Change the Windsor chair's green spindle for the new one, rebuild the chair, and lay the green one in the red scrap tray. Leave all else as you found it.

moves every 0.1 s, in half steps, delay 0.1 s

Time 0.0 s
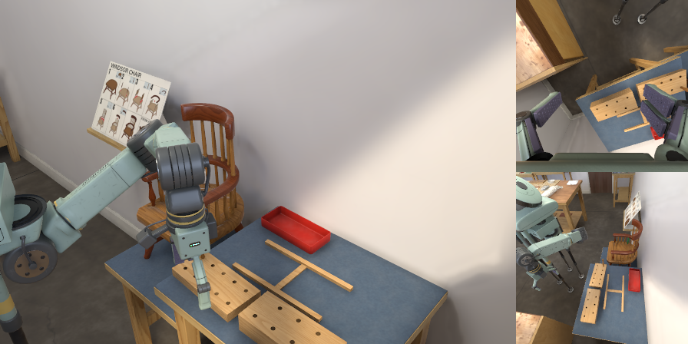C531 R467655409500600500463500593120e438625489

hold
B501501503
B503503511
B505507523
B508511534
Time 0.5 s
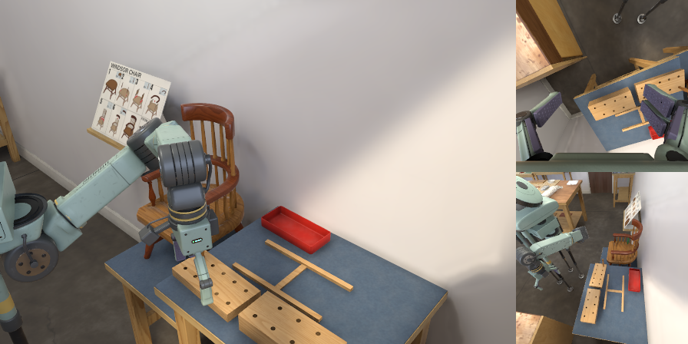C531 R468655413500600500461500592120e437625491

B510514544
B512517554
B513519560
B515521566
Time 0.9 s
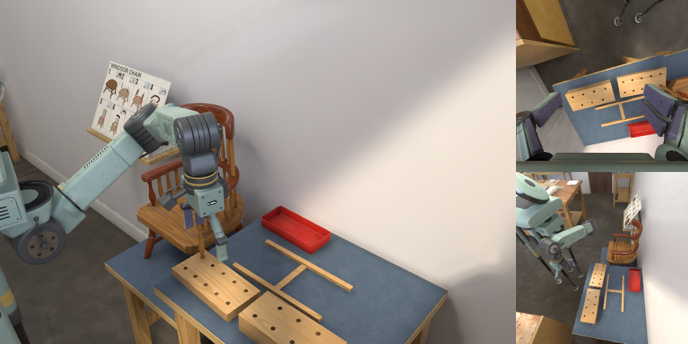C531 R470655443500600500448500585120e430625513

B516523571
B516524575
B516524576
B516524576
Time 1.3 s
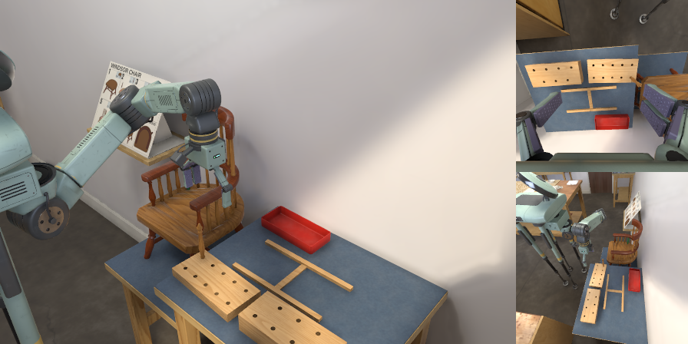C531 R466655489500600499431500572120e412625547

B516523571
B515522567
B513520561
B512517554
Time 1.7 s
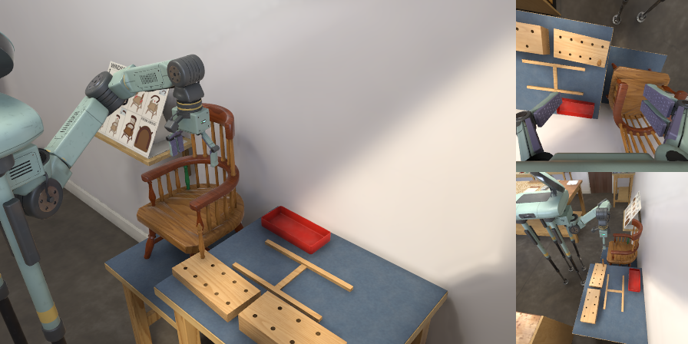C531 R452655531500600499417500556120e386625578

B510514544
B508510535
B505507524
B503504513
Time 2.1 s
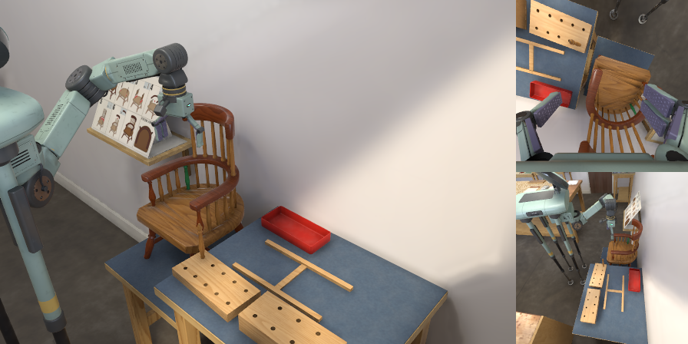C531 R440655555500600499411501545120e367625594

hold
hold
hold
hold
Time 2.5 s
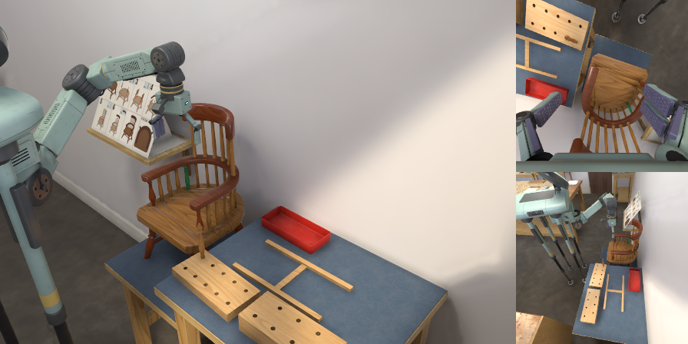C531 R439655557500600500410500544120e363625596

hold
R504496509500496500500
R509492521500488500460
R512486536502480500460
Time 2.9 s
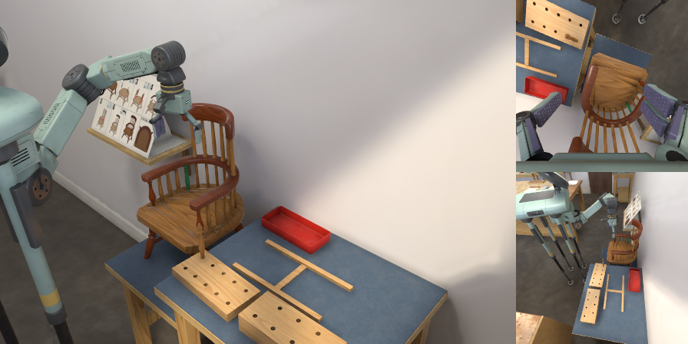C531 R439655558500600500409500542120e363625596

R517482549502472500460
R522478561502466500460
R525478566502464500460
R527478566500462500460
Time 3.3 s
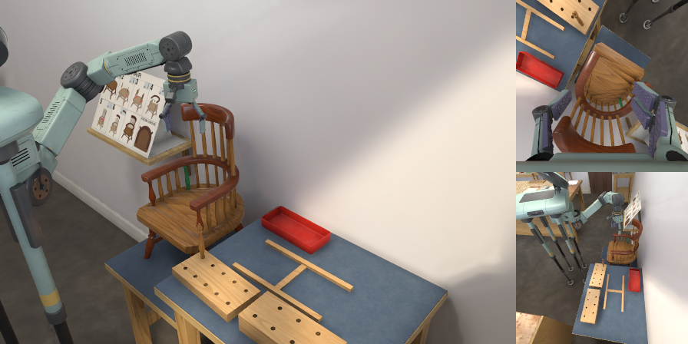C531 R443650569500600501402500521092e363623595

R527478566500462500460
R527480564502462500466
R525482564502462498500
R525486562500462498500
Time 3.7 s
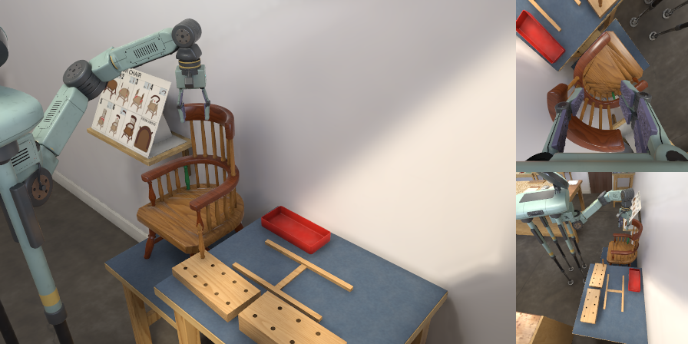C531 R449646584500600500400500492055e367620592

R527490564500462500500
R527494566502462500500
R527496564502462500500
R527500564502462500500
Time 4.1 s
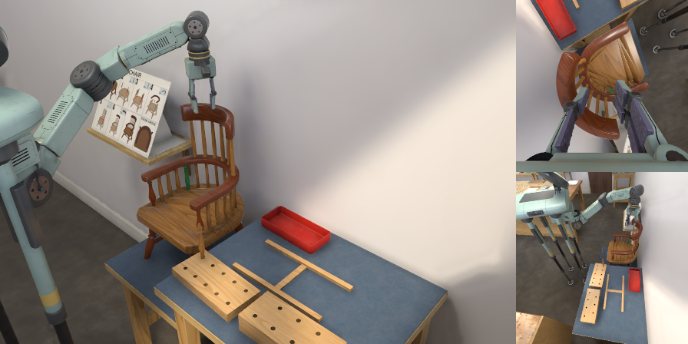C531 R455644598500600499407500464044e373620589

R528506561502464498500
R529514565502462498500
R529518563502464500500
R524520552502470500500
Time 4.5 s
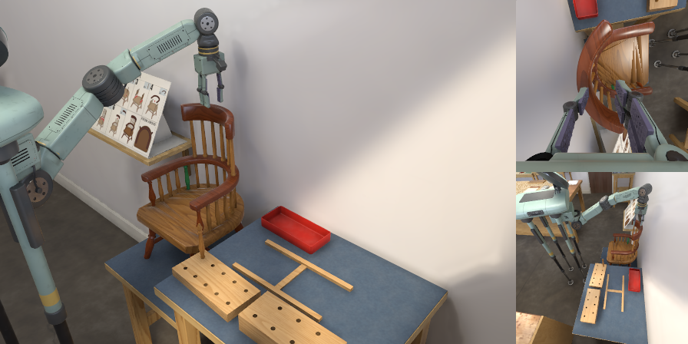C531 R461646612500600499421500439044e383623584

R519520539502478500500
R512514524502486500500
R507508511
R503504505
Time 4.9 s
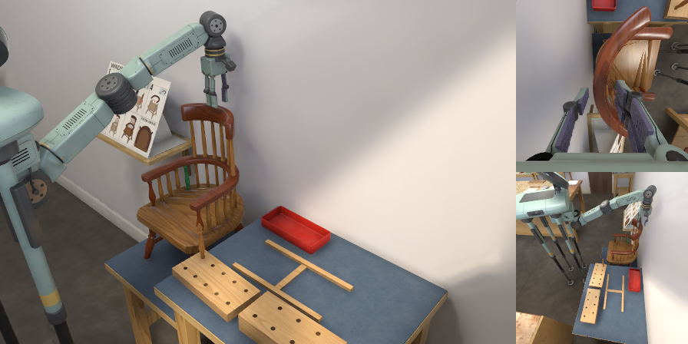C531 R464649619500600499431500428044e393627578

hold
hold
hold
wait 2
R500510500
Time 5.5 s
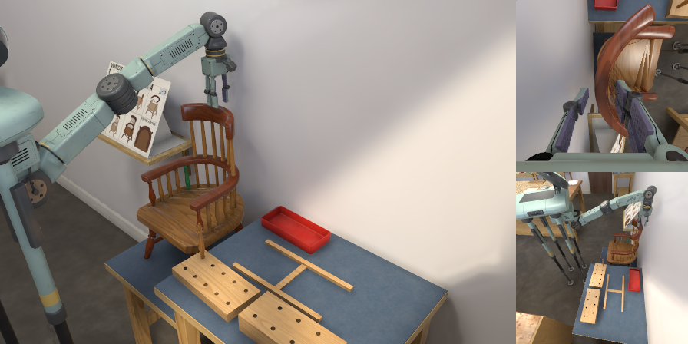C531 R464650619500600500431500428044e394627578

R498522500
R497534503
R496538501
R498540498
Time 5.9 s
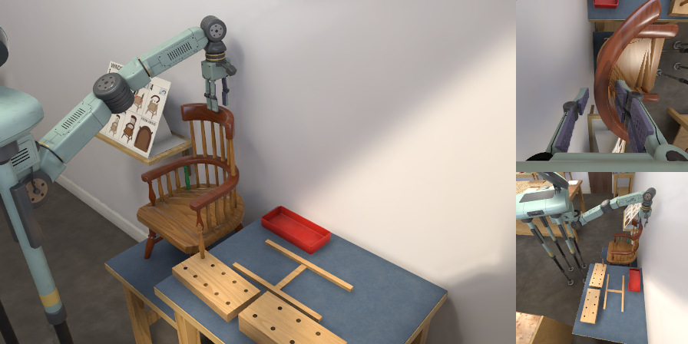C531 R464654619500600500431500428044e389628583

R498540500
R500534500
R500526500
R500514500
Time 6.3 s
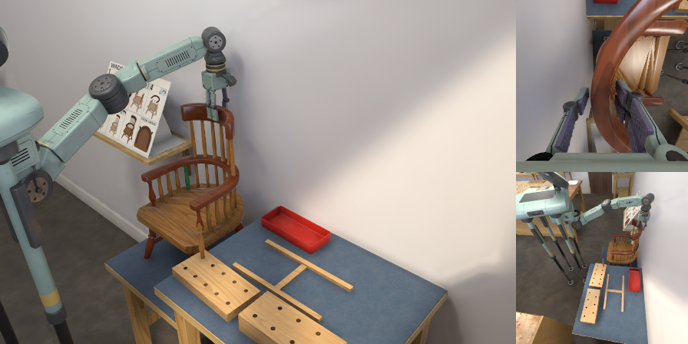C531 R464662619500600500431500428044e384631589

hold
hold
R500500500500500500460
R500500500500500500460
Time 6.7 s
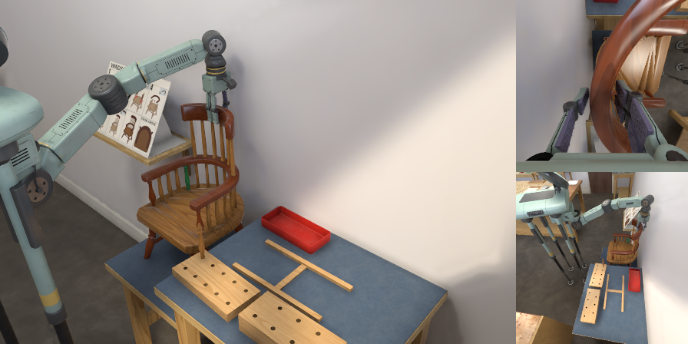C531 R464664619500600500431500428044e383632589

R500500500500500500460
R500500500500500500463
hold
hold
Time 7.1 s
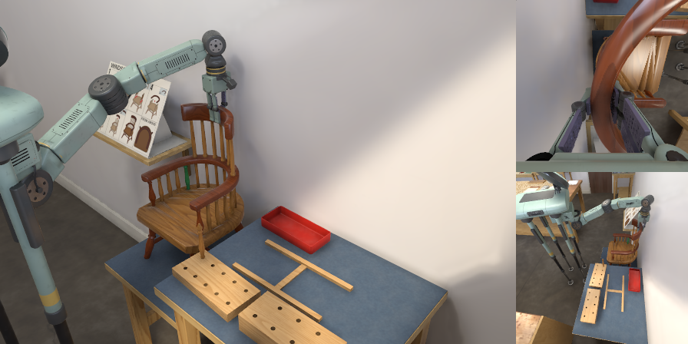C531 R464664619500600500431500428026e383632589

hold
hold
hold
hold
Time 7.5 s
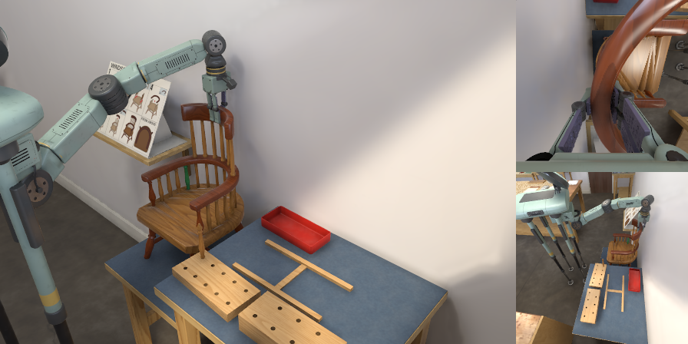C531 R464664619500600500431500428026e383632589

R500494500
R500488500
R500476500
R500468498500498500500
R493462495500496500500
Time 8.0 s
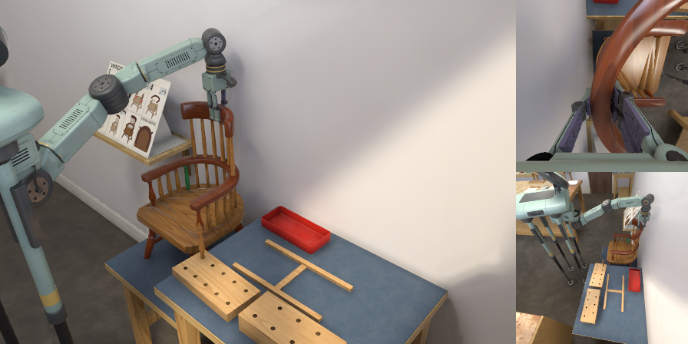C531 R464662620500600500431500428026e384631588

R484464493500492502500
R471474488500484502500
R457484481500476500500
R444498478498470500500
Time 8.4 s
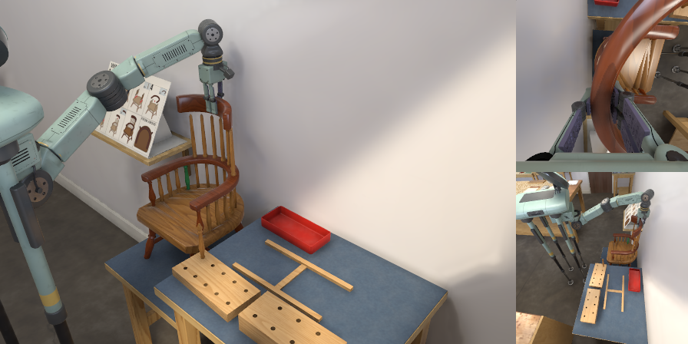C531 R461655618500600501436500423026e382627588

R436508474498464500500
R438520471498462500500
R442530470498462500500
R448540471498462500500e432510526
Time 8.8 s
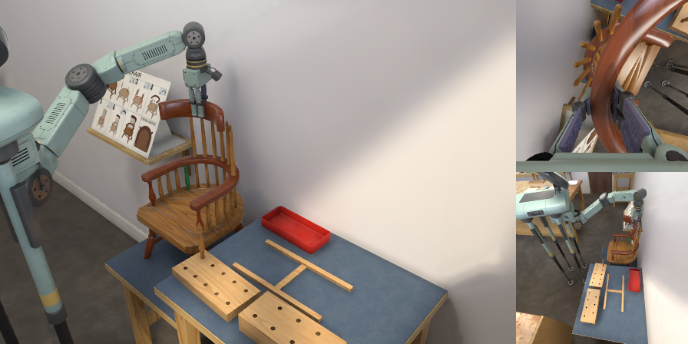C531 R448656613500600501457501410026e364624595

R455546473498462500500e442520526
R459554474496460501500
R464560476498462500500
R470566476498462500500e462534521
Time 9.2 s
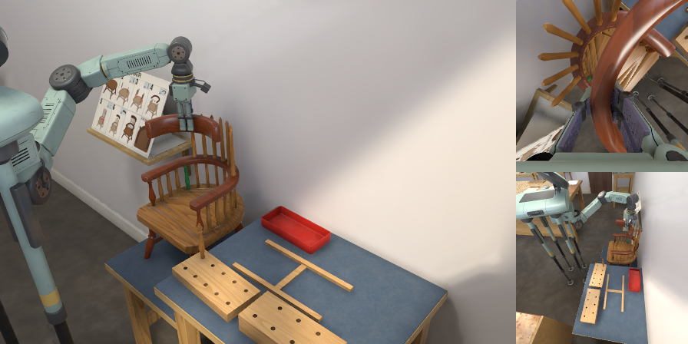C531 R438667607500600500486500401026e350626600

R474572477498462500500e469544524
R477578481498462500500e472536519
R481580480500462500500
R485580479500462500500
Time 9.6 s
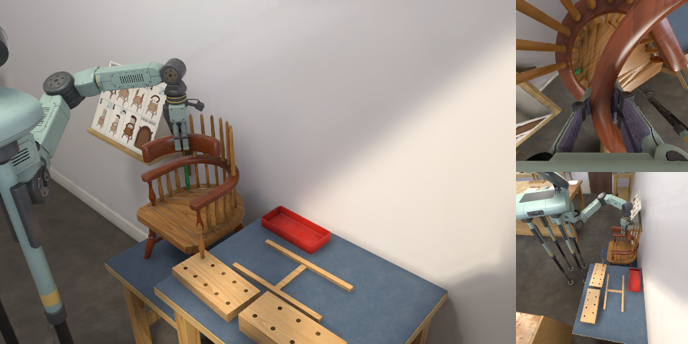C531 R432683602500600500515500401026e342634605

R487586480498462500500
R492584483498464500500
R494586483500462500500
R496584484500462498500
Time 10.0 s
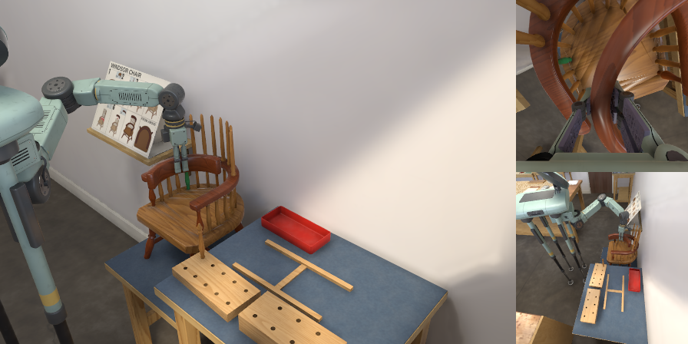C531 R429702598499600500542500409026e340638607

R496582484500464498500
R497576486500468500500
R500568490500472500500
R501550494500480498500
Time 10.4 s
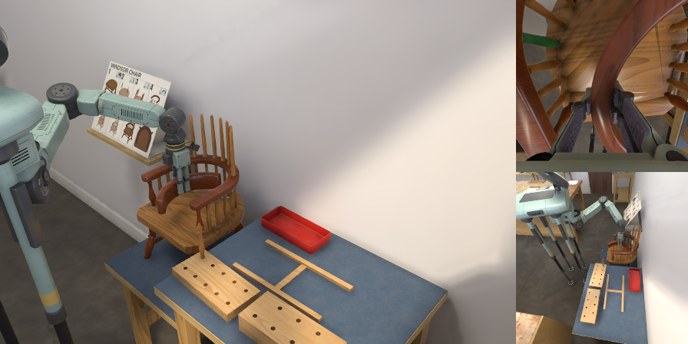C531 R428720595499600500565501424026e341644608

R501536496500488498500
R500518498
R500508500
hold
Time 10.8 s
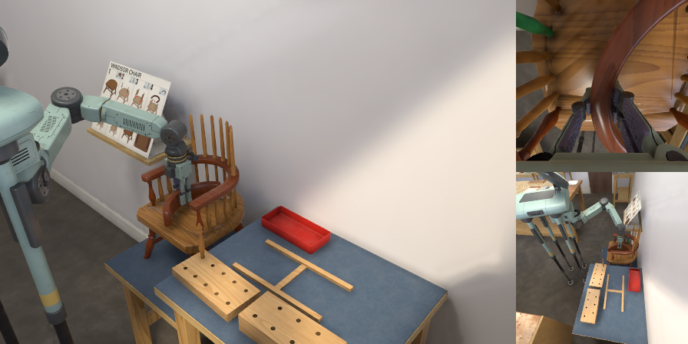C531 R429729593500600500573500431026e342647609

hold
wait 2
R500502500
R500506500
R500512500
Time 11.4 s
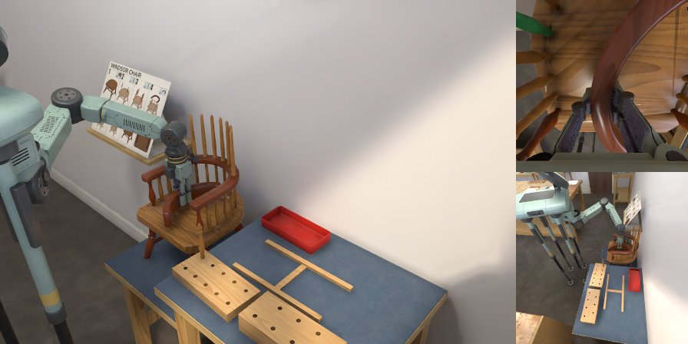C531 R428730594500600500573500431026e342648609

R500514500
R500514500
R500510500
R500504500
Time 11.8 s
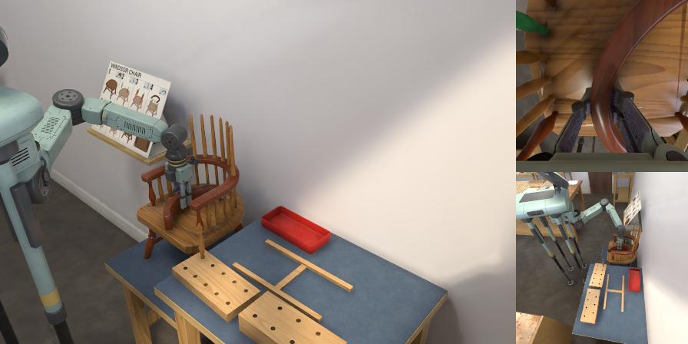C531 R429733594500600500573500431026e342649610

hold
hold
R500500500500500500518
hold
hold
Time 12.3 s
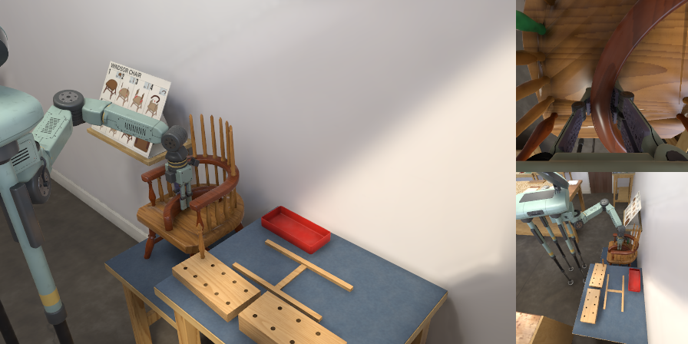C531 R429734594500600500573500431026e342650610

hold
hold
hold
hold
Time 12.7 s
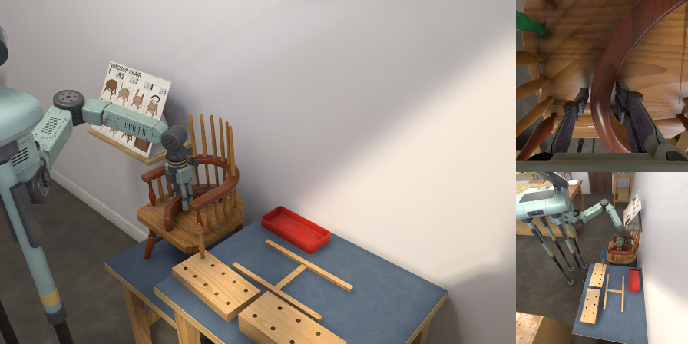C531 R429733594500600500573500431044e342650610

hold
R500494498
R500484498
R500472500
R500462502
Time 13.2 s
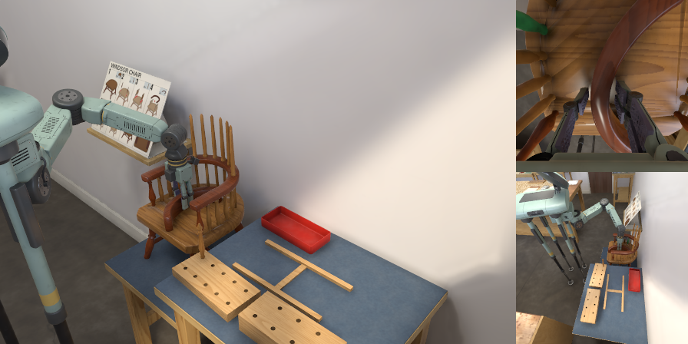C531 R428731593500600500573500431044e342649610

R500452500
R502448500500502500500
R508448500503504495500
R515448501508508490482
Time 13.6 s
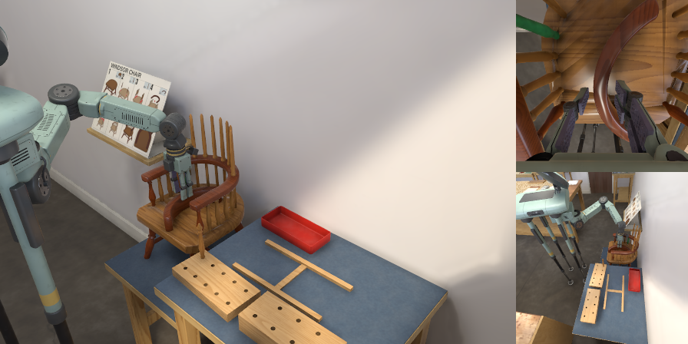C531 R429721593501600501572500431044e341644608

R522448499513514487500
R531448499516518482500e490484494
R535446500517520478500e486506501
R535444500519520475500e483518506
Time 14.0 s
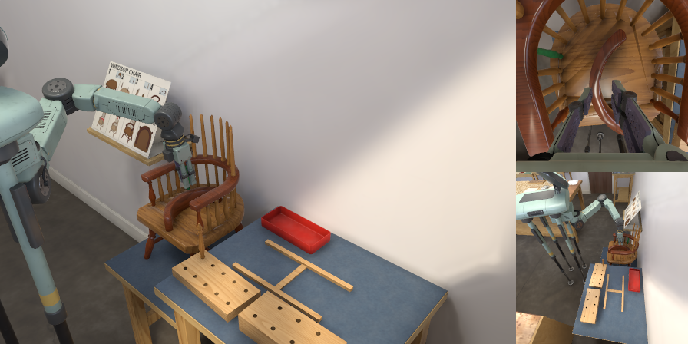C531 R434709593513599510564499423028e339639607

R535446500519520475500
R534448498517520476500
R534446498515520474500
R536444498514520472500
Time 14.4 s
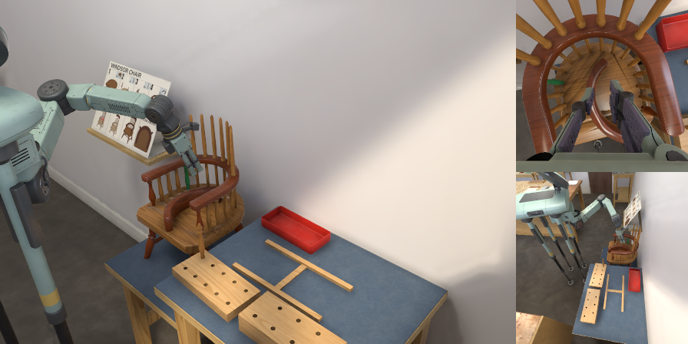C531 R442697593534592519551499414026e335640607

R537446500512520473500
R536448498512520473500
R536446498510520471500
R534444498510520471500
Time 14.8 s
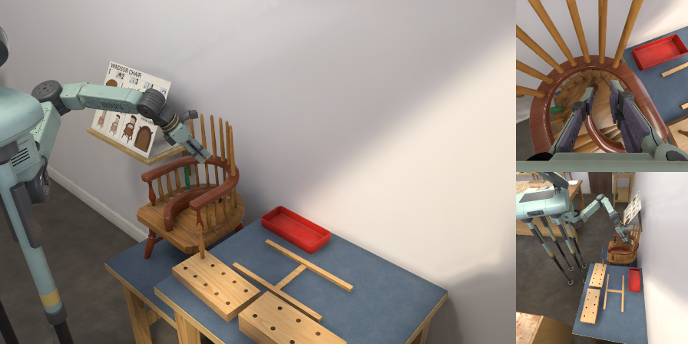C531 R450685593555581521537498407026e331641607

R534444498510520471500
R534446498508520472500
R533454499506518472500
R531462499505516476500
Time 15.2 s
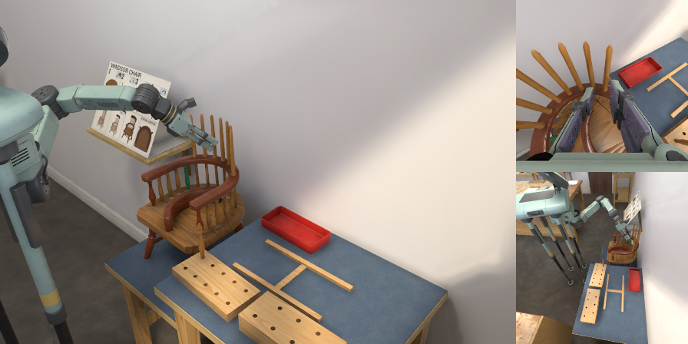C531 R457673592573566516523498403026e327645608

R529476500502512483500
R522490499500506490500
R515500501
R509502502
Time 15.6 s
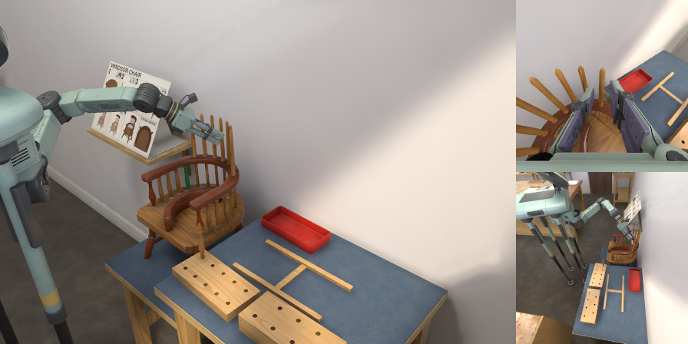C531 R463669592581558511515497401026e328650610

R504502501
hold
hold
R508508500
R517516502
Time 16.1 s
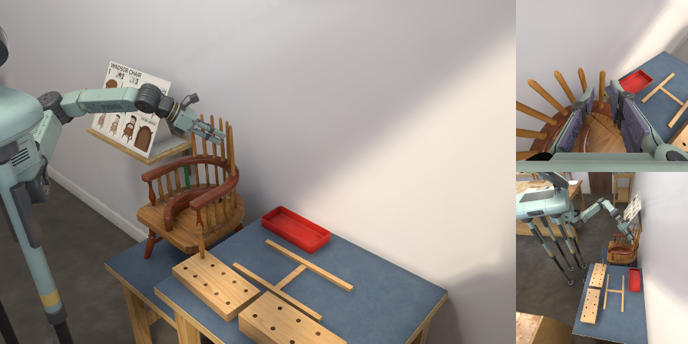C531 R464669592581558511516497401026e329651610

R523522503
R528522504
R532522505
R530524505
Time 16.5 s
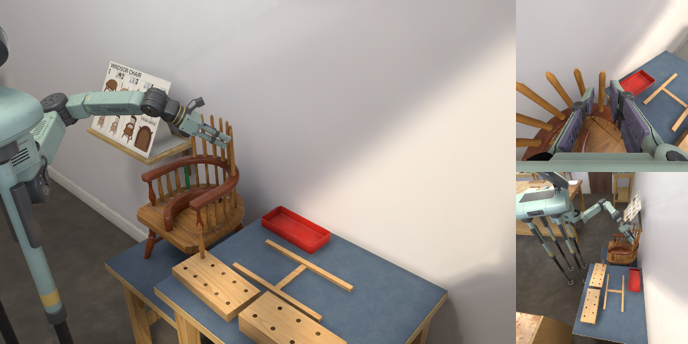C531 R468673593581558511516497401026e333652610

R526520504
R519514504
R513508501
hold
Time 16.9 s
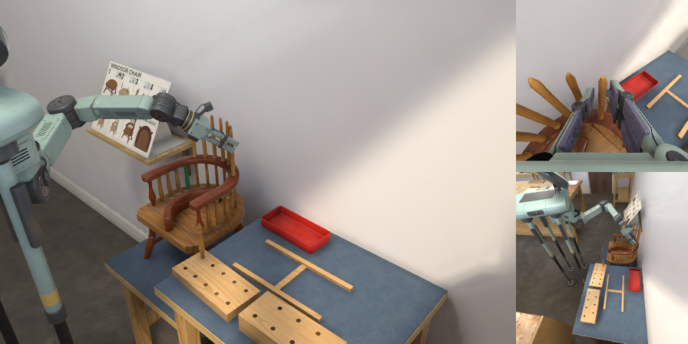C531 R474678594581558511516497401026e338655611

hold
R498500500502500500474
hold
hold
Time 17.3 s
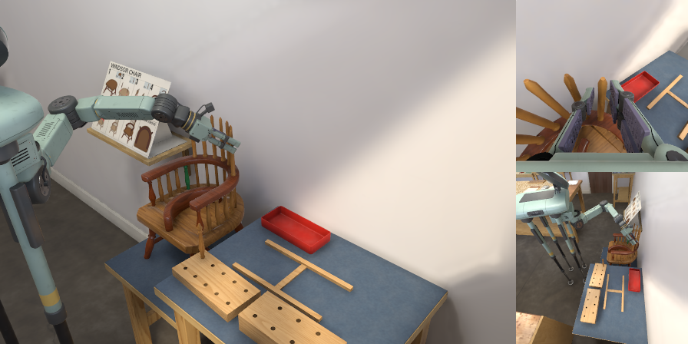C531 R475678594581558511516497401024e339655611

R500498500
hold
hold
R500500500
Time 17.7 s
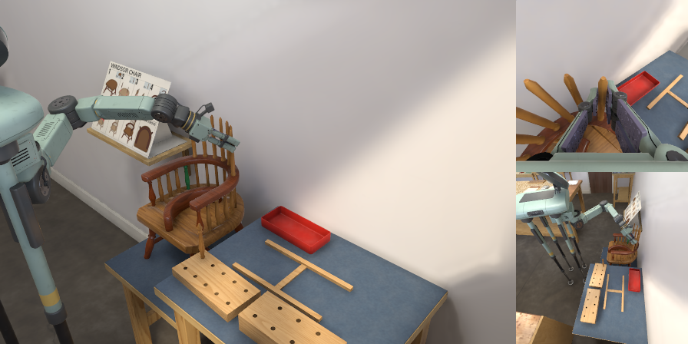C531 R475678594581558511516497401011e339655611

hold
hold
hold
R500488500
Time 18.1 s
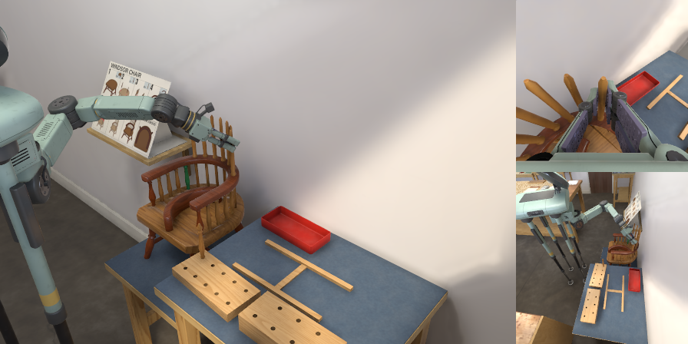C531 R475678594581558511516497401010e339655611

R500474500
R500452500500500500500
R500434500
R500422500
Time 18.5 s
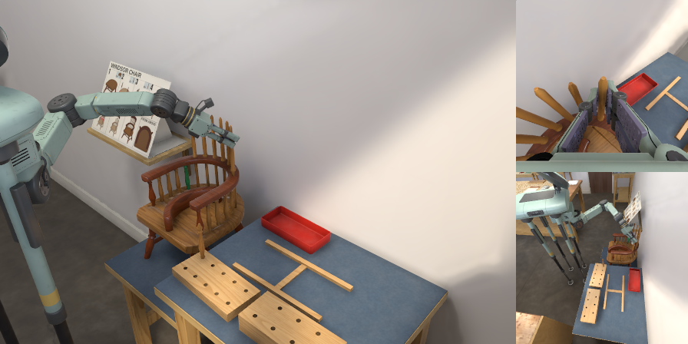C531 R475672594581557511516497401010e339652610

R500416500
R502412500
R502410500
R500414500
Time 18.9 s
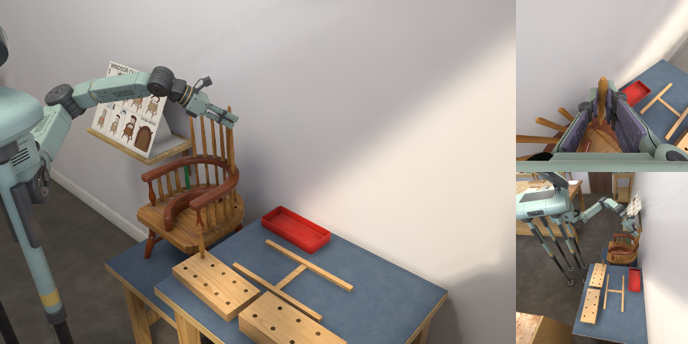C531 R475654594581558511516497401010e341643608

R500416498
R504424489500502500500
R509436475500504500500
R518456455500508498500e540498495
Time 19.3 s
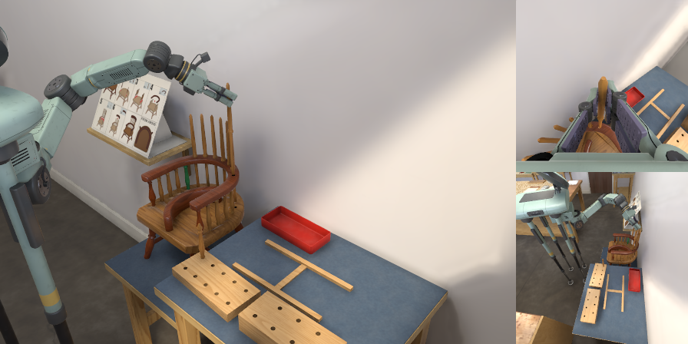C531 R475636593581558511515497401010e344635605

R526482435502514498500e549518501
R535502418500516500500
R536510406500518500500
R538514397500520500500
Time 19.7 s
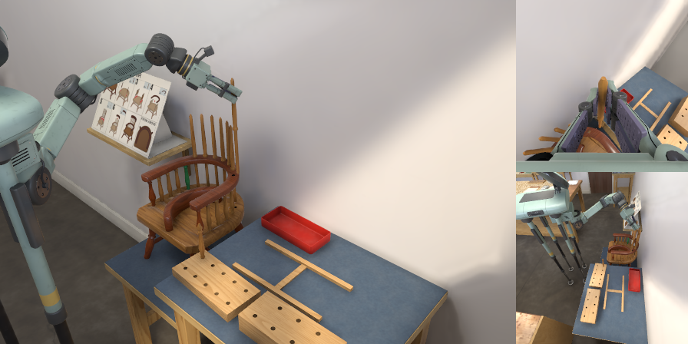C531 R480631580582558503506497400010e353635604

R538516397500520500500
R537516401500520500500
R536516399500520500500
R537516401500520500500
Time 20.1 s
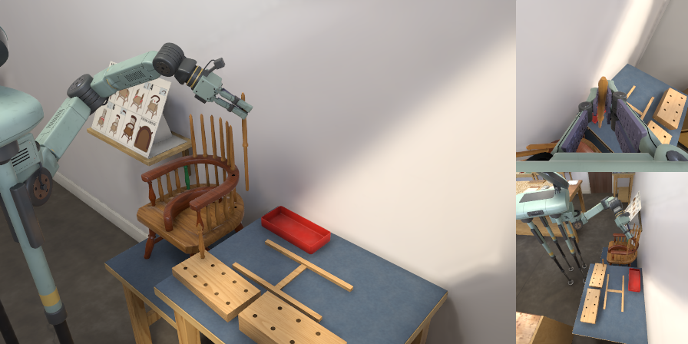C531 R488634557581558491491498400010e365634600

R536516399500520498500
R537514403500518498500
R537514401498520500500
R536514399500520500500
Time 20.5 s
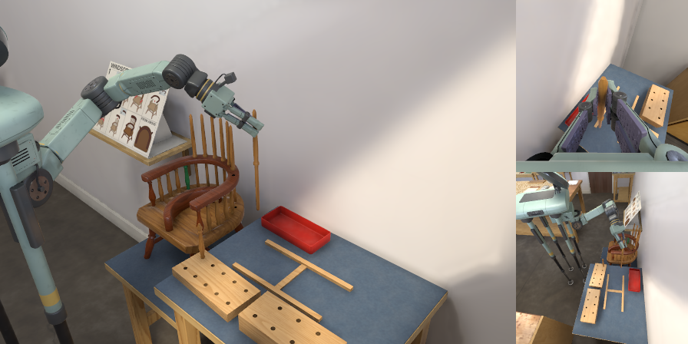C531 R496637536579557480477498403010e377634595

R537516401500518500500
R536514399500520500500
R536516399500520500500
R536514399500520498500
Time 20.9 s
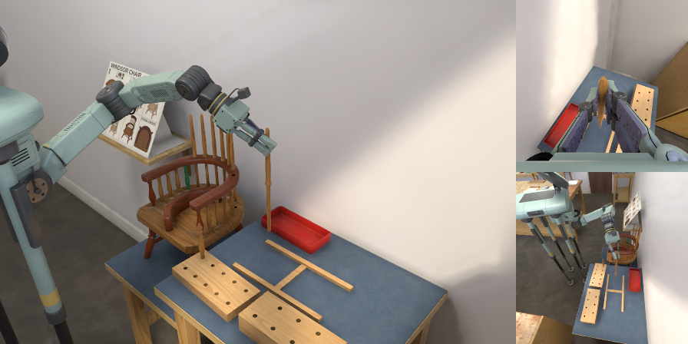C531 R504641513575558468463497407010e391635585

R537514403500518498500
R535514404500518500500
R536516399500520500500
R537514401500520498500
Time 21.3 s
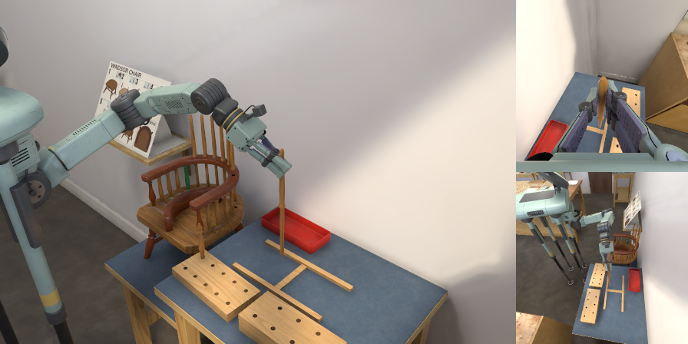C531 R512644491569558458449498414010e405638573

R536514399498518498500
R537514401500518498500
R537514401500520500500
R538514399500520500500
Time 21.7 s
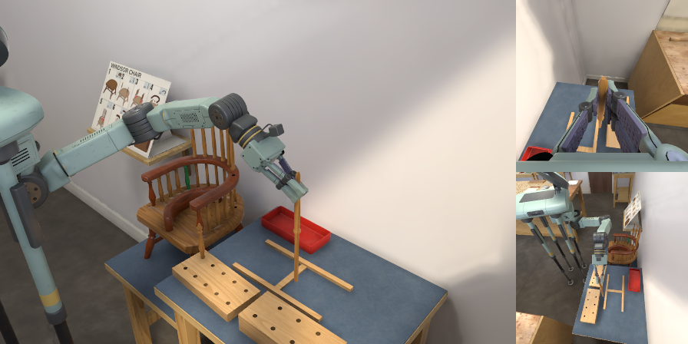C531 R520647470563558448438497422010e416642556

R537514403500518498500
R532516415500516498500
R525518431500512498500
R518520455500508498500
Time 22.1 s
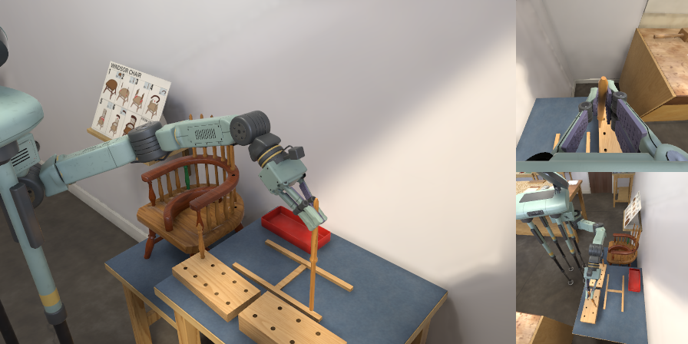C531 R527651448554558439427497432010e424646533

R511520477
R506516492498502500500
R502512498
R500506500500500500500
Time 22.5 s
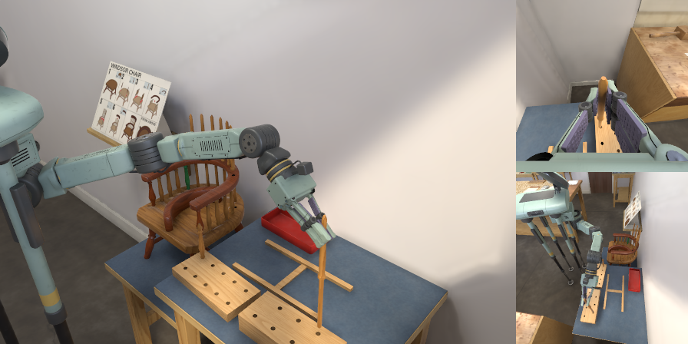C531 R530656442552558437424497435010e425648524

hold
hold
hold
hold
R498504498
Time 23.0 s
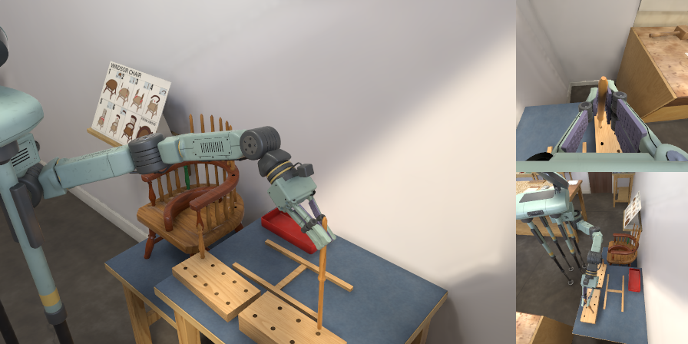C531 R530656441552558437424497435010e425649525

R496508499
R496518499
R498528500
R500542500
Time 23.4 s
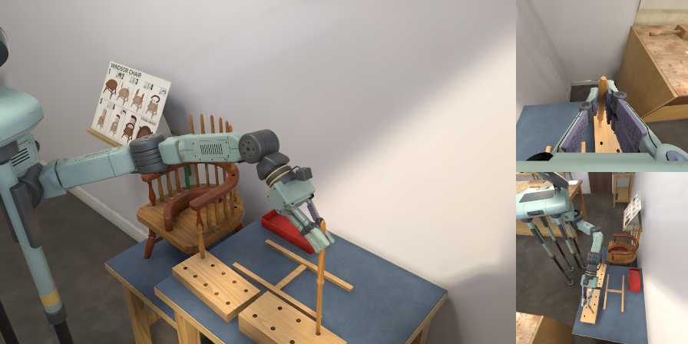C531 R529659441552558437424497435010e425650526

R500552500
R500552502
R498542502
R498524502
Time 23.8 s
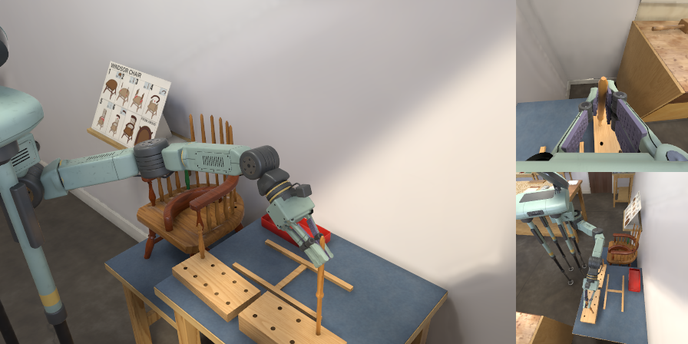C531 R530670441552558437424497435010e426655530

hold
hold
hold
R500500500500500500516
hold
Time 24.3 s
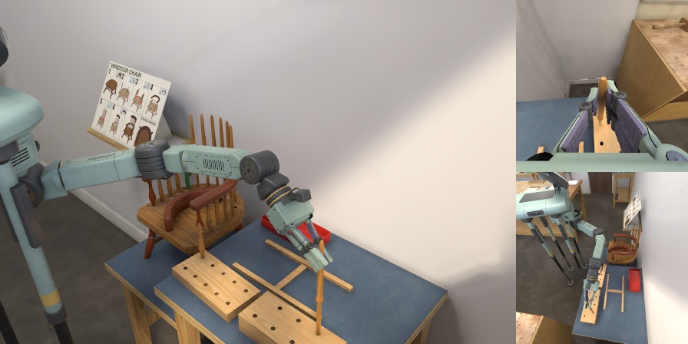C531 R529672442552557437424497435010e426657531

hold
hold
hold
hold
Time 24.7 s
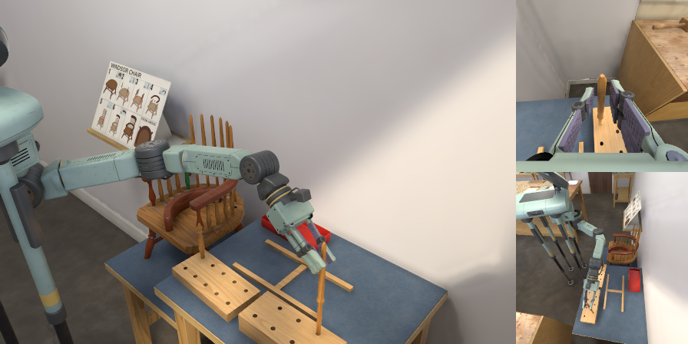C531 R529672442552557437424497435026e426657531

hold
hold
hold
hold
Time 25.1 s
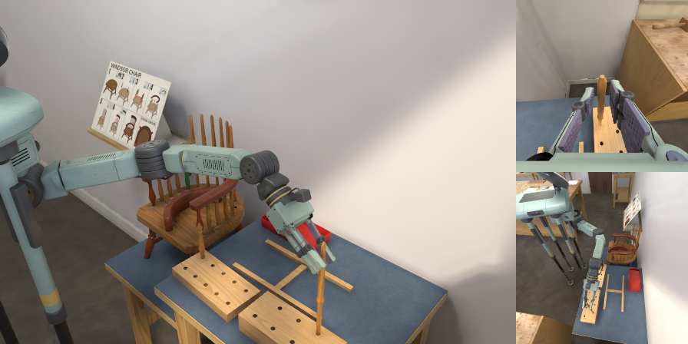C531 R529672442552557437424497435026e426657531

R495494505
R491490512
R483482522
R476476530
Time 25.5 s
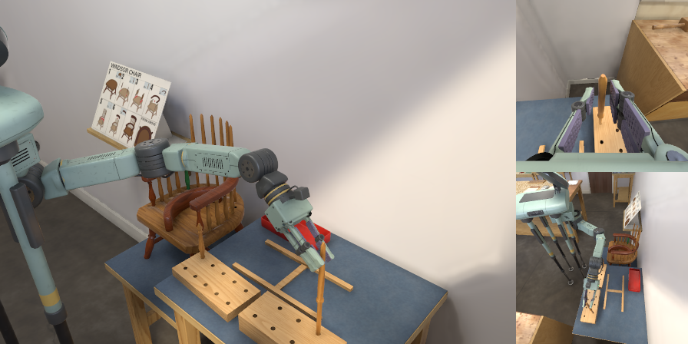C531 R528670443552557437424497435026e426656533

R470474546500494500500e487490560
R466480557500488502500
R462488574500482502500
R460494585500476502500
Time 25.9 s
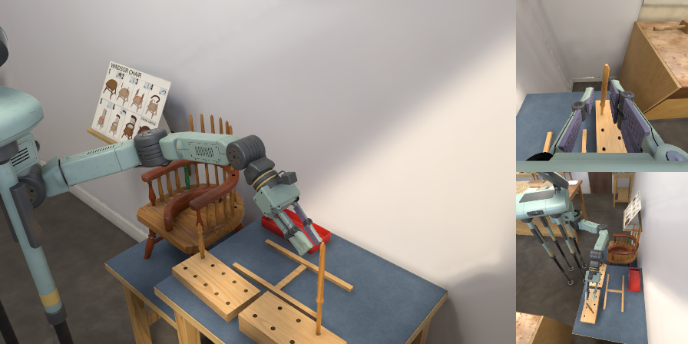C531 R522665452555557439427497431026e422654546

R458498594500472502500
R459502598500470502500
R458504602500468502500
R458502602502466502500
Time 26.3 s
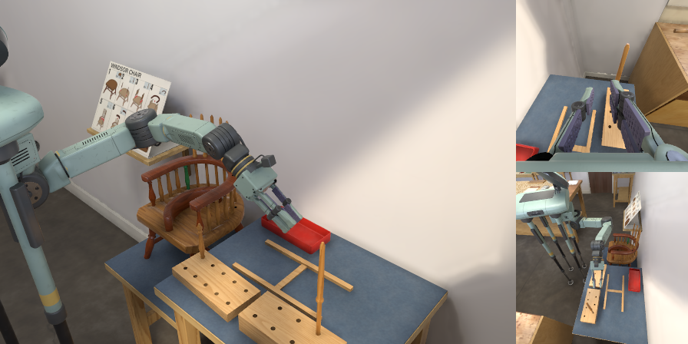C531 R513665472566558452443497418026e413648566

R459502598502468502500
R459502598500468502500
R460500604500468500500
R460500602500468500500
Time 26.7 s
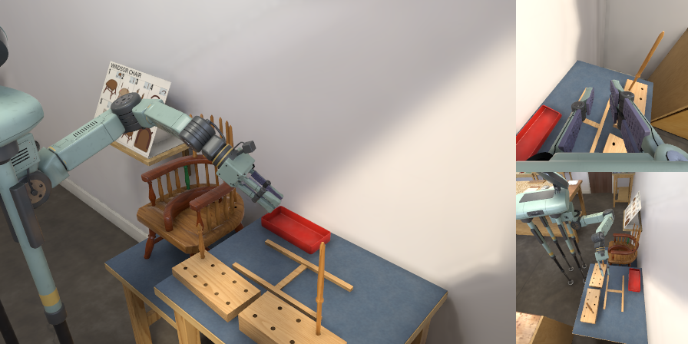C531 R504665494575558469464497407026e400641581

R460502602500468502500
R458502602500468502500
R460500602500468502500
R460500602500468500500
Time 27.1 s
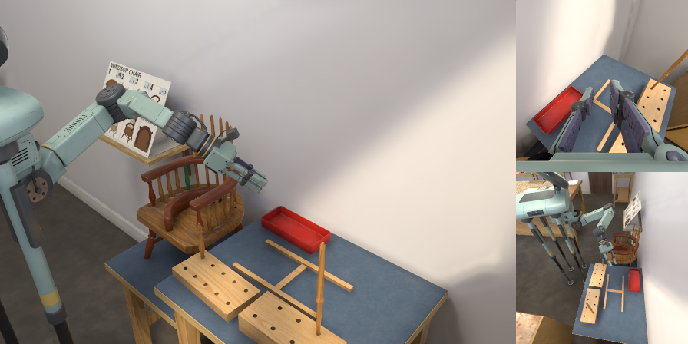C531 R495665516581558488487497401026e386638591

R459502600500468500500e444498531
R460502602502468502500e454524533
R460502604502468502500e456528531
R460502604500468500500
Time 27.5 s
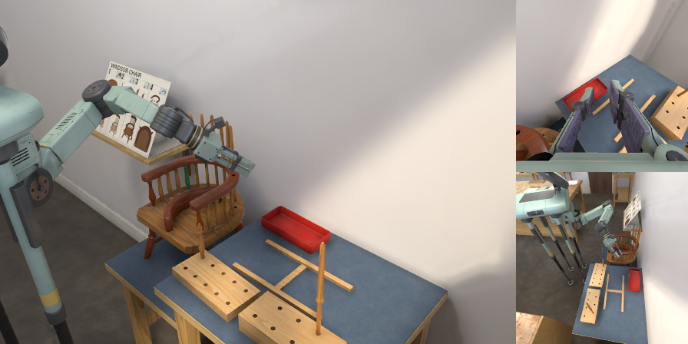C531 R486665538581558507511497401026e374639598

R458502602500468500500
R458504602500470500500
R458504602500470500500
R460504602500470500500
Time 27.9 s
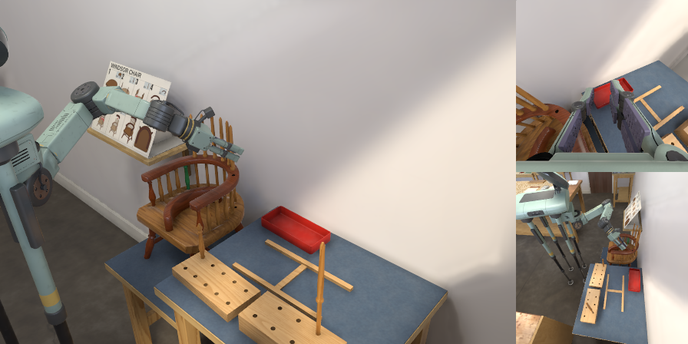C531 R477666560578558525533497406026e362641604

R459506600502470502500
R459508600502472502500
R464508592500474500500
R471510579500478500500
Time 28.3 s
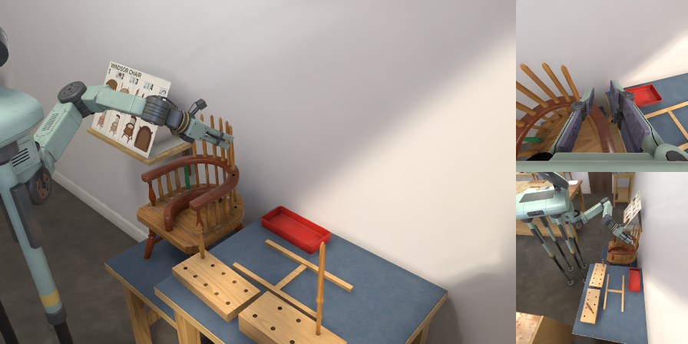C531 R468667582570558542552497415026e351642607

R484510557500484500500
R494510538500490500500
R503508522
R504504509
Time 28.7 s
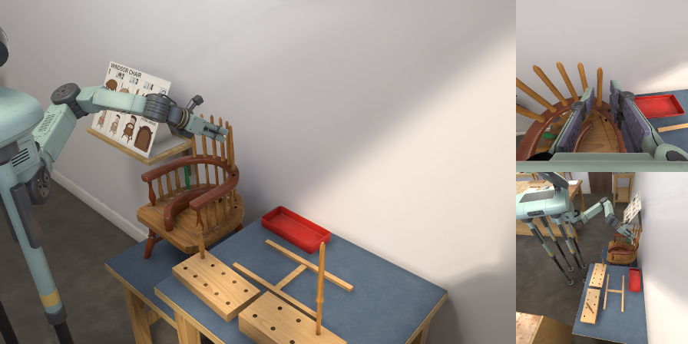C531 R464669596565558550562497422026e346644608

R502502502
hold
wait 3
R502500498
hold
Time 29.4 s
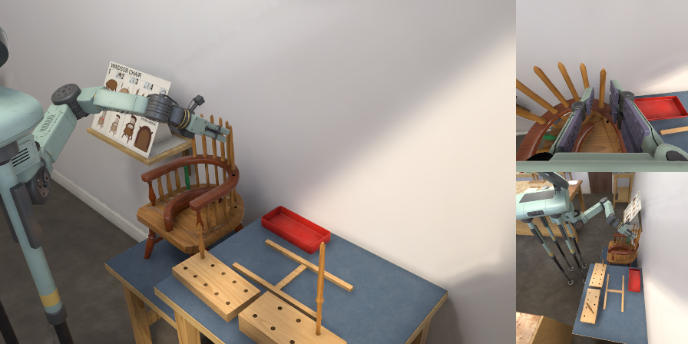C531 R465670597565557550563497422026e346644608

hold
hold
R507506505
R514512509
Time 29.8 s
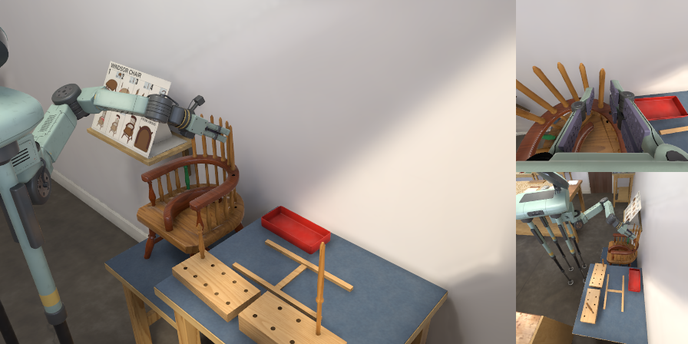C531 R465670596565557550563497422026e346644608

R520518514
R522520517
R524522517
R524522517
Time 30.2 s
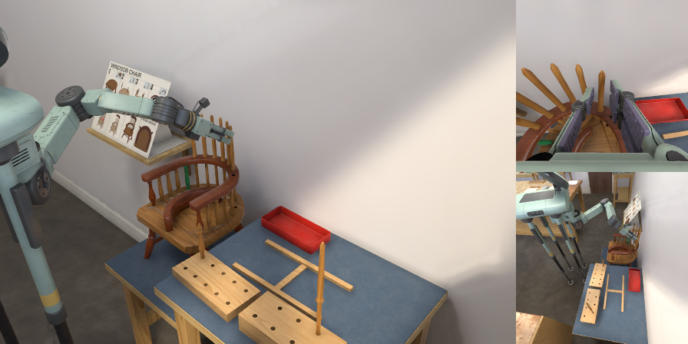C531 R469673599565558550563497422026e349646608

R522518515
R515514513
R508508506
hold
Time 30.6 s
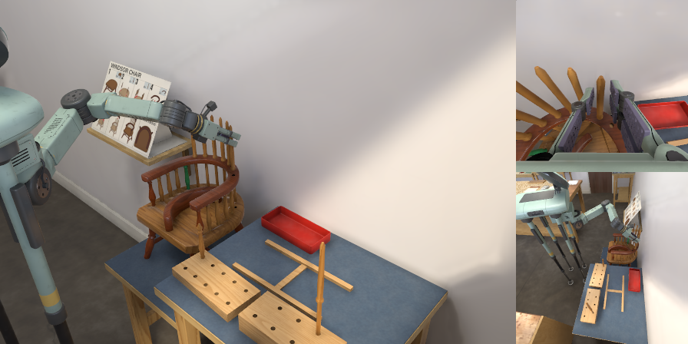C531 R474678603565558550563497422026e352649608

hold
R500500500500500500474
hold
hold
hold
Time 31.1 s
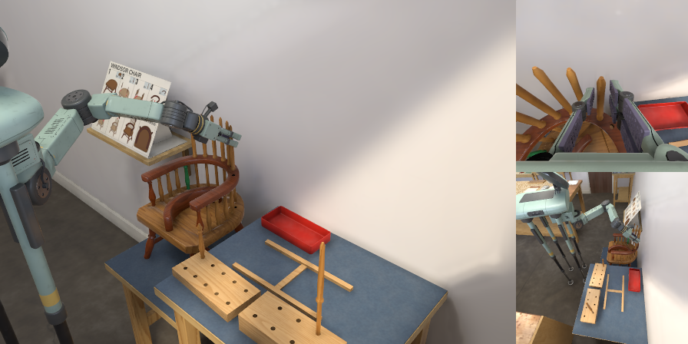C531 R474678603565558550563497422023e352649608

hold
hold
hold
hold
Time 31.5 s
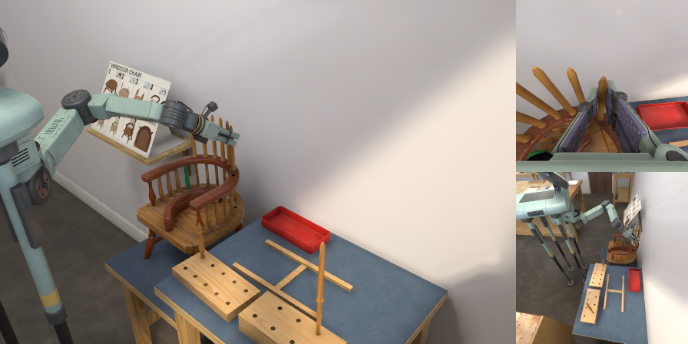C531 R474678603565558550563497422011e352649608

hold
hold
R500486500e498488498
R500472500e497480497
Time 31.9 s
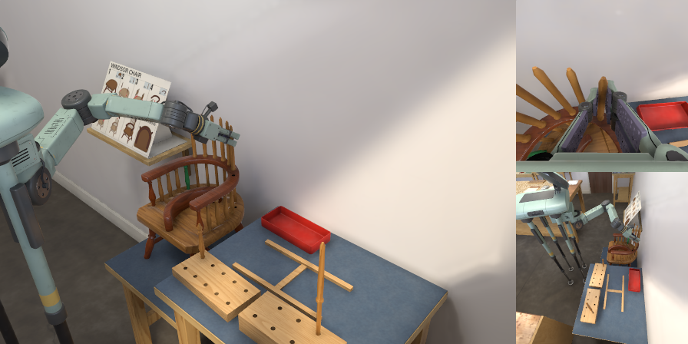C531 R474678603565558550563497422010e352649608

R500450500e499474494
R500434500e502466489
R500418500
R500410498
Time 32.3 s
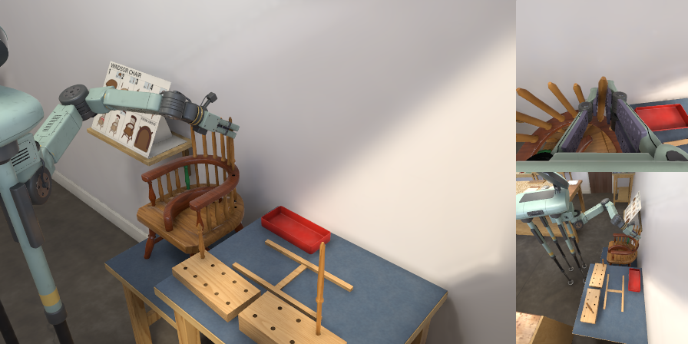C531 R474668603565558550563497422010e352643607

R500410500
R502406500502500500500e514476489
R500410500e521492493
R502414498e522488491
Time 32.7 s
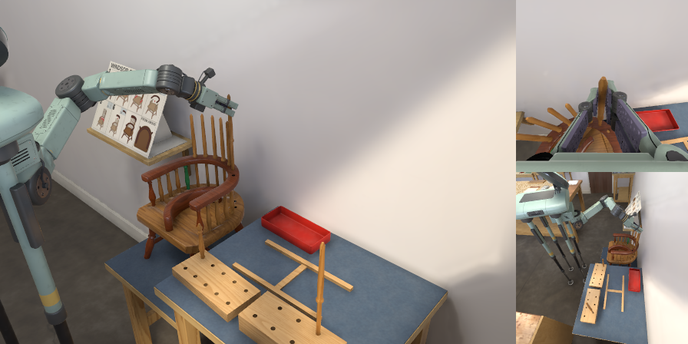C531 R474648603565558550563497422010e353636604

R505424487500504500500e529496491
R509442469500510500500e529502493
R518468446500518500500e525504494
R526488424502526498500
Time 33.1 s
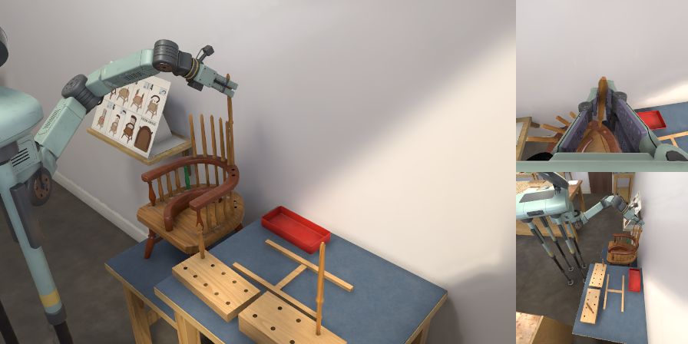C531 R475632599566558547560497420010e359635602

R532504406502532498500
R532512398500534500500
R533518394498536500500
R533518394500538500500
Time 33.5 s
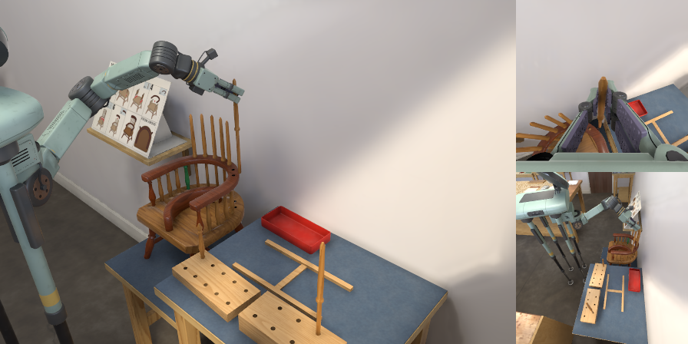C531 R481632580575557532540498409010e365636601

R534516396500538500500
R535516391500538500500
R533518394500536500500
R532518396500536500500
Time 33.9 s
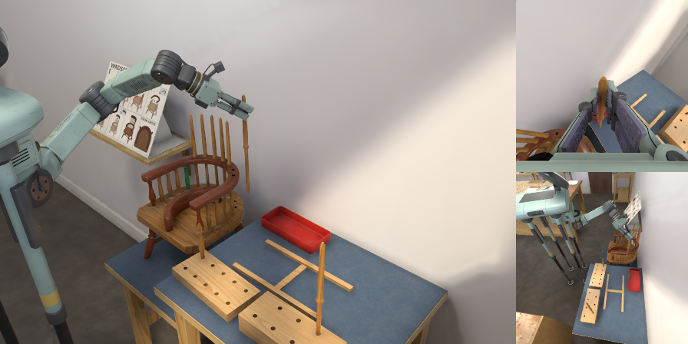C531 R488635557581557510514498401010e373640599

R532516396498536500500
R533514394498536500500e558524474
R533516394500536500500e561526470
R532516396500536500500
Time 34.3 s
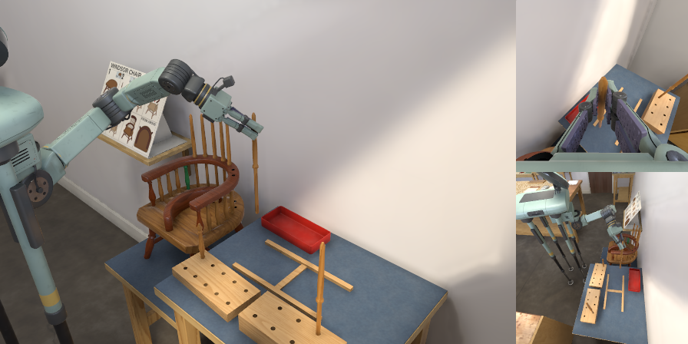C531 R495639533581558487486497401010e385644594

R531516394500536500500
R531516394500536498500
R530516397500536498500
R530516397500536500500
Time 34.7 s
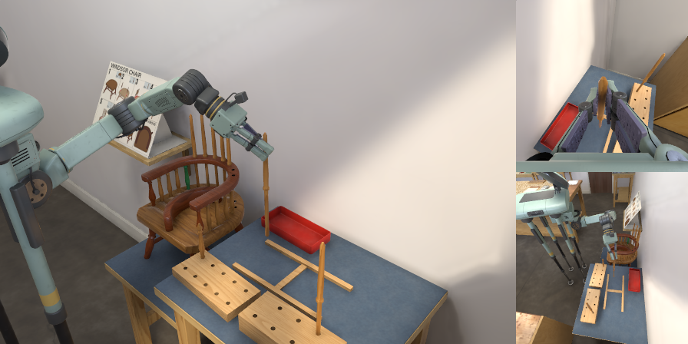C531 R502643510574558466460498408010e398648585

R531516392500536500500
R531516394500534500500
R532516396498536500500
R530516397498536498500
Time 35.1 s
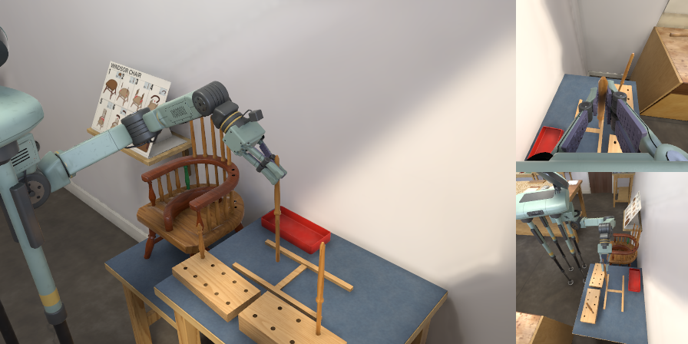C531 R509646487562558448437498422010e410652572

R530516397500534498500
R530516397500534500500
R528518405500532500500
R522520425500526498500
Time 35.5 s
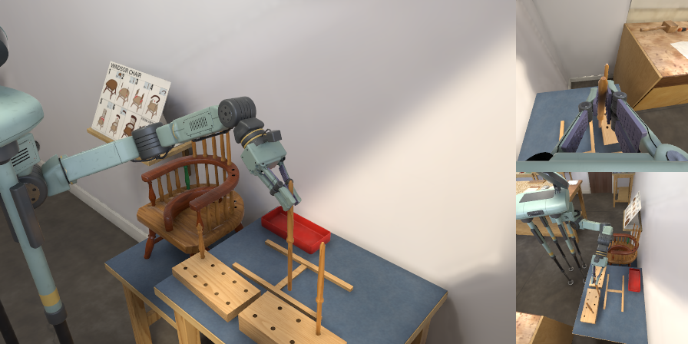C531 R515650464545558433418497442010e421654551

R515520449500518498500
R508520472500508498500
R504516489500504500500
R502512498
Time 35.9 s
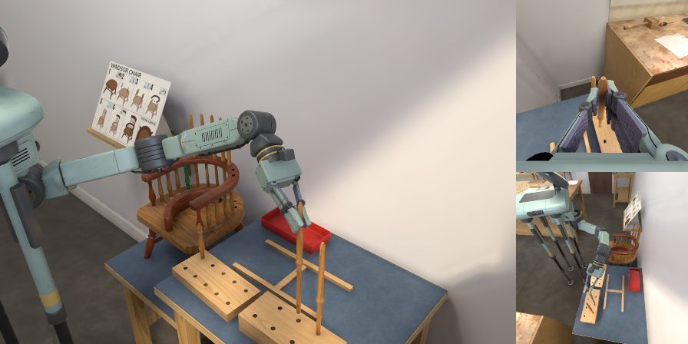C531 R519654452536558427411497454010e425656538

R500506500500500500500
hold
hold
hold
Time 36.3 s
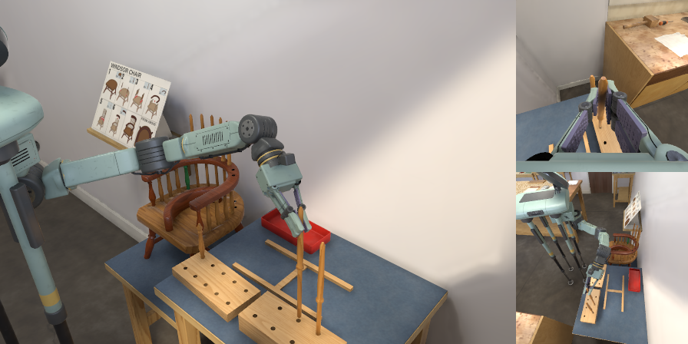C531 R519656451535558426411498455010e425657537

hold
R498506500
R498512500
R498520502
R500526502
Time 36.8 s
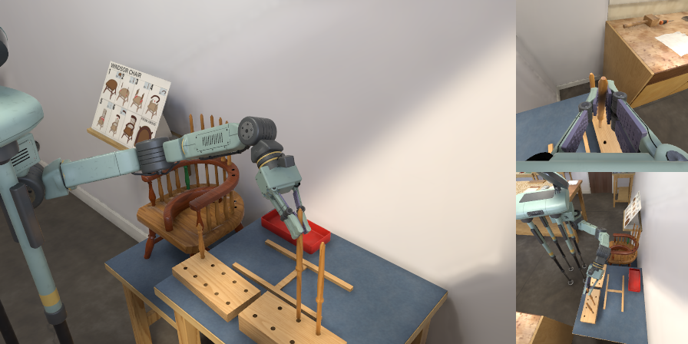C531 R519658452535558426411497455010e425657538

R500540500
R500552500
R500552500
R500544500
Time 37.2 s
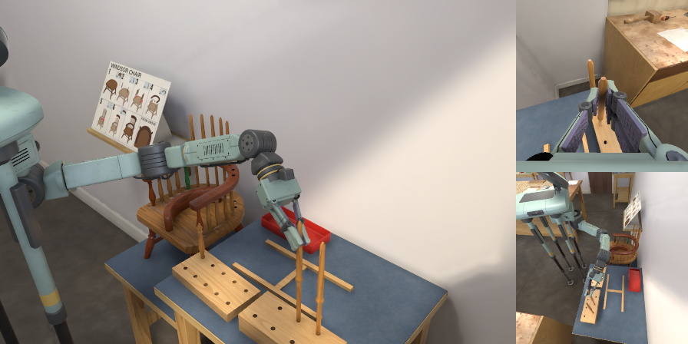C531 R519667452535558426411497455010e425663541

R500524500
R500508500
hold
hold
R500498500500500500516
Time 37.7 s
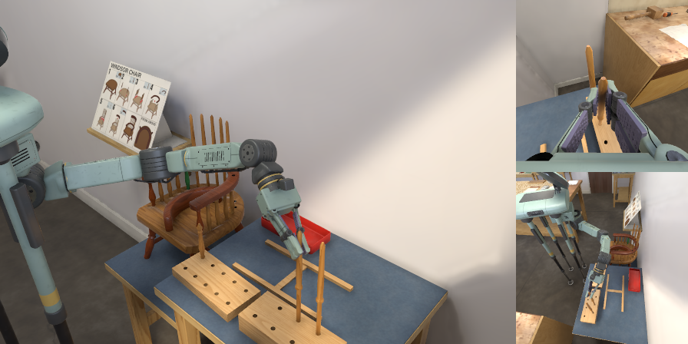C531 R519672452535558426411497455010e425666542

hold
hold
hold
hold
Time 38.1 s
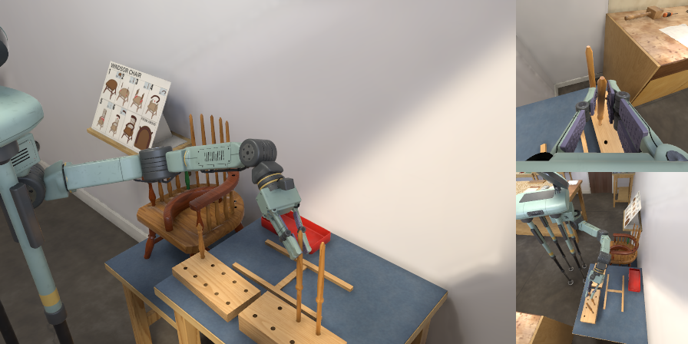C531 R518672452535558426411497455021e425666542

hold
hold
hold
hold
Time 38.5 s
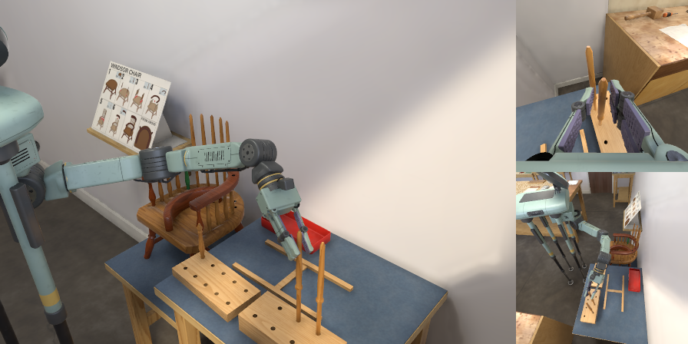C531 R519672452535558426411497455026e425666542

hold
hold
R497496507e500506502
R493490514
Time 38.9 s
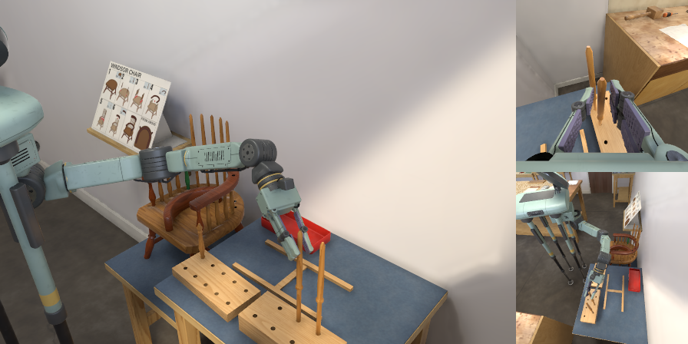C531 R519672452535558426411497455026e425666542

R489482525
R483476535
R476476549500496500500
R473482562498490498500
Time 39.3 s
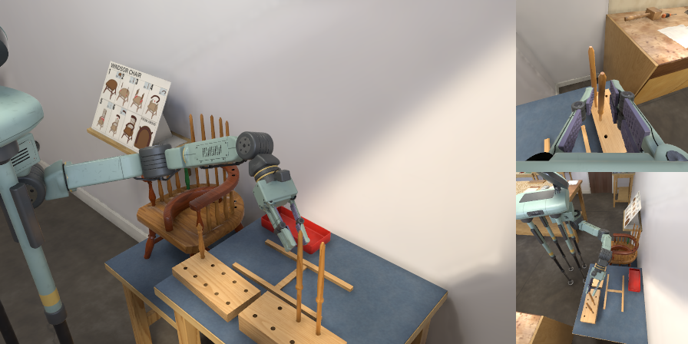C531 R516668457535558426411497455026e424666547

R470492575496484499500
R464500586496480499500
R462506593498476498500
R460510595497472497500
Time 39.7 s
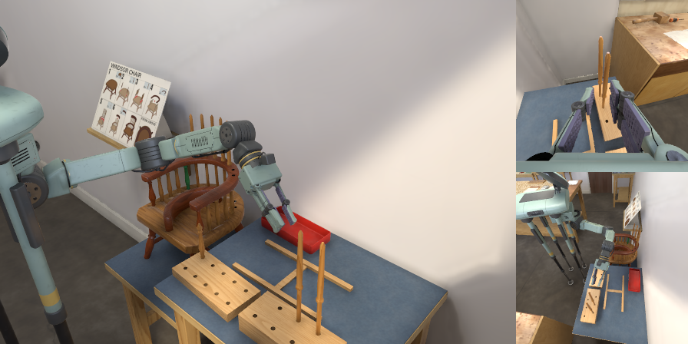C531 R510666473545555430417498445026e416669565

R461510597495470497500
R463508597496472499500e433524575
R463508599498472498500
R463506597498472498500
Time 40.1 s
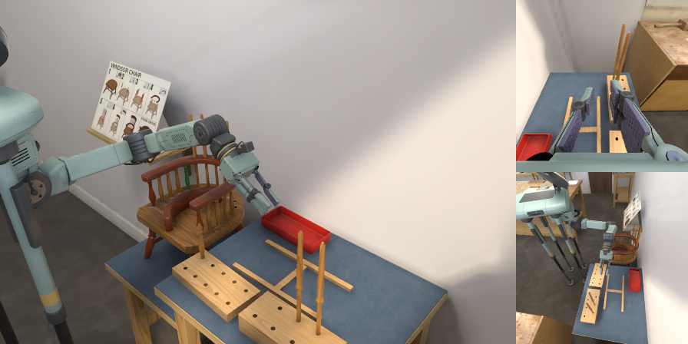C531 R501667494561552440431498428026e402673584

R461504599500470500500
R462504601500468500500
R463504599500468500500
R463504599500468500500
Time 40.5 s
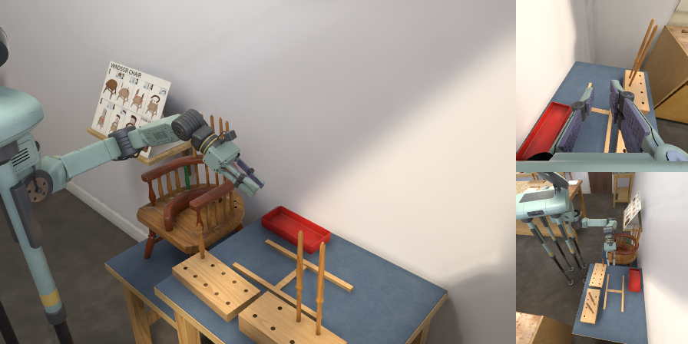C531 R493668516573551455449497414026e386675597

R461502599500468500500
R463502599500468500500
R464502601500466502500
R463502599500466502500
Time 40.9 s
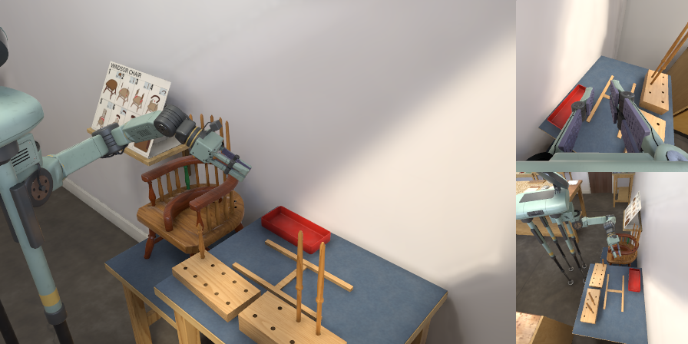C531 R484669538583550474471497404026e370677605

R463500599500468502500
R462500601500466502500
R462498601501464504500
R461498599501466504500
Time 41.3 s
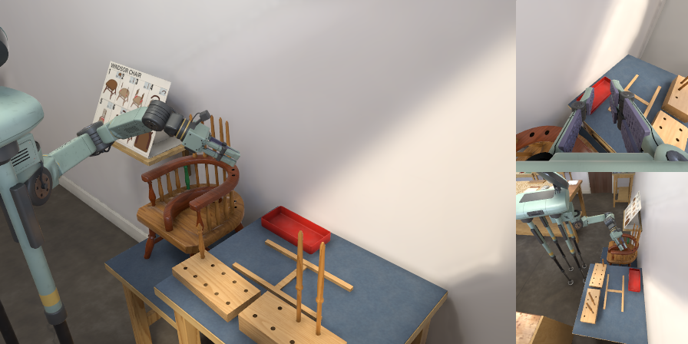C531 R476669560586551495496497400026e357677609

R461498599501466504500
R460498602499464504500
R461498599499464506500
R461498599499464506500
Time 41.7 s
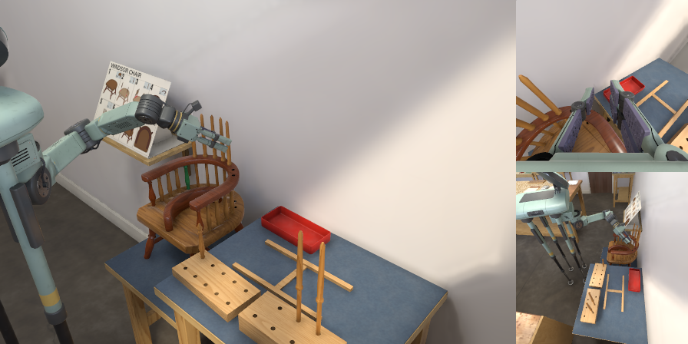C531 R468669581583553517522497403026e346675611

R467498590499468504500
R473500580499472504500
R486506555499480504500
R496508538498488502500
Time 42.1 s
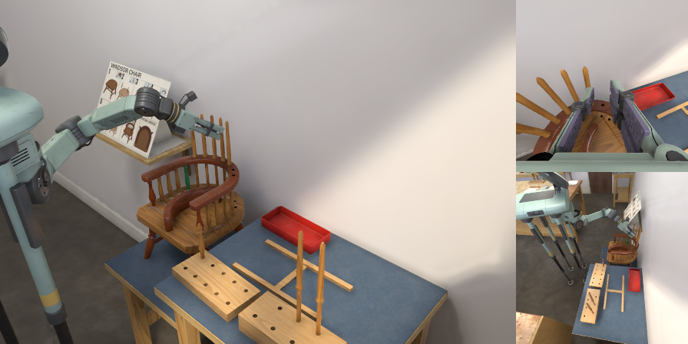C531 R460668601575556535545497411026e340673612

R504506518
R506504507500498500500
R504502501
hold
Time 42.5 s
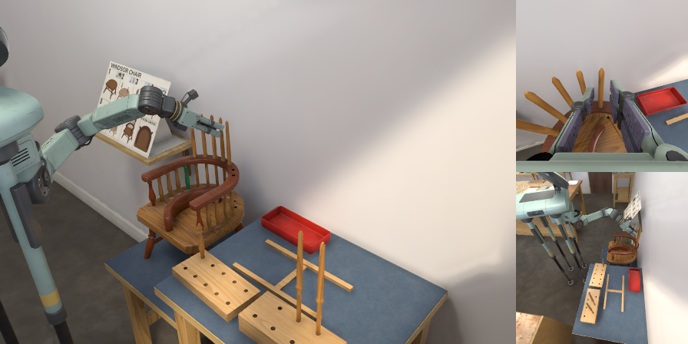C531 R460670606572557539550497413026e340673612

hold
R507506505
R514514509
R522518514
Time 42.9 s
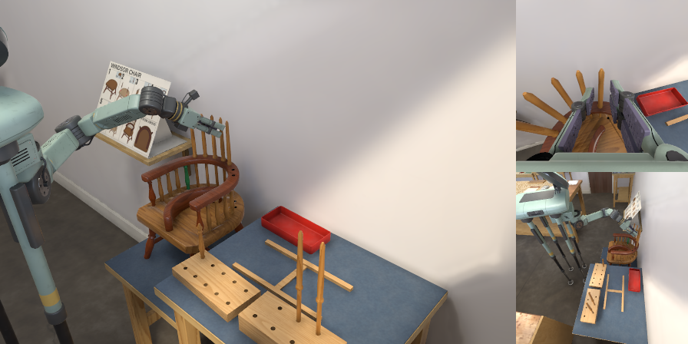C531 R461670607572557539550497413026e341673612

R526522517
R528522516
R528522514
R524518513
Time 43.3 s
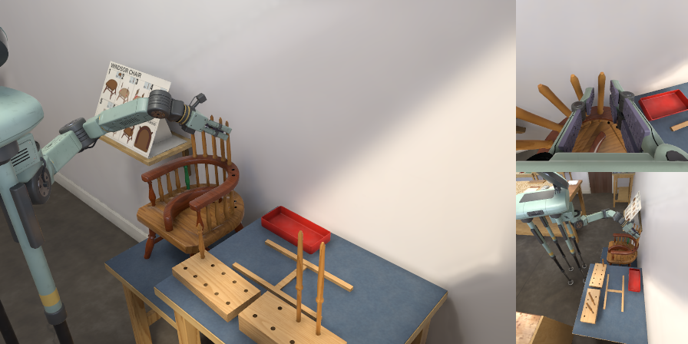C531 R467675610572558539550497413026e344675611

R519516510
R509508504
hold
hold
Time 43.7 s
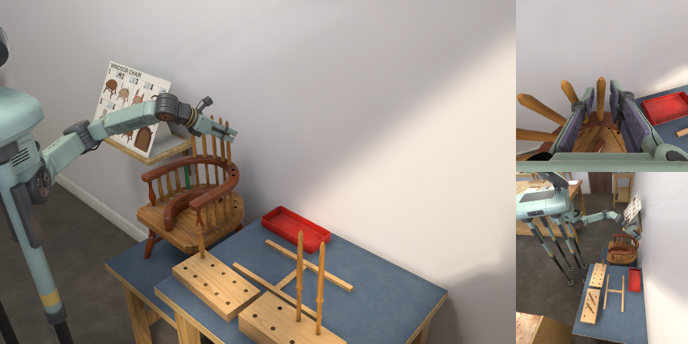C531 R471678612572558539550497413026e346676611

R500500500500500500474
hold
hold
hold
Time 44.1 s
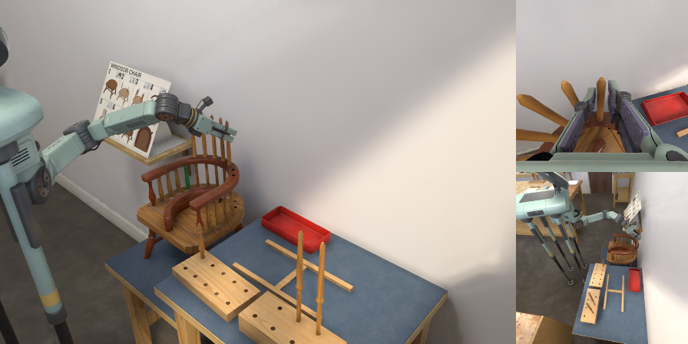C531 R471678612572558539550497413016e346676611

hold
hold
hold
hold
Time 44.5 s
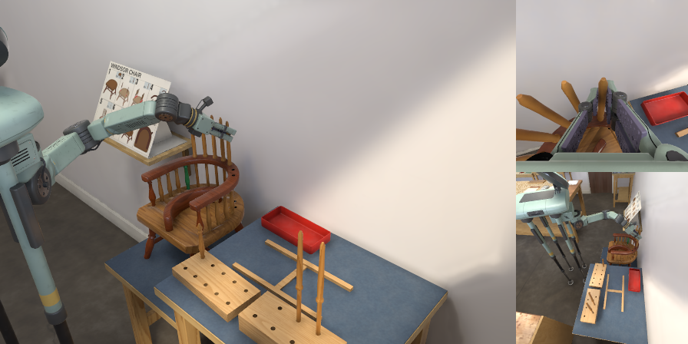C531 R471678612572557539550497413010e346676611

hold
R500500500500500500500
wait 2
R500488500
R500474500
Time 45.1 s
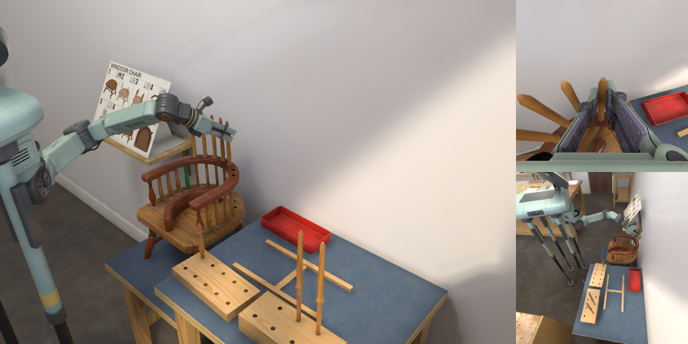C531 R471678612572558539550497413010e346676611

R500452500
R500434500
R500422500
R500414500
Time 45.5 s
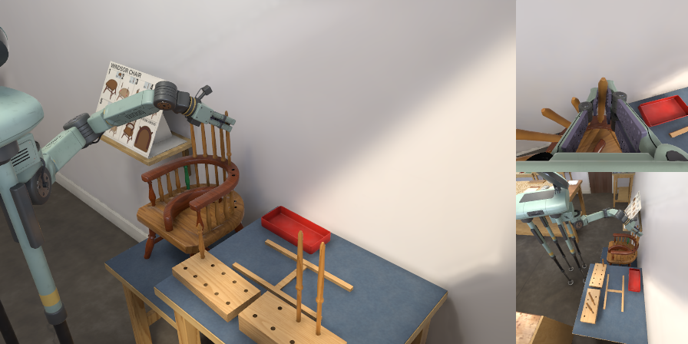C531 R471666612572558539550497413010e348671611

R500412500
R500410500
R500414498
R500414498
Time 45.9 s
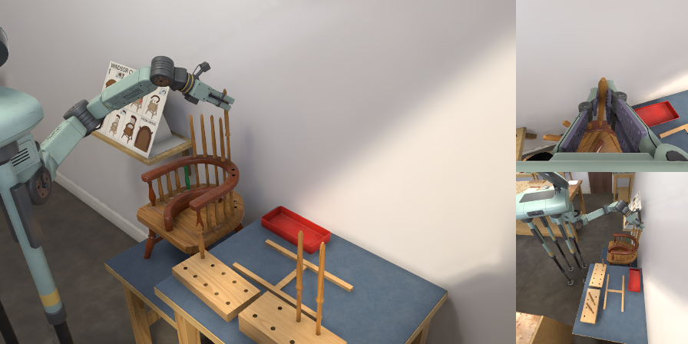C531 R471647612572558539550497413010e351659610

R502420489e524458488
R507434476502504498500e526464488
R514456456502508500500
R517476432500510500500
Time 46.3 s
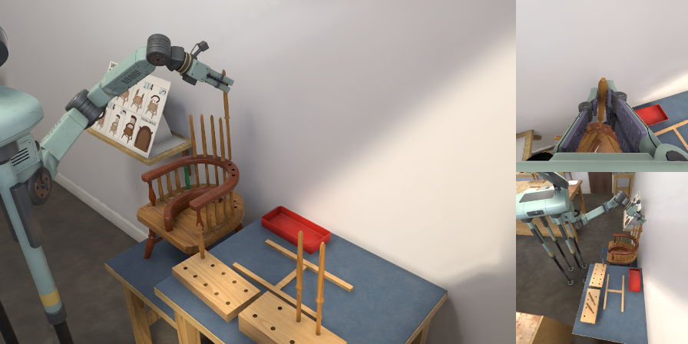C531 R472631608573557538548497412010e356649608

R521494413500512500500
R525506402500514500500
R524510398500516500500
R523510396500516500500
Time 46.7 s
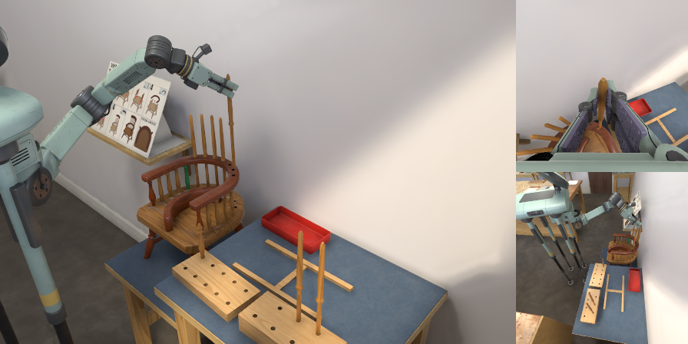C531 R476631589576557531540498408010e362645605

R522510392500516500500e543498484
R521510395500516500500
R519512397498516500500
R519512393498516500500
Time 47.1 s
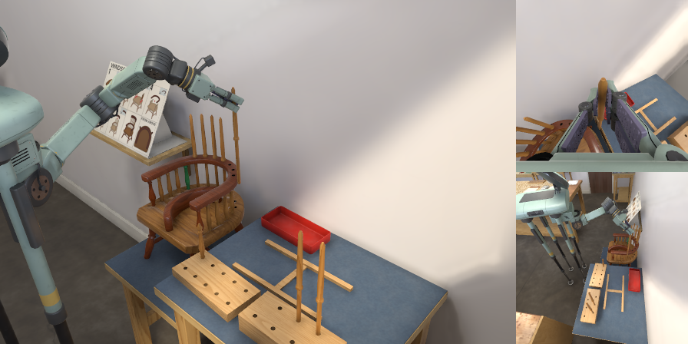C531 R481633566579557522528498404010e371644602

R517510396500514500500
R517510396500516500500
R519510395500516500500
R519510397500514500500e552494466
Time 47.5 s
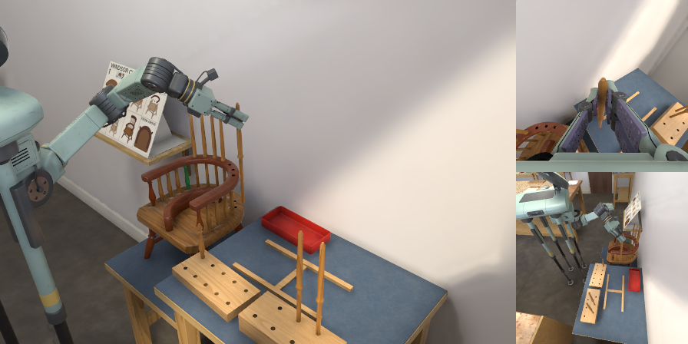C531 R484635543581558513517498402010e380641596

R519512393500514500500e555496461
R519512393500514500500
R519510397500514500500
R519512395498516500500
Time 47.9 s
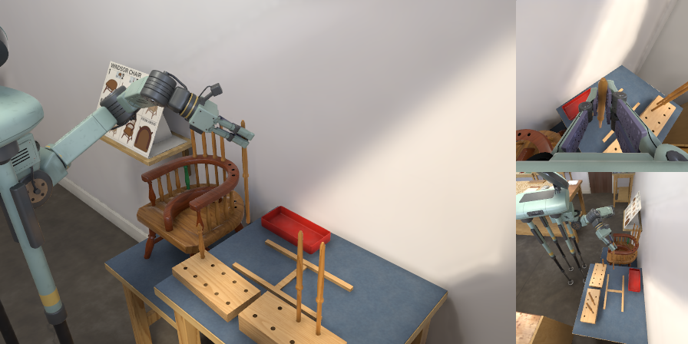C531 R489638520582558505507498400010e392639587

R521512395498516498500
R523512396500514498500
R524512398500514500500
R526512400500514500500
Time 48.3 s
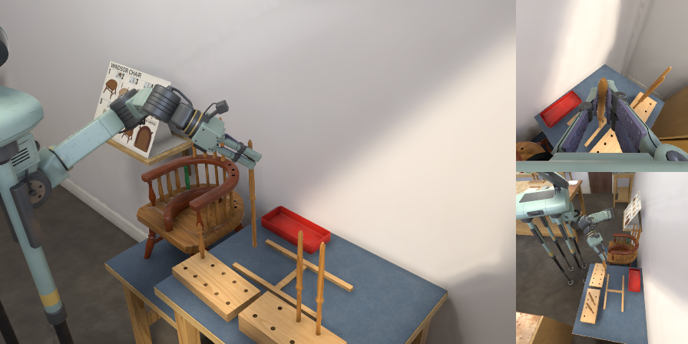C531 R493640497582558496496498400010e402638575

R528514399500514500500
R531514401500514498500
R532514400500514498500
R535514402500514500500e539514427
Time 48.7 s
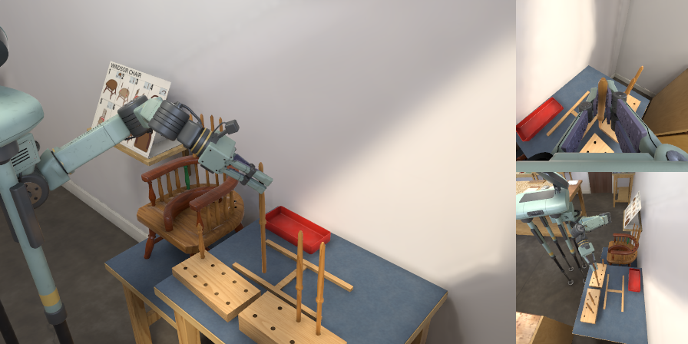C531 R500643474581558488486498401010e412637561

R541514400500514500500
R544516404500514498500
R544514408498514498500
R549514409498514498500
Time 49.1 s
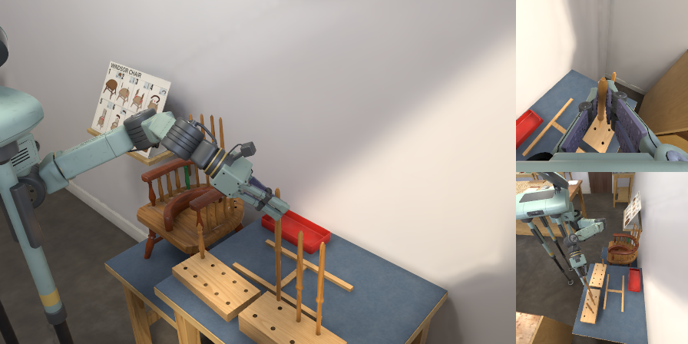C531 R508647453579558479476498403010e420640543

R555516409500514500500
R556518411500514498500
R550520425500512498500
R544520441500508498500
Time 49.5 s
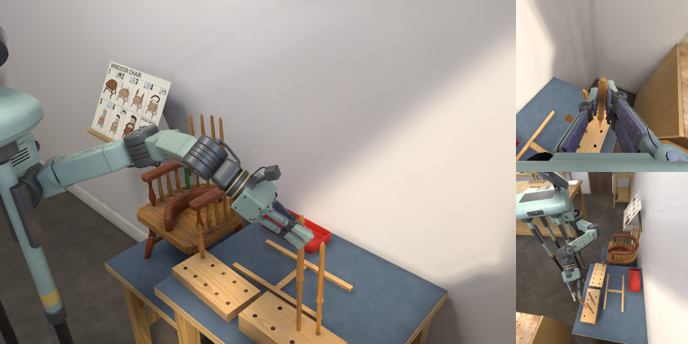C531 R519651433576558471466498406010e423643523

R532522460500506498500
R518522479
R509518494
R502512502
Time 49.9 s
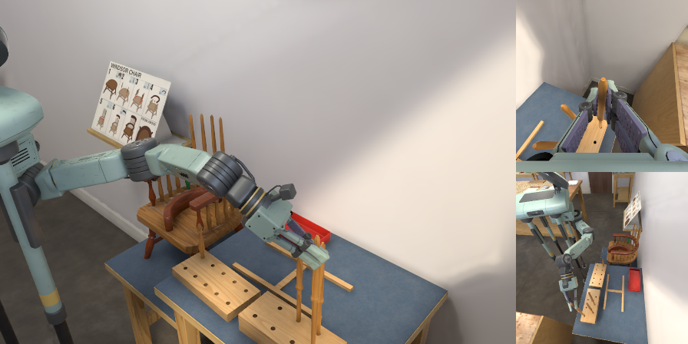C531 R525655425575558469463498407010e424646511

R500506502
hold
hold
hold
hold
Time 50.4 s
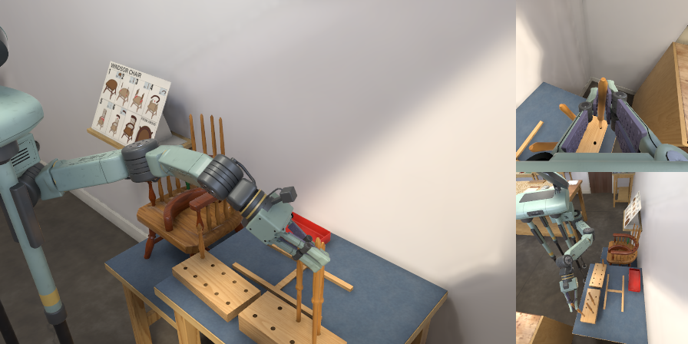C531 R525656425576558469463498407010e424647512

R498504498
R495510497
R498518498
R498528498
R500542498
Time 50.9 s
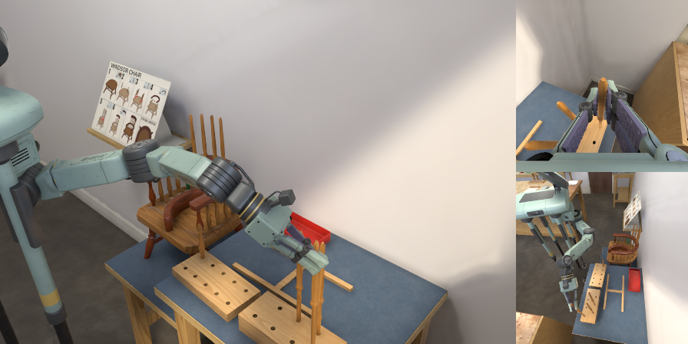C531 R524658425576558469463498407010e424648512

R500552500500502500500
R500552502
R500544500
R500524498
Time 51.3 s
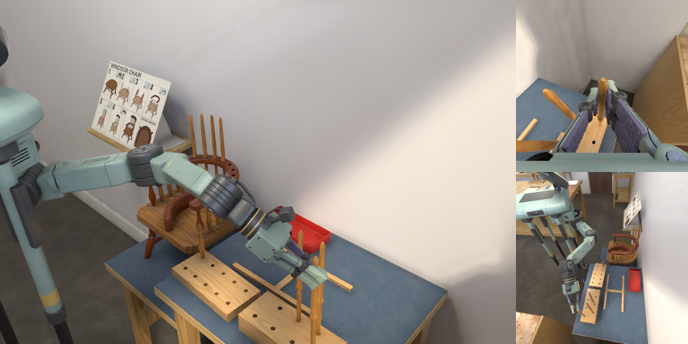C531 R524669425575557468463498407010e426653515

hold
hold
hold
R500500500
R500500500500500500516
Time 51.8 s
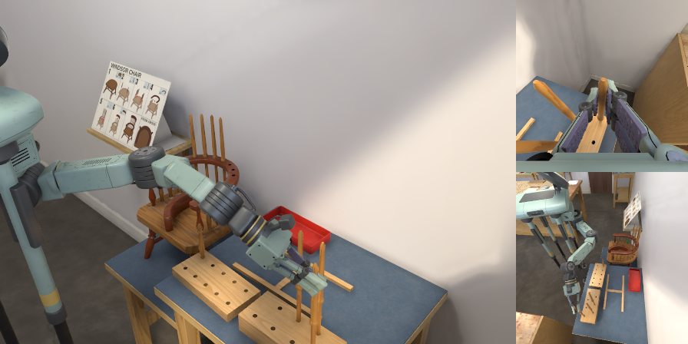C531 R524672425575558468462498407010e426654516

hold
hold
hold
hold
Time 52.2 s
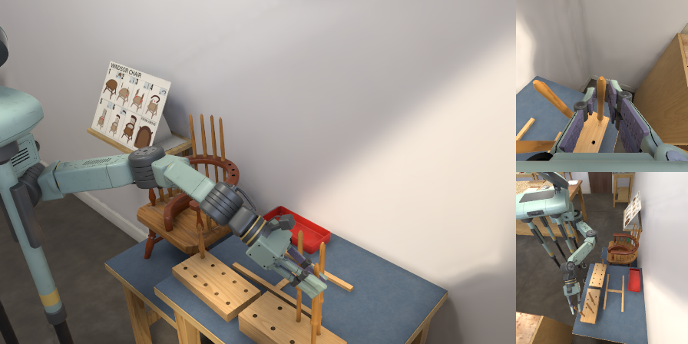C531 R524672425575558468462498407025e426654516

hold
hold
hold
hold
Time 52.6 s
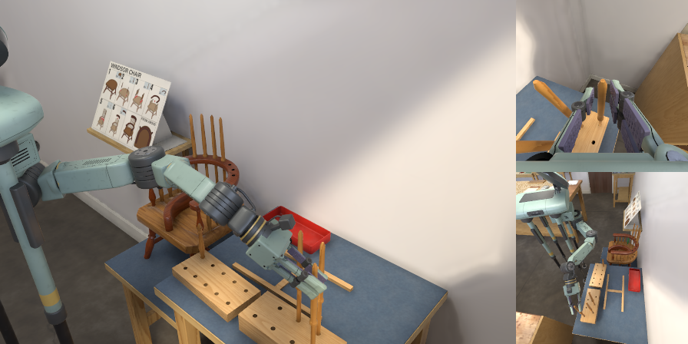C531 R524672425575558468462498407026e426654516

R498500500
R493496504
R487490507
R476480510
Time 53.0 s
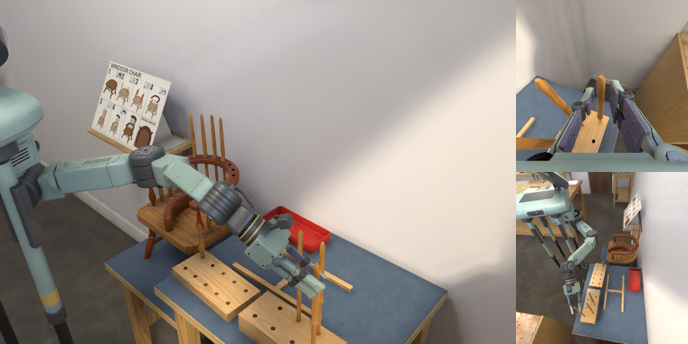C531 R523671425575558468462498407026e426654517

R467476516500498502500
R458476530500496502500
R453478544500494500500
R449482563500490500500
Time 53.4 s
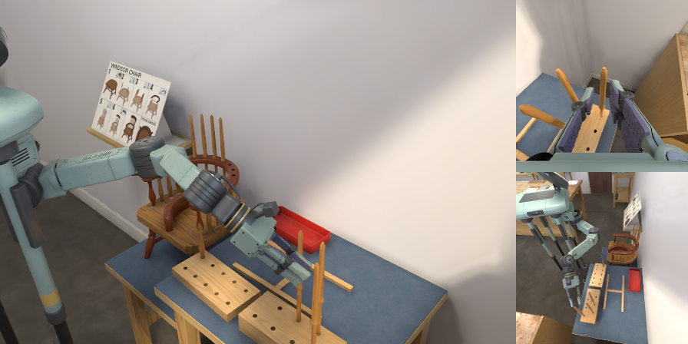C531 R515666430576558470464498407026e425651524

R448490576500486502500
R448496586500484502500
R448498594500482502500
R451500598500480502500
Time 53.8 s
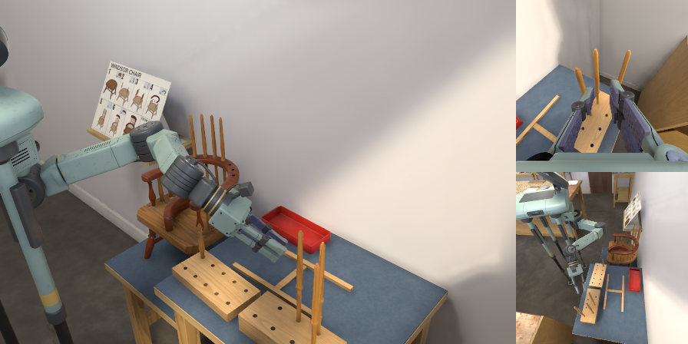C531 R504664447579558477474498403026e423648540

R453500599500480502500
R457500598500480502500
R459500600500480502500
R460500602500480502500
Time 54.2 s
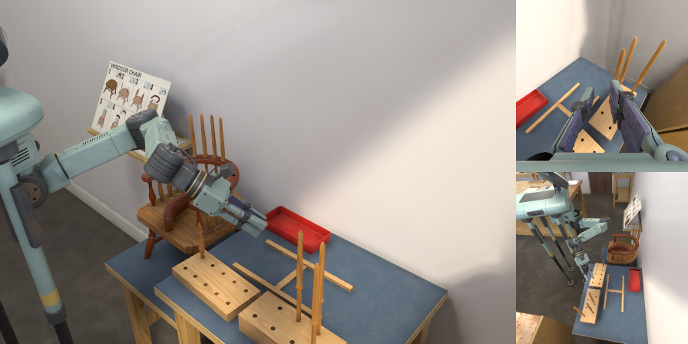C531 R494664469581558489488497401026e417646557

R462500601500480502500e461500564
R462500603500480502500e459504563
R464502603500480502500
R466500604500478502500
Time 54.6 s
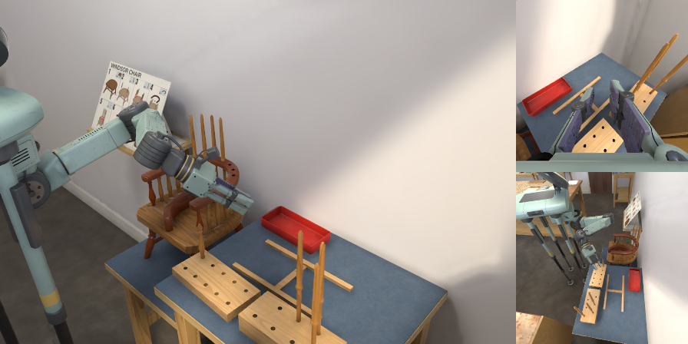C531 R485664491581558500502497400026e408646572

R468502602500478502500
R469502606500480502500
R471502605500480502500
R471502607500478502500
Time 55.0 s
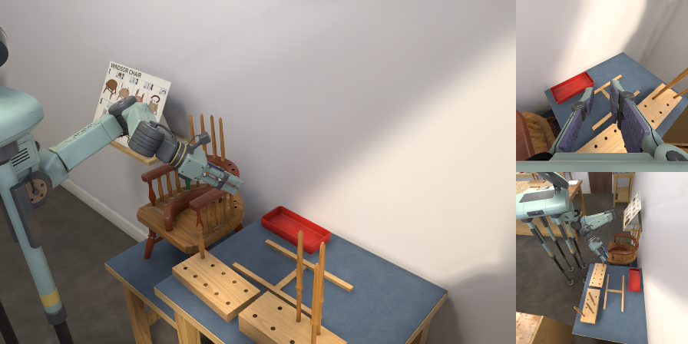C531 R478664513580559512517497402026e397647585

R472502603500480502500
R473502605500480502500
R473504605500480500500
R473504607500478500500
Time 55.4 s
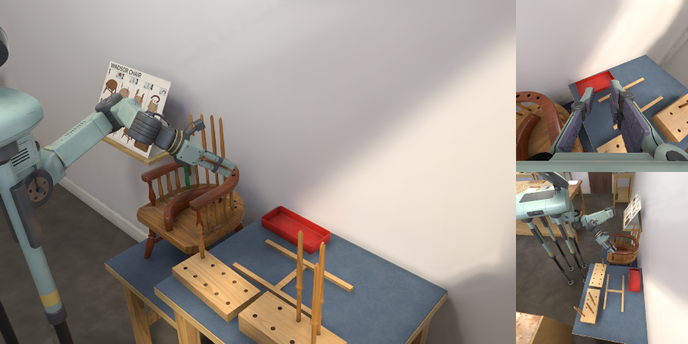C531 R473664536577559524532497405026e383648596

R475504604500478500500
R475504606500478500500
R475504606500480500500
R473504607500480500500
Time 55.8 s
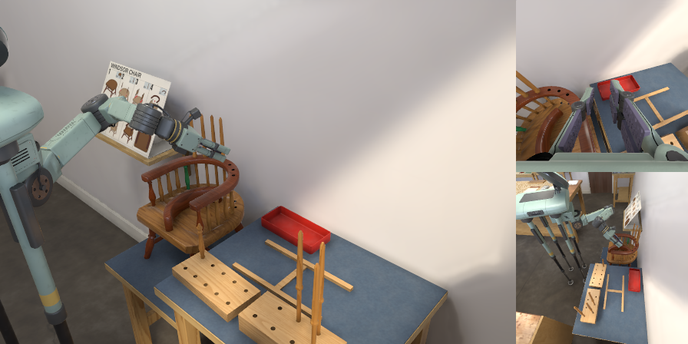C531 R467665559572559535546497411026e369652604

R475504604502480500500
R475506606502478500500
R475506604502478500500
R474506602502480500500
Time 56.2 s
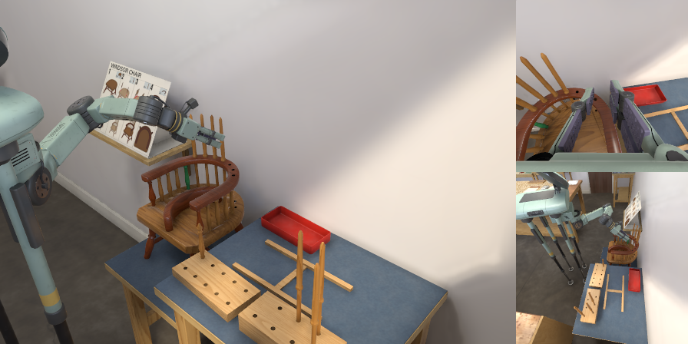C531 R462666582566559546559497419026e356655609

R474506602502480500500
R478508593500482500500
R482510582500484500500
R490510564502488500500
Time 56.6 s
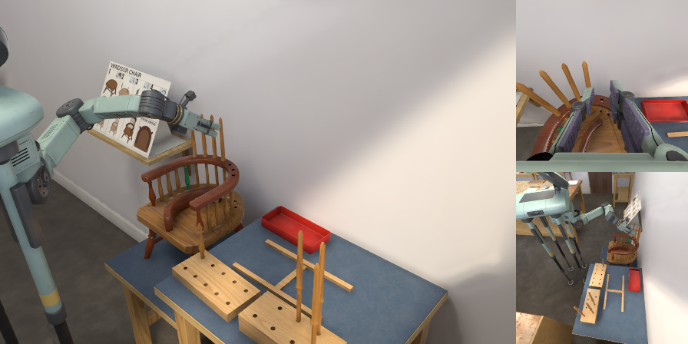C531 R457668604559558555570497428026e345658611

R498510544
R504506519502498498500
R504504509
hold
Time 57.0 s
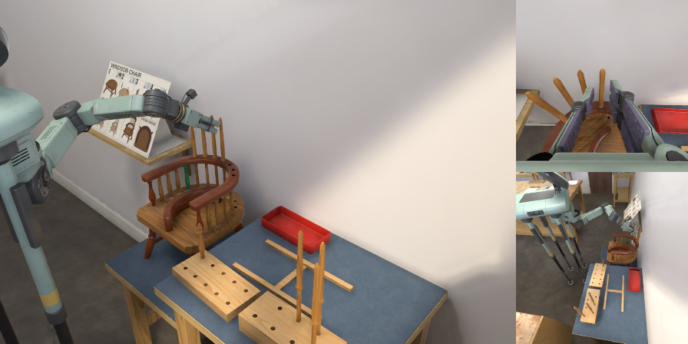C531 R456670612558557558573497431026e342660611

hold
hold
R507508505
R513514511
R519518518
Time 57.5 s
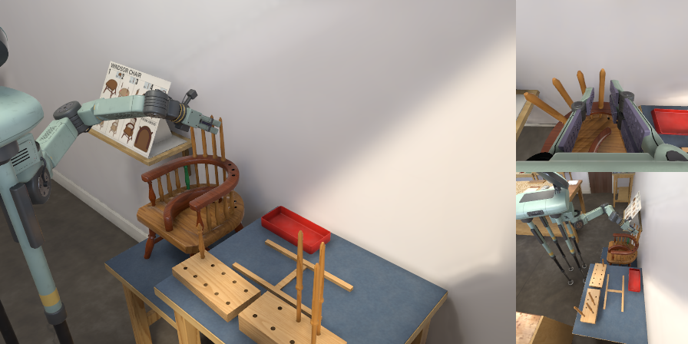C531 R457670612558557559573497431026e342660611

R521522522
R524524523
R522522524
R519518520
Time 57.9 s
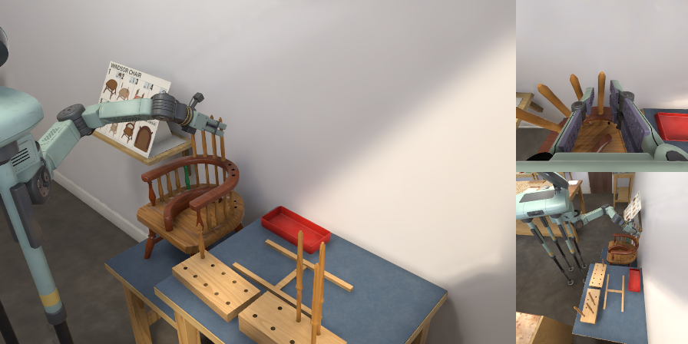C531 R462675617557557559573497431026e345663611

R514514515
R508508506
R502502502
hold
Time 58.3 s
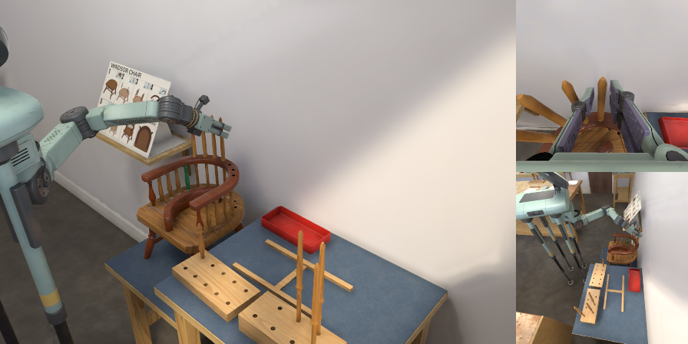C531 R465678620558557559573497431026e346665611

R500500500500500500474
hold
hold
hold
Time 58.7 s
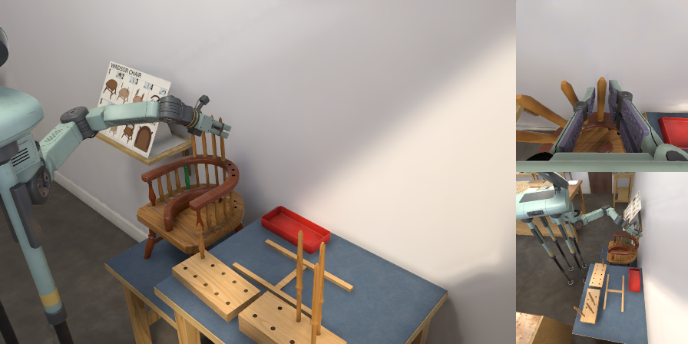C531 R465678620558557558573497431019e346665611

hold
hold
hold
hold
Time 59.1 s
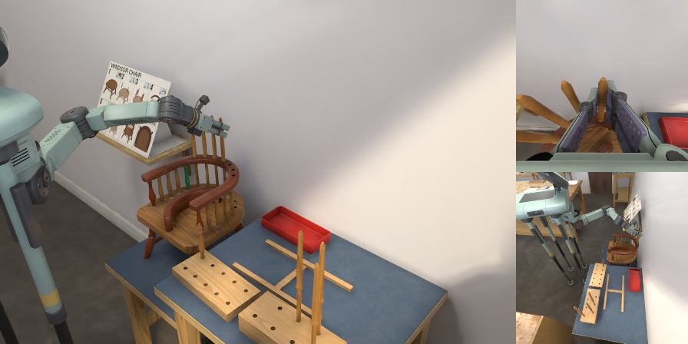C531 R465678620557557559573497431010e346665611

hold
hold
R500488500
R500472500
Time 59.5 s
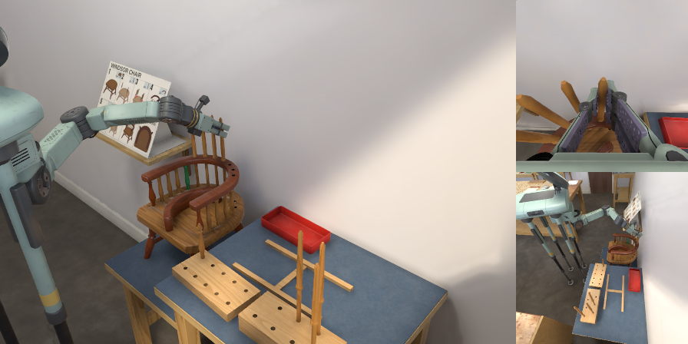C531 R465678620557557559573497431010e346664611

R500452500
R500436500
R500420500
R500414500
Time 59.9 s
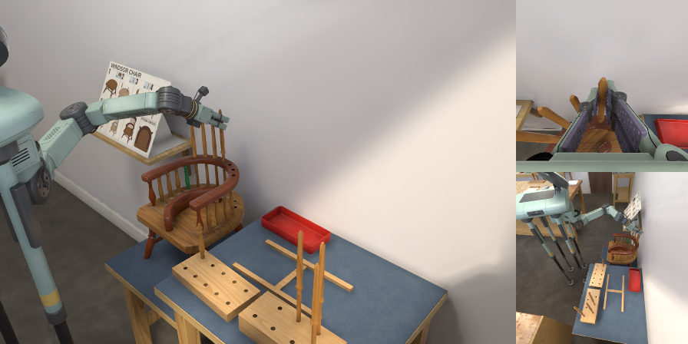C531 R465669620558557558573497431010e347659611

R500410498
R500410498
R500412500
R502414498
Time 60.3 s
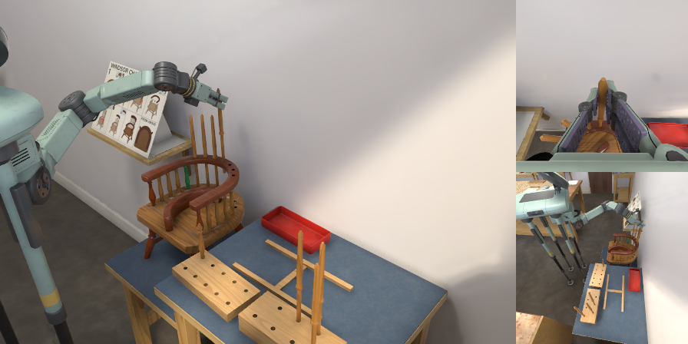C531 R465649620558557558573497431010e350649609

R504420489
R506436474500502500500
R513456450500506500500
R520476428500508500500
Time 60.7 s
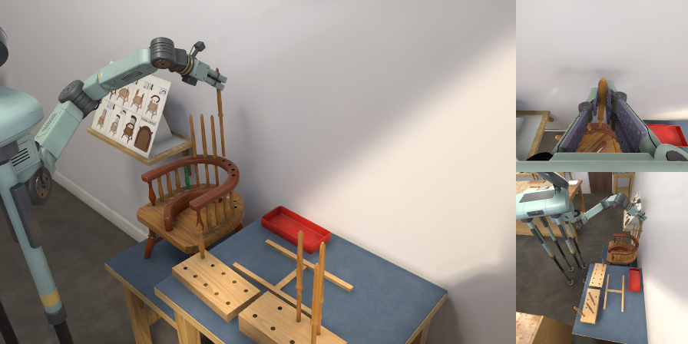C531 R466633617558558558572497431010e354639605

R527494412500510500500e536490488
R531504401500512500500e540494487
R530508399500514500500e542492484
R530508397500514500500
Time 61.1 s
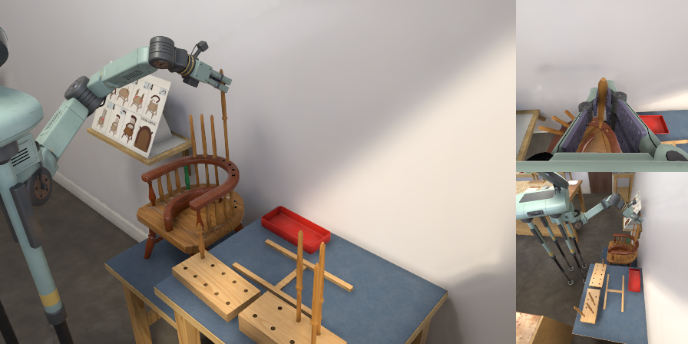C531 R471630599562557553567497426010e361636602

R530510397500514500500
R530512397500514500500
R530512397500514500500
R529512395500514500500
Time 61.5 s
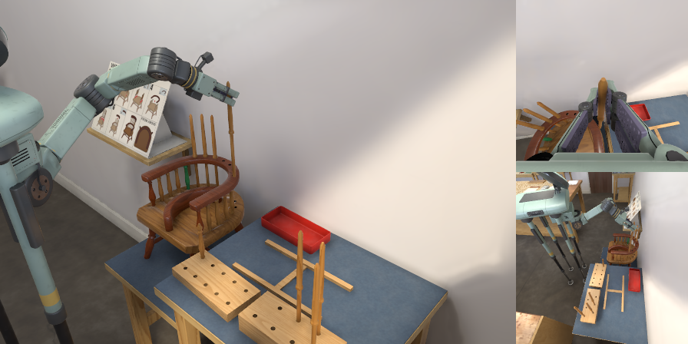C531 R477632576567557547559497419010e371634598

R529514395500514500500
R530514399498514500500
R530514399498516500500e555500465
R530516397500516500500e555500461
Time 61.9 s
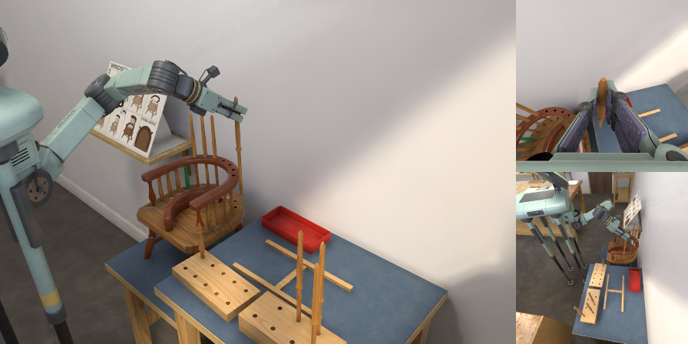C531 R484635553571557540550497414010e382631590

R528516397500514500500e552498457
R528516399500514500500
R528516399500514500500
R530518397500516498500e565528450
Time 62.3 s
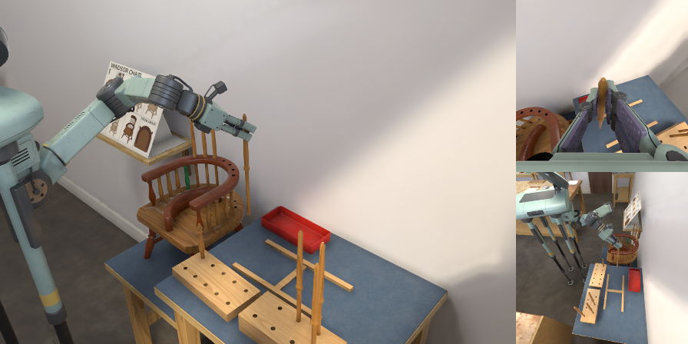C531 R490639531575558532541498409010e393631581

R528518397500516498500e564536448
R528520399498514500500
R527518395500514500500
R528518397500514500500
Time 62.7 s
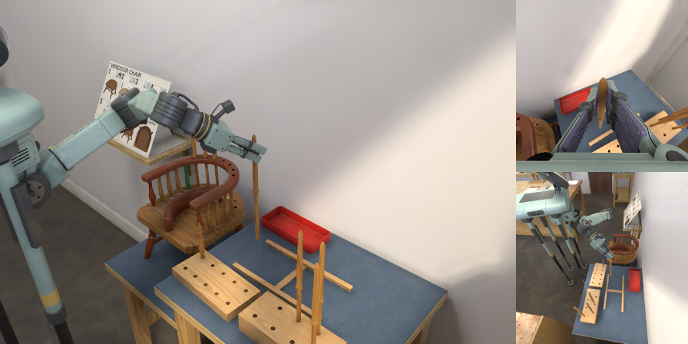C531 R496643508578558523530497405010e406635568

R530520397500514498500
R530522397500514498500
R527522395500516500500
R526520400498514500500
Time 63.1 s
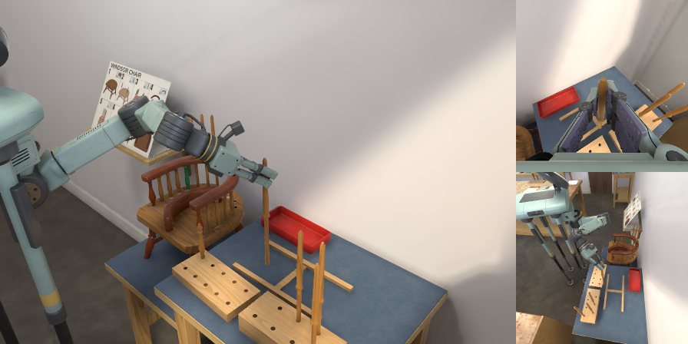C531 R502647485580558516521498402010e415636554

R523522413498512500500
R520526426500510498500
R512524452500508498500
R506522474
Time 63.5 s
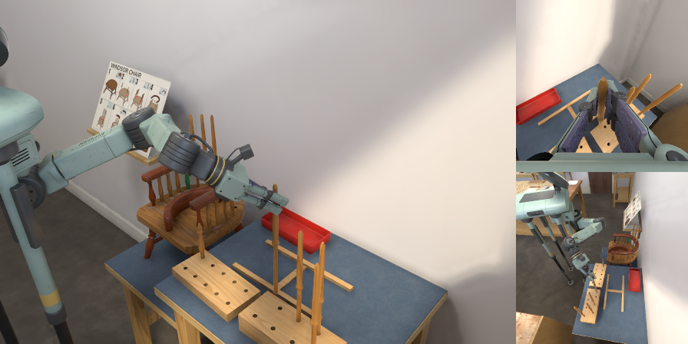C531 R507652465581558508512497401010e420638540

R504518489
R502514498
hold
hold
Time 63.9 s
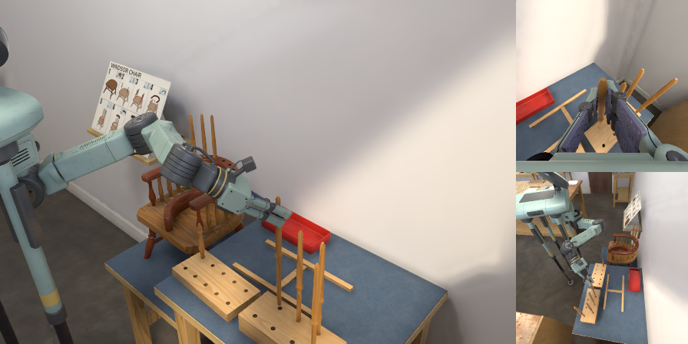C531 R508656462581558507510497401010e421640538

hold
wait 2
R500504500
R502510502
R502520502
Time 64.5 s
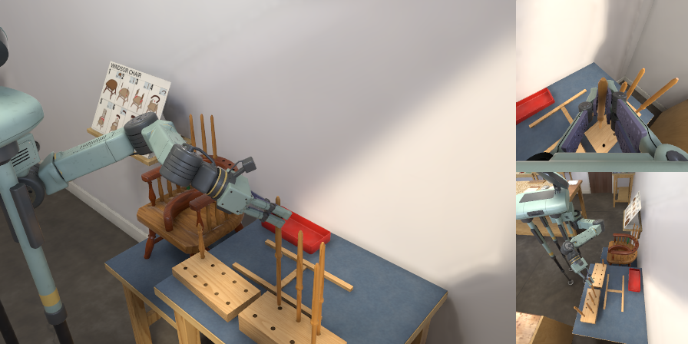C531 R508657462581558507510497401010e421641538

R500528502
R500542500
R500552498
R500550498502502500500
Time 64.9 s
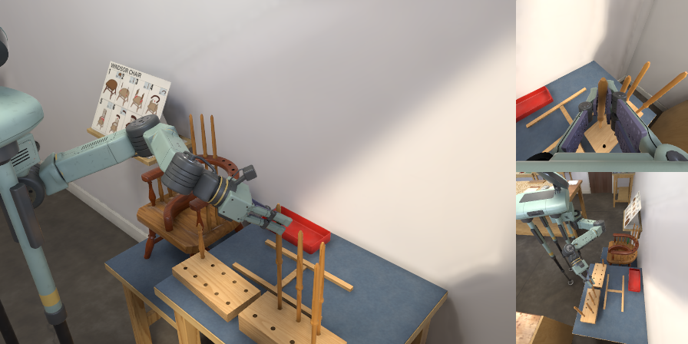C531 R508663462582558507510497401010e422643539

R498540498
R498526498
hold
hold
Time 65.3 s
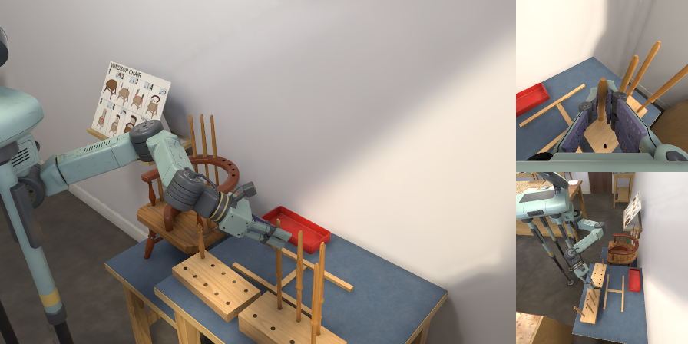C531 R508672462582557506509498400010e423647540

hold
hold
R500500500500498500516
hold
hold
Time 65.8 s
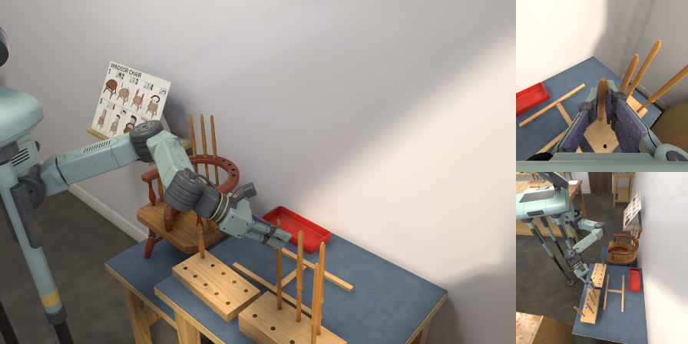C531 R508672462582557507510498401011e423647540

hold
hold
hold
hold
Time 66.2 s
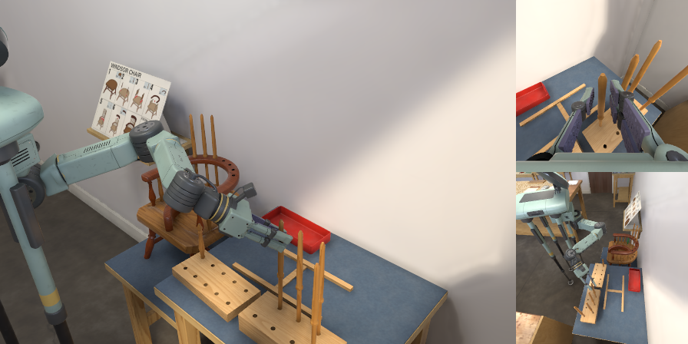C531 R508672462582557507510498401026e423647540

hold
hold
R494494499
R485488499
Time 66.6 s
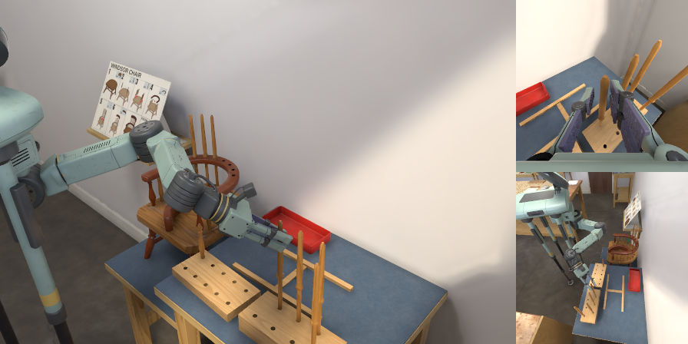C531 R508672462582557507510498401026e423647540

R473480498
R463476500
R454476515500498502500
R450480532500494502500
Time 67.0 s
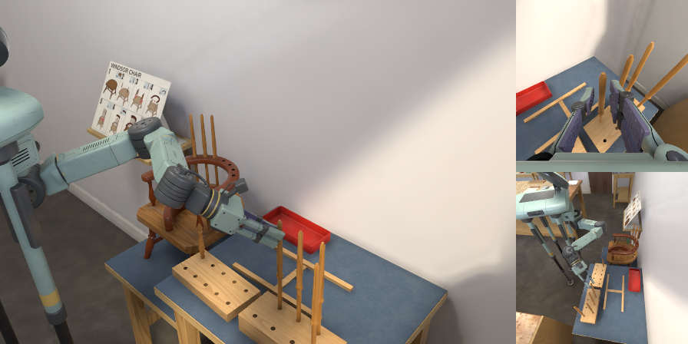C531 R502668461582557507510498401026e422645541

R449488555500488502500
R450496575498484502500
R451500589498480502500
R454504597500478502500e475502561
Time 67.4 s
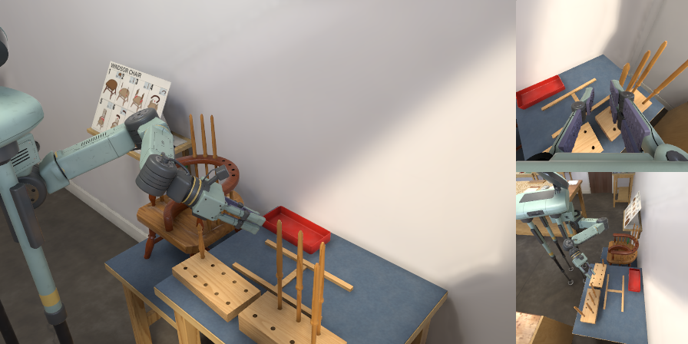C531 R491665473581558513517497402026e418642551

R456504602500478502500
R459506606501476504500
R463506605500474502500
R466506604500474502500
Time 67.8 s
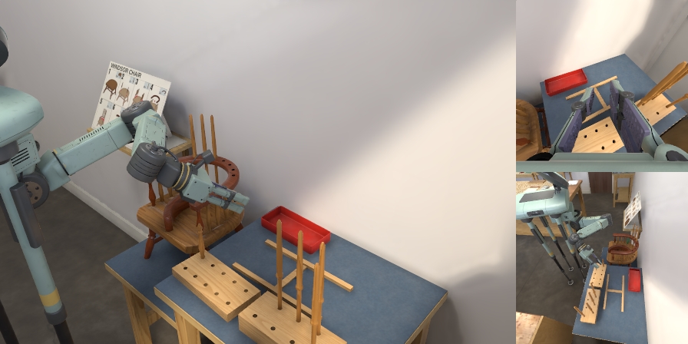C531 R482665494577559525533497406026e411642565

R469504606500474502500e453486556
R469504608500472500500e444470552
R470506610500472500500e444478550
R471506607500472500500
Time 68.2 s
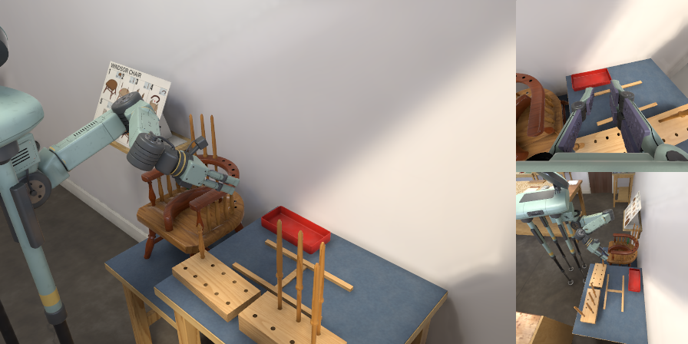C531 R475666517571559539550497413026e401639578

R475504606500472500500
R475504606502472500500
R476504608502472500500
R477504606500472500500e442476532
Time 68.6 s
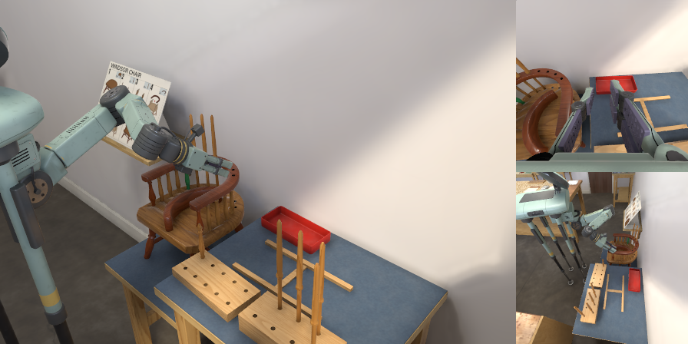C531 R469667540562558553567497425026e390639588

R479502605500472500500e440470526
R478500608502472500500
R477504606502474500500
R478502608502472500500
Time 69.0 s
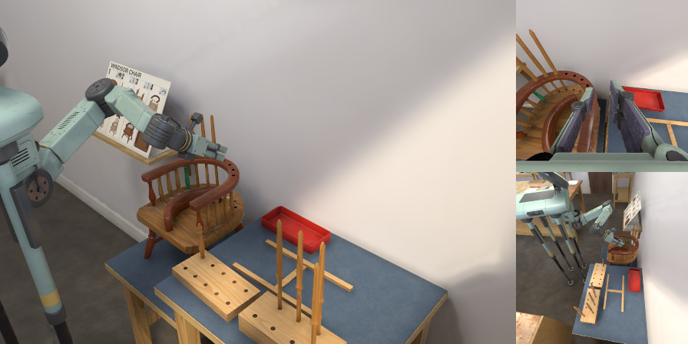C531 R464668563550558564580497441026e378636595

R477502606500472500500
R477500606500474500500
R475500606502474500500
R473500605502474500500
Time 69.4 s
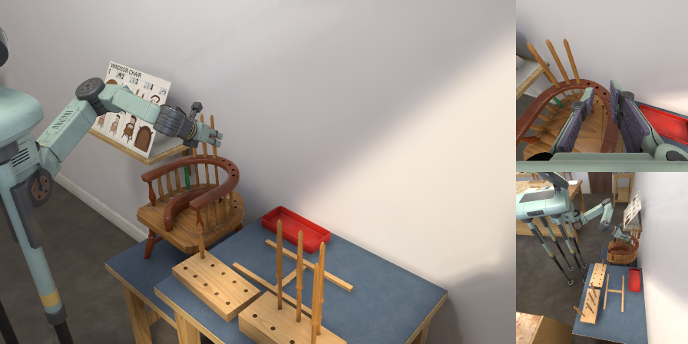C531 R460668587536558573591497458026e368637600

R477502596500478500500
R480502585500482500500
R486504565500488500500
R493506543500492500500
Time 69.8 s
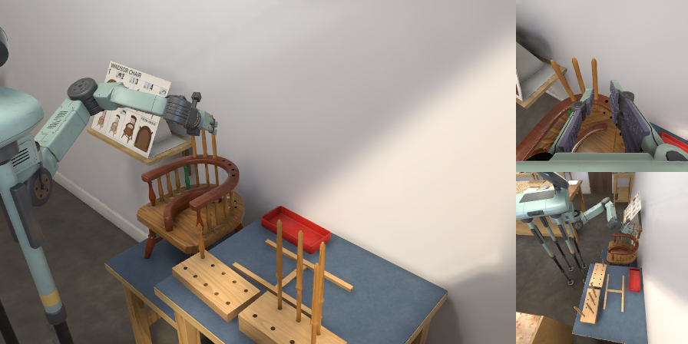C531 R455669608523558578596497474026e361638603

R498506525
R501504512
hold
hold
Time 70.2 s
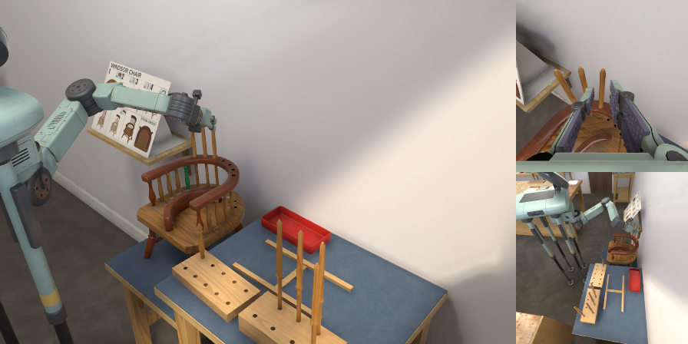C531 R454670615520558579597497477026e359639604

hold
R504506507
R506514515
R505520523
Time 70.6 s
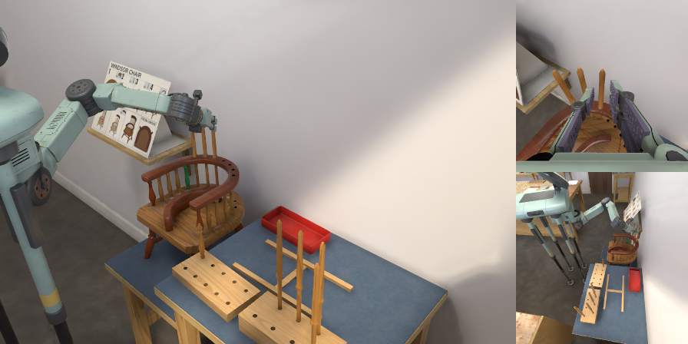C531 R454671616520558579597497477026e359639604

R507522529
R507522531
R509520529
R508518525
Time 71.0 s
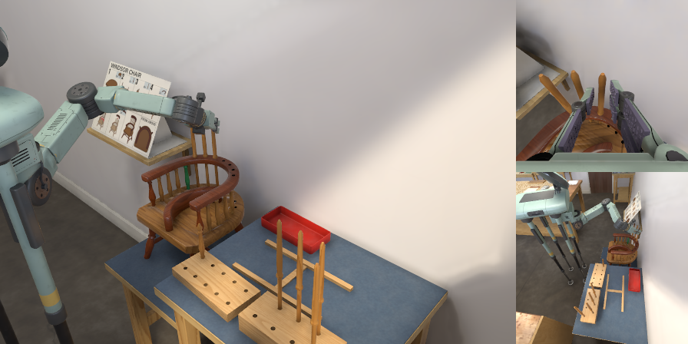C531 R456675622520558579597497477026e359642605

R504514519
R502508510
hold
R500500500
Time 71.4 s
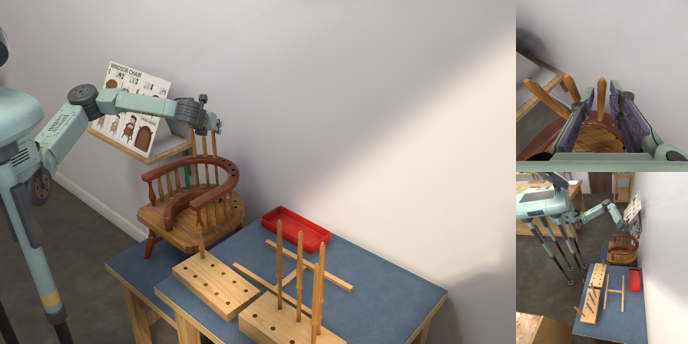C531 R457678626520558579597497477026e359644606

R500500500500500500474
hold
hold
hold
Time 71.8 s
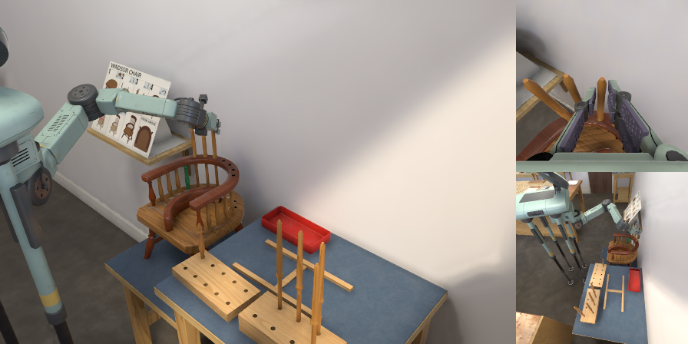C531 R457678626520558579597497477016e359644606

hold
hold
hold
hold
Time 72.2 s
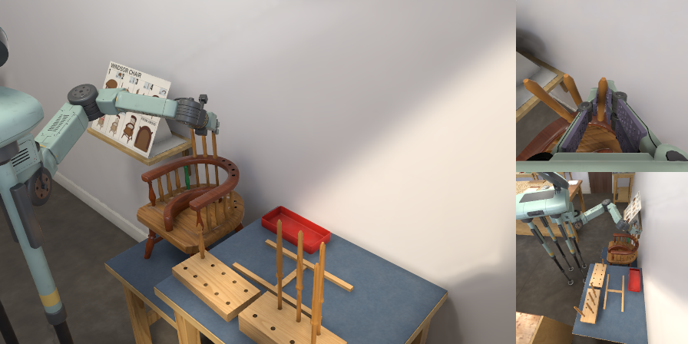C531 R457678626520558579597497477010e359644606

hold
hold
R500488500
R500472500
R500450500
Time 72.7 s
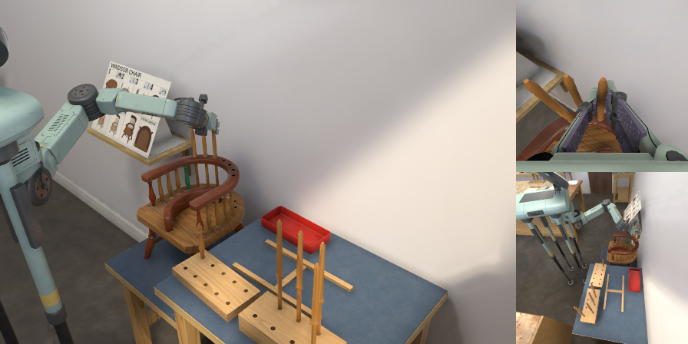C531 R457677626520558579597497477010e359643605

R500434500
R500422500
R500414498
R500410498502500500500
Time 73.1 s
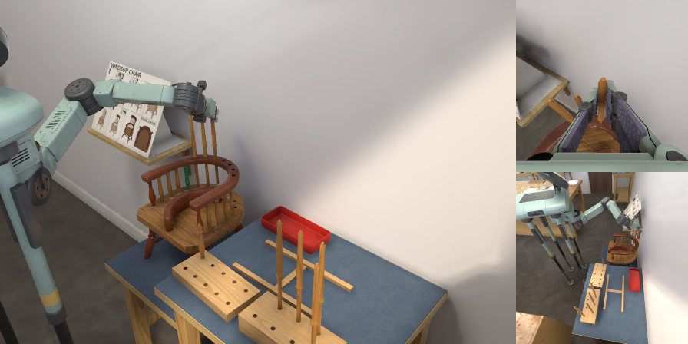C531 R457664626520558579597497477010e359637603

R500410500
R500412500
R500414498
R504420489500504500500
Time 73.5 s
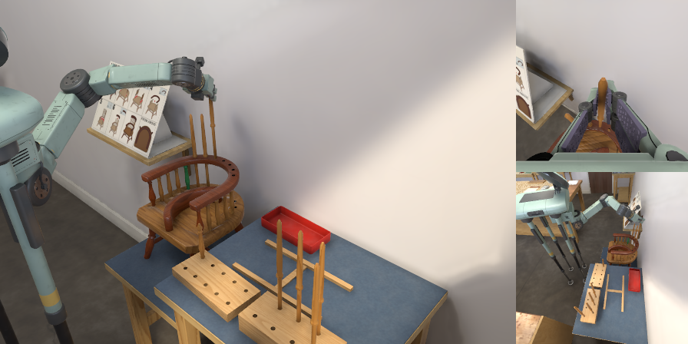C531 R457645625520558579597497477010e359629599

R506432474500508500500
R511456450502512500500
R516472427502518500500
R520492409500524500500
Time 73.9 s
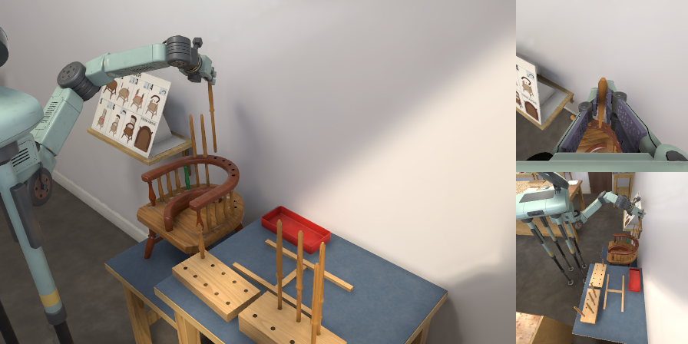C531 R458630619525558578596497472010e360622595

R522500399500526500500
R521506395500526500500
R520506391498528500500e521502495
R520506393498528500500e525504494
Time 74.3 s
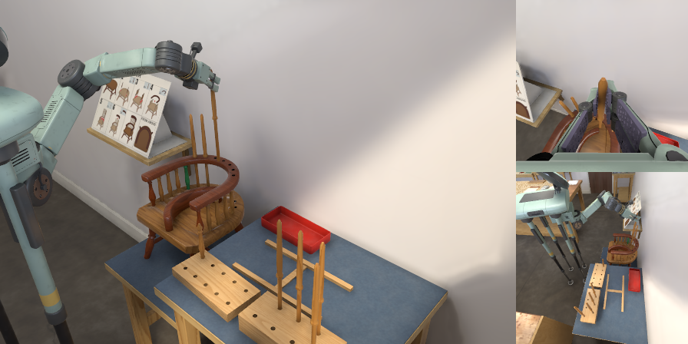C531 R462629598539557573589497455010e362621594

R520508393498528500500e528500489
R518508391500526500500e532502488
R519508393500526500500e550522493
R519510393500528500500e555526489
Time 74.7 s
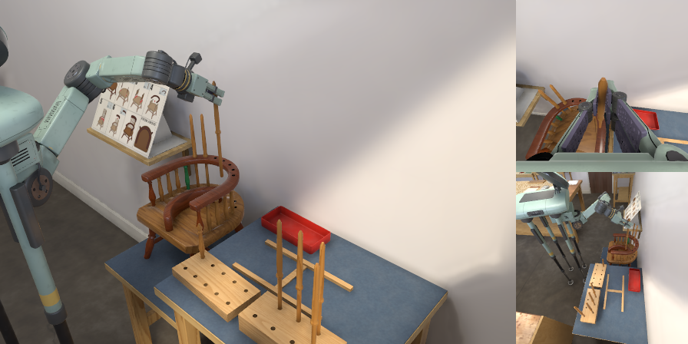C531 R466631574553557563578497437010e368621592

R519512393498528502500e547512483
R519510393500526500500e542500476
R518512391500526500500
R520514391500528500500
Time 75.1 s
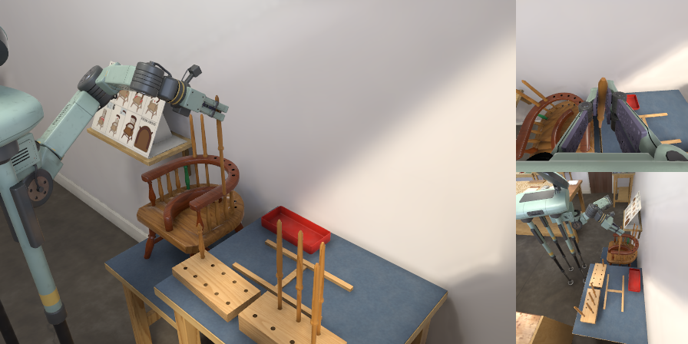C531 R470633551564557551564497423010e379624588

R519512395498528500500
R520512393498528500500
R522514392500526500500e559520464
R525516394500526500500e569536462
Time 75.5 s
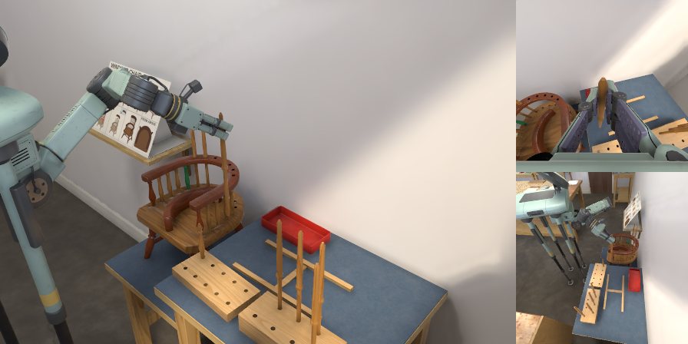C531 R474636527573558537547497412010e388623581

R527518393500528500500e560528457
R527516395500528500500e547514456
R527514395500528500500
R531516394498528500500e544516451
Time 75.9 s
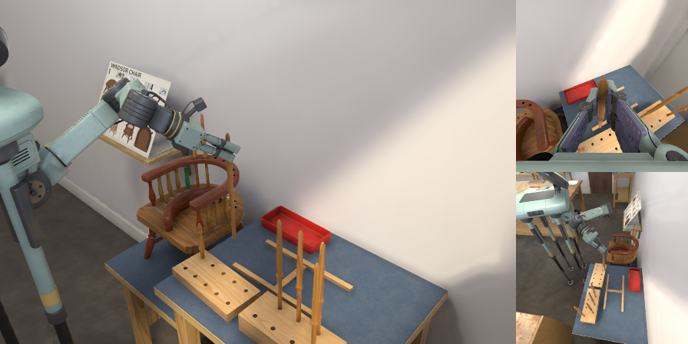C531 R480639504578558523529498404010e401629572

R534516398498528498500e552542451
R538516399500528498500e553546447
R541518400500528498500
R543518400500528500500
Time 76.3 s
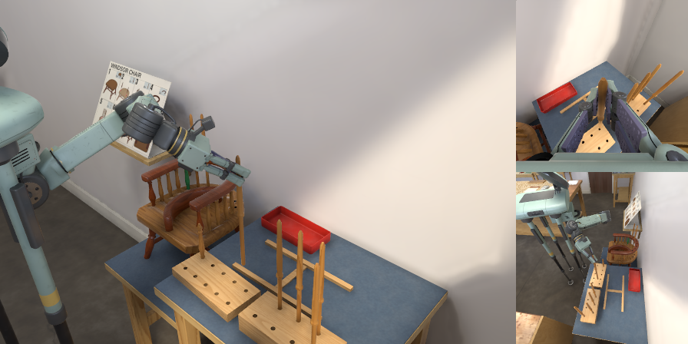C531 R487643482581558506509498400010e411635560

R546516405500528500500
R548516407500528498500
R553518408498528498500
R557518411498528498500
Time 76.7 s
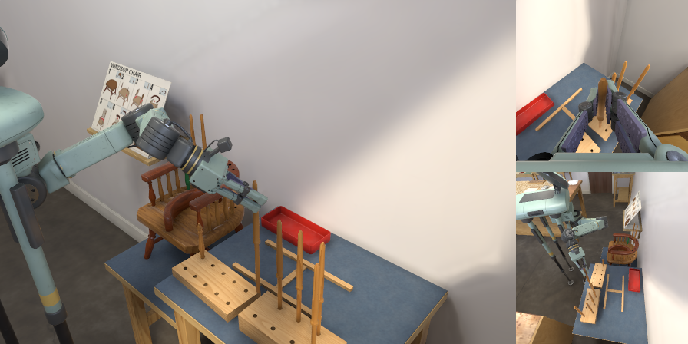C531 R497647460581558489488498401010e418639547

R560518414500528498500
R557520425500524498500
R546520442500518498500
R532522462500514500500
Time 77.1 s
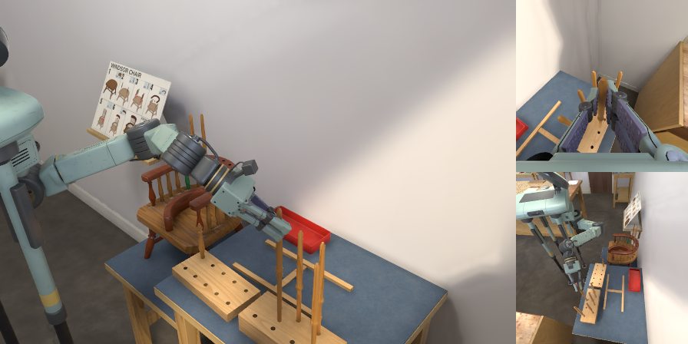C531 R509651441577558474469498405010e423644534

R520520479500508500500
R511516493
R504512499
R500506502
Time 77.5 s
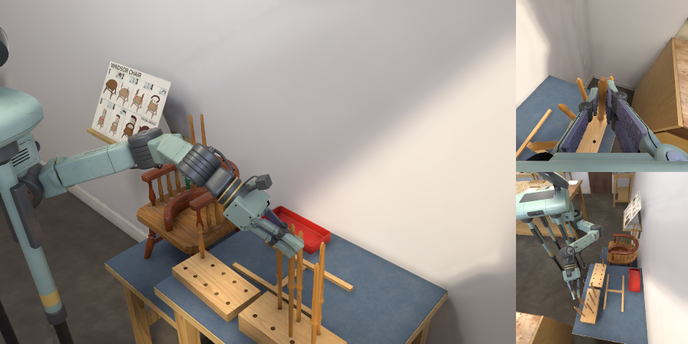C531 R514655435575558469463498407010e424647528

hold
hold
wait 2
R500504500
R502510500
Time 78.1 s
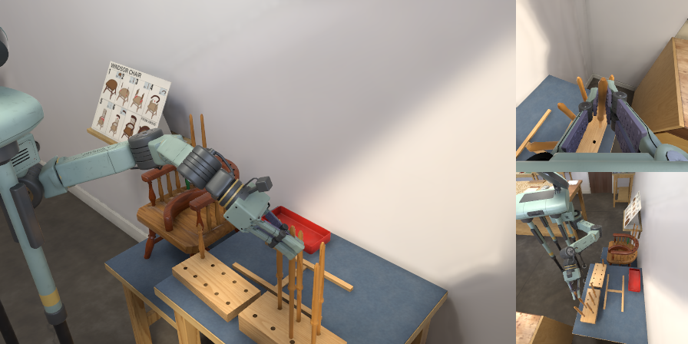C531 R514656435575558469463498407010e424647529

R502520500
R502528500
R500542500
R498552502498500500500
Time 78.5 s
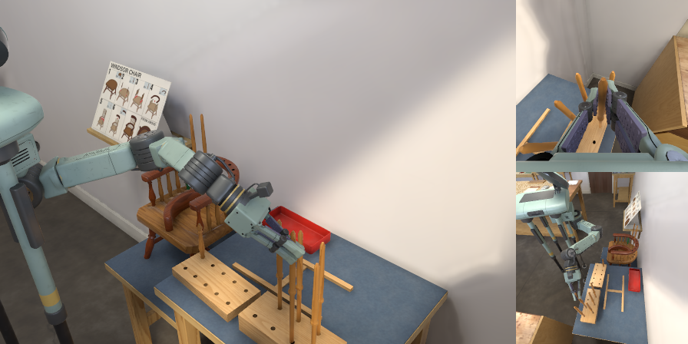C531 R514660435575558469463498407010e425649529

R498552502
R498544502498502500500
R498524500
R500506500
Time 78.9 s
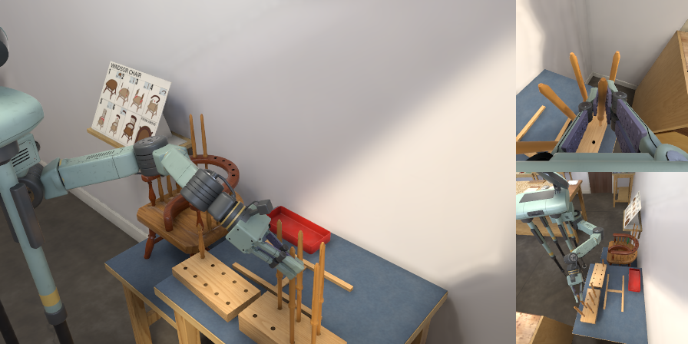C531 R514671435575558468463497407010e425655533

R500500500
hold
R500500500500498500516
hold
hold
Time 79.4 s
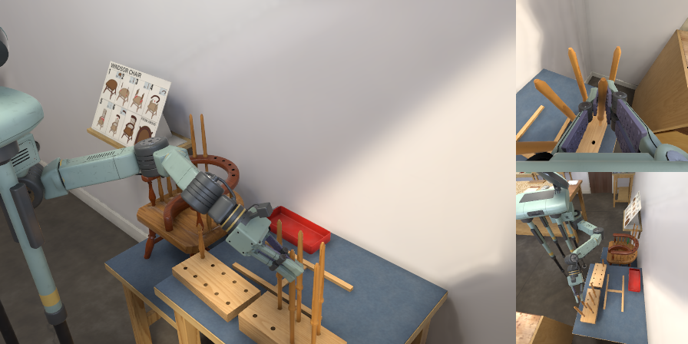C531 R514672435575558468463497407010e425656533

hold
hold
hold
hold
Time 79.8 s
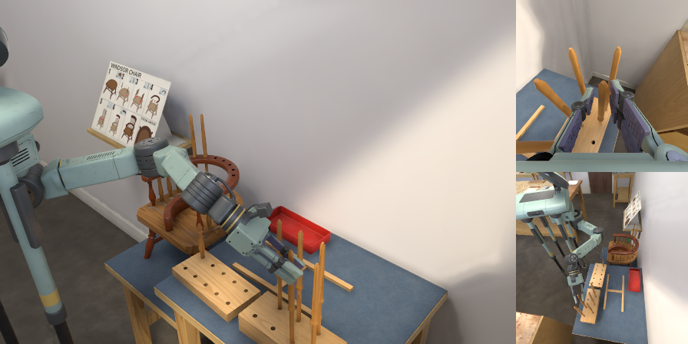C531 R514672435575558468463497407026e426656533

hold
R493496504
R485490506
R474480510
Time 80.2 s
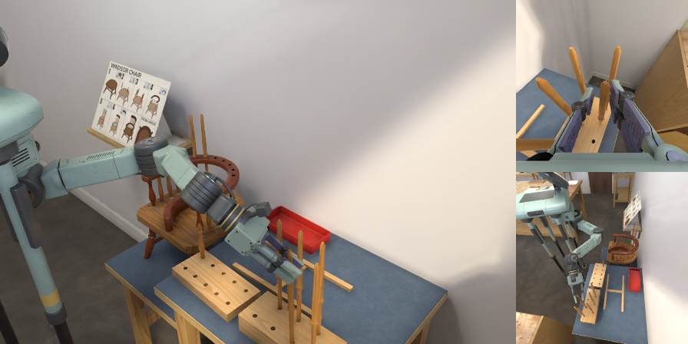C531 R513671436575558468463497407026e425655533

R465474518
R456472533500496500500
R451476546500490500500
R447484564500482500500
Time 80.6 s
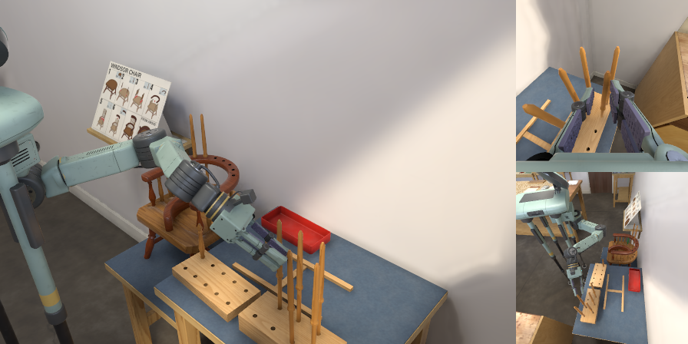C531 R504666441576557470465497406026e424652539

R444490579500476502500
R443496591500472502500
R444498597500470502500
R447498598500470502500e474492557
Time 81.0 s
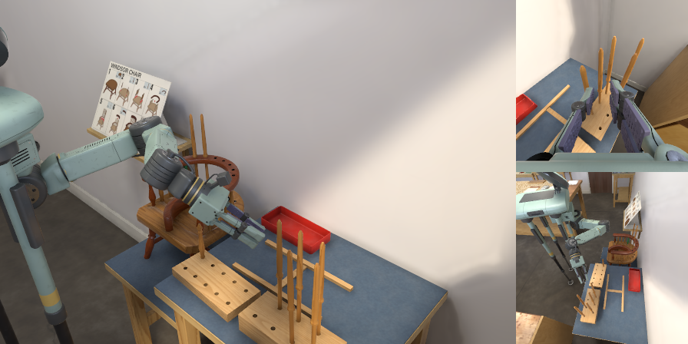C531 R492664459580557483482497402026e420649552

R451498599500470502500
R454500603500468502500
R456500602502468502500
R458502602502468502500
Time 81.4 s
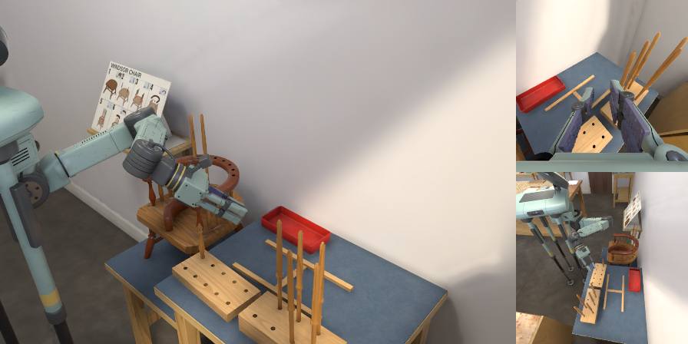C531 R482663481582558501504496400026e413647565

R460502604500468502500
R461502607500468502500
R463502607500468502500e452478548
R465502609500468502500e441464548
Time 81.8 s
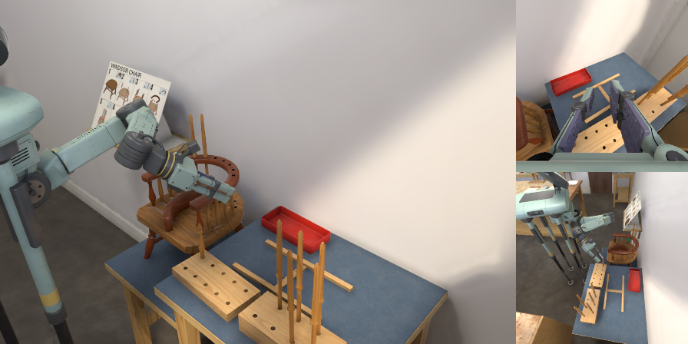C531 R473664503579558520527497404026e405646576

R467502608500468502500
R467502608500468500500
R470502610500466500500e435468540
R471504607502466502500e436462533
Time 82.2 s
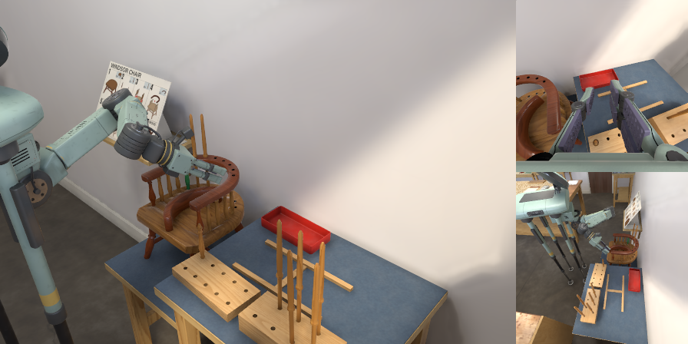C531 R466664527573558537548496412026e393641587

R470502610502468502500
R471506607500468500500
R474506609500468500500
R476504608500468502500
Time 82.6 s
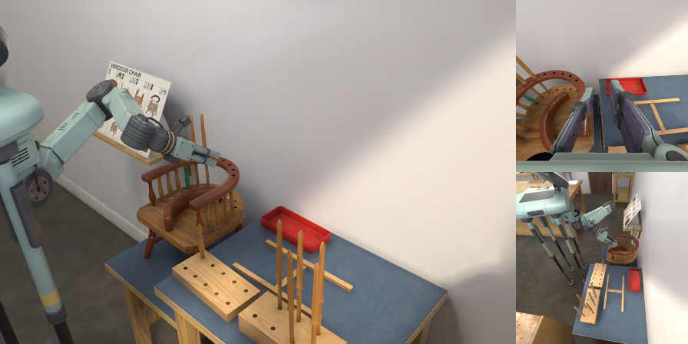C531 R460665551561558554568497427026e379637595

R475504606500468500500
R475506606500468500500e446486516
R476506608502468500500e445472509
R474504609502466500500e451480509
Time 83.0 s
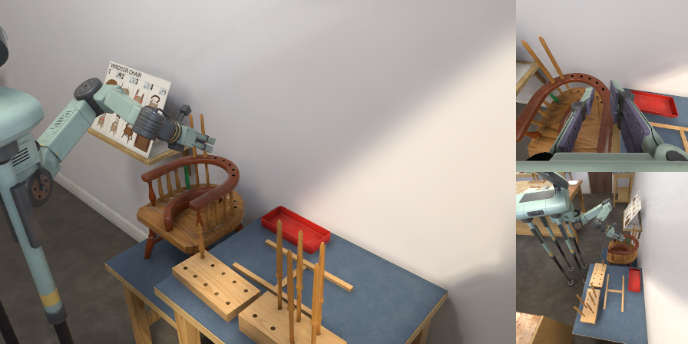C531 R455666574547558567583497445026e368637600

R473504607500468500500
R475506604500470500500
R474506609502468500500
R477506598502470500500
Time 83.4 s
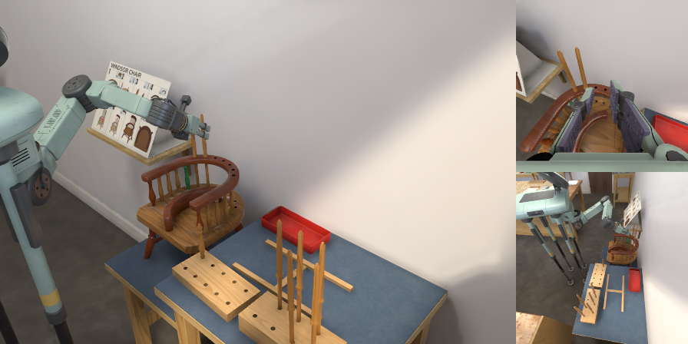C531 R449667598529558576594497466026e358635603

R479508587500474500500
R487510567500482500500
R492510547502490500500
R498508525502496500500
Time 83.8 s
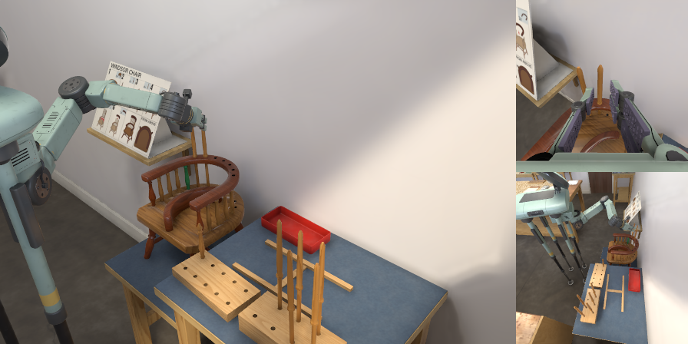C531 R446669615516558580598497483026e354637604

R500506510
hold
R502500500
hold
hold
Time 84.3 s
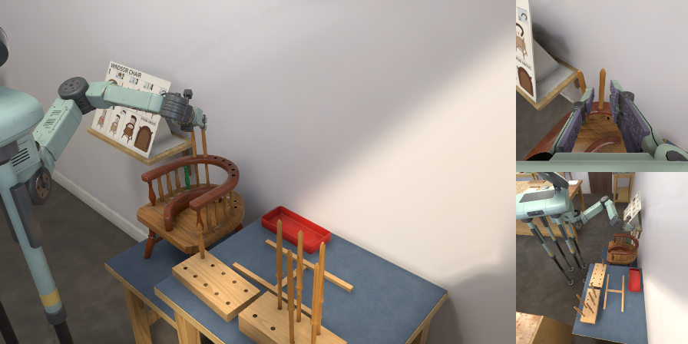C531 R446670618515557581599497484026e354638605

R500500500
hold
R500502502
R502506508
R504512516
R503518524
R504522528
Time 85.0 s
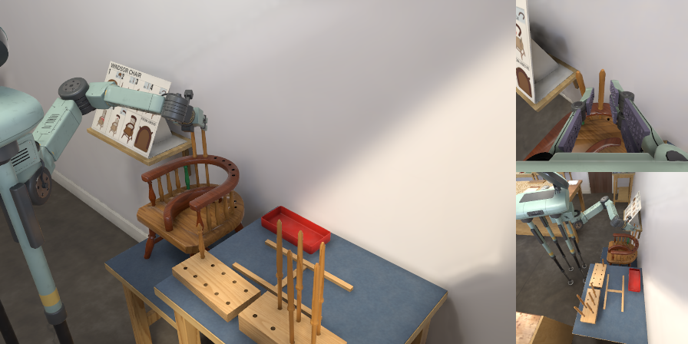C531 R446671619515557581599497484026e353638605

R505522530
R505522530
R504518526
R503514522
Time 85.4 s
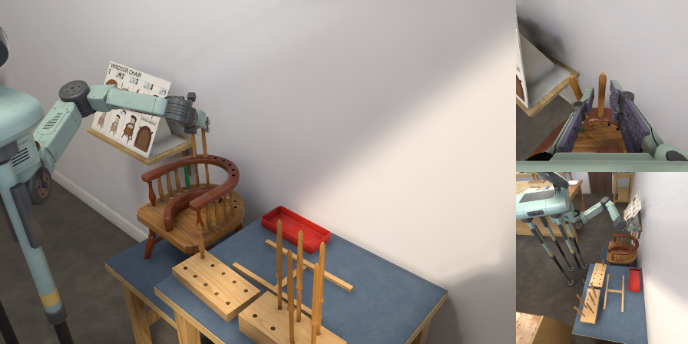C531 R447676625515557581599497484026e353641606

hold
R500502502
R500500500500500500474
hold
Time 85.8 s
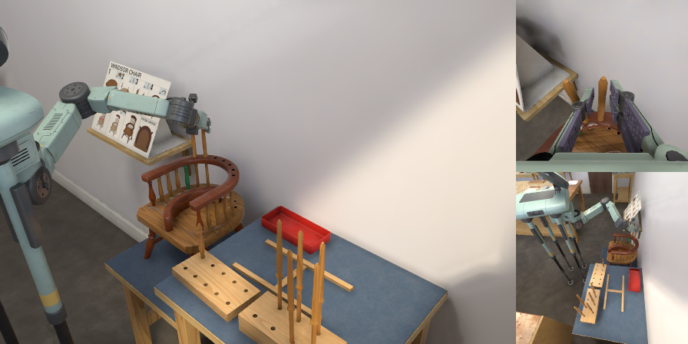C531 R447678628515557581599497484026e352642607

hold
hold
hold
hold
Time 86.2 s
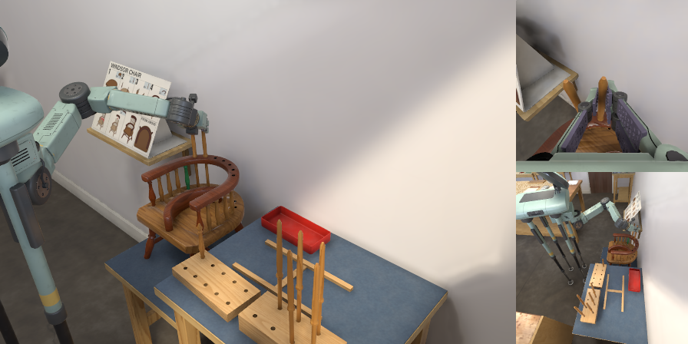C531 R447678628515557581599497484011e352642607

hold
hold
hold
hold
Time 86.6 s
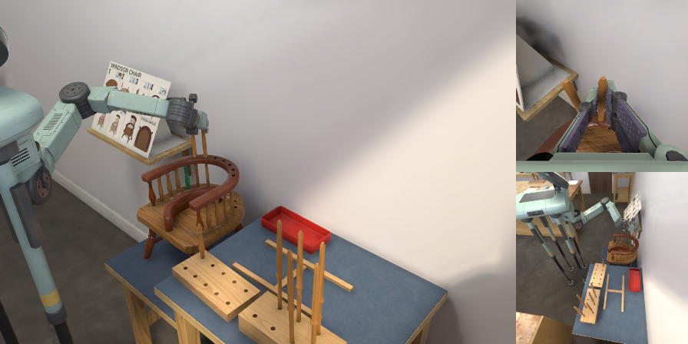C531 R447678628515557581599497484010e352642607

R500488500
R500474500
R500452498
R500434500
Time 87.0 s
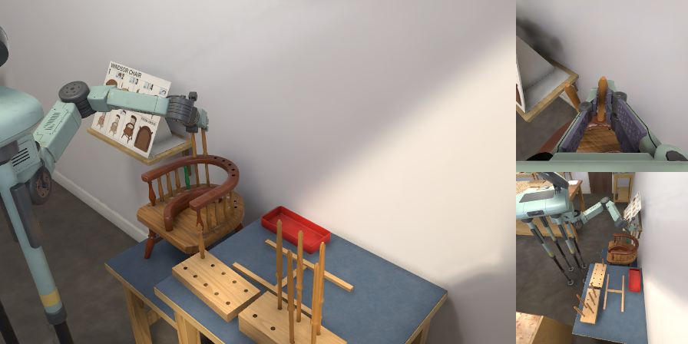C531 R447675628515557581599497484010e352641606

R500420500
R500412500
R500410500
R502410500
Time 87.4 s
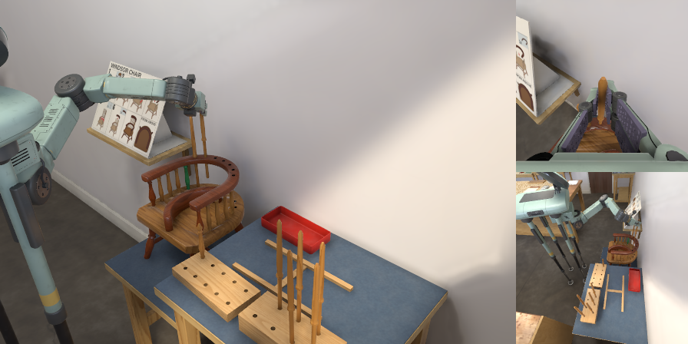C531 R447659628515557580599497484010e352634604

R500412500
R502412498
R505420487500502500500
R510434471502508500500
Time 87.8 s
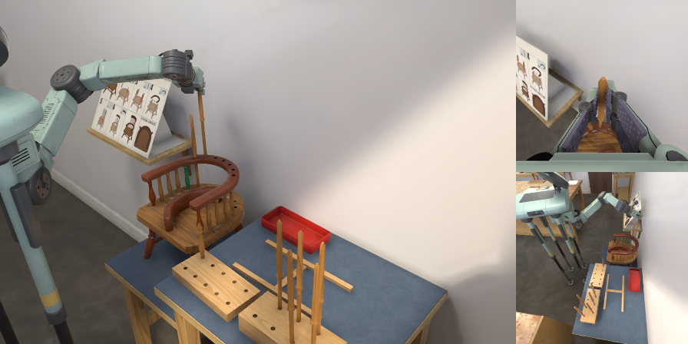C531 R448640628515558580599497484010e353625599

R517456449502516500500
R523476429500520500500
R531490411500524500500
R534500398500528500500
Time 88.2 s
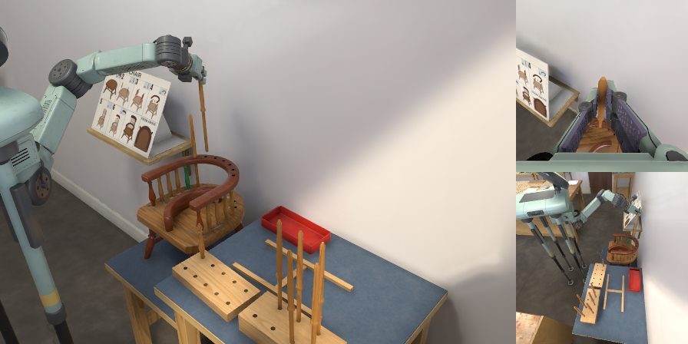C531 R451629618523557579596497474010e354620596

R534506396500530500500
R532506396500530500500e524506497
R531508392498532500500e533512499
R530508397498530500500e546526502
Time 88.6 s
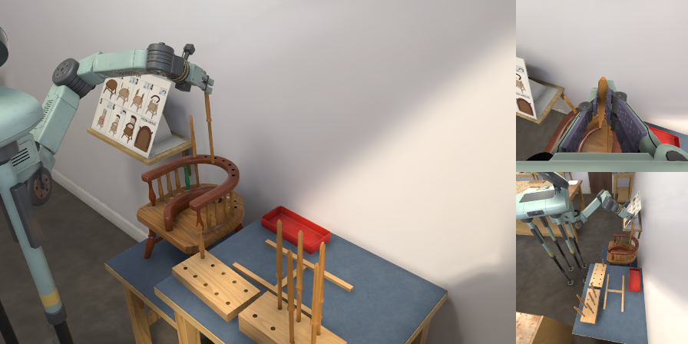C531 R458630595540557572588497453010e359620594

R529508395500530500500e549526499
R530508397500530500500e543512490
R529508393500530500500e540502485
R529510393500532500500
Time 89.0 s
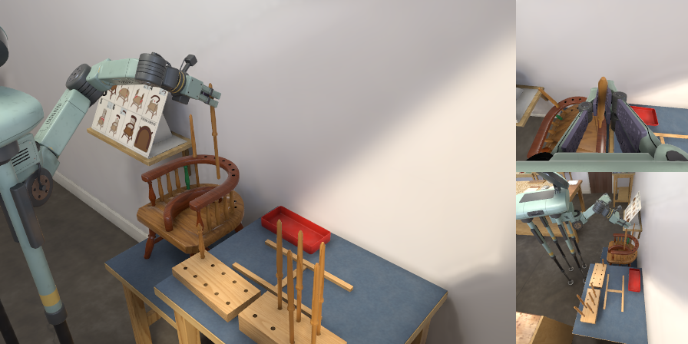C531 R464631572555557561576497435010e368624594

R529512393498532500500
R529512393498530502500
R529510395500530500500
R529512395500530500500e559524478
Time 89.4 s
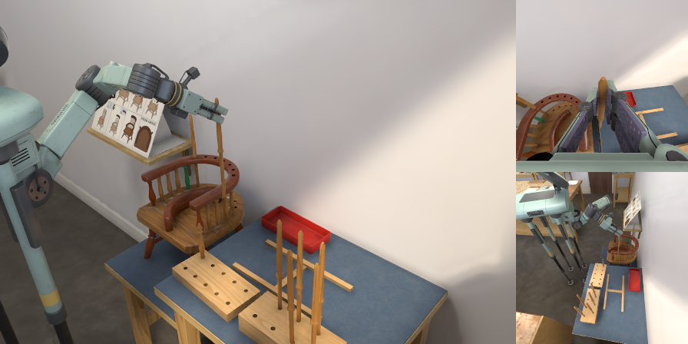C531 R470633548567557547559498419010e377624589

R527514395500530500500e568538476
R529516395500532500500e561530472
R530514397500530500500
R529514395498530500500
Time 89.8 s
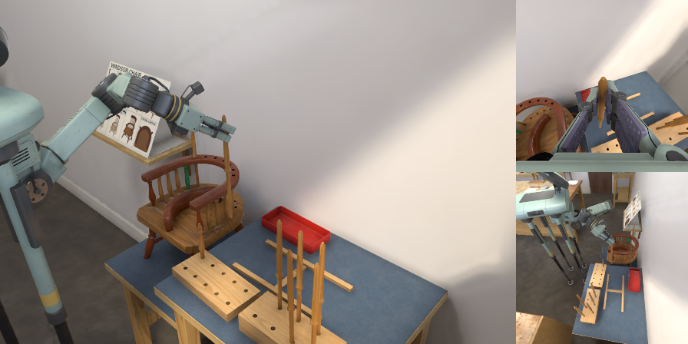C531 R476636525576557531539498408010e390629583

R531516394498530500500e549518462
R532518398500530498500e560542459
R532518396500532498500e560544456
R532518396500530500500
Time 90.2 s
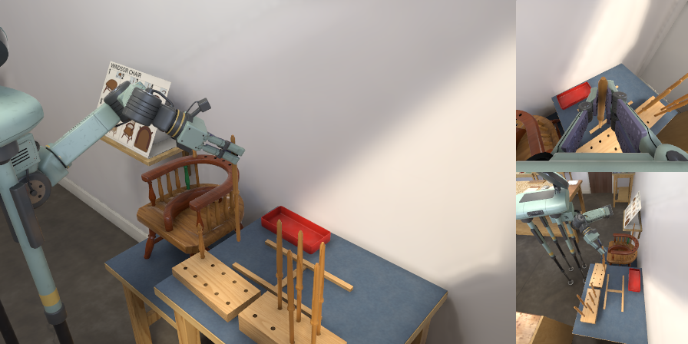C531 R483640502581558513518498402010e402633574

R534518398500530500500
R534520398500530498500
R536522399500530498500
R537522401498530500500
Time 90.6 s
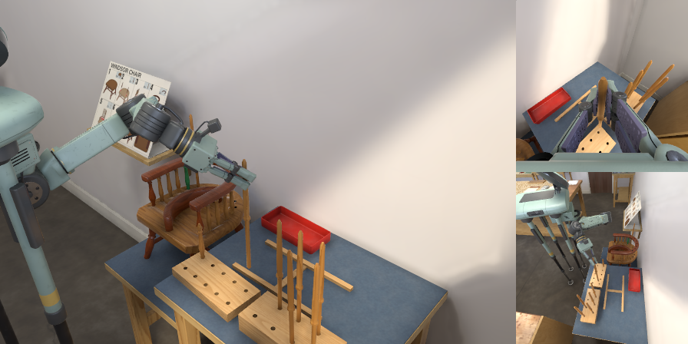C531 R490644479582558495495498400010e411638563

R539520401498530500500
R539522403500528498500
R535524412500524498500
R529526432500520498500
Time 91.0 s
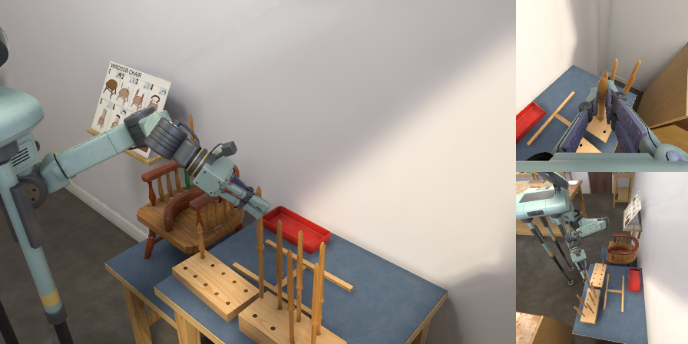C531 R498649457578558477474498404010e418642550

R520524454498516498500
R513524475498508500500
R506518490500504500500
R502512500
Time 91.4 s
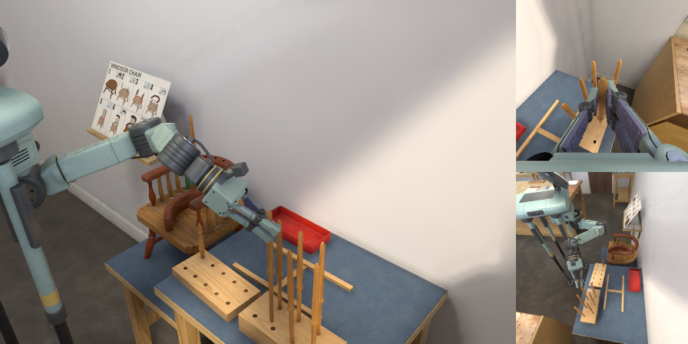C531 R503655446575558468463497407010e421647544

R500506502
hold
hold
hold
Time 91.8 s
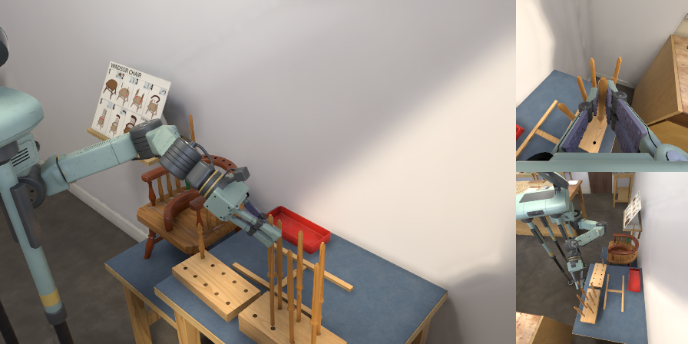C531 R503657446575557468462498407010e422648544

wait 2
R500504500
R500510500
R500520500
R500528500
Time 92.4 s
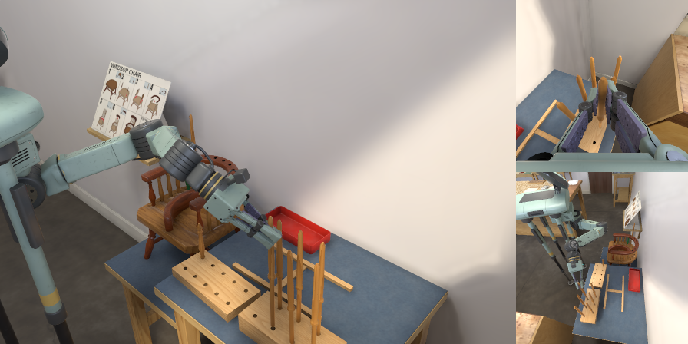C531 R503658446575557468462498407010e422648544

R500542500
R500552500
R500550500
R500542500
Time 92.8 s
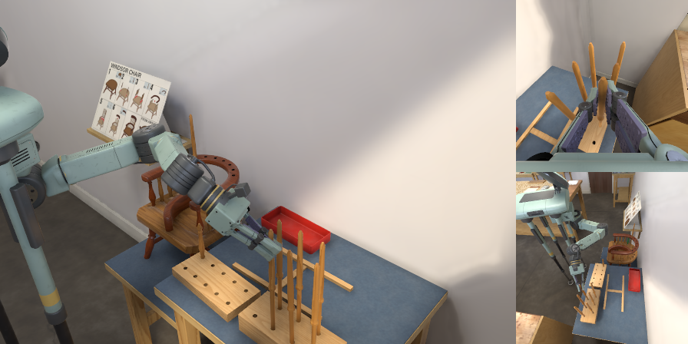C531 R503667446575557468463498407010e422652546

R500524500
hold
hold
hold
R500500500500500500516
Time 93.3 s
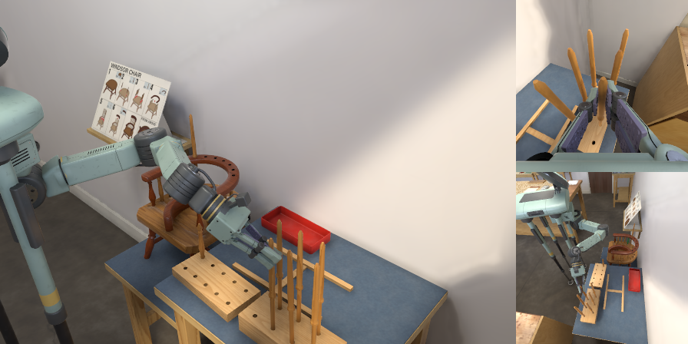C531 R503672446575557468462498407010e423655547

hold
hold
hold
hold
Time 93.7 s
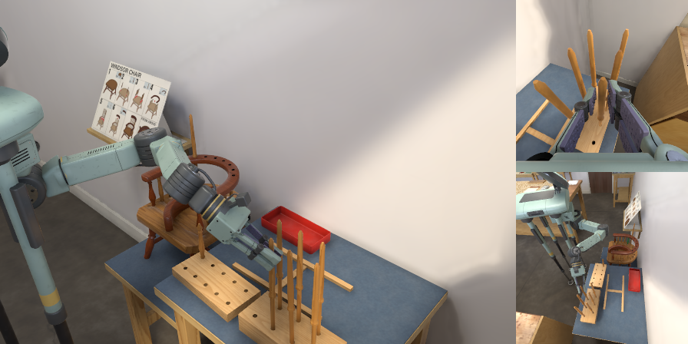C531 R503672446575557468462498407024e423655547

hold
hold
hold
R498498500
R495494503
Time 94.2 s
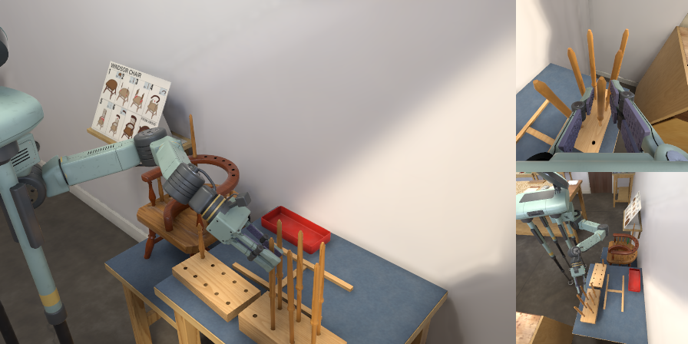C531 R503672446575557468462498407026e423655547

R487490507
R476482512
R465476516500498500500
R457474528500496500500
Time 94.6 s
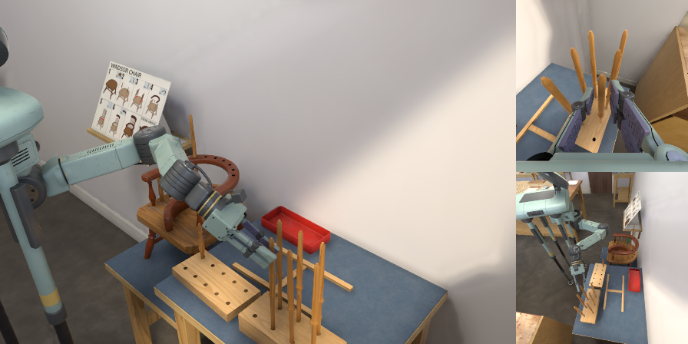C531 R500670447575557468463498407026e422654549

R455478545500492500500
R456488566500488502500
R453494581500484502500
R452498593500482502500
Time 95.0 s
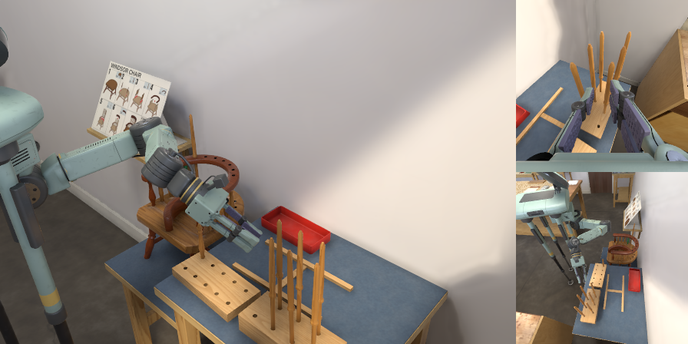C531 R490665457577557472468498405026e418651558

R454500597500480502500
R457504598500480502500
R457504598500480502500e457506561
R459502600500478502500
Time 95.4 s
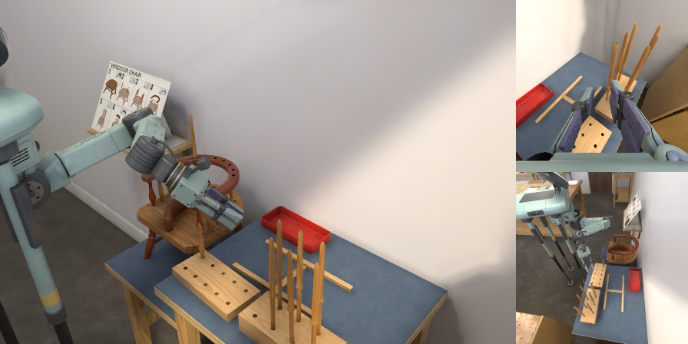C531 R480665478580558483481497402026e409650573

R459502600500478502500
R458502602500478502500
R460502604500478502500
R460504604500478502500
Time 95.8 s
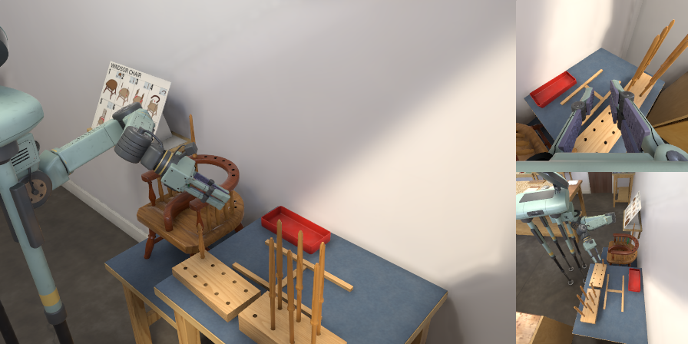C531 R471665499581558495497497400026e398651586

R462502601500480500500
R463502605500478500500
R462502603500478502500
R462504603500478502500
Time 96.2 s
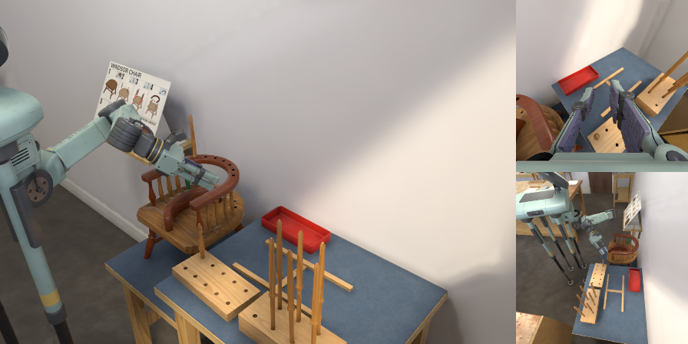C531 R463665521581558508512497401026e383654598

R462502603502480500500
R463502607502478500500
R465502605500478502500
R466502600500480502500
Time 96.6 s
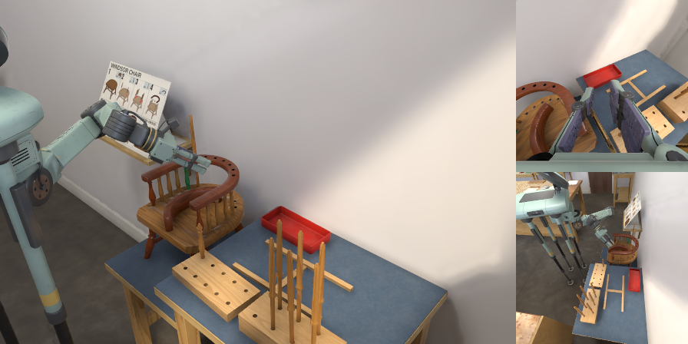C531 R455666544579558521527497404026e365658607

R464502603500480500500
R462504603500478500500e423528514
R464504601500478500500e430528508
R465502605502478500500
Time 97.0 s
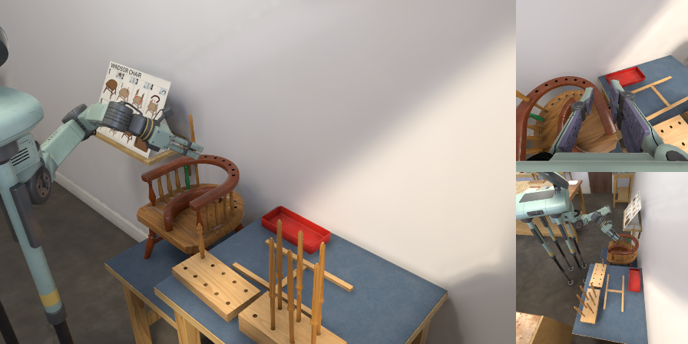C531 R447667566575558532541497409026e347664611

R466502600502480500500
R463504599500480500500
R462504603500478500500
R462502603500478500500
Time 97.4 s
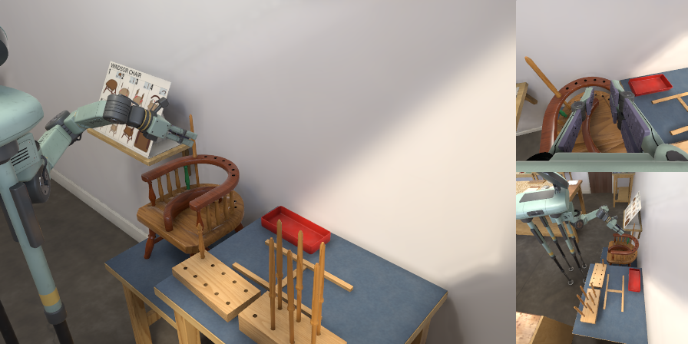C531 R439667588569558543555497416026e331669612

R463504599502478500500
R466506594502480500500
R475506580500484500500
R487506560500488500500
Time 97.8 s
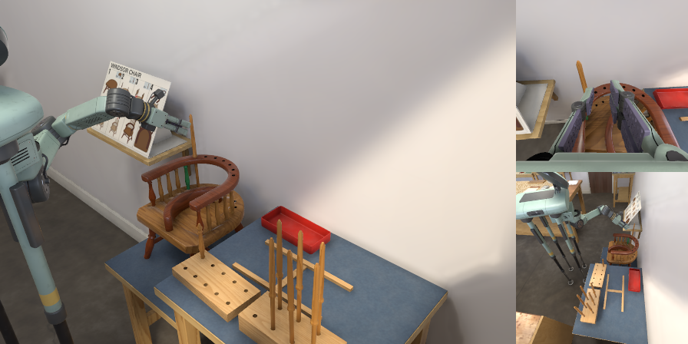C531 R431668610562558554567497426026e320673610

R495508542502492500500
R501508520
R504506509500498500500
hold
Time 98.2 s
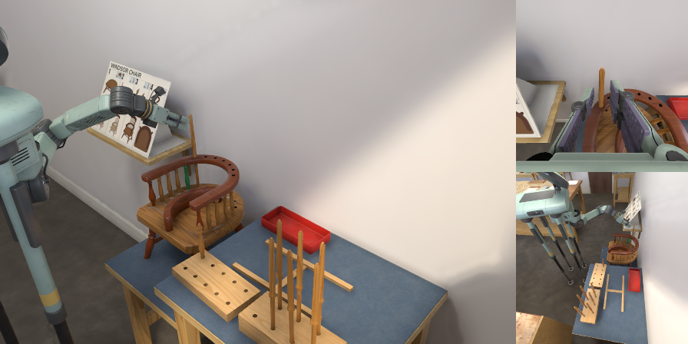C531 R430670620558557558572497430026e317675609

hold
hold
R505504505
R513512511
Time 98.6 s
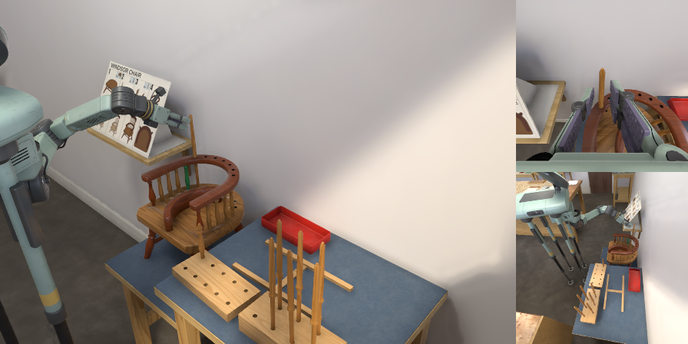C531 R430670621558557558572497431026e317675610

R519518518
R521520522
R523522521
R521522522
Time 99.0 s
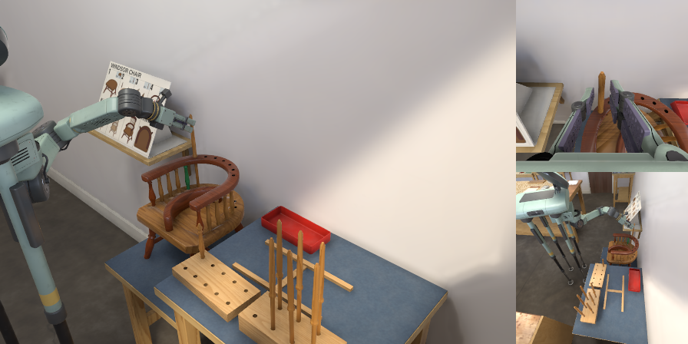C531 R435674625558558558572497431026e319676610

R519518518
R514514515
R508508508
hold
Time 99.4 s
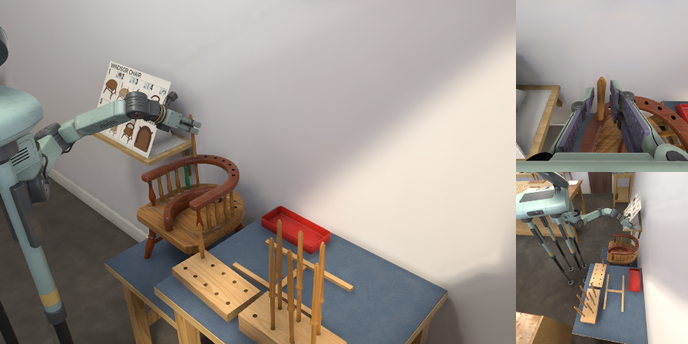C531 R438678628558558558572497431026e322678610

R500500500
R500500500500500500474
hold
hold
hold
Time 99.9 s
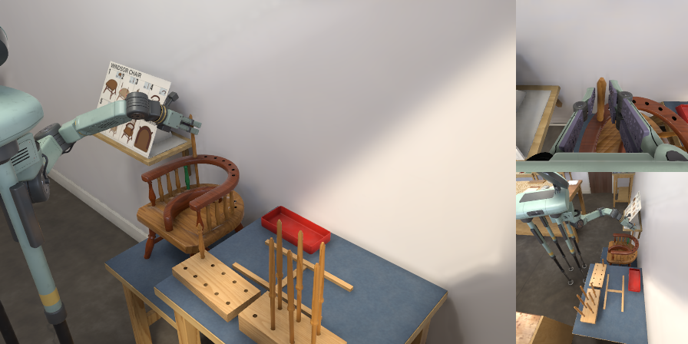C531 R438678628558558558572497431019e322679610

hold
hold
hold
hold
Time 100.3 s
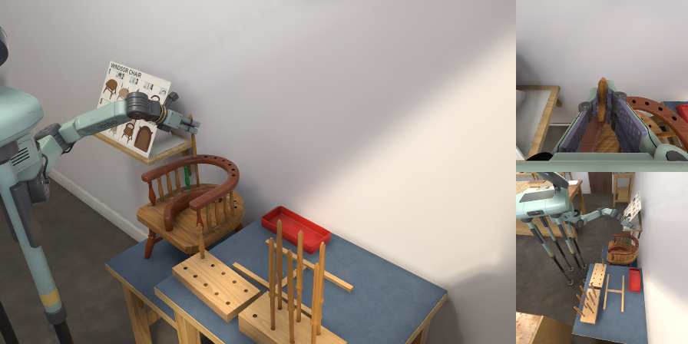C531 R438678628558558558572497431010e322679610

hold
hold
R500488498
R500472498
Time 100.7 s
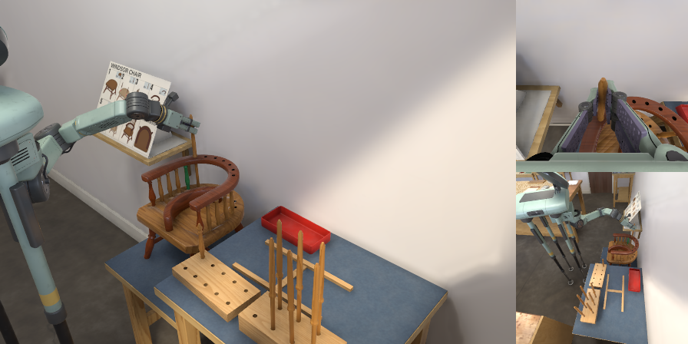C531 R438678628558558558572498431010e322679610

R500452500
R500434500
R500420500
R500412500
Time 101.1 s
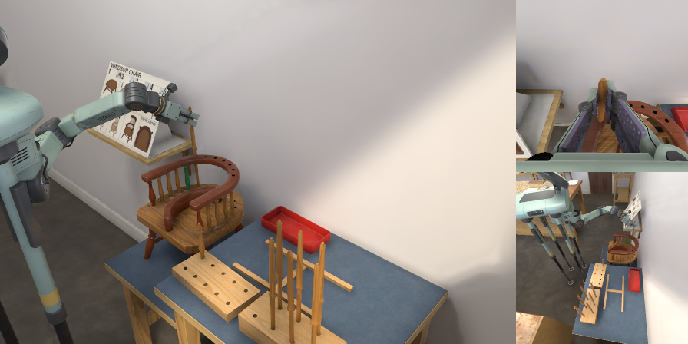C531 R438668628558558558572497431010e324673611

R500410500
R502410500
R500410500
R502412498
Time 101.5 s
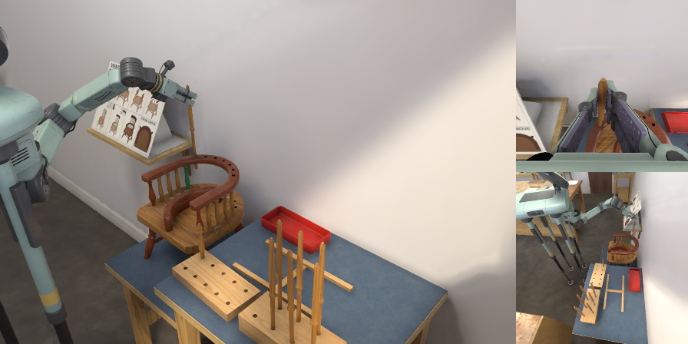C531 R438649628558558558572497431010e328660611

R505424487502504500500
R510436471502508498500
R518458446500514498500
R526478424500520500500e528488498
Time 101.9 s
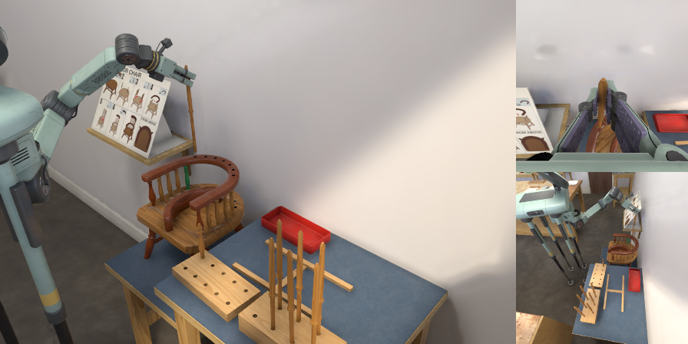C531 R439632625560557556570497428010e332649610

R532492408500524500500e535500500
R536498399500528500500
R536504397500528500500
R537506393500530500500
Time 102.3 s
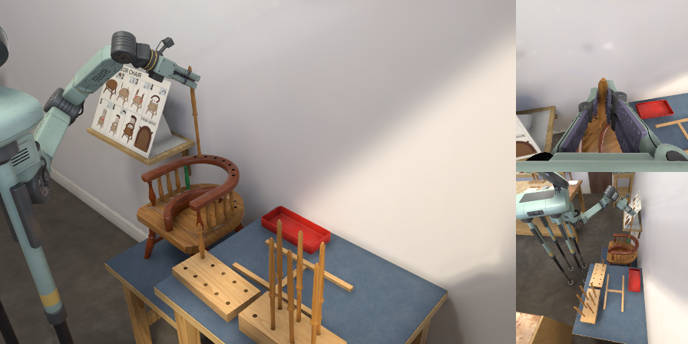C531 R446629606569557545556497417010e339648609

R535506395500530500500
R535506393500530500500
R535506393498530500500
R535508393498530500500
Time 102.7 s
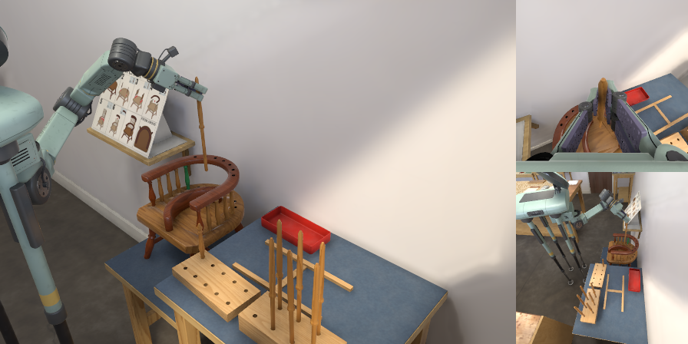C531 R454630583577557529537498407010e347647609

R535510395500530500500e557506491
R535512393500532500500
R535512395500532500500
R533512394500530500500
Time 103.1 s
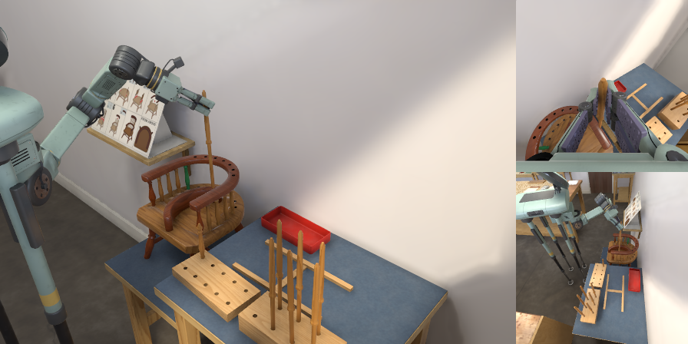C531 R461632560581558511515498401010e359647606

R532514396500530500500
R533514394500532500500
R534514398498530500500
R533518394498530500500e567516472
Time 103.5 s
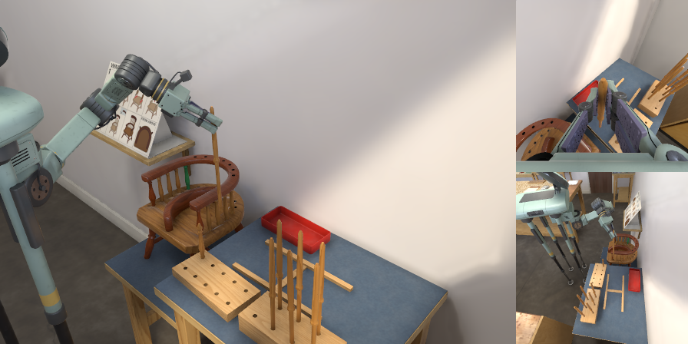C531 R468635537581558493492498400010e371647602

R532518396500530498500
R532518398500530498500
R531518394500530500500
R532520396500530500500
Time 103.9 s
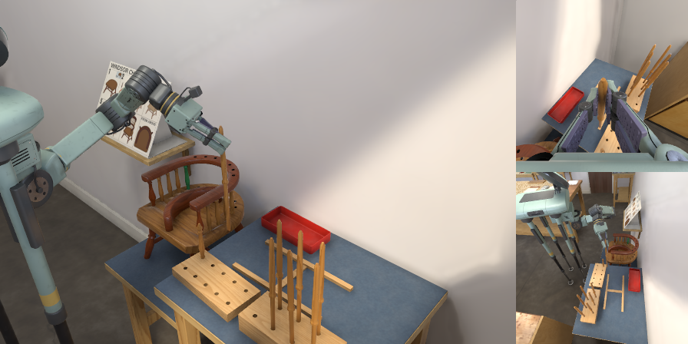C531 R475639514578558474470498405010e386649595

R532522396500530500500
R532524396498530500500
R532524398498530500500
R530522399500528498500
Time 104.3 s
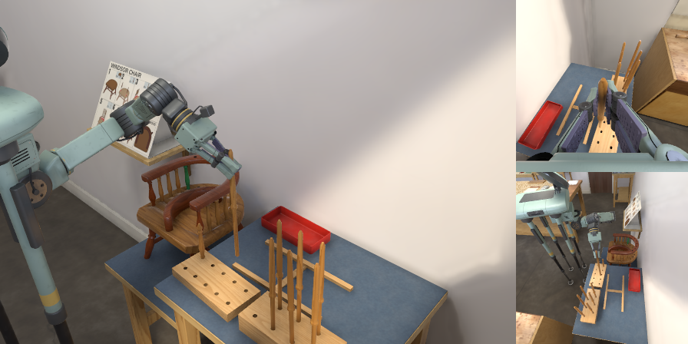C531 R482643490569558458450497414010e399651585

R530524397500528498500e557524438
R530526399500528500500
R527526414500524500500
R524528425500520498500
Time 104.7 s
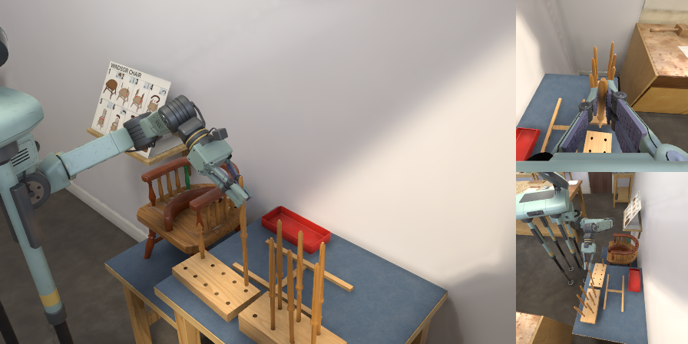C531 R488649468559558444432497426010e411655571

R515528449498514498500
R508524473498508500500
R504520491500504500500
R502512500
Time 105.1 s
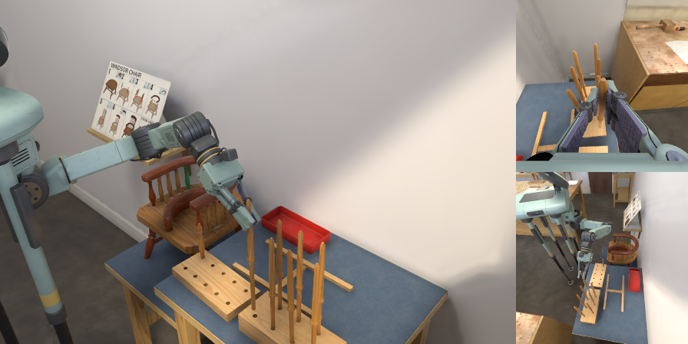C531 R492655456552558437424497435010e416659563

R500506502
hold
hold
hold
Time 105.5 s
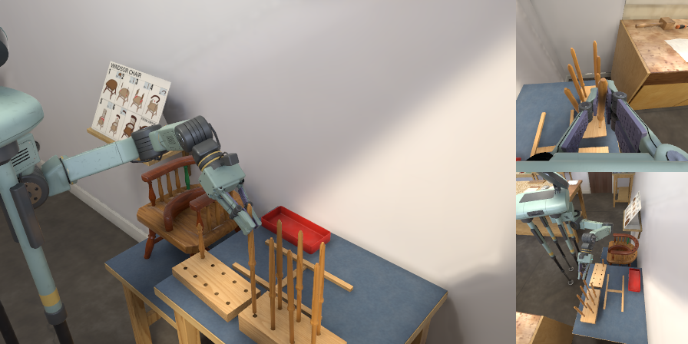C531 R492657456552558437424497435010e416660563

hold
R500504500
R500510500
R500518502
R500528502
R500542500
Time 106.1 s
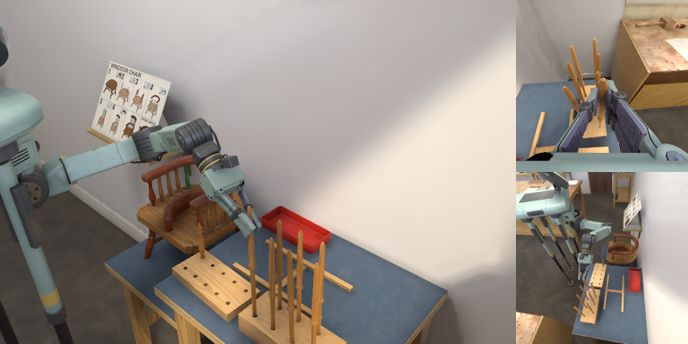C531 R492659456552558437424497435010e416661564

R500552500
R500550500
R500540500
R500522500
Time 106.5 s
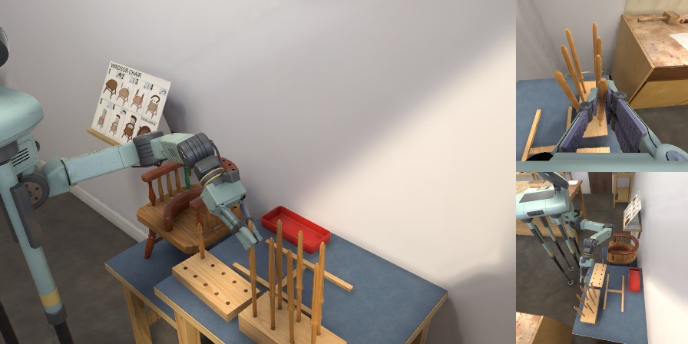C531 R492669456552558437424497435010e416666566

hold
hold
R500500500
R500500500500500500516
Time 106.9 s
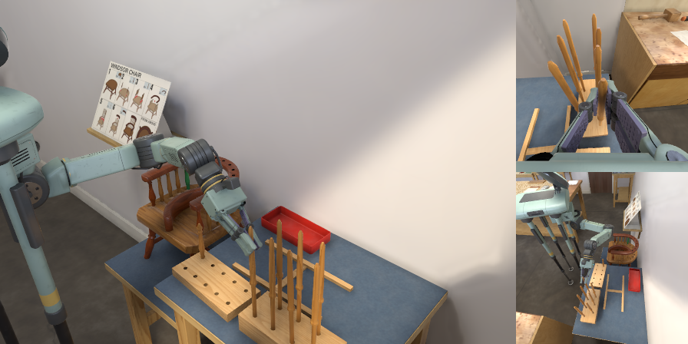C531 R492672456552558437424497435010e415668566

hold
hold
hold
hold
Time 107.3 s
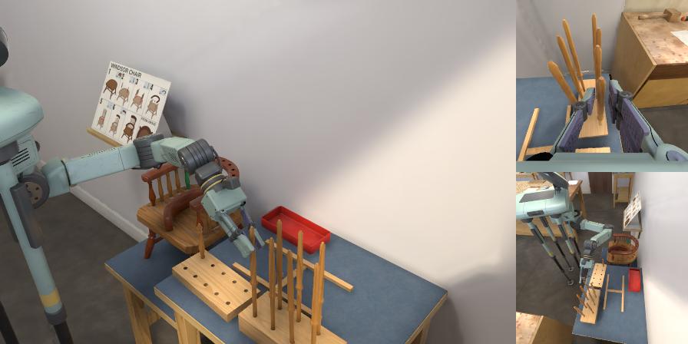C531 R492672456552558437424497435026e415668566

hold
hold
hold
hold
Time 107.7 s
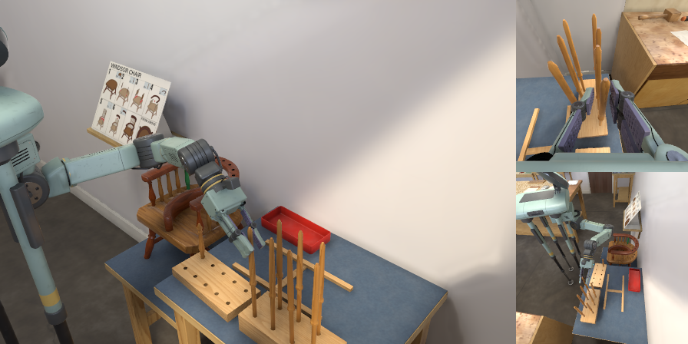C531 R492672456552558437424497435026e415668566

hold
R495496505
R491490512
R483480522
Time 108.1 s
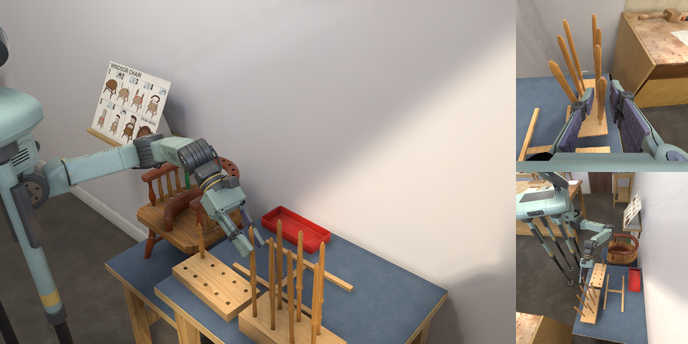C531 R491671457552558437424497435026e415668566

R476476530
R473478545502500502500
R475486561505500505500
R479498579508500508500e469500542
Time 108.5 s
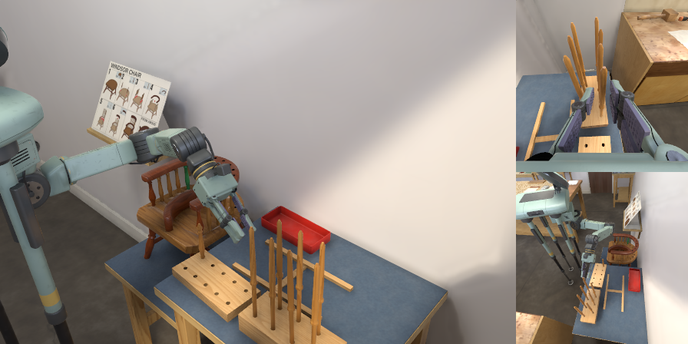C531 R486667465552559438424498435026e412666572

R480508591513498511500e465502545
R482516601515498513500
R483520604515498513500
R484522608515498513500
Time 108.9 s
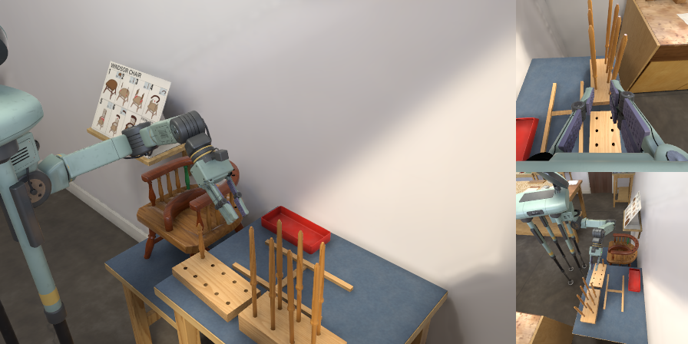C531 R482668485548568444425498434026e404666582

R485522606515498513529
R486522608515498513500
R485520606513500513500
R483520606513498513500
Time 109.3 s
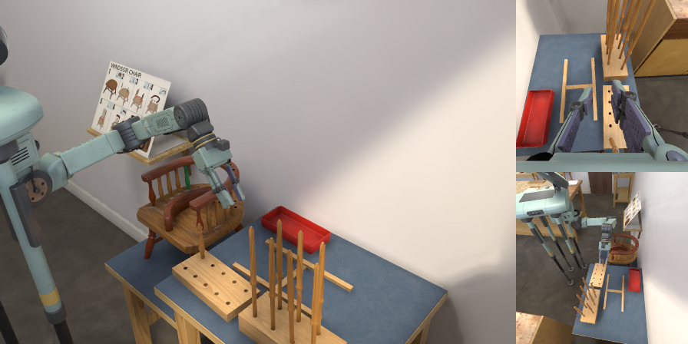C531 R479673508542578453426498433035e394665591

R485522606515498513500e465496525
R485522604516498515500e472496519
R486520608516498515500
R485518606515498513500
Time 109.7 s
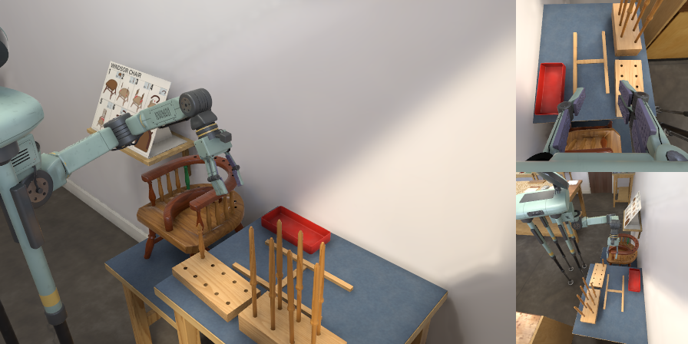C531 R476677531534586461427498432055e386665597

R486522608515498513500
R485520604515498513500
R485520606515498513500
R486520608515498513500
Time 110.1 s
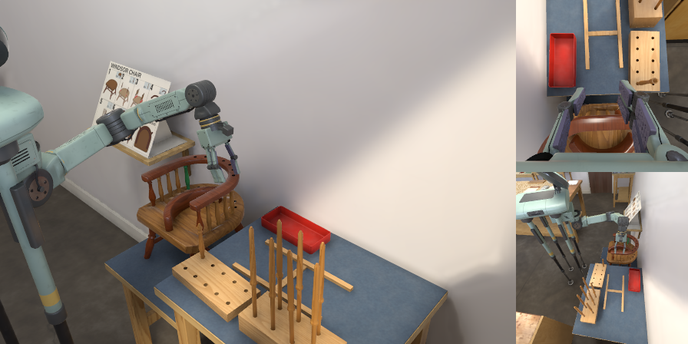C531 R472682555526592471428499431055e380663601

R485518606513498513500
R486518608513498513500
R485520606515496513500
R485520604515496513500
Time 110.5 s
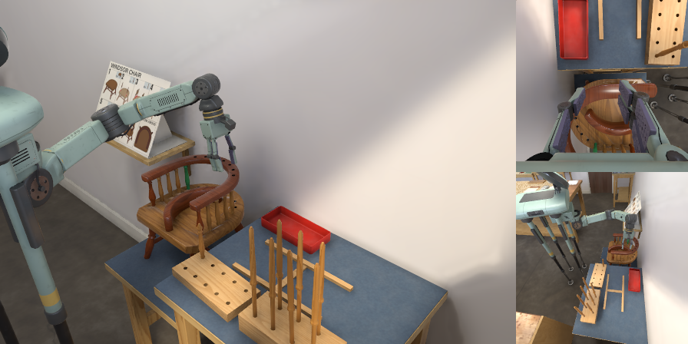C531 R470686578517597481429499429055e376660602

R485518606516498515500e495470497
R487518604515498513500e501468496
R487518604515498513500
R487520597513498511500
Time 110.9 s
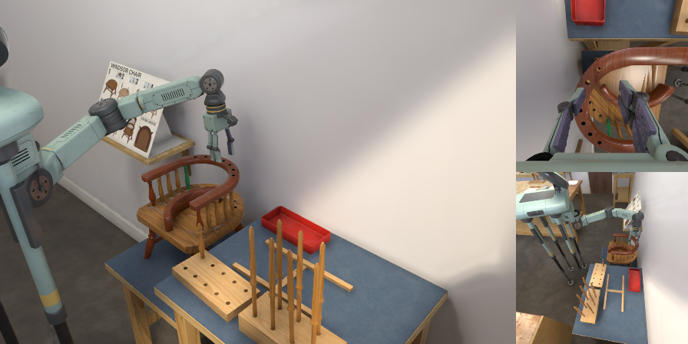C531 R466690602507599492431499428055e375655602

R490518582512498509500
R493518559510498508500
R496518538507500505500
R498516519
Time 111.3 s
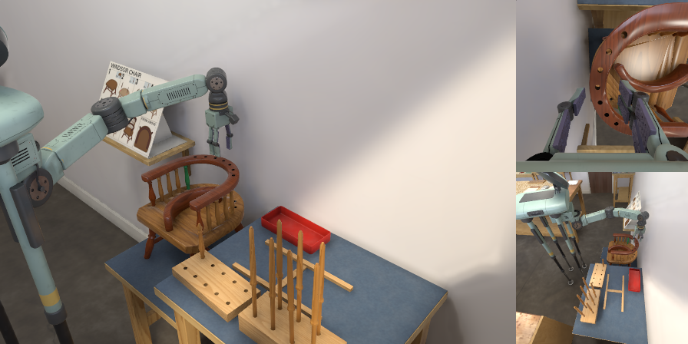C531 R464694618500600499431499427055e377653601

R501510504
hold
hold
R500500500
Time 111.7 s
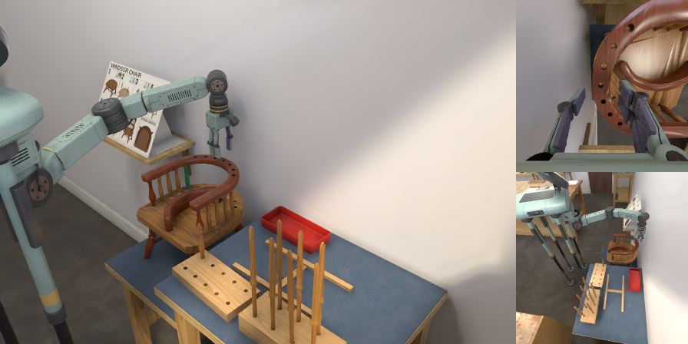C531 R464696619500600500431500427055e378654601

hold
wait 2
R500514500
R500528500
R500542500
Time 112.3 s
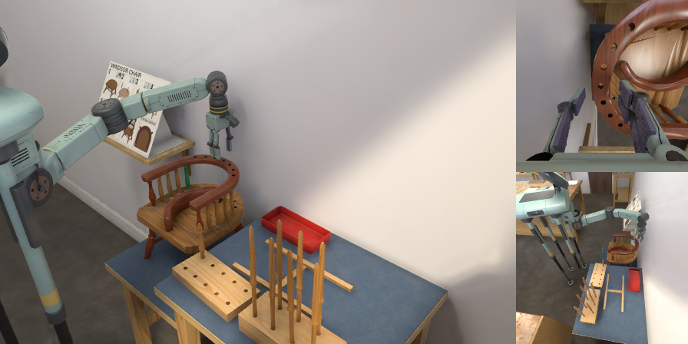C531 R464698619500600500431500427055e377654601

R500544500
R498542500
R500532502
R500518502
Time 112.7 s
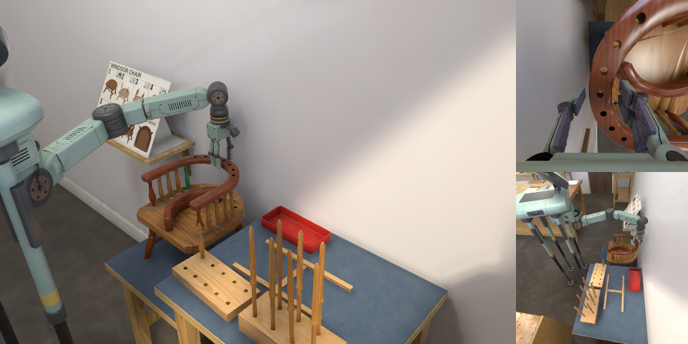C531 R464707619500600500431500427055e376659602

R500506500
hold
R500498500500500500460
R500500500500500500460
R500500500500500500460
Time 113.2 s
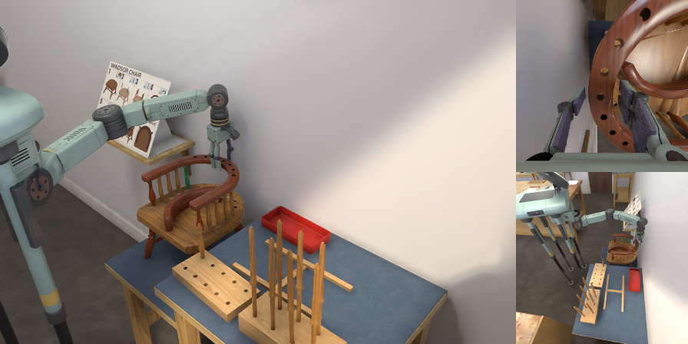C531 R464709619500600500431500427055e376660602

R500500500500500500460
R500500500500500500460
R500500500500500500490
R500500500500500500490
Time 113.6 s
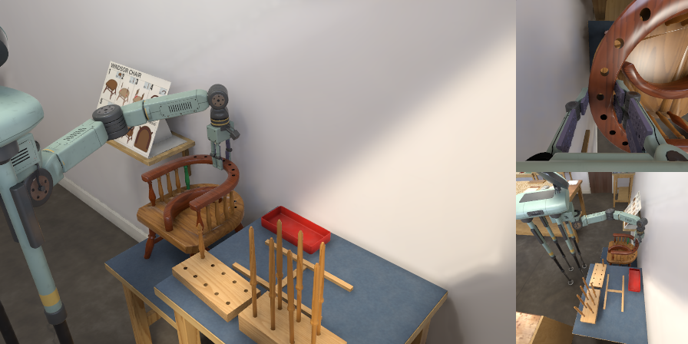C531 R464709619500600500431500427039e376660602

R500500500500500500490
hold
hold
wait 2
R500494500
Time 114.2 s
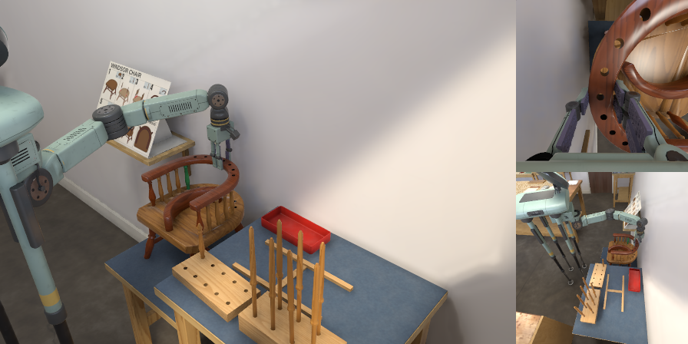C531 R464709619500600500431500427039e376660602

R500488500
R500476498
R499468496498498502500
R500462490498494502500
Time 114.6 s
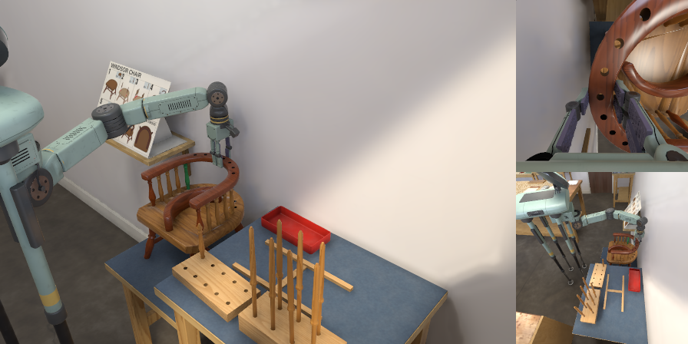C531 R464705619501600501431501427039e376659603

R499464480498488502500
R499470467498478502500
R498476455498472502500
R499480449498468500500
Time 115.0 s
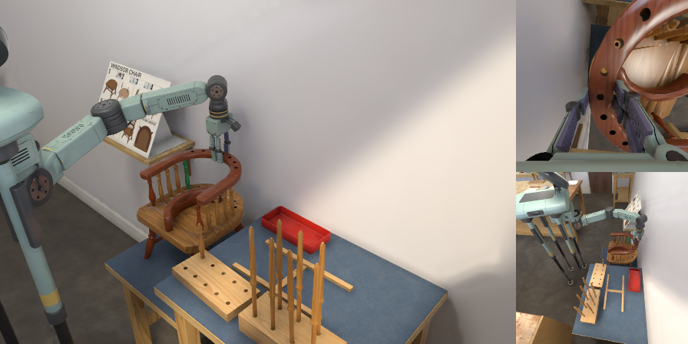C531 R464699614500600501442501419039e376655602

R498482445498466500500
R499482443496464501500
R503484440496464501500e501472494
R503486442498466502500e504470491
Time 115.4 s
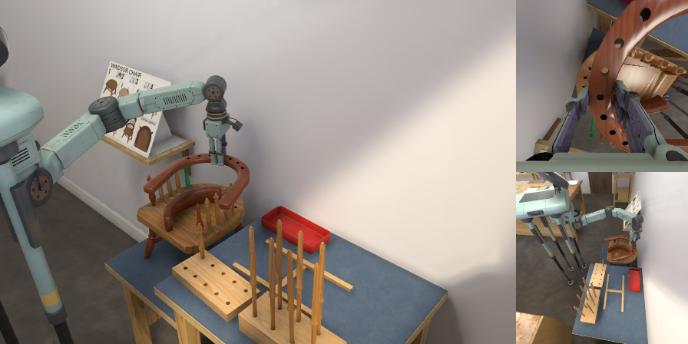C531 R464695602500600501466501406039e375653602

R503486440498464502500e504478491
R505490441496464501500
R505492441496464501500
R505492441498466500500
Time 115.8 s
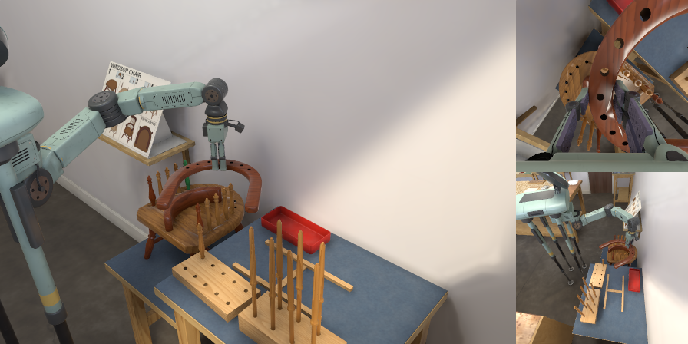C531 R465693589500600501494501400039e376648600

R507492441498464500500
R509494440498464500500
R509496442498464500500
R511498440498464498500
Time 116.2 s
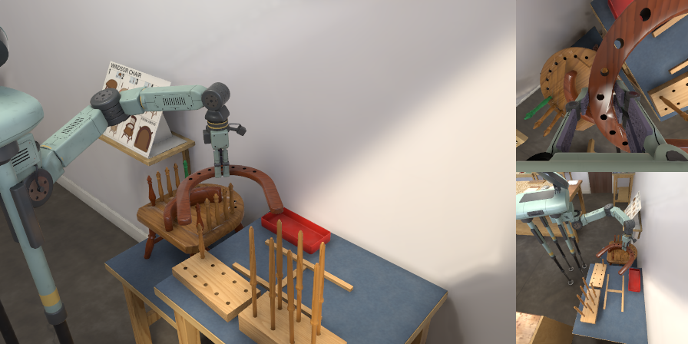C531 R466692576499600501522501402039e379645598

R511498440496464499500
R511500442496466499500
R513502442498464498500
R515504441498464500500
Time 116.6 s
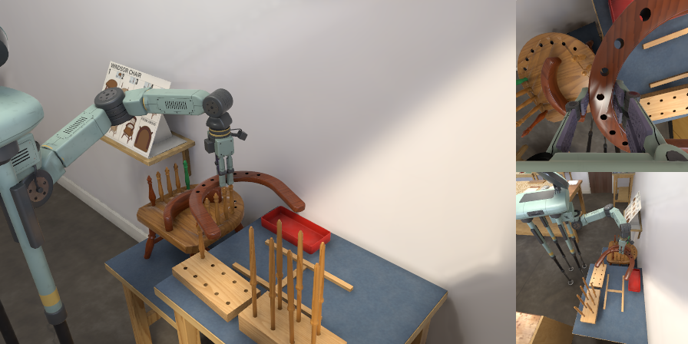C531 R469692563500600500548501412039e384643594

R516504443498464500500
R518506443498464498500
R518506443497464497500e527504482
R520508444498464498500e530516481
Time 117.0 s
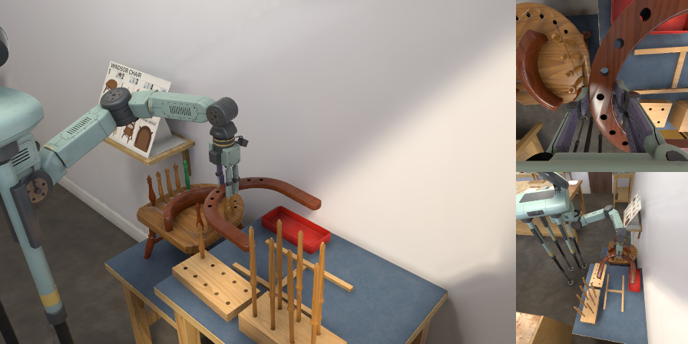C531 R472694551499600500571501429039e390641589

R520510444498464498500e532514478
R520512444500466498500e529506475
R522512444499464496500
R524514445497466497500
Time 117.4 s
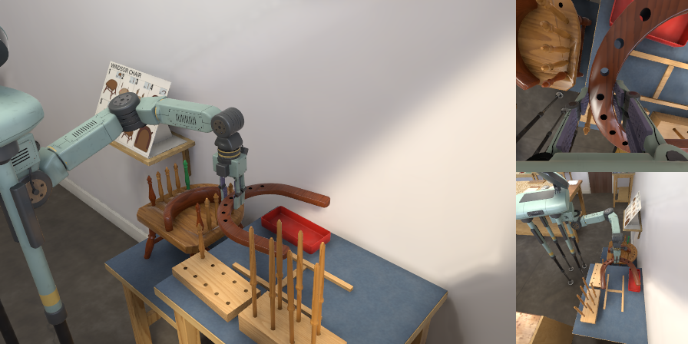C531 R476697538499600501588501452039e398643583

R526516445498464498500
R527518447500464498500
R527518447500464498500
R527520449499466496500
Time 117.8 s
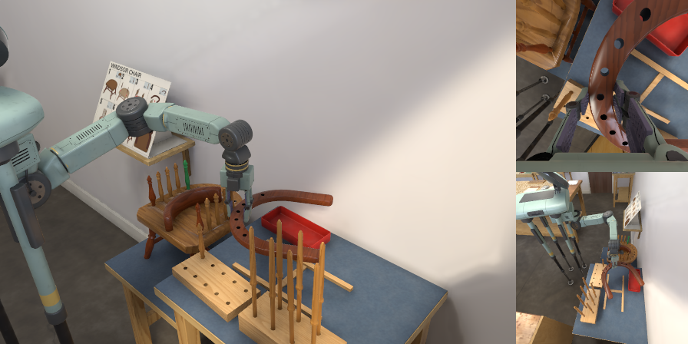C531 R482701526499600500598501479039e405644575

R530520450499466496500
R532522450499464496500
R532524452500464498500
R532526454500464498500
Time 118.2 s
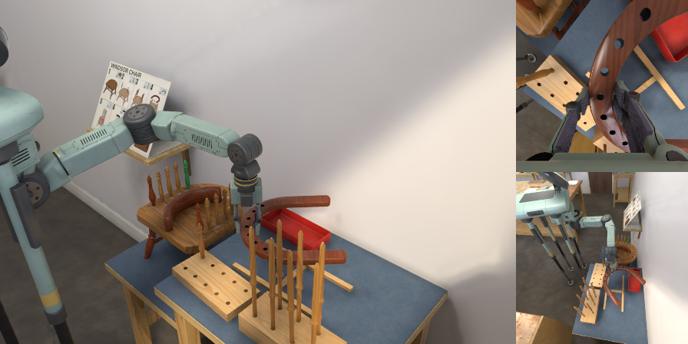C531 R488706515499600500600501506039e412646566

R534528453499464496500
R535530455499464496500
R537532455499464496500
R539534454502464498500
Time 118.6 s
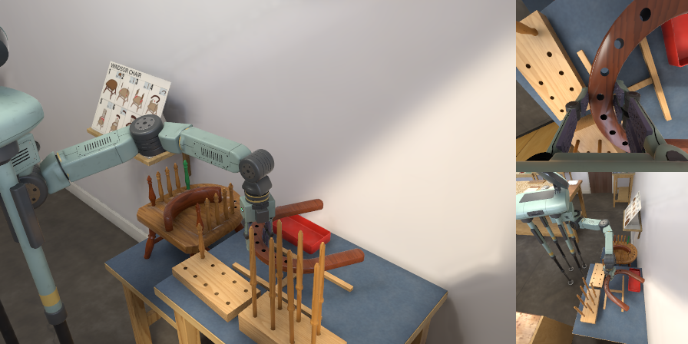C531 R496713505499600499594502535039e419650555

R541534456502464498500
R542534460501464496500
R543536463501466496500
R539536466502470498500
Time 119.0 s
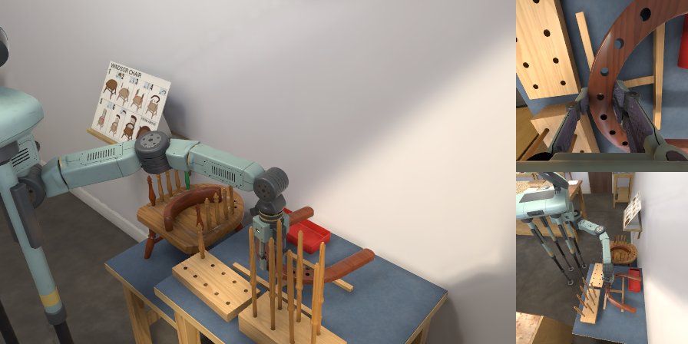C531 R505721496499600499580502560039e424656540

R533534472502476498500
R523528482501482496500
R515520493501490496500
R507512496
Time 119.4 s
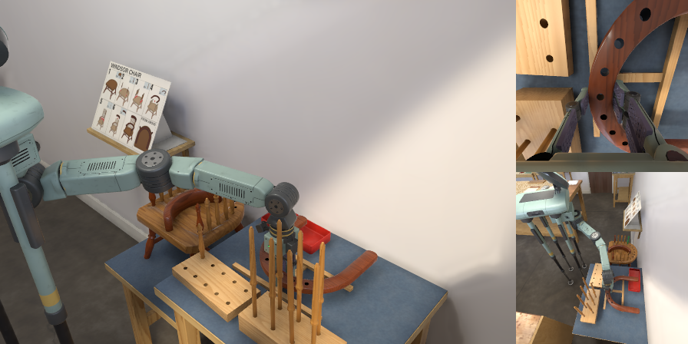C531 R511728491499600499569501572039e427663526

R502506498
hold
hold
hold
R502506500
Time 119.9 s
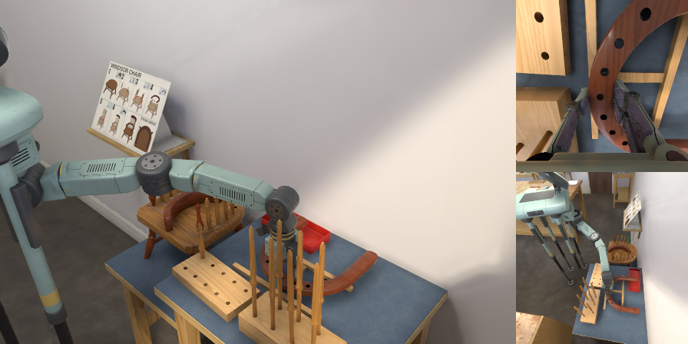C531 R511730491500600500569500573039e427664524

R502510500
R500518500
R500522500
R500522500
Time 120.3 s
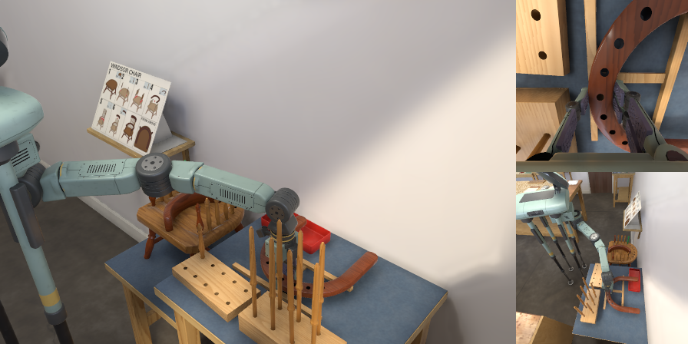C531 R511732490500600501569499573039e427665523

R502518500
hold
R500510500
hold
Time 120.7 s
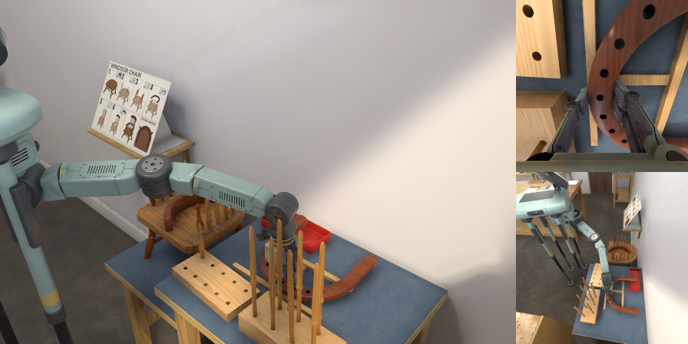C531 R511734491501600501569499573039e427666524

hold
R500500500498500500500
hold
hold
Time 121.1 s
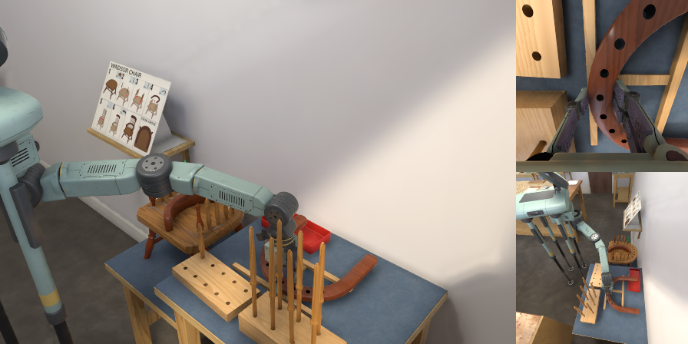C531 R511734491501600501568499573039e427666524

hold
R500498500
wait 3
R500498500
hold
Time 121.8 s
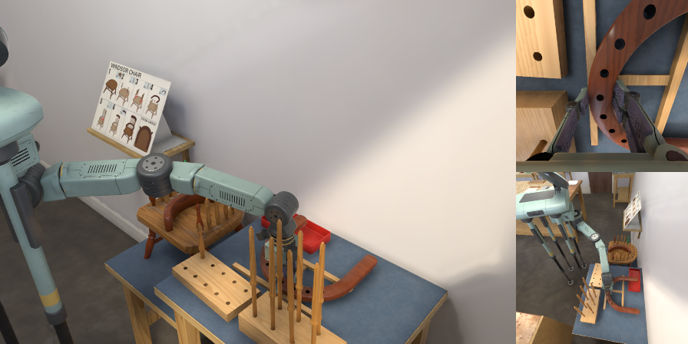C531 R511734491501600501569499573039e427666524

hold
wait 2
R500502500500500500516
hold
hold
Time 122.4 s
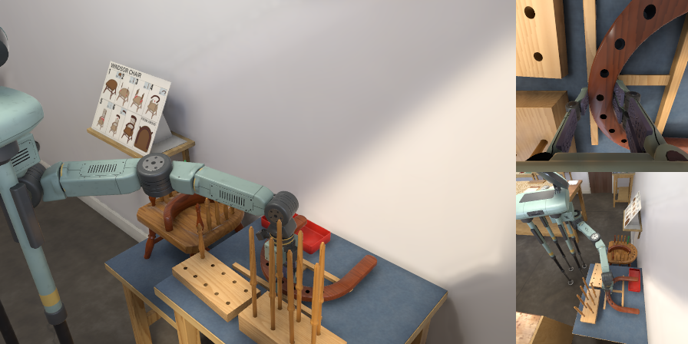C531 R511734491501600501569499573039e427666525

hold
hold
hold
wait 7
R502496500
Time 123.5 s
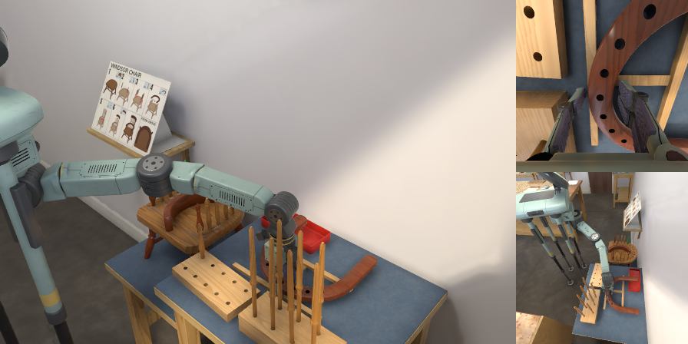C531 R511734491501600500569499573055e427666525

R502480500
R500464500
R497454503
R494450510500500502500
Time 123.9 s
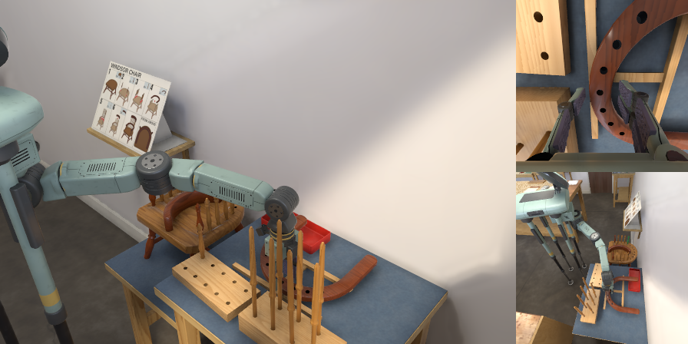C531 R511729491501600500569499573055e427664524

R485450524503502505500
R473454543506504507470
R459458561509508510500
R448460576511508512500
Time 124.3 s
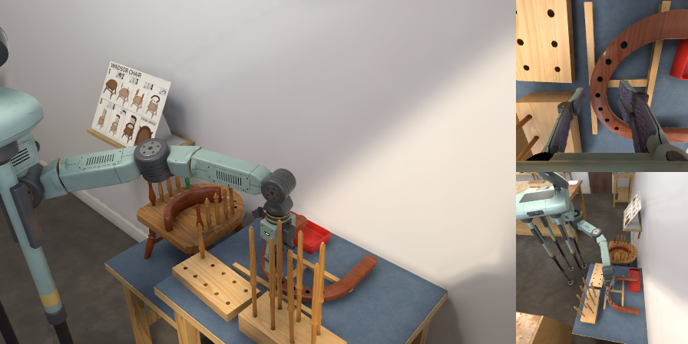C531 R506718498497600504570499571054e426657530

R443462581513508513500
R440462586514510515500
R439466584514510515500
R439468584516508515500
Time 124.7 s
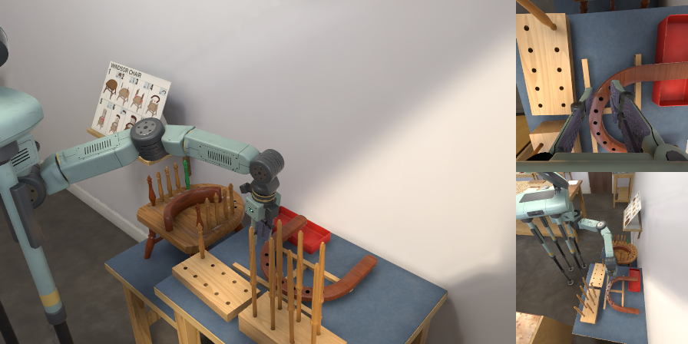C531 R494710515489598514575499566025e421649546

R439468584516508515500
R438468588516508517500
R438474586518508516500
R438478586520508516500
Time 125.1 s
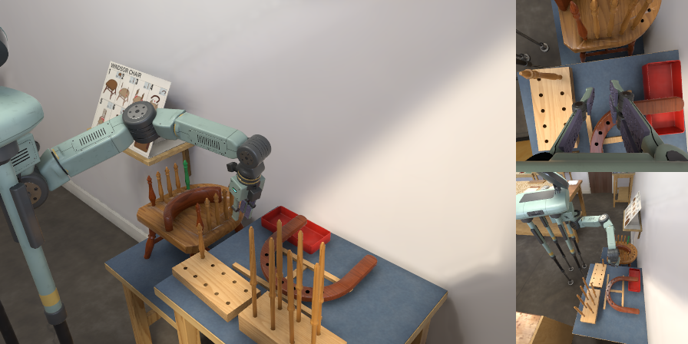C531 R481703534480594526579500561025e414642559

R436480589520508516500
R436482589520508516500
R437486590520508516500
R439492590520508516500
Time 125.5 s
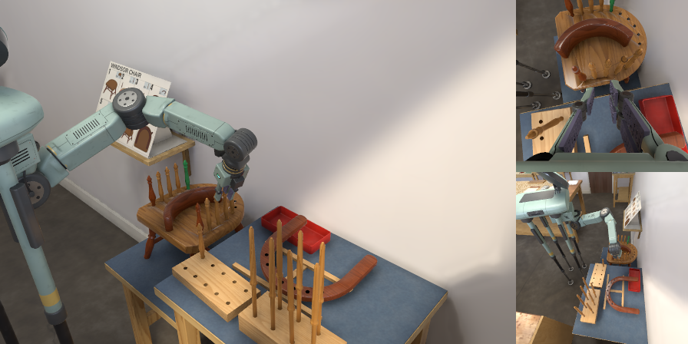C531 R467699553473587541583500556025e406635569

R441498592522508515500
R441502592522508515500
R443508591522508514500
R445514591522508514500
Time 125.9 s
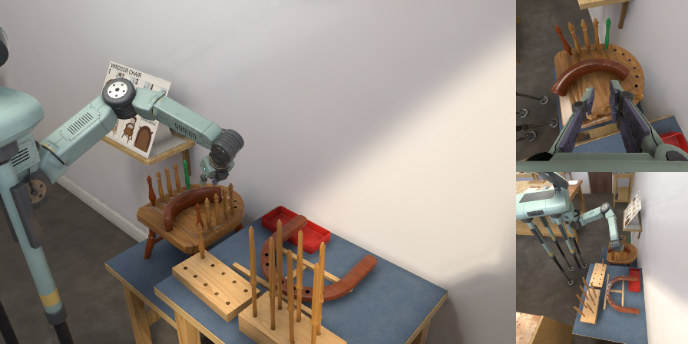C531 R454698573467576556586500550025e397630577

R447520592521506512500
R453526589521506512500
R454534593521508512500
R459540588519508510500
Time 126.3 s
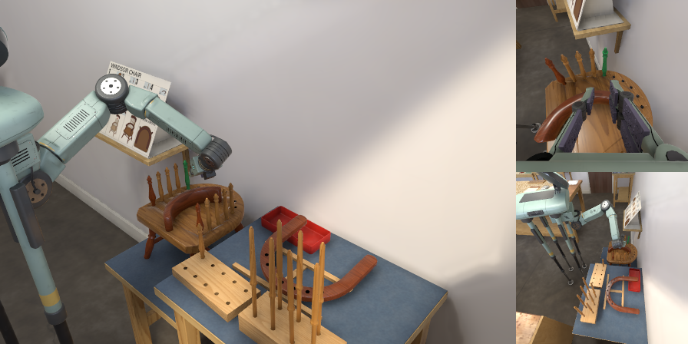C531 R443704593464562569589500546025e390629583

R463540580516506509500
R469538571514504507500
R478530554509504504500
R484522537507502503500
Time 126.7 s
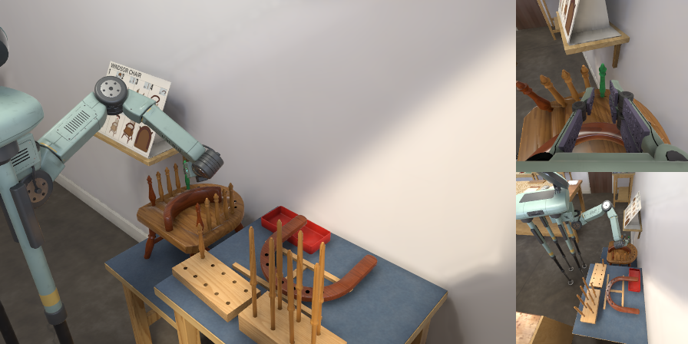C531 R436712610464552578591501542025e386632588

R490512521
R496506509
R499502504
hold
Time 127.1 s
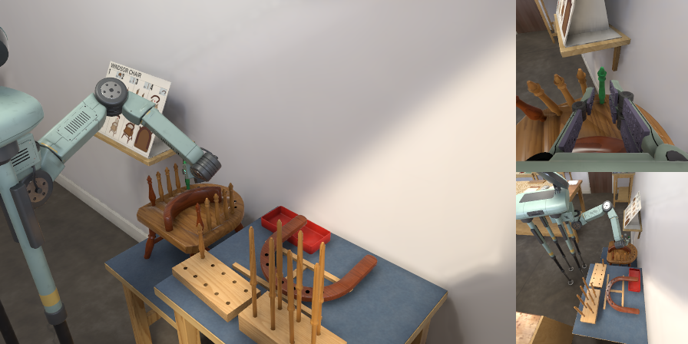C531 R434715614464550579591500542025e385634590

hold
hold
R497506507
R493512514
R488518521e484520520
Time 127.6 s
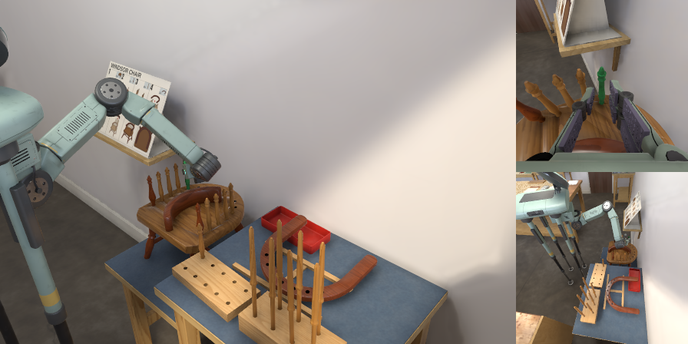C531 R433715615464550579591500542025e385634590

R487520525e478530528
R486522530e479524523
R486518530
R489514525
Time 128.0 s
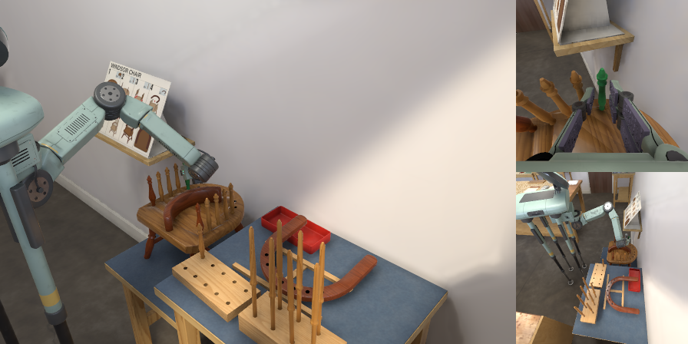C531 R431720621464550579591501542025e381639594

R490512519
R494508510
hold
hold
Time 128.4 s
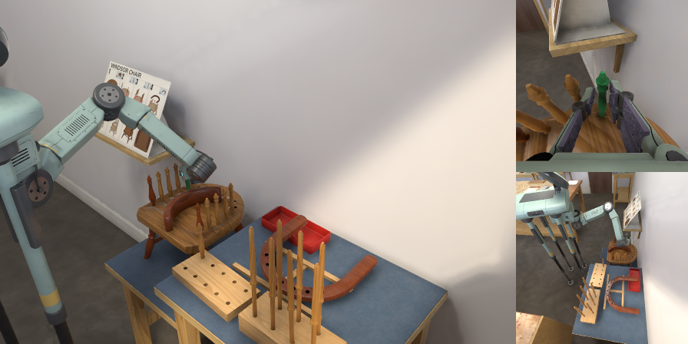C531 R429722625464550579591500542025e379640596

R502500500500502500475
hold
hold
hold
hold
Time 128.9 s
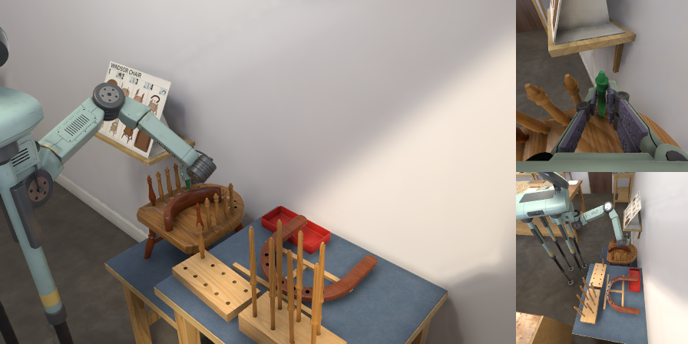C531 R429722625464550579591500541014e379640596

hold
hold
hold
hold
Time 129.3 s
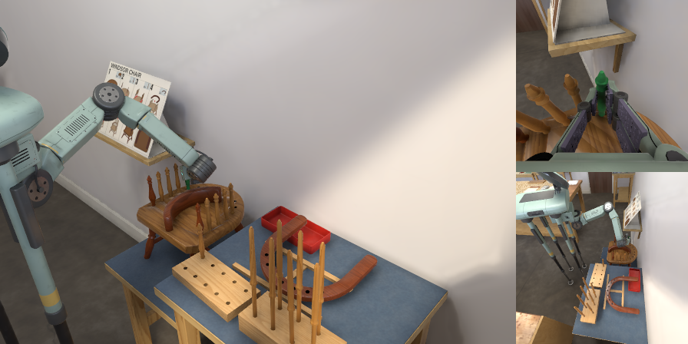C531 R429722625464550579591500541013e379640596

hold
R500492500
R500482500
R498468500
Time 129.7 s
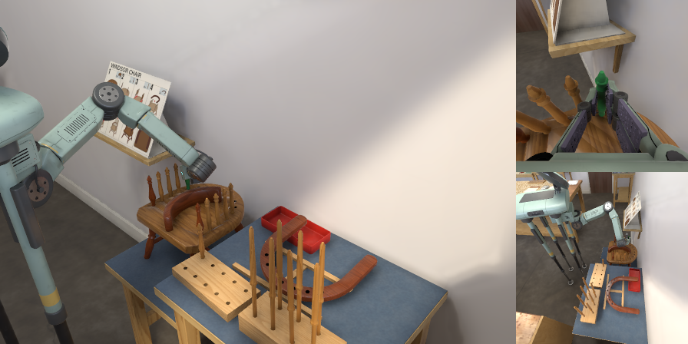C531 R429721624464550579591500541013e379639596

R500456500
R504446491
R509442477500504500500
R518438461500510500500
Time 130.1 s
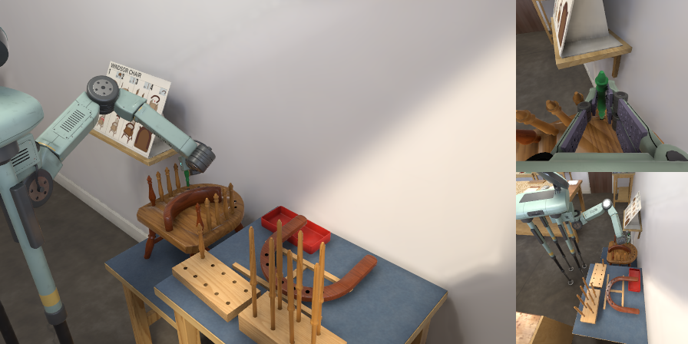C531 R430711623465550579592500540013e377634594

R524434445500516500500e492476492
R531432429500520500500e496480491
R532438423500520502500
R535442418500522502500
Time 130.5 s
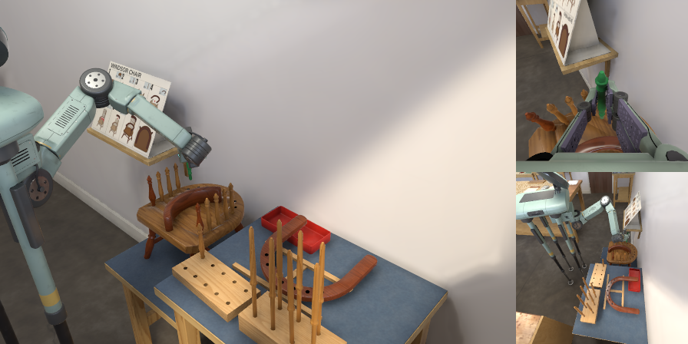C531 R435696610476550583596500528013e375627592

R534446414500524500500
R535450410500524500500e517478476
R535456410500524500500e522492481
R534464408500526500500e526498480
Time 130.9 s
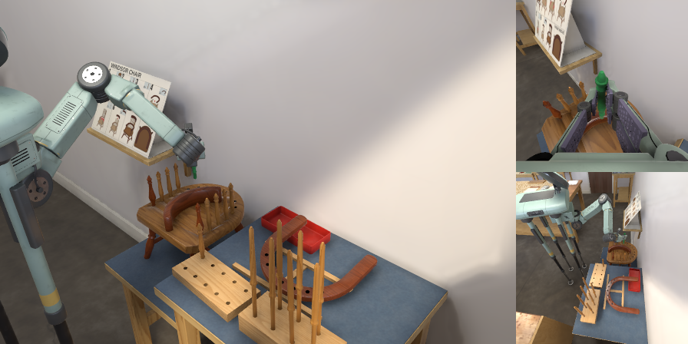C531 R443685591491550586599500510013e378620586

R535470402500528500500e531498474
R534476400500528500500e538498471
R534484400500528500500e541498466
R535494395500530500500
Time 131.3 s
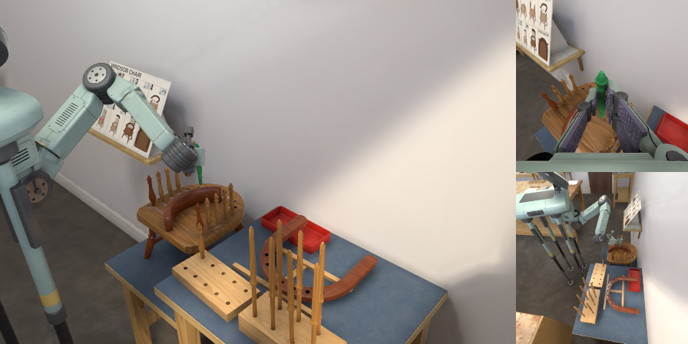C531 R450678569509550586599500489013e385620580

R534502396500530500500
R532510396500530500500
R532518398500530500500
R531528401500530500500
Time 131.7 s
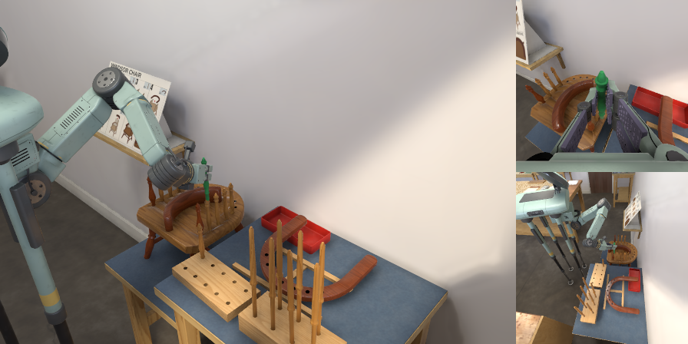C531 R457679546528550582595501467013e395620571

R529534403500528500500
R527540403498528500500
R526544406498526500500
R526554406498526500500
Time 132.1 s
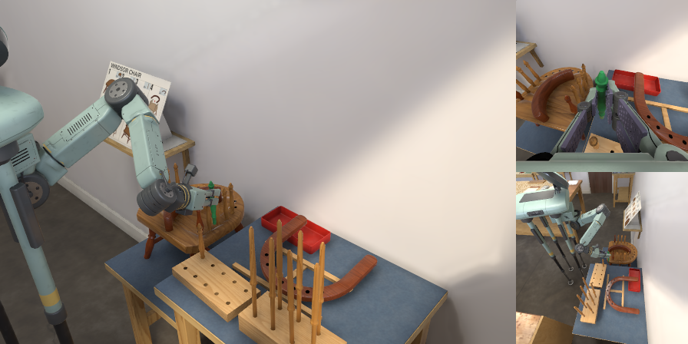C531 R463687525544550574586501448013e405624560

R525558412500524500500
R521558421500522500500
R514552437498518498500
R509544459498514498500
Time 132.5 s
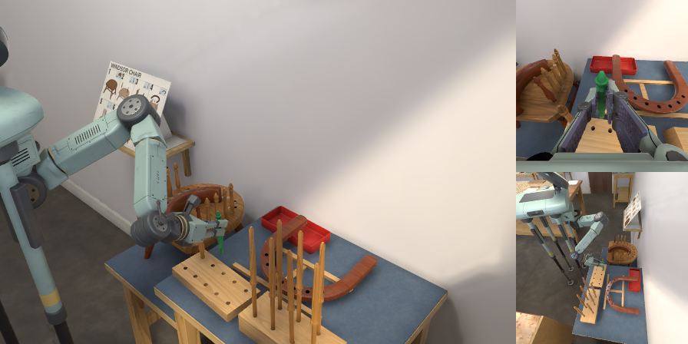C531 R468699507556550566576501435013e415632548

R505536478500508500500e510508479
R502524491e503498487
R502514498e503500493
hold
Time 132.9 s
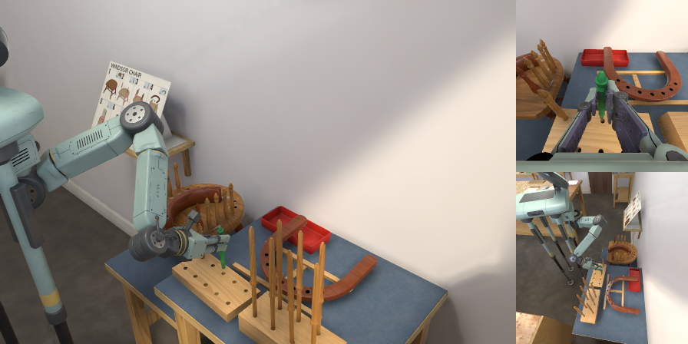C531 R469706502560549563572501431013e418636543

R500502500
hold
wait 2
R500502498
R499506496
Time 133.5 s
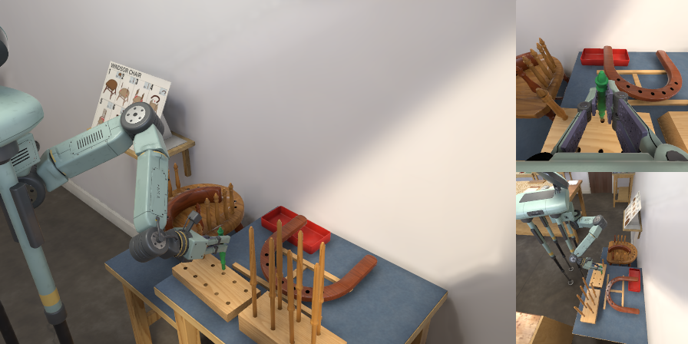C531 R469707502560550563573501431013e418636543

R497510495
R496512493
R497518495
R500526498
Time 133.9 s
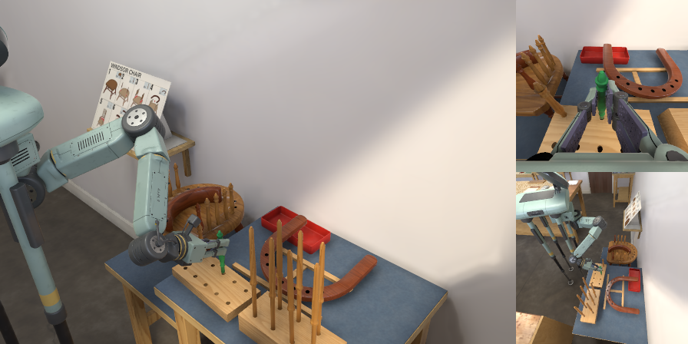C531 R468709501560550563573500431013e419637542

R500530502
R500530500
R500518500
hold
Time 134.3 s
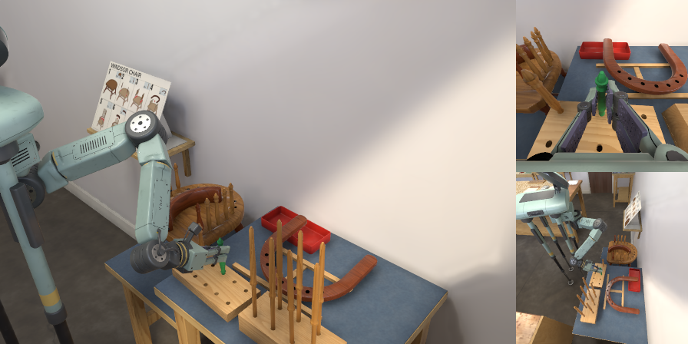C531 R468715501559550563573501431013e421641541

hold
hold
R500500500500500500512
hold
hold
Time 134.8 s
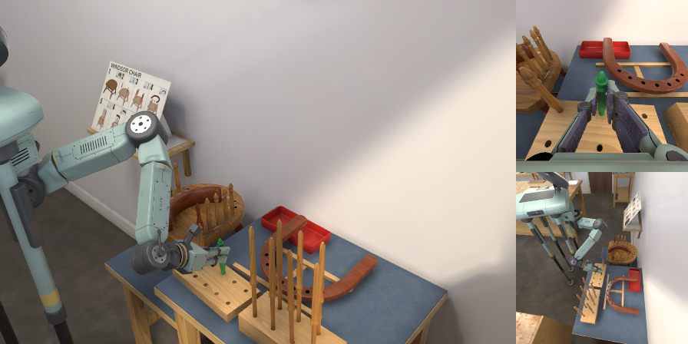C531 R468715501560550563573501431013e421642541

hold
hold
hold
hold
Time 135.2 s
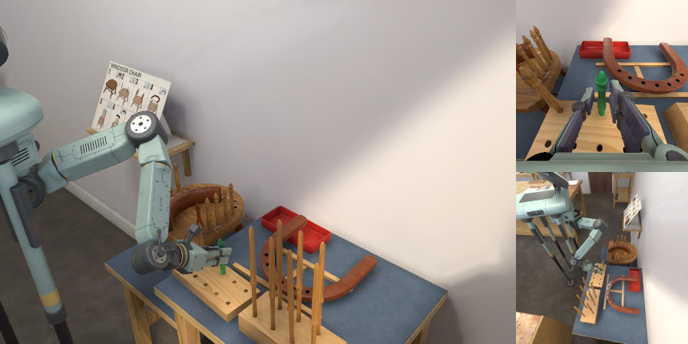C531 R468715501560550563573501431025e421642541

hold
hold
R498498498
R495496495
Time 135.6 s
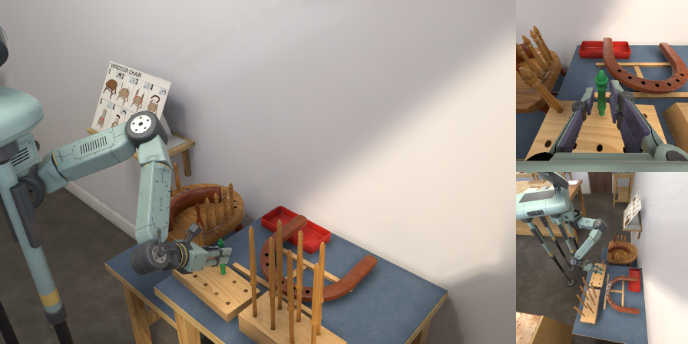C531 R468715501560550563573501431025e421642541

R491492490
R483484481
R474480475
R462478476498496500500
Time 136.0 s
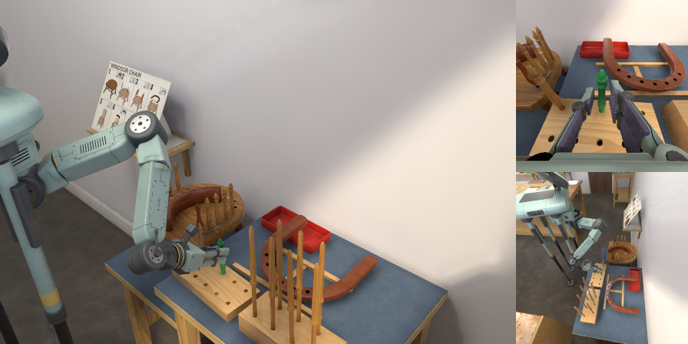C531 R466714499560550563573501431025e421641539

R449480485498492502500e498488484
R439484504500484502500e493472479
R434488525500478500500e490470490
R442492542500476500500e490480509
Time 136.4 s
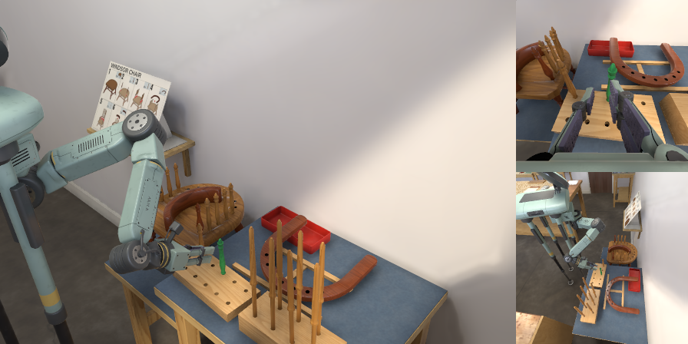C531 R455709496555551566577501436025e420637536

R456494551500476500500e490482519
R478498546502482500500e490484521
R494502534502488500500
R501504522
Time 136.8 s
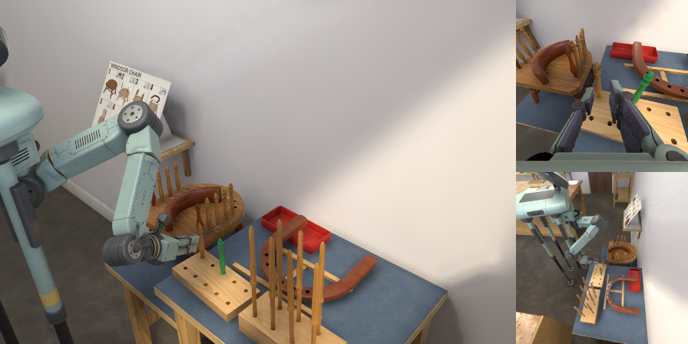C531 R446708505545550574585500448025e418633539

R503502512
R503502503
hold
hold
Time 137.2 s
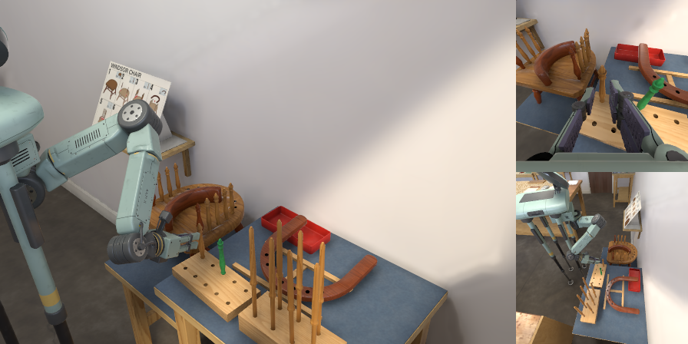C531 R446709508543550575587500450025e418633541

hold
R504506509
R510512516
R514516524
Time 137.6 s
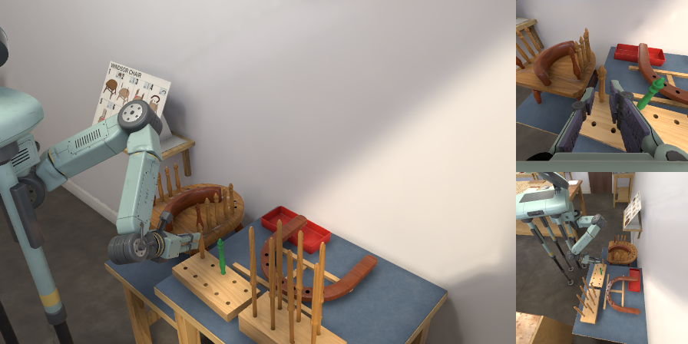C531 R447709509543550575587500450025e418633541

R516518527
R517520529
R515518529
R514516525
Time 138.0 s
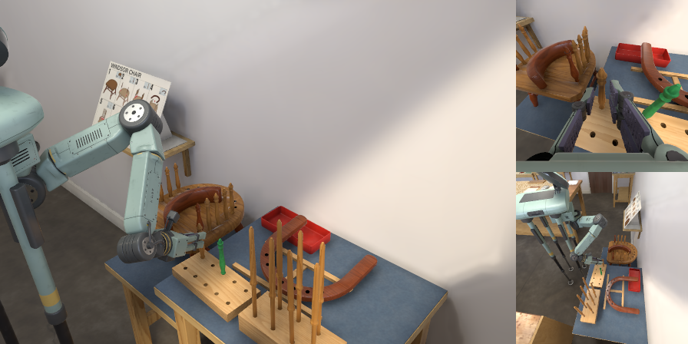C531 R450713515543550575587501450025e417635545

R510512518
R505508511
hold
hold
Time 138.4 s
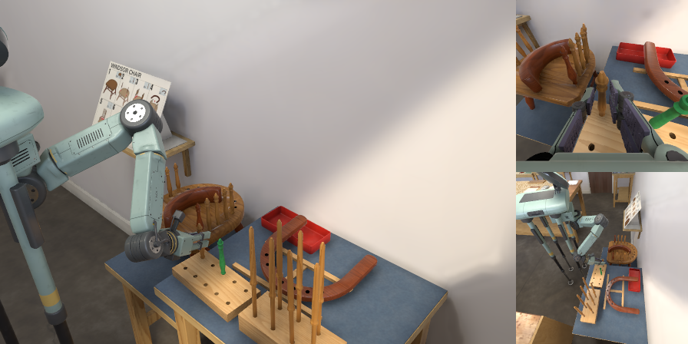C531 R452716519543550575587500450025e417636548

R502498498500500500475
hold
hold
hold
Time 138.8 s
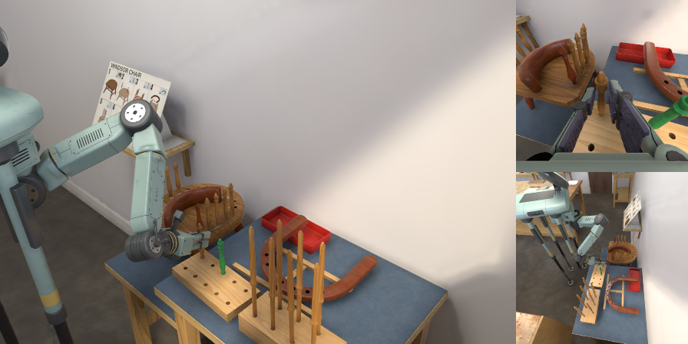C531 R452716519543550575587500450020e417636548

hold
hold
hold
hold
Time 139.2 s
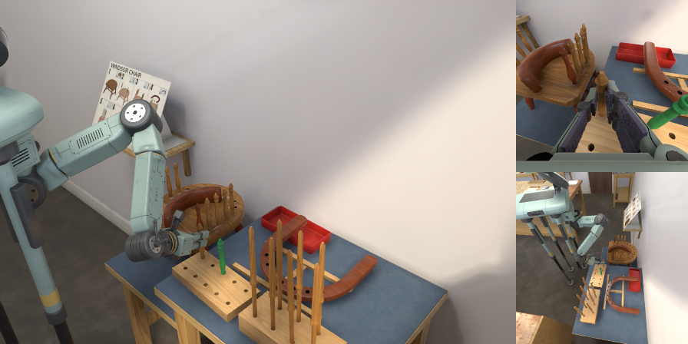C531 R452716519543550575587500450013e417636548

hold
hold
hold
R500492500
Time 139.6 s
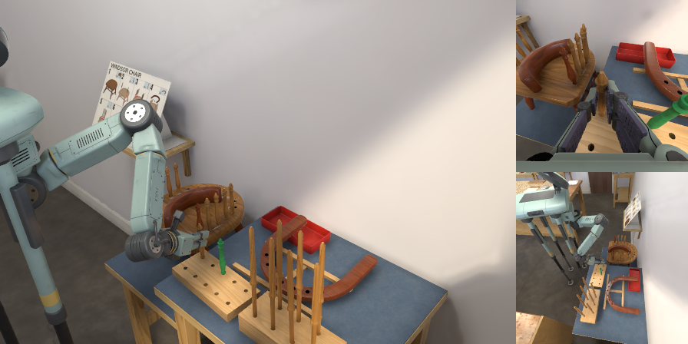C531 R452716519543550575587500450013e417636548

R500484500
R498470500
R498460502
R492454512500496500500
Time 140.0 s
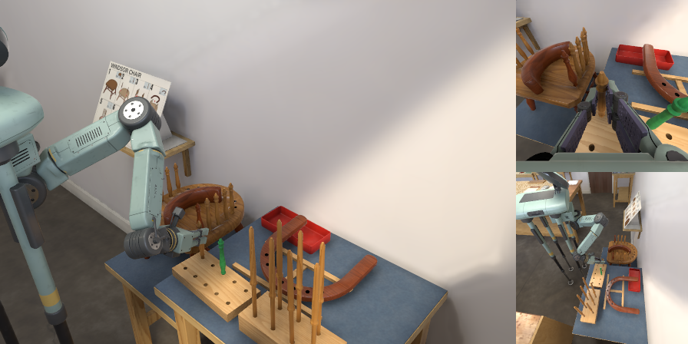C531 R452712519543550575587500450013e415633548

R483452524500492500500
R470460546500488500500
R459466565500484500500
R453470581500478500500
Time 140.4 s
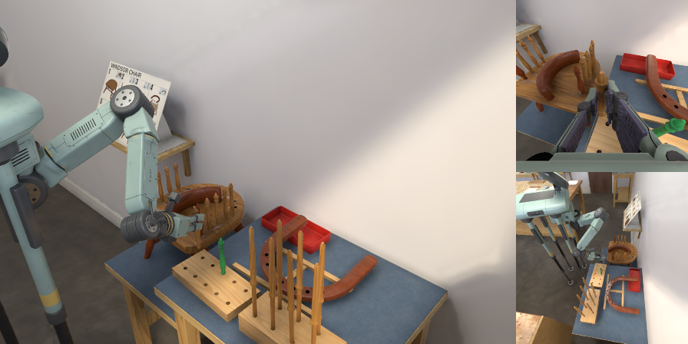C531 R449702524539550577589500455013e410626554

R453474589500474502500
R458476594502474502500e446482562
R463476599502474500500e443492566
R470478601500474500500e440498567
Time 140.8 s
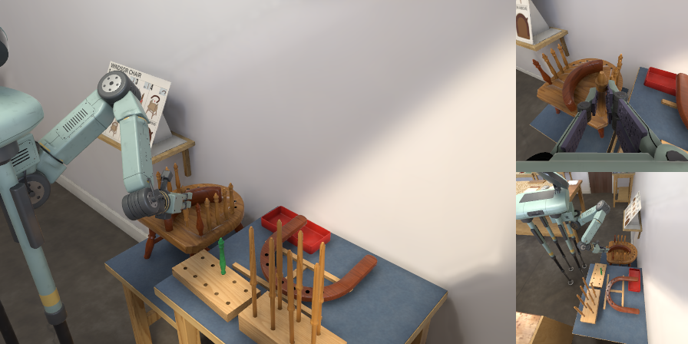C531 R439696543525550583596500471013e398620567

R474478602500472500500e438500561
R481482603502472500500e440500553
R485484604502474500500e443500546
R489490605502474502500
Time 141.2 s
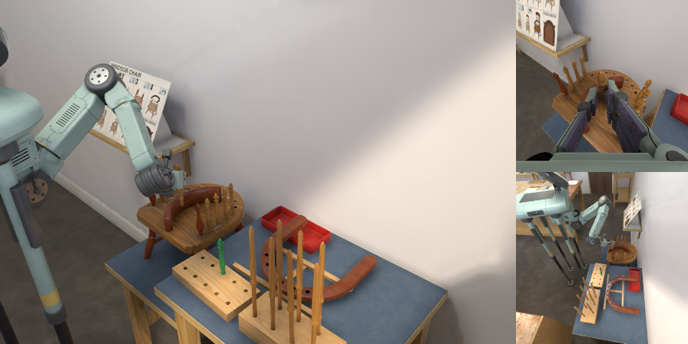C531 R433692565508551586600500491013e385620581

R493498604502474500500
R496506606500474500500
R497512601500476500500
R495522604502476500500
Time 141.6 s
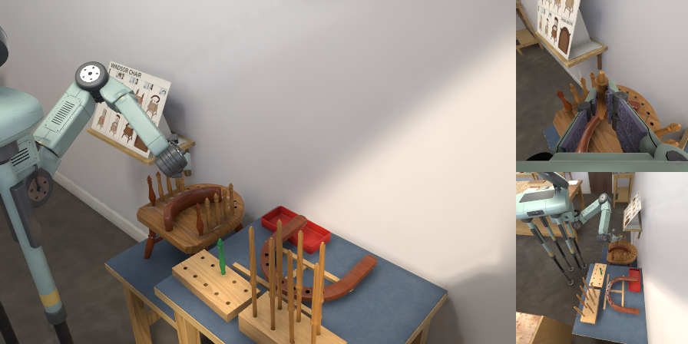C531 R432691588490550586599501511013e375621588

R496532597502476500500
R495542594500476500500
R495550587500480498500
R493556576502482498500
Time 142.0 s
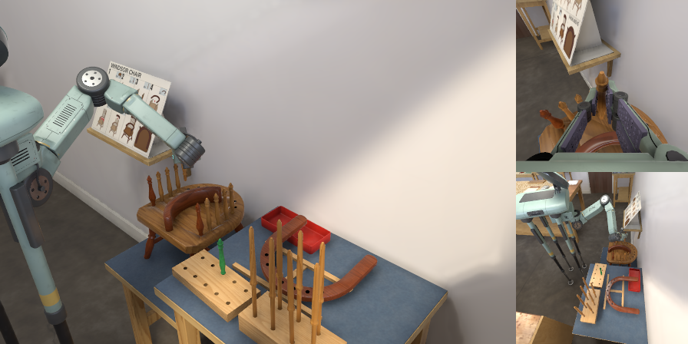C531 R431697610474550582595501530013e373627593

R493558559502486500500
R496550536500492500500
R498538519500496500500
R499524506
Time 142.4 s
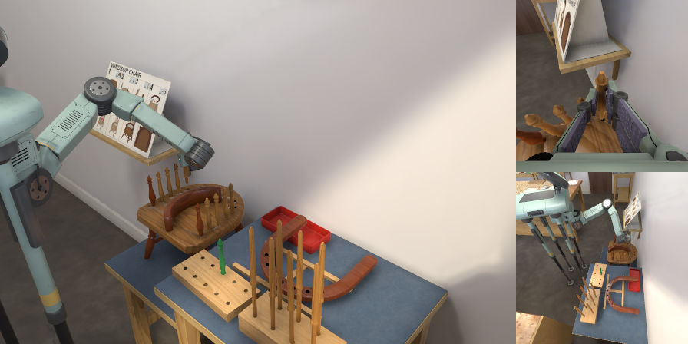C531 R429709624464550579591501541013e374636597

R500514502
R502506500
hold
hold
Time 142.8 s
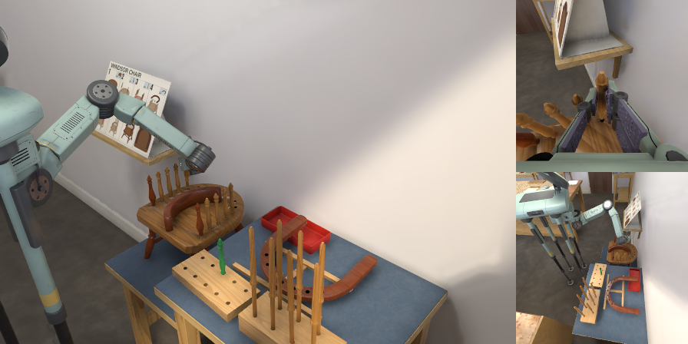C531 R429713625464550579591501541013e375639598

hold
hold
R502504498
R503510497
R502520500
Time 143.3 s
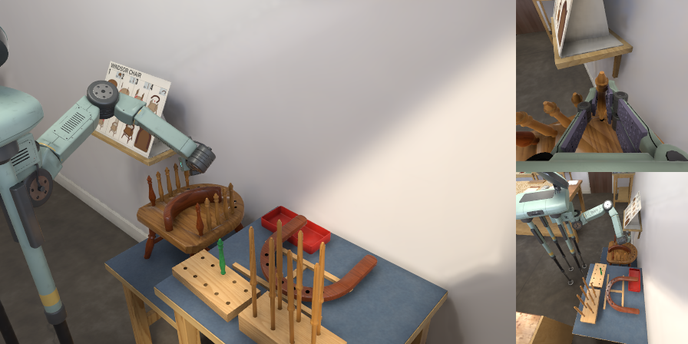C531 R429713625464550579591501541013e375639598

R502530500500500498500
R500536498
R500534498
R500522500
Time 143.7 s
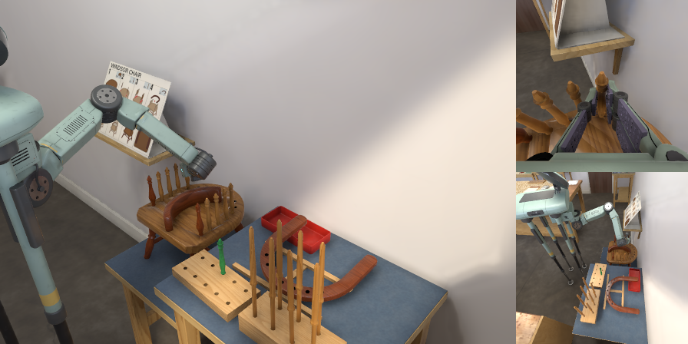C531 R429720624464550579591500541013e377643598

hold
R500500500500500498500
hold
R500500500500500500512
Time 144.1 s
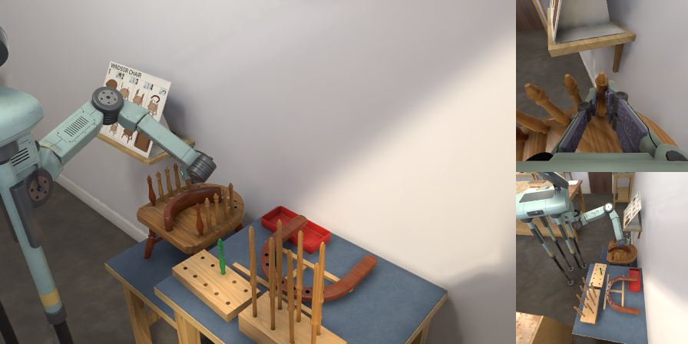C531 R429722624465550579591500541013e377644599

hold
hold
hold
hold
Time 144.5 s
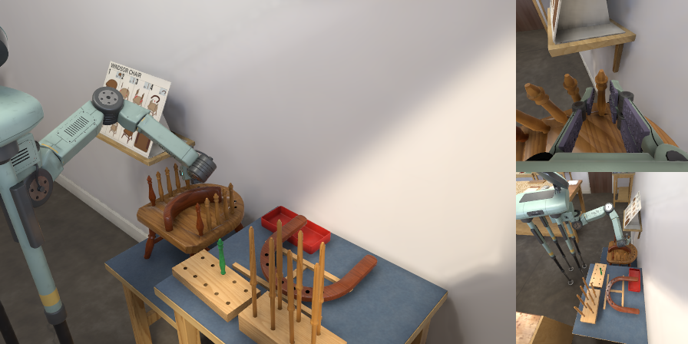C531 R429722624464550579591500541025e377644599

hold
hold
hold
R503496493
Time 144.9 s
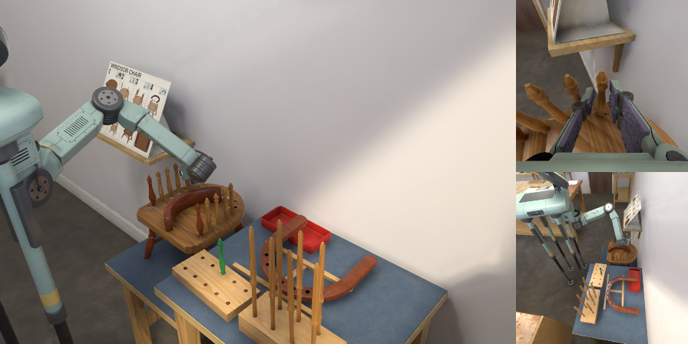C531 R429722624465550579591500541025e377644599

R507490486
R513482475
R516478463
R523472456498506498500
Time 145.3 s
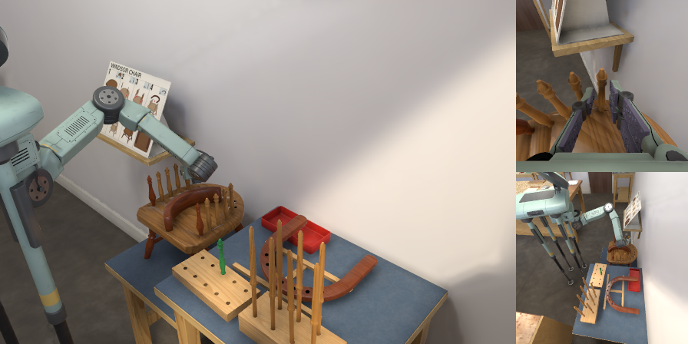C531 R431719620465550579591500541025e378643598

R526468451493512497500
R527466449491520498500
R529466448489526496500
R529466448487530497500
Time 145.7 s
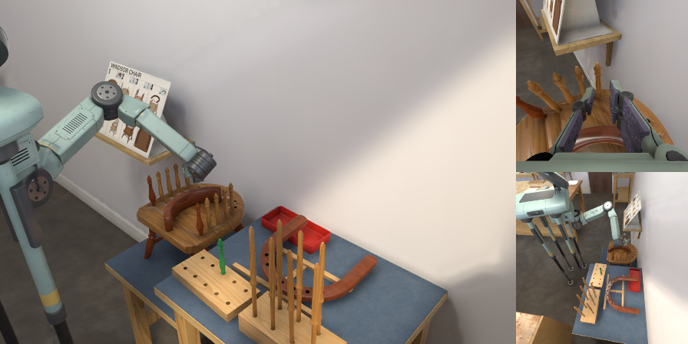C531 R437712610475554580595500530025e380639595

R531466446485532497500
R531470448485532499500
R533474447484534500500
R533476445484534502500e482502510
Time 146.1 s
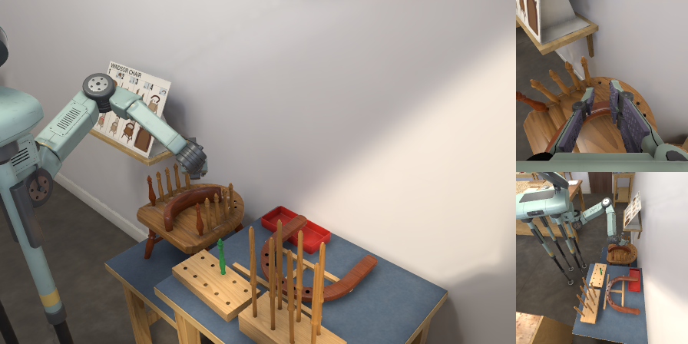C531 R444705598495563577600500506025e376632594

R531478448486534501530e485514514
R532482450486534501500e486506509
R533482447486534503500e494516510
R533484445487532505500e499530515
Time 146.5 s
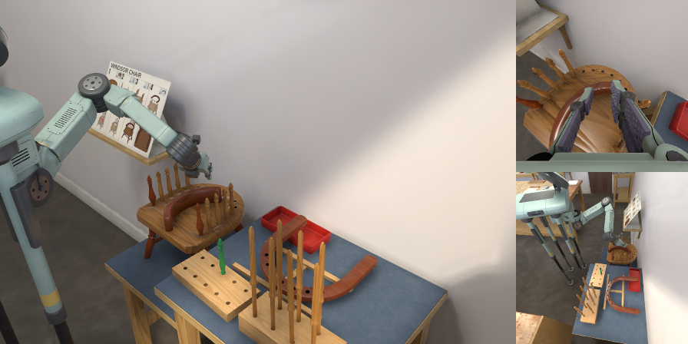C531 R450700586513572568598501480033e373632596

R533488447485532506500e502524510
R533490447485534506500
R533492445487534505500
R533494445487534507500
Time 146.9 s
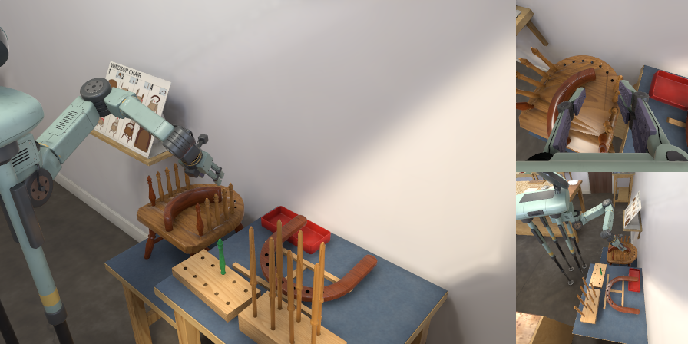C531 R458697574526579555590502456055e373637598

R533494447490534509500
R531496448490534509500
R533498447490534509500
R533502445490534509500
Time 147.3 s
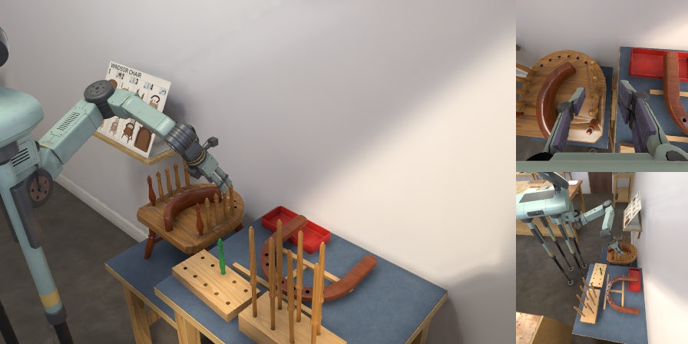C531 R464696562533585541576503435055e376638597

R535502445490534510500
R533502447490532510500
R533504447492532510500
R533508447492534512500
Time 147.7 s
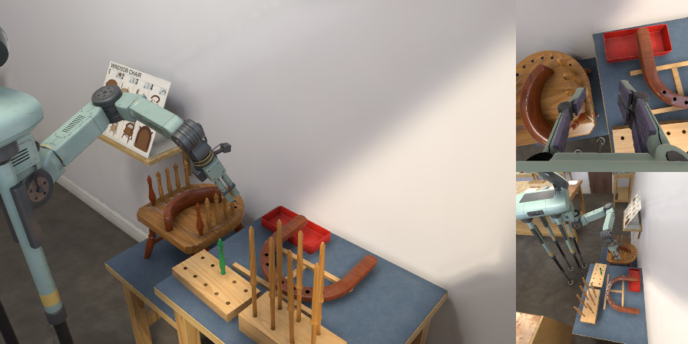C531 R472697550534590526557503418055e382641594

R533510447494534512500
R533510447494534512500
R533512447495534513500
R533512447497534513500
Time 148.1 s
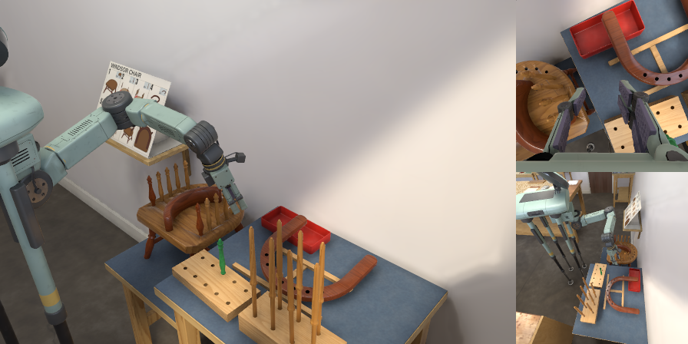C531 R479699539530594514533503406055e391645590

R533514447496534511500
R533514447496532511500
R533516447499532513500
R535518447501534512500
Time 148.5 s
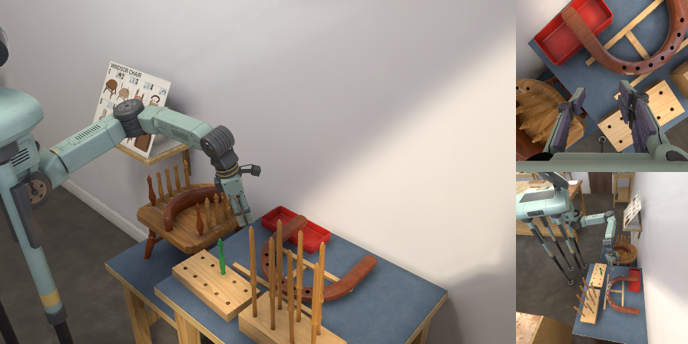C531 R486702527523597505508503400055e401648582

R533518447501534512500
R533520447503534512500e546508440
R535520449503532512500e543508437
R535520449503532512500
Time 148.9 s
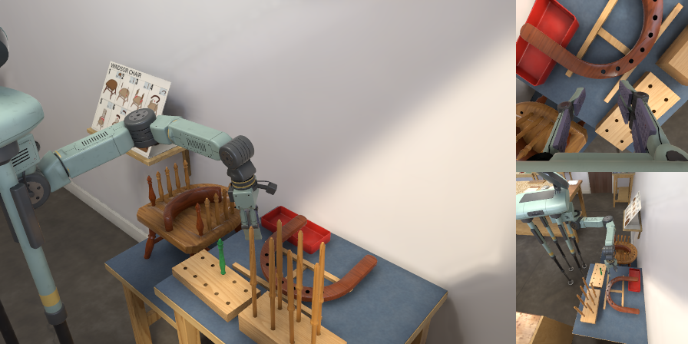C531 R494706515514599502482504402055e411651570

R533522449505534511500
R533524449505534511500
R535524447507534511500
R535524449506532509500
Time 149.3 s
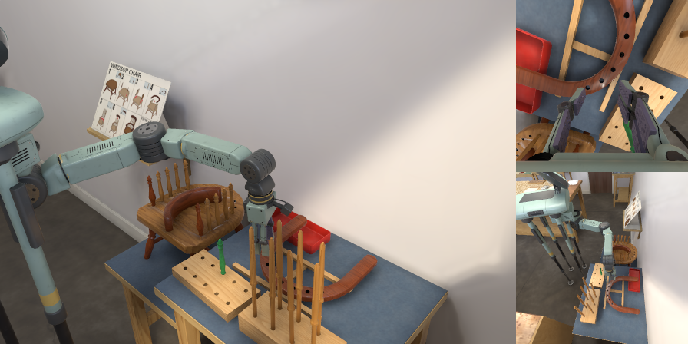C531 R501711504505600502458504409055e420655553

R535526449506532509500
R534526453508530508500
R529526458508526506500
R522524470505520503500
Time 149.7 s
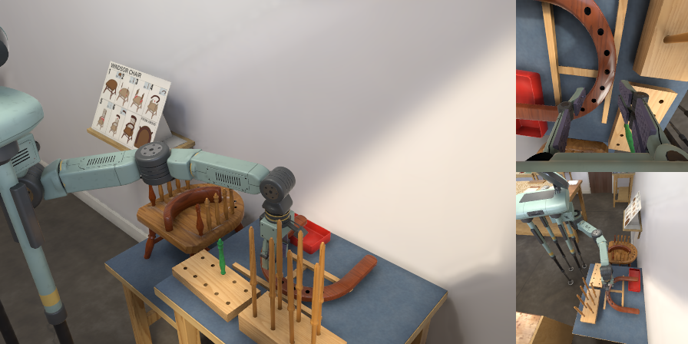C531 R508717493498600507438504422055e426659529

R514522482504514501500
R509516494
R503510497
hold
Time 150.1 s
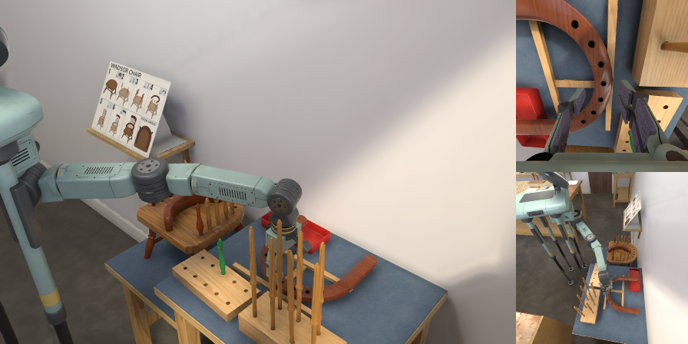C531 R511721490498600509431505428055e427663514

hold
hold
R500510500
R500520502
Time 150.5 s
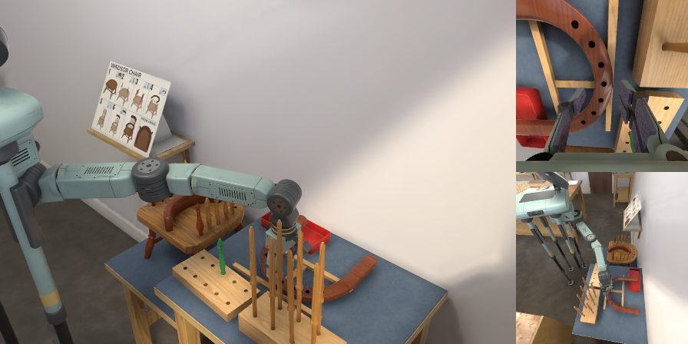C531 R511721490498600509431505428055e427663514

R500530502
R500534500
R500536500
R500534500
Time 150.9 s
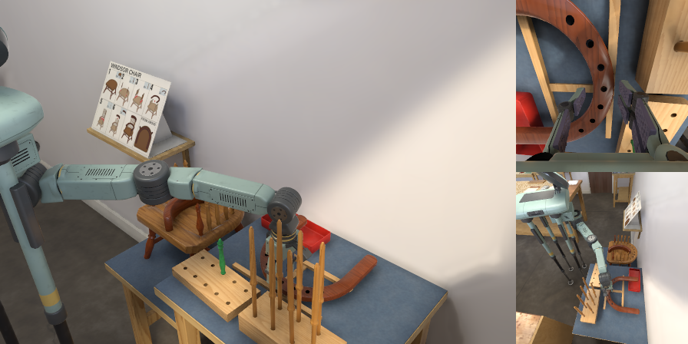C531 R511728490498600509431505427055e427666515

R500528500
R500524500
R500512500
hold
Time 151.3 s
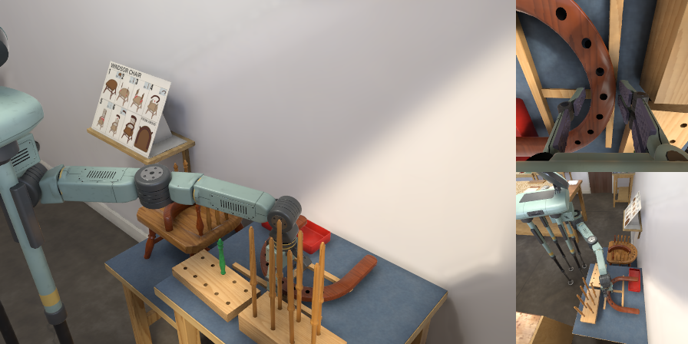C531 R511734490498600509431505427055e427669515

hold
R502500500500500500460
R502500500500500500460
R500500498500500500460
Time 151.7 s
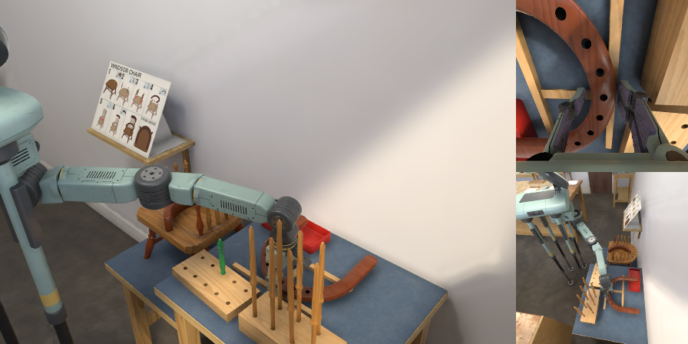C531 R511734490498600509431505427051e427669515

R500500500500500500460
R500500500500500500460
hold
hold
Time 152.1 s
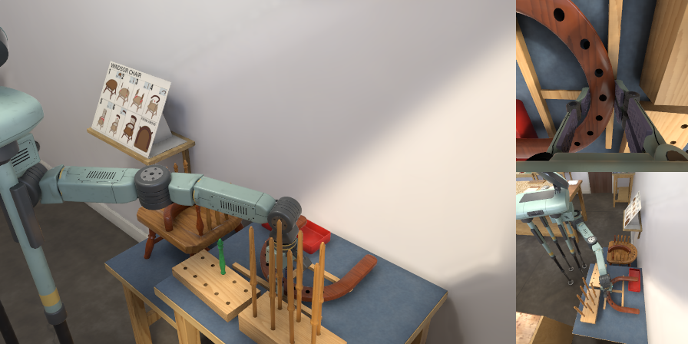C531 R511734490498600509431505428037e427669515

hold
hold
hold
R500494502
R500488502
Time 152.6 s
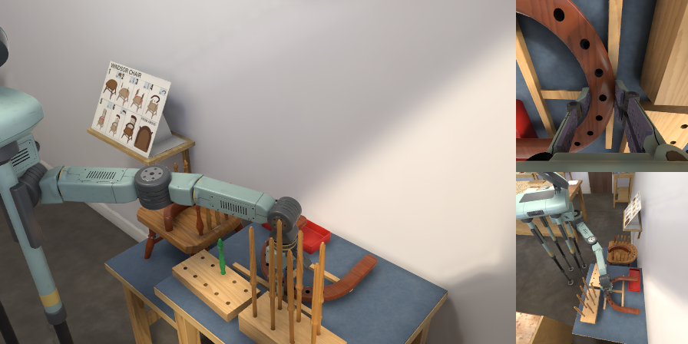C531 R511734490498600509431505428037e427669515

R497474503500496500500
R493462506502490500500
R486448511502482498500
R478442519502476498500
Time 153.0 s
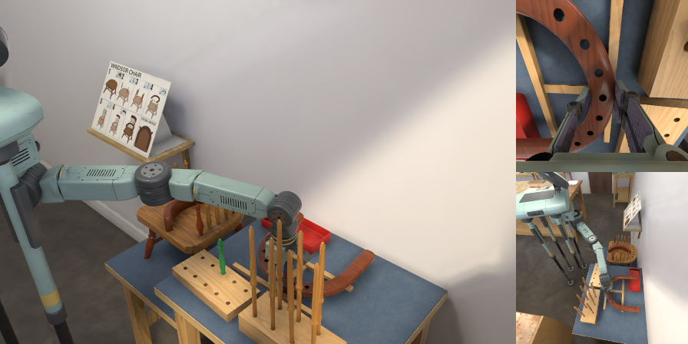C531 R510729491497600509434504425037e427667517

R471438527500470498500
R470442530500466500500
R468444532500464500500
R468446532500464500500
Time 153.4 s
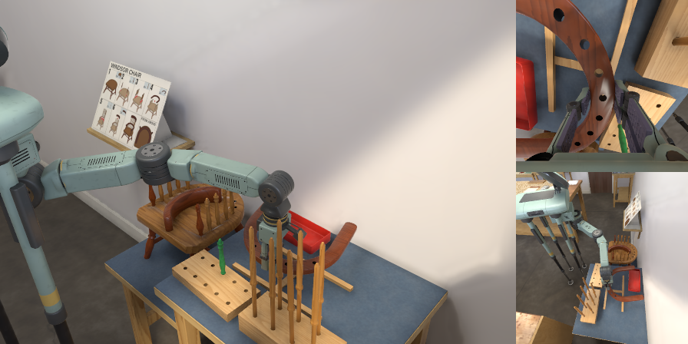C531 R504717496496600507453505412037e426659532

R467450536500462500500
R468454538500462500500
R470460540500464500500
R471462542502464500500
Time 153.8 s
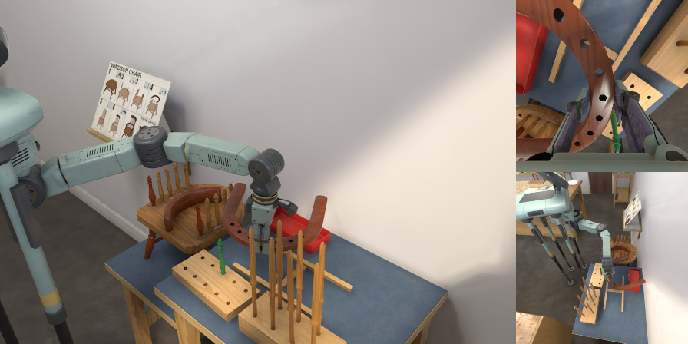C531 R498707503495600505479504402037e423653545

R471466542502464500500
R471468544500464500500
R471472546500462500500
R474474547502464500500
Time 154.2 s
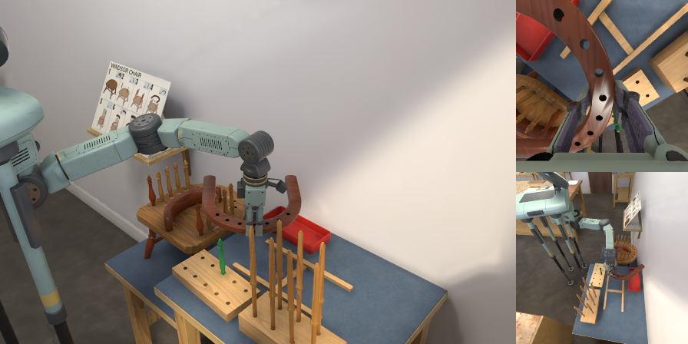C531 R491699513494600503508503400037e418649557

R474476547502464500500
R474478549502462500500
R475482551502462500500
R475484553502464500500
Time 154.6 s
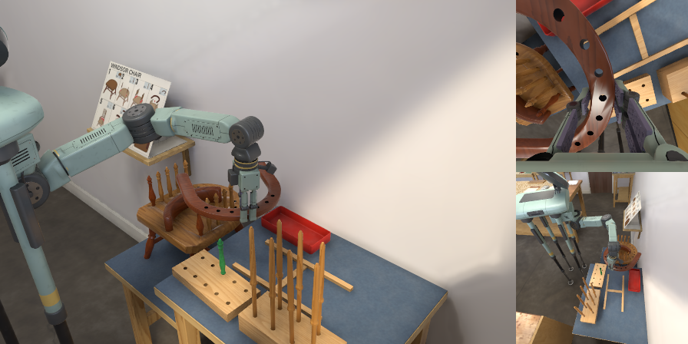C531 R486694523495600501536503407037e411645567

R477486550500466502500
R477488552500464502500
R478492554502464502500
R476494557502464500500
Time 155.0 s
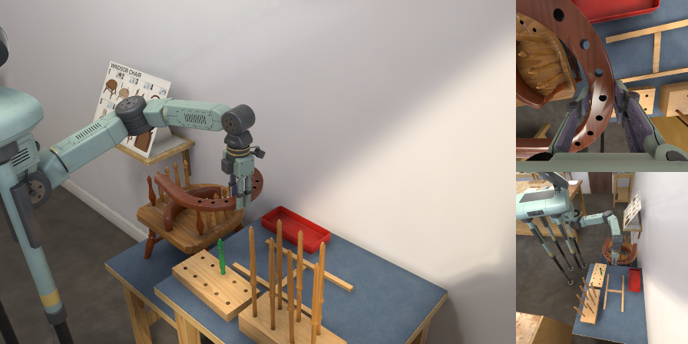C531 R481692534495600498561502421037e404643576

R479494558502464500500
R480494558502464502500
R480496556502464502500
R480498558502464502500
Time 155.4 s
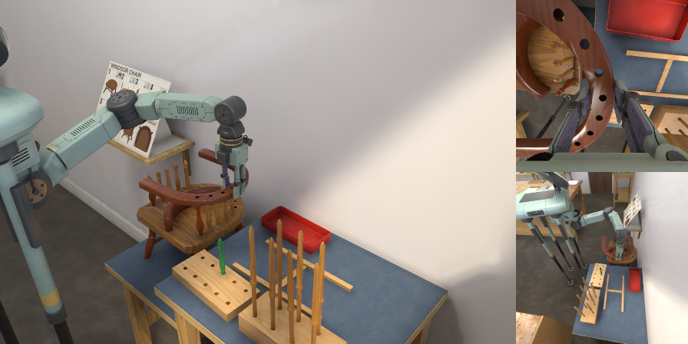C531 R476691547497600498581501441037e396641584

R481500560502464502500
R483502559502464502500
R483504561502466502500
R483504561501466504500
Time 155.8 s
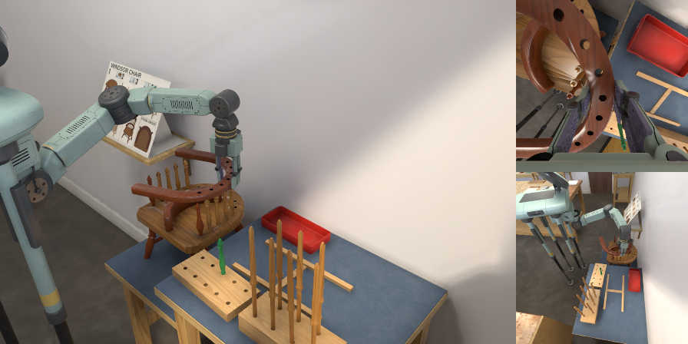C531 R472691560498600498594501467037e388640590

R484504565501462504500
R486504563502464502500
R486506565502464502500
R487508567502462502500
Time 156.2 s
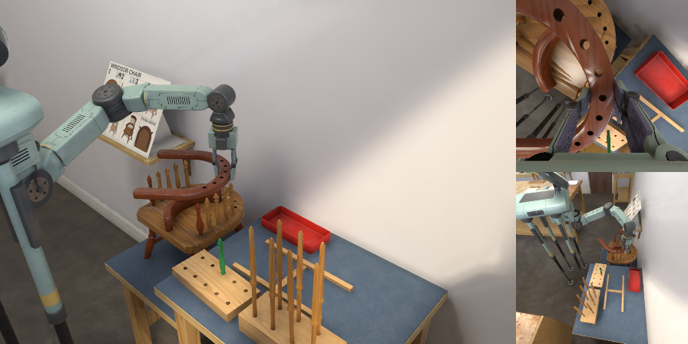C531 R469692574498600498600502494037e382640594

R489508566502464502500e476508514
R491508566502464502500
R491510566500464502500
R491512568500462502500
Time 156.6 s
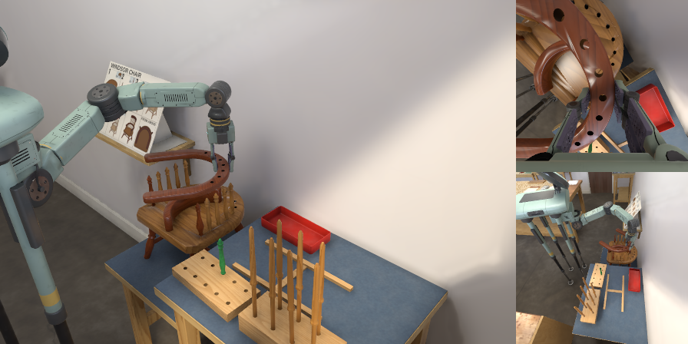C531 R467695588499600498598501522037e377641597

R491512570502462502500
R493510567502464502500
R493510569502464502500
R495512569500464500500
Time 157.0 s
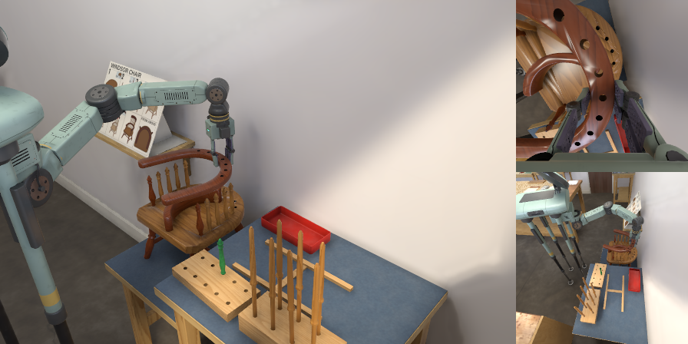C531 R465697603500600499587501549037e375642599

R498514562500468500500
R499514549500474502500
R499514533500482502500
R498514519500490502500
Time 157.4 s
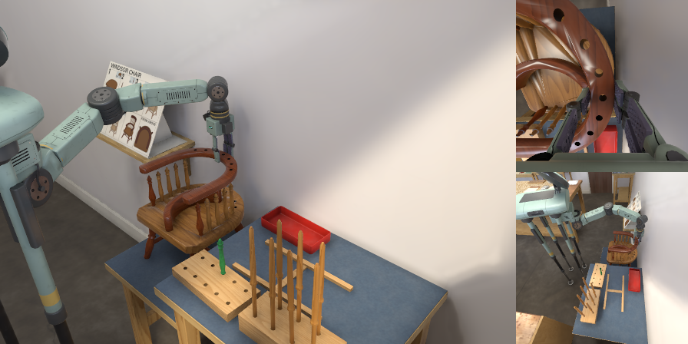C531 R465701617500600500573500569037e376645599

R500510508
R500504502
R500502500498500500500
hold
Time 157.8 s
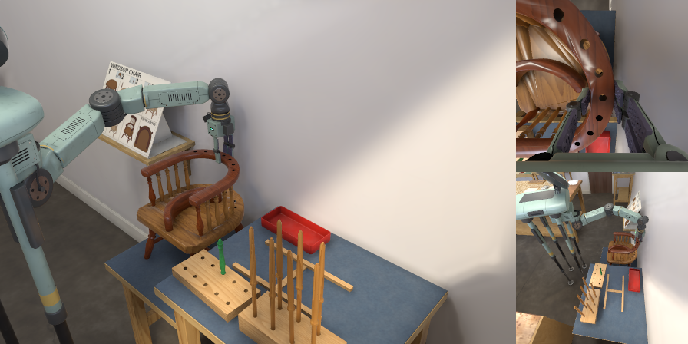C531 R465703619500600501569500572037e377646599

hold
R500496498
hold
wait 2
R498500500498498500500
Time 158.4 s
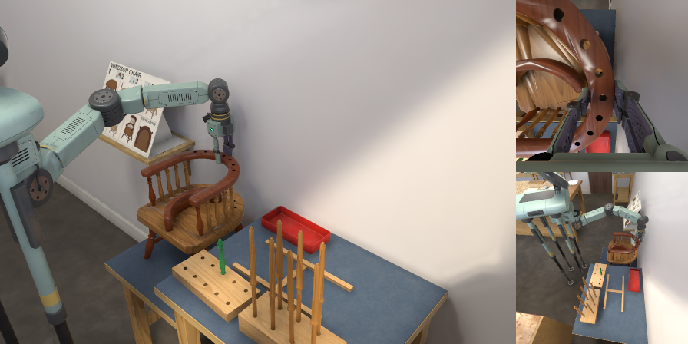C531 R465704619500600500569500572037e376646600

R496504501
R496508501
R498510498
R498510498
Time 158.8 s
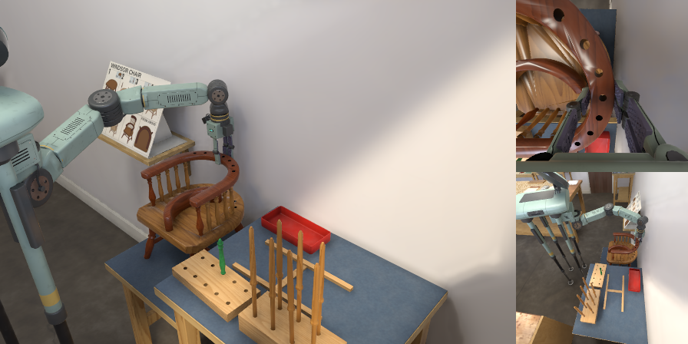C531 R464705620501600500569499573037e376647600

R498508500
R498508500
R500510498
R500510498
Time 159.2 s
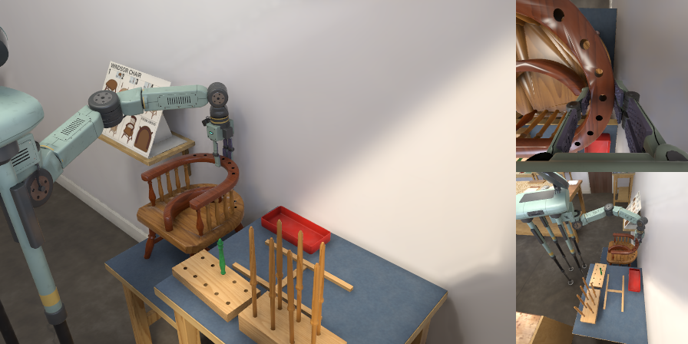C531 R464707620501600500569499573037e375648601

hold
R500500500
hold
hold
R500500500500500500518
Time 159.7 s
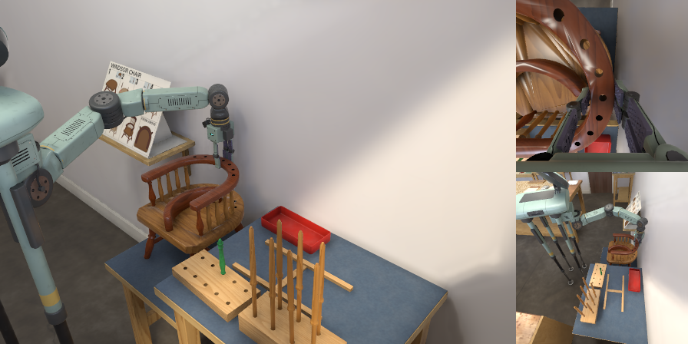C531 R464709619500600500569500573037e376648601

hold
hold
hold
hold
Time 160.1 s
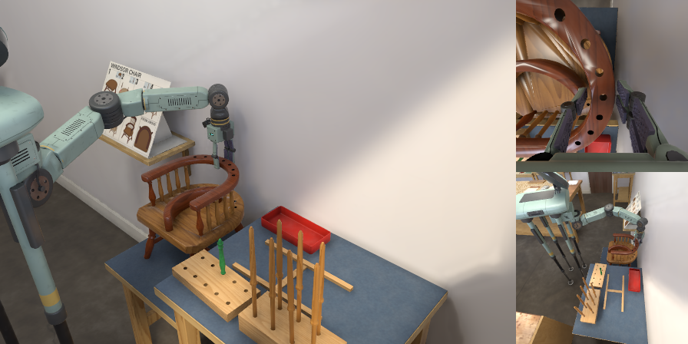C531 R464709619500600500569500573053e376648601

hold
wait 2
R500494500
R500484500
R500470500
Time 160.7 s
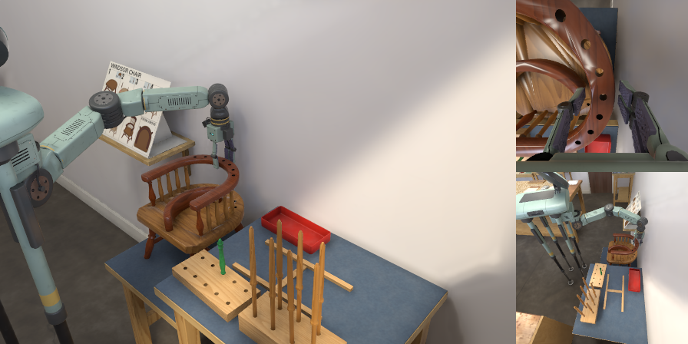C531 R464708619500600500569500573055e376648600

R500460498
R499454494502502500500
R499452486502504502500
R496456466503510503500
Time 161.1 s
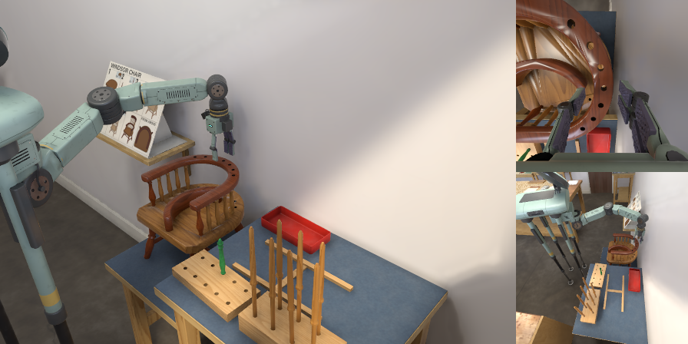C531 R464699619500600501570499572055e376644599

R497462443505518505471
R494470421510524508500
R495474405512528509500
R493478397512530509500
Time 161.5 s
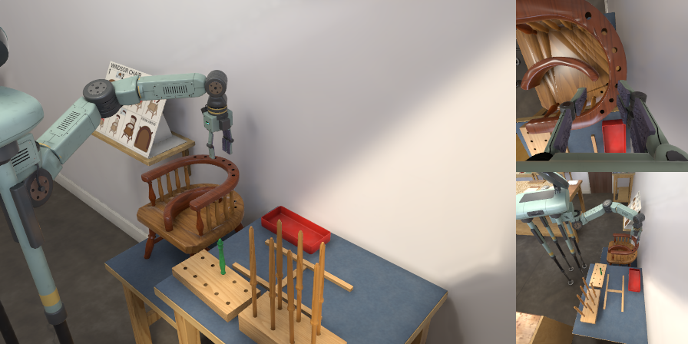C531 R463691604496600507579499561047e375638597

R492480395512530509500
R494480393512532509500
R496480392514532507500e526490480
R496480392514530507500e533502482
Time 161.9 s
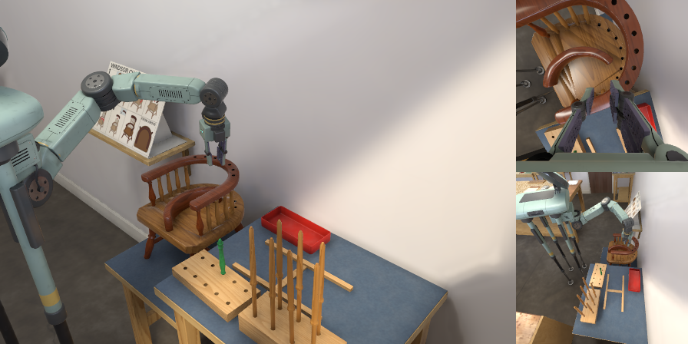C531 R461686581493598519591499540026e377630592

R496480394513530505500e535492473
R498480392515532505500e537478463
R498482394515532505500
R500480393515532503500
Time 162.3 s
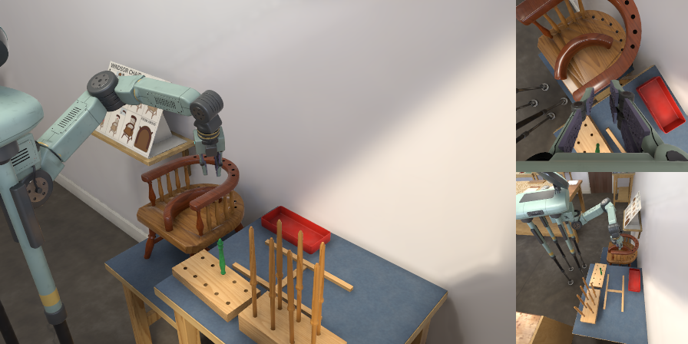C531 R460682558496595532598498517026e384628587

R501482397515530501500
R504480392516532500500e551494445
R504480394516530500500e557510446
R508482391516532498500e555502436
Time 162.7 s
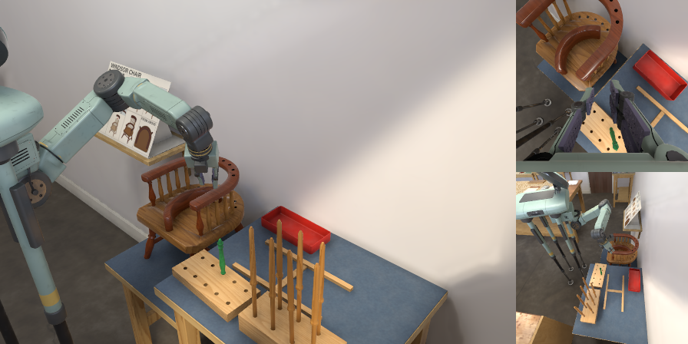C531 R460678535504590543600498493026e394623575

R510482393516532496500e545488428
R510480393517532494500e539484421
R514480392517532494500
R517482394517532494500
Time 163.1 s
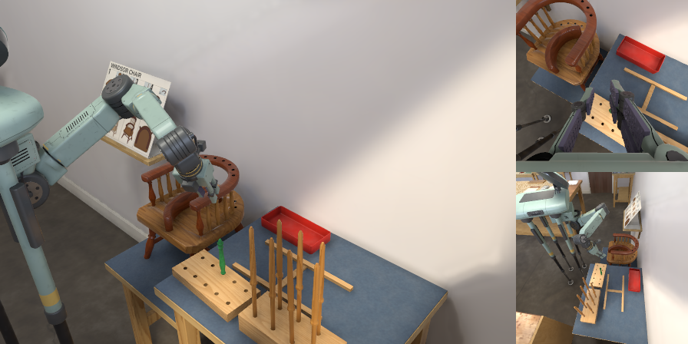C531 R462673511519583552595498469026e404622559

R519482393515534493500
R522480392514534491500
R525480396514532491500
R529480395514534489500
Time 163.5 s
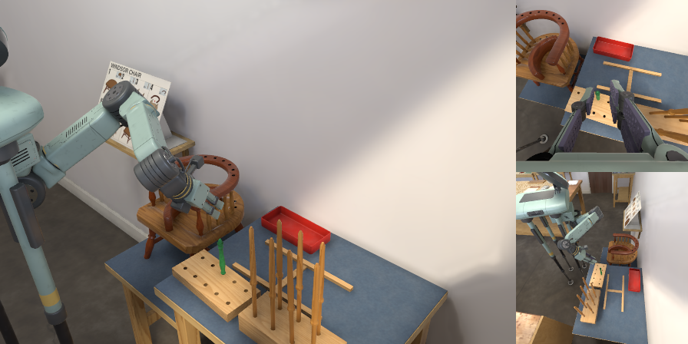C531 R467669488536575555585498447026e410620540

R532482398513534487500
R536482397513534487500
R539482401511532487500e513518431
R541484411509530488500e516530445
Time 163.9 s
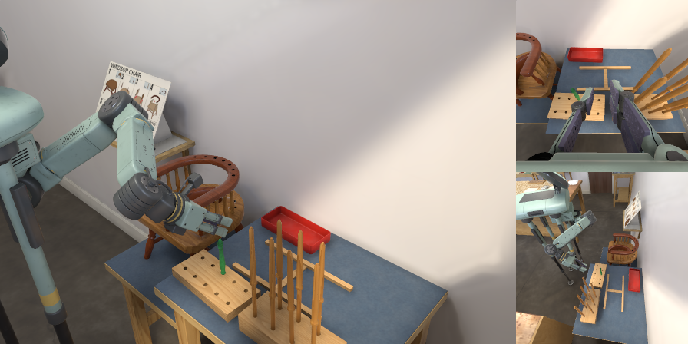C531 R473665465555565551569498428026e413620522

R538488426508528488500e511524457
R532496452506520488500
R527502473503512493500
R519506492
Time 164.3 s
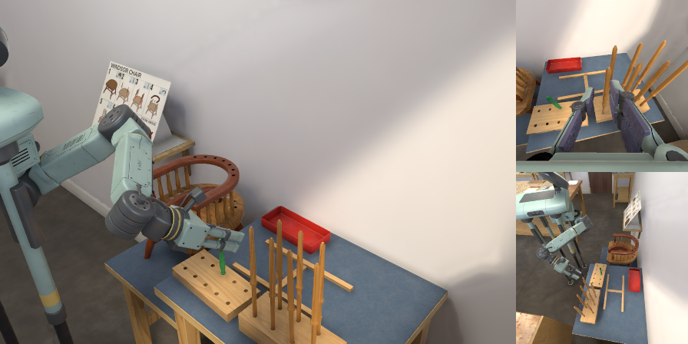C531 R481663451568558544556498417026e415625511

R511506502500502498500
hold
hold
hold
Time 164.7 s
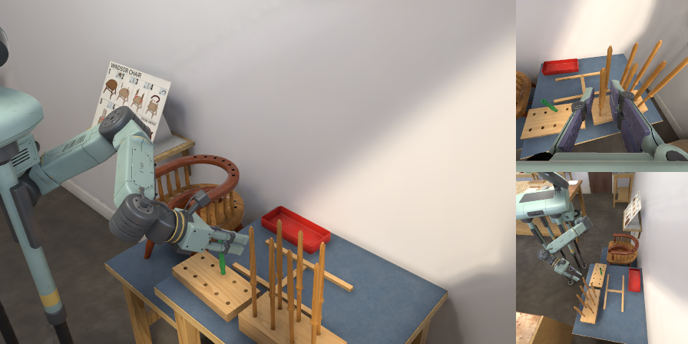C531 R482664450570557543554497416026e415625511

R510506506
R519512510
R524518513
R526522515
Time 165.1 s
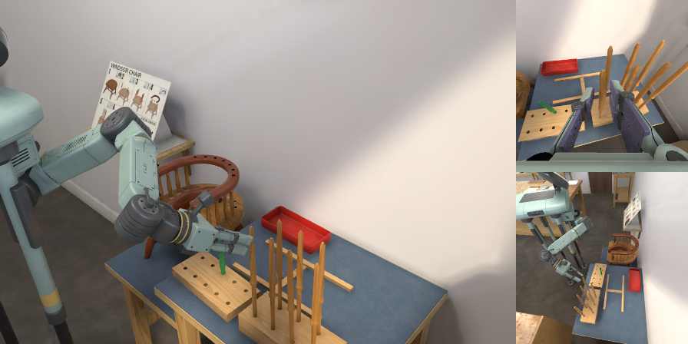C531 R485666452570557543554497416026e416626511

R528524516
R529524518
R524518515
R519514512
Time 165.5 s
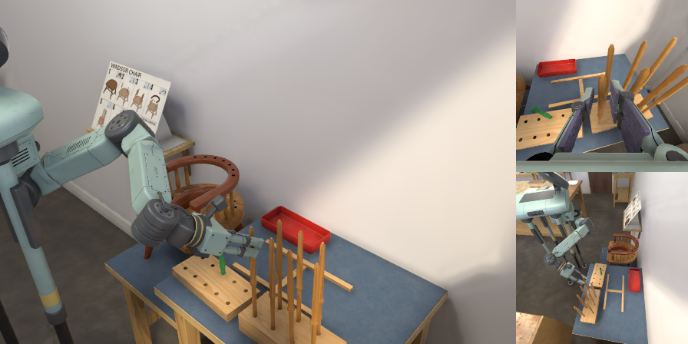C531 R491671455570557543554497416026e418629513

R510508506
hold
hold
R500500500500500500474
hold
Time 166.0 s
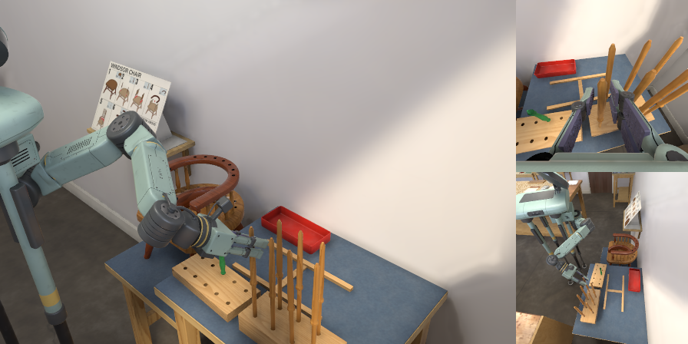C531 R493672456570557543554497416026e418630514

hold
hold
hold
hold
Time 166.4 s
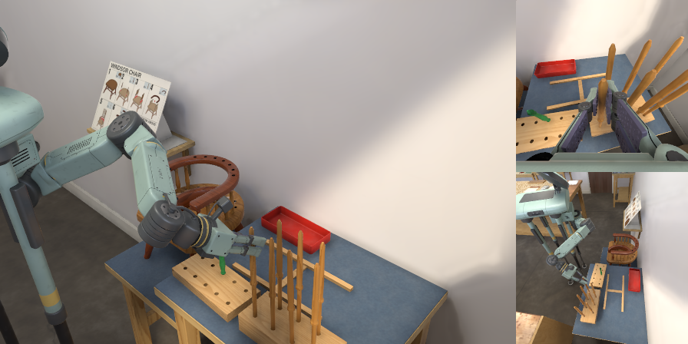C531 R493672457570557543554497416011e418630514

hold
hold
hold
hold
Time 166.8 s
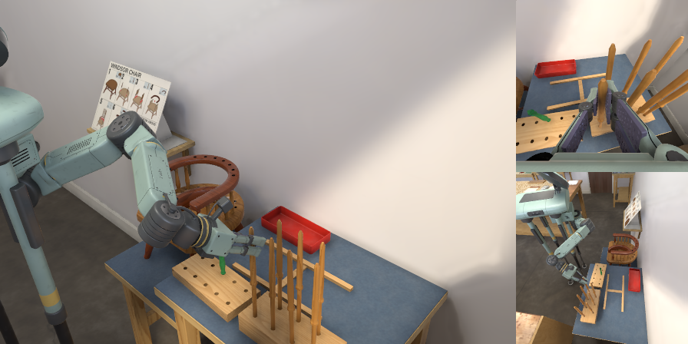C531 R493672457570557543554497416010e418630514

R500488500
R500474500
R500452498e499498504
R500436500e498496502
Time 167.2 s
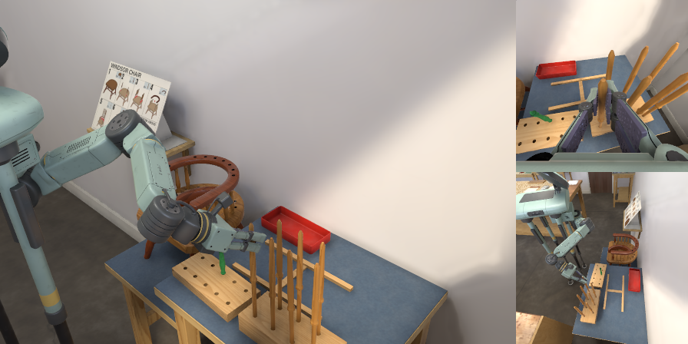C531 R493668457569557543554498416010e418629514

R499426506
R495422513
R489432533500496500500e487474524
R486448555500494500500e495490542
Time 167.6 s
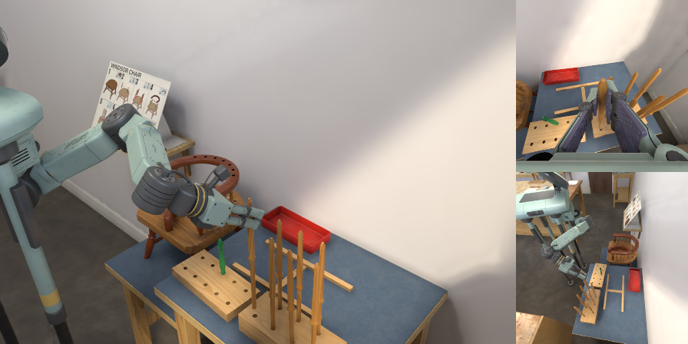C531 R492652459569558543555497416010e416625515

R481462578500492500500e494490565
R476470594500490500500
R473476598500490500500
R472480601500488502500
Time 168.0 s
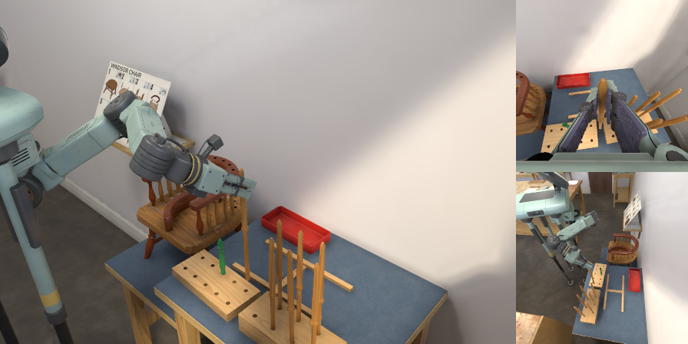C531 R488644476567558547559496420010e414622528

R470480601502488502500
R469480599500488502500
R470480603500486500500
R470482603500486500500
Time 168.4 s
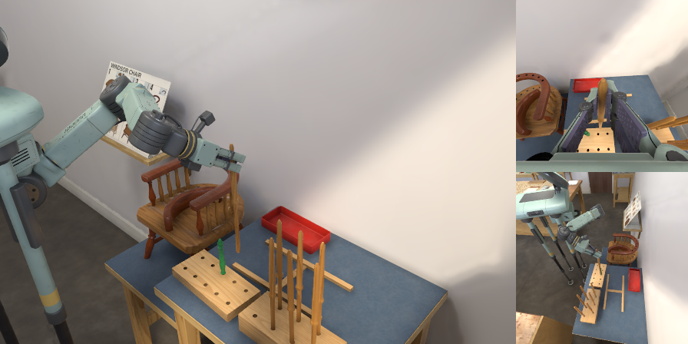C531 R481640498563558552566497425010e408618546

R470482603500488500500e463498570
R469484599500488502500
R470486601500486502500
R469486599500486500500
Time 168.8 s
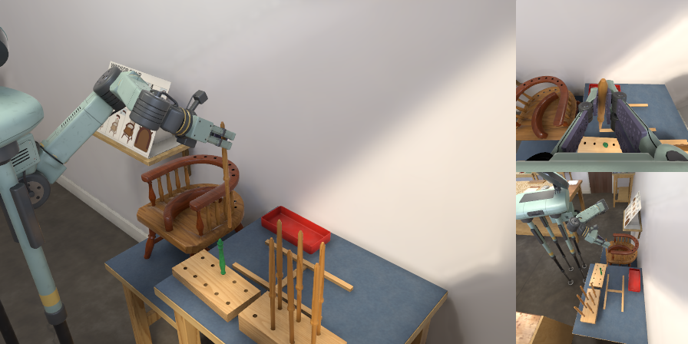C531 R475636521558558557572497431010e399617562

R468486600500488500500
R468486602502488502500
R468488602502486502500e451508554
R466490600500486500500
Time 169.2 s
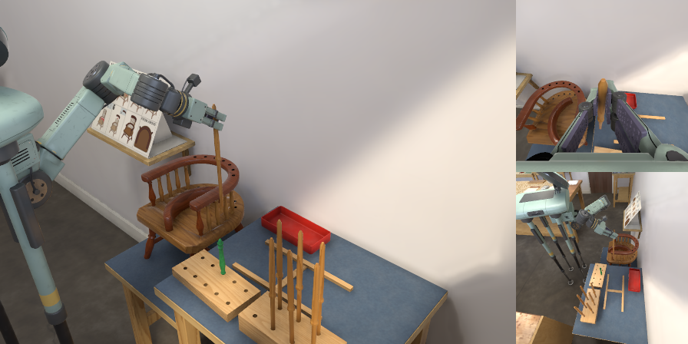C531 R468633543552558563578497438010e387617575

R466492602500486500500
R466492600500488500500
R468492600500488500500
R466494600500486500500
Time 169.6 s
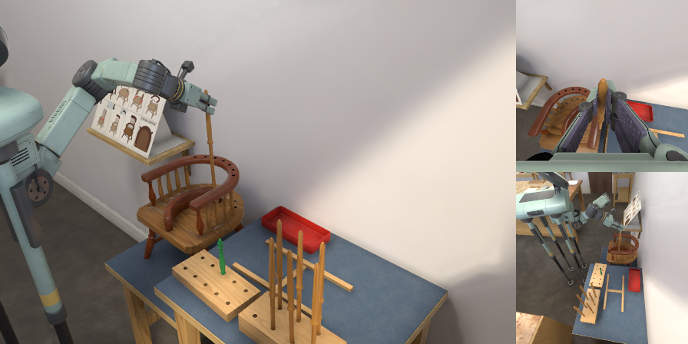C531 R461631565546558567583497445010e375619587

R464496603500486502500
R465496598500488500500
R464496601502488500500e446522531
R464498601502488500500
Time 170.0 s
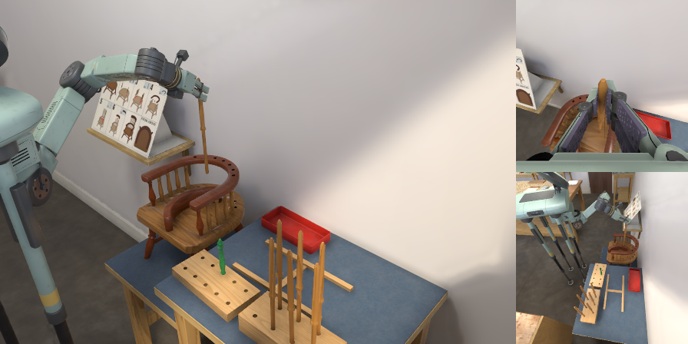C531 R453630587540558571588497453010e362622595

R463500599500488500500
R463500599500488500500
R464502601500490500500
R465504598500490500500
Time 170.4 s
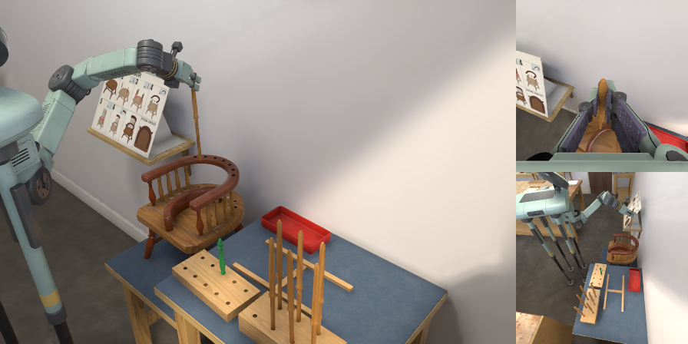C531 R445630609533558574592497461010e351626600

R466508586500490500500
R473512568502492500500
R482516547502494500500
R492520527
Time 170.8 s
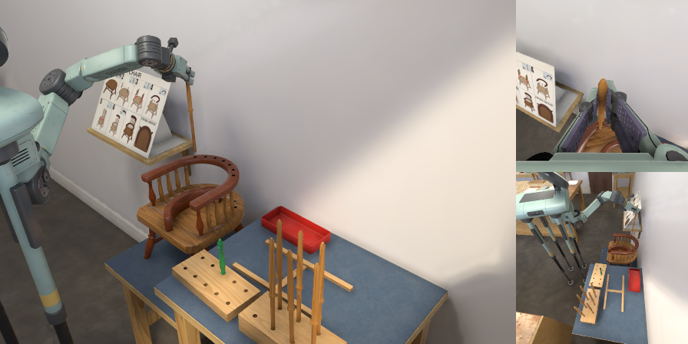C531 R439632626528558576594497467010e342630603

R496516511
R498510502
R500506498
hold
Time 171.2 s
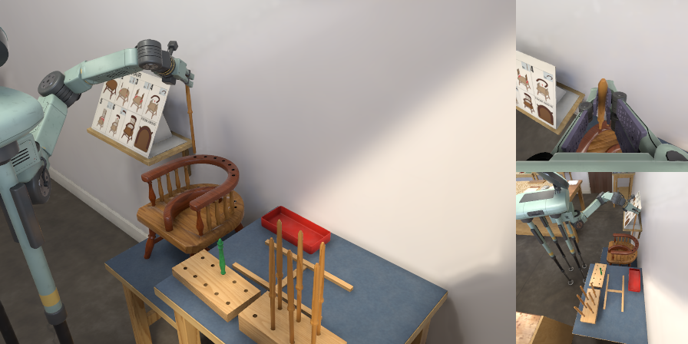C531 R438635629528558577595497468010e340632604

hold
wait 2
R498502502
R497508505
R497514507
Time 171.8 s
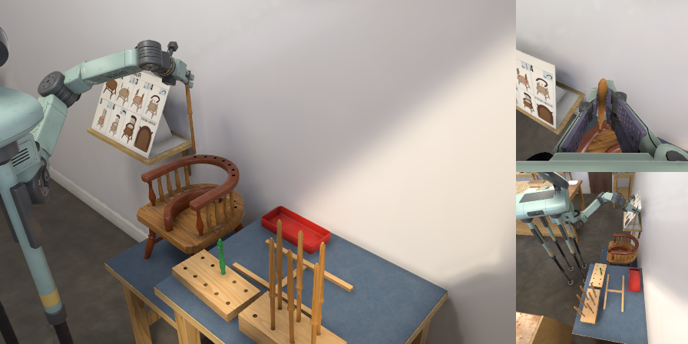C531 R438636629528558577595497468010e340632604

R499522504
R498532502
R498544502e498526511
R500554500
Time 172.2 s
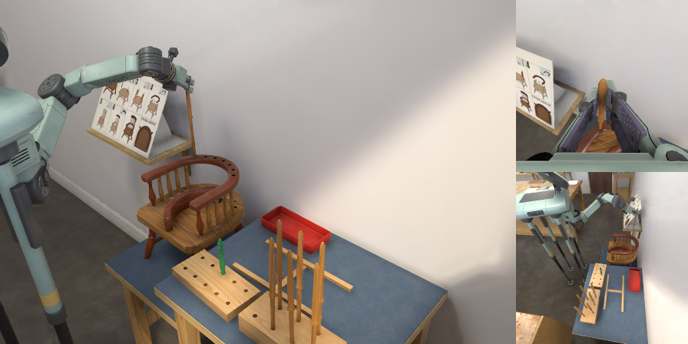C531 R438642630528558577595497468010e338635605

R502564500
R500566500
R500566498
R502566498500500502500
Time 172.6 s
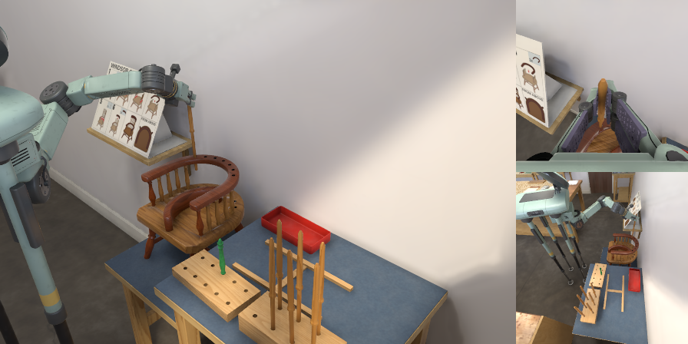C531 R438655630528558577595497468010e337642608

R502564500
R500566500
R500566498
R500554498
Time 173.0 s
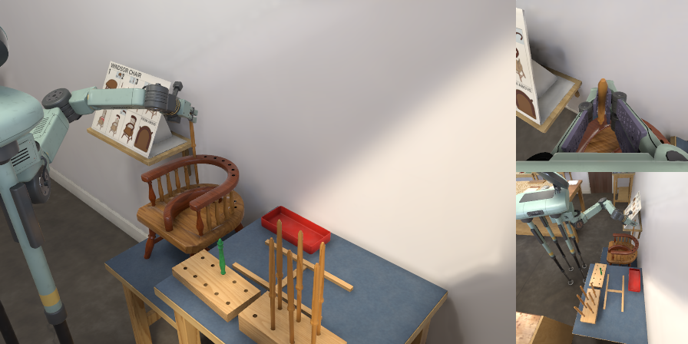C531 R438670630527557577595498468010e336648610

R500542500
R500524500
R500508500
hold
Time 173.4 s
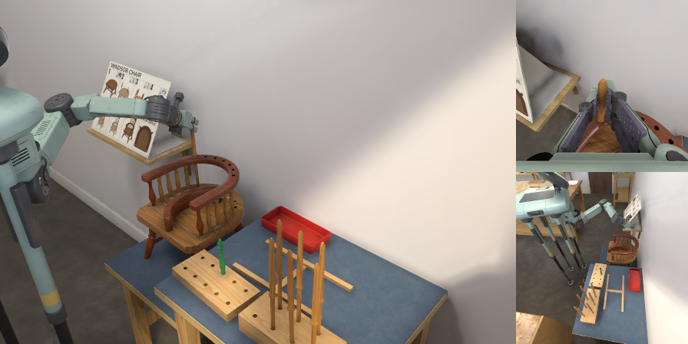C531 R438677629527558577595498468010e336652610

hold
R500500500500500500516
hold
hold
hold
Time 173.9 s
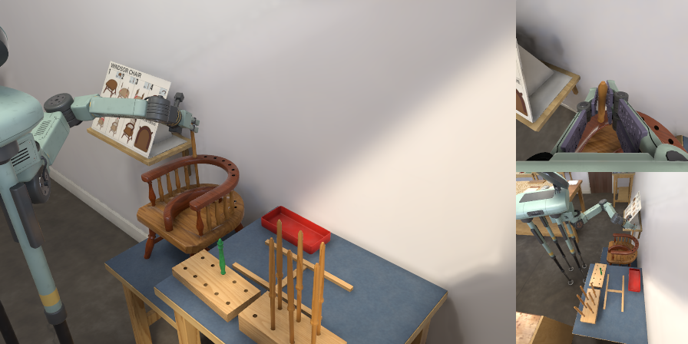C531 R438677629528557577595498468017e336653610

hold
hold
hold
hold
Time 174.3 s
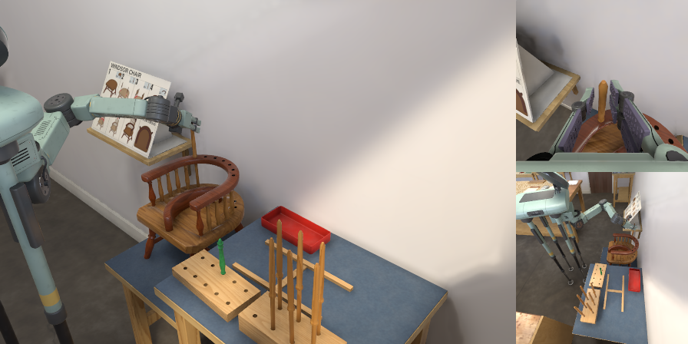C531 R438677629528558577595498468026e336653610

R497494495
R495488487
R492482475
R491476461e499468494
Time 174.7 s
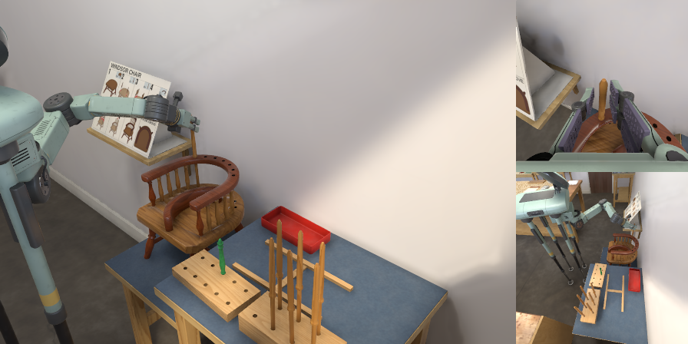C531 R437676627527558577595498468026e336652610

R494474448500504500500e499448488
R502476436500508500500e508456488
R513484421500514500500e521478493
R525490410500518500500
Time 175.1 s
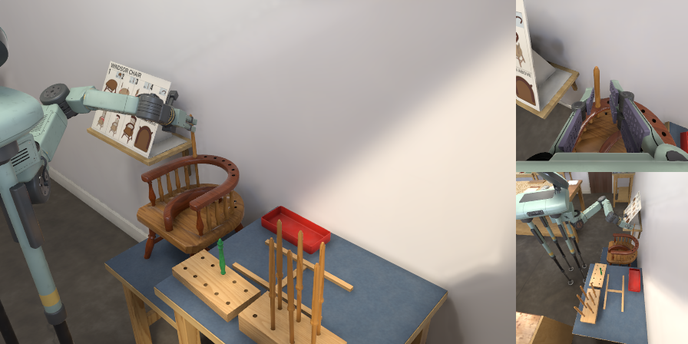C531 R437670615531557576593498464026e336644608

R531492405500522500500
R534494400498524500500
R534496398498524500500
R536496397500524500500
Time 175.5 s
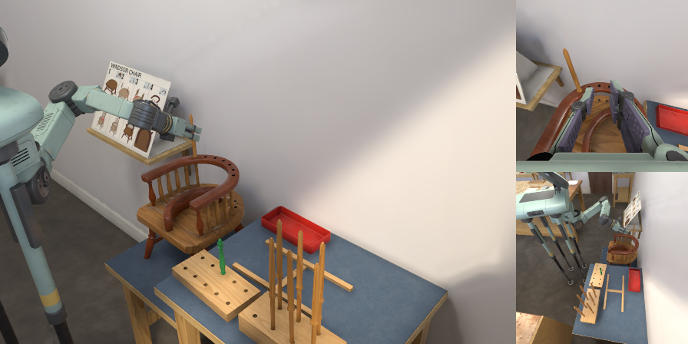C531 R443669594543557570586497449026e345641607

R536496397500524500500
R536496397500524500500
R535496395500526500500
R534496400500524500500
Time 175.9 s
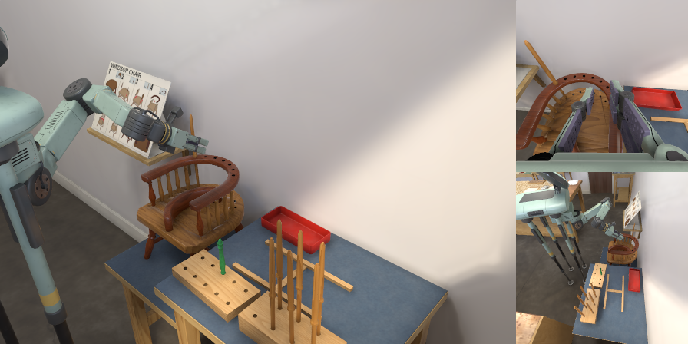C531 R451668571555557561575498434026e358639604

R534496400498524500500
R534496400498524500500
R534494400500524500500
R535496395500526500500
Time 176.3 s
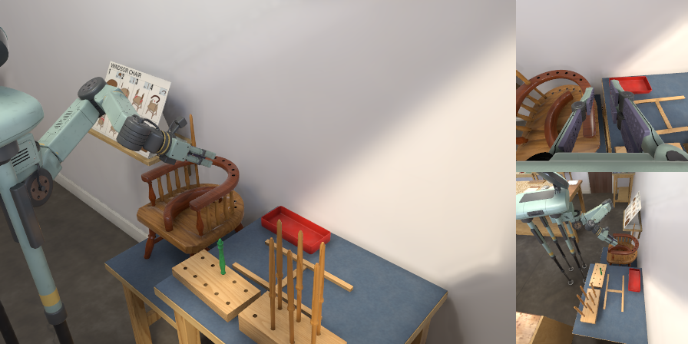C531 R458667549565557550562498422026e372636598

R534496398500526500500e563502463
R534494398500526500500e569514462
R534496398498524500500
R534496398498524498500
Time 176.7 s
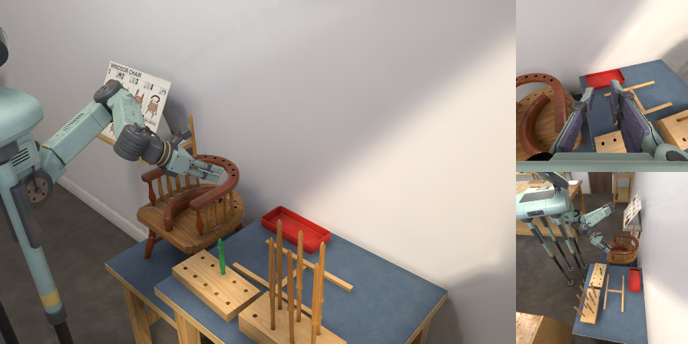C531 R465666526573558537547498412026e387636589

R534496398500524498500
R532496400500524500500
R532494398500526500500
R534494396500526500500
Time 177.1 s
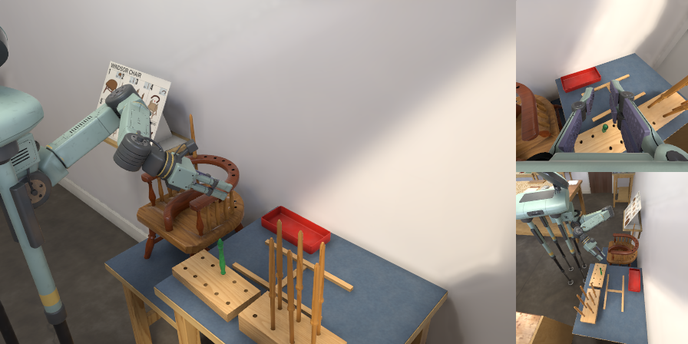C531 R473665503578558523530498405026e399635578

R532496400500524498500
R534496398498526498500
R534496398498526500500
R532494398500524500500
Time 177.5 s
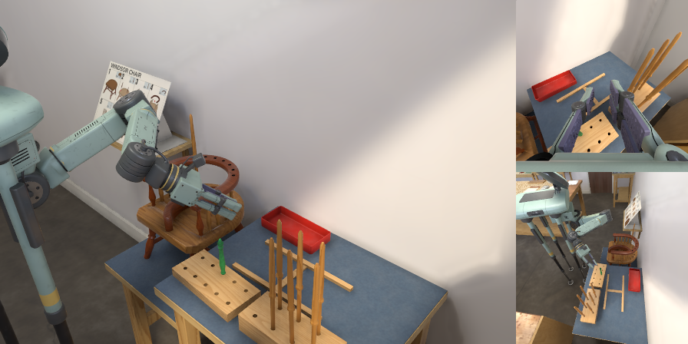C531 R480664481581558508512498401026e409635565

R532494398500524498500
R534496400500526498500
R533498410500524500500
R530500423498520500500
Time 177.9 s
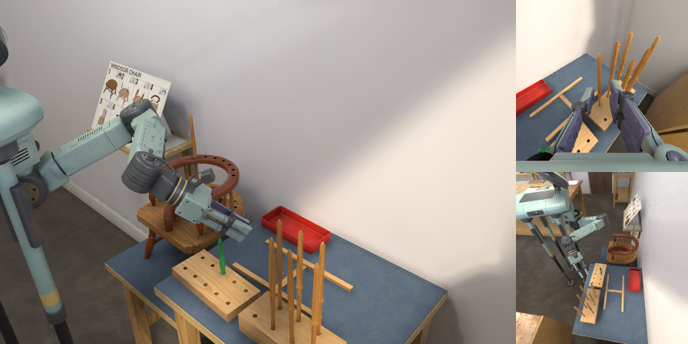C531 R487663459581558494494498400026e416636551

R526502443498514498500
R521506466500508498500
R515506486
R509506496
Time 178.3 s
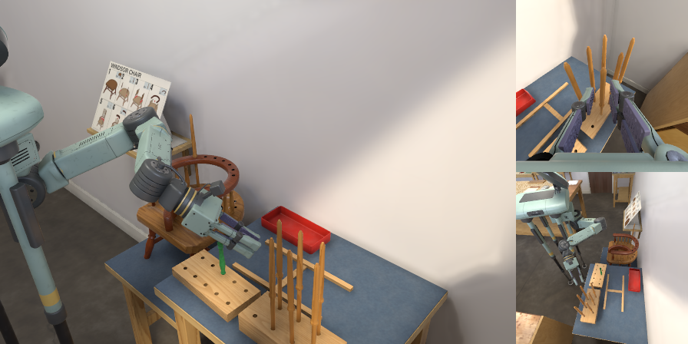C531 R492664448581558487486498401026e419639543

hold
R502500502
hold
hold
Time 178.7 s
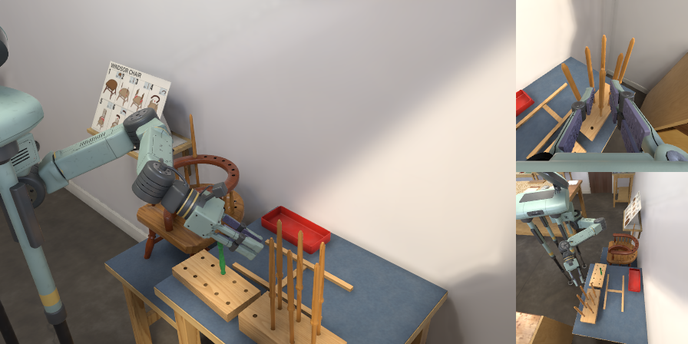C531 R493664448581557487485498401026e420639542

hold
R508506498
R518512496
R526518496
R528520496
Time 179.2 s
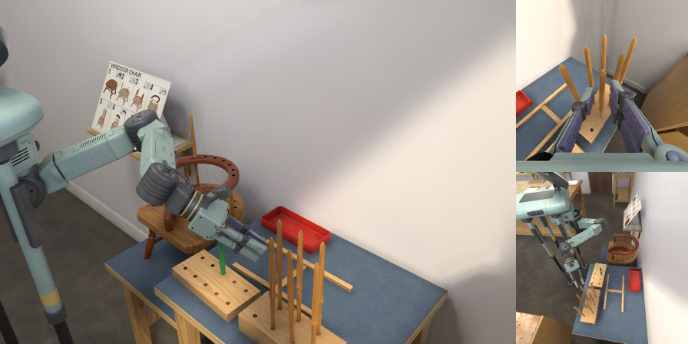C531 R495666447581557487486498401026e420640542

R530522495
R530522495
R526518496
R520514497
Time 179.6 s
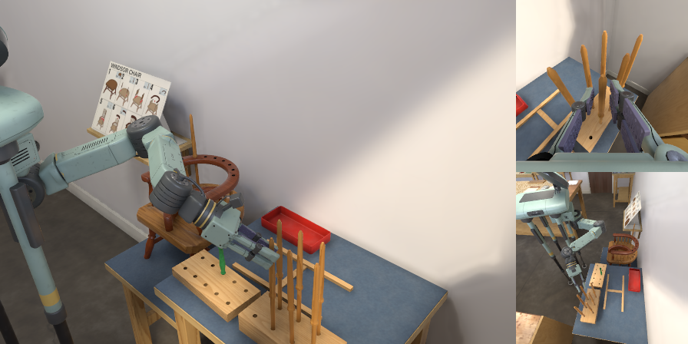C531 R502671446581558487486498401026e422643539

R512508499
hold
hold
R498500500500500500474
hold
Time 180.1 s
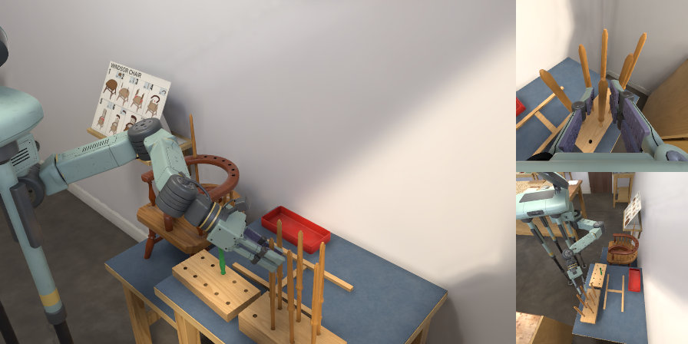C531 R504672446581557487485498401026e422645538

hold
hold
hold
hold
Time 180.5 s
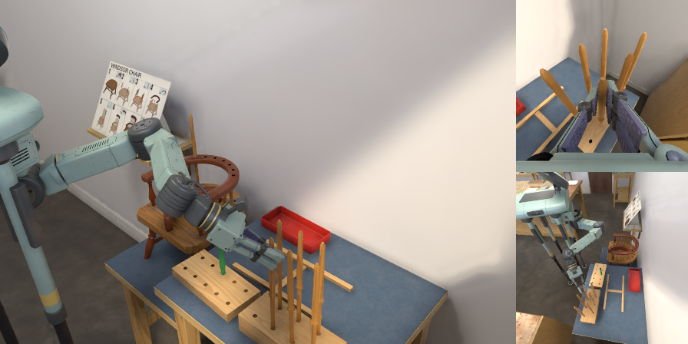C531 R504672446581557487486498401011e422645538

hold
hold
hold
hold
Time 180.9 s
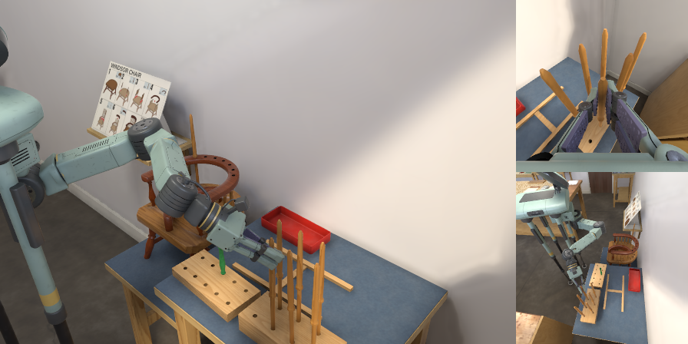C531 R504672446581557487486498401010e422645538

R500486500
R500472500
R500450500500500500500
R500434500
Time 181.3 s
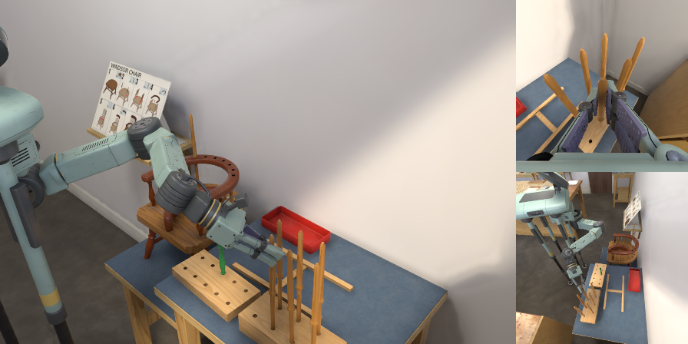C531 R504669446581558487486497401010e422644538

R497424507
R491424516500496500500
R484434537500490500500e491484512
R474448557500486500500e492498528
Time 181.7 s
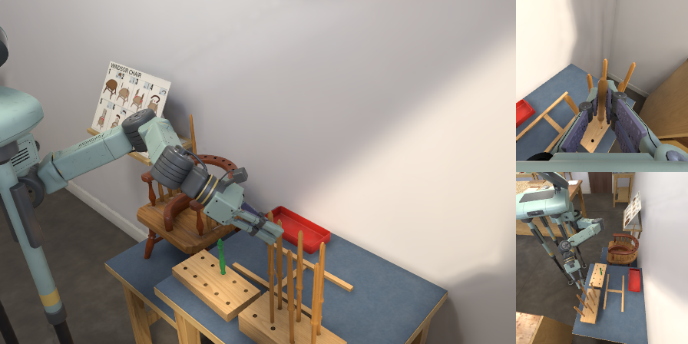C531 R503654448581558487487497401010e420637537

R467462581500482500500e486494546
R462470595500476500500e483496553
R460476602500474500500e484506555
R461478606502474500500e480500556
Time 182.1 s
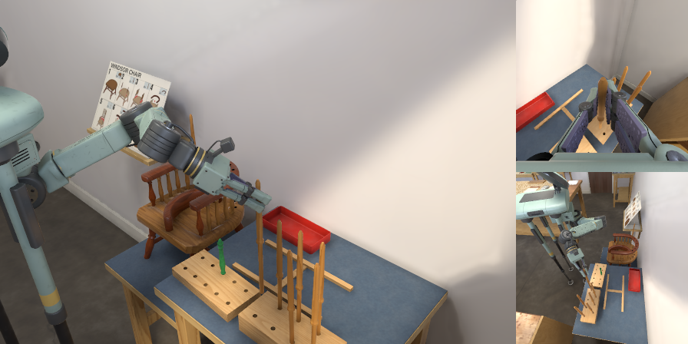C531 R496644464582557498499497400010e417636546

R463480605502474500500
R461480607500472500500
R461482607500472502500
R463484609500472502500
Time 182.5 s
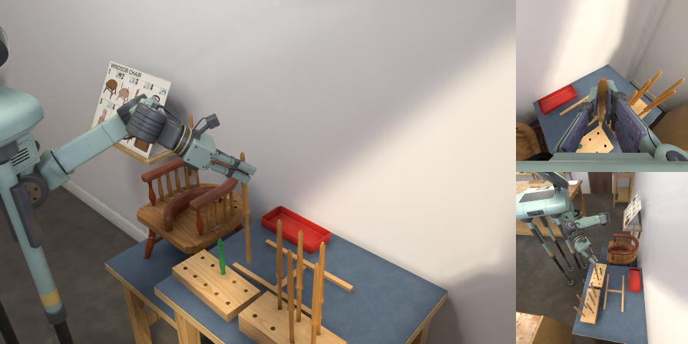C531 R488640486581557513518497402010e412635559

R465484607500472500500e455480553
R465484607500472500500e452480550
R465486609500472500500
R467488606500472502500
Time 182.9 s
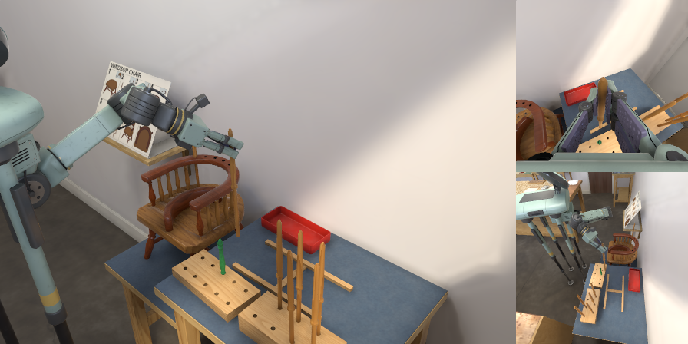C531 R480636510577557529537497407010e402631571

R469488608500472502500
R469490606500472500500
R468490610502472500500
R468490610502472500500e456504541
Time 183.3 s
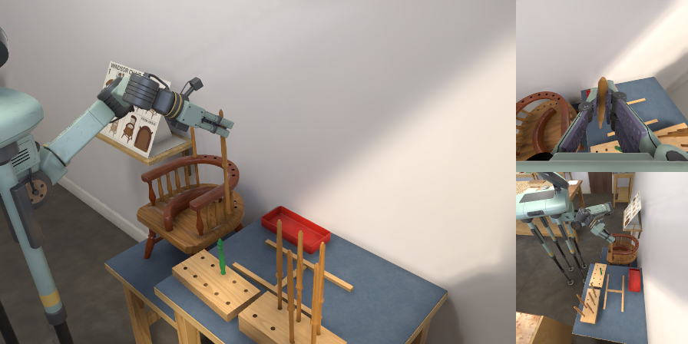C531 R473633533569557544555497417010e392630581

R469492608500472500500
R471494605500472500500
R470494610500472502500e435480529
R470494610500474500500e434478525
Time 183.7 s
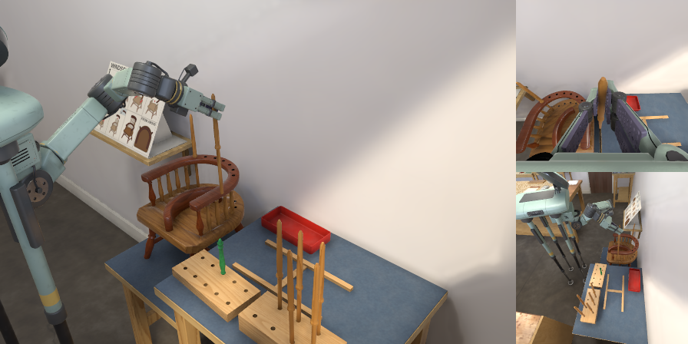C531 R467631556559557557571497430010e382631590

R469494608500472500500
R471498607500472500500
R472500609502472500500
R469498608502474500500
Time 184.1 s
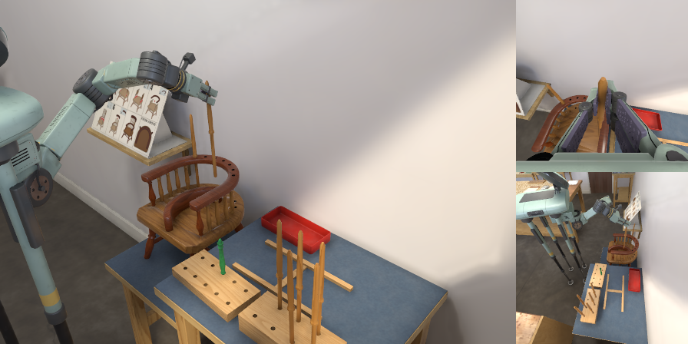C531 R460630580546557568584497446010e370628595

R471498605500474500500
R471500607500474500500
R471502605500474500500
R471502605500474500500
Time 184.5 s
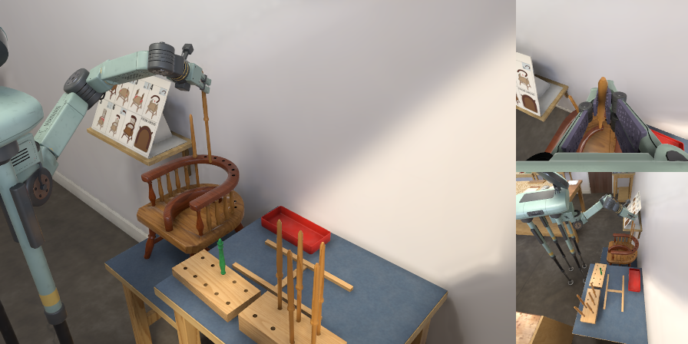C531 R454630604532557576593497463010e362629599

R474506592502478500500
R477510579502482500500e488512509
R483516553500486500500
R492518528500492500500
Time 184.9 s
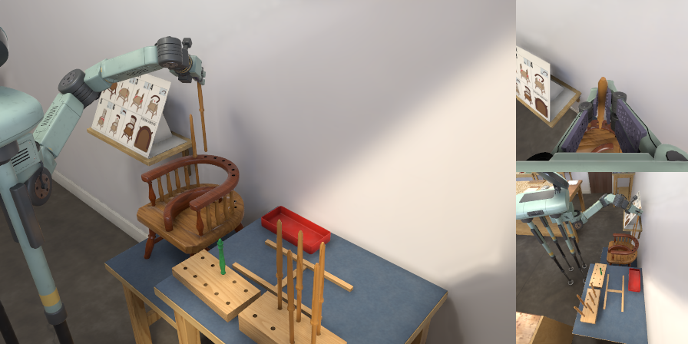C531 R448632625518557580598497480010e357631601

R496516511
R498512502
R500506500
hold
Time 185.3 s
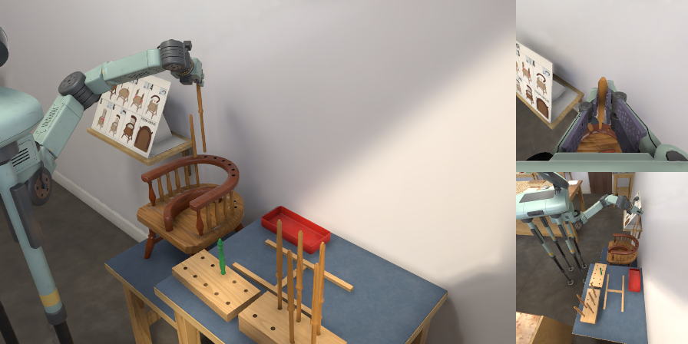C531 R447635629515557581599497483010e357632602

hold
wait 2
R500504500
R500510498
R500518498
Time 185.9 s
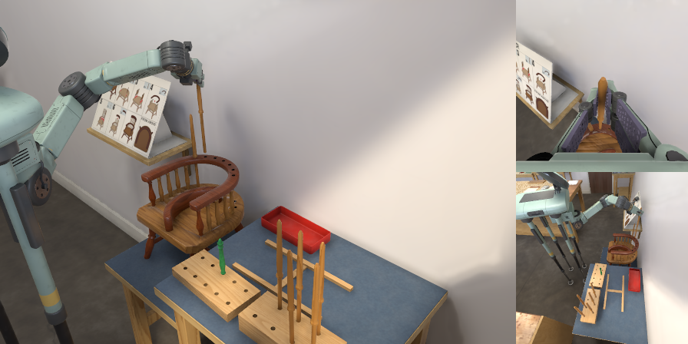C531 R447636629515557580599497483010e357633602

R502524500
R502536500
R500546500
R500558500
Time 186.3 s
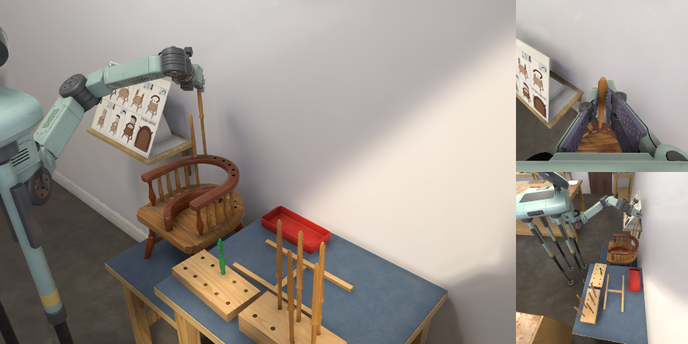C531 R447641628515557581599497483010e356635603

R500562500e490518509
R500566500e487506505
R500564500e489510507
R500562500
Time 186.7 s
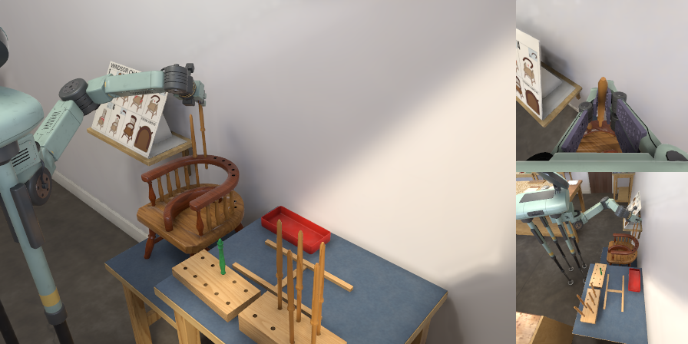C531 R447654628515557581599497483010e354639605

R500566502
R500566502e495522507
R500562500e494502501
R500554498e496496499
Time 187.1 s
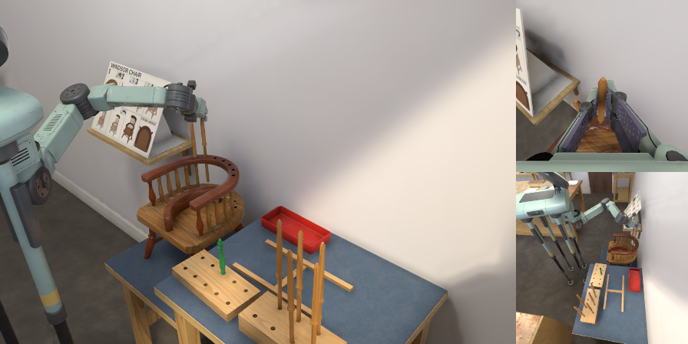C531 R448668629515557581599497483010e353644607

R500540500
R500522500
hold
R500500500
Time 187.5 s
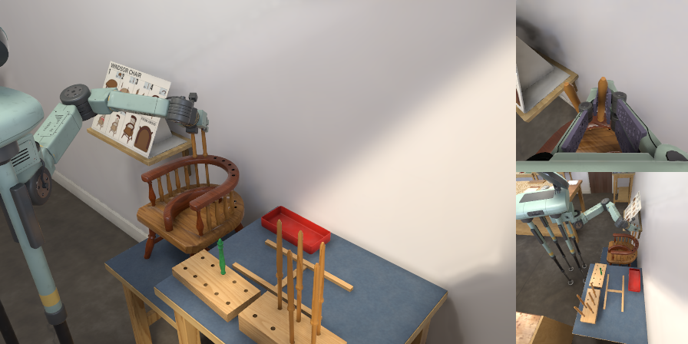C531 R448677629515557581599497483010e352644607

hold
R500500500500500500516
hold
hold
hold
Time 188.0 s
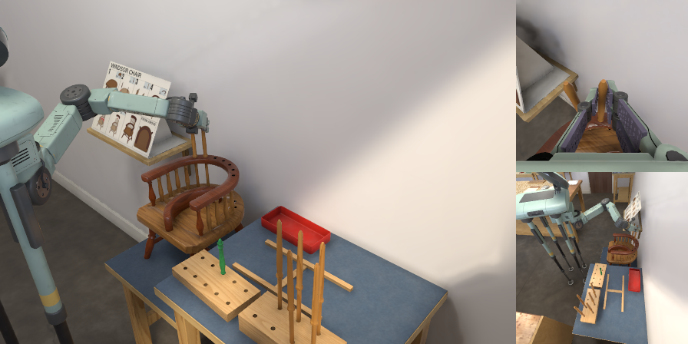C531 R448678629515557581599497483016e352644607

hold
hold
hold
hold
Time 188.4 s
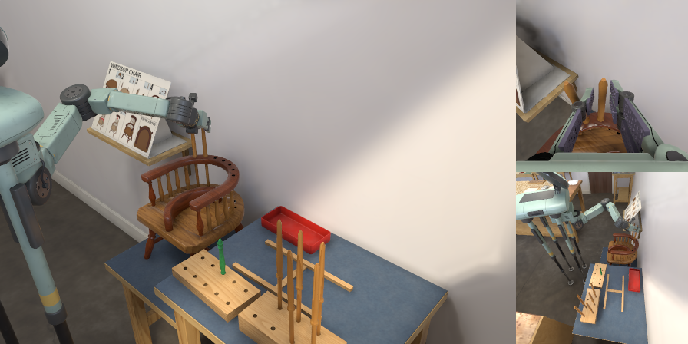C531 R448677629515557581599497483026e352644607

R499496494
R497490486
R496482472
R495474462
R500474447500504500500
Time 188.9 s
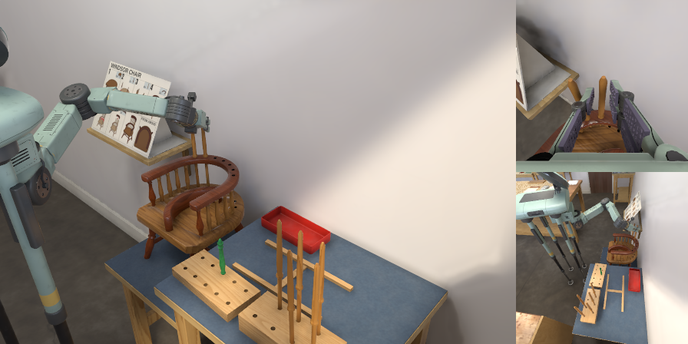C531 R447675625515557581599497483026e352643607

R505478433500508500500
R514482419500512500500
R524488408500516500500
R529492401500518500500
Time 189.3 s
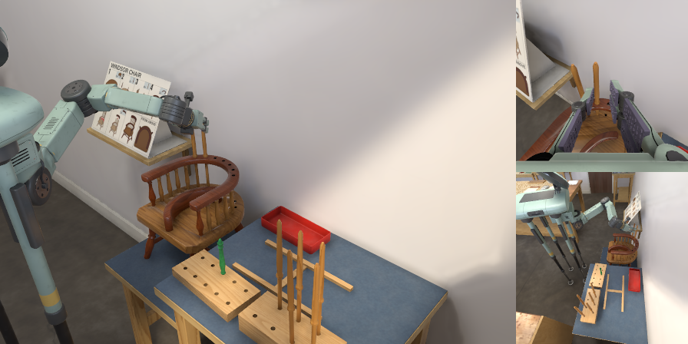C531 R448670611520557580597497477026e356640605

R530496399498520500500
R531496401500520500500
R532496400500522500500
R534496396500522502500
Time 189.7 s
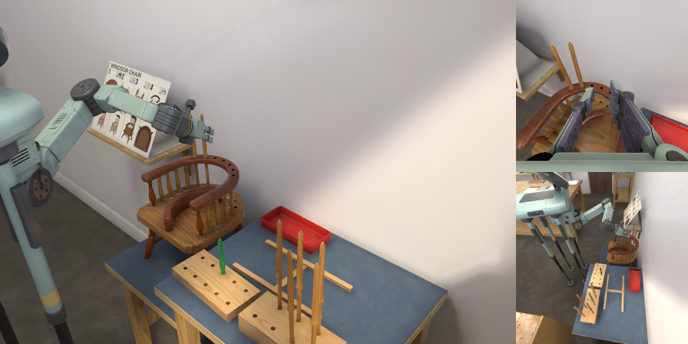C531 R454669590532557576593497464026e366638601

R532496396500522500500
R530496399498520500500
R532496396498522500500
R532496398500522500500
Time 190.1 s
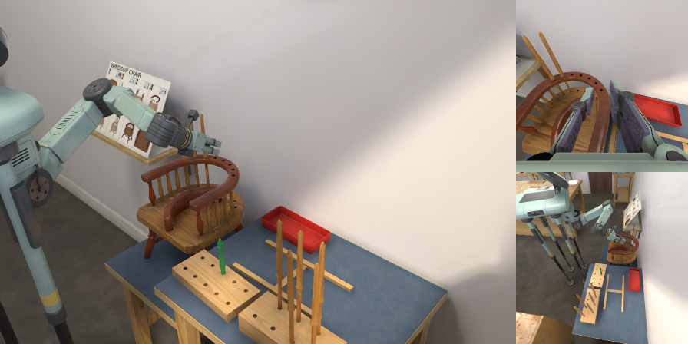C531 R461668567543557570586497449026e378636595

R532496396500522500500
R532496396500522500500
R532496396500522500500
R532496398498520500500
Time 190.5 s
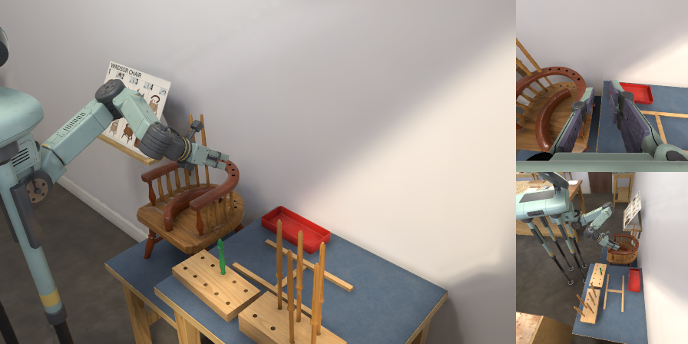C531 R468667544554557562576498435026e391634585

R532496396498522500500
R532494398500522500500
R530494399500522498500e545504447
R532496396500522498500
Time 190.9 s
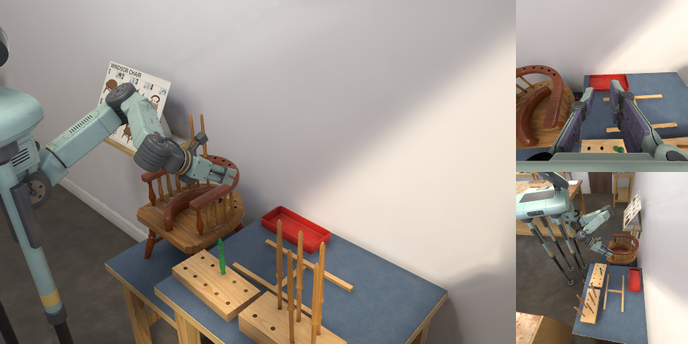C531 R474666522563557553566498425026e402633573

R532496396500522500500
R532494396500522500500
R530494397500522500500
R530496397500522500500
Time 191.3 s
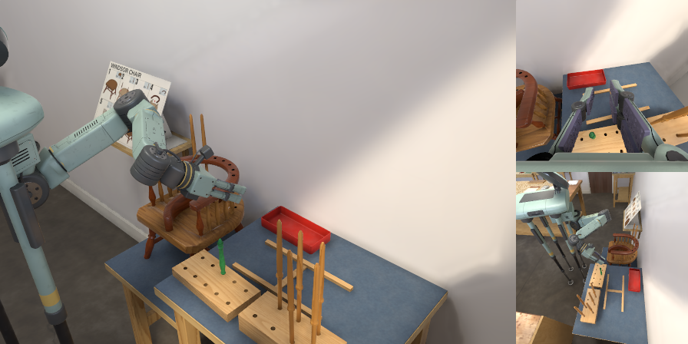C531 R481665499570557542553498415026e411633559

R530496397498522498500
R531496394498524498500
R532496398500524500500
R530494399500522500500
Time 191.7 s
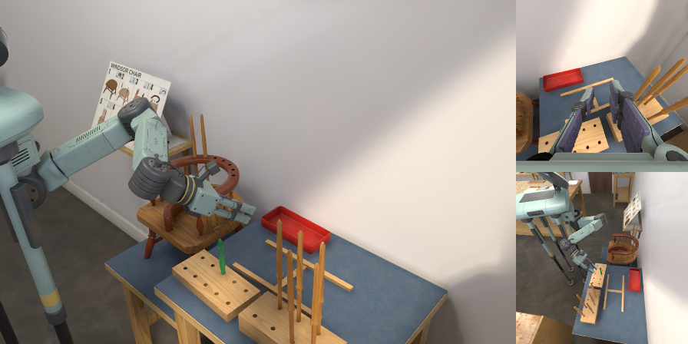C531 R487664476576557530538497408026e417634545

R530494397500522498500
R531496394500524498500
R532496398498522500500
R531498411498520500500
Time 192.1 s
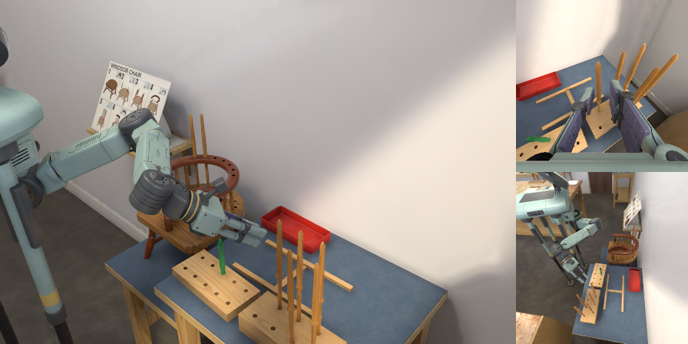C531 R494663453580557517523498403026e420635529

R529500421500518498500
R524504445500512498500
R520506469500508498500
R516506488
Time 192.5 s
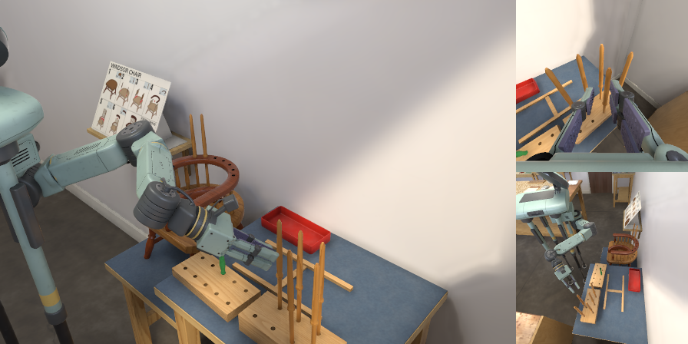C531 R500663436581558508511498401026e422638517

R510506500
hold
R502500500
hold
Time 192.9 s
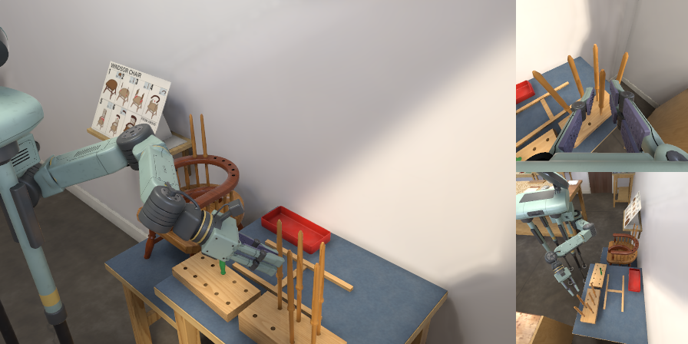C531 R502664435582557506509498400026e422639516

R500500500
hold
hold
R508506500
R517512502
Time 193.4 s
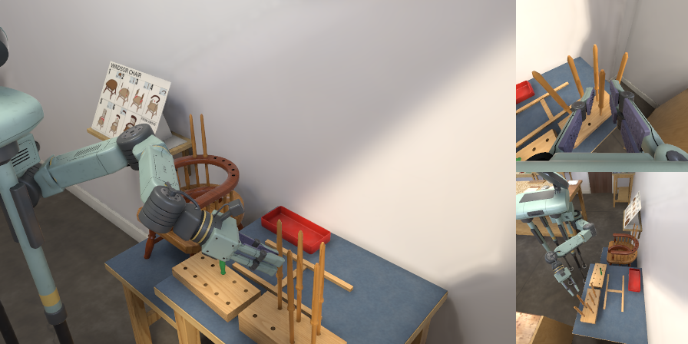C531 R502664435582557506509497400026e422639516

R523518503
R527522502
R529524502
R530522503
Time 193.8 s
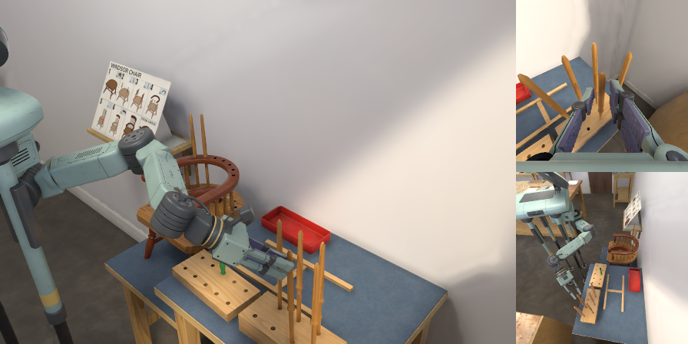C531 R507669435582557506510497400026e423642514

R525516502
R519514502
R511508502
hold
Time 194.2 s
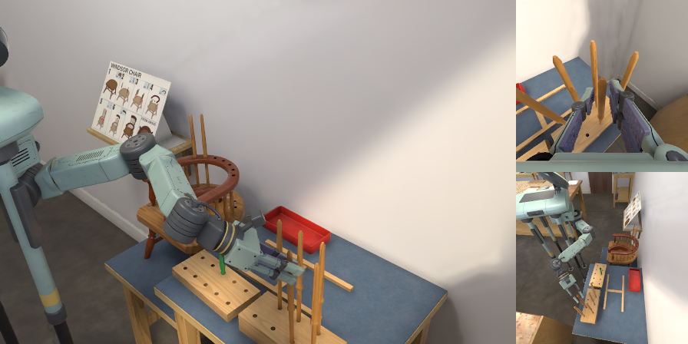C531 R512672436582557506510497400026e423644513

hold
R500500500500500500474
hold
hold
hold
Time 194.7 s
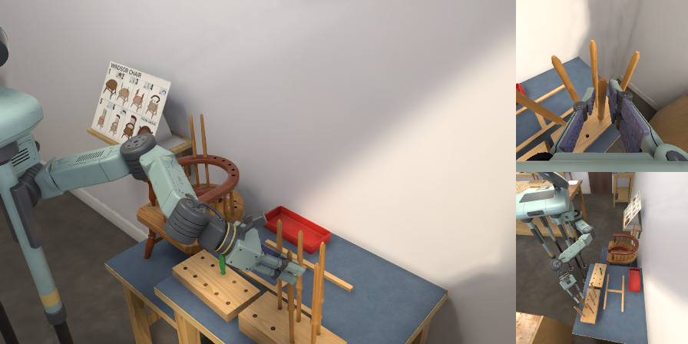C531 R513672436582557506509497400019e424645513

hold
hold
hold
hold
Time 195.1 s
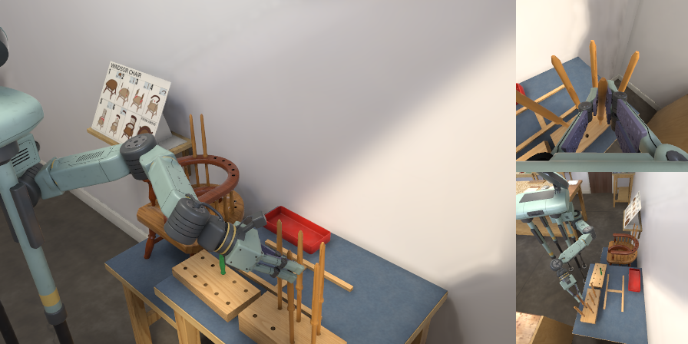C531 R513672436582557506509497400010e424645513

hold
hold
R500488500
R500472500
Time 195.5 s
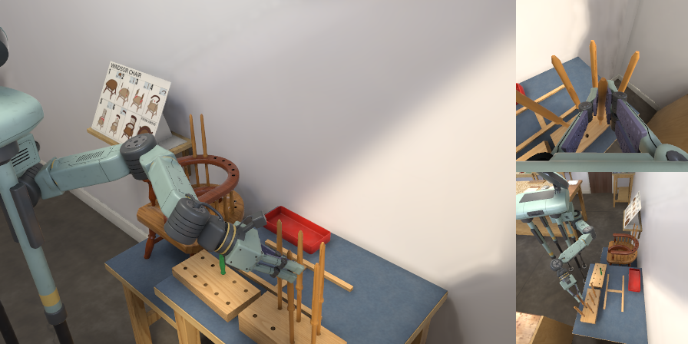C531 R513672436582557506509497400010e424645513

R500450500
R498434500
R493424504
R489422513500498500500
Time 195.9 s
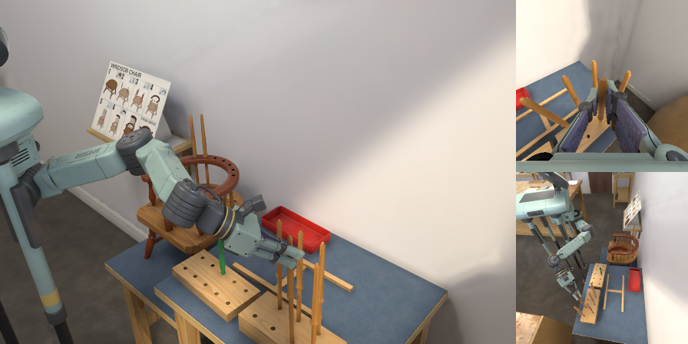C531 R512661436582557506509497400010e422641512

R477432532500496500500
R465450551500492500500e498488544
R452466568500488500500e500496562
R447476582500486502500
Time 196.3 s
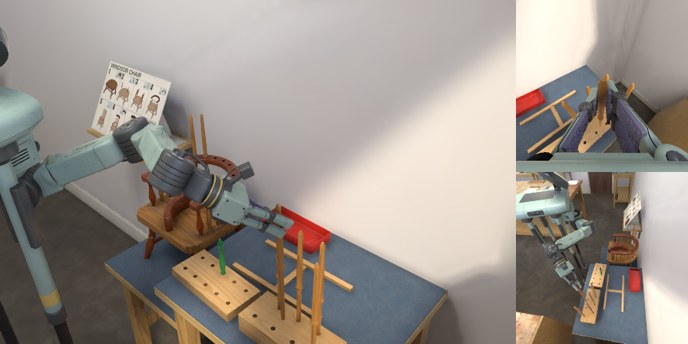C531 R506647444582557509513497401010e420635517

R445480591500486502500
R444480597500484502500
R447482598500482502500
R451484599500482502500
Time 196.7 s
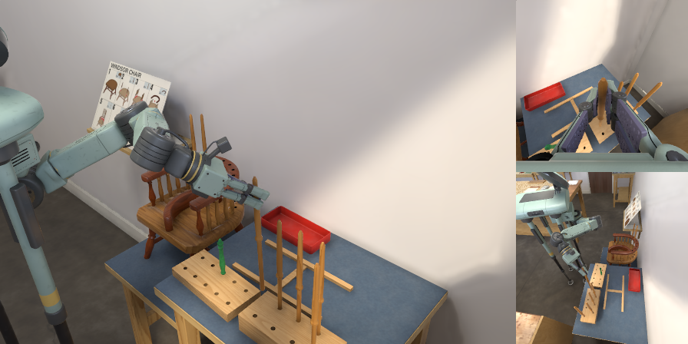C531 R494642464580557518523497403010e418631533

R454484603500482502500
R459484606500482502500
R461486606500482502500
R465486607500480500500e469498569
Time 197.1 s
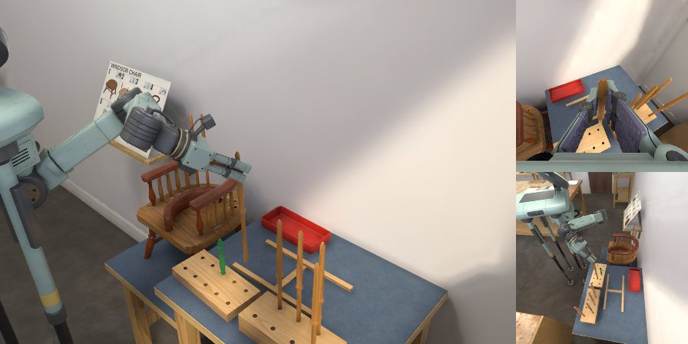C531 R485639486577558527535497406010e412627550

R469486606500480500500e468502565
R469488608500480502500
R472488609500482502500e451490565
R473490607500482500500e446488562
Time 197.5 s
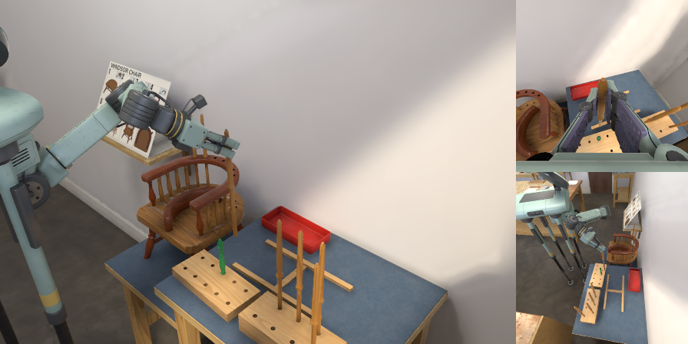C531 R478636508572558537547497412010e404627565

R474490611500480500500e448496559
R478490608500482502500e453504554
R480490609500482502500e454508552
R481492607500482500500
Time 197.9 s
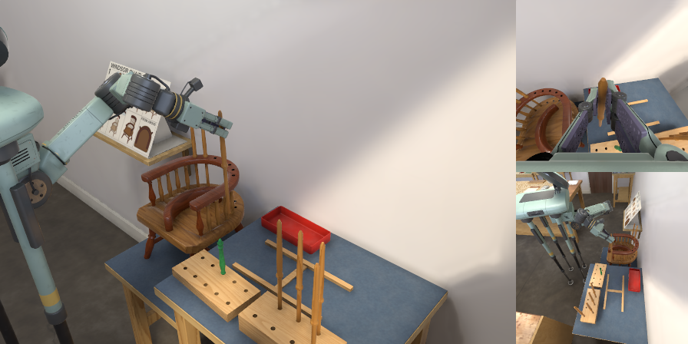C531 R473633532567558546558497419010e393626578

R482494609500482500500
R482492609500482500500
R482492609500482500500
R482494609500482500500
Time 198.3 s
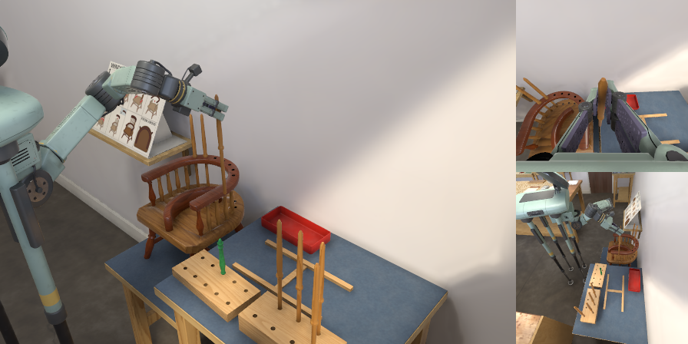C531 R469631556560558554569497427010e383628588

R482496609500482500500e456516533
R482496611500482500500
R482498611500484500500
R482498609500484500500
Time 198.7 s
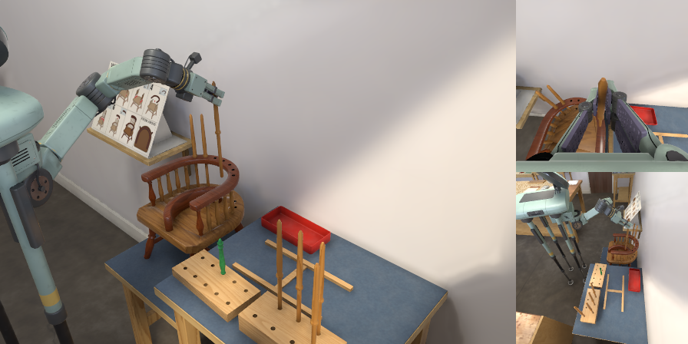C531 R465631580552559562578497437010e373631596

R482498609502484500500
R480498607502484500500
R479500605500486500500
R477502606500486500500e471516515
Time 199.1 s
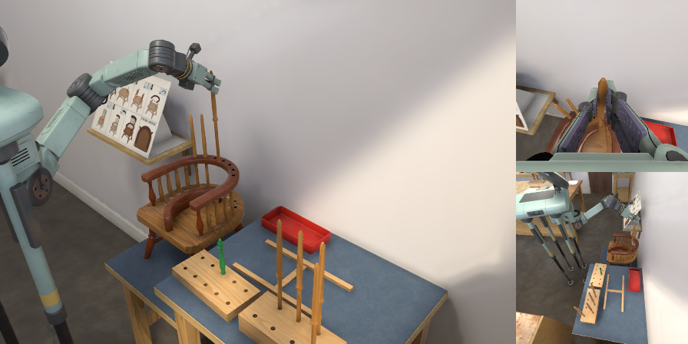C531 R461630604545559567584497446010e363633600

R479506595500486500500
R483510578500490500500
R489514550502494500500
R494518528502496500500
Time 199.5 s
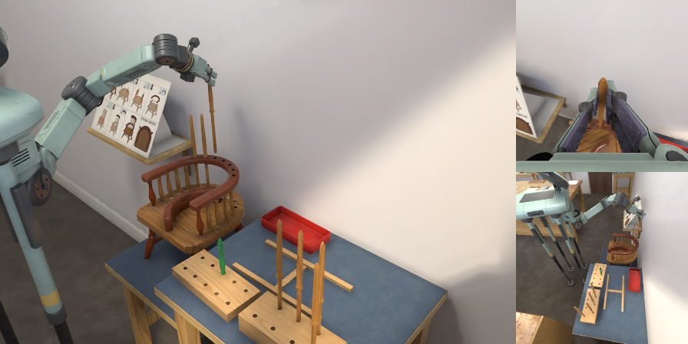C531 R457632623539559571589497454010e357637603

R497518513
R498512502
R500506498
hold
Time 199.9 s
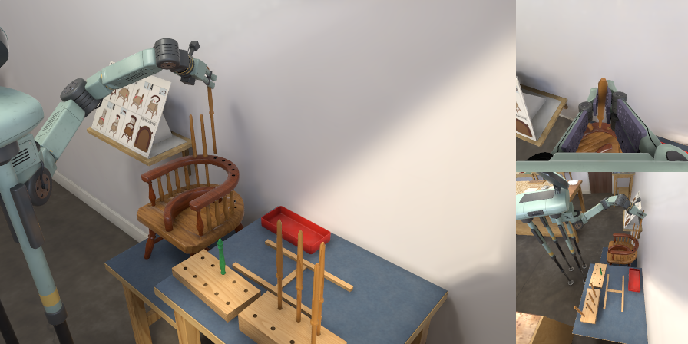C531 R457635625538559572589497455010e356639605

hold
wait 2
R500504498
R500508498
R498516498
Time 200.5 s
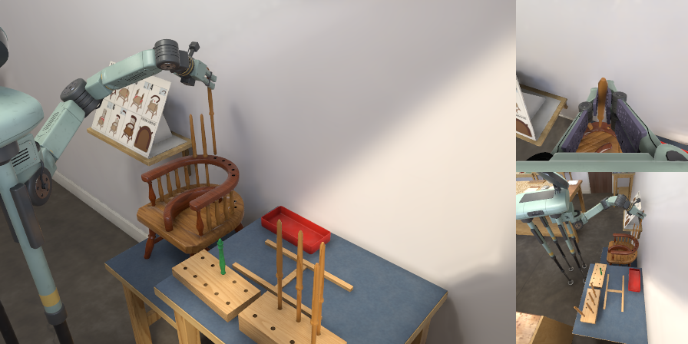C531 R457636625538559572589497455010e356639605

R498522498
R500534500
R500544500
R500556502
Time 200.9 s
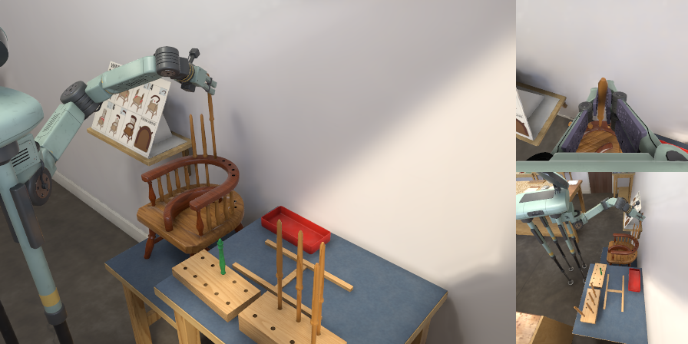C531 R457642625538559572589497455010e355641606

R500562502498500500500
R500568502
R500566500
R500566500
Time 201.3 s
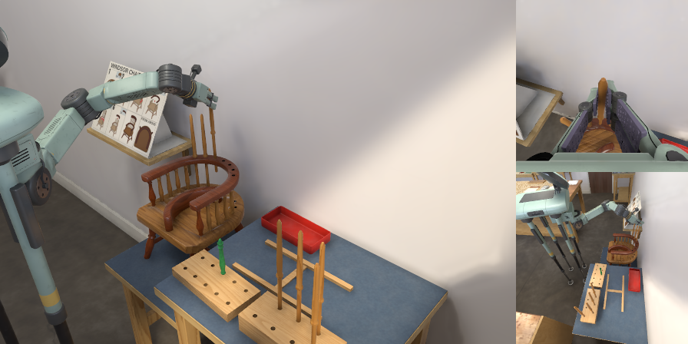C531 R457656625538559571589497455010e353648608

R500566502
R500566502498500502500
R500564500e495540507
R500556500
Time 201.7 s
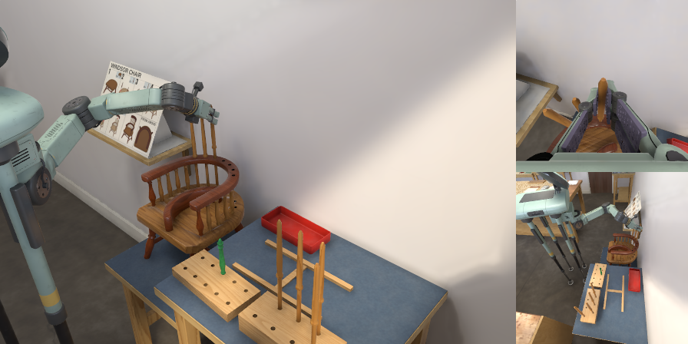C531 R457670625537560571589498455010e351655610

R500544500
R500524500
R500506500
hold
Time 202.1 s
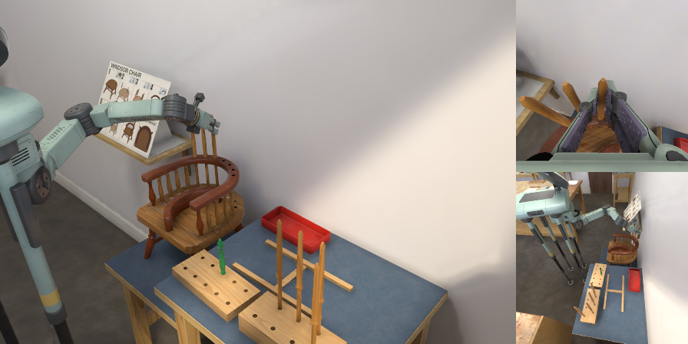C531 R457678625537560571589498455010e351661611

hold
R500500500500500500516
hold
hold
hold
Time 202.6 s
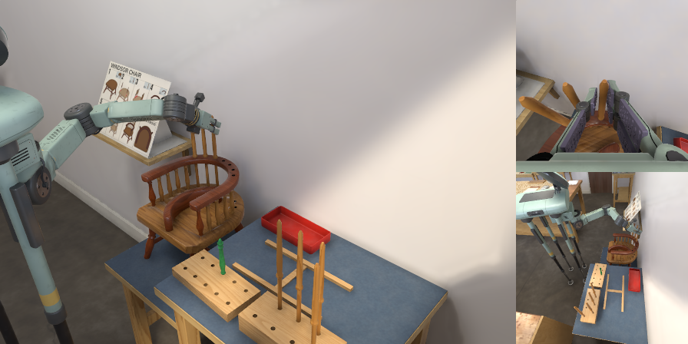C531 R457678625537560571589498455020e351661611

hold
hold
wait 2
R497496495
R493490487
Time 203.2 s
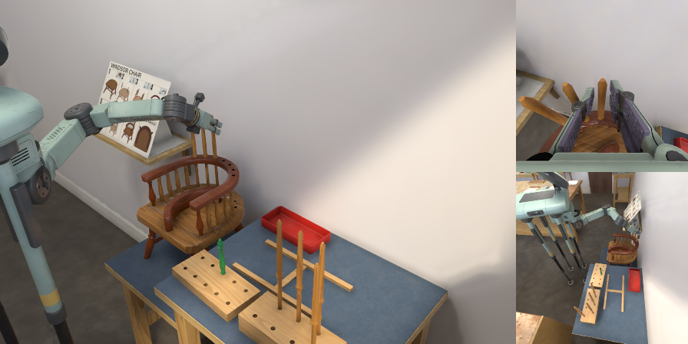C531 R457678625537560571589498455026e351661611

R489480478
R486474466
R489472451500504500500
R496476439500510500500
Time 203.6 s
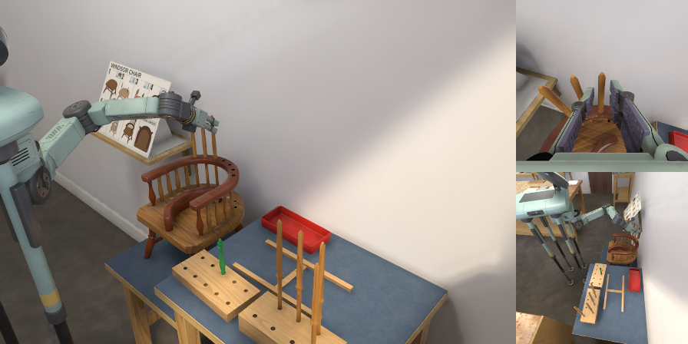C531 R454673619538560571589498455026e350659610

R509482424500518500500
R521488411500524500500
R529492403500526500500
R532494398500528500500
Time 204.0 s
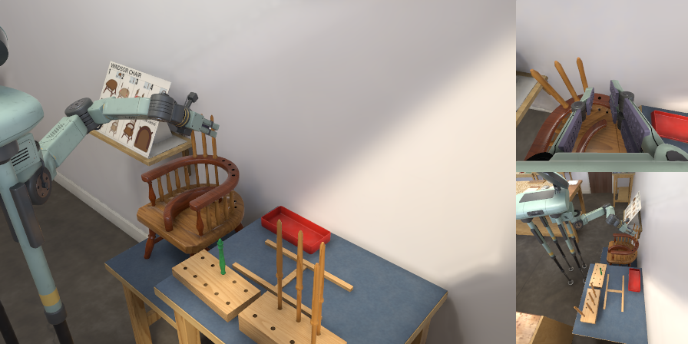C531 R456670602548559565582497442026e353657610

R534494396500530500500
R532494396500532500500
R532494396500530500500
R532496398500530500500
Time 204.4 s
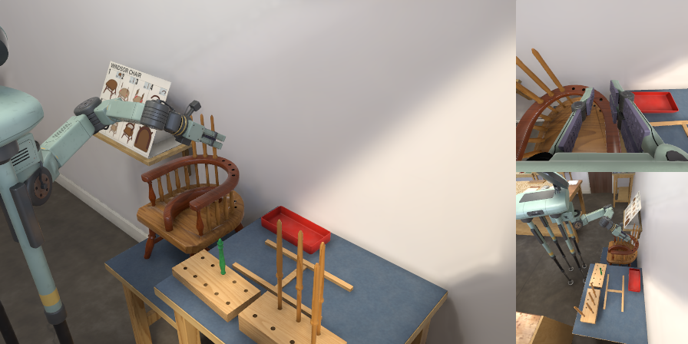C531 R463668579561559553567498426026e361655607

R530496399500530500500
R530494399500530498500
R532494398500530498500
R532496398500530500500
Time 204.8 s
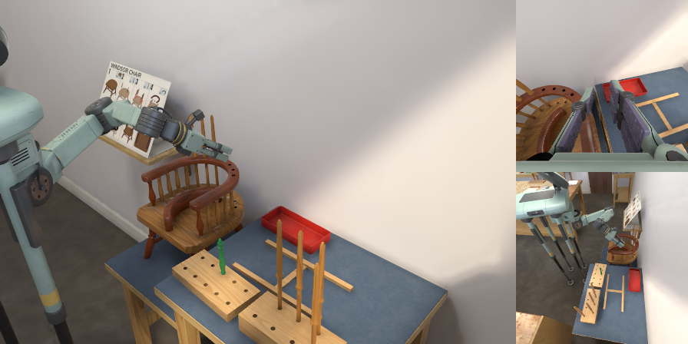C531 R470667557571559538549498413026e372654604

R530496399500530500500
R530494397500530500500
R532494396500530498500
R532494396500532498500
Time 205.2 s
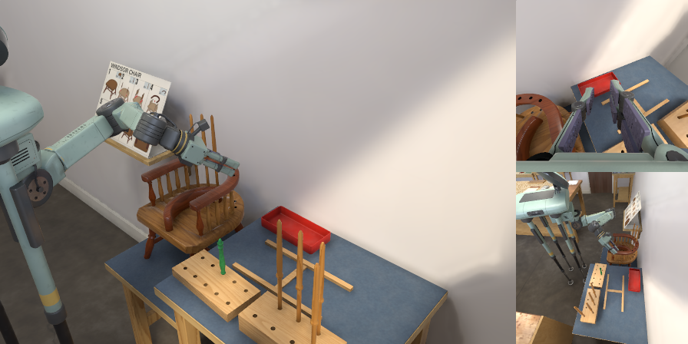C531 R476666534578559522528498404026e383653598

R530494399498532498500
R530494399498530500500
R530496399500530500500
R530494397500530498500
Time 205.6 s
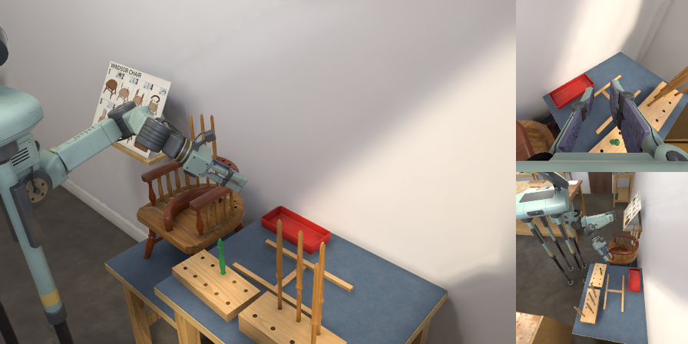C531 R483665512581559503506497400026e394652590

R528494399500530498500
R530494397500530498500
R530494397500530498500
R528494399500530498500
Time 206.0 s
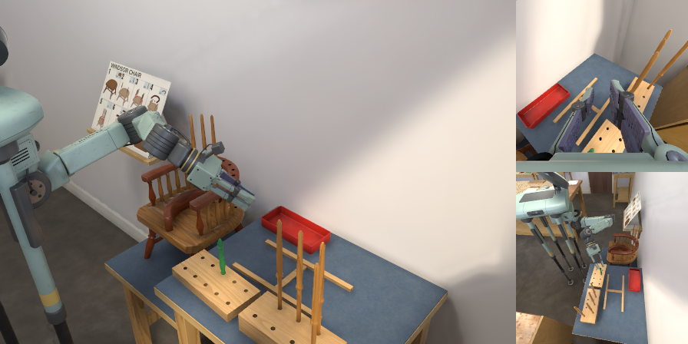C531 R489663489580558485483498401026e404652579

R528498409498528500500
R527500420498524500500
R522502444500516498500
R518504463500510498500
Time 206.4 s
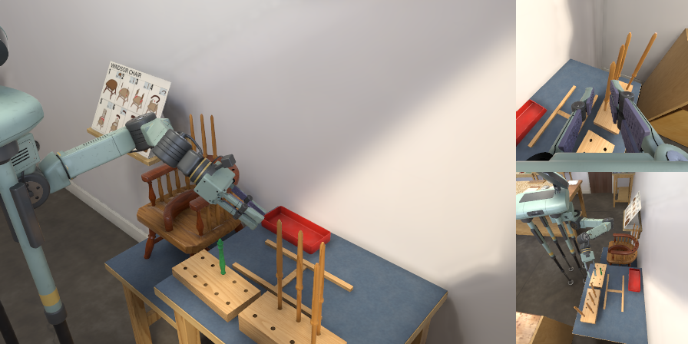C531 R495663470576558470465497406026e412653569

R514506482
R509506494
R504504501
R500502502500502500500
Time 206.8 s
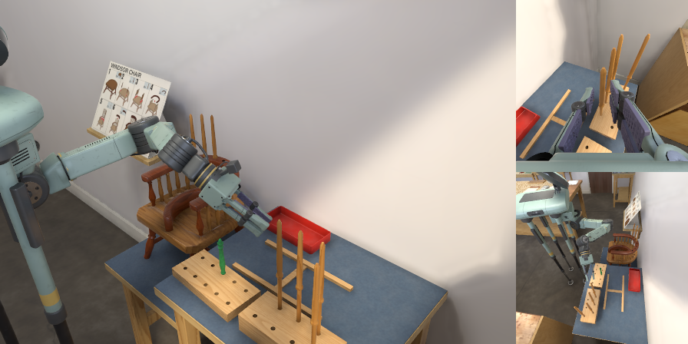C531 R498664467575557468463497407026e415654565

hold
R500500500
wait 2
R507504496
R516510490
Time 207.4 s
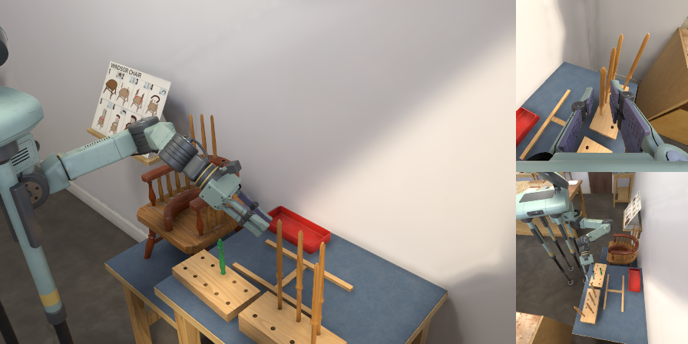C531 R498664467575558467462498408026e415654565

R524518486
R527520485
R530522487
R528522487
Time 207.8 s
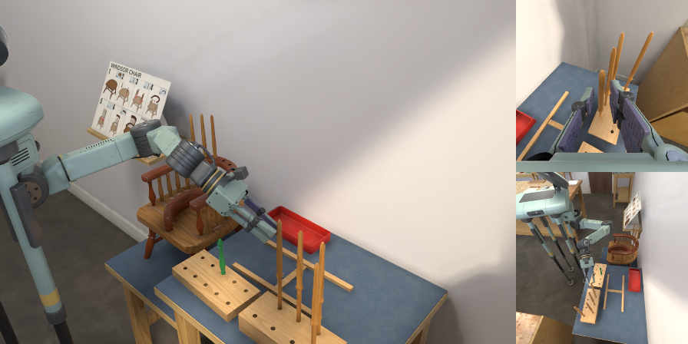C531 R502668464575558468462497408026e417656562

R526520490
R519514492
R509508494
R504502499
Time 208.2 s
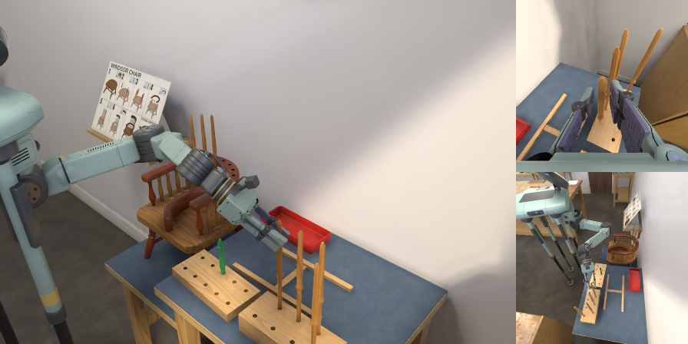C531 R508672462575558468462497408026e419658558

hold
R500500500500500500474
R500500500
hold
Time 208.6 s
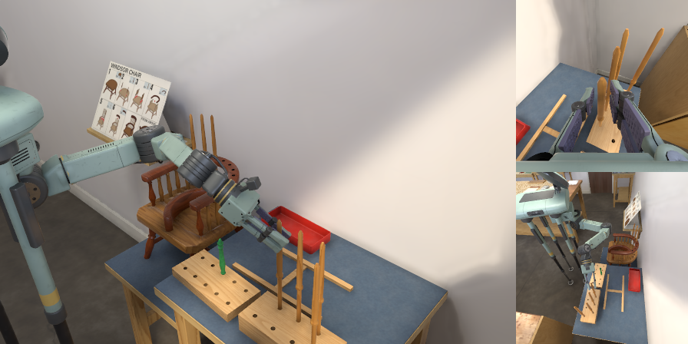C531 R508672461575558468462497408025e419658558

hold
hold
hold
hold
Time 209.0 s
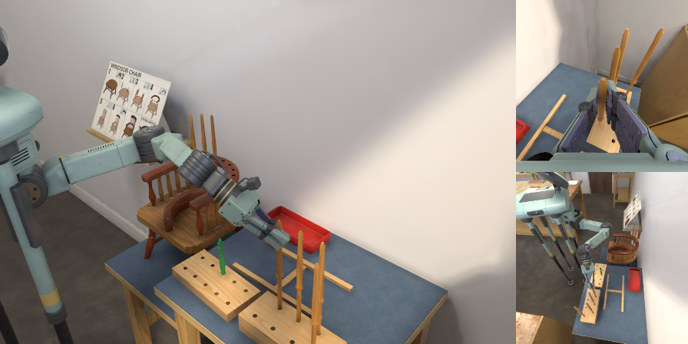C531 R508672461575558468462497408011e419658558

hold
hold
hold
R500488500
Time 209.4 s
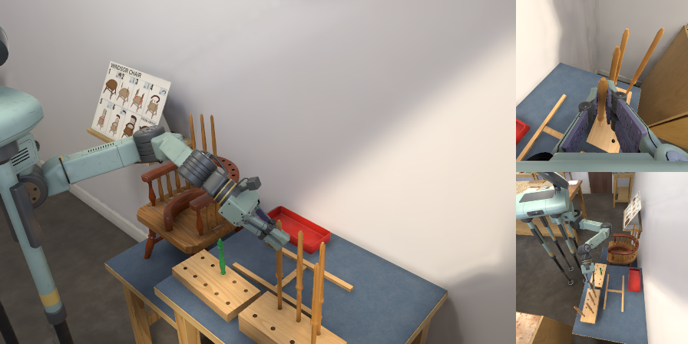C531 R508672461575558468462497408010e419658558

R500472500
R500452500
R498434500
R497424507500498500500
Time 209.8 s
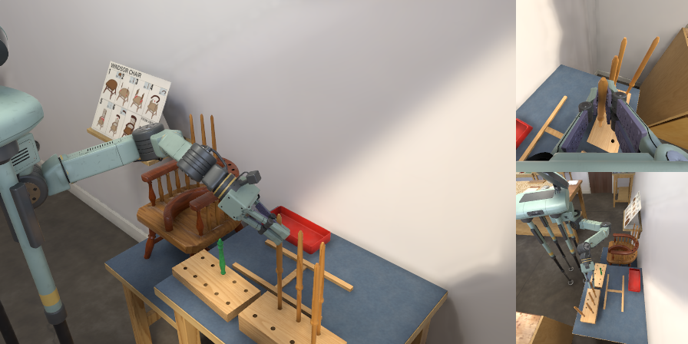C531 R508666462575558467462497408010e419655557

R495420515500496500500
R490434537500492500500
R483446559500488498500
R476462583500484500500
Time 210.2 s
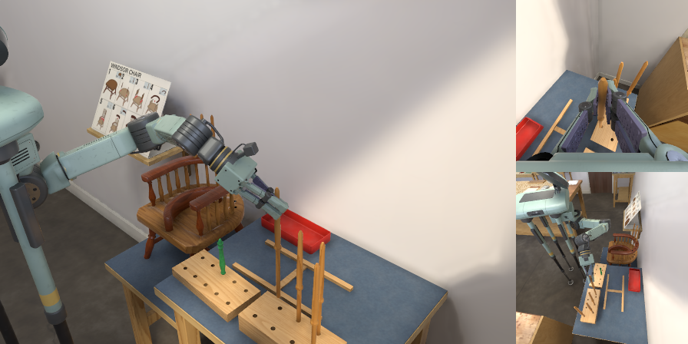C531 R507651465576558470465497406010e417647557

R472472595500482500500
R472476601500480500500
R473478605500478502500e459490555
R471480607500476502500e459494553
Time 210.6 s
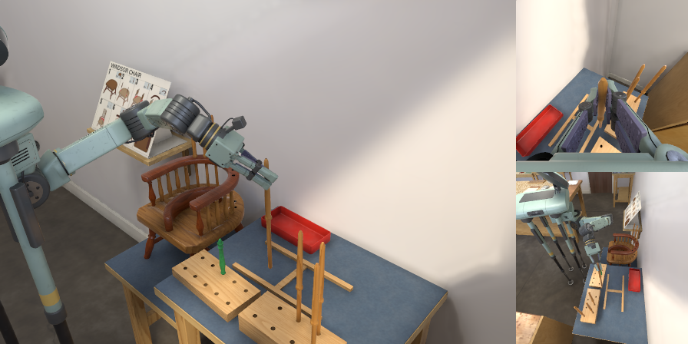C531 R501643485580557480477497403010e409643569

R471482605500476500500
R471480607500476500500
R471482607500476502500
R471484607500476502500
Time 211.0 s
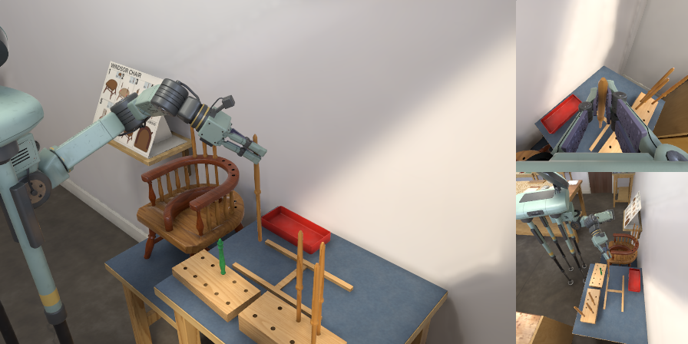C531 R495639508582557493494497400010e400642580

R470486603500476500500
R471484607500476500500
R471486607500476502500
R471486607500474502500e454500531
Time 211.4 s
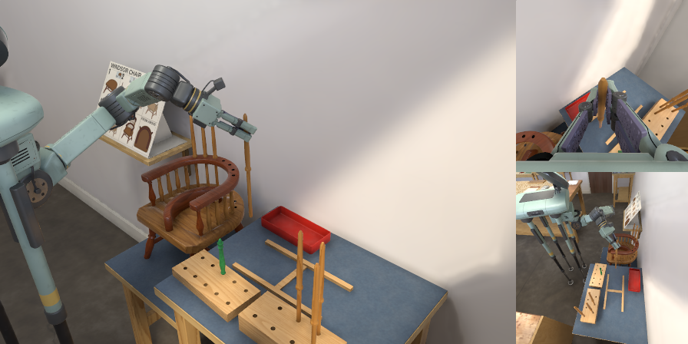C531 R489635531582557508512497401010e389640590

R471488605500474500500
R471490607502474500500
R471490605502476500500
R471492605500476500500
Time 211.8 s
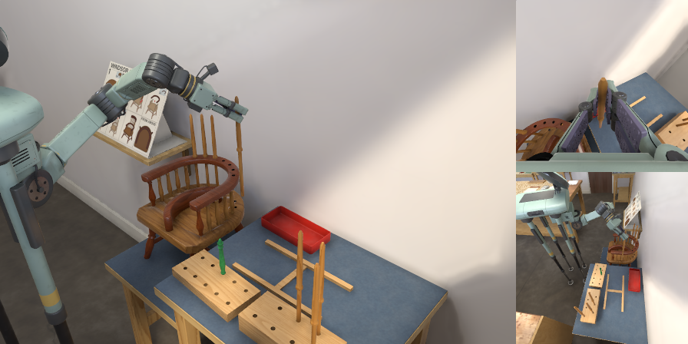C531 R483633555578558523530497405010e378640597

R471494607500474500500
R471494607500474502500
R469494608500476502500e461506517
R469496608500476500500
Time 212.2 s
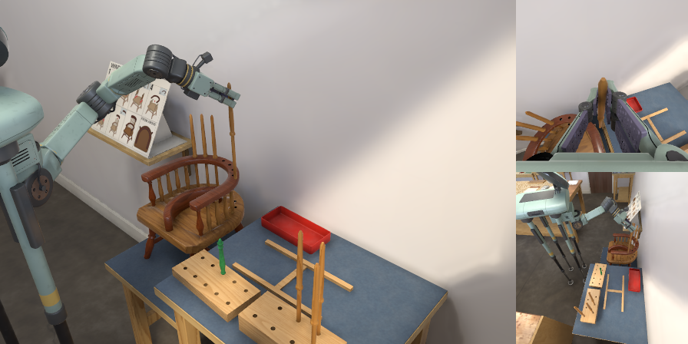C531 R477631578573558537547497412010e368640601

R470500603500476500500
R469500606500474500500
R468500604500476500500
R472506591500480500500
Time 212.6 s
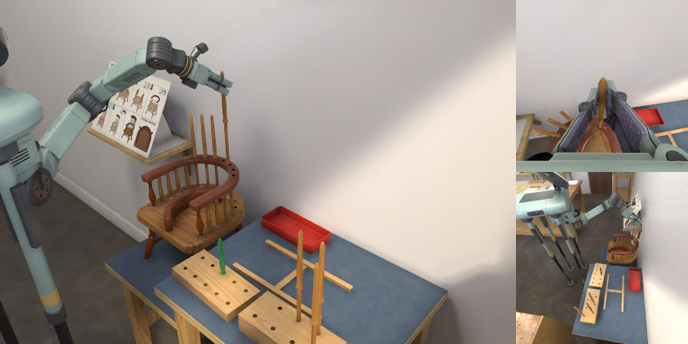C531 R470631601565558549562497422010e360641604

R478510575502484500500
R485514553502488500500
R491518531
R497516513500498500500
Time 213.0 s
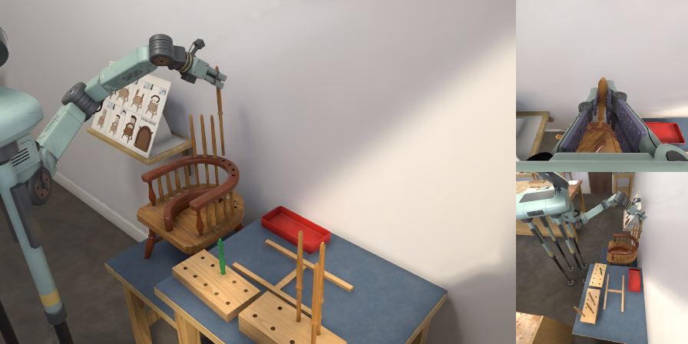C531 R465633618558558557572497430010e355643606

R500512502
hold
hold
hold
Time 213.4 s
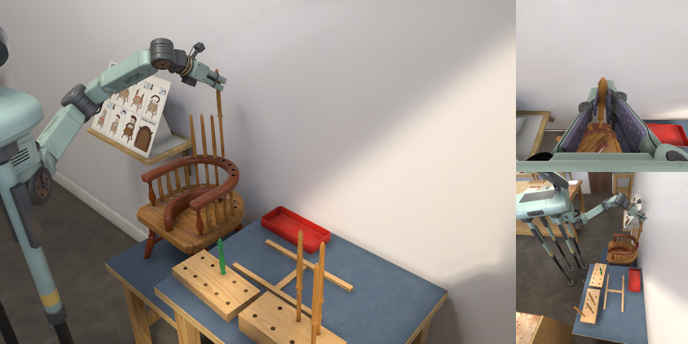C531 R465635620558558558572497431010e354644607

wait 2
R498504500
R498510500
R498518502
R498524502
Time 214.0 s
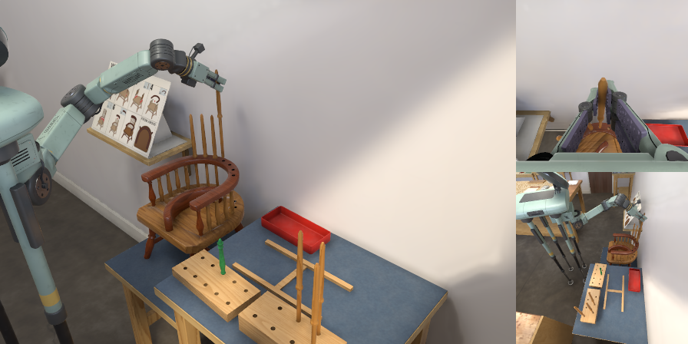C531 R464636620558558558572497431010e354645607

R500536500
R500546500e495528507
R500556500e496538509
R500562500
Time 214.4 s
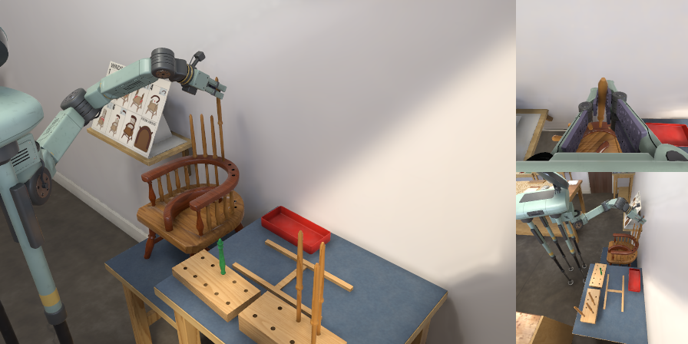C531 R464644620558558558572497431010e352649608

R500566500
R500566500
R500566500
R500566500500500502500
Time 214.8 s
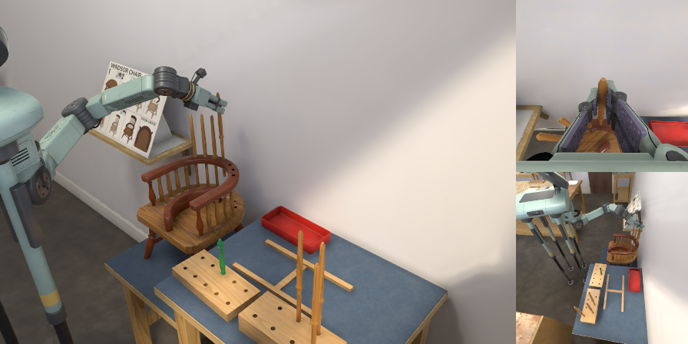C531 R464658620558558558572497431010e350658610

R500564500
R500564500
R500554500
R500542500
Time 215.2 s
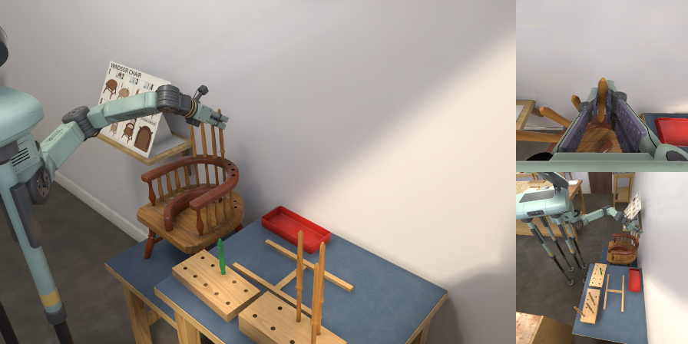C531 R464672620557558558572498431010e348665611

R500524498
hold
hold
R500500500
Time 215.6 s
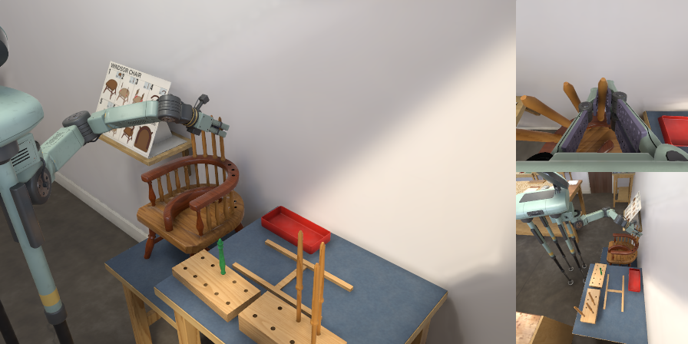C531 R464678620557558558572498431010e347668611

R500500500500500500516
hold
hold
hold
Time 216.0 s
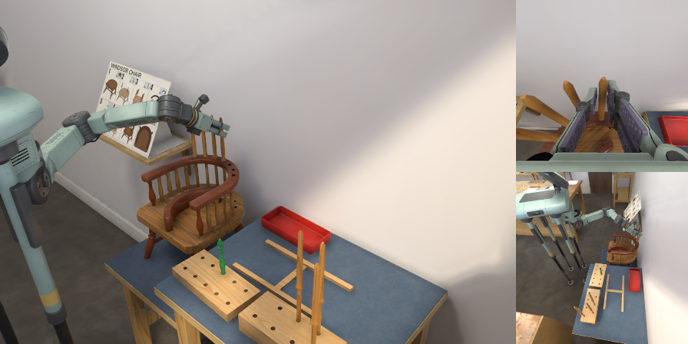C531 R464678620557558558572498431020e347668611

hold
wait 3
R495496497
R490490490
R481480480
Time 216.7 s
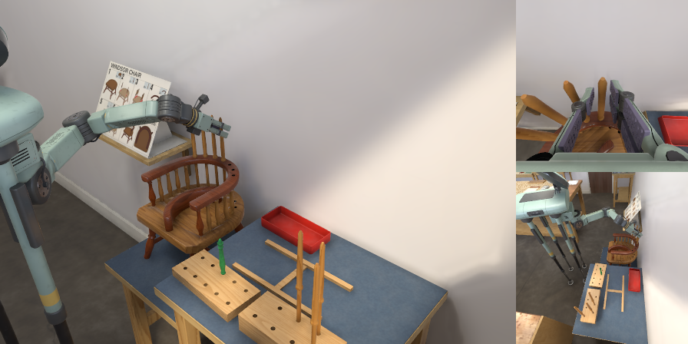C531 R464677619557558558572498431026e347668611

R477474470
R482474457500502500500
R490478441500506500500
R505484423500510500500
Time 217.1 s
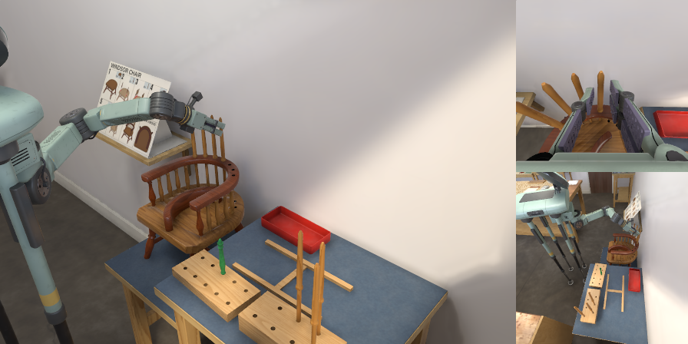C531 R460672613558558558572498430026e346666611

R518488410500512500500
R527492402500514500500
R532494396500516500500
R530496397500516500500
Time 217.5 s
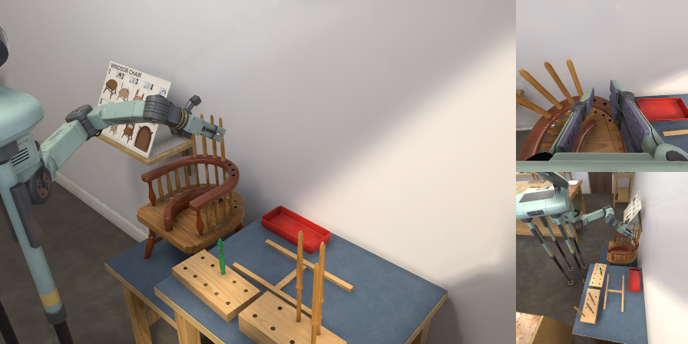C531 R463669594563557552565498424026e353663610

R531496394500516500500
R531496394500516500500
R530496397500516500500
R530494399500516500500
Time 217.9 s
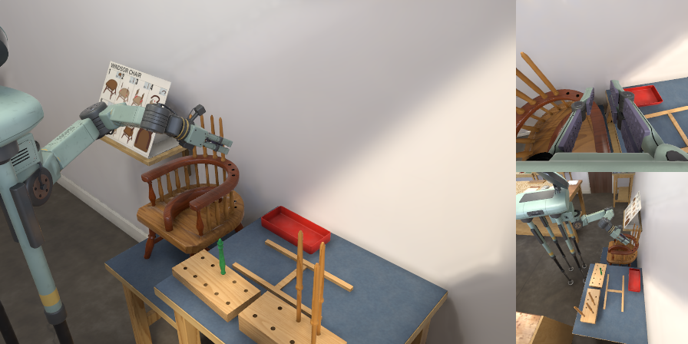C531 R469668571569557545556498417026e367659606

R530494399500516500500
R529496395500516500500
R529496395500516498500
R531496394500516498500
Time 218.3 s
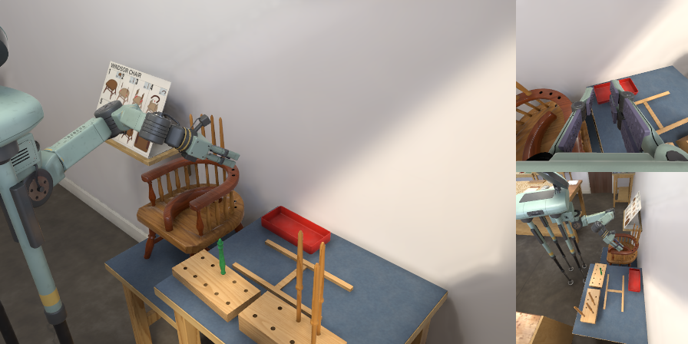C531 R475667548573557537546498411026e382655599

R530496397498516500500
R529496395498516500500
R529494395500516500500
R529494395500516500500
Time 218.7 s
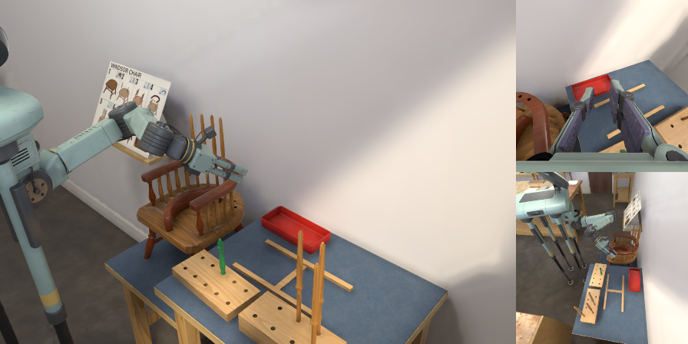C531 R482666525577557528535497406026e396652588

R531496392500518500500
R531496394500518498500
R532496396500516498500
R530494397500516500500
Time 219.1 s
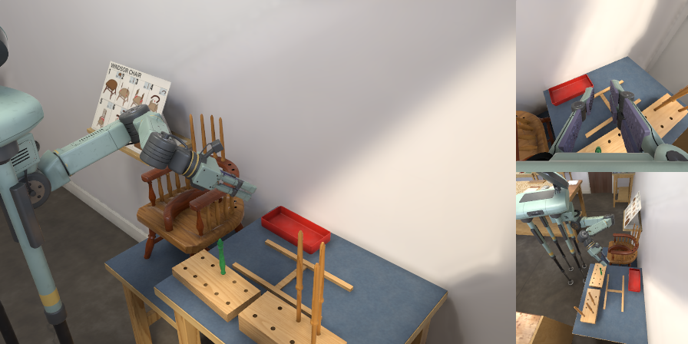C531 R488666502580557518524498403026e408649574

R530494397500516500500
R531496394498516498500
R532496396498516498500
R532494396500516500500
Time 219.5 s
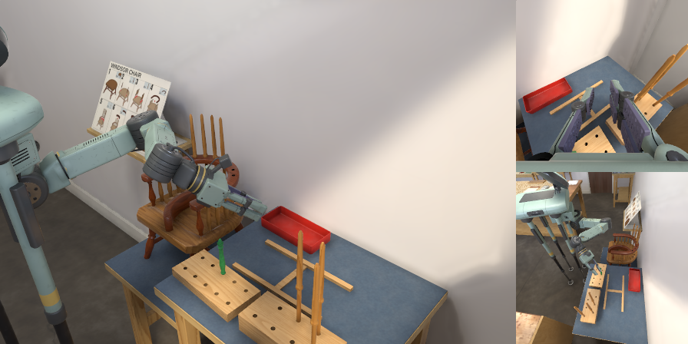C531 R495665479581557509513498401026e417648558

R532494398500516500500
R534494396500518498500
R534496400500516498500
R534496400500516500500
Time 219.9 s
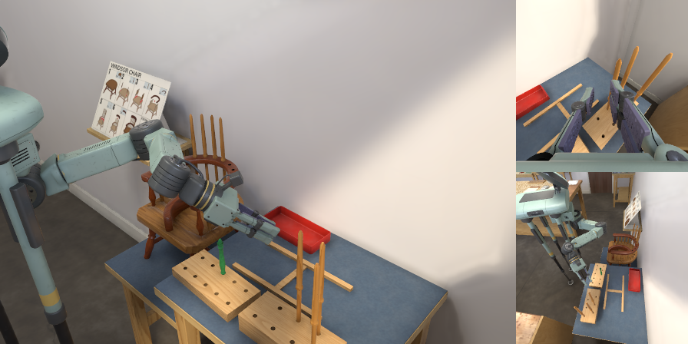C531 R502663456582557499501498400026e423647540

R534496400500516500500
R534498408500514498500
R532500423498512498500
R528504444498508498500
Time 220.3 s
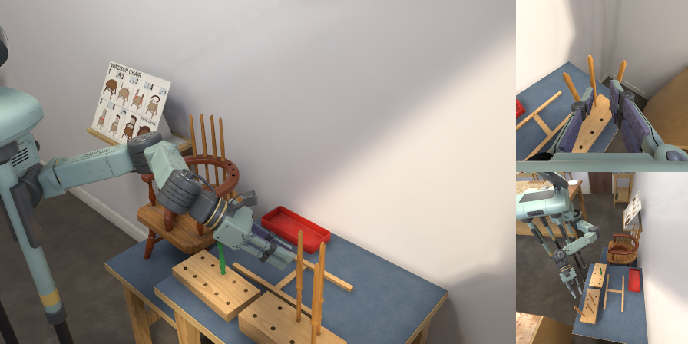C531 R509663435581558491490498401026e425648521

R525506466500506498500
R517506486
R510504498
R504502499
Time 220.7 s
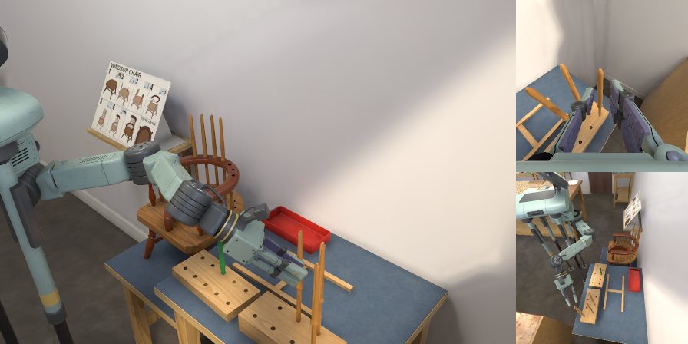C531 R514664426581557487486498401026e425649512

hold
hold
hold
R509508502
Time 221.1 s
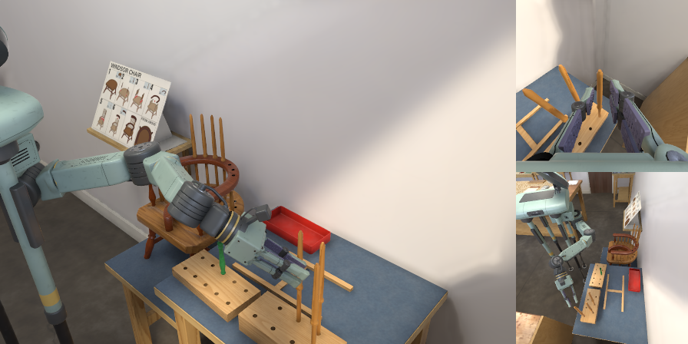C531 R515664426581557487485498401026e425649512

R515514505
R523520503
R529520500
R530522495
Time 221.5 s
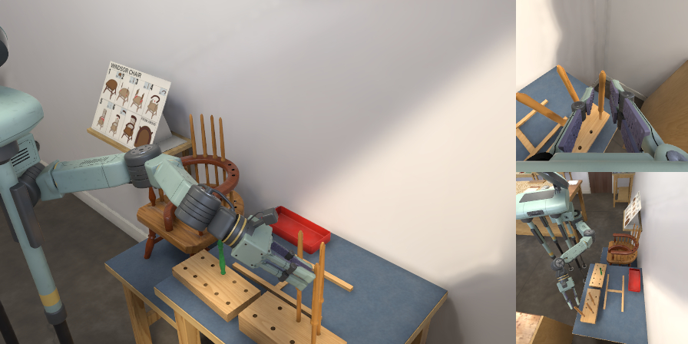C531 R518667426581557487485497401026e425651511

R530520495
R524518497
R518514498
R510508498
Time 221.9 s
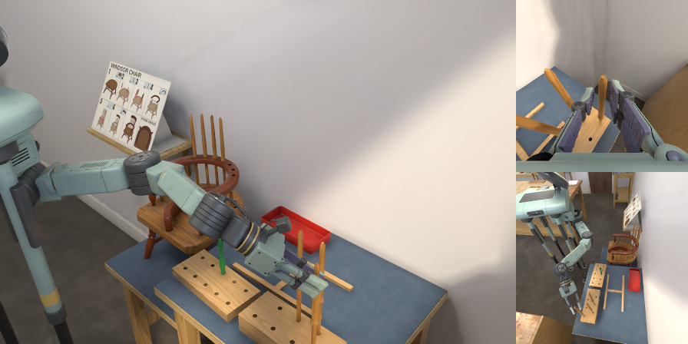C531 R524672425581557487485498401026e425653507

R504502499
hold
R500500500500500500474
R500500500
hold
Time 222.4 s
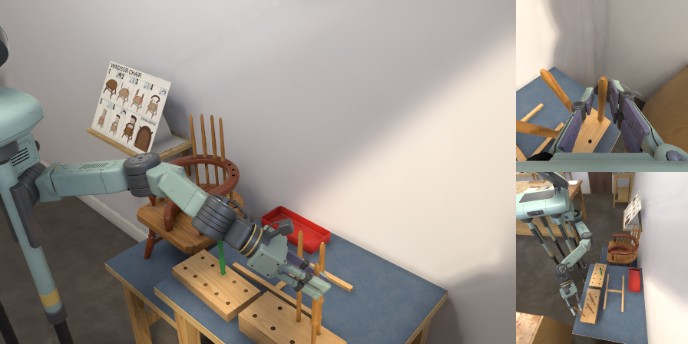C531 R525672425581557487485497401026e425654506

hold
hold
hold
hold
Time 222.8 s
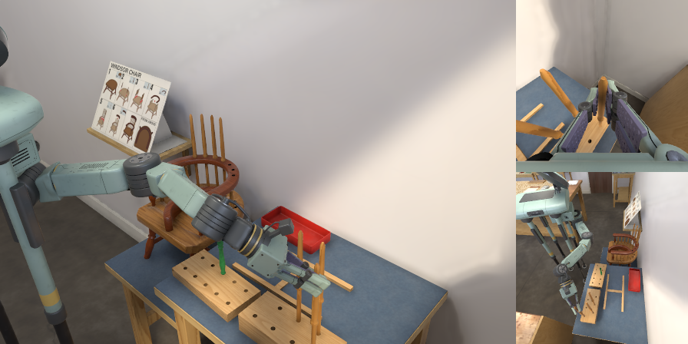C531 R525672425581557487485497401011e425654506

hold
hold
hold
R500488500
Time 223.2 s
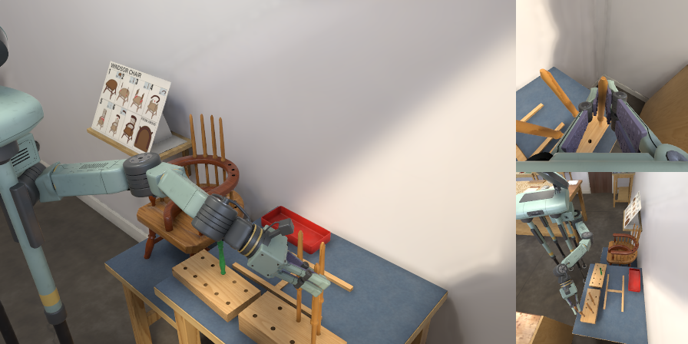C531 R525672425581557487485497401010e425654506

R500472500
R500452500
R498436500
R495424505
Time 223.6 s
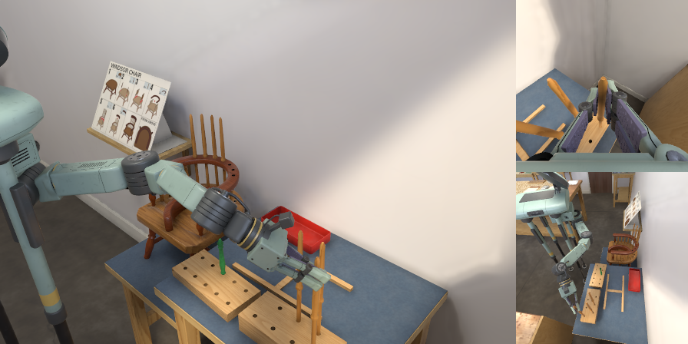C531 R525667425581557487485497401010e424651505

R489424513500498500500
R476436530500496500500
R464452547500494500500
R452468567500490500500
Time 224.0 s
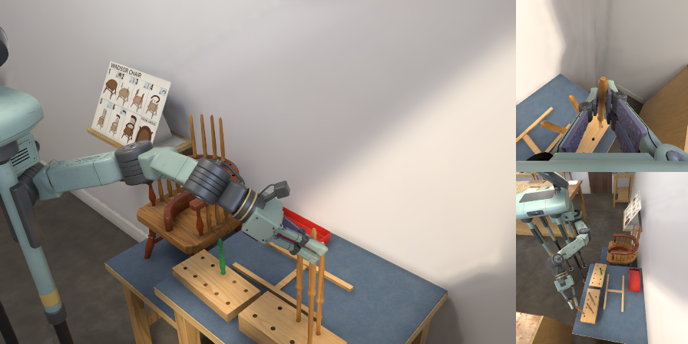C531 R522651428581557488487498401010e422643506

R443480581500488500500
R439486592500488502500e498492597
R443486593500488502500
R446486596500486502500
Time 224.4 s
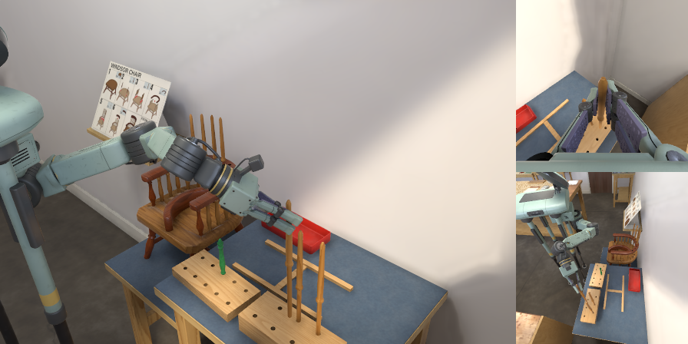C531 R511645445582557493494497400010e422640525

R449486598500486502500
R451486599500486502500
R455486601500486502500
R458486602500486502500
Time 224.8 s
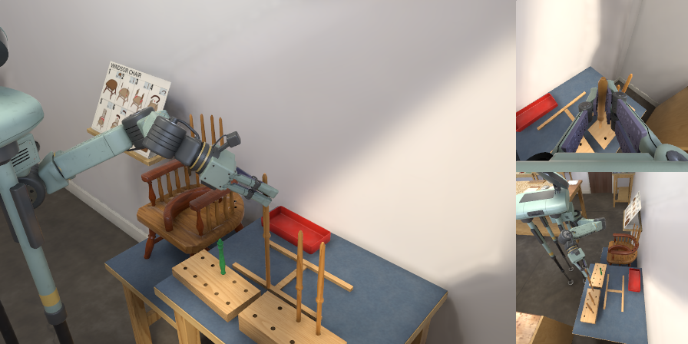C531 R500642466582557501503497400010e419638544

R460488604500484502500
R465488605500484502500
R467486606500484500500
R469486608500484500500
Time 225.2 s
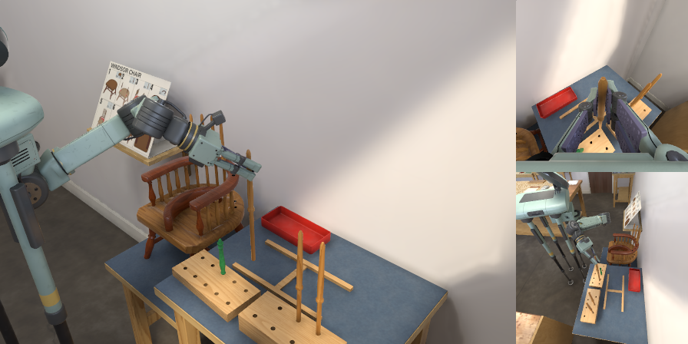C531 R491639488581557510514497401010e411636561

R471490607500484502500e461508562
R475490604500484502500
R478490608500484500500
R478490608500484500500
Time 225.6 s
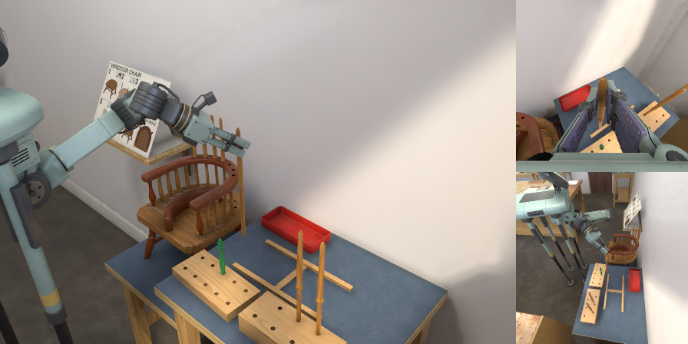C531 R485636511580557519525497403010e403637575

R478490610500484502500
R481490607500484502500
R482492609500484500500e453516546
R483492606500486500500e456518541
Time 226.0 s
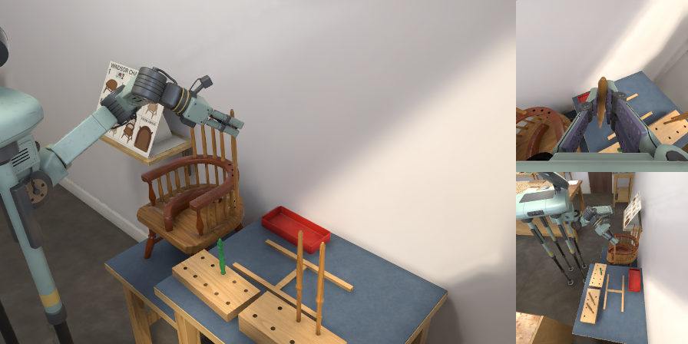C531 R480634535577558528536497407010e392638587

R484492610500484500500e454516539
R485492606500484500500
R485496606500484500500
R486496608500484500500
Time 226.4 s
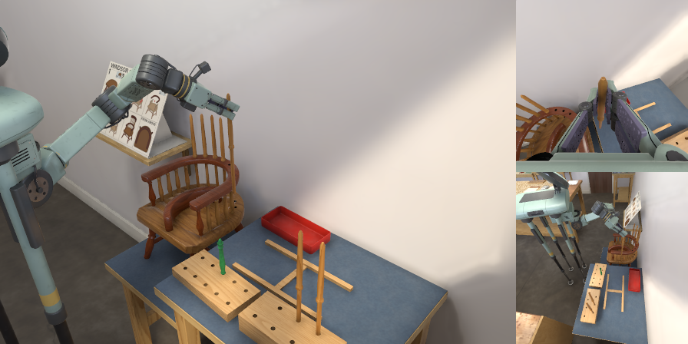C531 R477632558573558536546497411010e382642595

R487496606502484500500
R487496606502484500500
R486496610500484500500
R486498608500486500500e467516518
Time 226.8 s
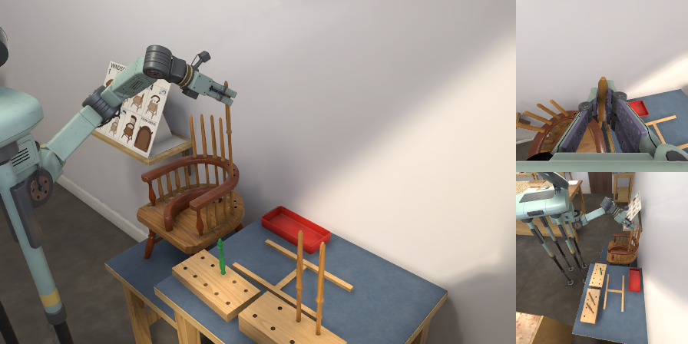C531 R474631582568558545556497417010e372644601

R485502604500486500500
R487506595500486500500
R489508578500488500500
R493514551502492500500
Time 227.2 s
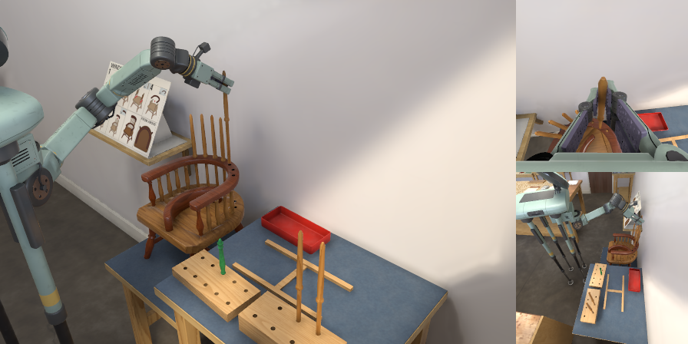C531 R471631605563558551565497424010e365647604

R495518530
R499518513
R500512502
hold
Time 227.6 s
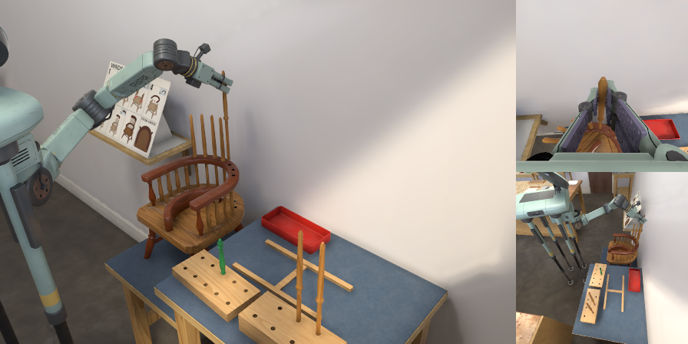C531 R470635612561558554567498426010e362649606

hold
hold
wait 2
R500504500
R500510500
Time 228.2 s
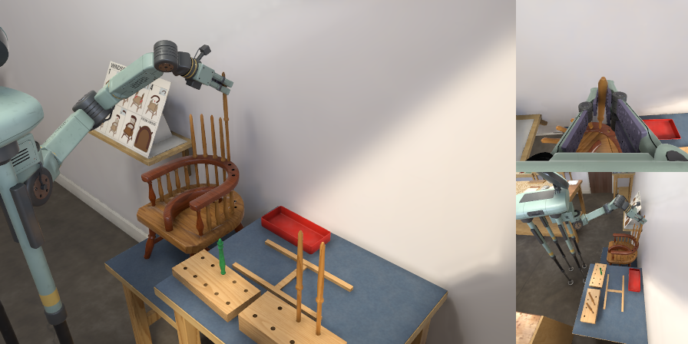C531 R470636612561558554567498426010e362650606

R500518502
R500524502
R500536500
R500546498
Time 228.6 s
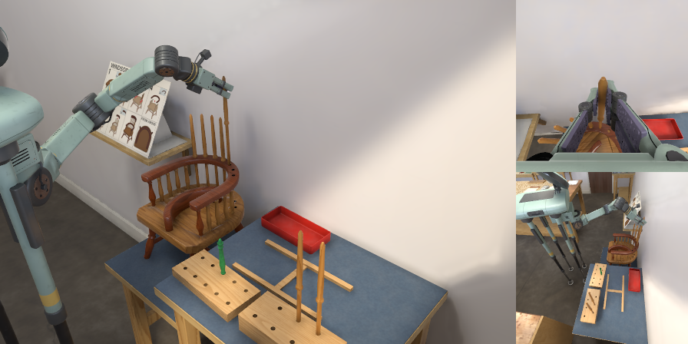C531 R470640612561558554567498426010e361652607

R500556500
R500564500
R500566500e492546508
R500564500
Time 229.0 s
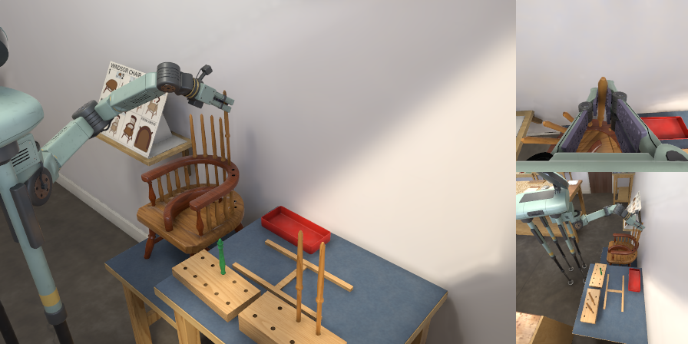C531 R470653612561557554567498426010e359659609

R500564500
R498564500
R498564500
R500562500
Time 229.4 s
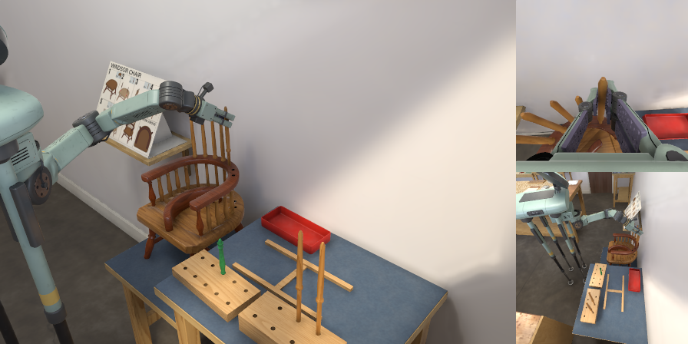C531 R470667612562557554567497426010e357668610

R500556498
R498544500
R498524500
hold
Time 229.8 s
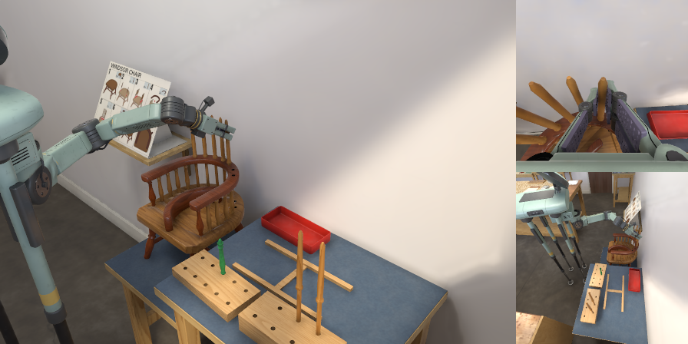C531 R470678612562557554567497426010e354675610

hold
hold
R500498500500498500516
hold
R500500500500500500500
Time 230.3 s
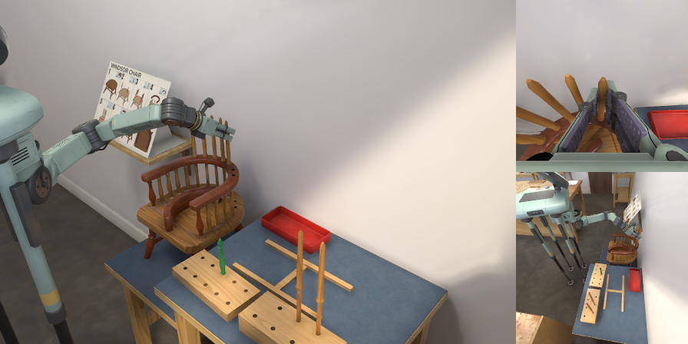C531 R470678612561557554568497426011e354675610

hold
R500500500
hold
hold
hold
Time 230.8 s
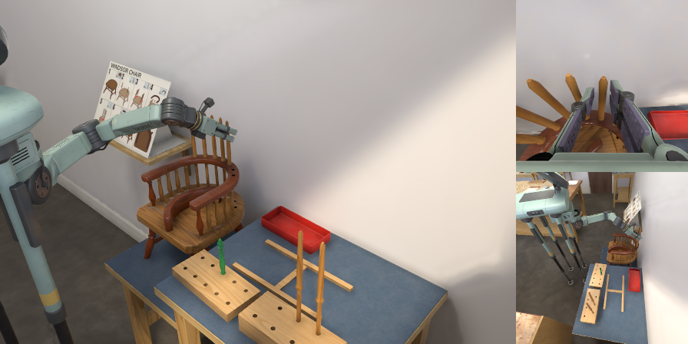C531 R470678612561557554568497426026e354675610

R495496495
R490490490
R481480482
R475474471500502500500
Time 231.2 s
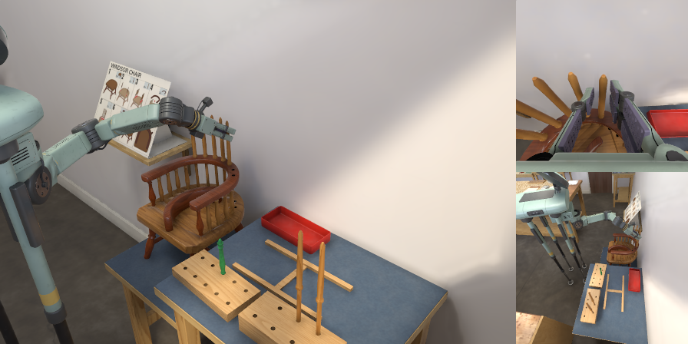C531 R468676611561557554568497426026e354675610

R479474455500506500500
R490476441500512500500
R509484422500520500500
R524488408500528500500
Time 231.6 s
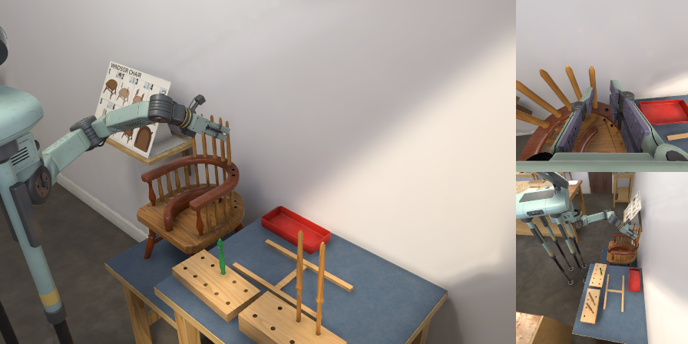C531 R465671600565557550563497422026e353672610

R532492400500532502500
R537494395500534500500
R539494394500536500500
R537494393498536500500
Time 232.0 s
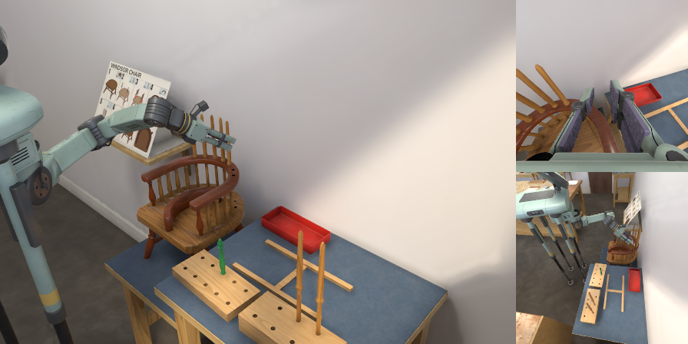C531 R472669578575557534542498409026e360671609

R537494393498536500500
R537494395500534500500
R537494393500534500500
R537494393500534500500
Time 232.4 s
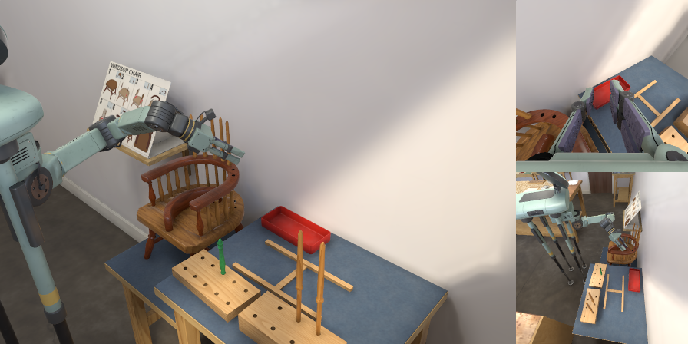C531 R480668554581557513517498402026e371670605

R537494393500536498500
R535494395500536498500
R534494398498534500500
R537494393498536500500
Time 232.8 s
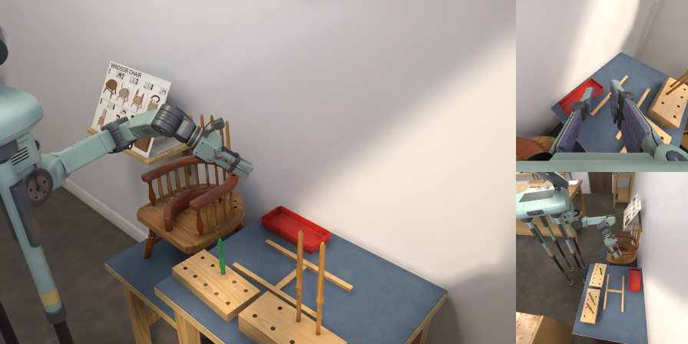C531 R488666531581557492491498400026e383669599

R535494393500536500500
R535494393500534500500
R535492395500534498500
R536492397500534498500e558506448
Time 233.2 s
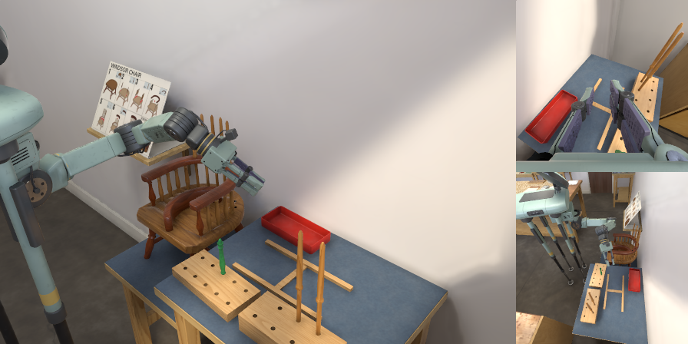C531 R496665508576558471466497406026e396668590

R535494395500534500500
R534494396500534500500
R534494398500534498500
R534494396498534498500
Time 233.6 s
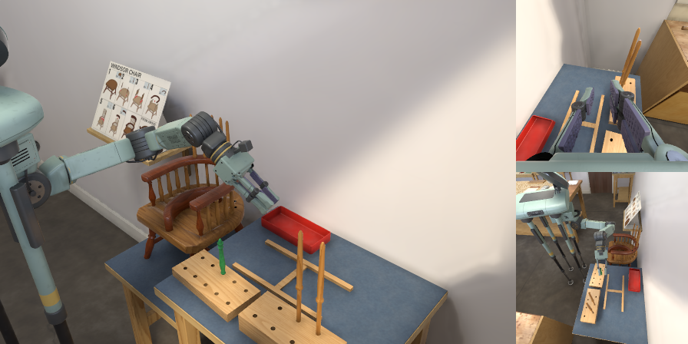C531 R503663485566558452443498418026e408667577

R533496404498532500500
R530498417500526500500
R524502435500520498500
R519506457500512498500
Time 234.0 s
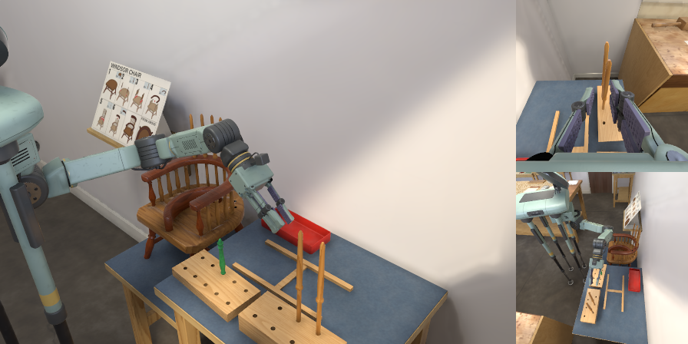C531 R510663465554558439426497433026e418666561

R512506481
R506504490
hold
R502502500500500500500
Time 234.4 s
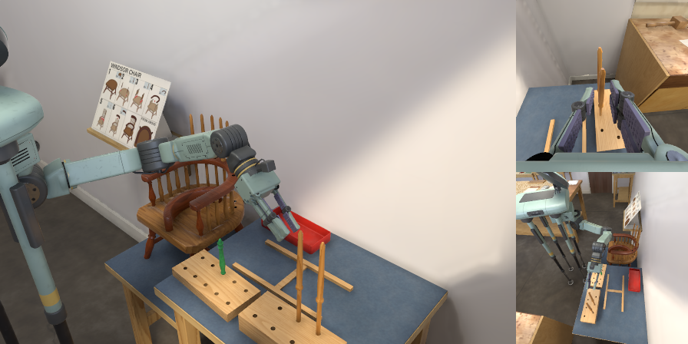C531 R512664460552557437424497435026e420666556

hold
hold
hold
R505506495
R509512488
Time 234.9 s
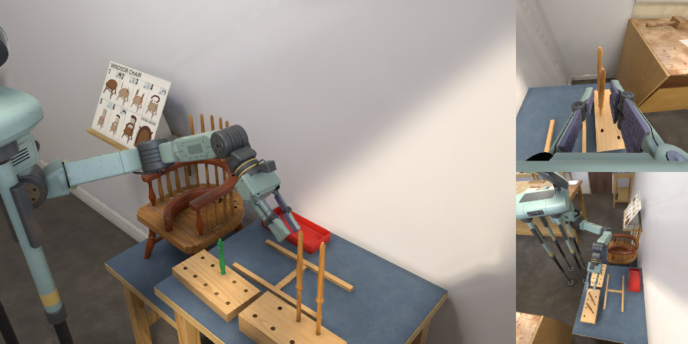C531 R512664460552557437424497435026e421666555

R514518480
R517520478
R519522477
R519522477
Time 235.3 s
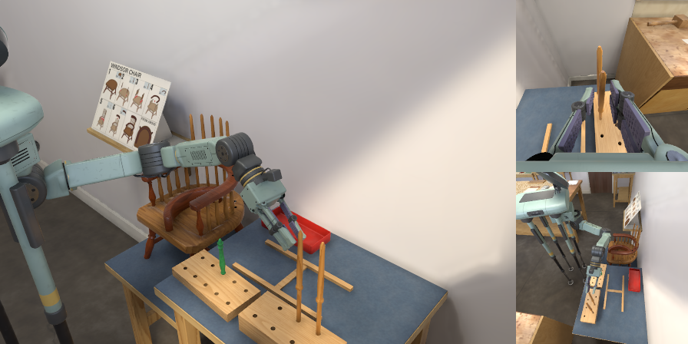C531 R515668456552557437424497435026e422667552

R518518481
R513514485
R506508492
hold
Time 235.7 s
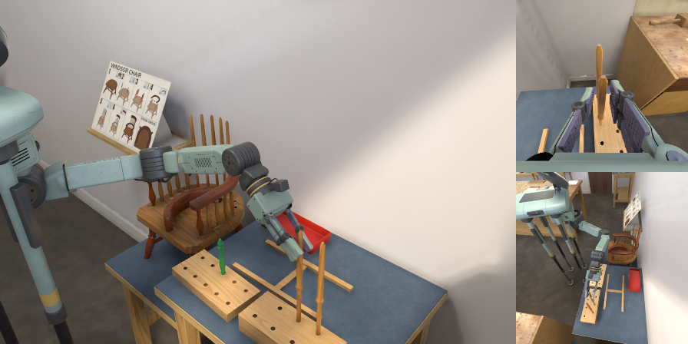C531 R519672452552558437424497435026e424668547

hold
R500498500500500500474
hold
hold
hold
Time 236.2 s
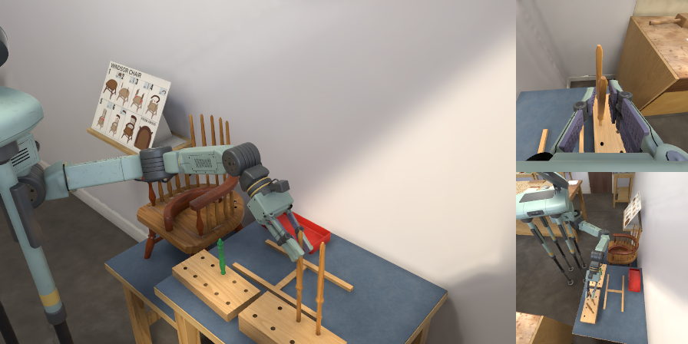C531 R519672452552557437424497435019e424668546

hold
hold
hold
hold
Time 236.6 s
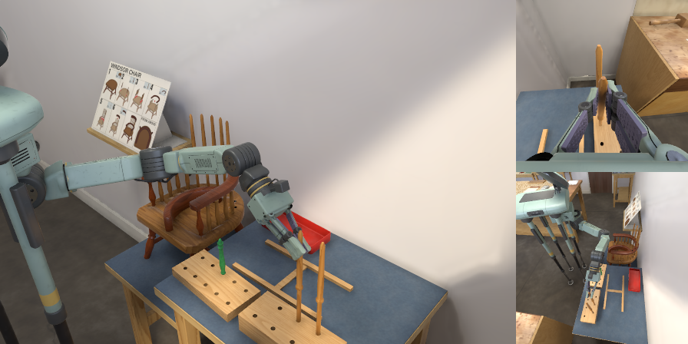C531 R519672452552557437424497435011e424668546

hold
hold
R500490500
R500474500
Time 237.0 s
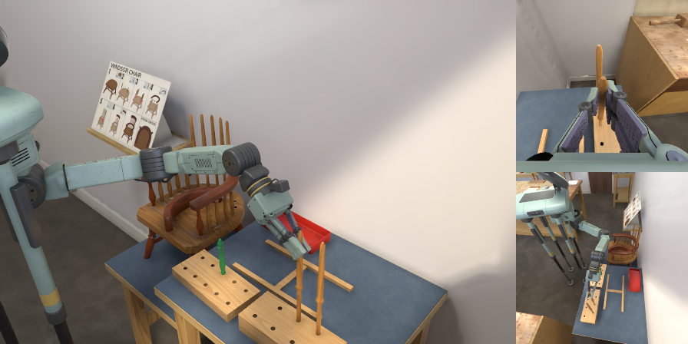C531 R519672452552557437424497435010e424668546

R500452500
R498436500
R497426505500498500500
R495424513500496500500
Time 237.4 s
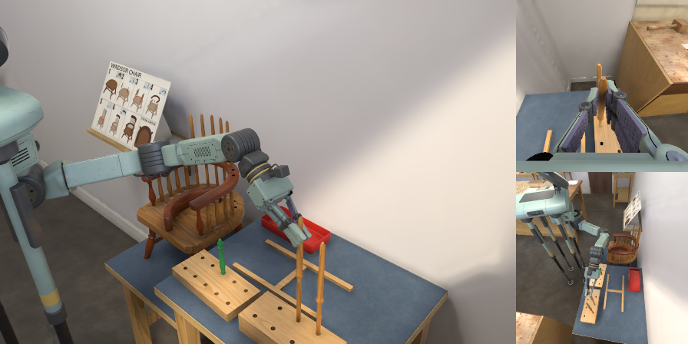C531 R519661452552558437424497435010e424663545

R491436533500490500500e491472514
R484450555500486498500
R477466577500480500500
R474476592500474500500
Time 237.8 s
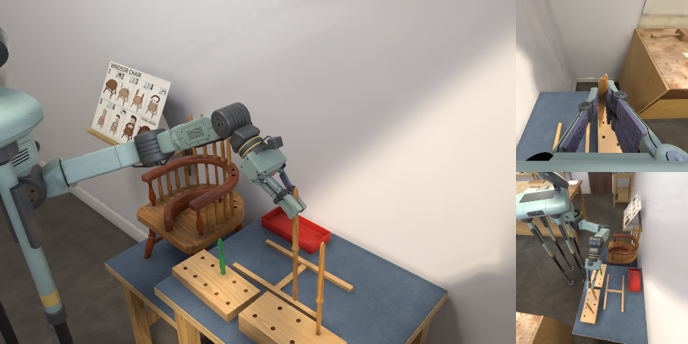C531 R516648461557557441430498429010e422656548

R469482599500472500500
R468484602500472502500
R469484599500472502500
R471484599500472502500
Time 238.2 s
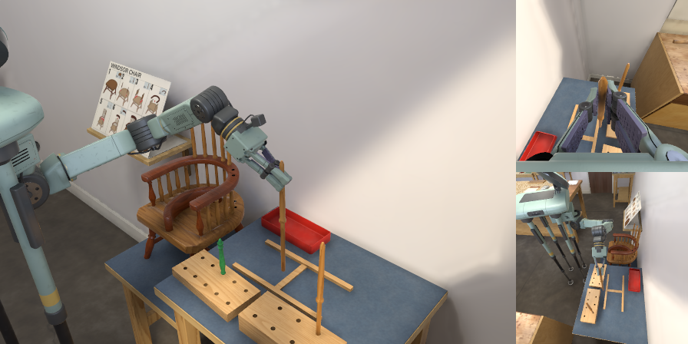C531 R509643482568557455446497416010e414653565

R470484601500470502500
R470484601500470500500e457492553
R468484602500470500500
R470484601500470502500
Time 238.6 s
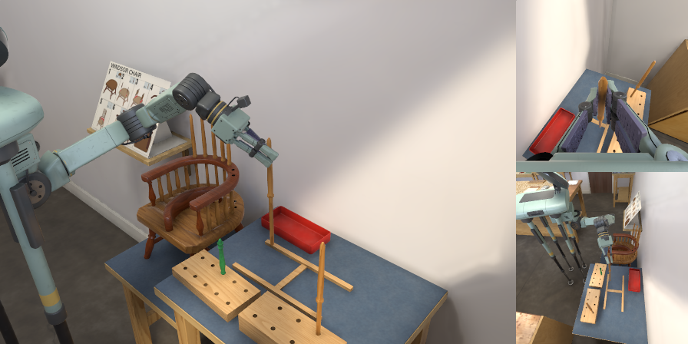C531 R503640505577557471466497406010e404650579

R470484601500470502500
R470484603500468500500
R470486603500468500500
R468488602500468502500
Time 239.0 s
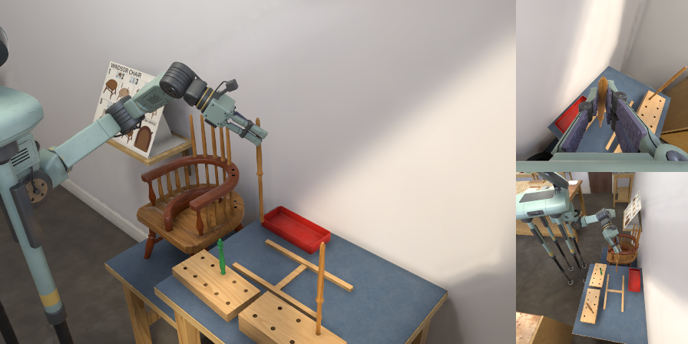C531 R496636527581557489489497401010e394647588

R469488599500470502500
R468488602502470502500e457492526
R468488604502468500500
R470490603500468500500
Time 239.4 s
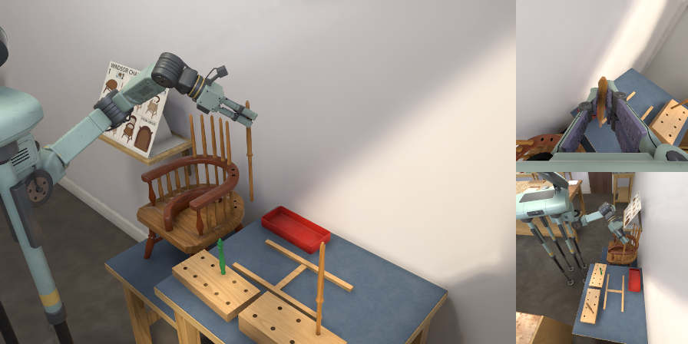C531 R489634549581558508512497401010e383645595

R468492604500468500500
R468492604500468502500
R468494604500470502500
R470496601500470500500
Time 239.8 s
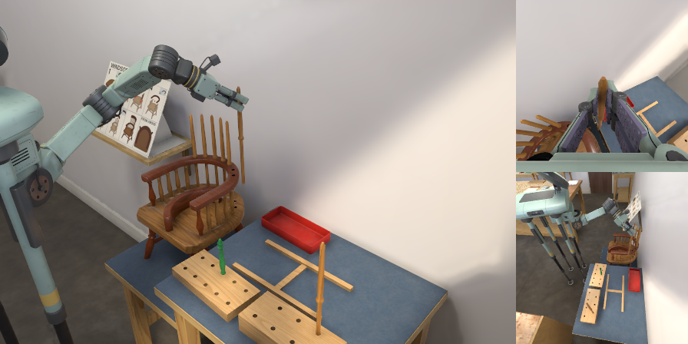C531 R483632572577558527535497406010e374643600

R469498606500468500500
R470498603500470500500
R474502590500474500500e476504510
R478508573500478500500
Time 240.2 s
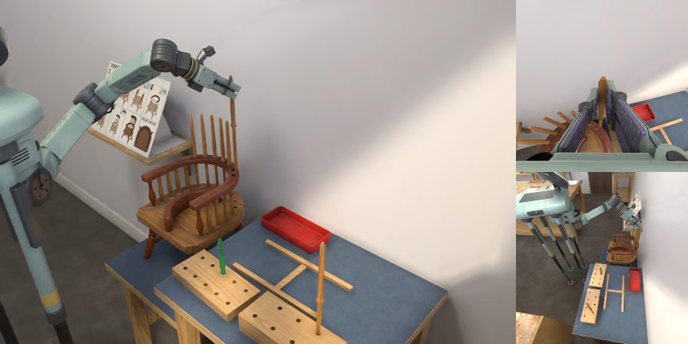C531 R476631594569558543555497416010e366642603

R486514546500486500500
R492518527502492500500
R496516511
R500512502
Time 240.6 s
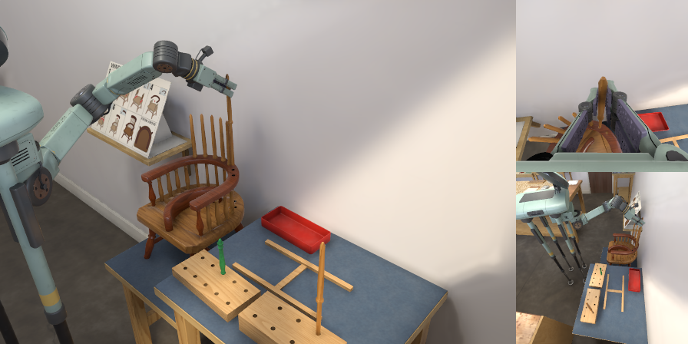C531 R474635603565558549562497422010e362644605

R500506500
hold
R500500500
hold
hold
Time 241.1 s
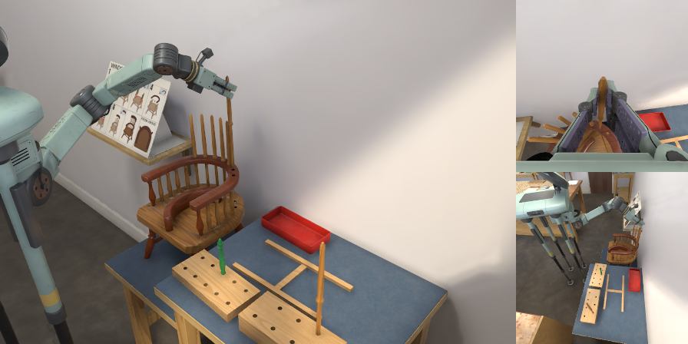C531 R474636603565558549562497422010e362645605

R500504498
R497508497
R497516497
R498524498
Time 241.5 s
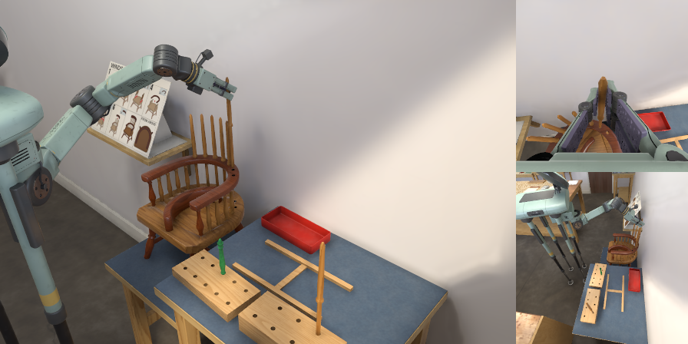C531 R473637603565557550562497422010e362645605

R500536500
R500546500
R502556500
R500562500
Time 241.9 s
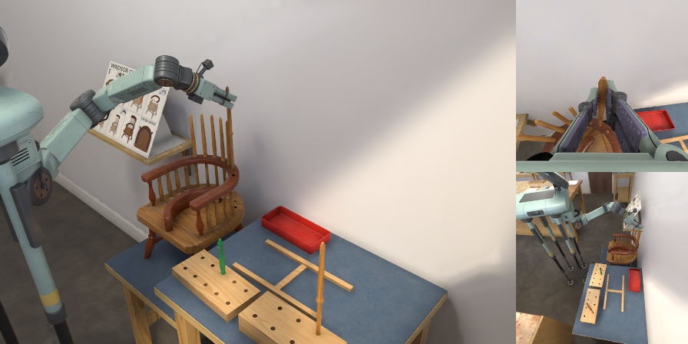C531 R473646603565557550562497422010e360649607

R500566502
R500566500
R500562500498500502500
R500562500
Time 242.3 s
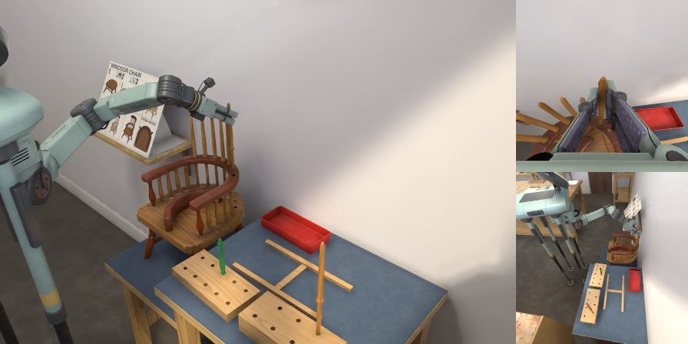C531 R473660603565558550562497422010e358657609

R500564500
R498564502
R498554500
R500540500
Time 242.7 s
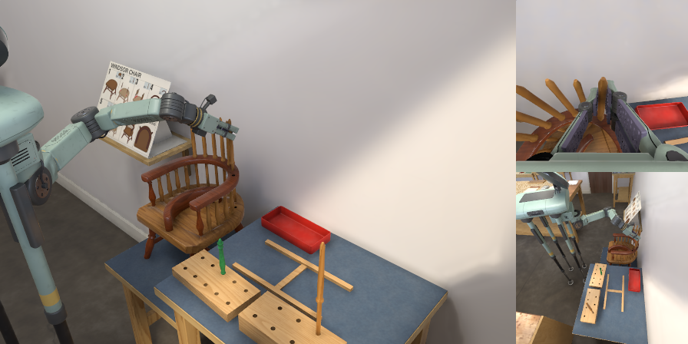C531 R473674603565558549562497422010e356664610

R500522500
R500508500
hold
hold
R500498500500500500516
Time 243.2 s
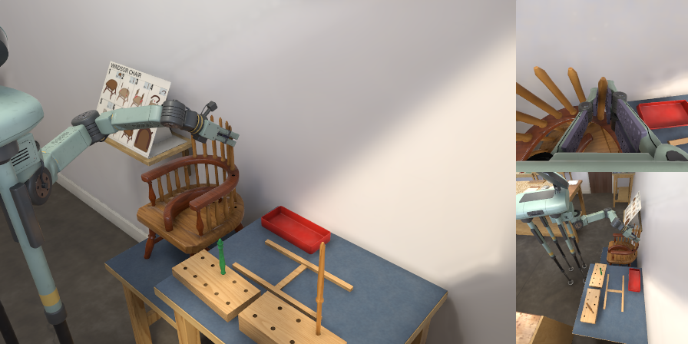C531 R473678603565558549562497422010e355667610

hold
hold
hold
hold
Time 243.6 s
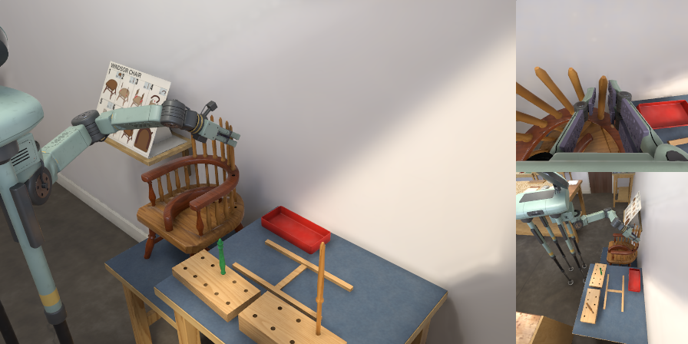C531 R473678603565558549562497422025e355667610

hold
hold
hold
R495496495
R488490491
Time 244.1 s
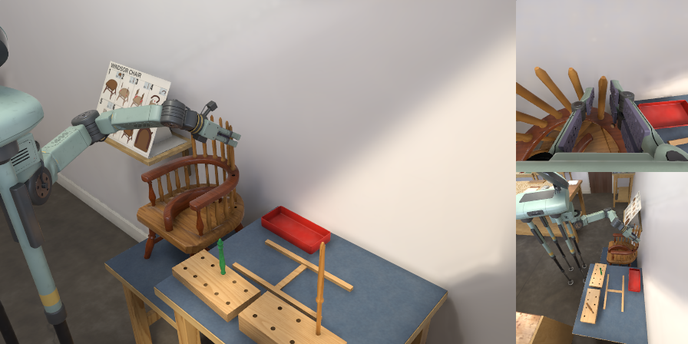C531 R473678603565558549562497422026e355667610

R480482484
R474476475
R478474460500504500500
R489476445500510500500
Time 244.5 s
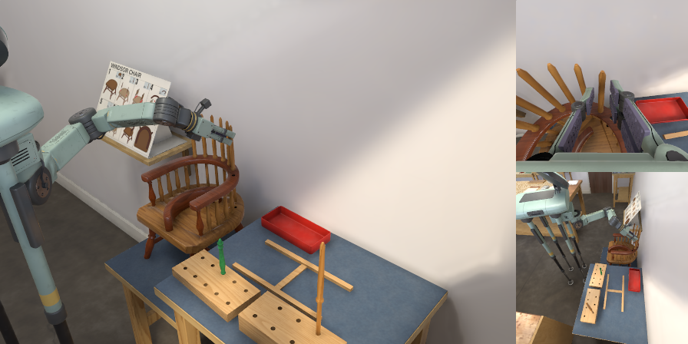C531 R469673598565558549562497421026e354665610

R506482429500514500500
R522488415500520500500
R533492404500524500500
R538494399500526500500
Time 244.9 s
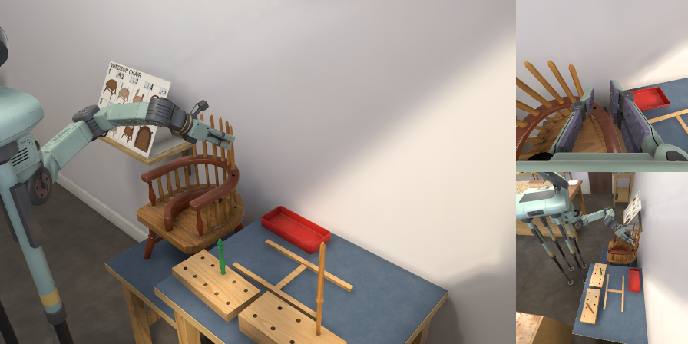C531 R471670582571558541551497414026e358663609

R539494401500526500500
R538494399500526500500
R538494397500526500500
R538494397500526500500
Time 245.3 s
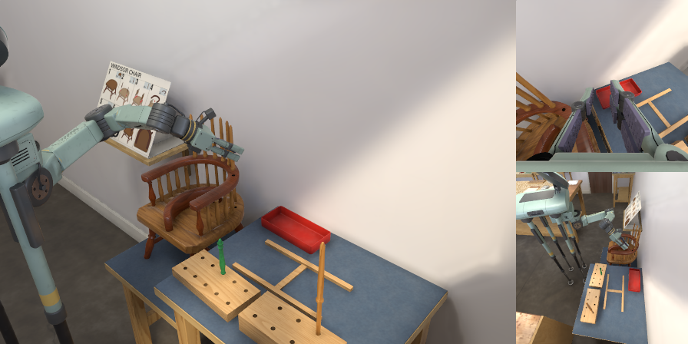C531 R479668560577558526534498406026e370661605

R539494401500526498500
R538494399500528498500
R538496399500526500500
R537494401500526500500
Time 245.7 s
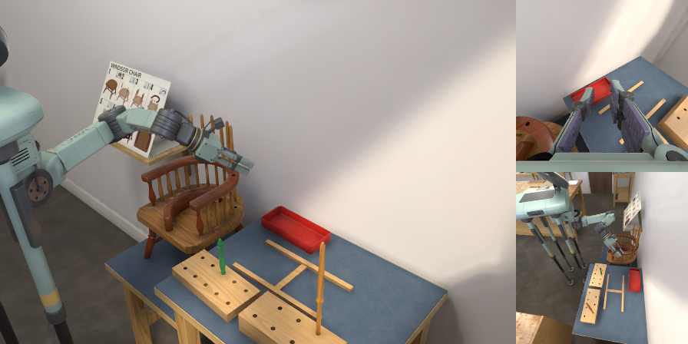C531 R487667538581558511515498401026e382659599

R538494399498526500500
R537494401500526500500
R536494399500526498500
R536494397500526498500
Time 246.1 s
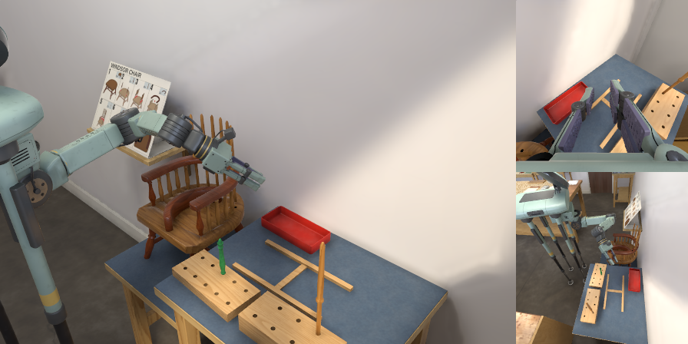C531 R495666515581558495496498400026e395658590

R536494399500526498500
R536492399500528498500
R537494401498528500500
R536494399498526500500
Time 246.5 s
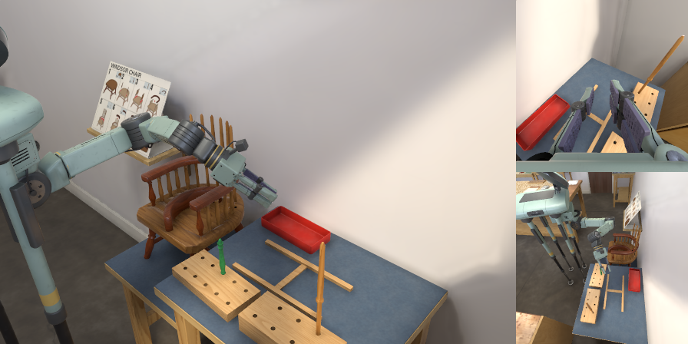C531 R503664493579558479476498403026e406657579

R538494399500526498500
R537494401500526498500
R536494399500526500500
R535494404500526500500
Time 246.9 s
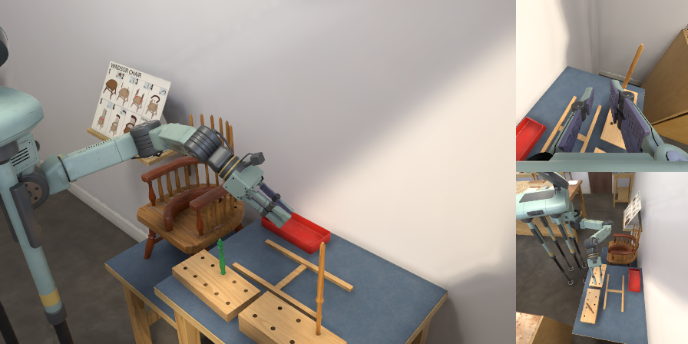C531 R511663471573558464458497409026e416657564

R535496410500524498500
R532498423498520498500
R525502441498514498500
R520506463500508498500
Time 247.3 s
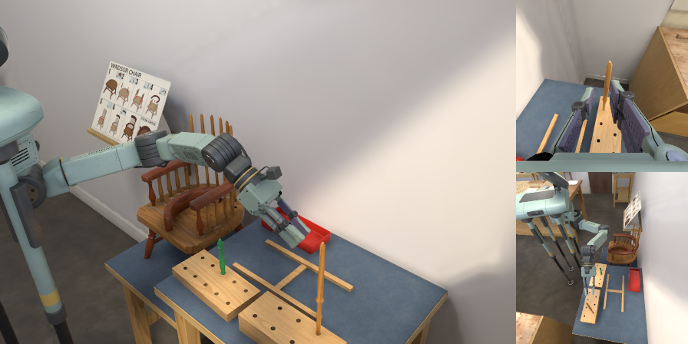C531 R518663452566558452443497418026e422657548

R514506482
R509506494
hold
hold
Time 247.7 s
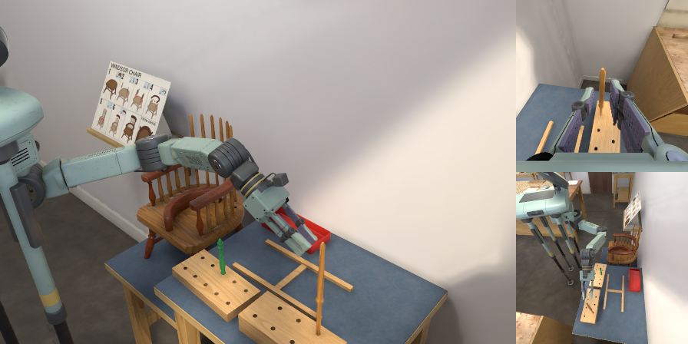C531 R521664448565557451441498419026e424658542

hold
R502500500
hold
R507506494
R514512491
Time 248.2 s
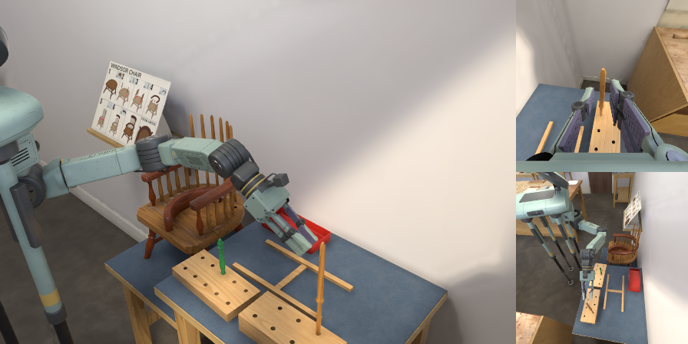C531 R521664448566557451441498419026e424658542

R519518485
R523520482
R524520480
R524520480
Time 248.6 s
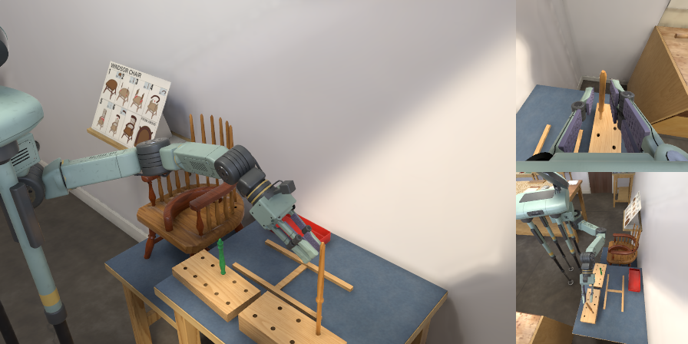C531 R525667445566557451441498419026e425659538

R521518485
R516516488
R509508494
R503502497
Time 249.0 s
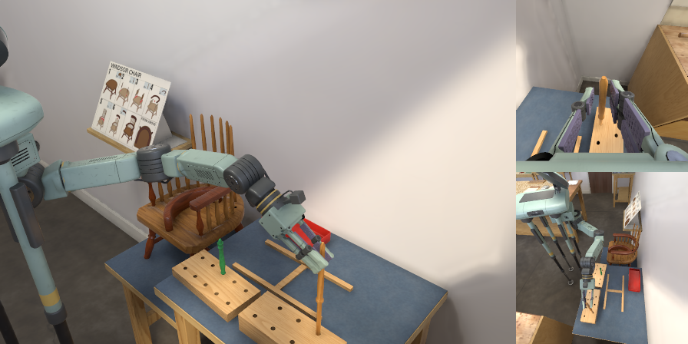C531 R529671442566557451441498419026e426660532

hold
R500500500500500500474
hold
hold
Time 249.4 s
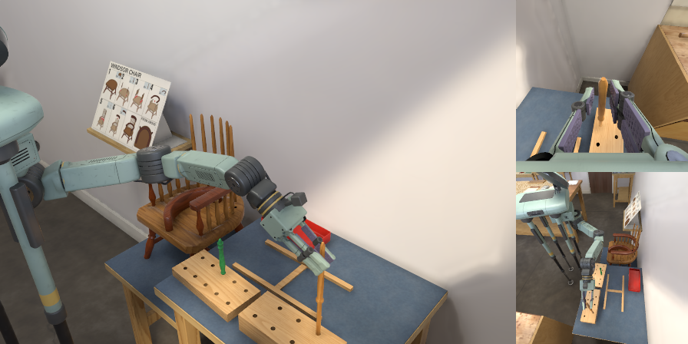C531 R530672441566557451441498419025e426661531

hold
hold
hold
hold
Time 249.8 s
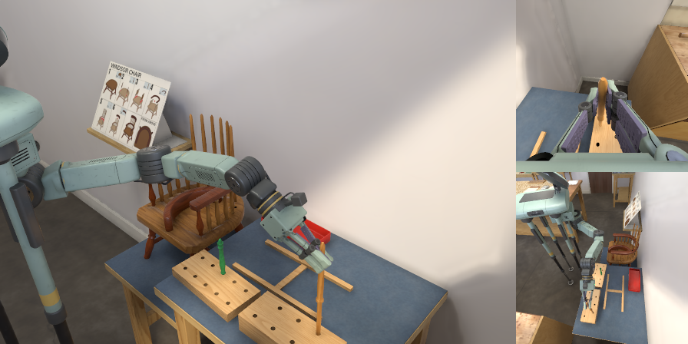C531 R530672441566557451441497419011e426661531

hold
hold
hold
R500488500
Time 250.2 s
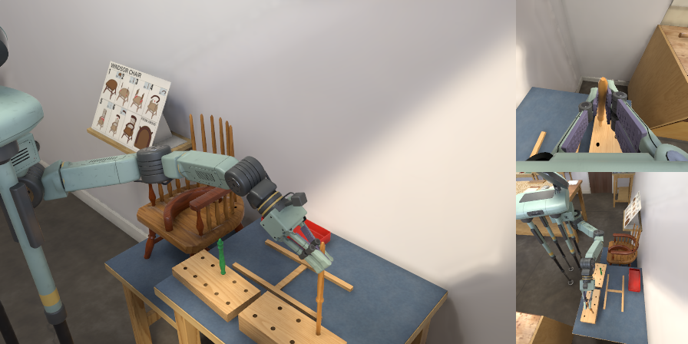C531 R530672441566557451441497419010e426661531

R500472500
R500450500
R500434500
R497426505
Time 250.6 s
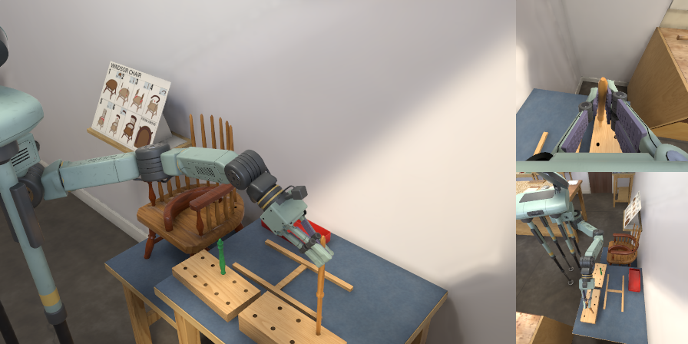C531 R530666441565557451441497419010e426657530

R493426516500496500500
R486436538500492500500
R479454558500490500500e491484549
R473472578500486500500
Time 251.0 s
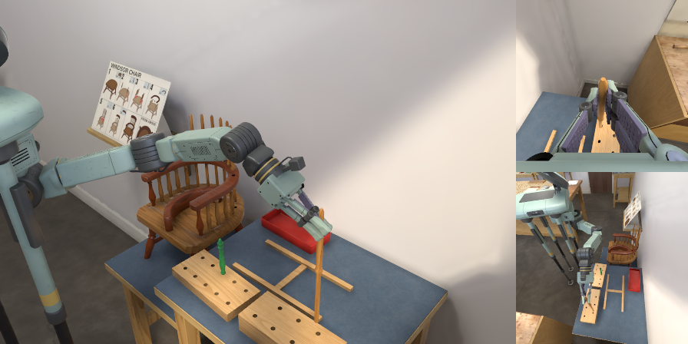C531 R528651445567557453444497417010e425649530

R468482594500482500500
R464486603500480500500
R464488601500482502500
R462488603500482502500
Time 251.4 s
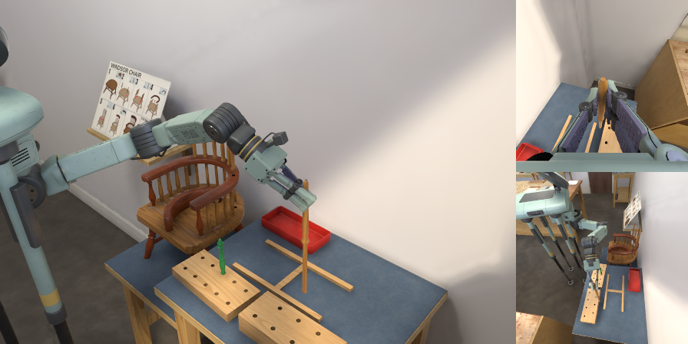C531 R522645464573557461454498411010e421647548

R464488603500482500500
R464488603500480500500
R463488605500480502500
R462486603500480502500
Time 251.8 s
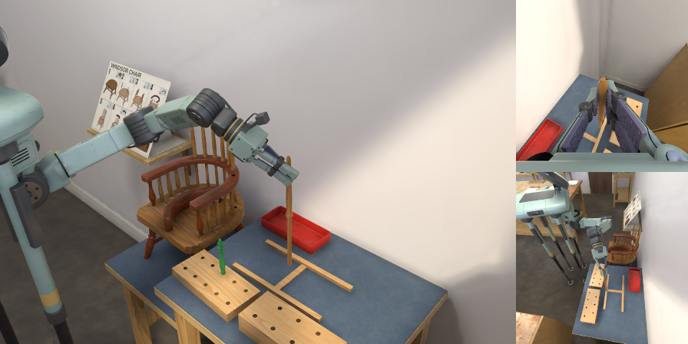C531 R514643487578557472467498406010e412646566

R464486601500480502500
R464488603500480502500e455498553
R464488603500480502500
R465488605500480500500
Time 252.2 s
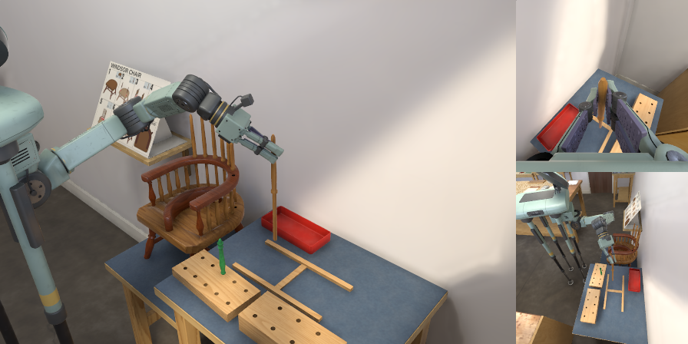C531 R506640509580557484482497402010e402644579

R464486603500480500500
R462488603500480502500
R462488603500480502500
R462488601500480500500
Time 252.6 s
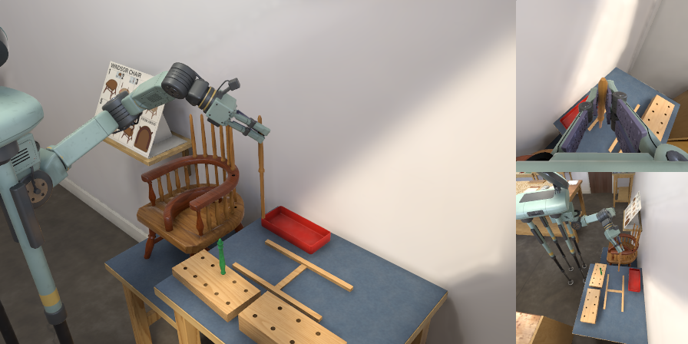C531 R498637532582557496496497400010e390644590

R464488601500480500500
R462490603500480500500e451504530
R464492601500480502500e453508527
R462492603500480502500
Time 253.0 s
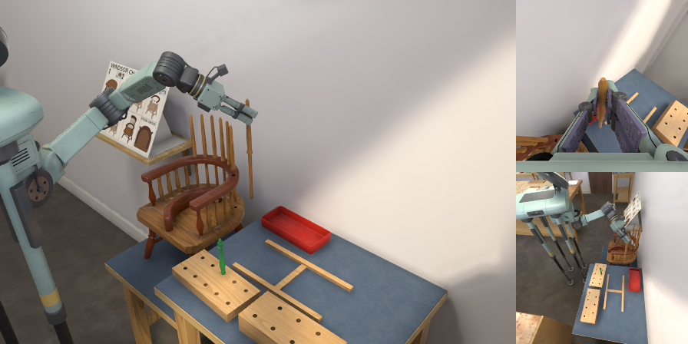C531 R489634554582557508511497401010e379644598

R462490601500480500500
R460492602500480500500
R461494599500480500500
R465498590500482500500
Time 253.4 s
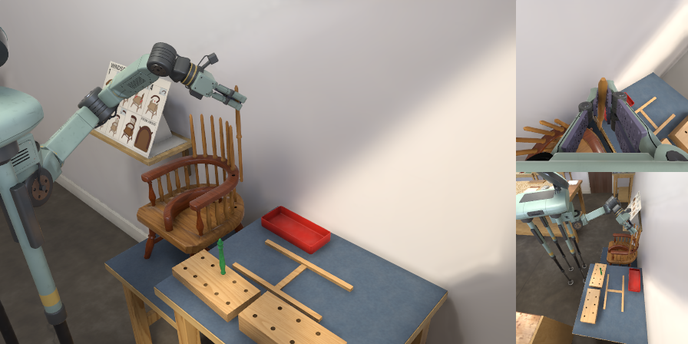C531 R481632576579558519526497403010e367646603

R472504574500486500500
R483512549500490500500
R490516529
R496516511
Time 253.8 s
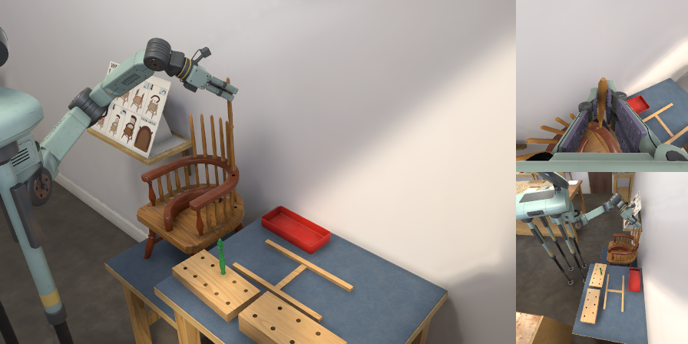C531 R475633592577557528536497407010e359647606

R499512504
R500506500
hold
hold
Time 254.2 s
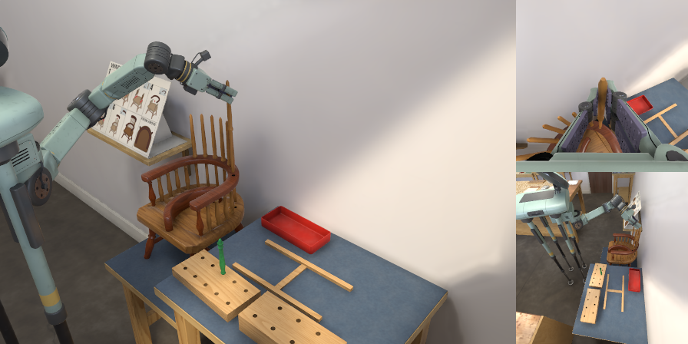C531 R475636594577557528536497407010e358649607

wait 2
R500504498
R500512498
R500524500
R500536502
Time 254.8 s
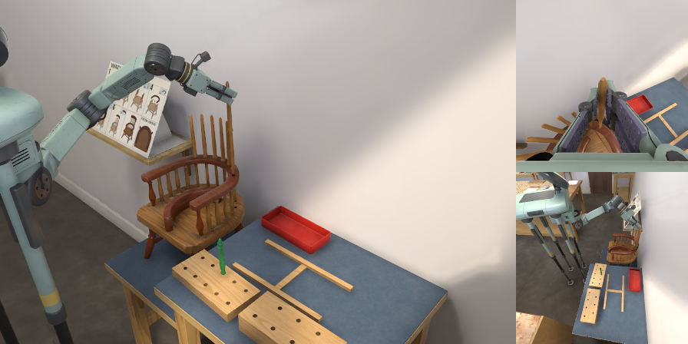C531 R474637594577557528536497407010e357650607

R498550502
R498562500e492540508
R500570500500500502500e492544508
R502572500e493542506
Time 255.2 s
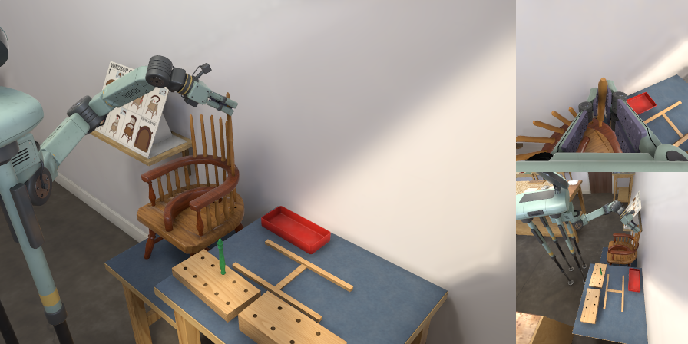C531 R474647594577557528536497407010e355656609

R500572500
R500572500
R500572500
R500570498
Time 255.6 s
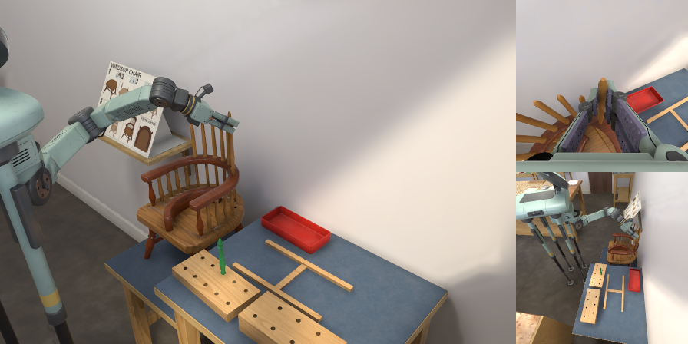C531 R475663594577558529536498407010e353666610

R500562498
R498546500
R500526500
hold
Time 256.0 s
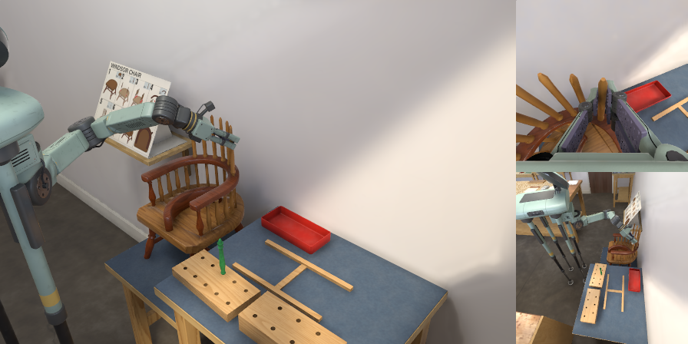C531 R474676594577558529536498407010e351674611

hold
hold
R500500500500500500516
hold
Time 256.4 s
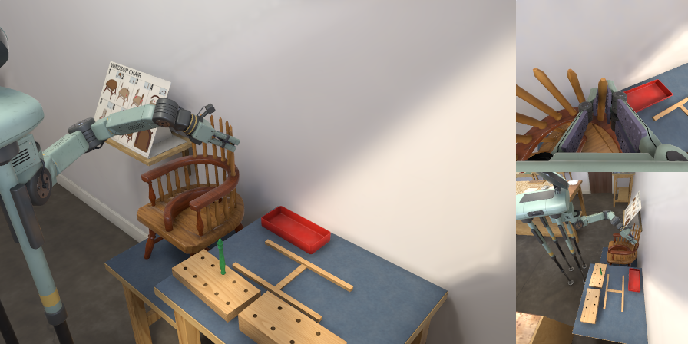C531 R475678594576558528536498407010e351674611

hold
hold
hold
hold
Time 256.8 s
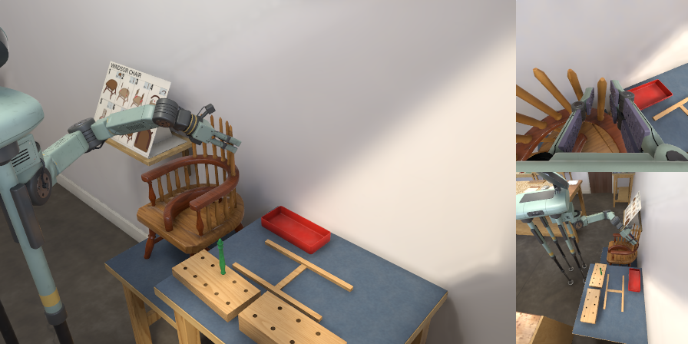C531 R475678594576558528536498407026e351675611

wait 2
R493494497
R485490495
R473482492
R464478488
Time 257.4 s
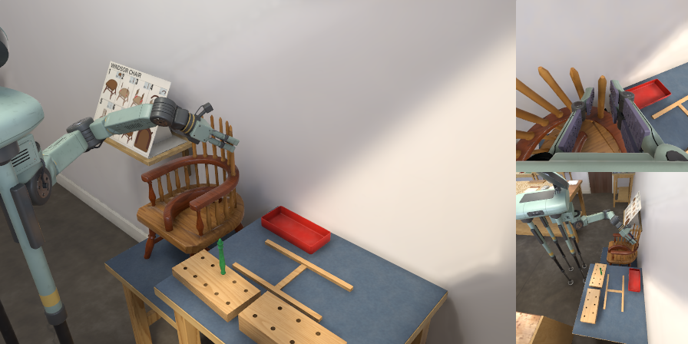C531 R472676593576558528536498407026e350674611

R458484487499496506500
R455498490497494513500
R454520494492492518500
R452538499487488525518
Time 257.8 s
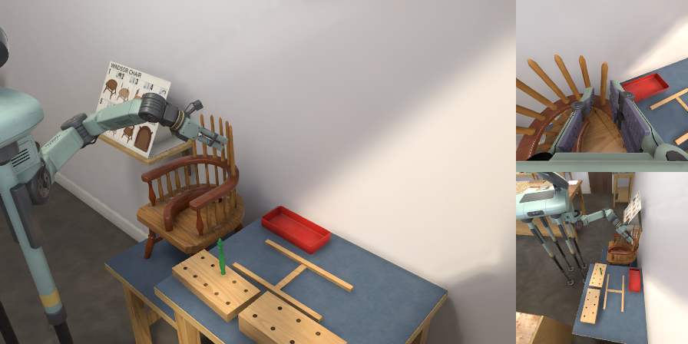C531 R463674590572563530539498408026e346671611

R455550502486486530500
R453556503485486532500
R454558504484486530500
R452560507482484531500
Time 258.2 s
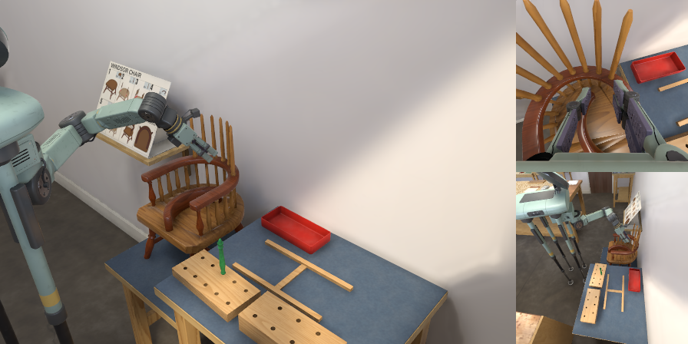C531 R453685591554579528549498413041e345669612

R454558506482484531500
R454556504482484531500
R456556504480484529500
R456558506480486527500e490490502
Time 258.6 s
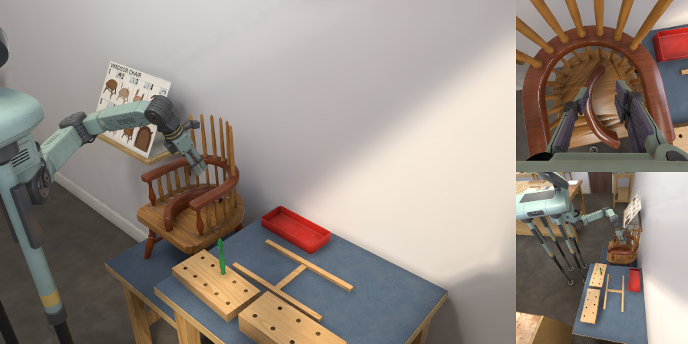C531 R443698592532592522559499419044e344669612

R456558506480484527500e488488503
R458554506479484525500e492486500
R462552505479486523500e492488500
R466544504480488521500e492494502
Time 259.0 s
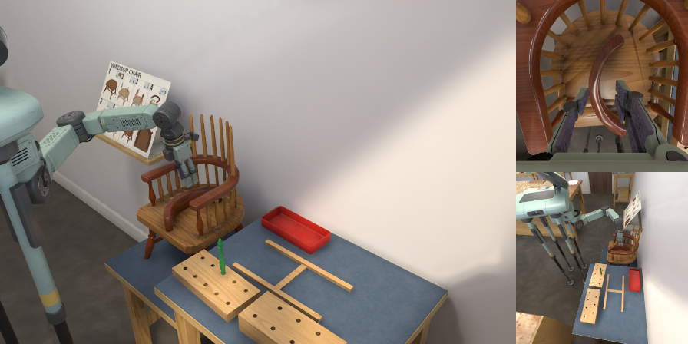C531 R433710593510599509568500427044e342668612

R474536502485492516500
R486528501492494510500
R494520501
R498514500
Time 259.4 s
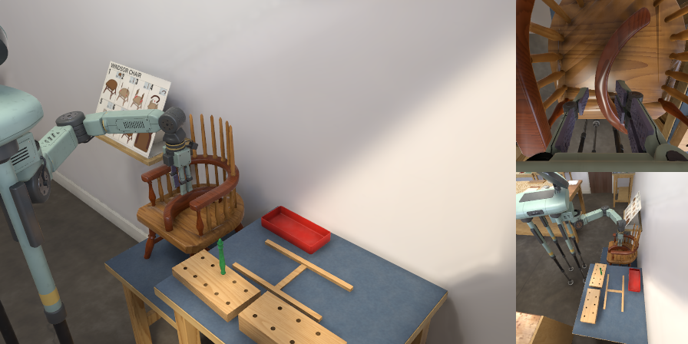C531 R429718594500600500572500431044e341669612

R500508500
R500504500
hold
hold
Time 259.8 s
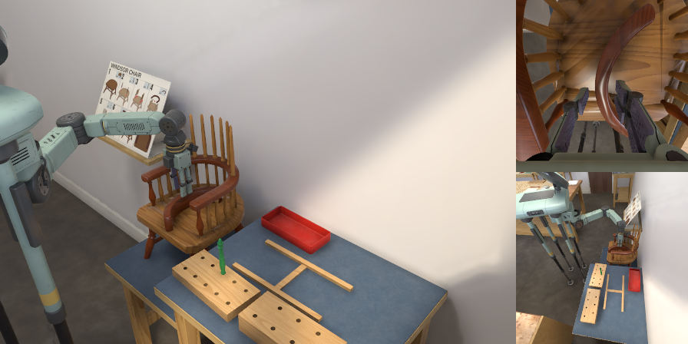C531 R428719594500600501572501431044e341670612

hold
R502510500
R502524500
R500534498
R498540498
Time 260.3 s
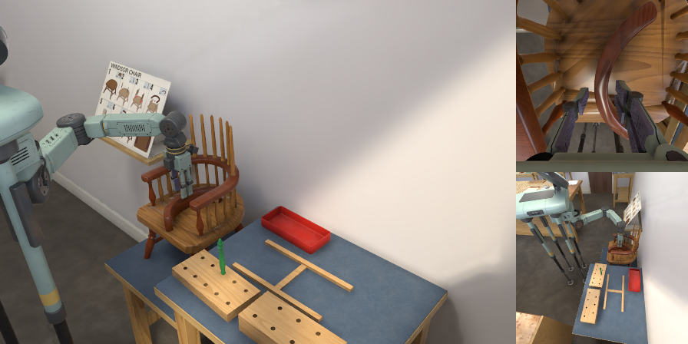C531 R429722594500600501572500431044e341671612

R500540500
R500540500
R500536500
R500528500
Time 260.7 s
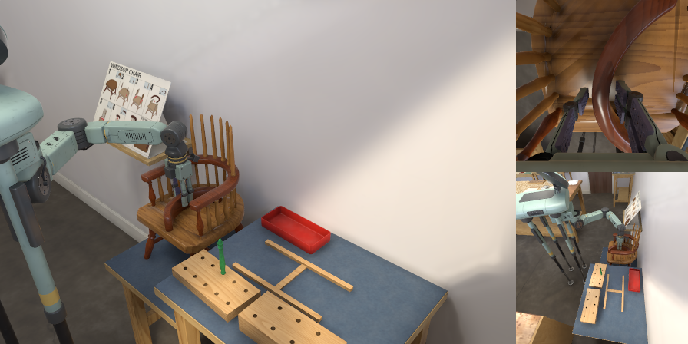C531 R428730594500600500572501431044e340675612

R500514500
hold
hold
R500500500500500500460
R500500500500500500460
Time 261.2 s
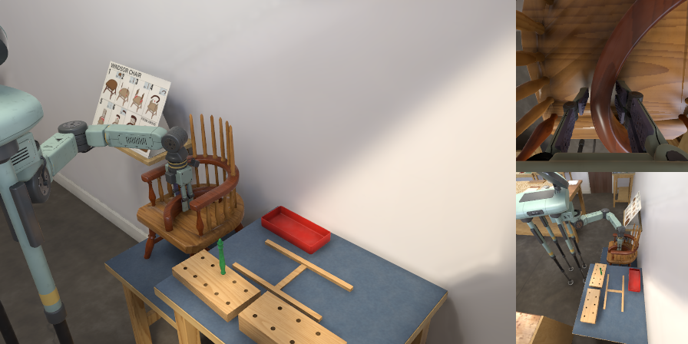C531 R428734594500600501572501431044e340677611

R500500500500500500460
R500500500500500500461
hold
hold
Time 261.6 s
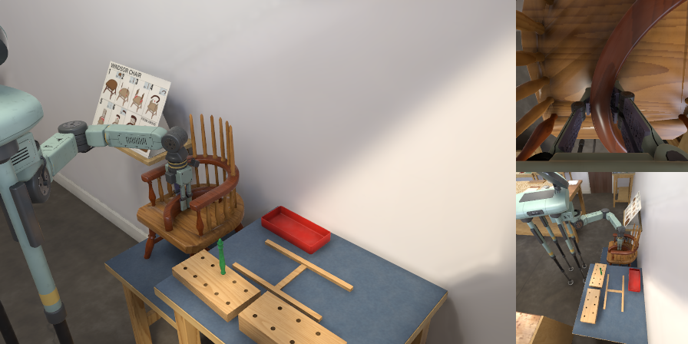C531 R428734594500600501572501431026e340677611

hold
hold
hold
hold
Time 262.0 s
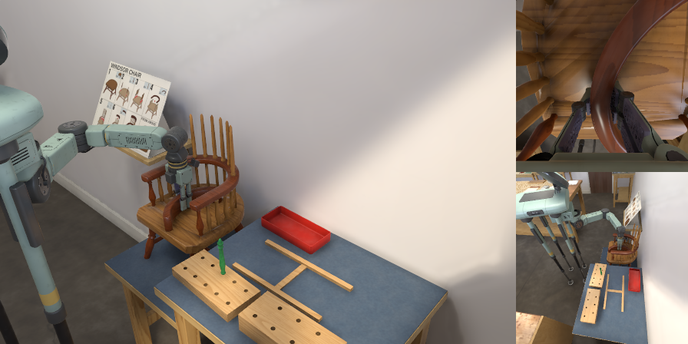C531 R428734594500600501572500431026e340677611

R500494500
R500486500
R500468500500504500500
R500452500500508500500
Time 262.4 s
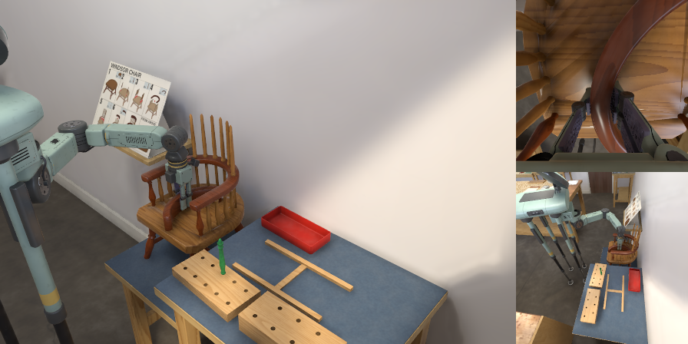C531 R428733594500600501572501431026e340676611

R500428502500516498500e502470502
R499410504498524500500e503464503
R499400506498530500500e504436499
R501394506500534500500e503412495
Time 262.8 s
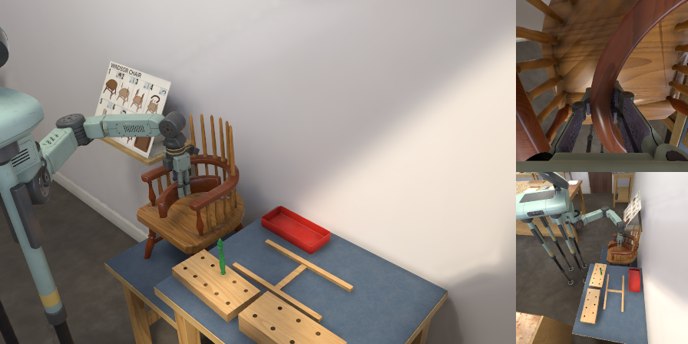C531 R428719594500600500563500423026e341670612

R503392505500536500500e500404490
R508392506500538500500e507412486
R510400508500536500500e513430485
R513406511500536500500e514428480
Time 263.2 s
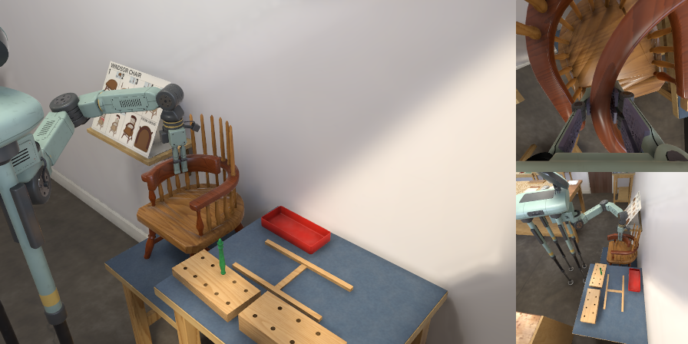C531 R429695595500600500540500408026e341650610

R517410512500538500500e518438479
R522416514500538500500e527458484
R526424517500538500500
R529430520500538500500
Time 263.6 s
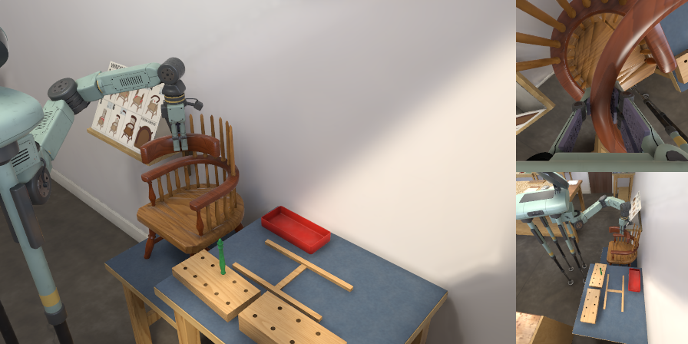C531 R433676598500600500513500401026e346638606

R532440521500538500500
R534448523500538500500
R541454526500538500500
R544460529502538500500
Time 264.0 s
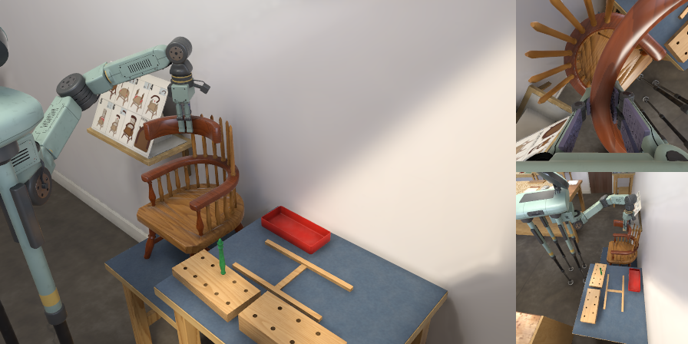C531 R440663603500600499483499401026e356634603

R548468532502538500500
R551476535502536498500
R556482538500538498500
R556490540502536500500
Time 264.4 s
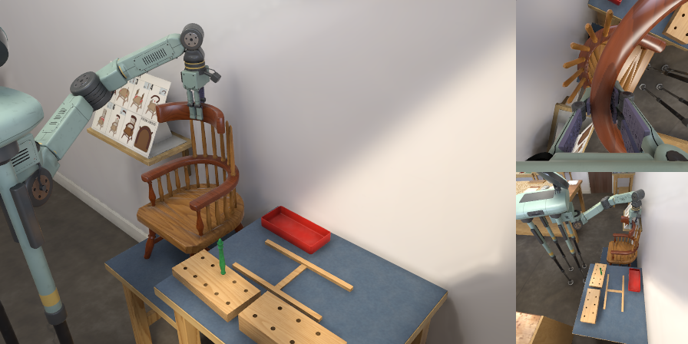C531 R450655610500600499456499410026e369631597

R554496539502534500500
R547504534502528500500
R533510525502520500500
R518512514502510500500
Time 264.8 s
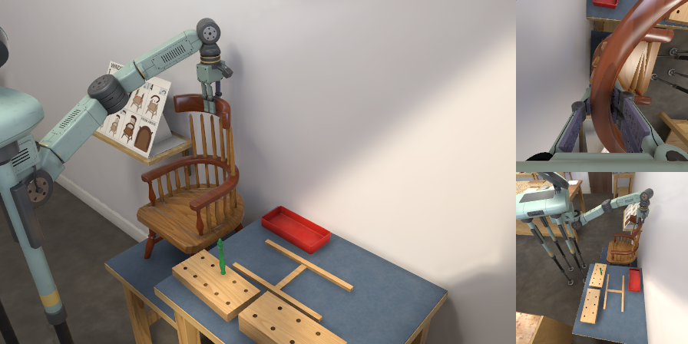C531 R461654617500600499435499424026e385631588

R508512506502504500500
R502508502
hold
hold
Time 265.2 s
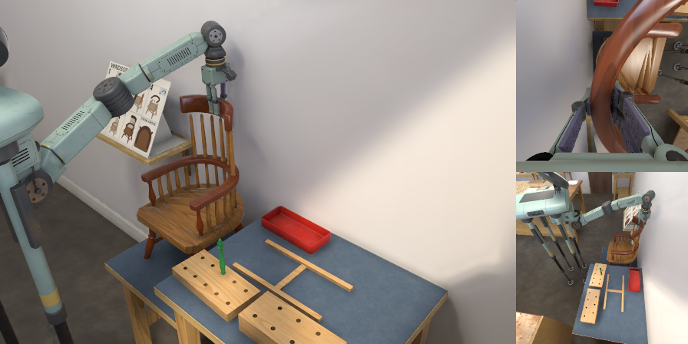C531 R464657619500600500431500427026e388632586

R500498500
hold
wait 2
R500500500
R500506500
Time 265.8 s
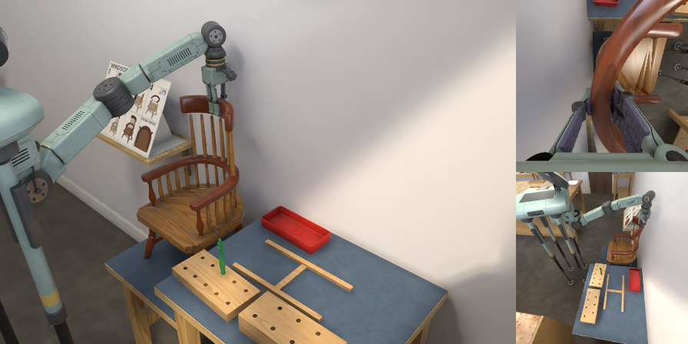C531 R464657619500600500431500427026e388632586

R500510500
R500510500
R500508500
R498508500
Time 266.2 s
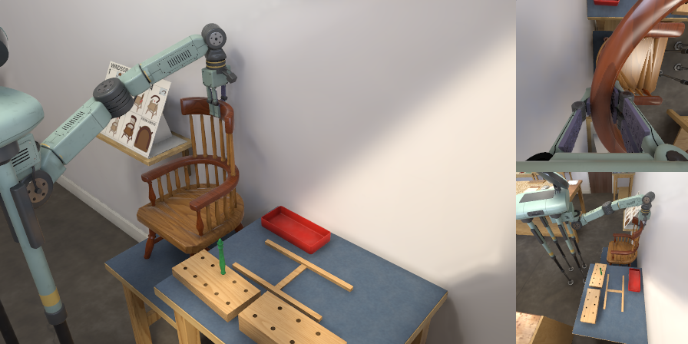C531 R464659619500600500431500427026e387633588

R498510500
R500510498
R500510498
R500510500
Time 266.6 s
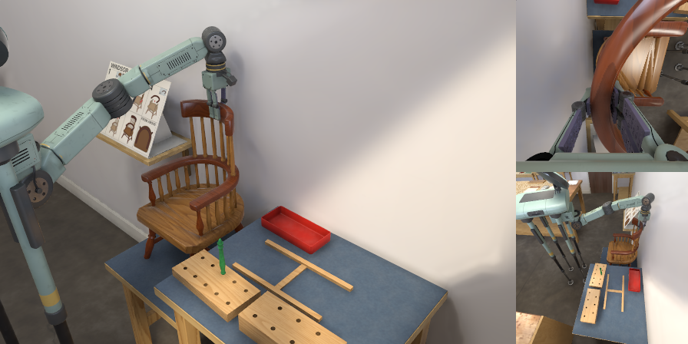C531 R464661619500600500431500427026e386635589

R500510500
R500508500
R500508500
hold
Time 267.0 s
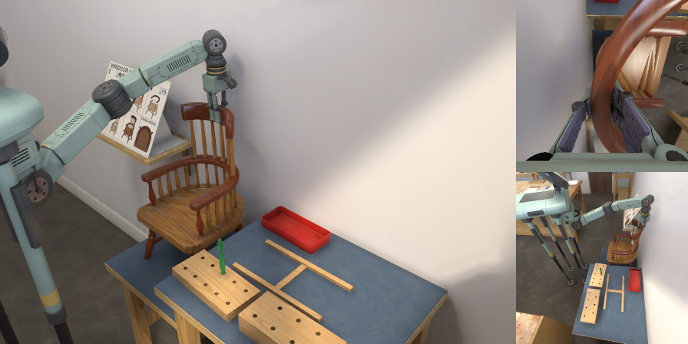C531 R464664619500600500431500427026e385636590

hold
R500504500500500500518
hold
hold
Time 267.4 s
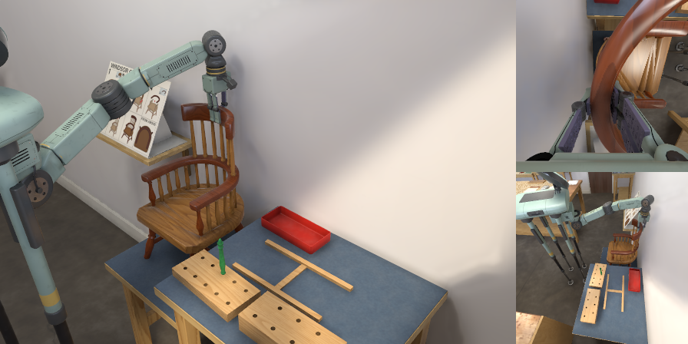C531 R464664619501600500431500427026e385636591

R500500500
hold
hold
hold
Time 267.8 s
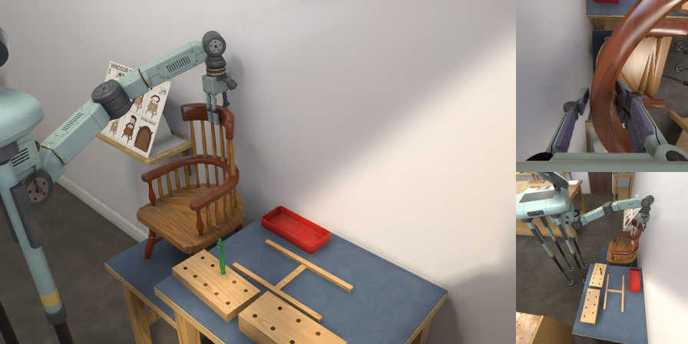C531 R464665619500600500431500427044e385636591

hold
R500492500
R500484500
R500470500
R500460498
R499452496
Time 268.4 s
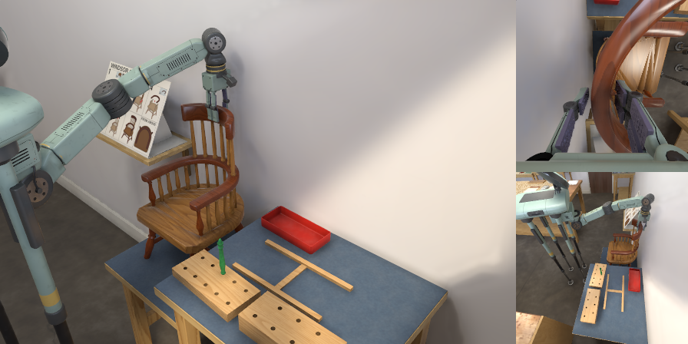C531 R464661620500600500431500427044e386634589

R500450492500498498500
R500452482497492495500
R501458467492488492481
R500470449489482486500
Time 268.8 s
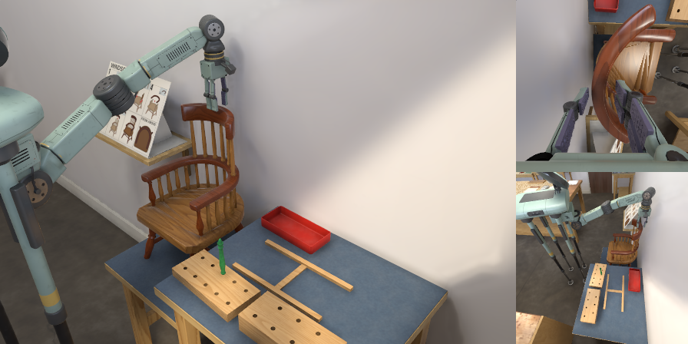C531 R464651617502600499433501425044e389629584

R501480434488476482500
R499486424485472481500
R498492418485472479500
R495500415486472476500
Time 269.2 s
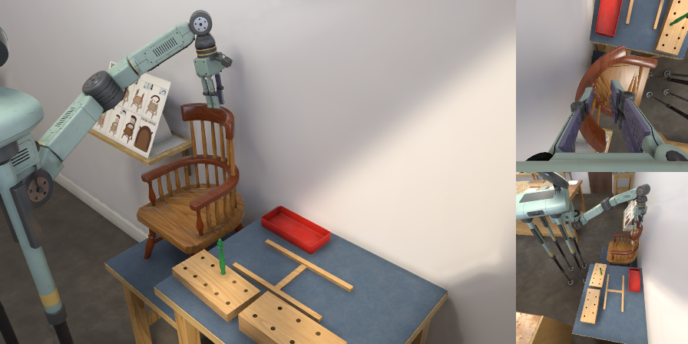C531 R464645604515598492447501415025e378629591

R492504413486472475500
R492510413488472474500
R492518412488474474500
R492524410490474474500
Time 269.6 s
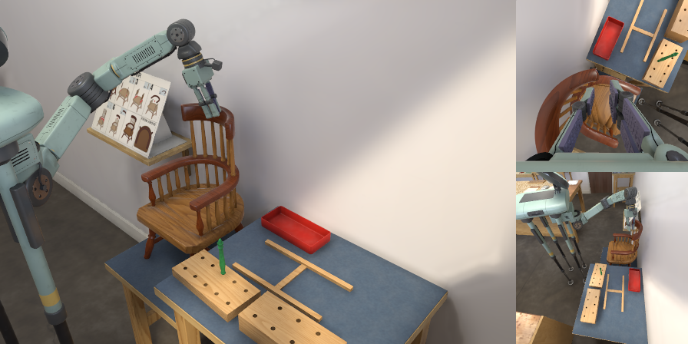C531 R463646586535593489466502406025e363633600

R492528413492472475500
R492534410494472473500
R490538410494474473500
R490544412496474474500e478498503
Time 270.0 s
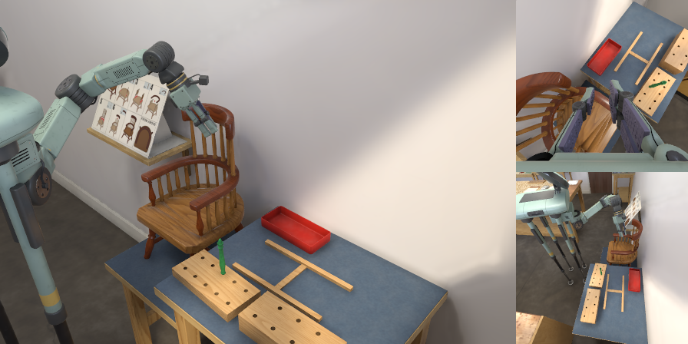C531 R461652566555584494487501401025e351635604

R492548412499474476500e509512504
R491552408500472473500e531510499
R492554410502472473500e558512493
R490558412502472475500e582504481
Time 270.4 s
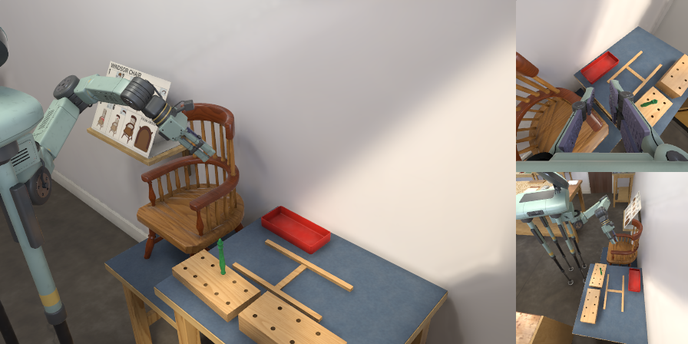C531 R459662547570571506507501400025e352636604

R492560413503472477500e614508468
R495562415505470476500e635496444
R494566413507470476500e649482415
R496566419509472475500
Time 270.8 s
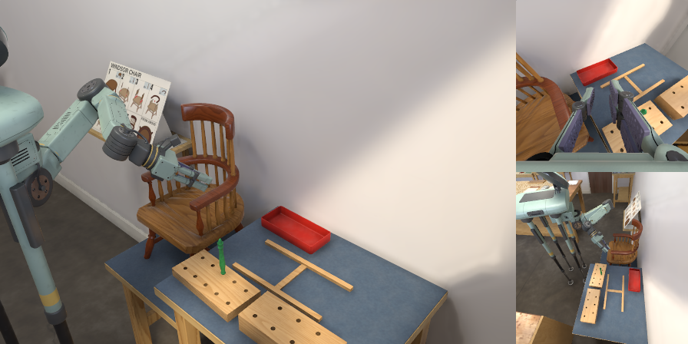C531 R457675528579557524529501404025e375637597

R496566419509472477500e647484362
R497564425510472479500e633504348
R498564427510474481500e611508339
R498568429511476485500e580480320
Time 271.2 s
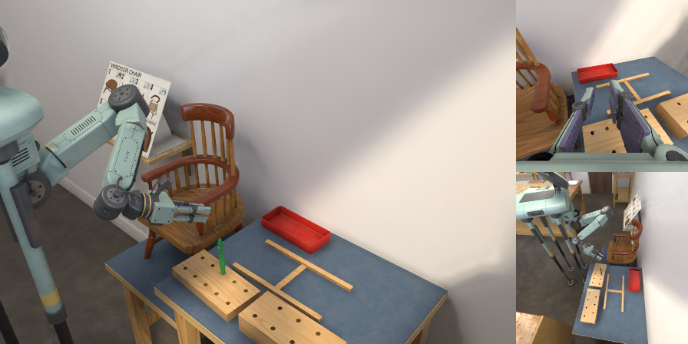C531 R456690511580540545548501412025e406634568

R499566433511476485500e551466304
R501564434511474485500e533484304
R505562441509476488500e516508328
R506554454508480490500e507524369
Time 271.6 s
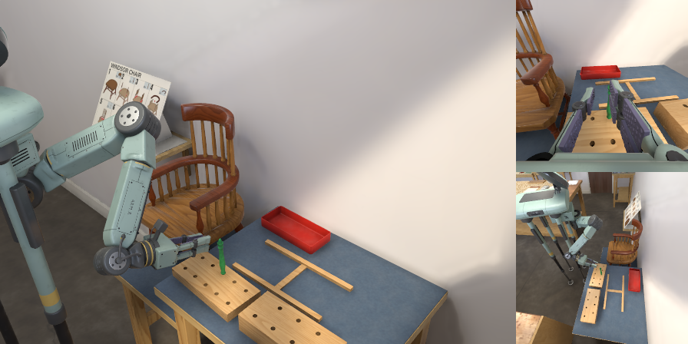C531 R456704496574525562564501423025e419631527

R508538472506488492500e504526421
R508524488503494497500e504520464
R508512500e502508491
R505506505e498496502
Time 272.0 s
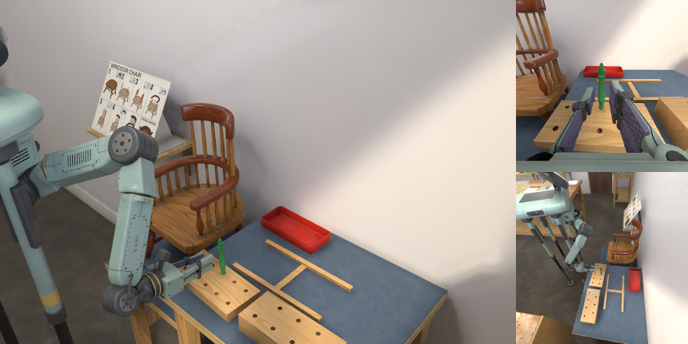C531 R457713489568517571572500431025e420636507

Re498496502
hold
hold
hold
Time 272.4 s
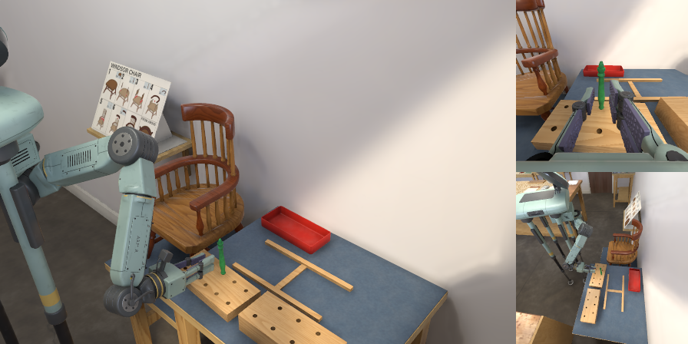C531 R458713490568517571572500431025e420636507

R506500507
R512502516
R520504524
R523506528
R525506529e507508529
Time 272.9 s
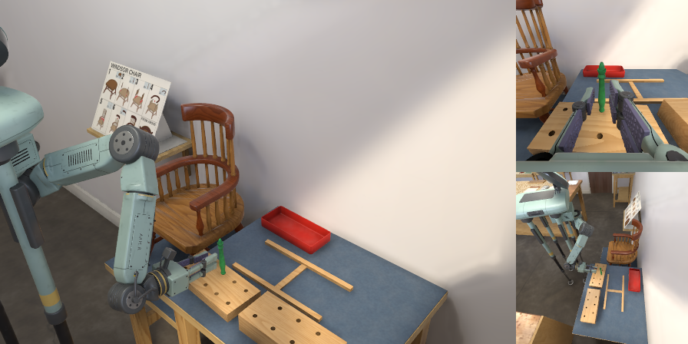C531 R461714493568517571572501431025e420636510

R525506527e511520539
R522506524
R517504519
R509502510500500500500
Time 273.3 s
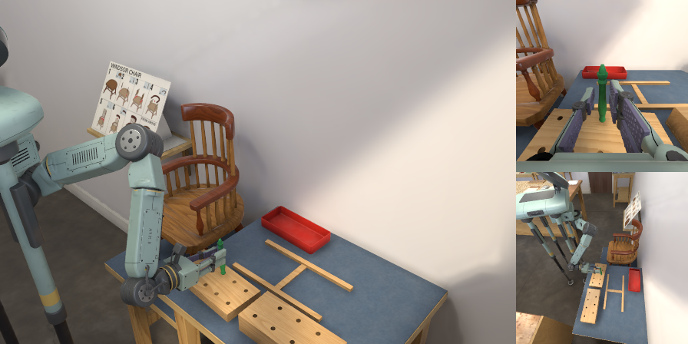C531 R466715499568517571572501431025e422638516

hold
hold
R500500498500500500475
hold
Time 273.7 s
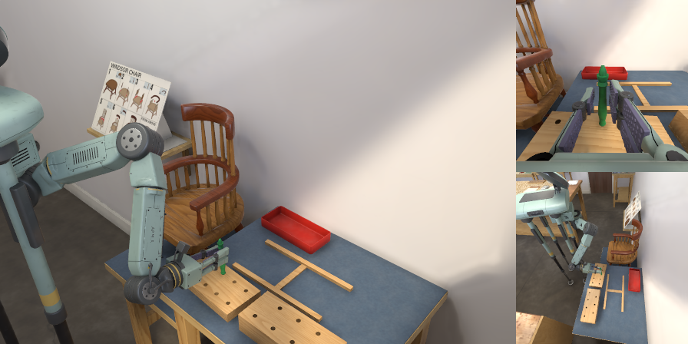C531 R467716500568517571572501431025e422638517

R500500500
hold
hold
hold
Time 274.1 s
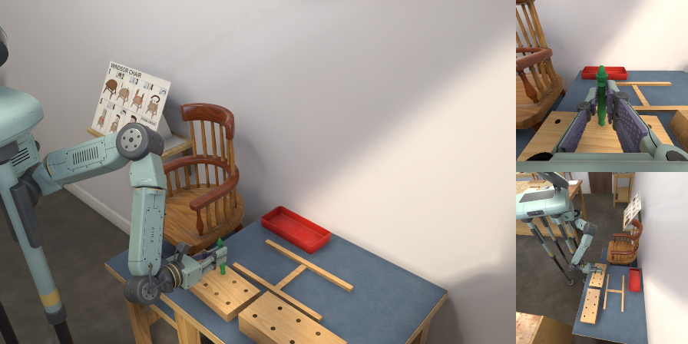C531 R467716500568517571572500431014e422638517

hold
hold
hold
hold
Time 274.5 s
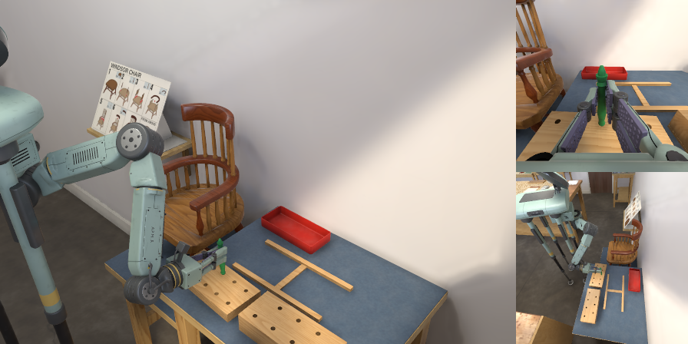C531 R467716500568517571572500431013e422638517

R500492500
R500482500
R500470500
R500460500e492480520
R503456505498496502500e494486534
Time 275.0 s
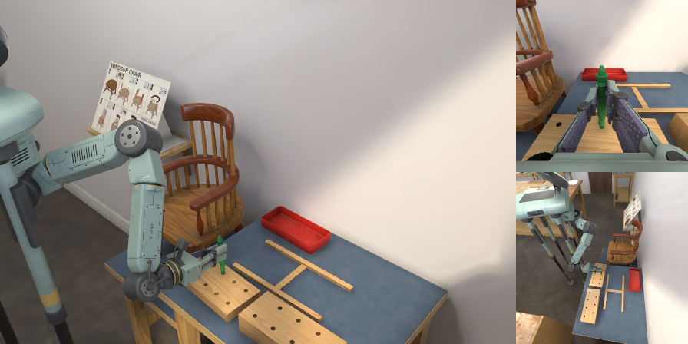C531 R467712500568517571572500431013e421635518

R509460514495492503500e492484535
R518470523489486507500
R525484527483482508500
R528494535479478509500
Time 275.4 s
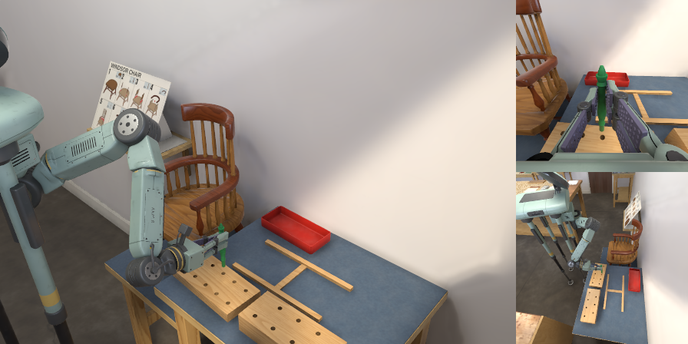C531 R469704503563523574576500435013e419632526

R529500538478476511500
R529502538476476510500
R531504538475476508500
R529504536475476508500
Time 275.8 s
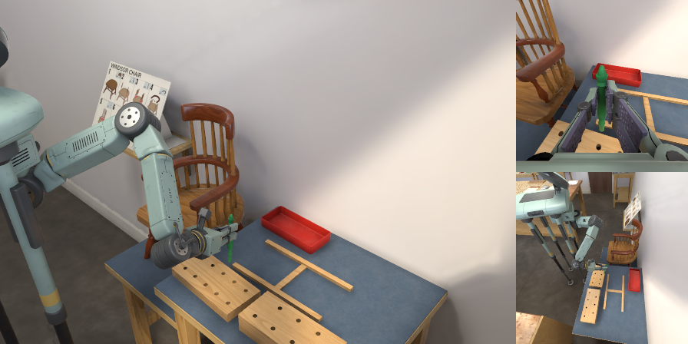C531 R475703511547540579587497450013e418631534

R529506538475476508500
R529506536477476505500
R529506536476476503500
R529508536476476501500
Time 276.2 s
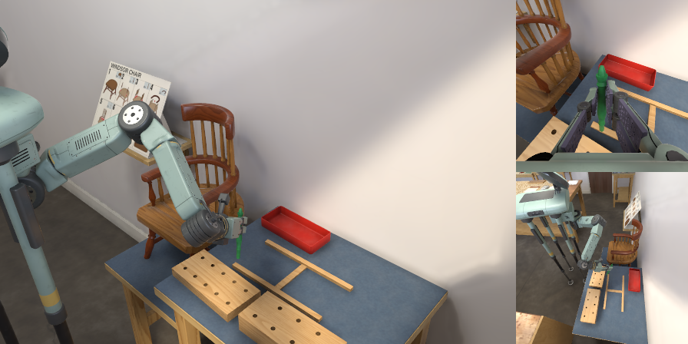C531 R482704519529557577595494468013e418634541

R528508535475478500500
R527508535475478500500
R528508535475478498500
R528510535475478498500
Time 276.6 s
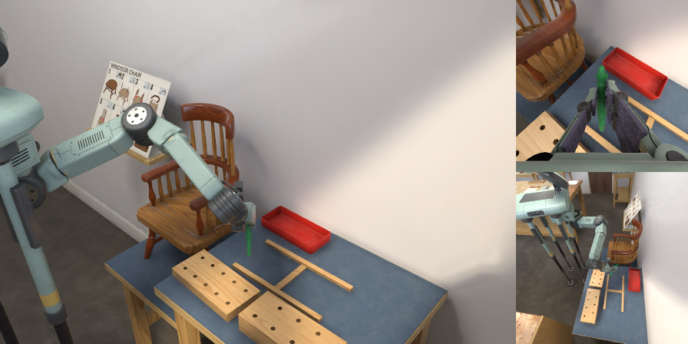C531 R488706526515571569599491487013e418638546

R528510535474478496500
R528512535476478495500
R528512533478480495500
R528512535478480493500
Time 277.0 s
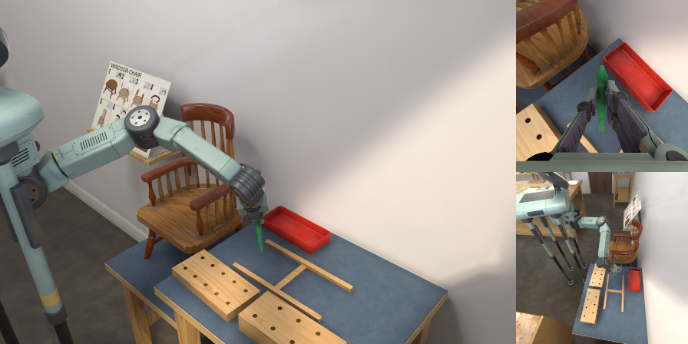C531 R494708534506582556599488506013e418642551

R528510535477480491500
R528512535477478489500
R528514533477480489500
R530514534479480488500
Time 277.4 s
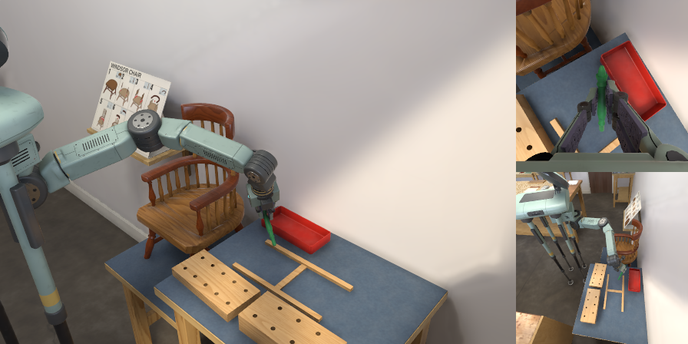C531 R501711541503591542596485524013e418647555

R530512532479480488500
R530514530480480486500
R530514534480480486500
R530514534480482486500
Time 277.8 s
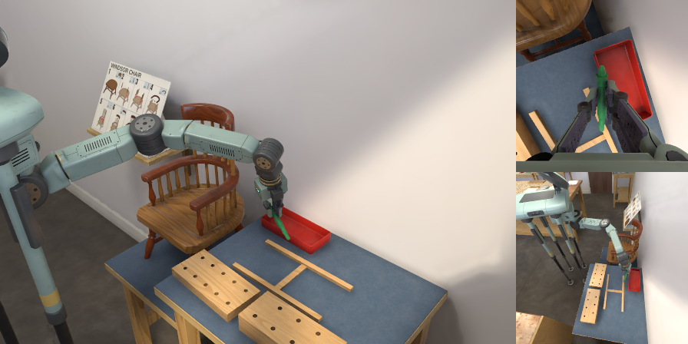C531 R507714548506596528589483541013e418651558

R530514532482482484500
R532514534483480481500
R532516534484482483500
R527518529486484485500
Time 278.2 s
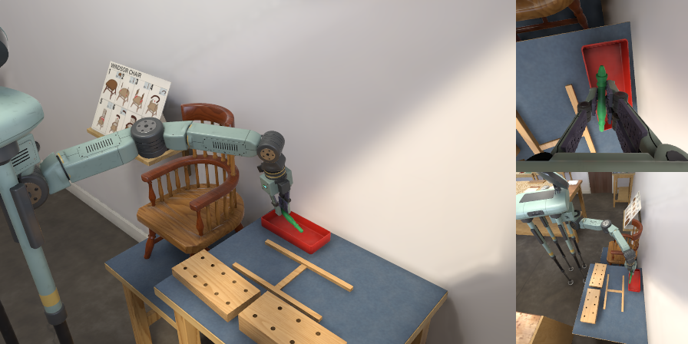C531 R514717555514598515580480556013e417656562

R521518522489488486500
R516518515493492489500
R508518508
R503516503500498498500
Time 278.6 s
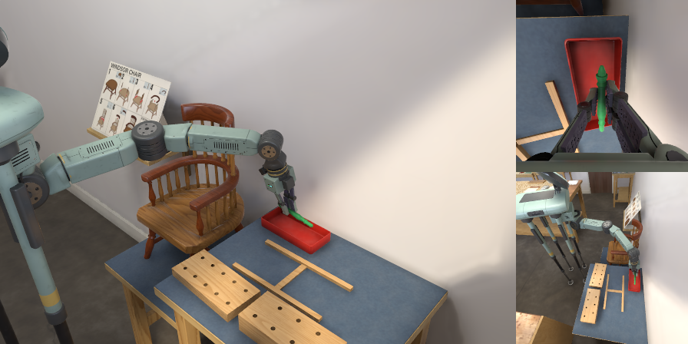C531 R519721561522597509572478566013e416659565

R502510502
R500504500
hold
hold
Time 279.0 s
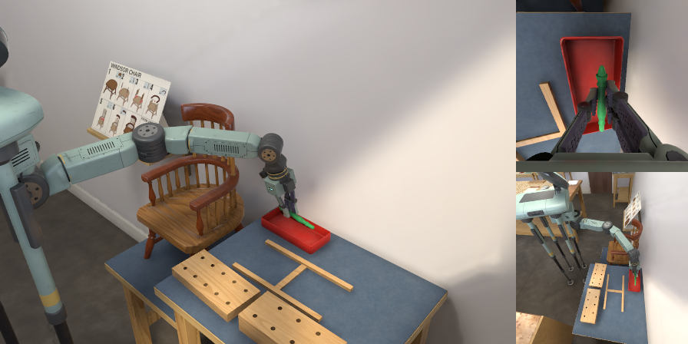C531 R520723561523597508571478566013e416661565

hold
R500504500498500498500
R500510500495500497500
R500518500495500497500
R500524500
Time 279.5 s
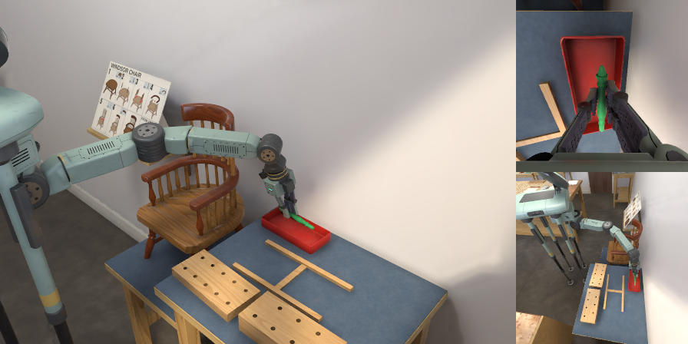C531 R519724561524597507571478567013e415661566

R500528500500500498500
R500530500
R500530500
R500528498
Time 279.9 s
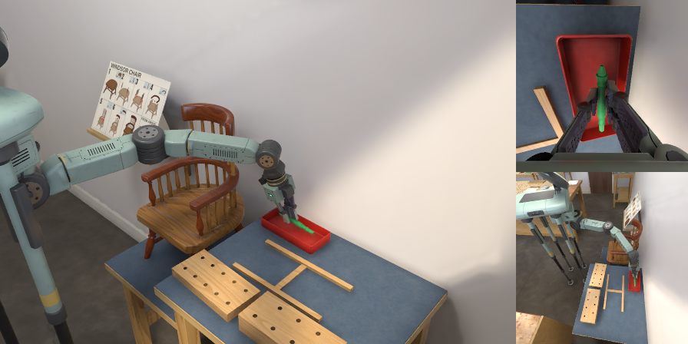C531 R519730561525597506571478567013e415664567

R500524498
R502518500
R502510500
hold
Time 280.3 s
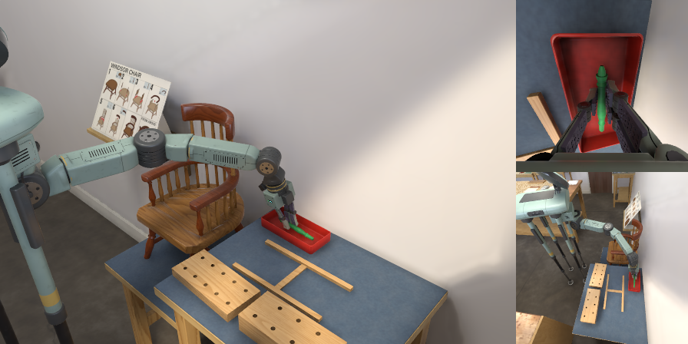C531 R520735561525597506571478567013e415667567

hold
hold
R498500502500500500516
hold
R500500500
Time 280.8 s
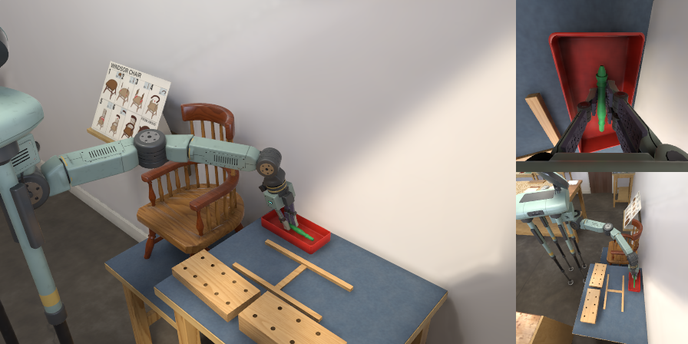C531 R519736561525597506571478567013e415667567

hold
hold
hold
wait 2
R498492500
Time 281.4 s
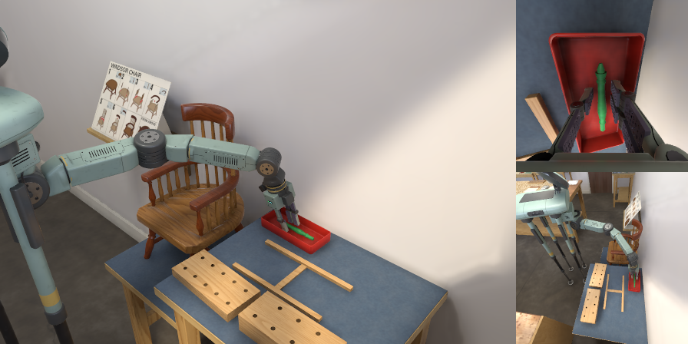C531 R519736561525597506571478567029e415667567

R496482499
R491466498
R489454496
R487446497
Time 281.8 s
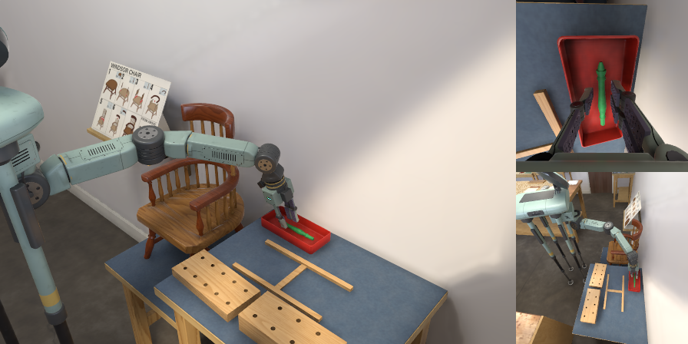C531 R518731561525597506571477567029e414665569

R485442495
R485438497
R487434497500500502540
R488422494500500502540
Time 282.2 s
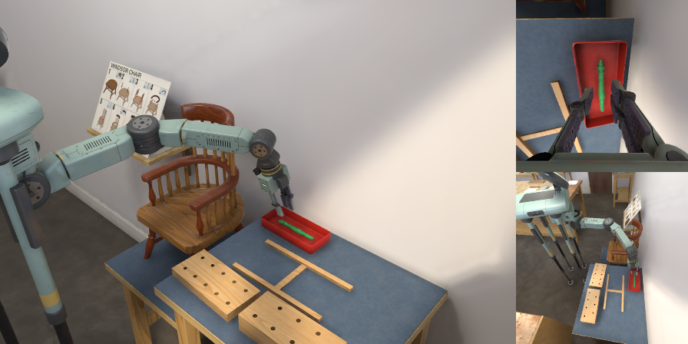C531 R515718560525597506571477567029e411658572

R491414496500500502540
R496412501500500500540
R500418500498500500540
R502438502500500500539
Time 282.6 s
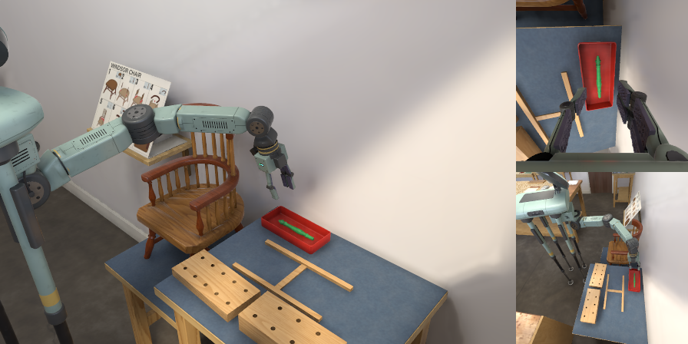C531 R514699559525597506571477567056e410649571

R502460502500500500500
R500482500
R500494500
hold
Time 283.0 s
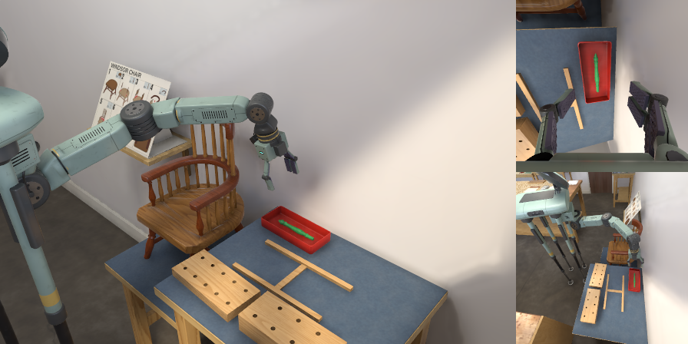C531 R514691559525597506571478567090e410644569

hold
hold
hold
hold
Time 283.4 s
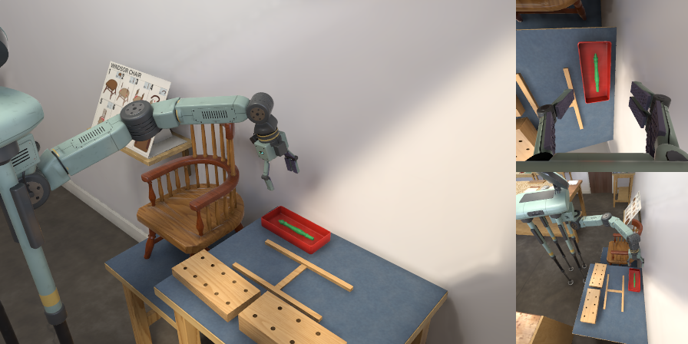C531 R514691559525597506571478567090e410644568

hold
hold
hold
hold
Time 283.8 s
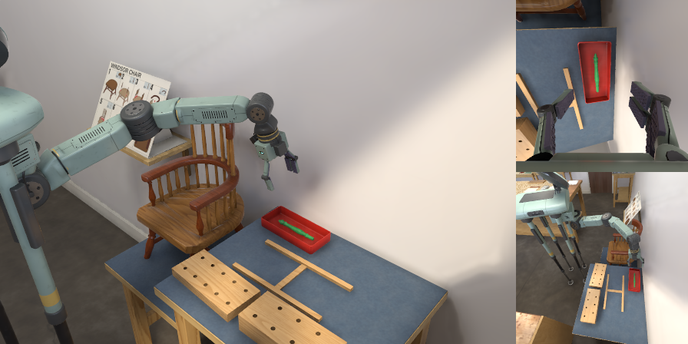C531 R514691559525597506571478567090e410644568

done
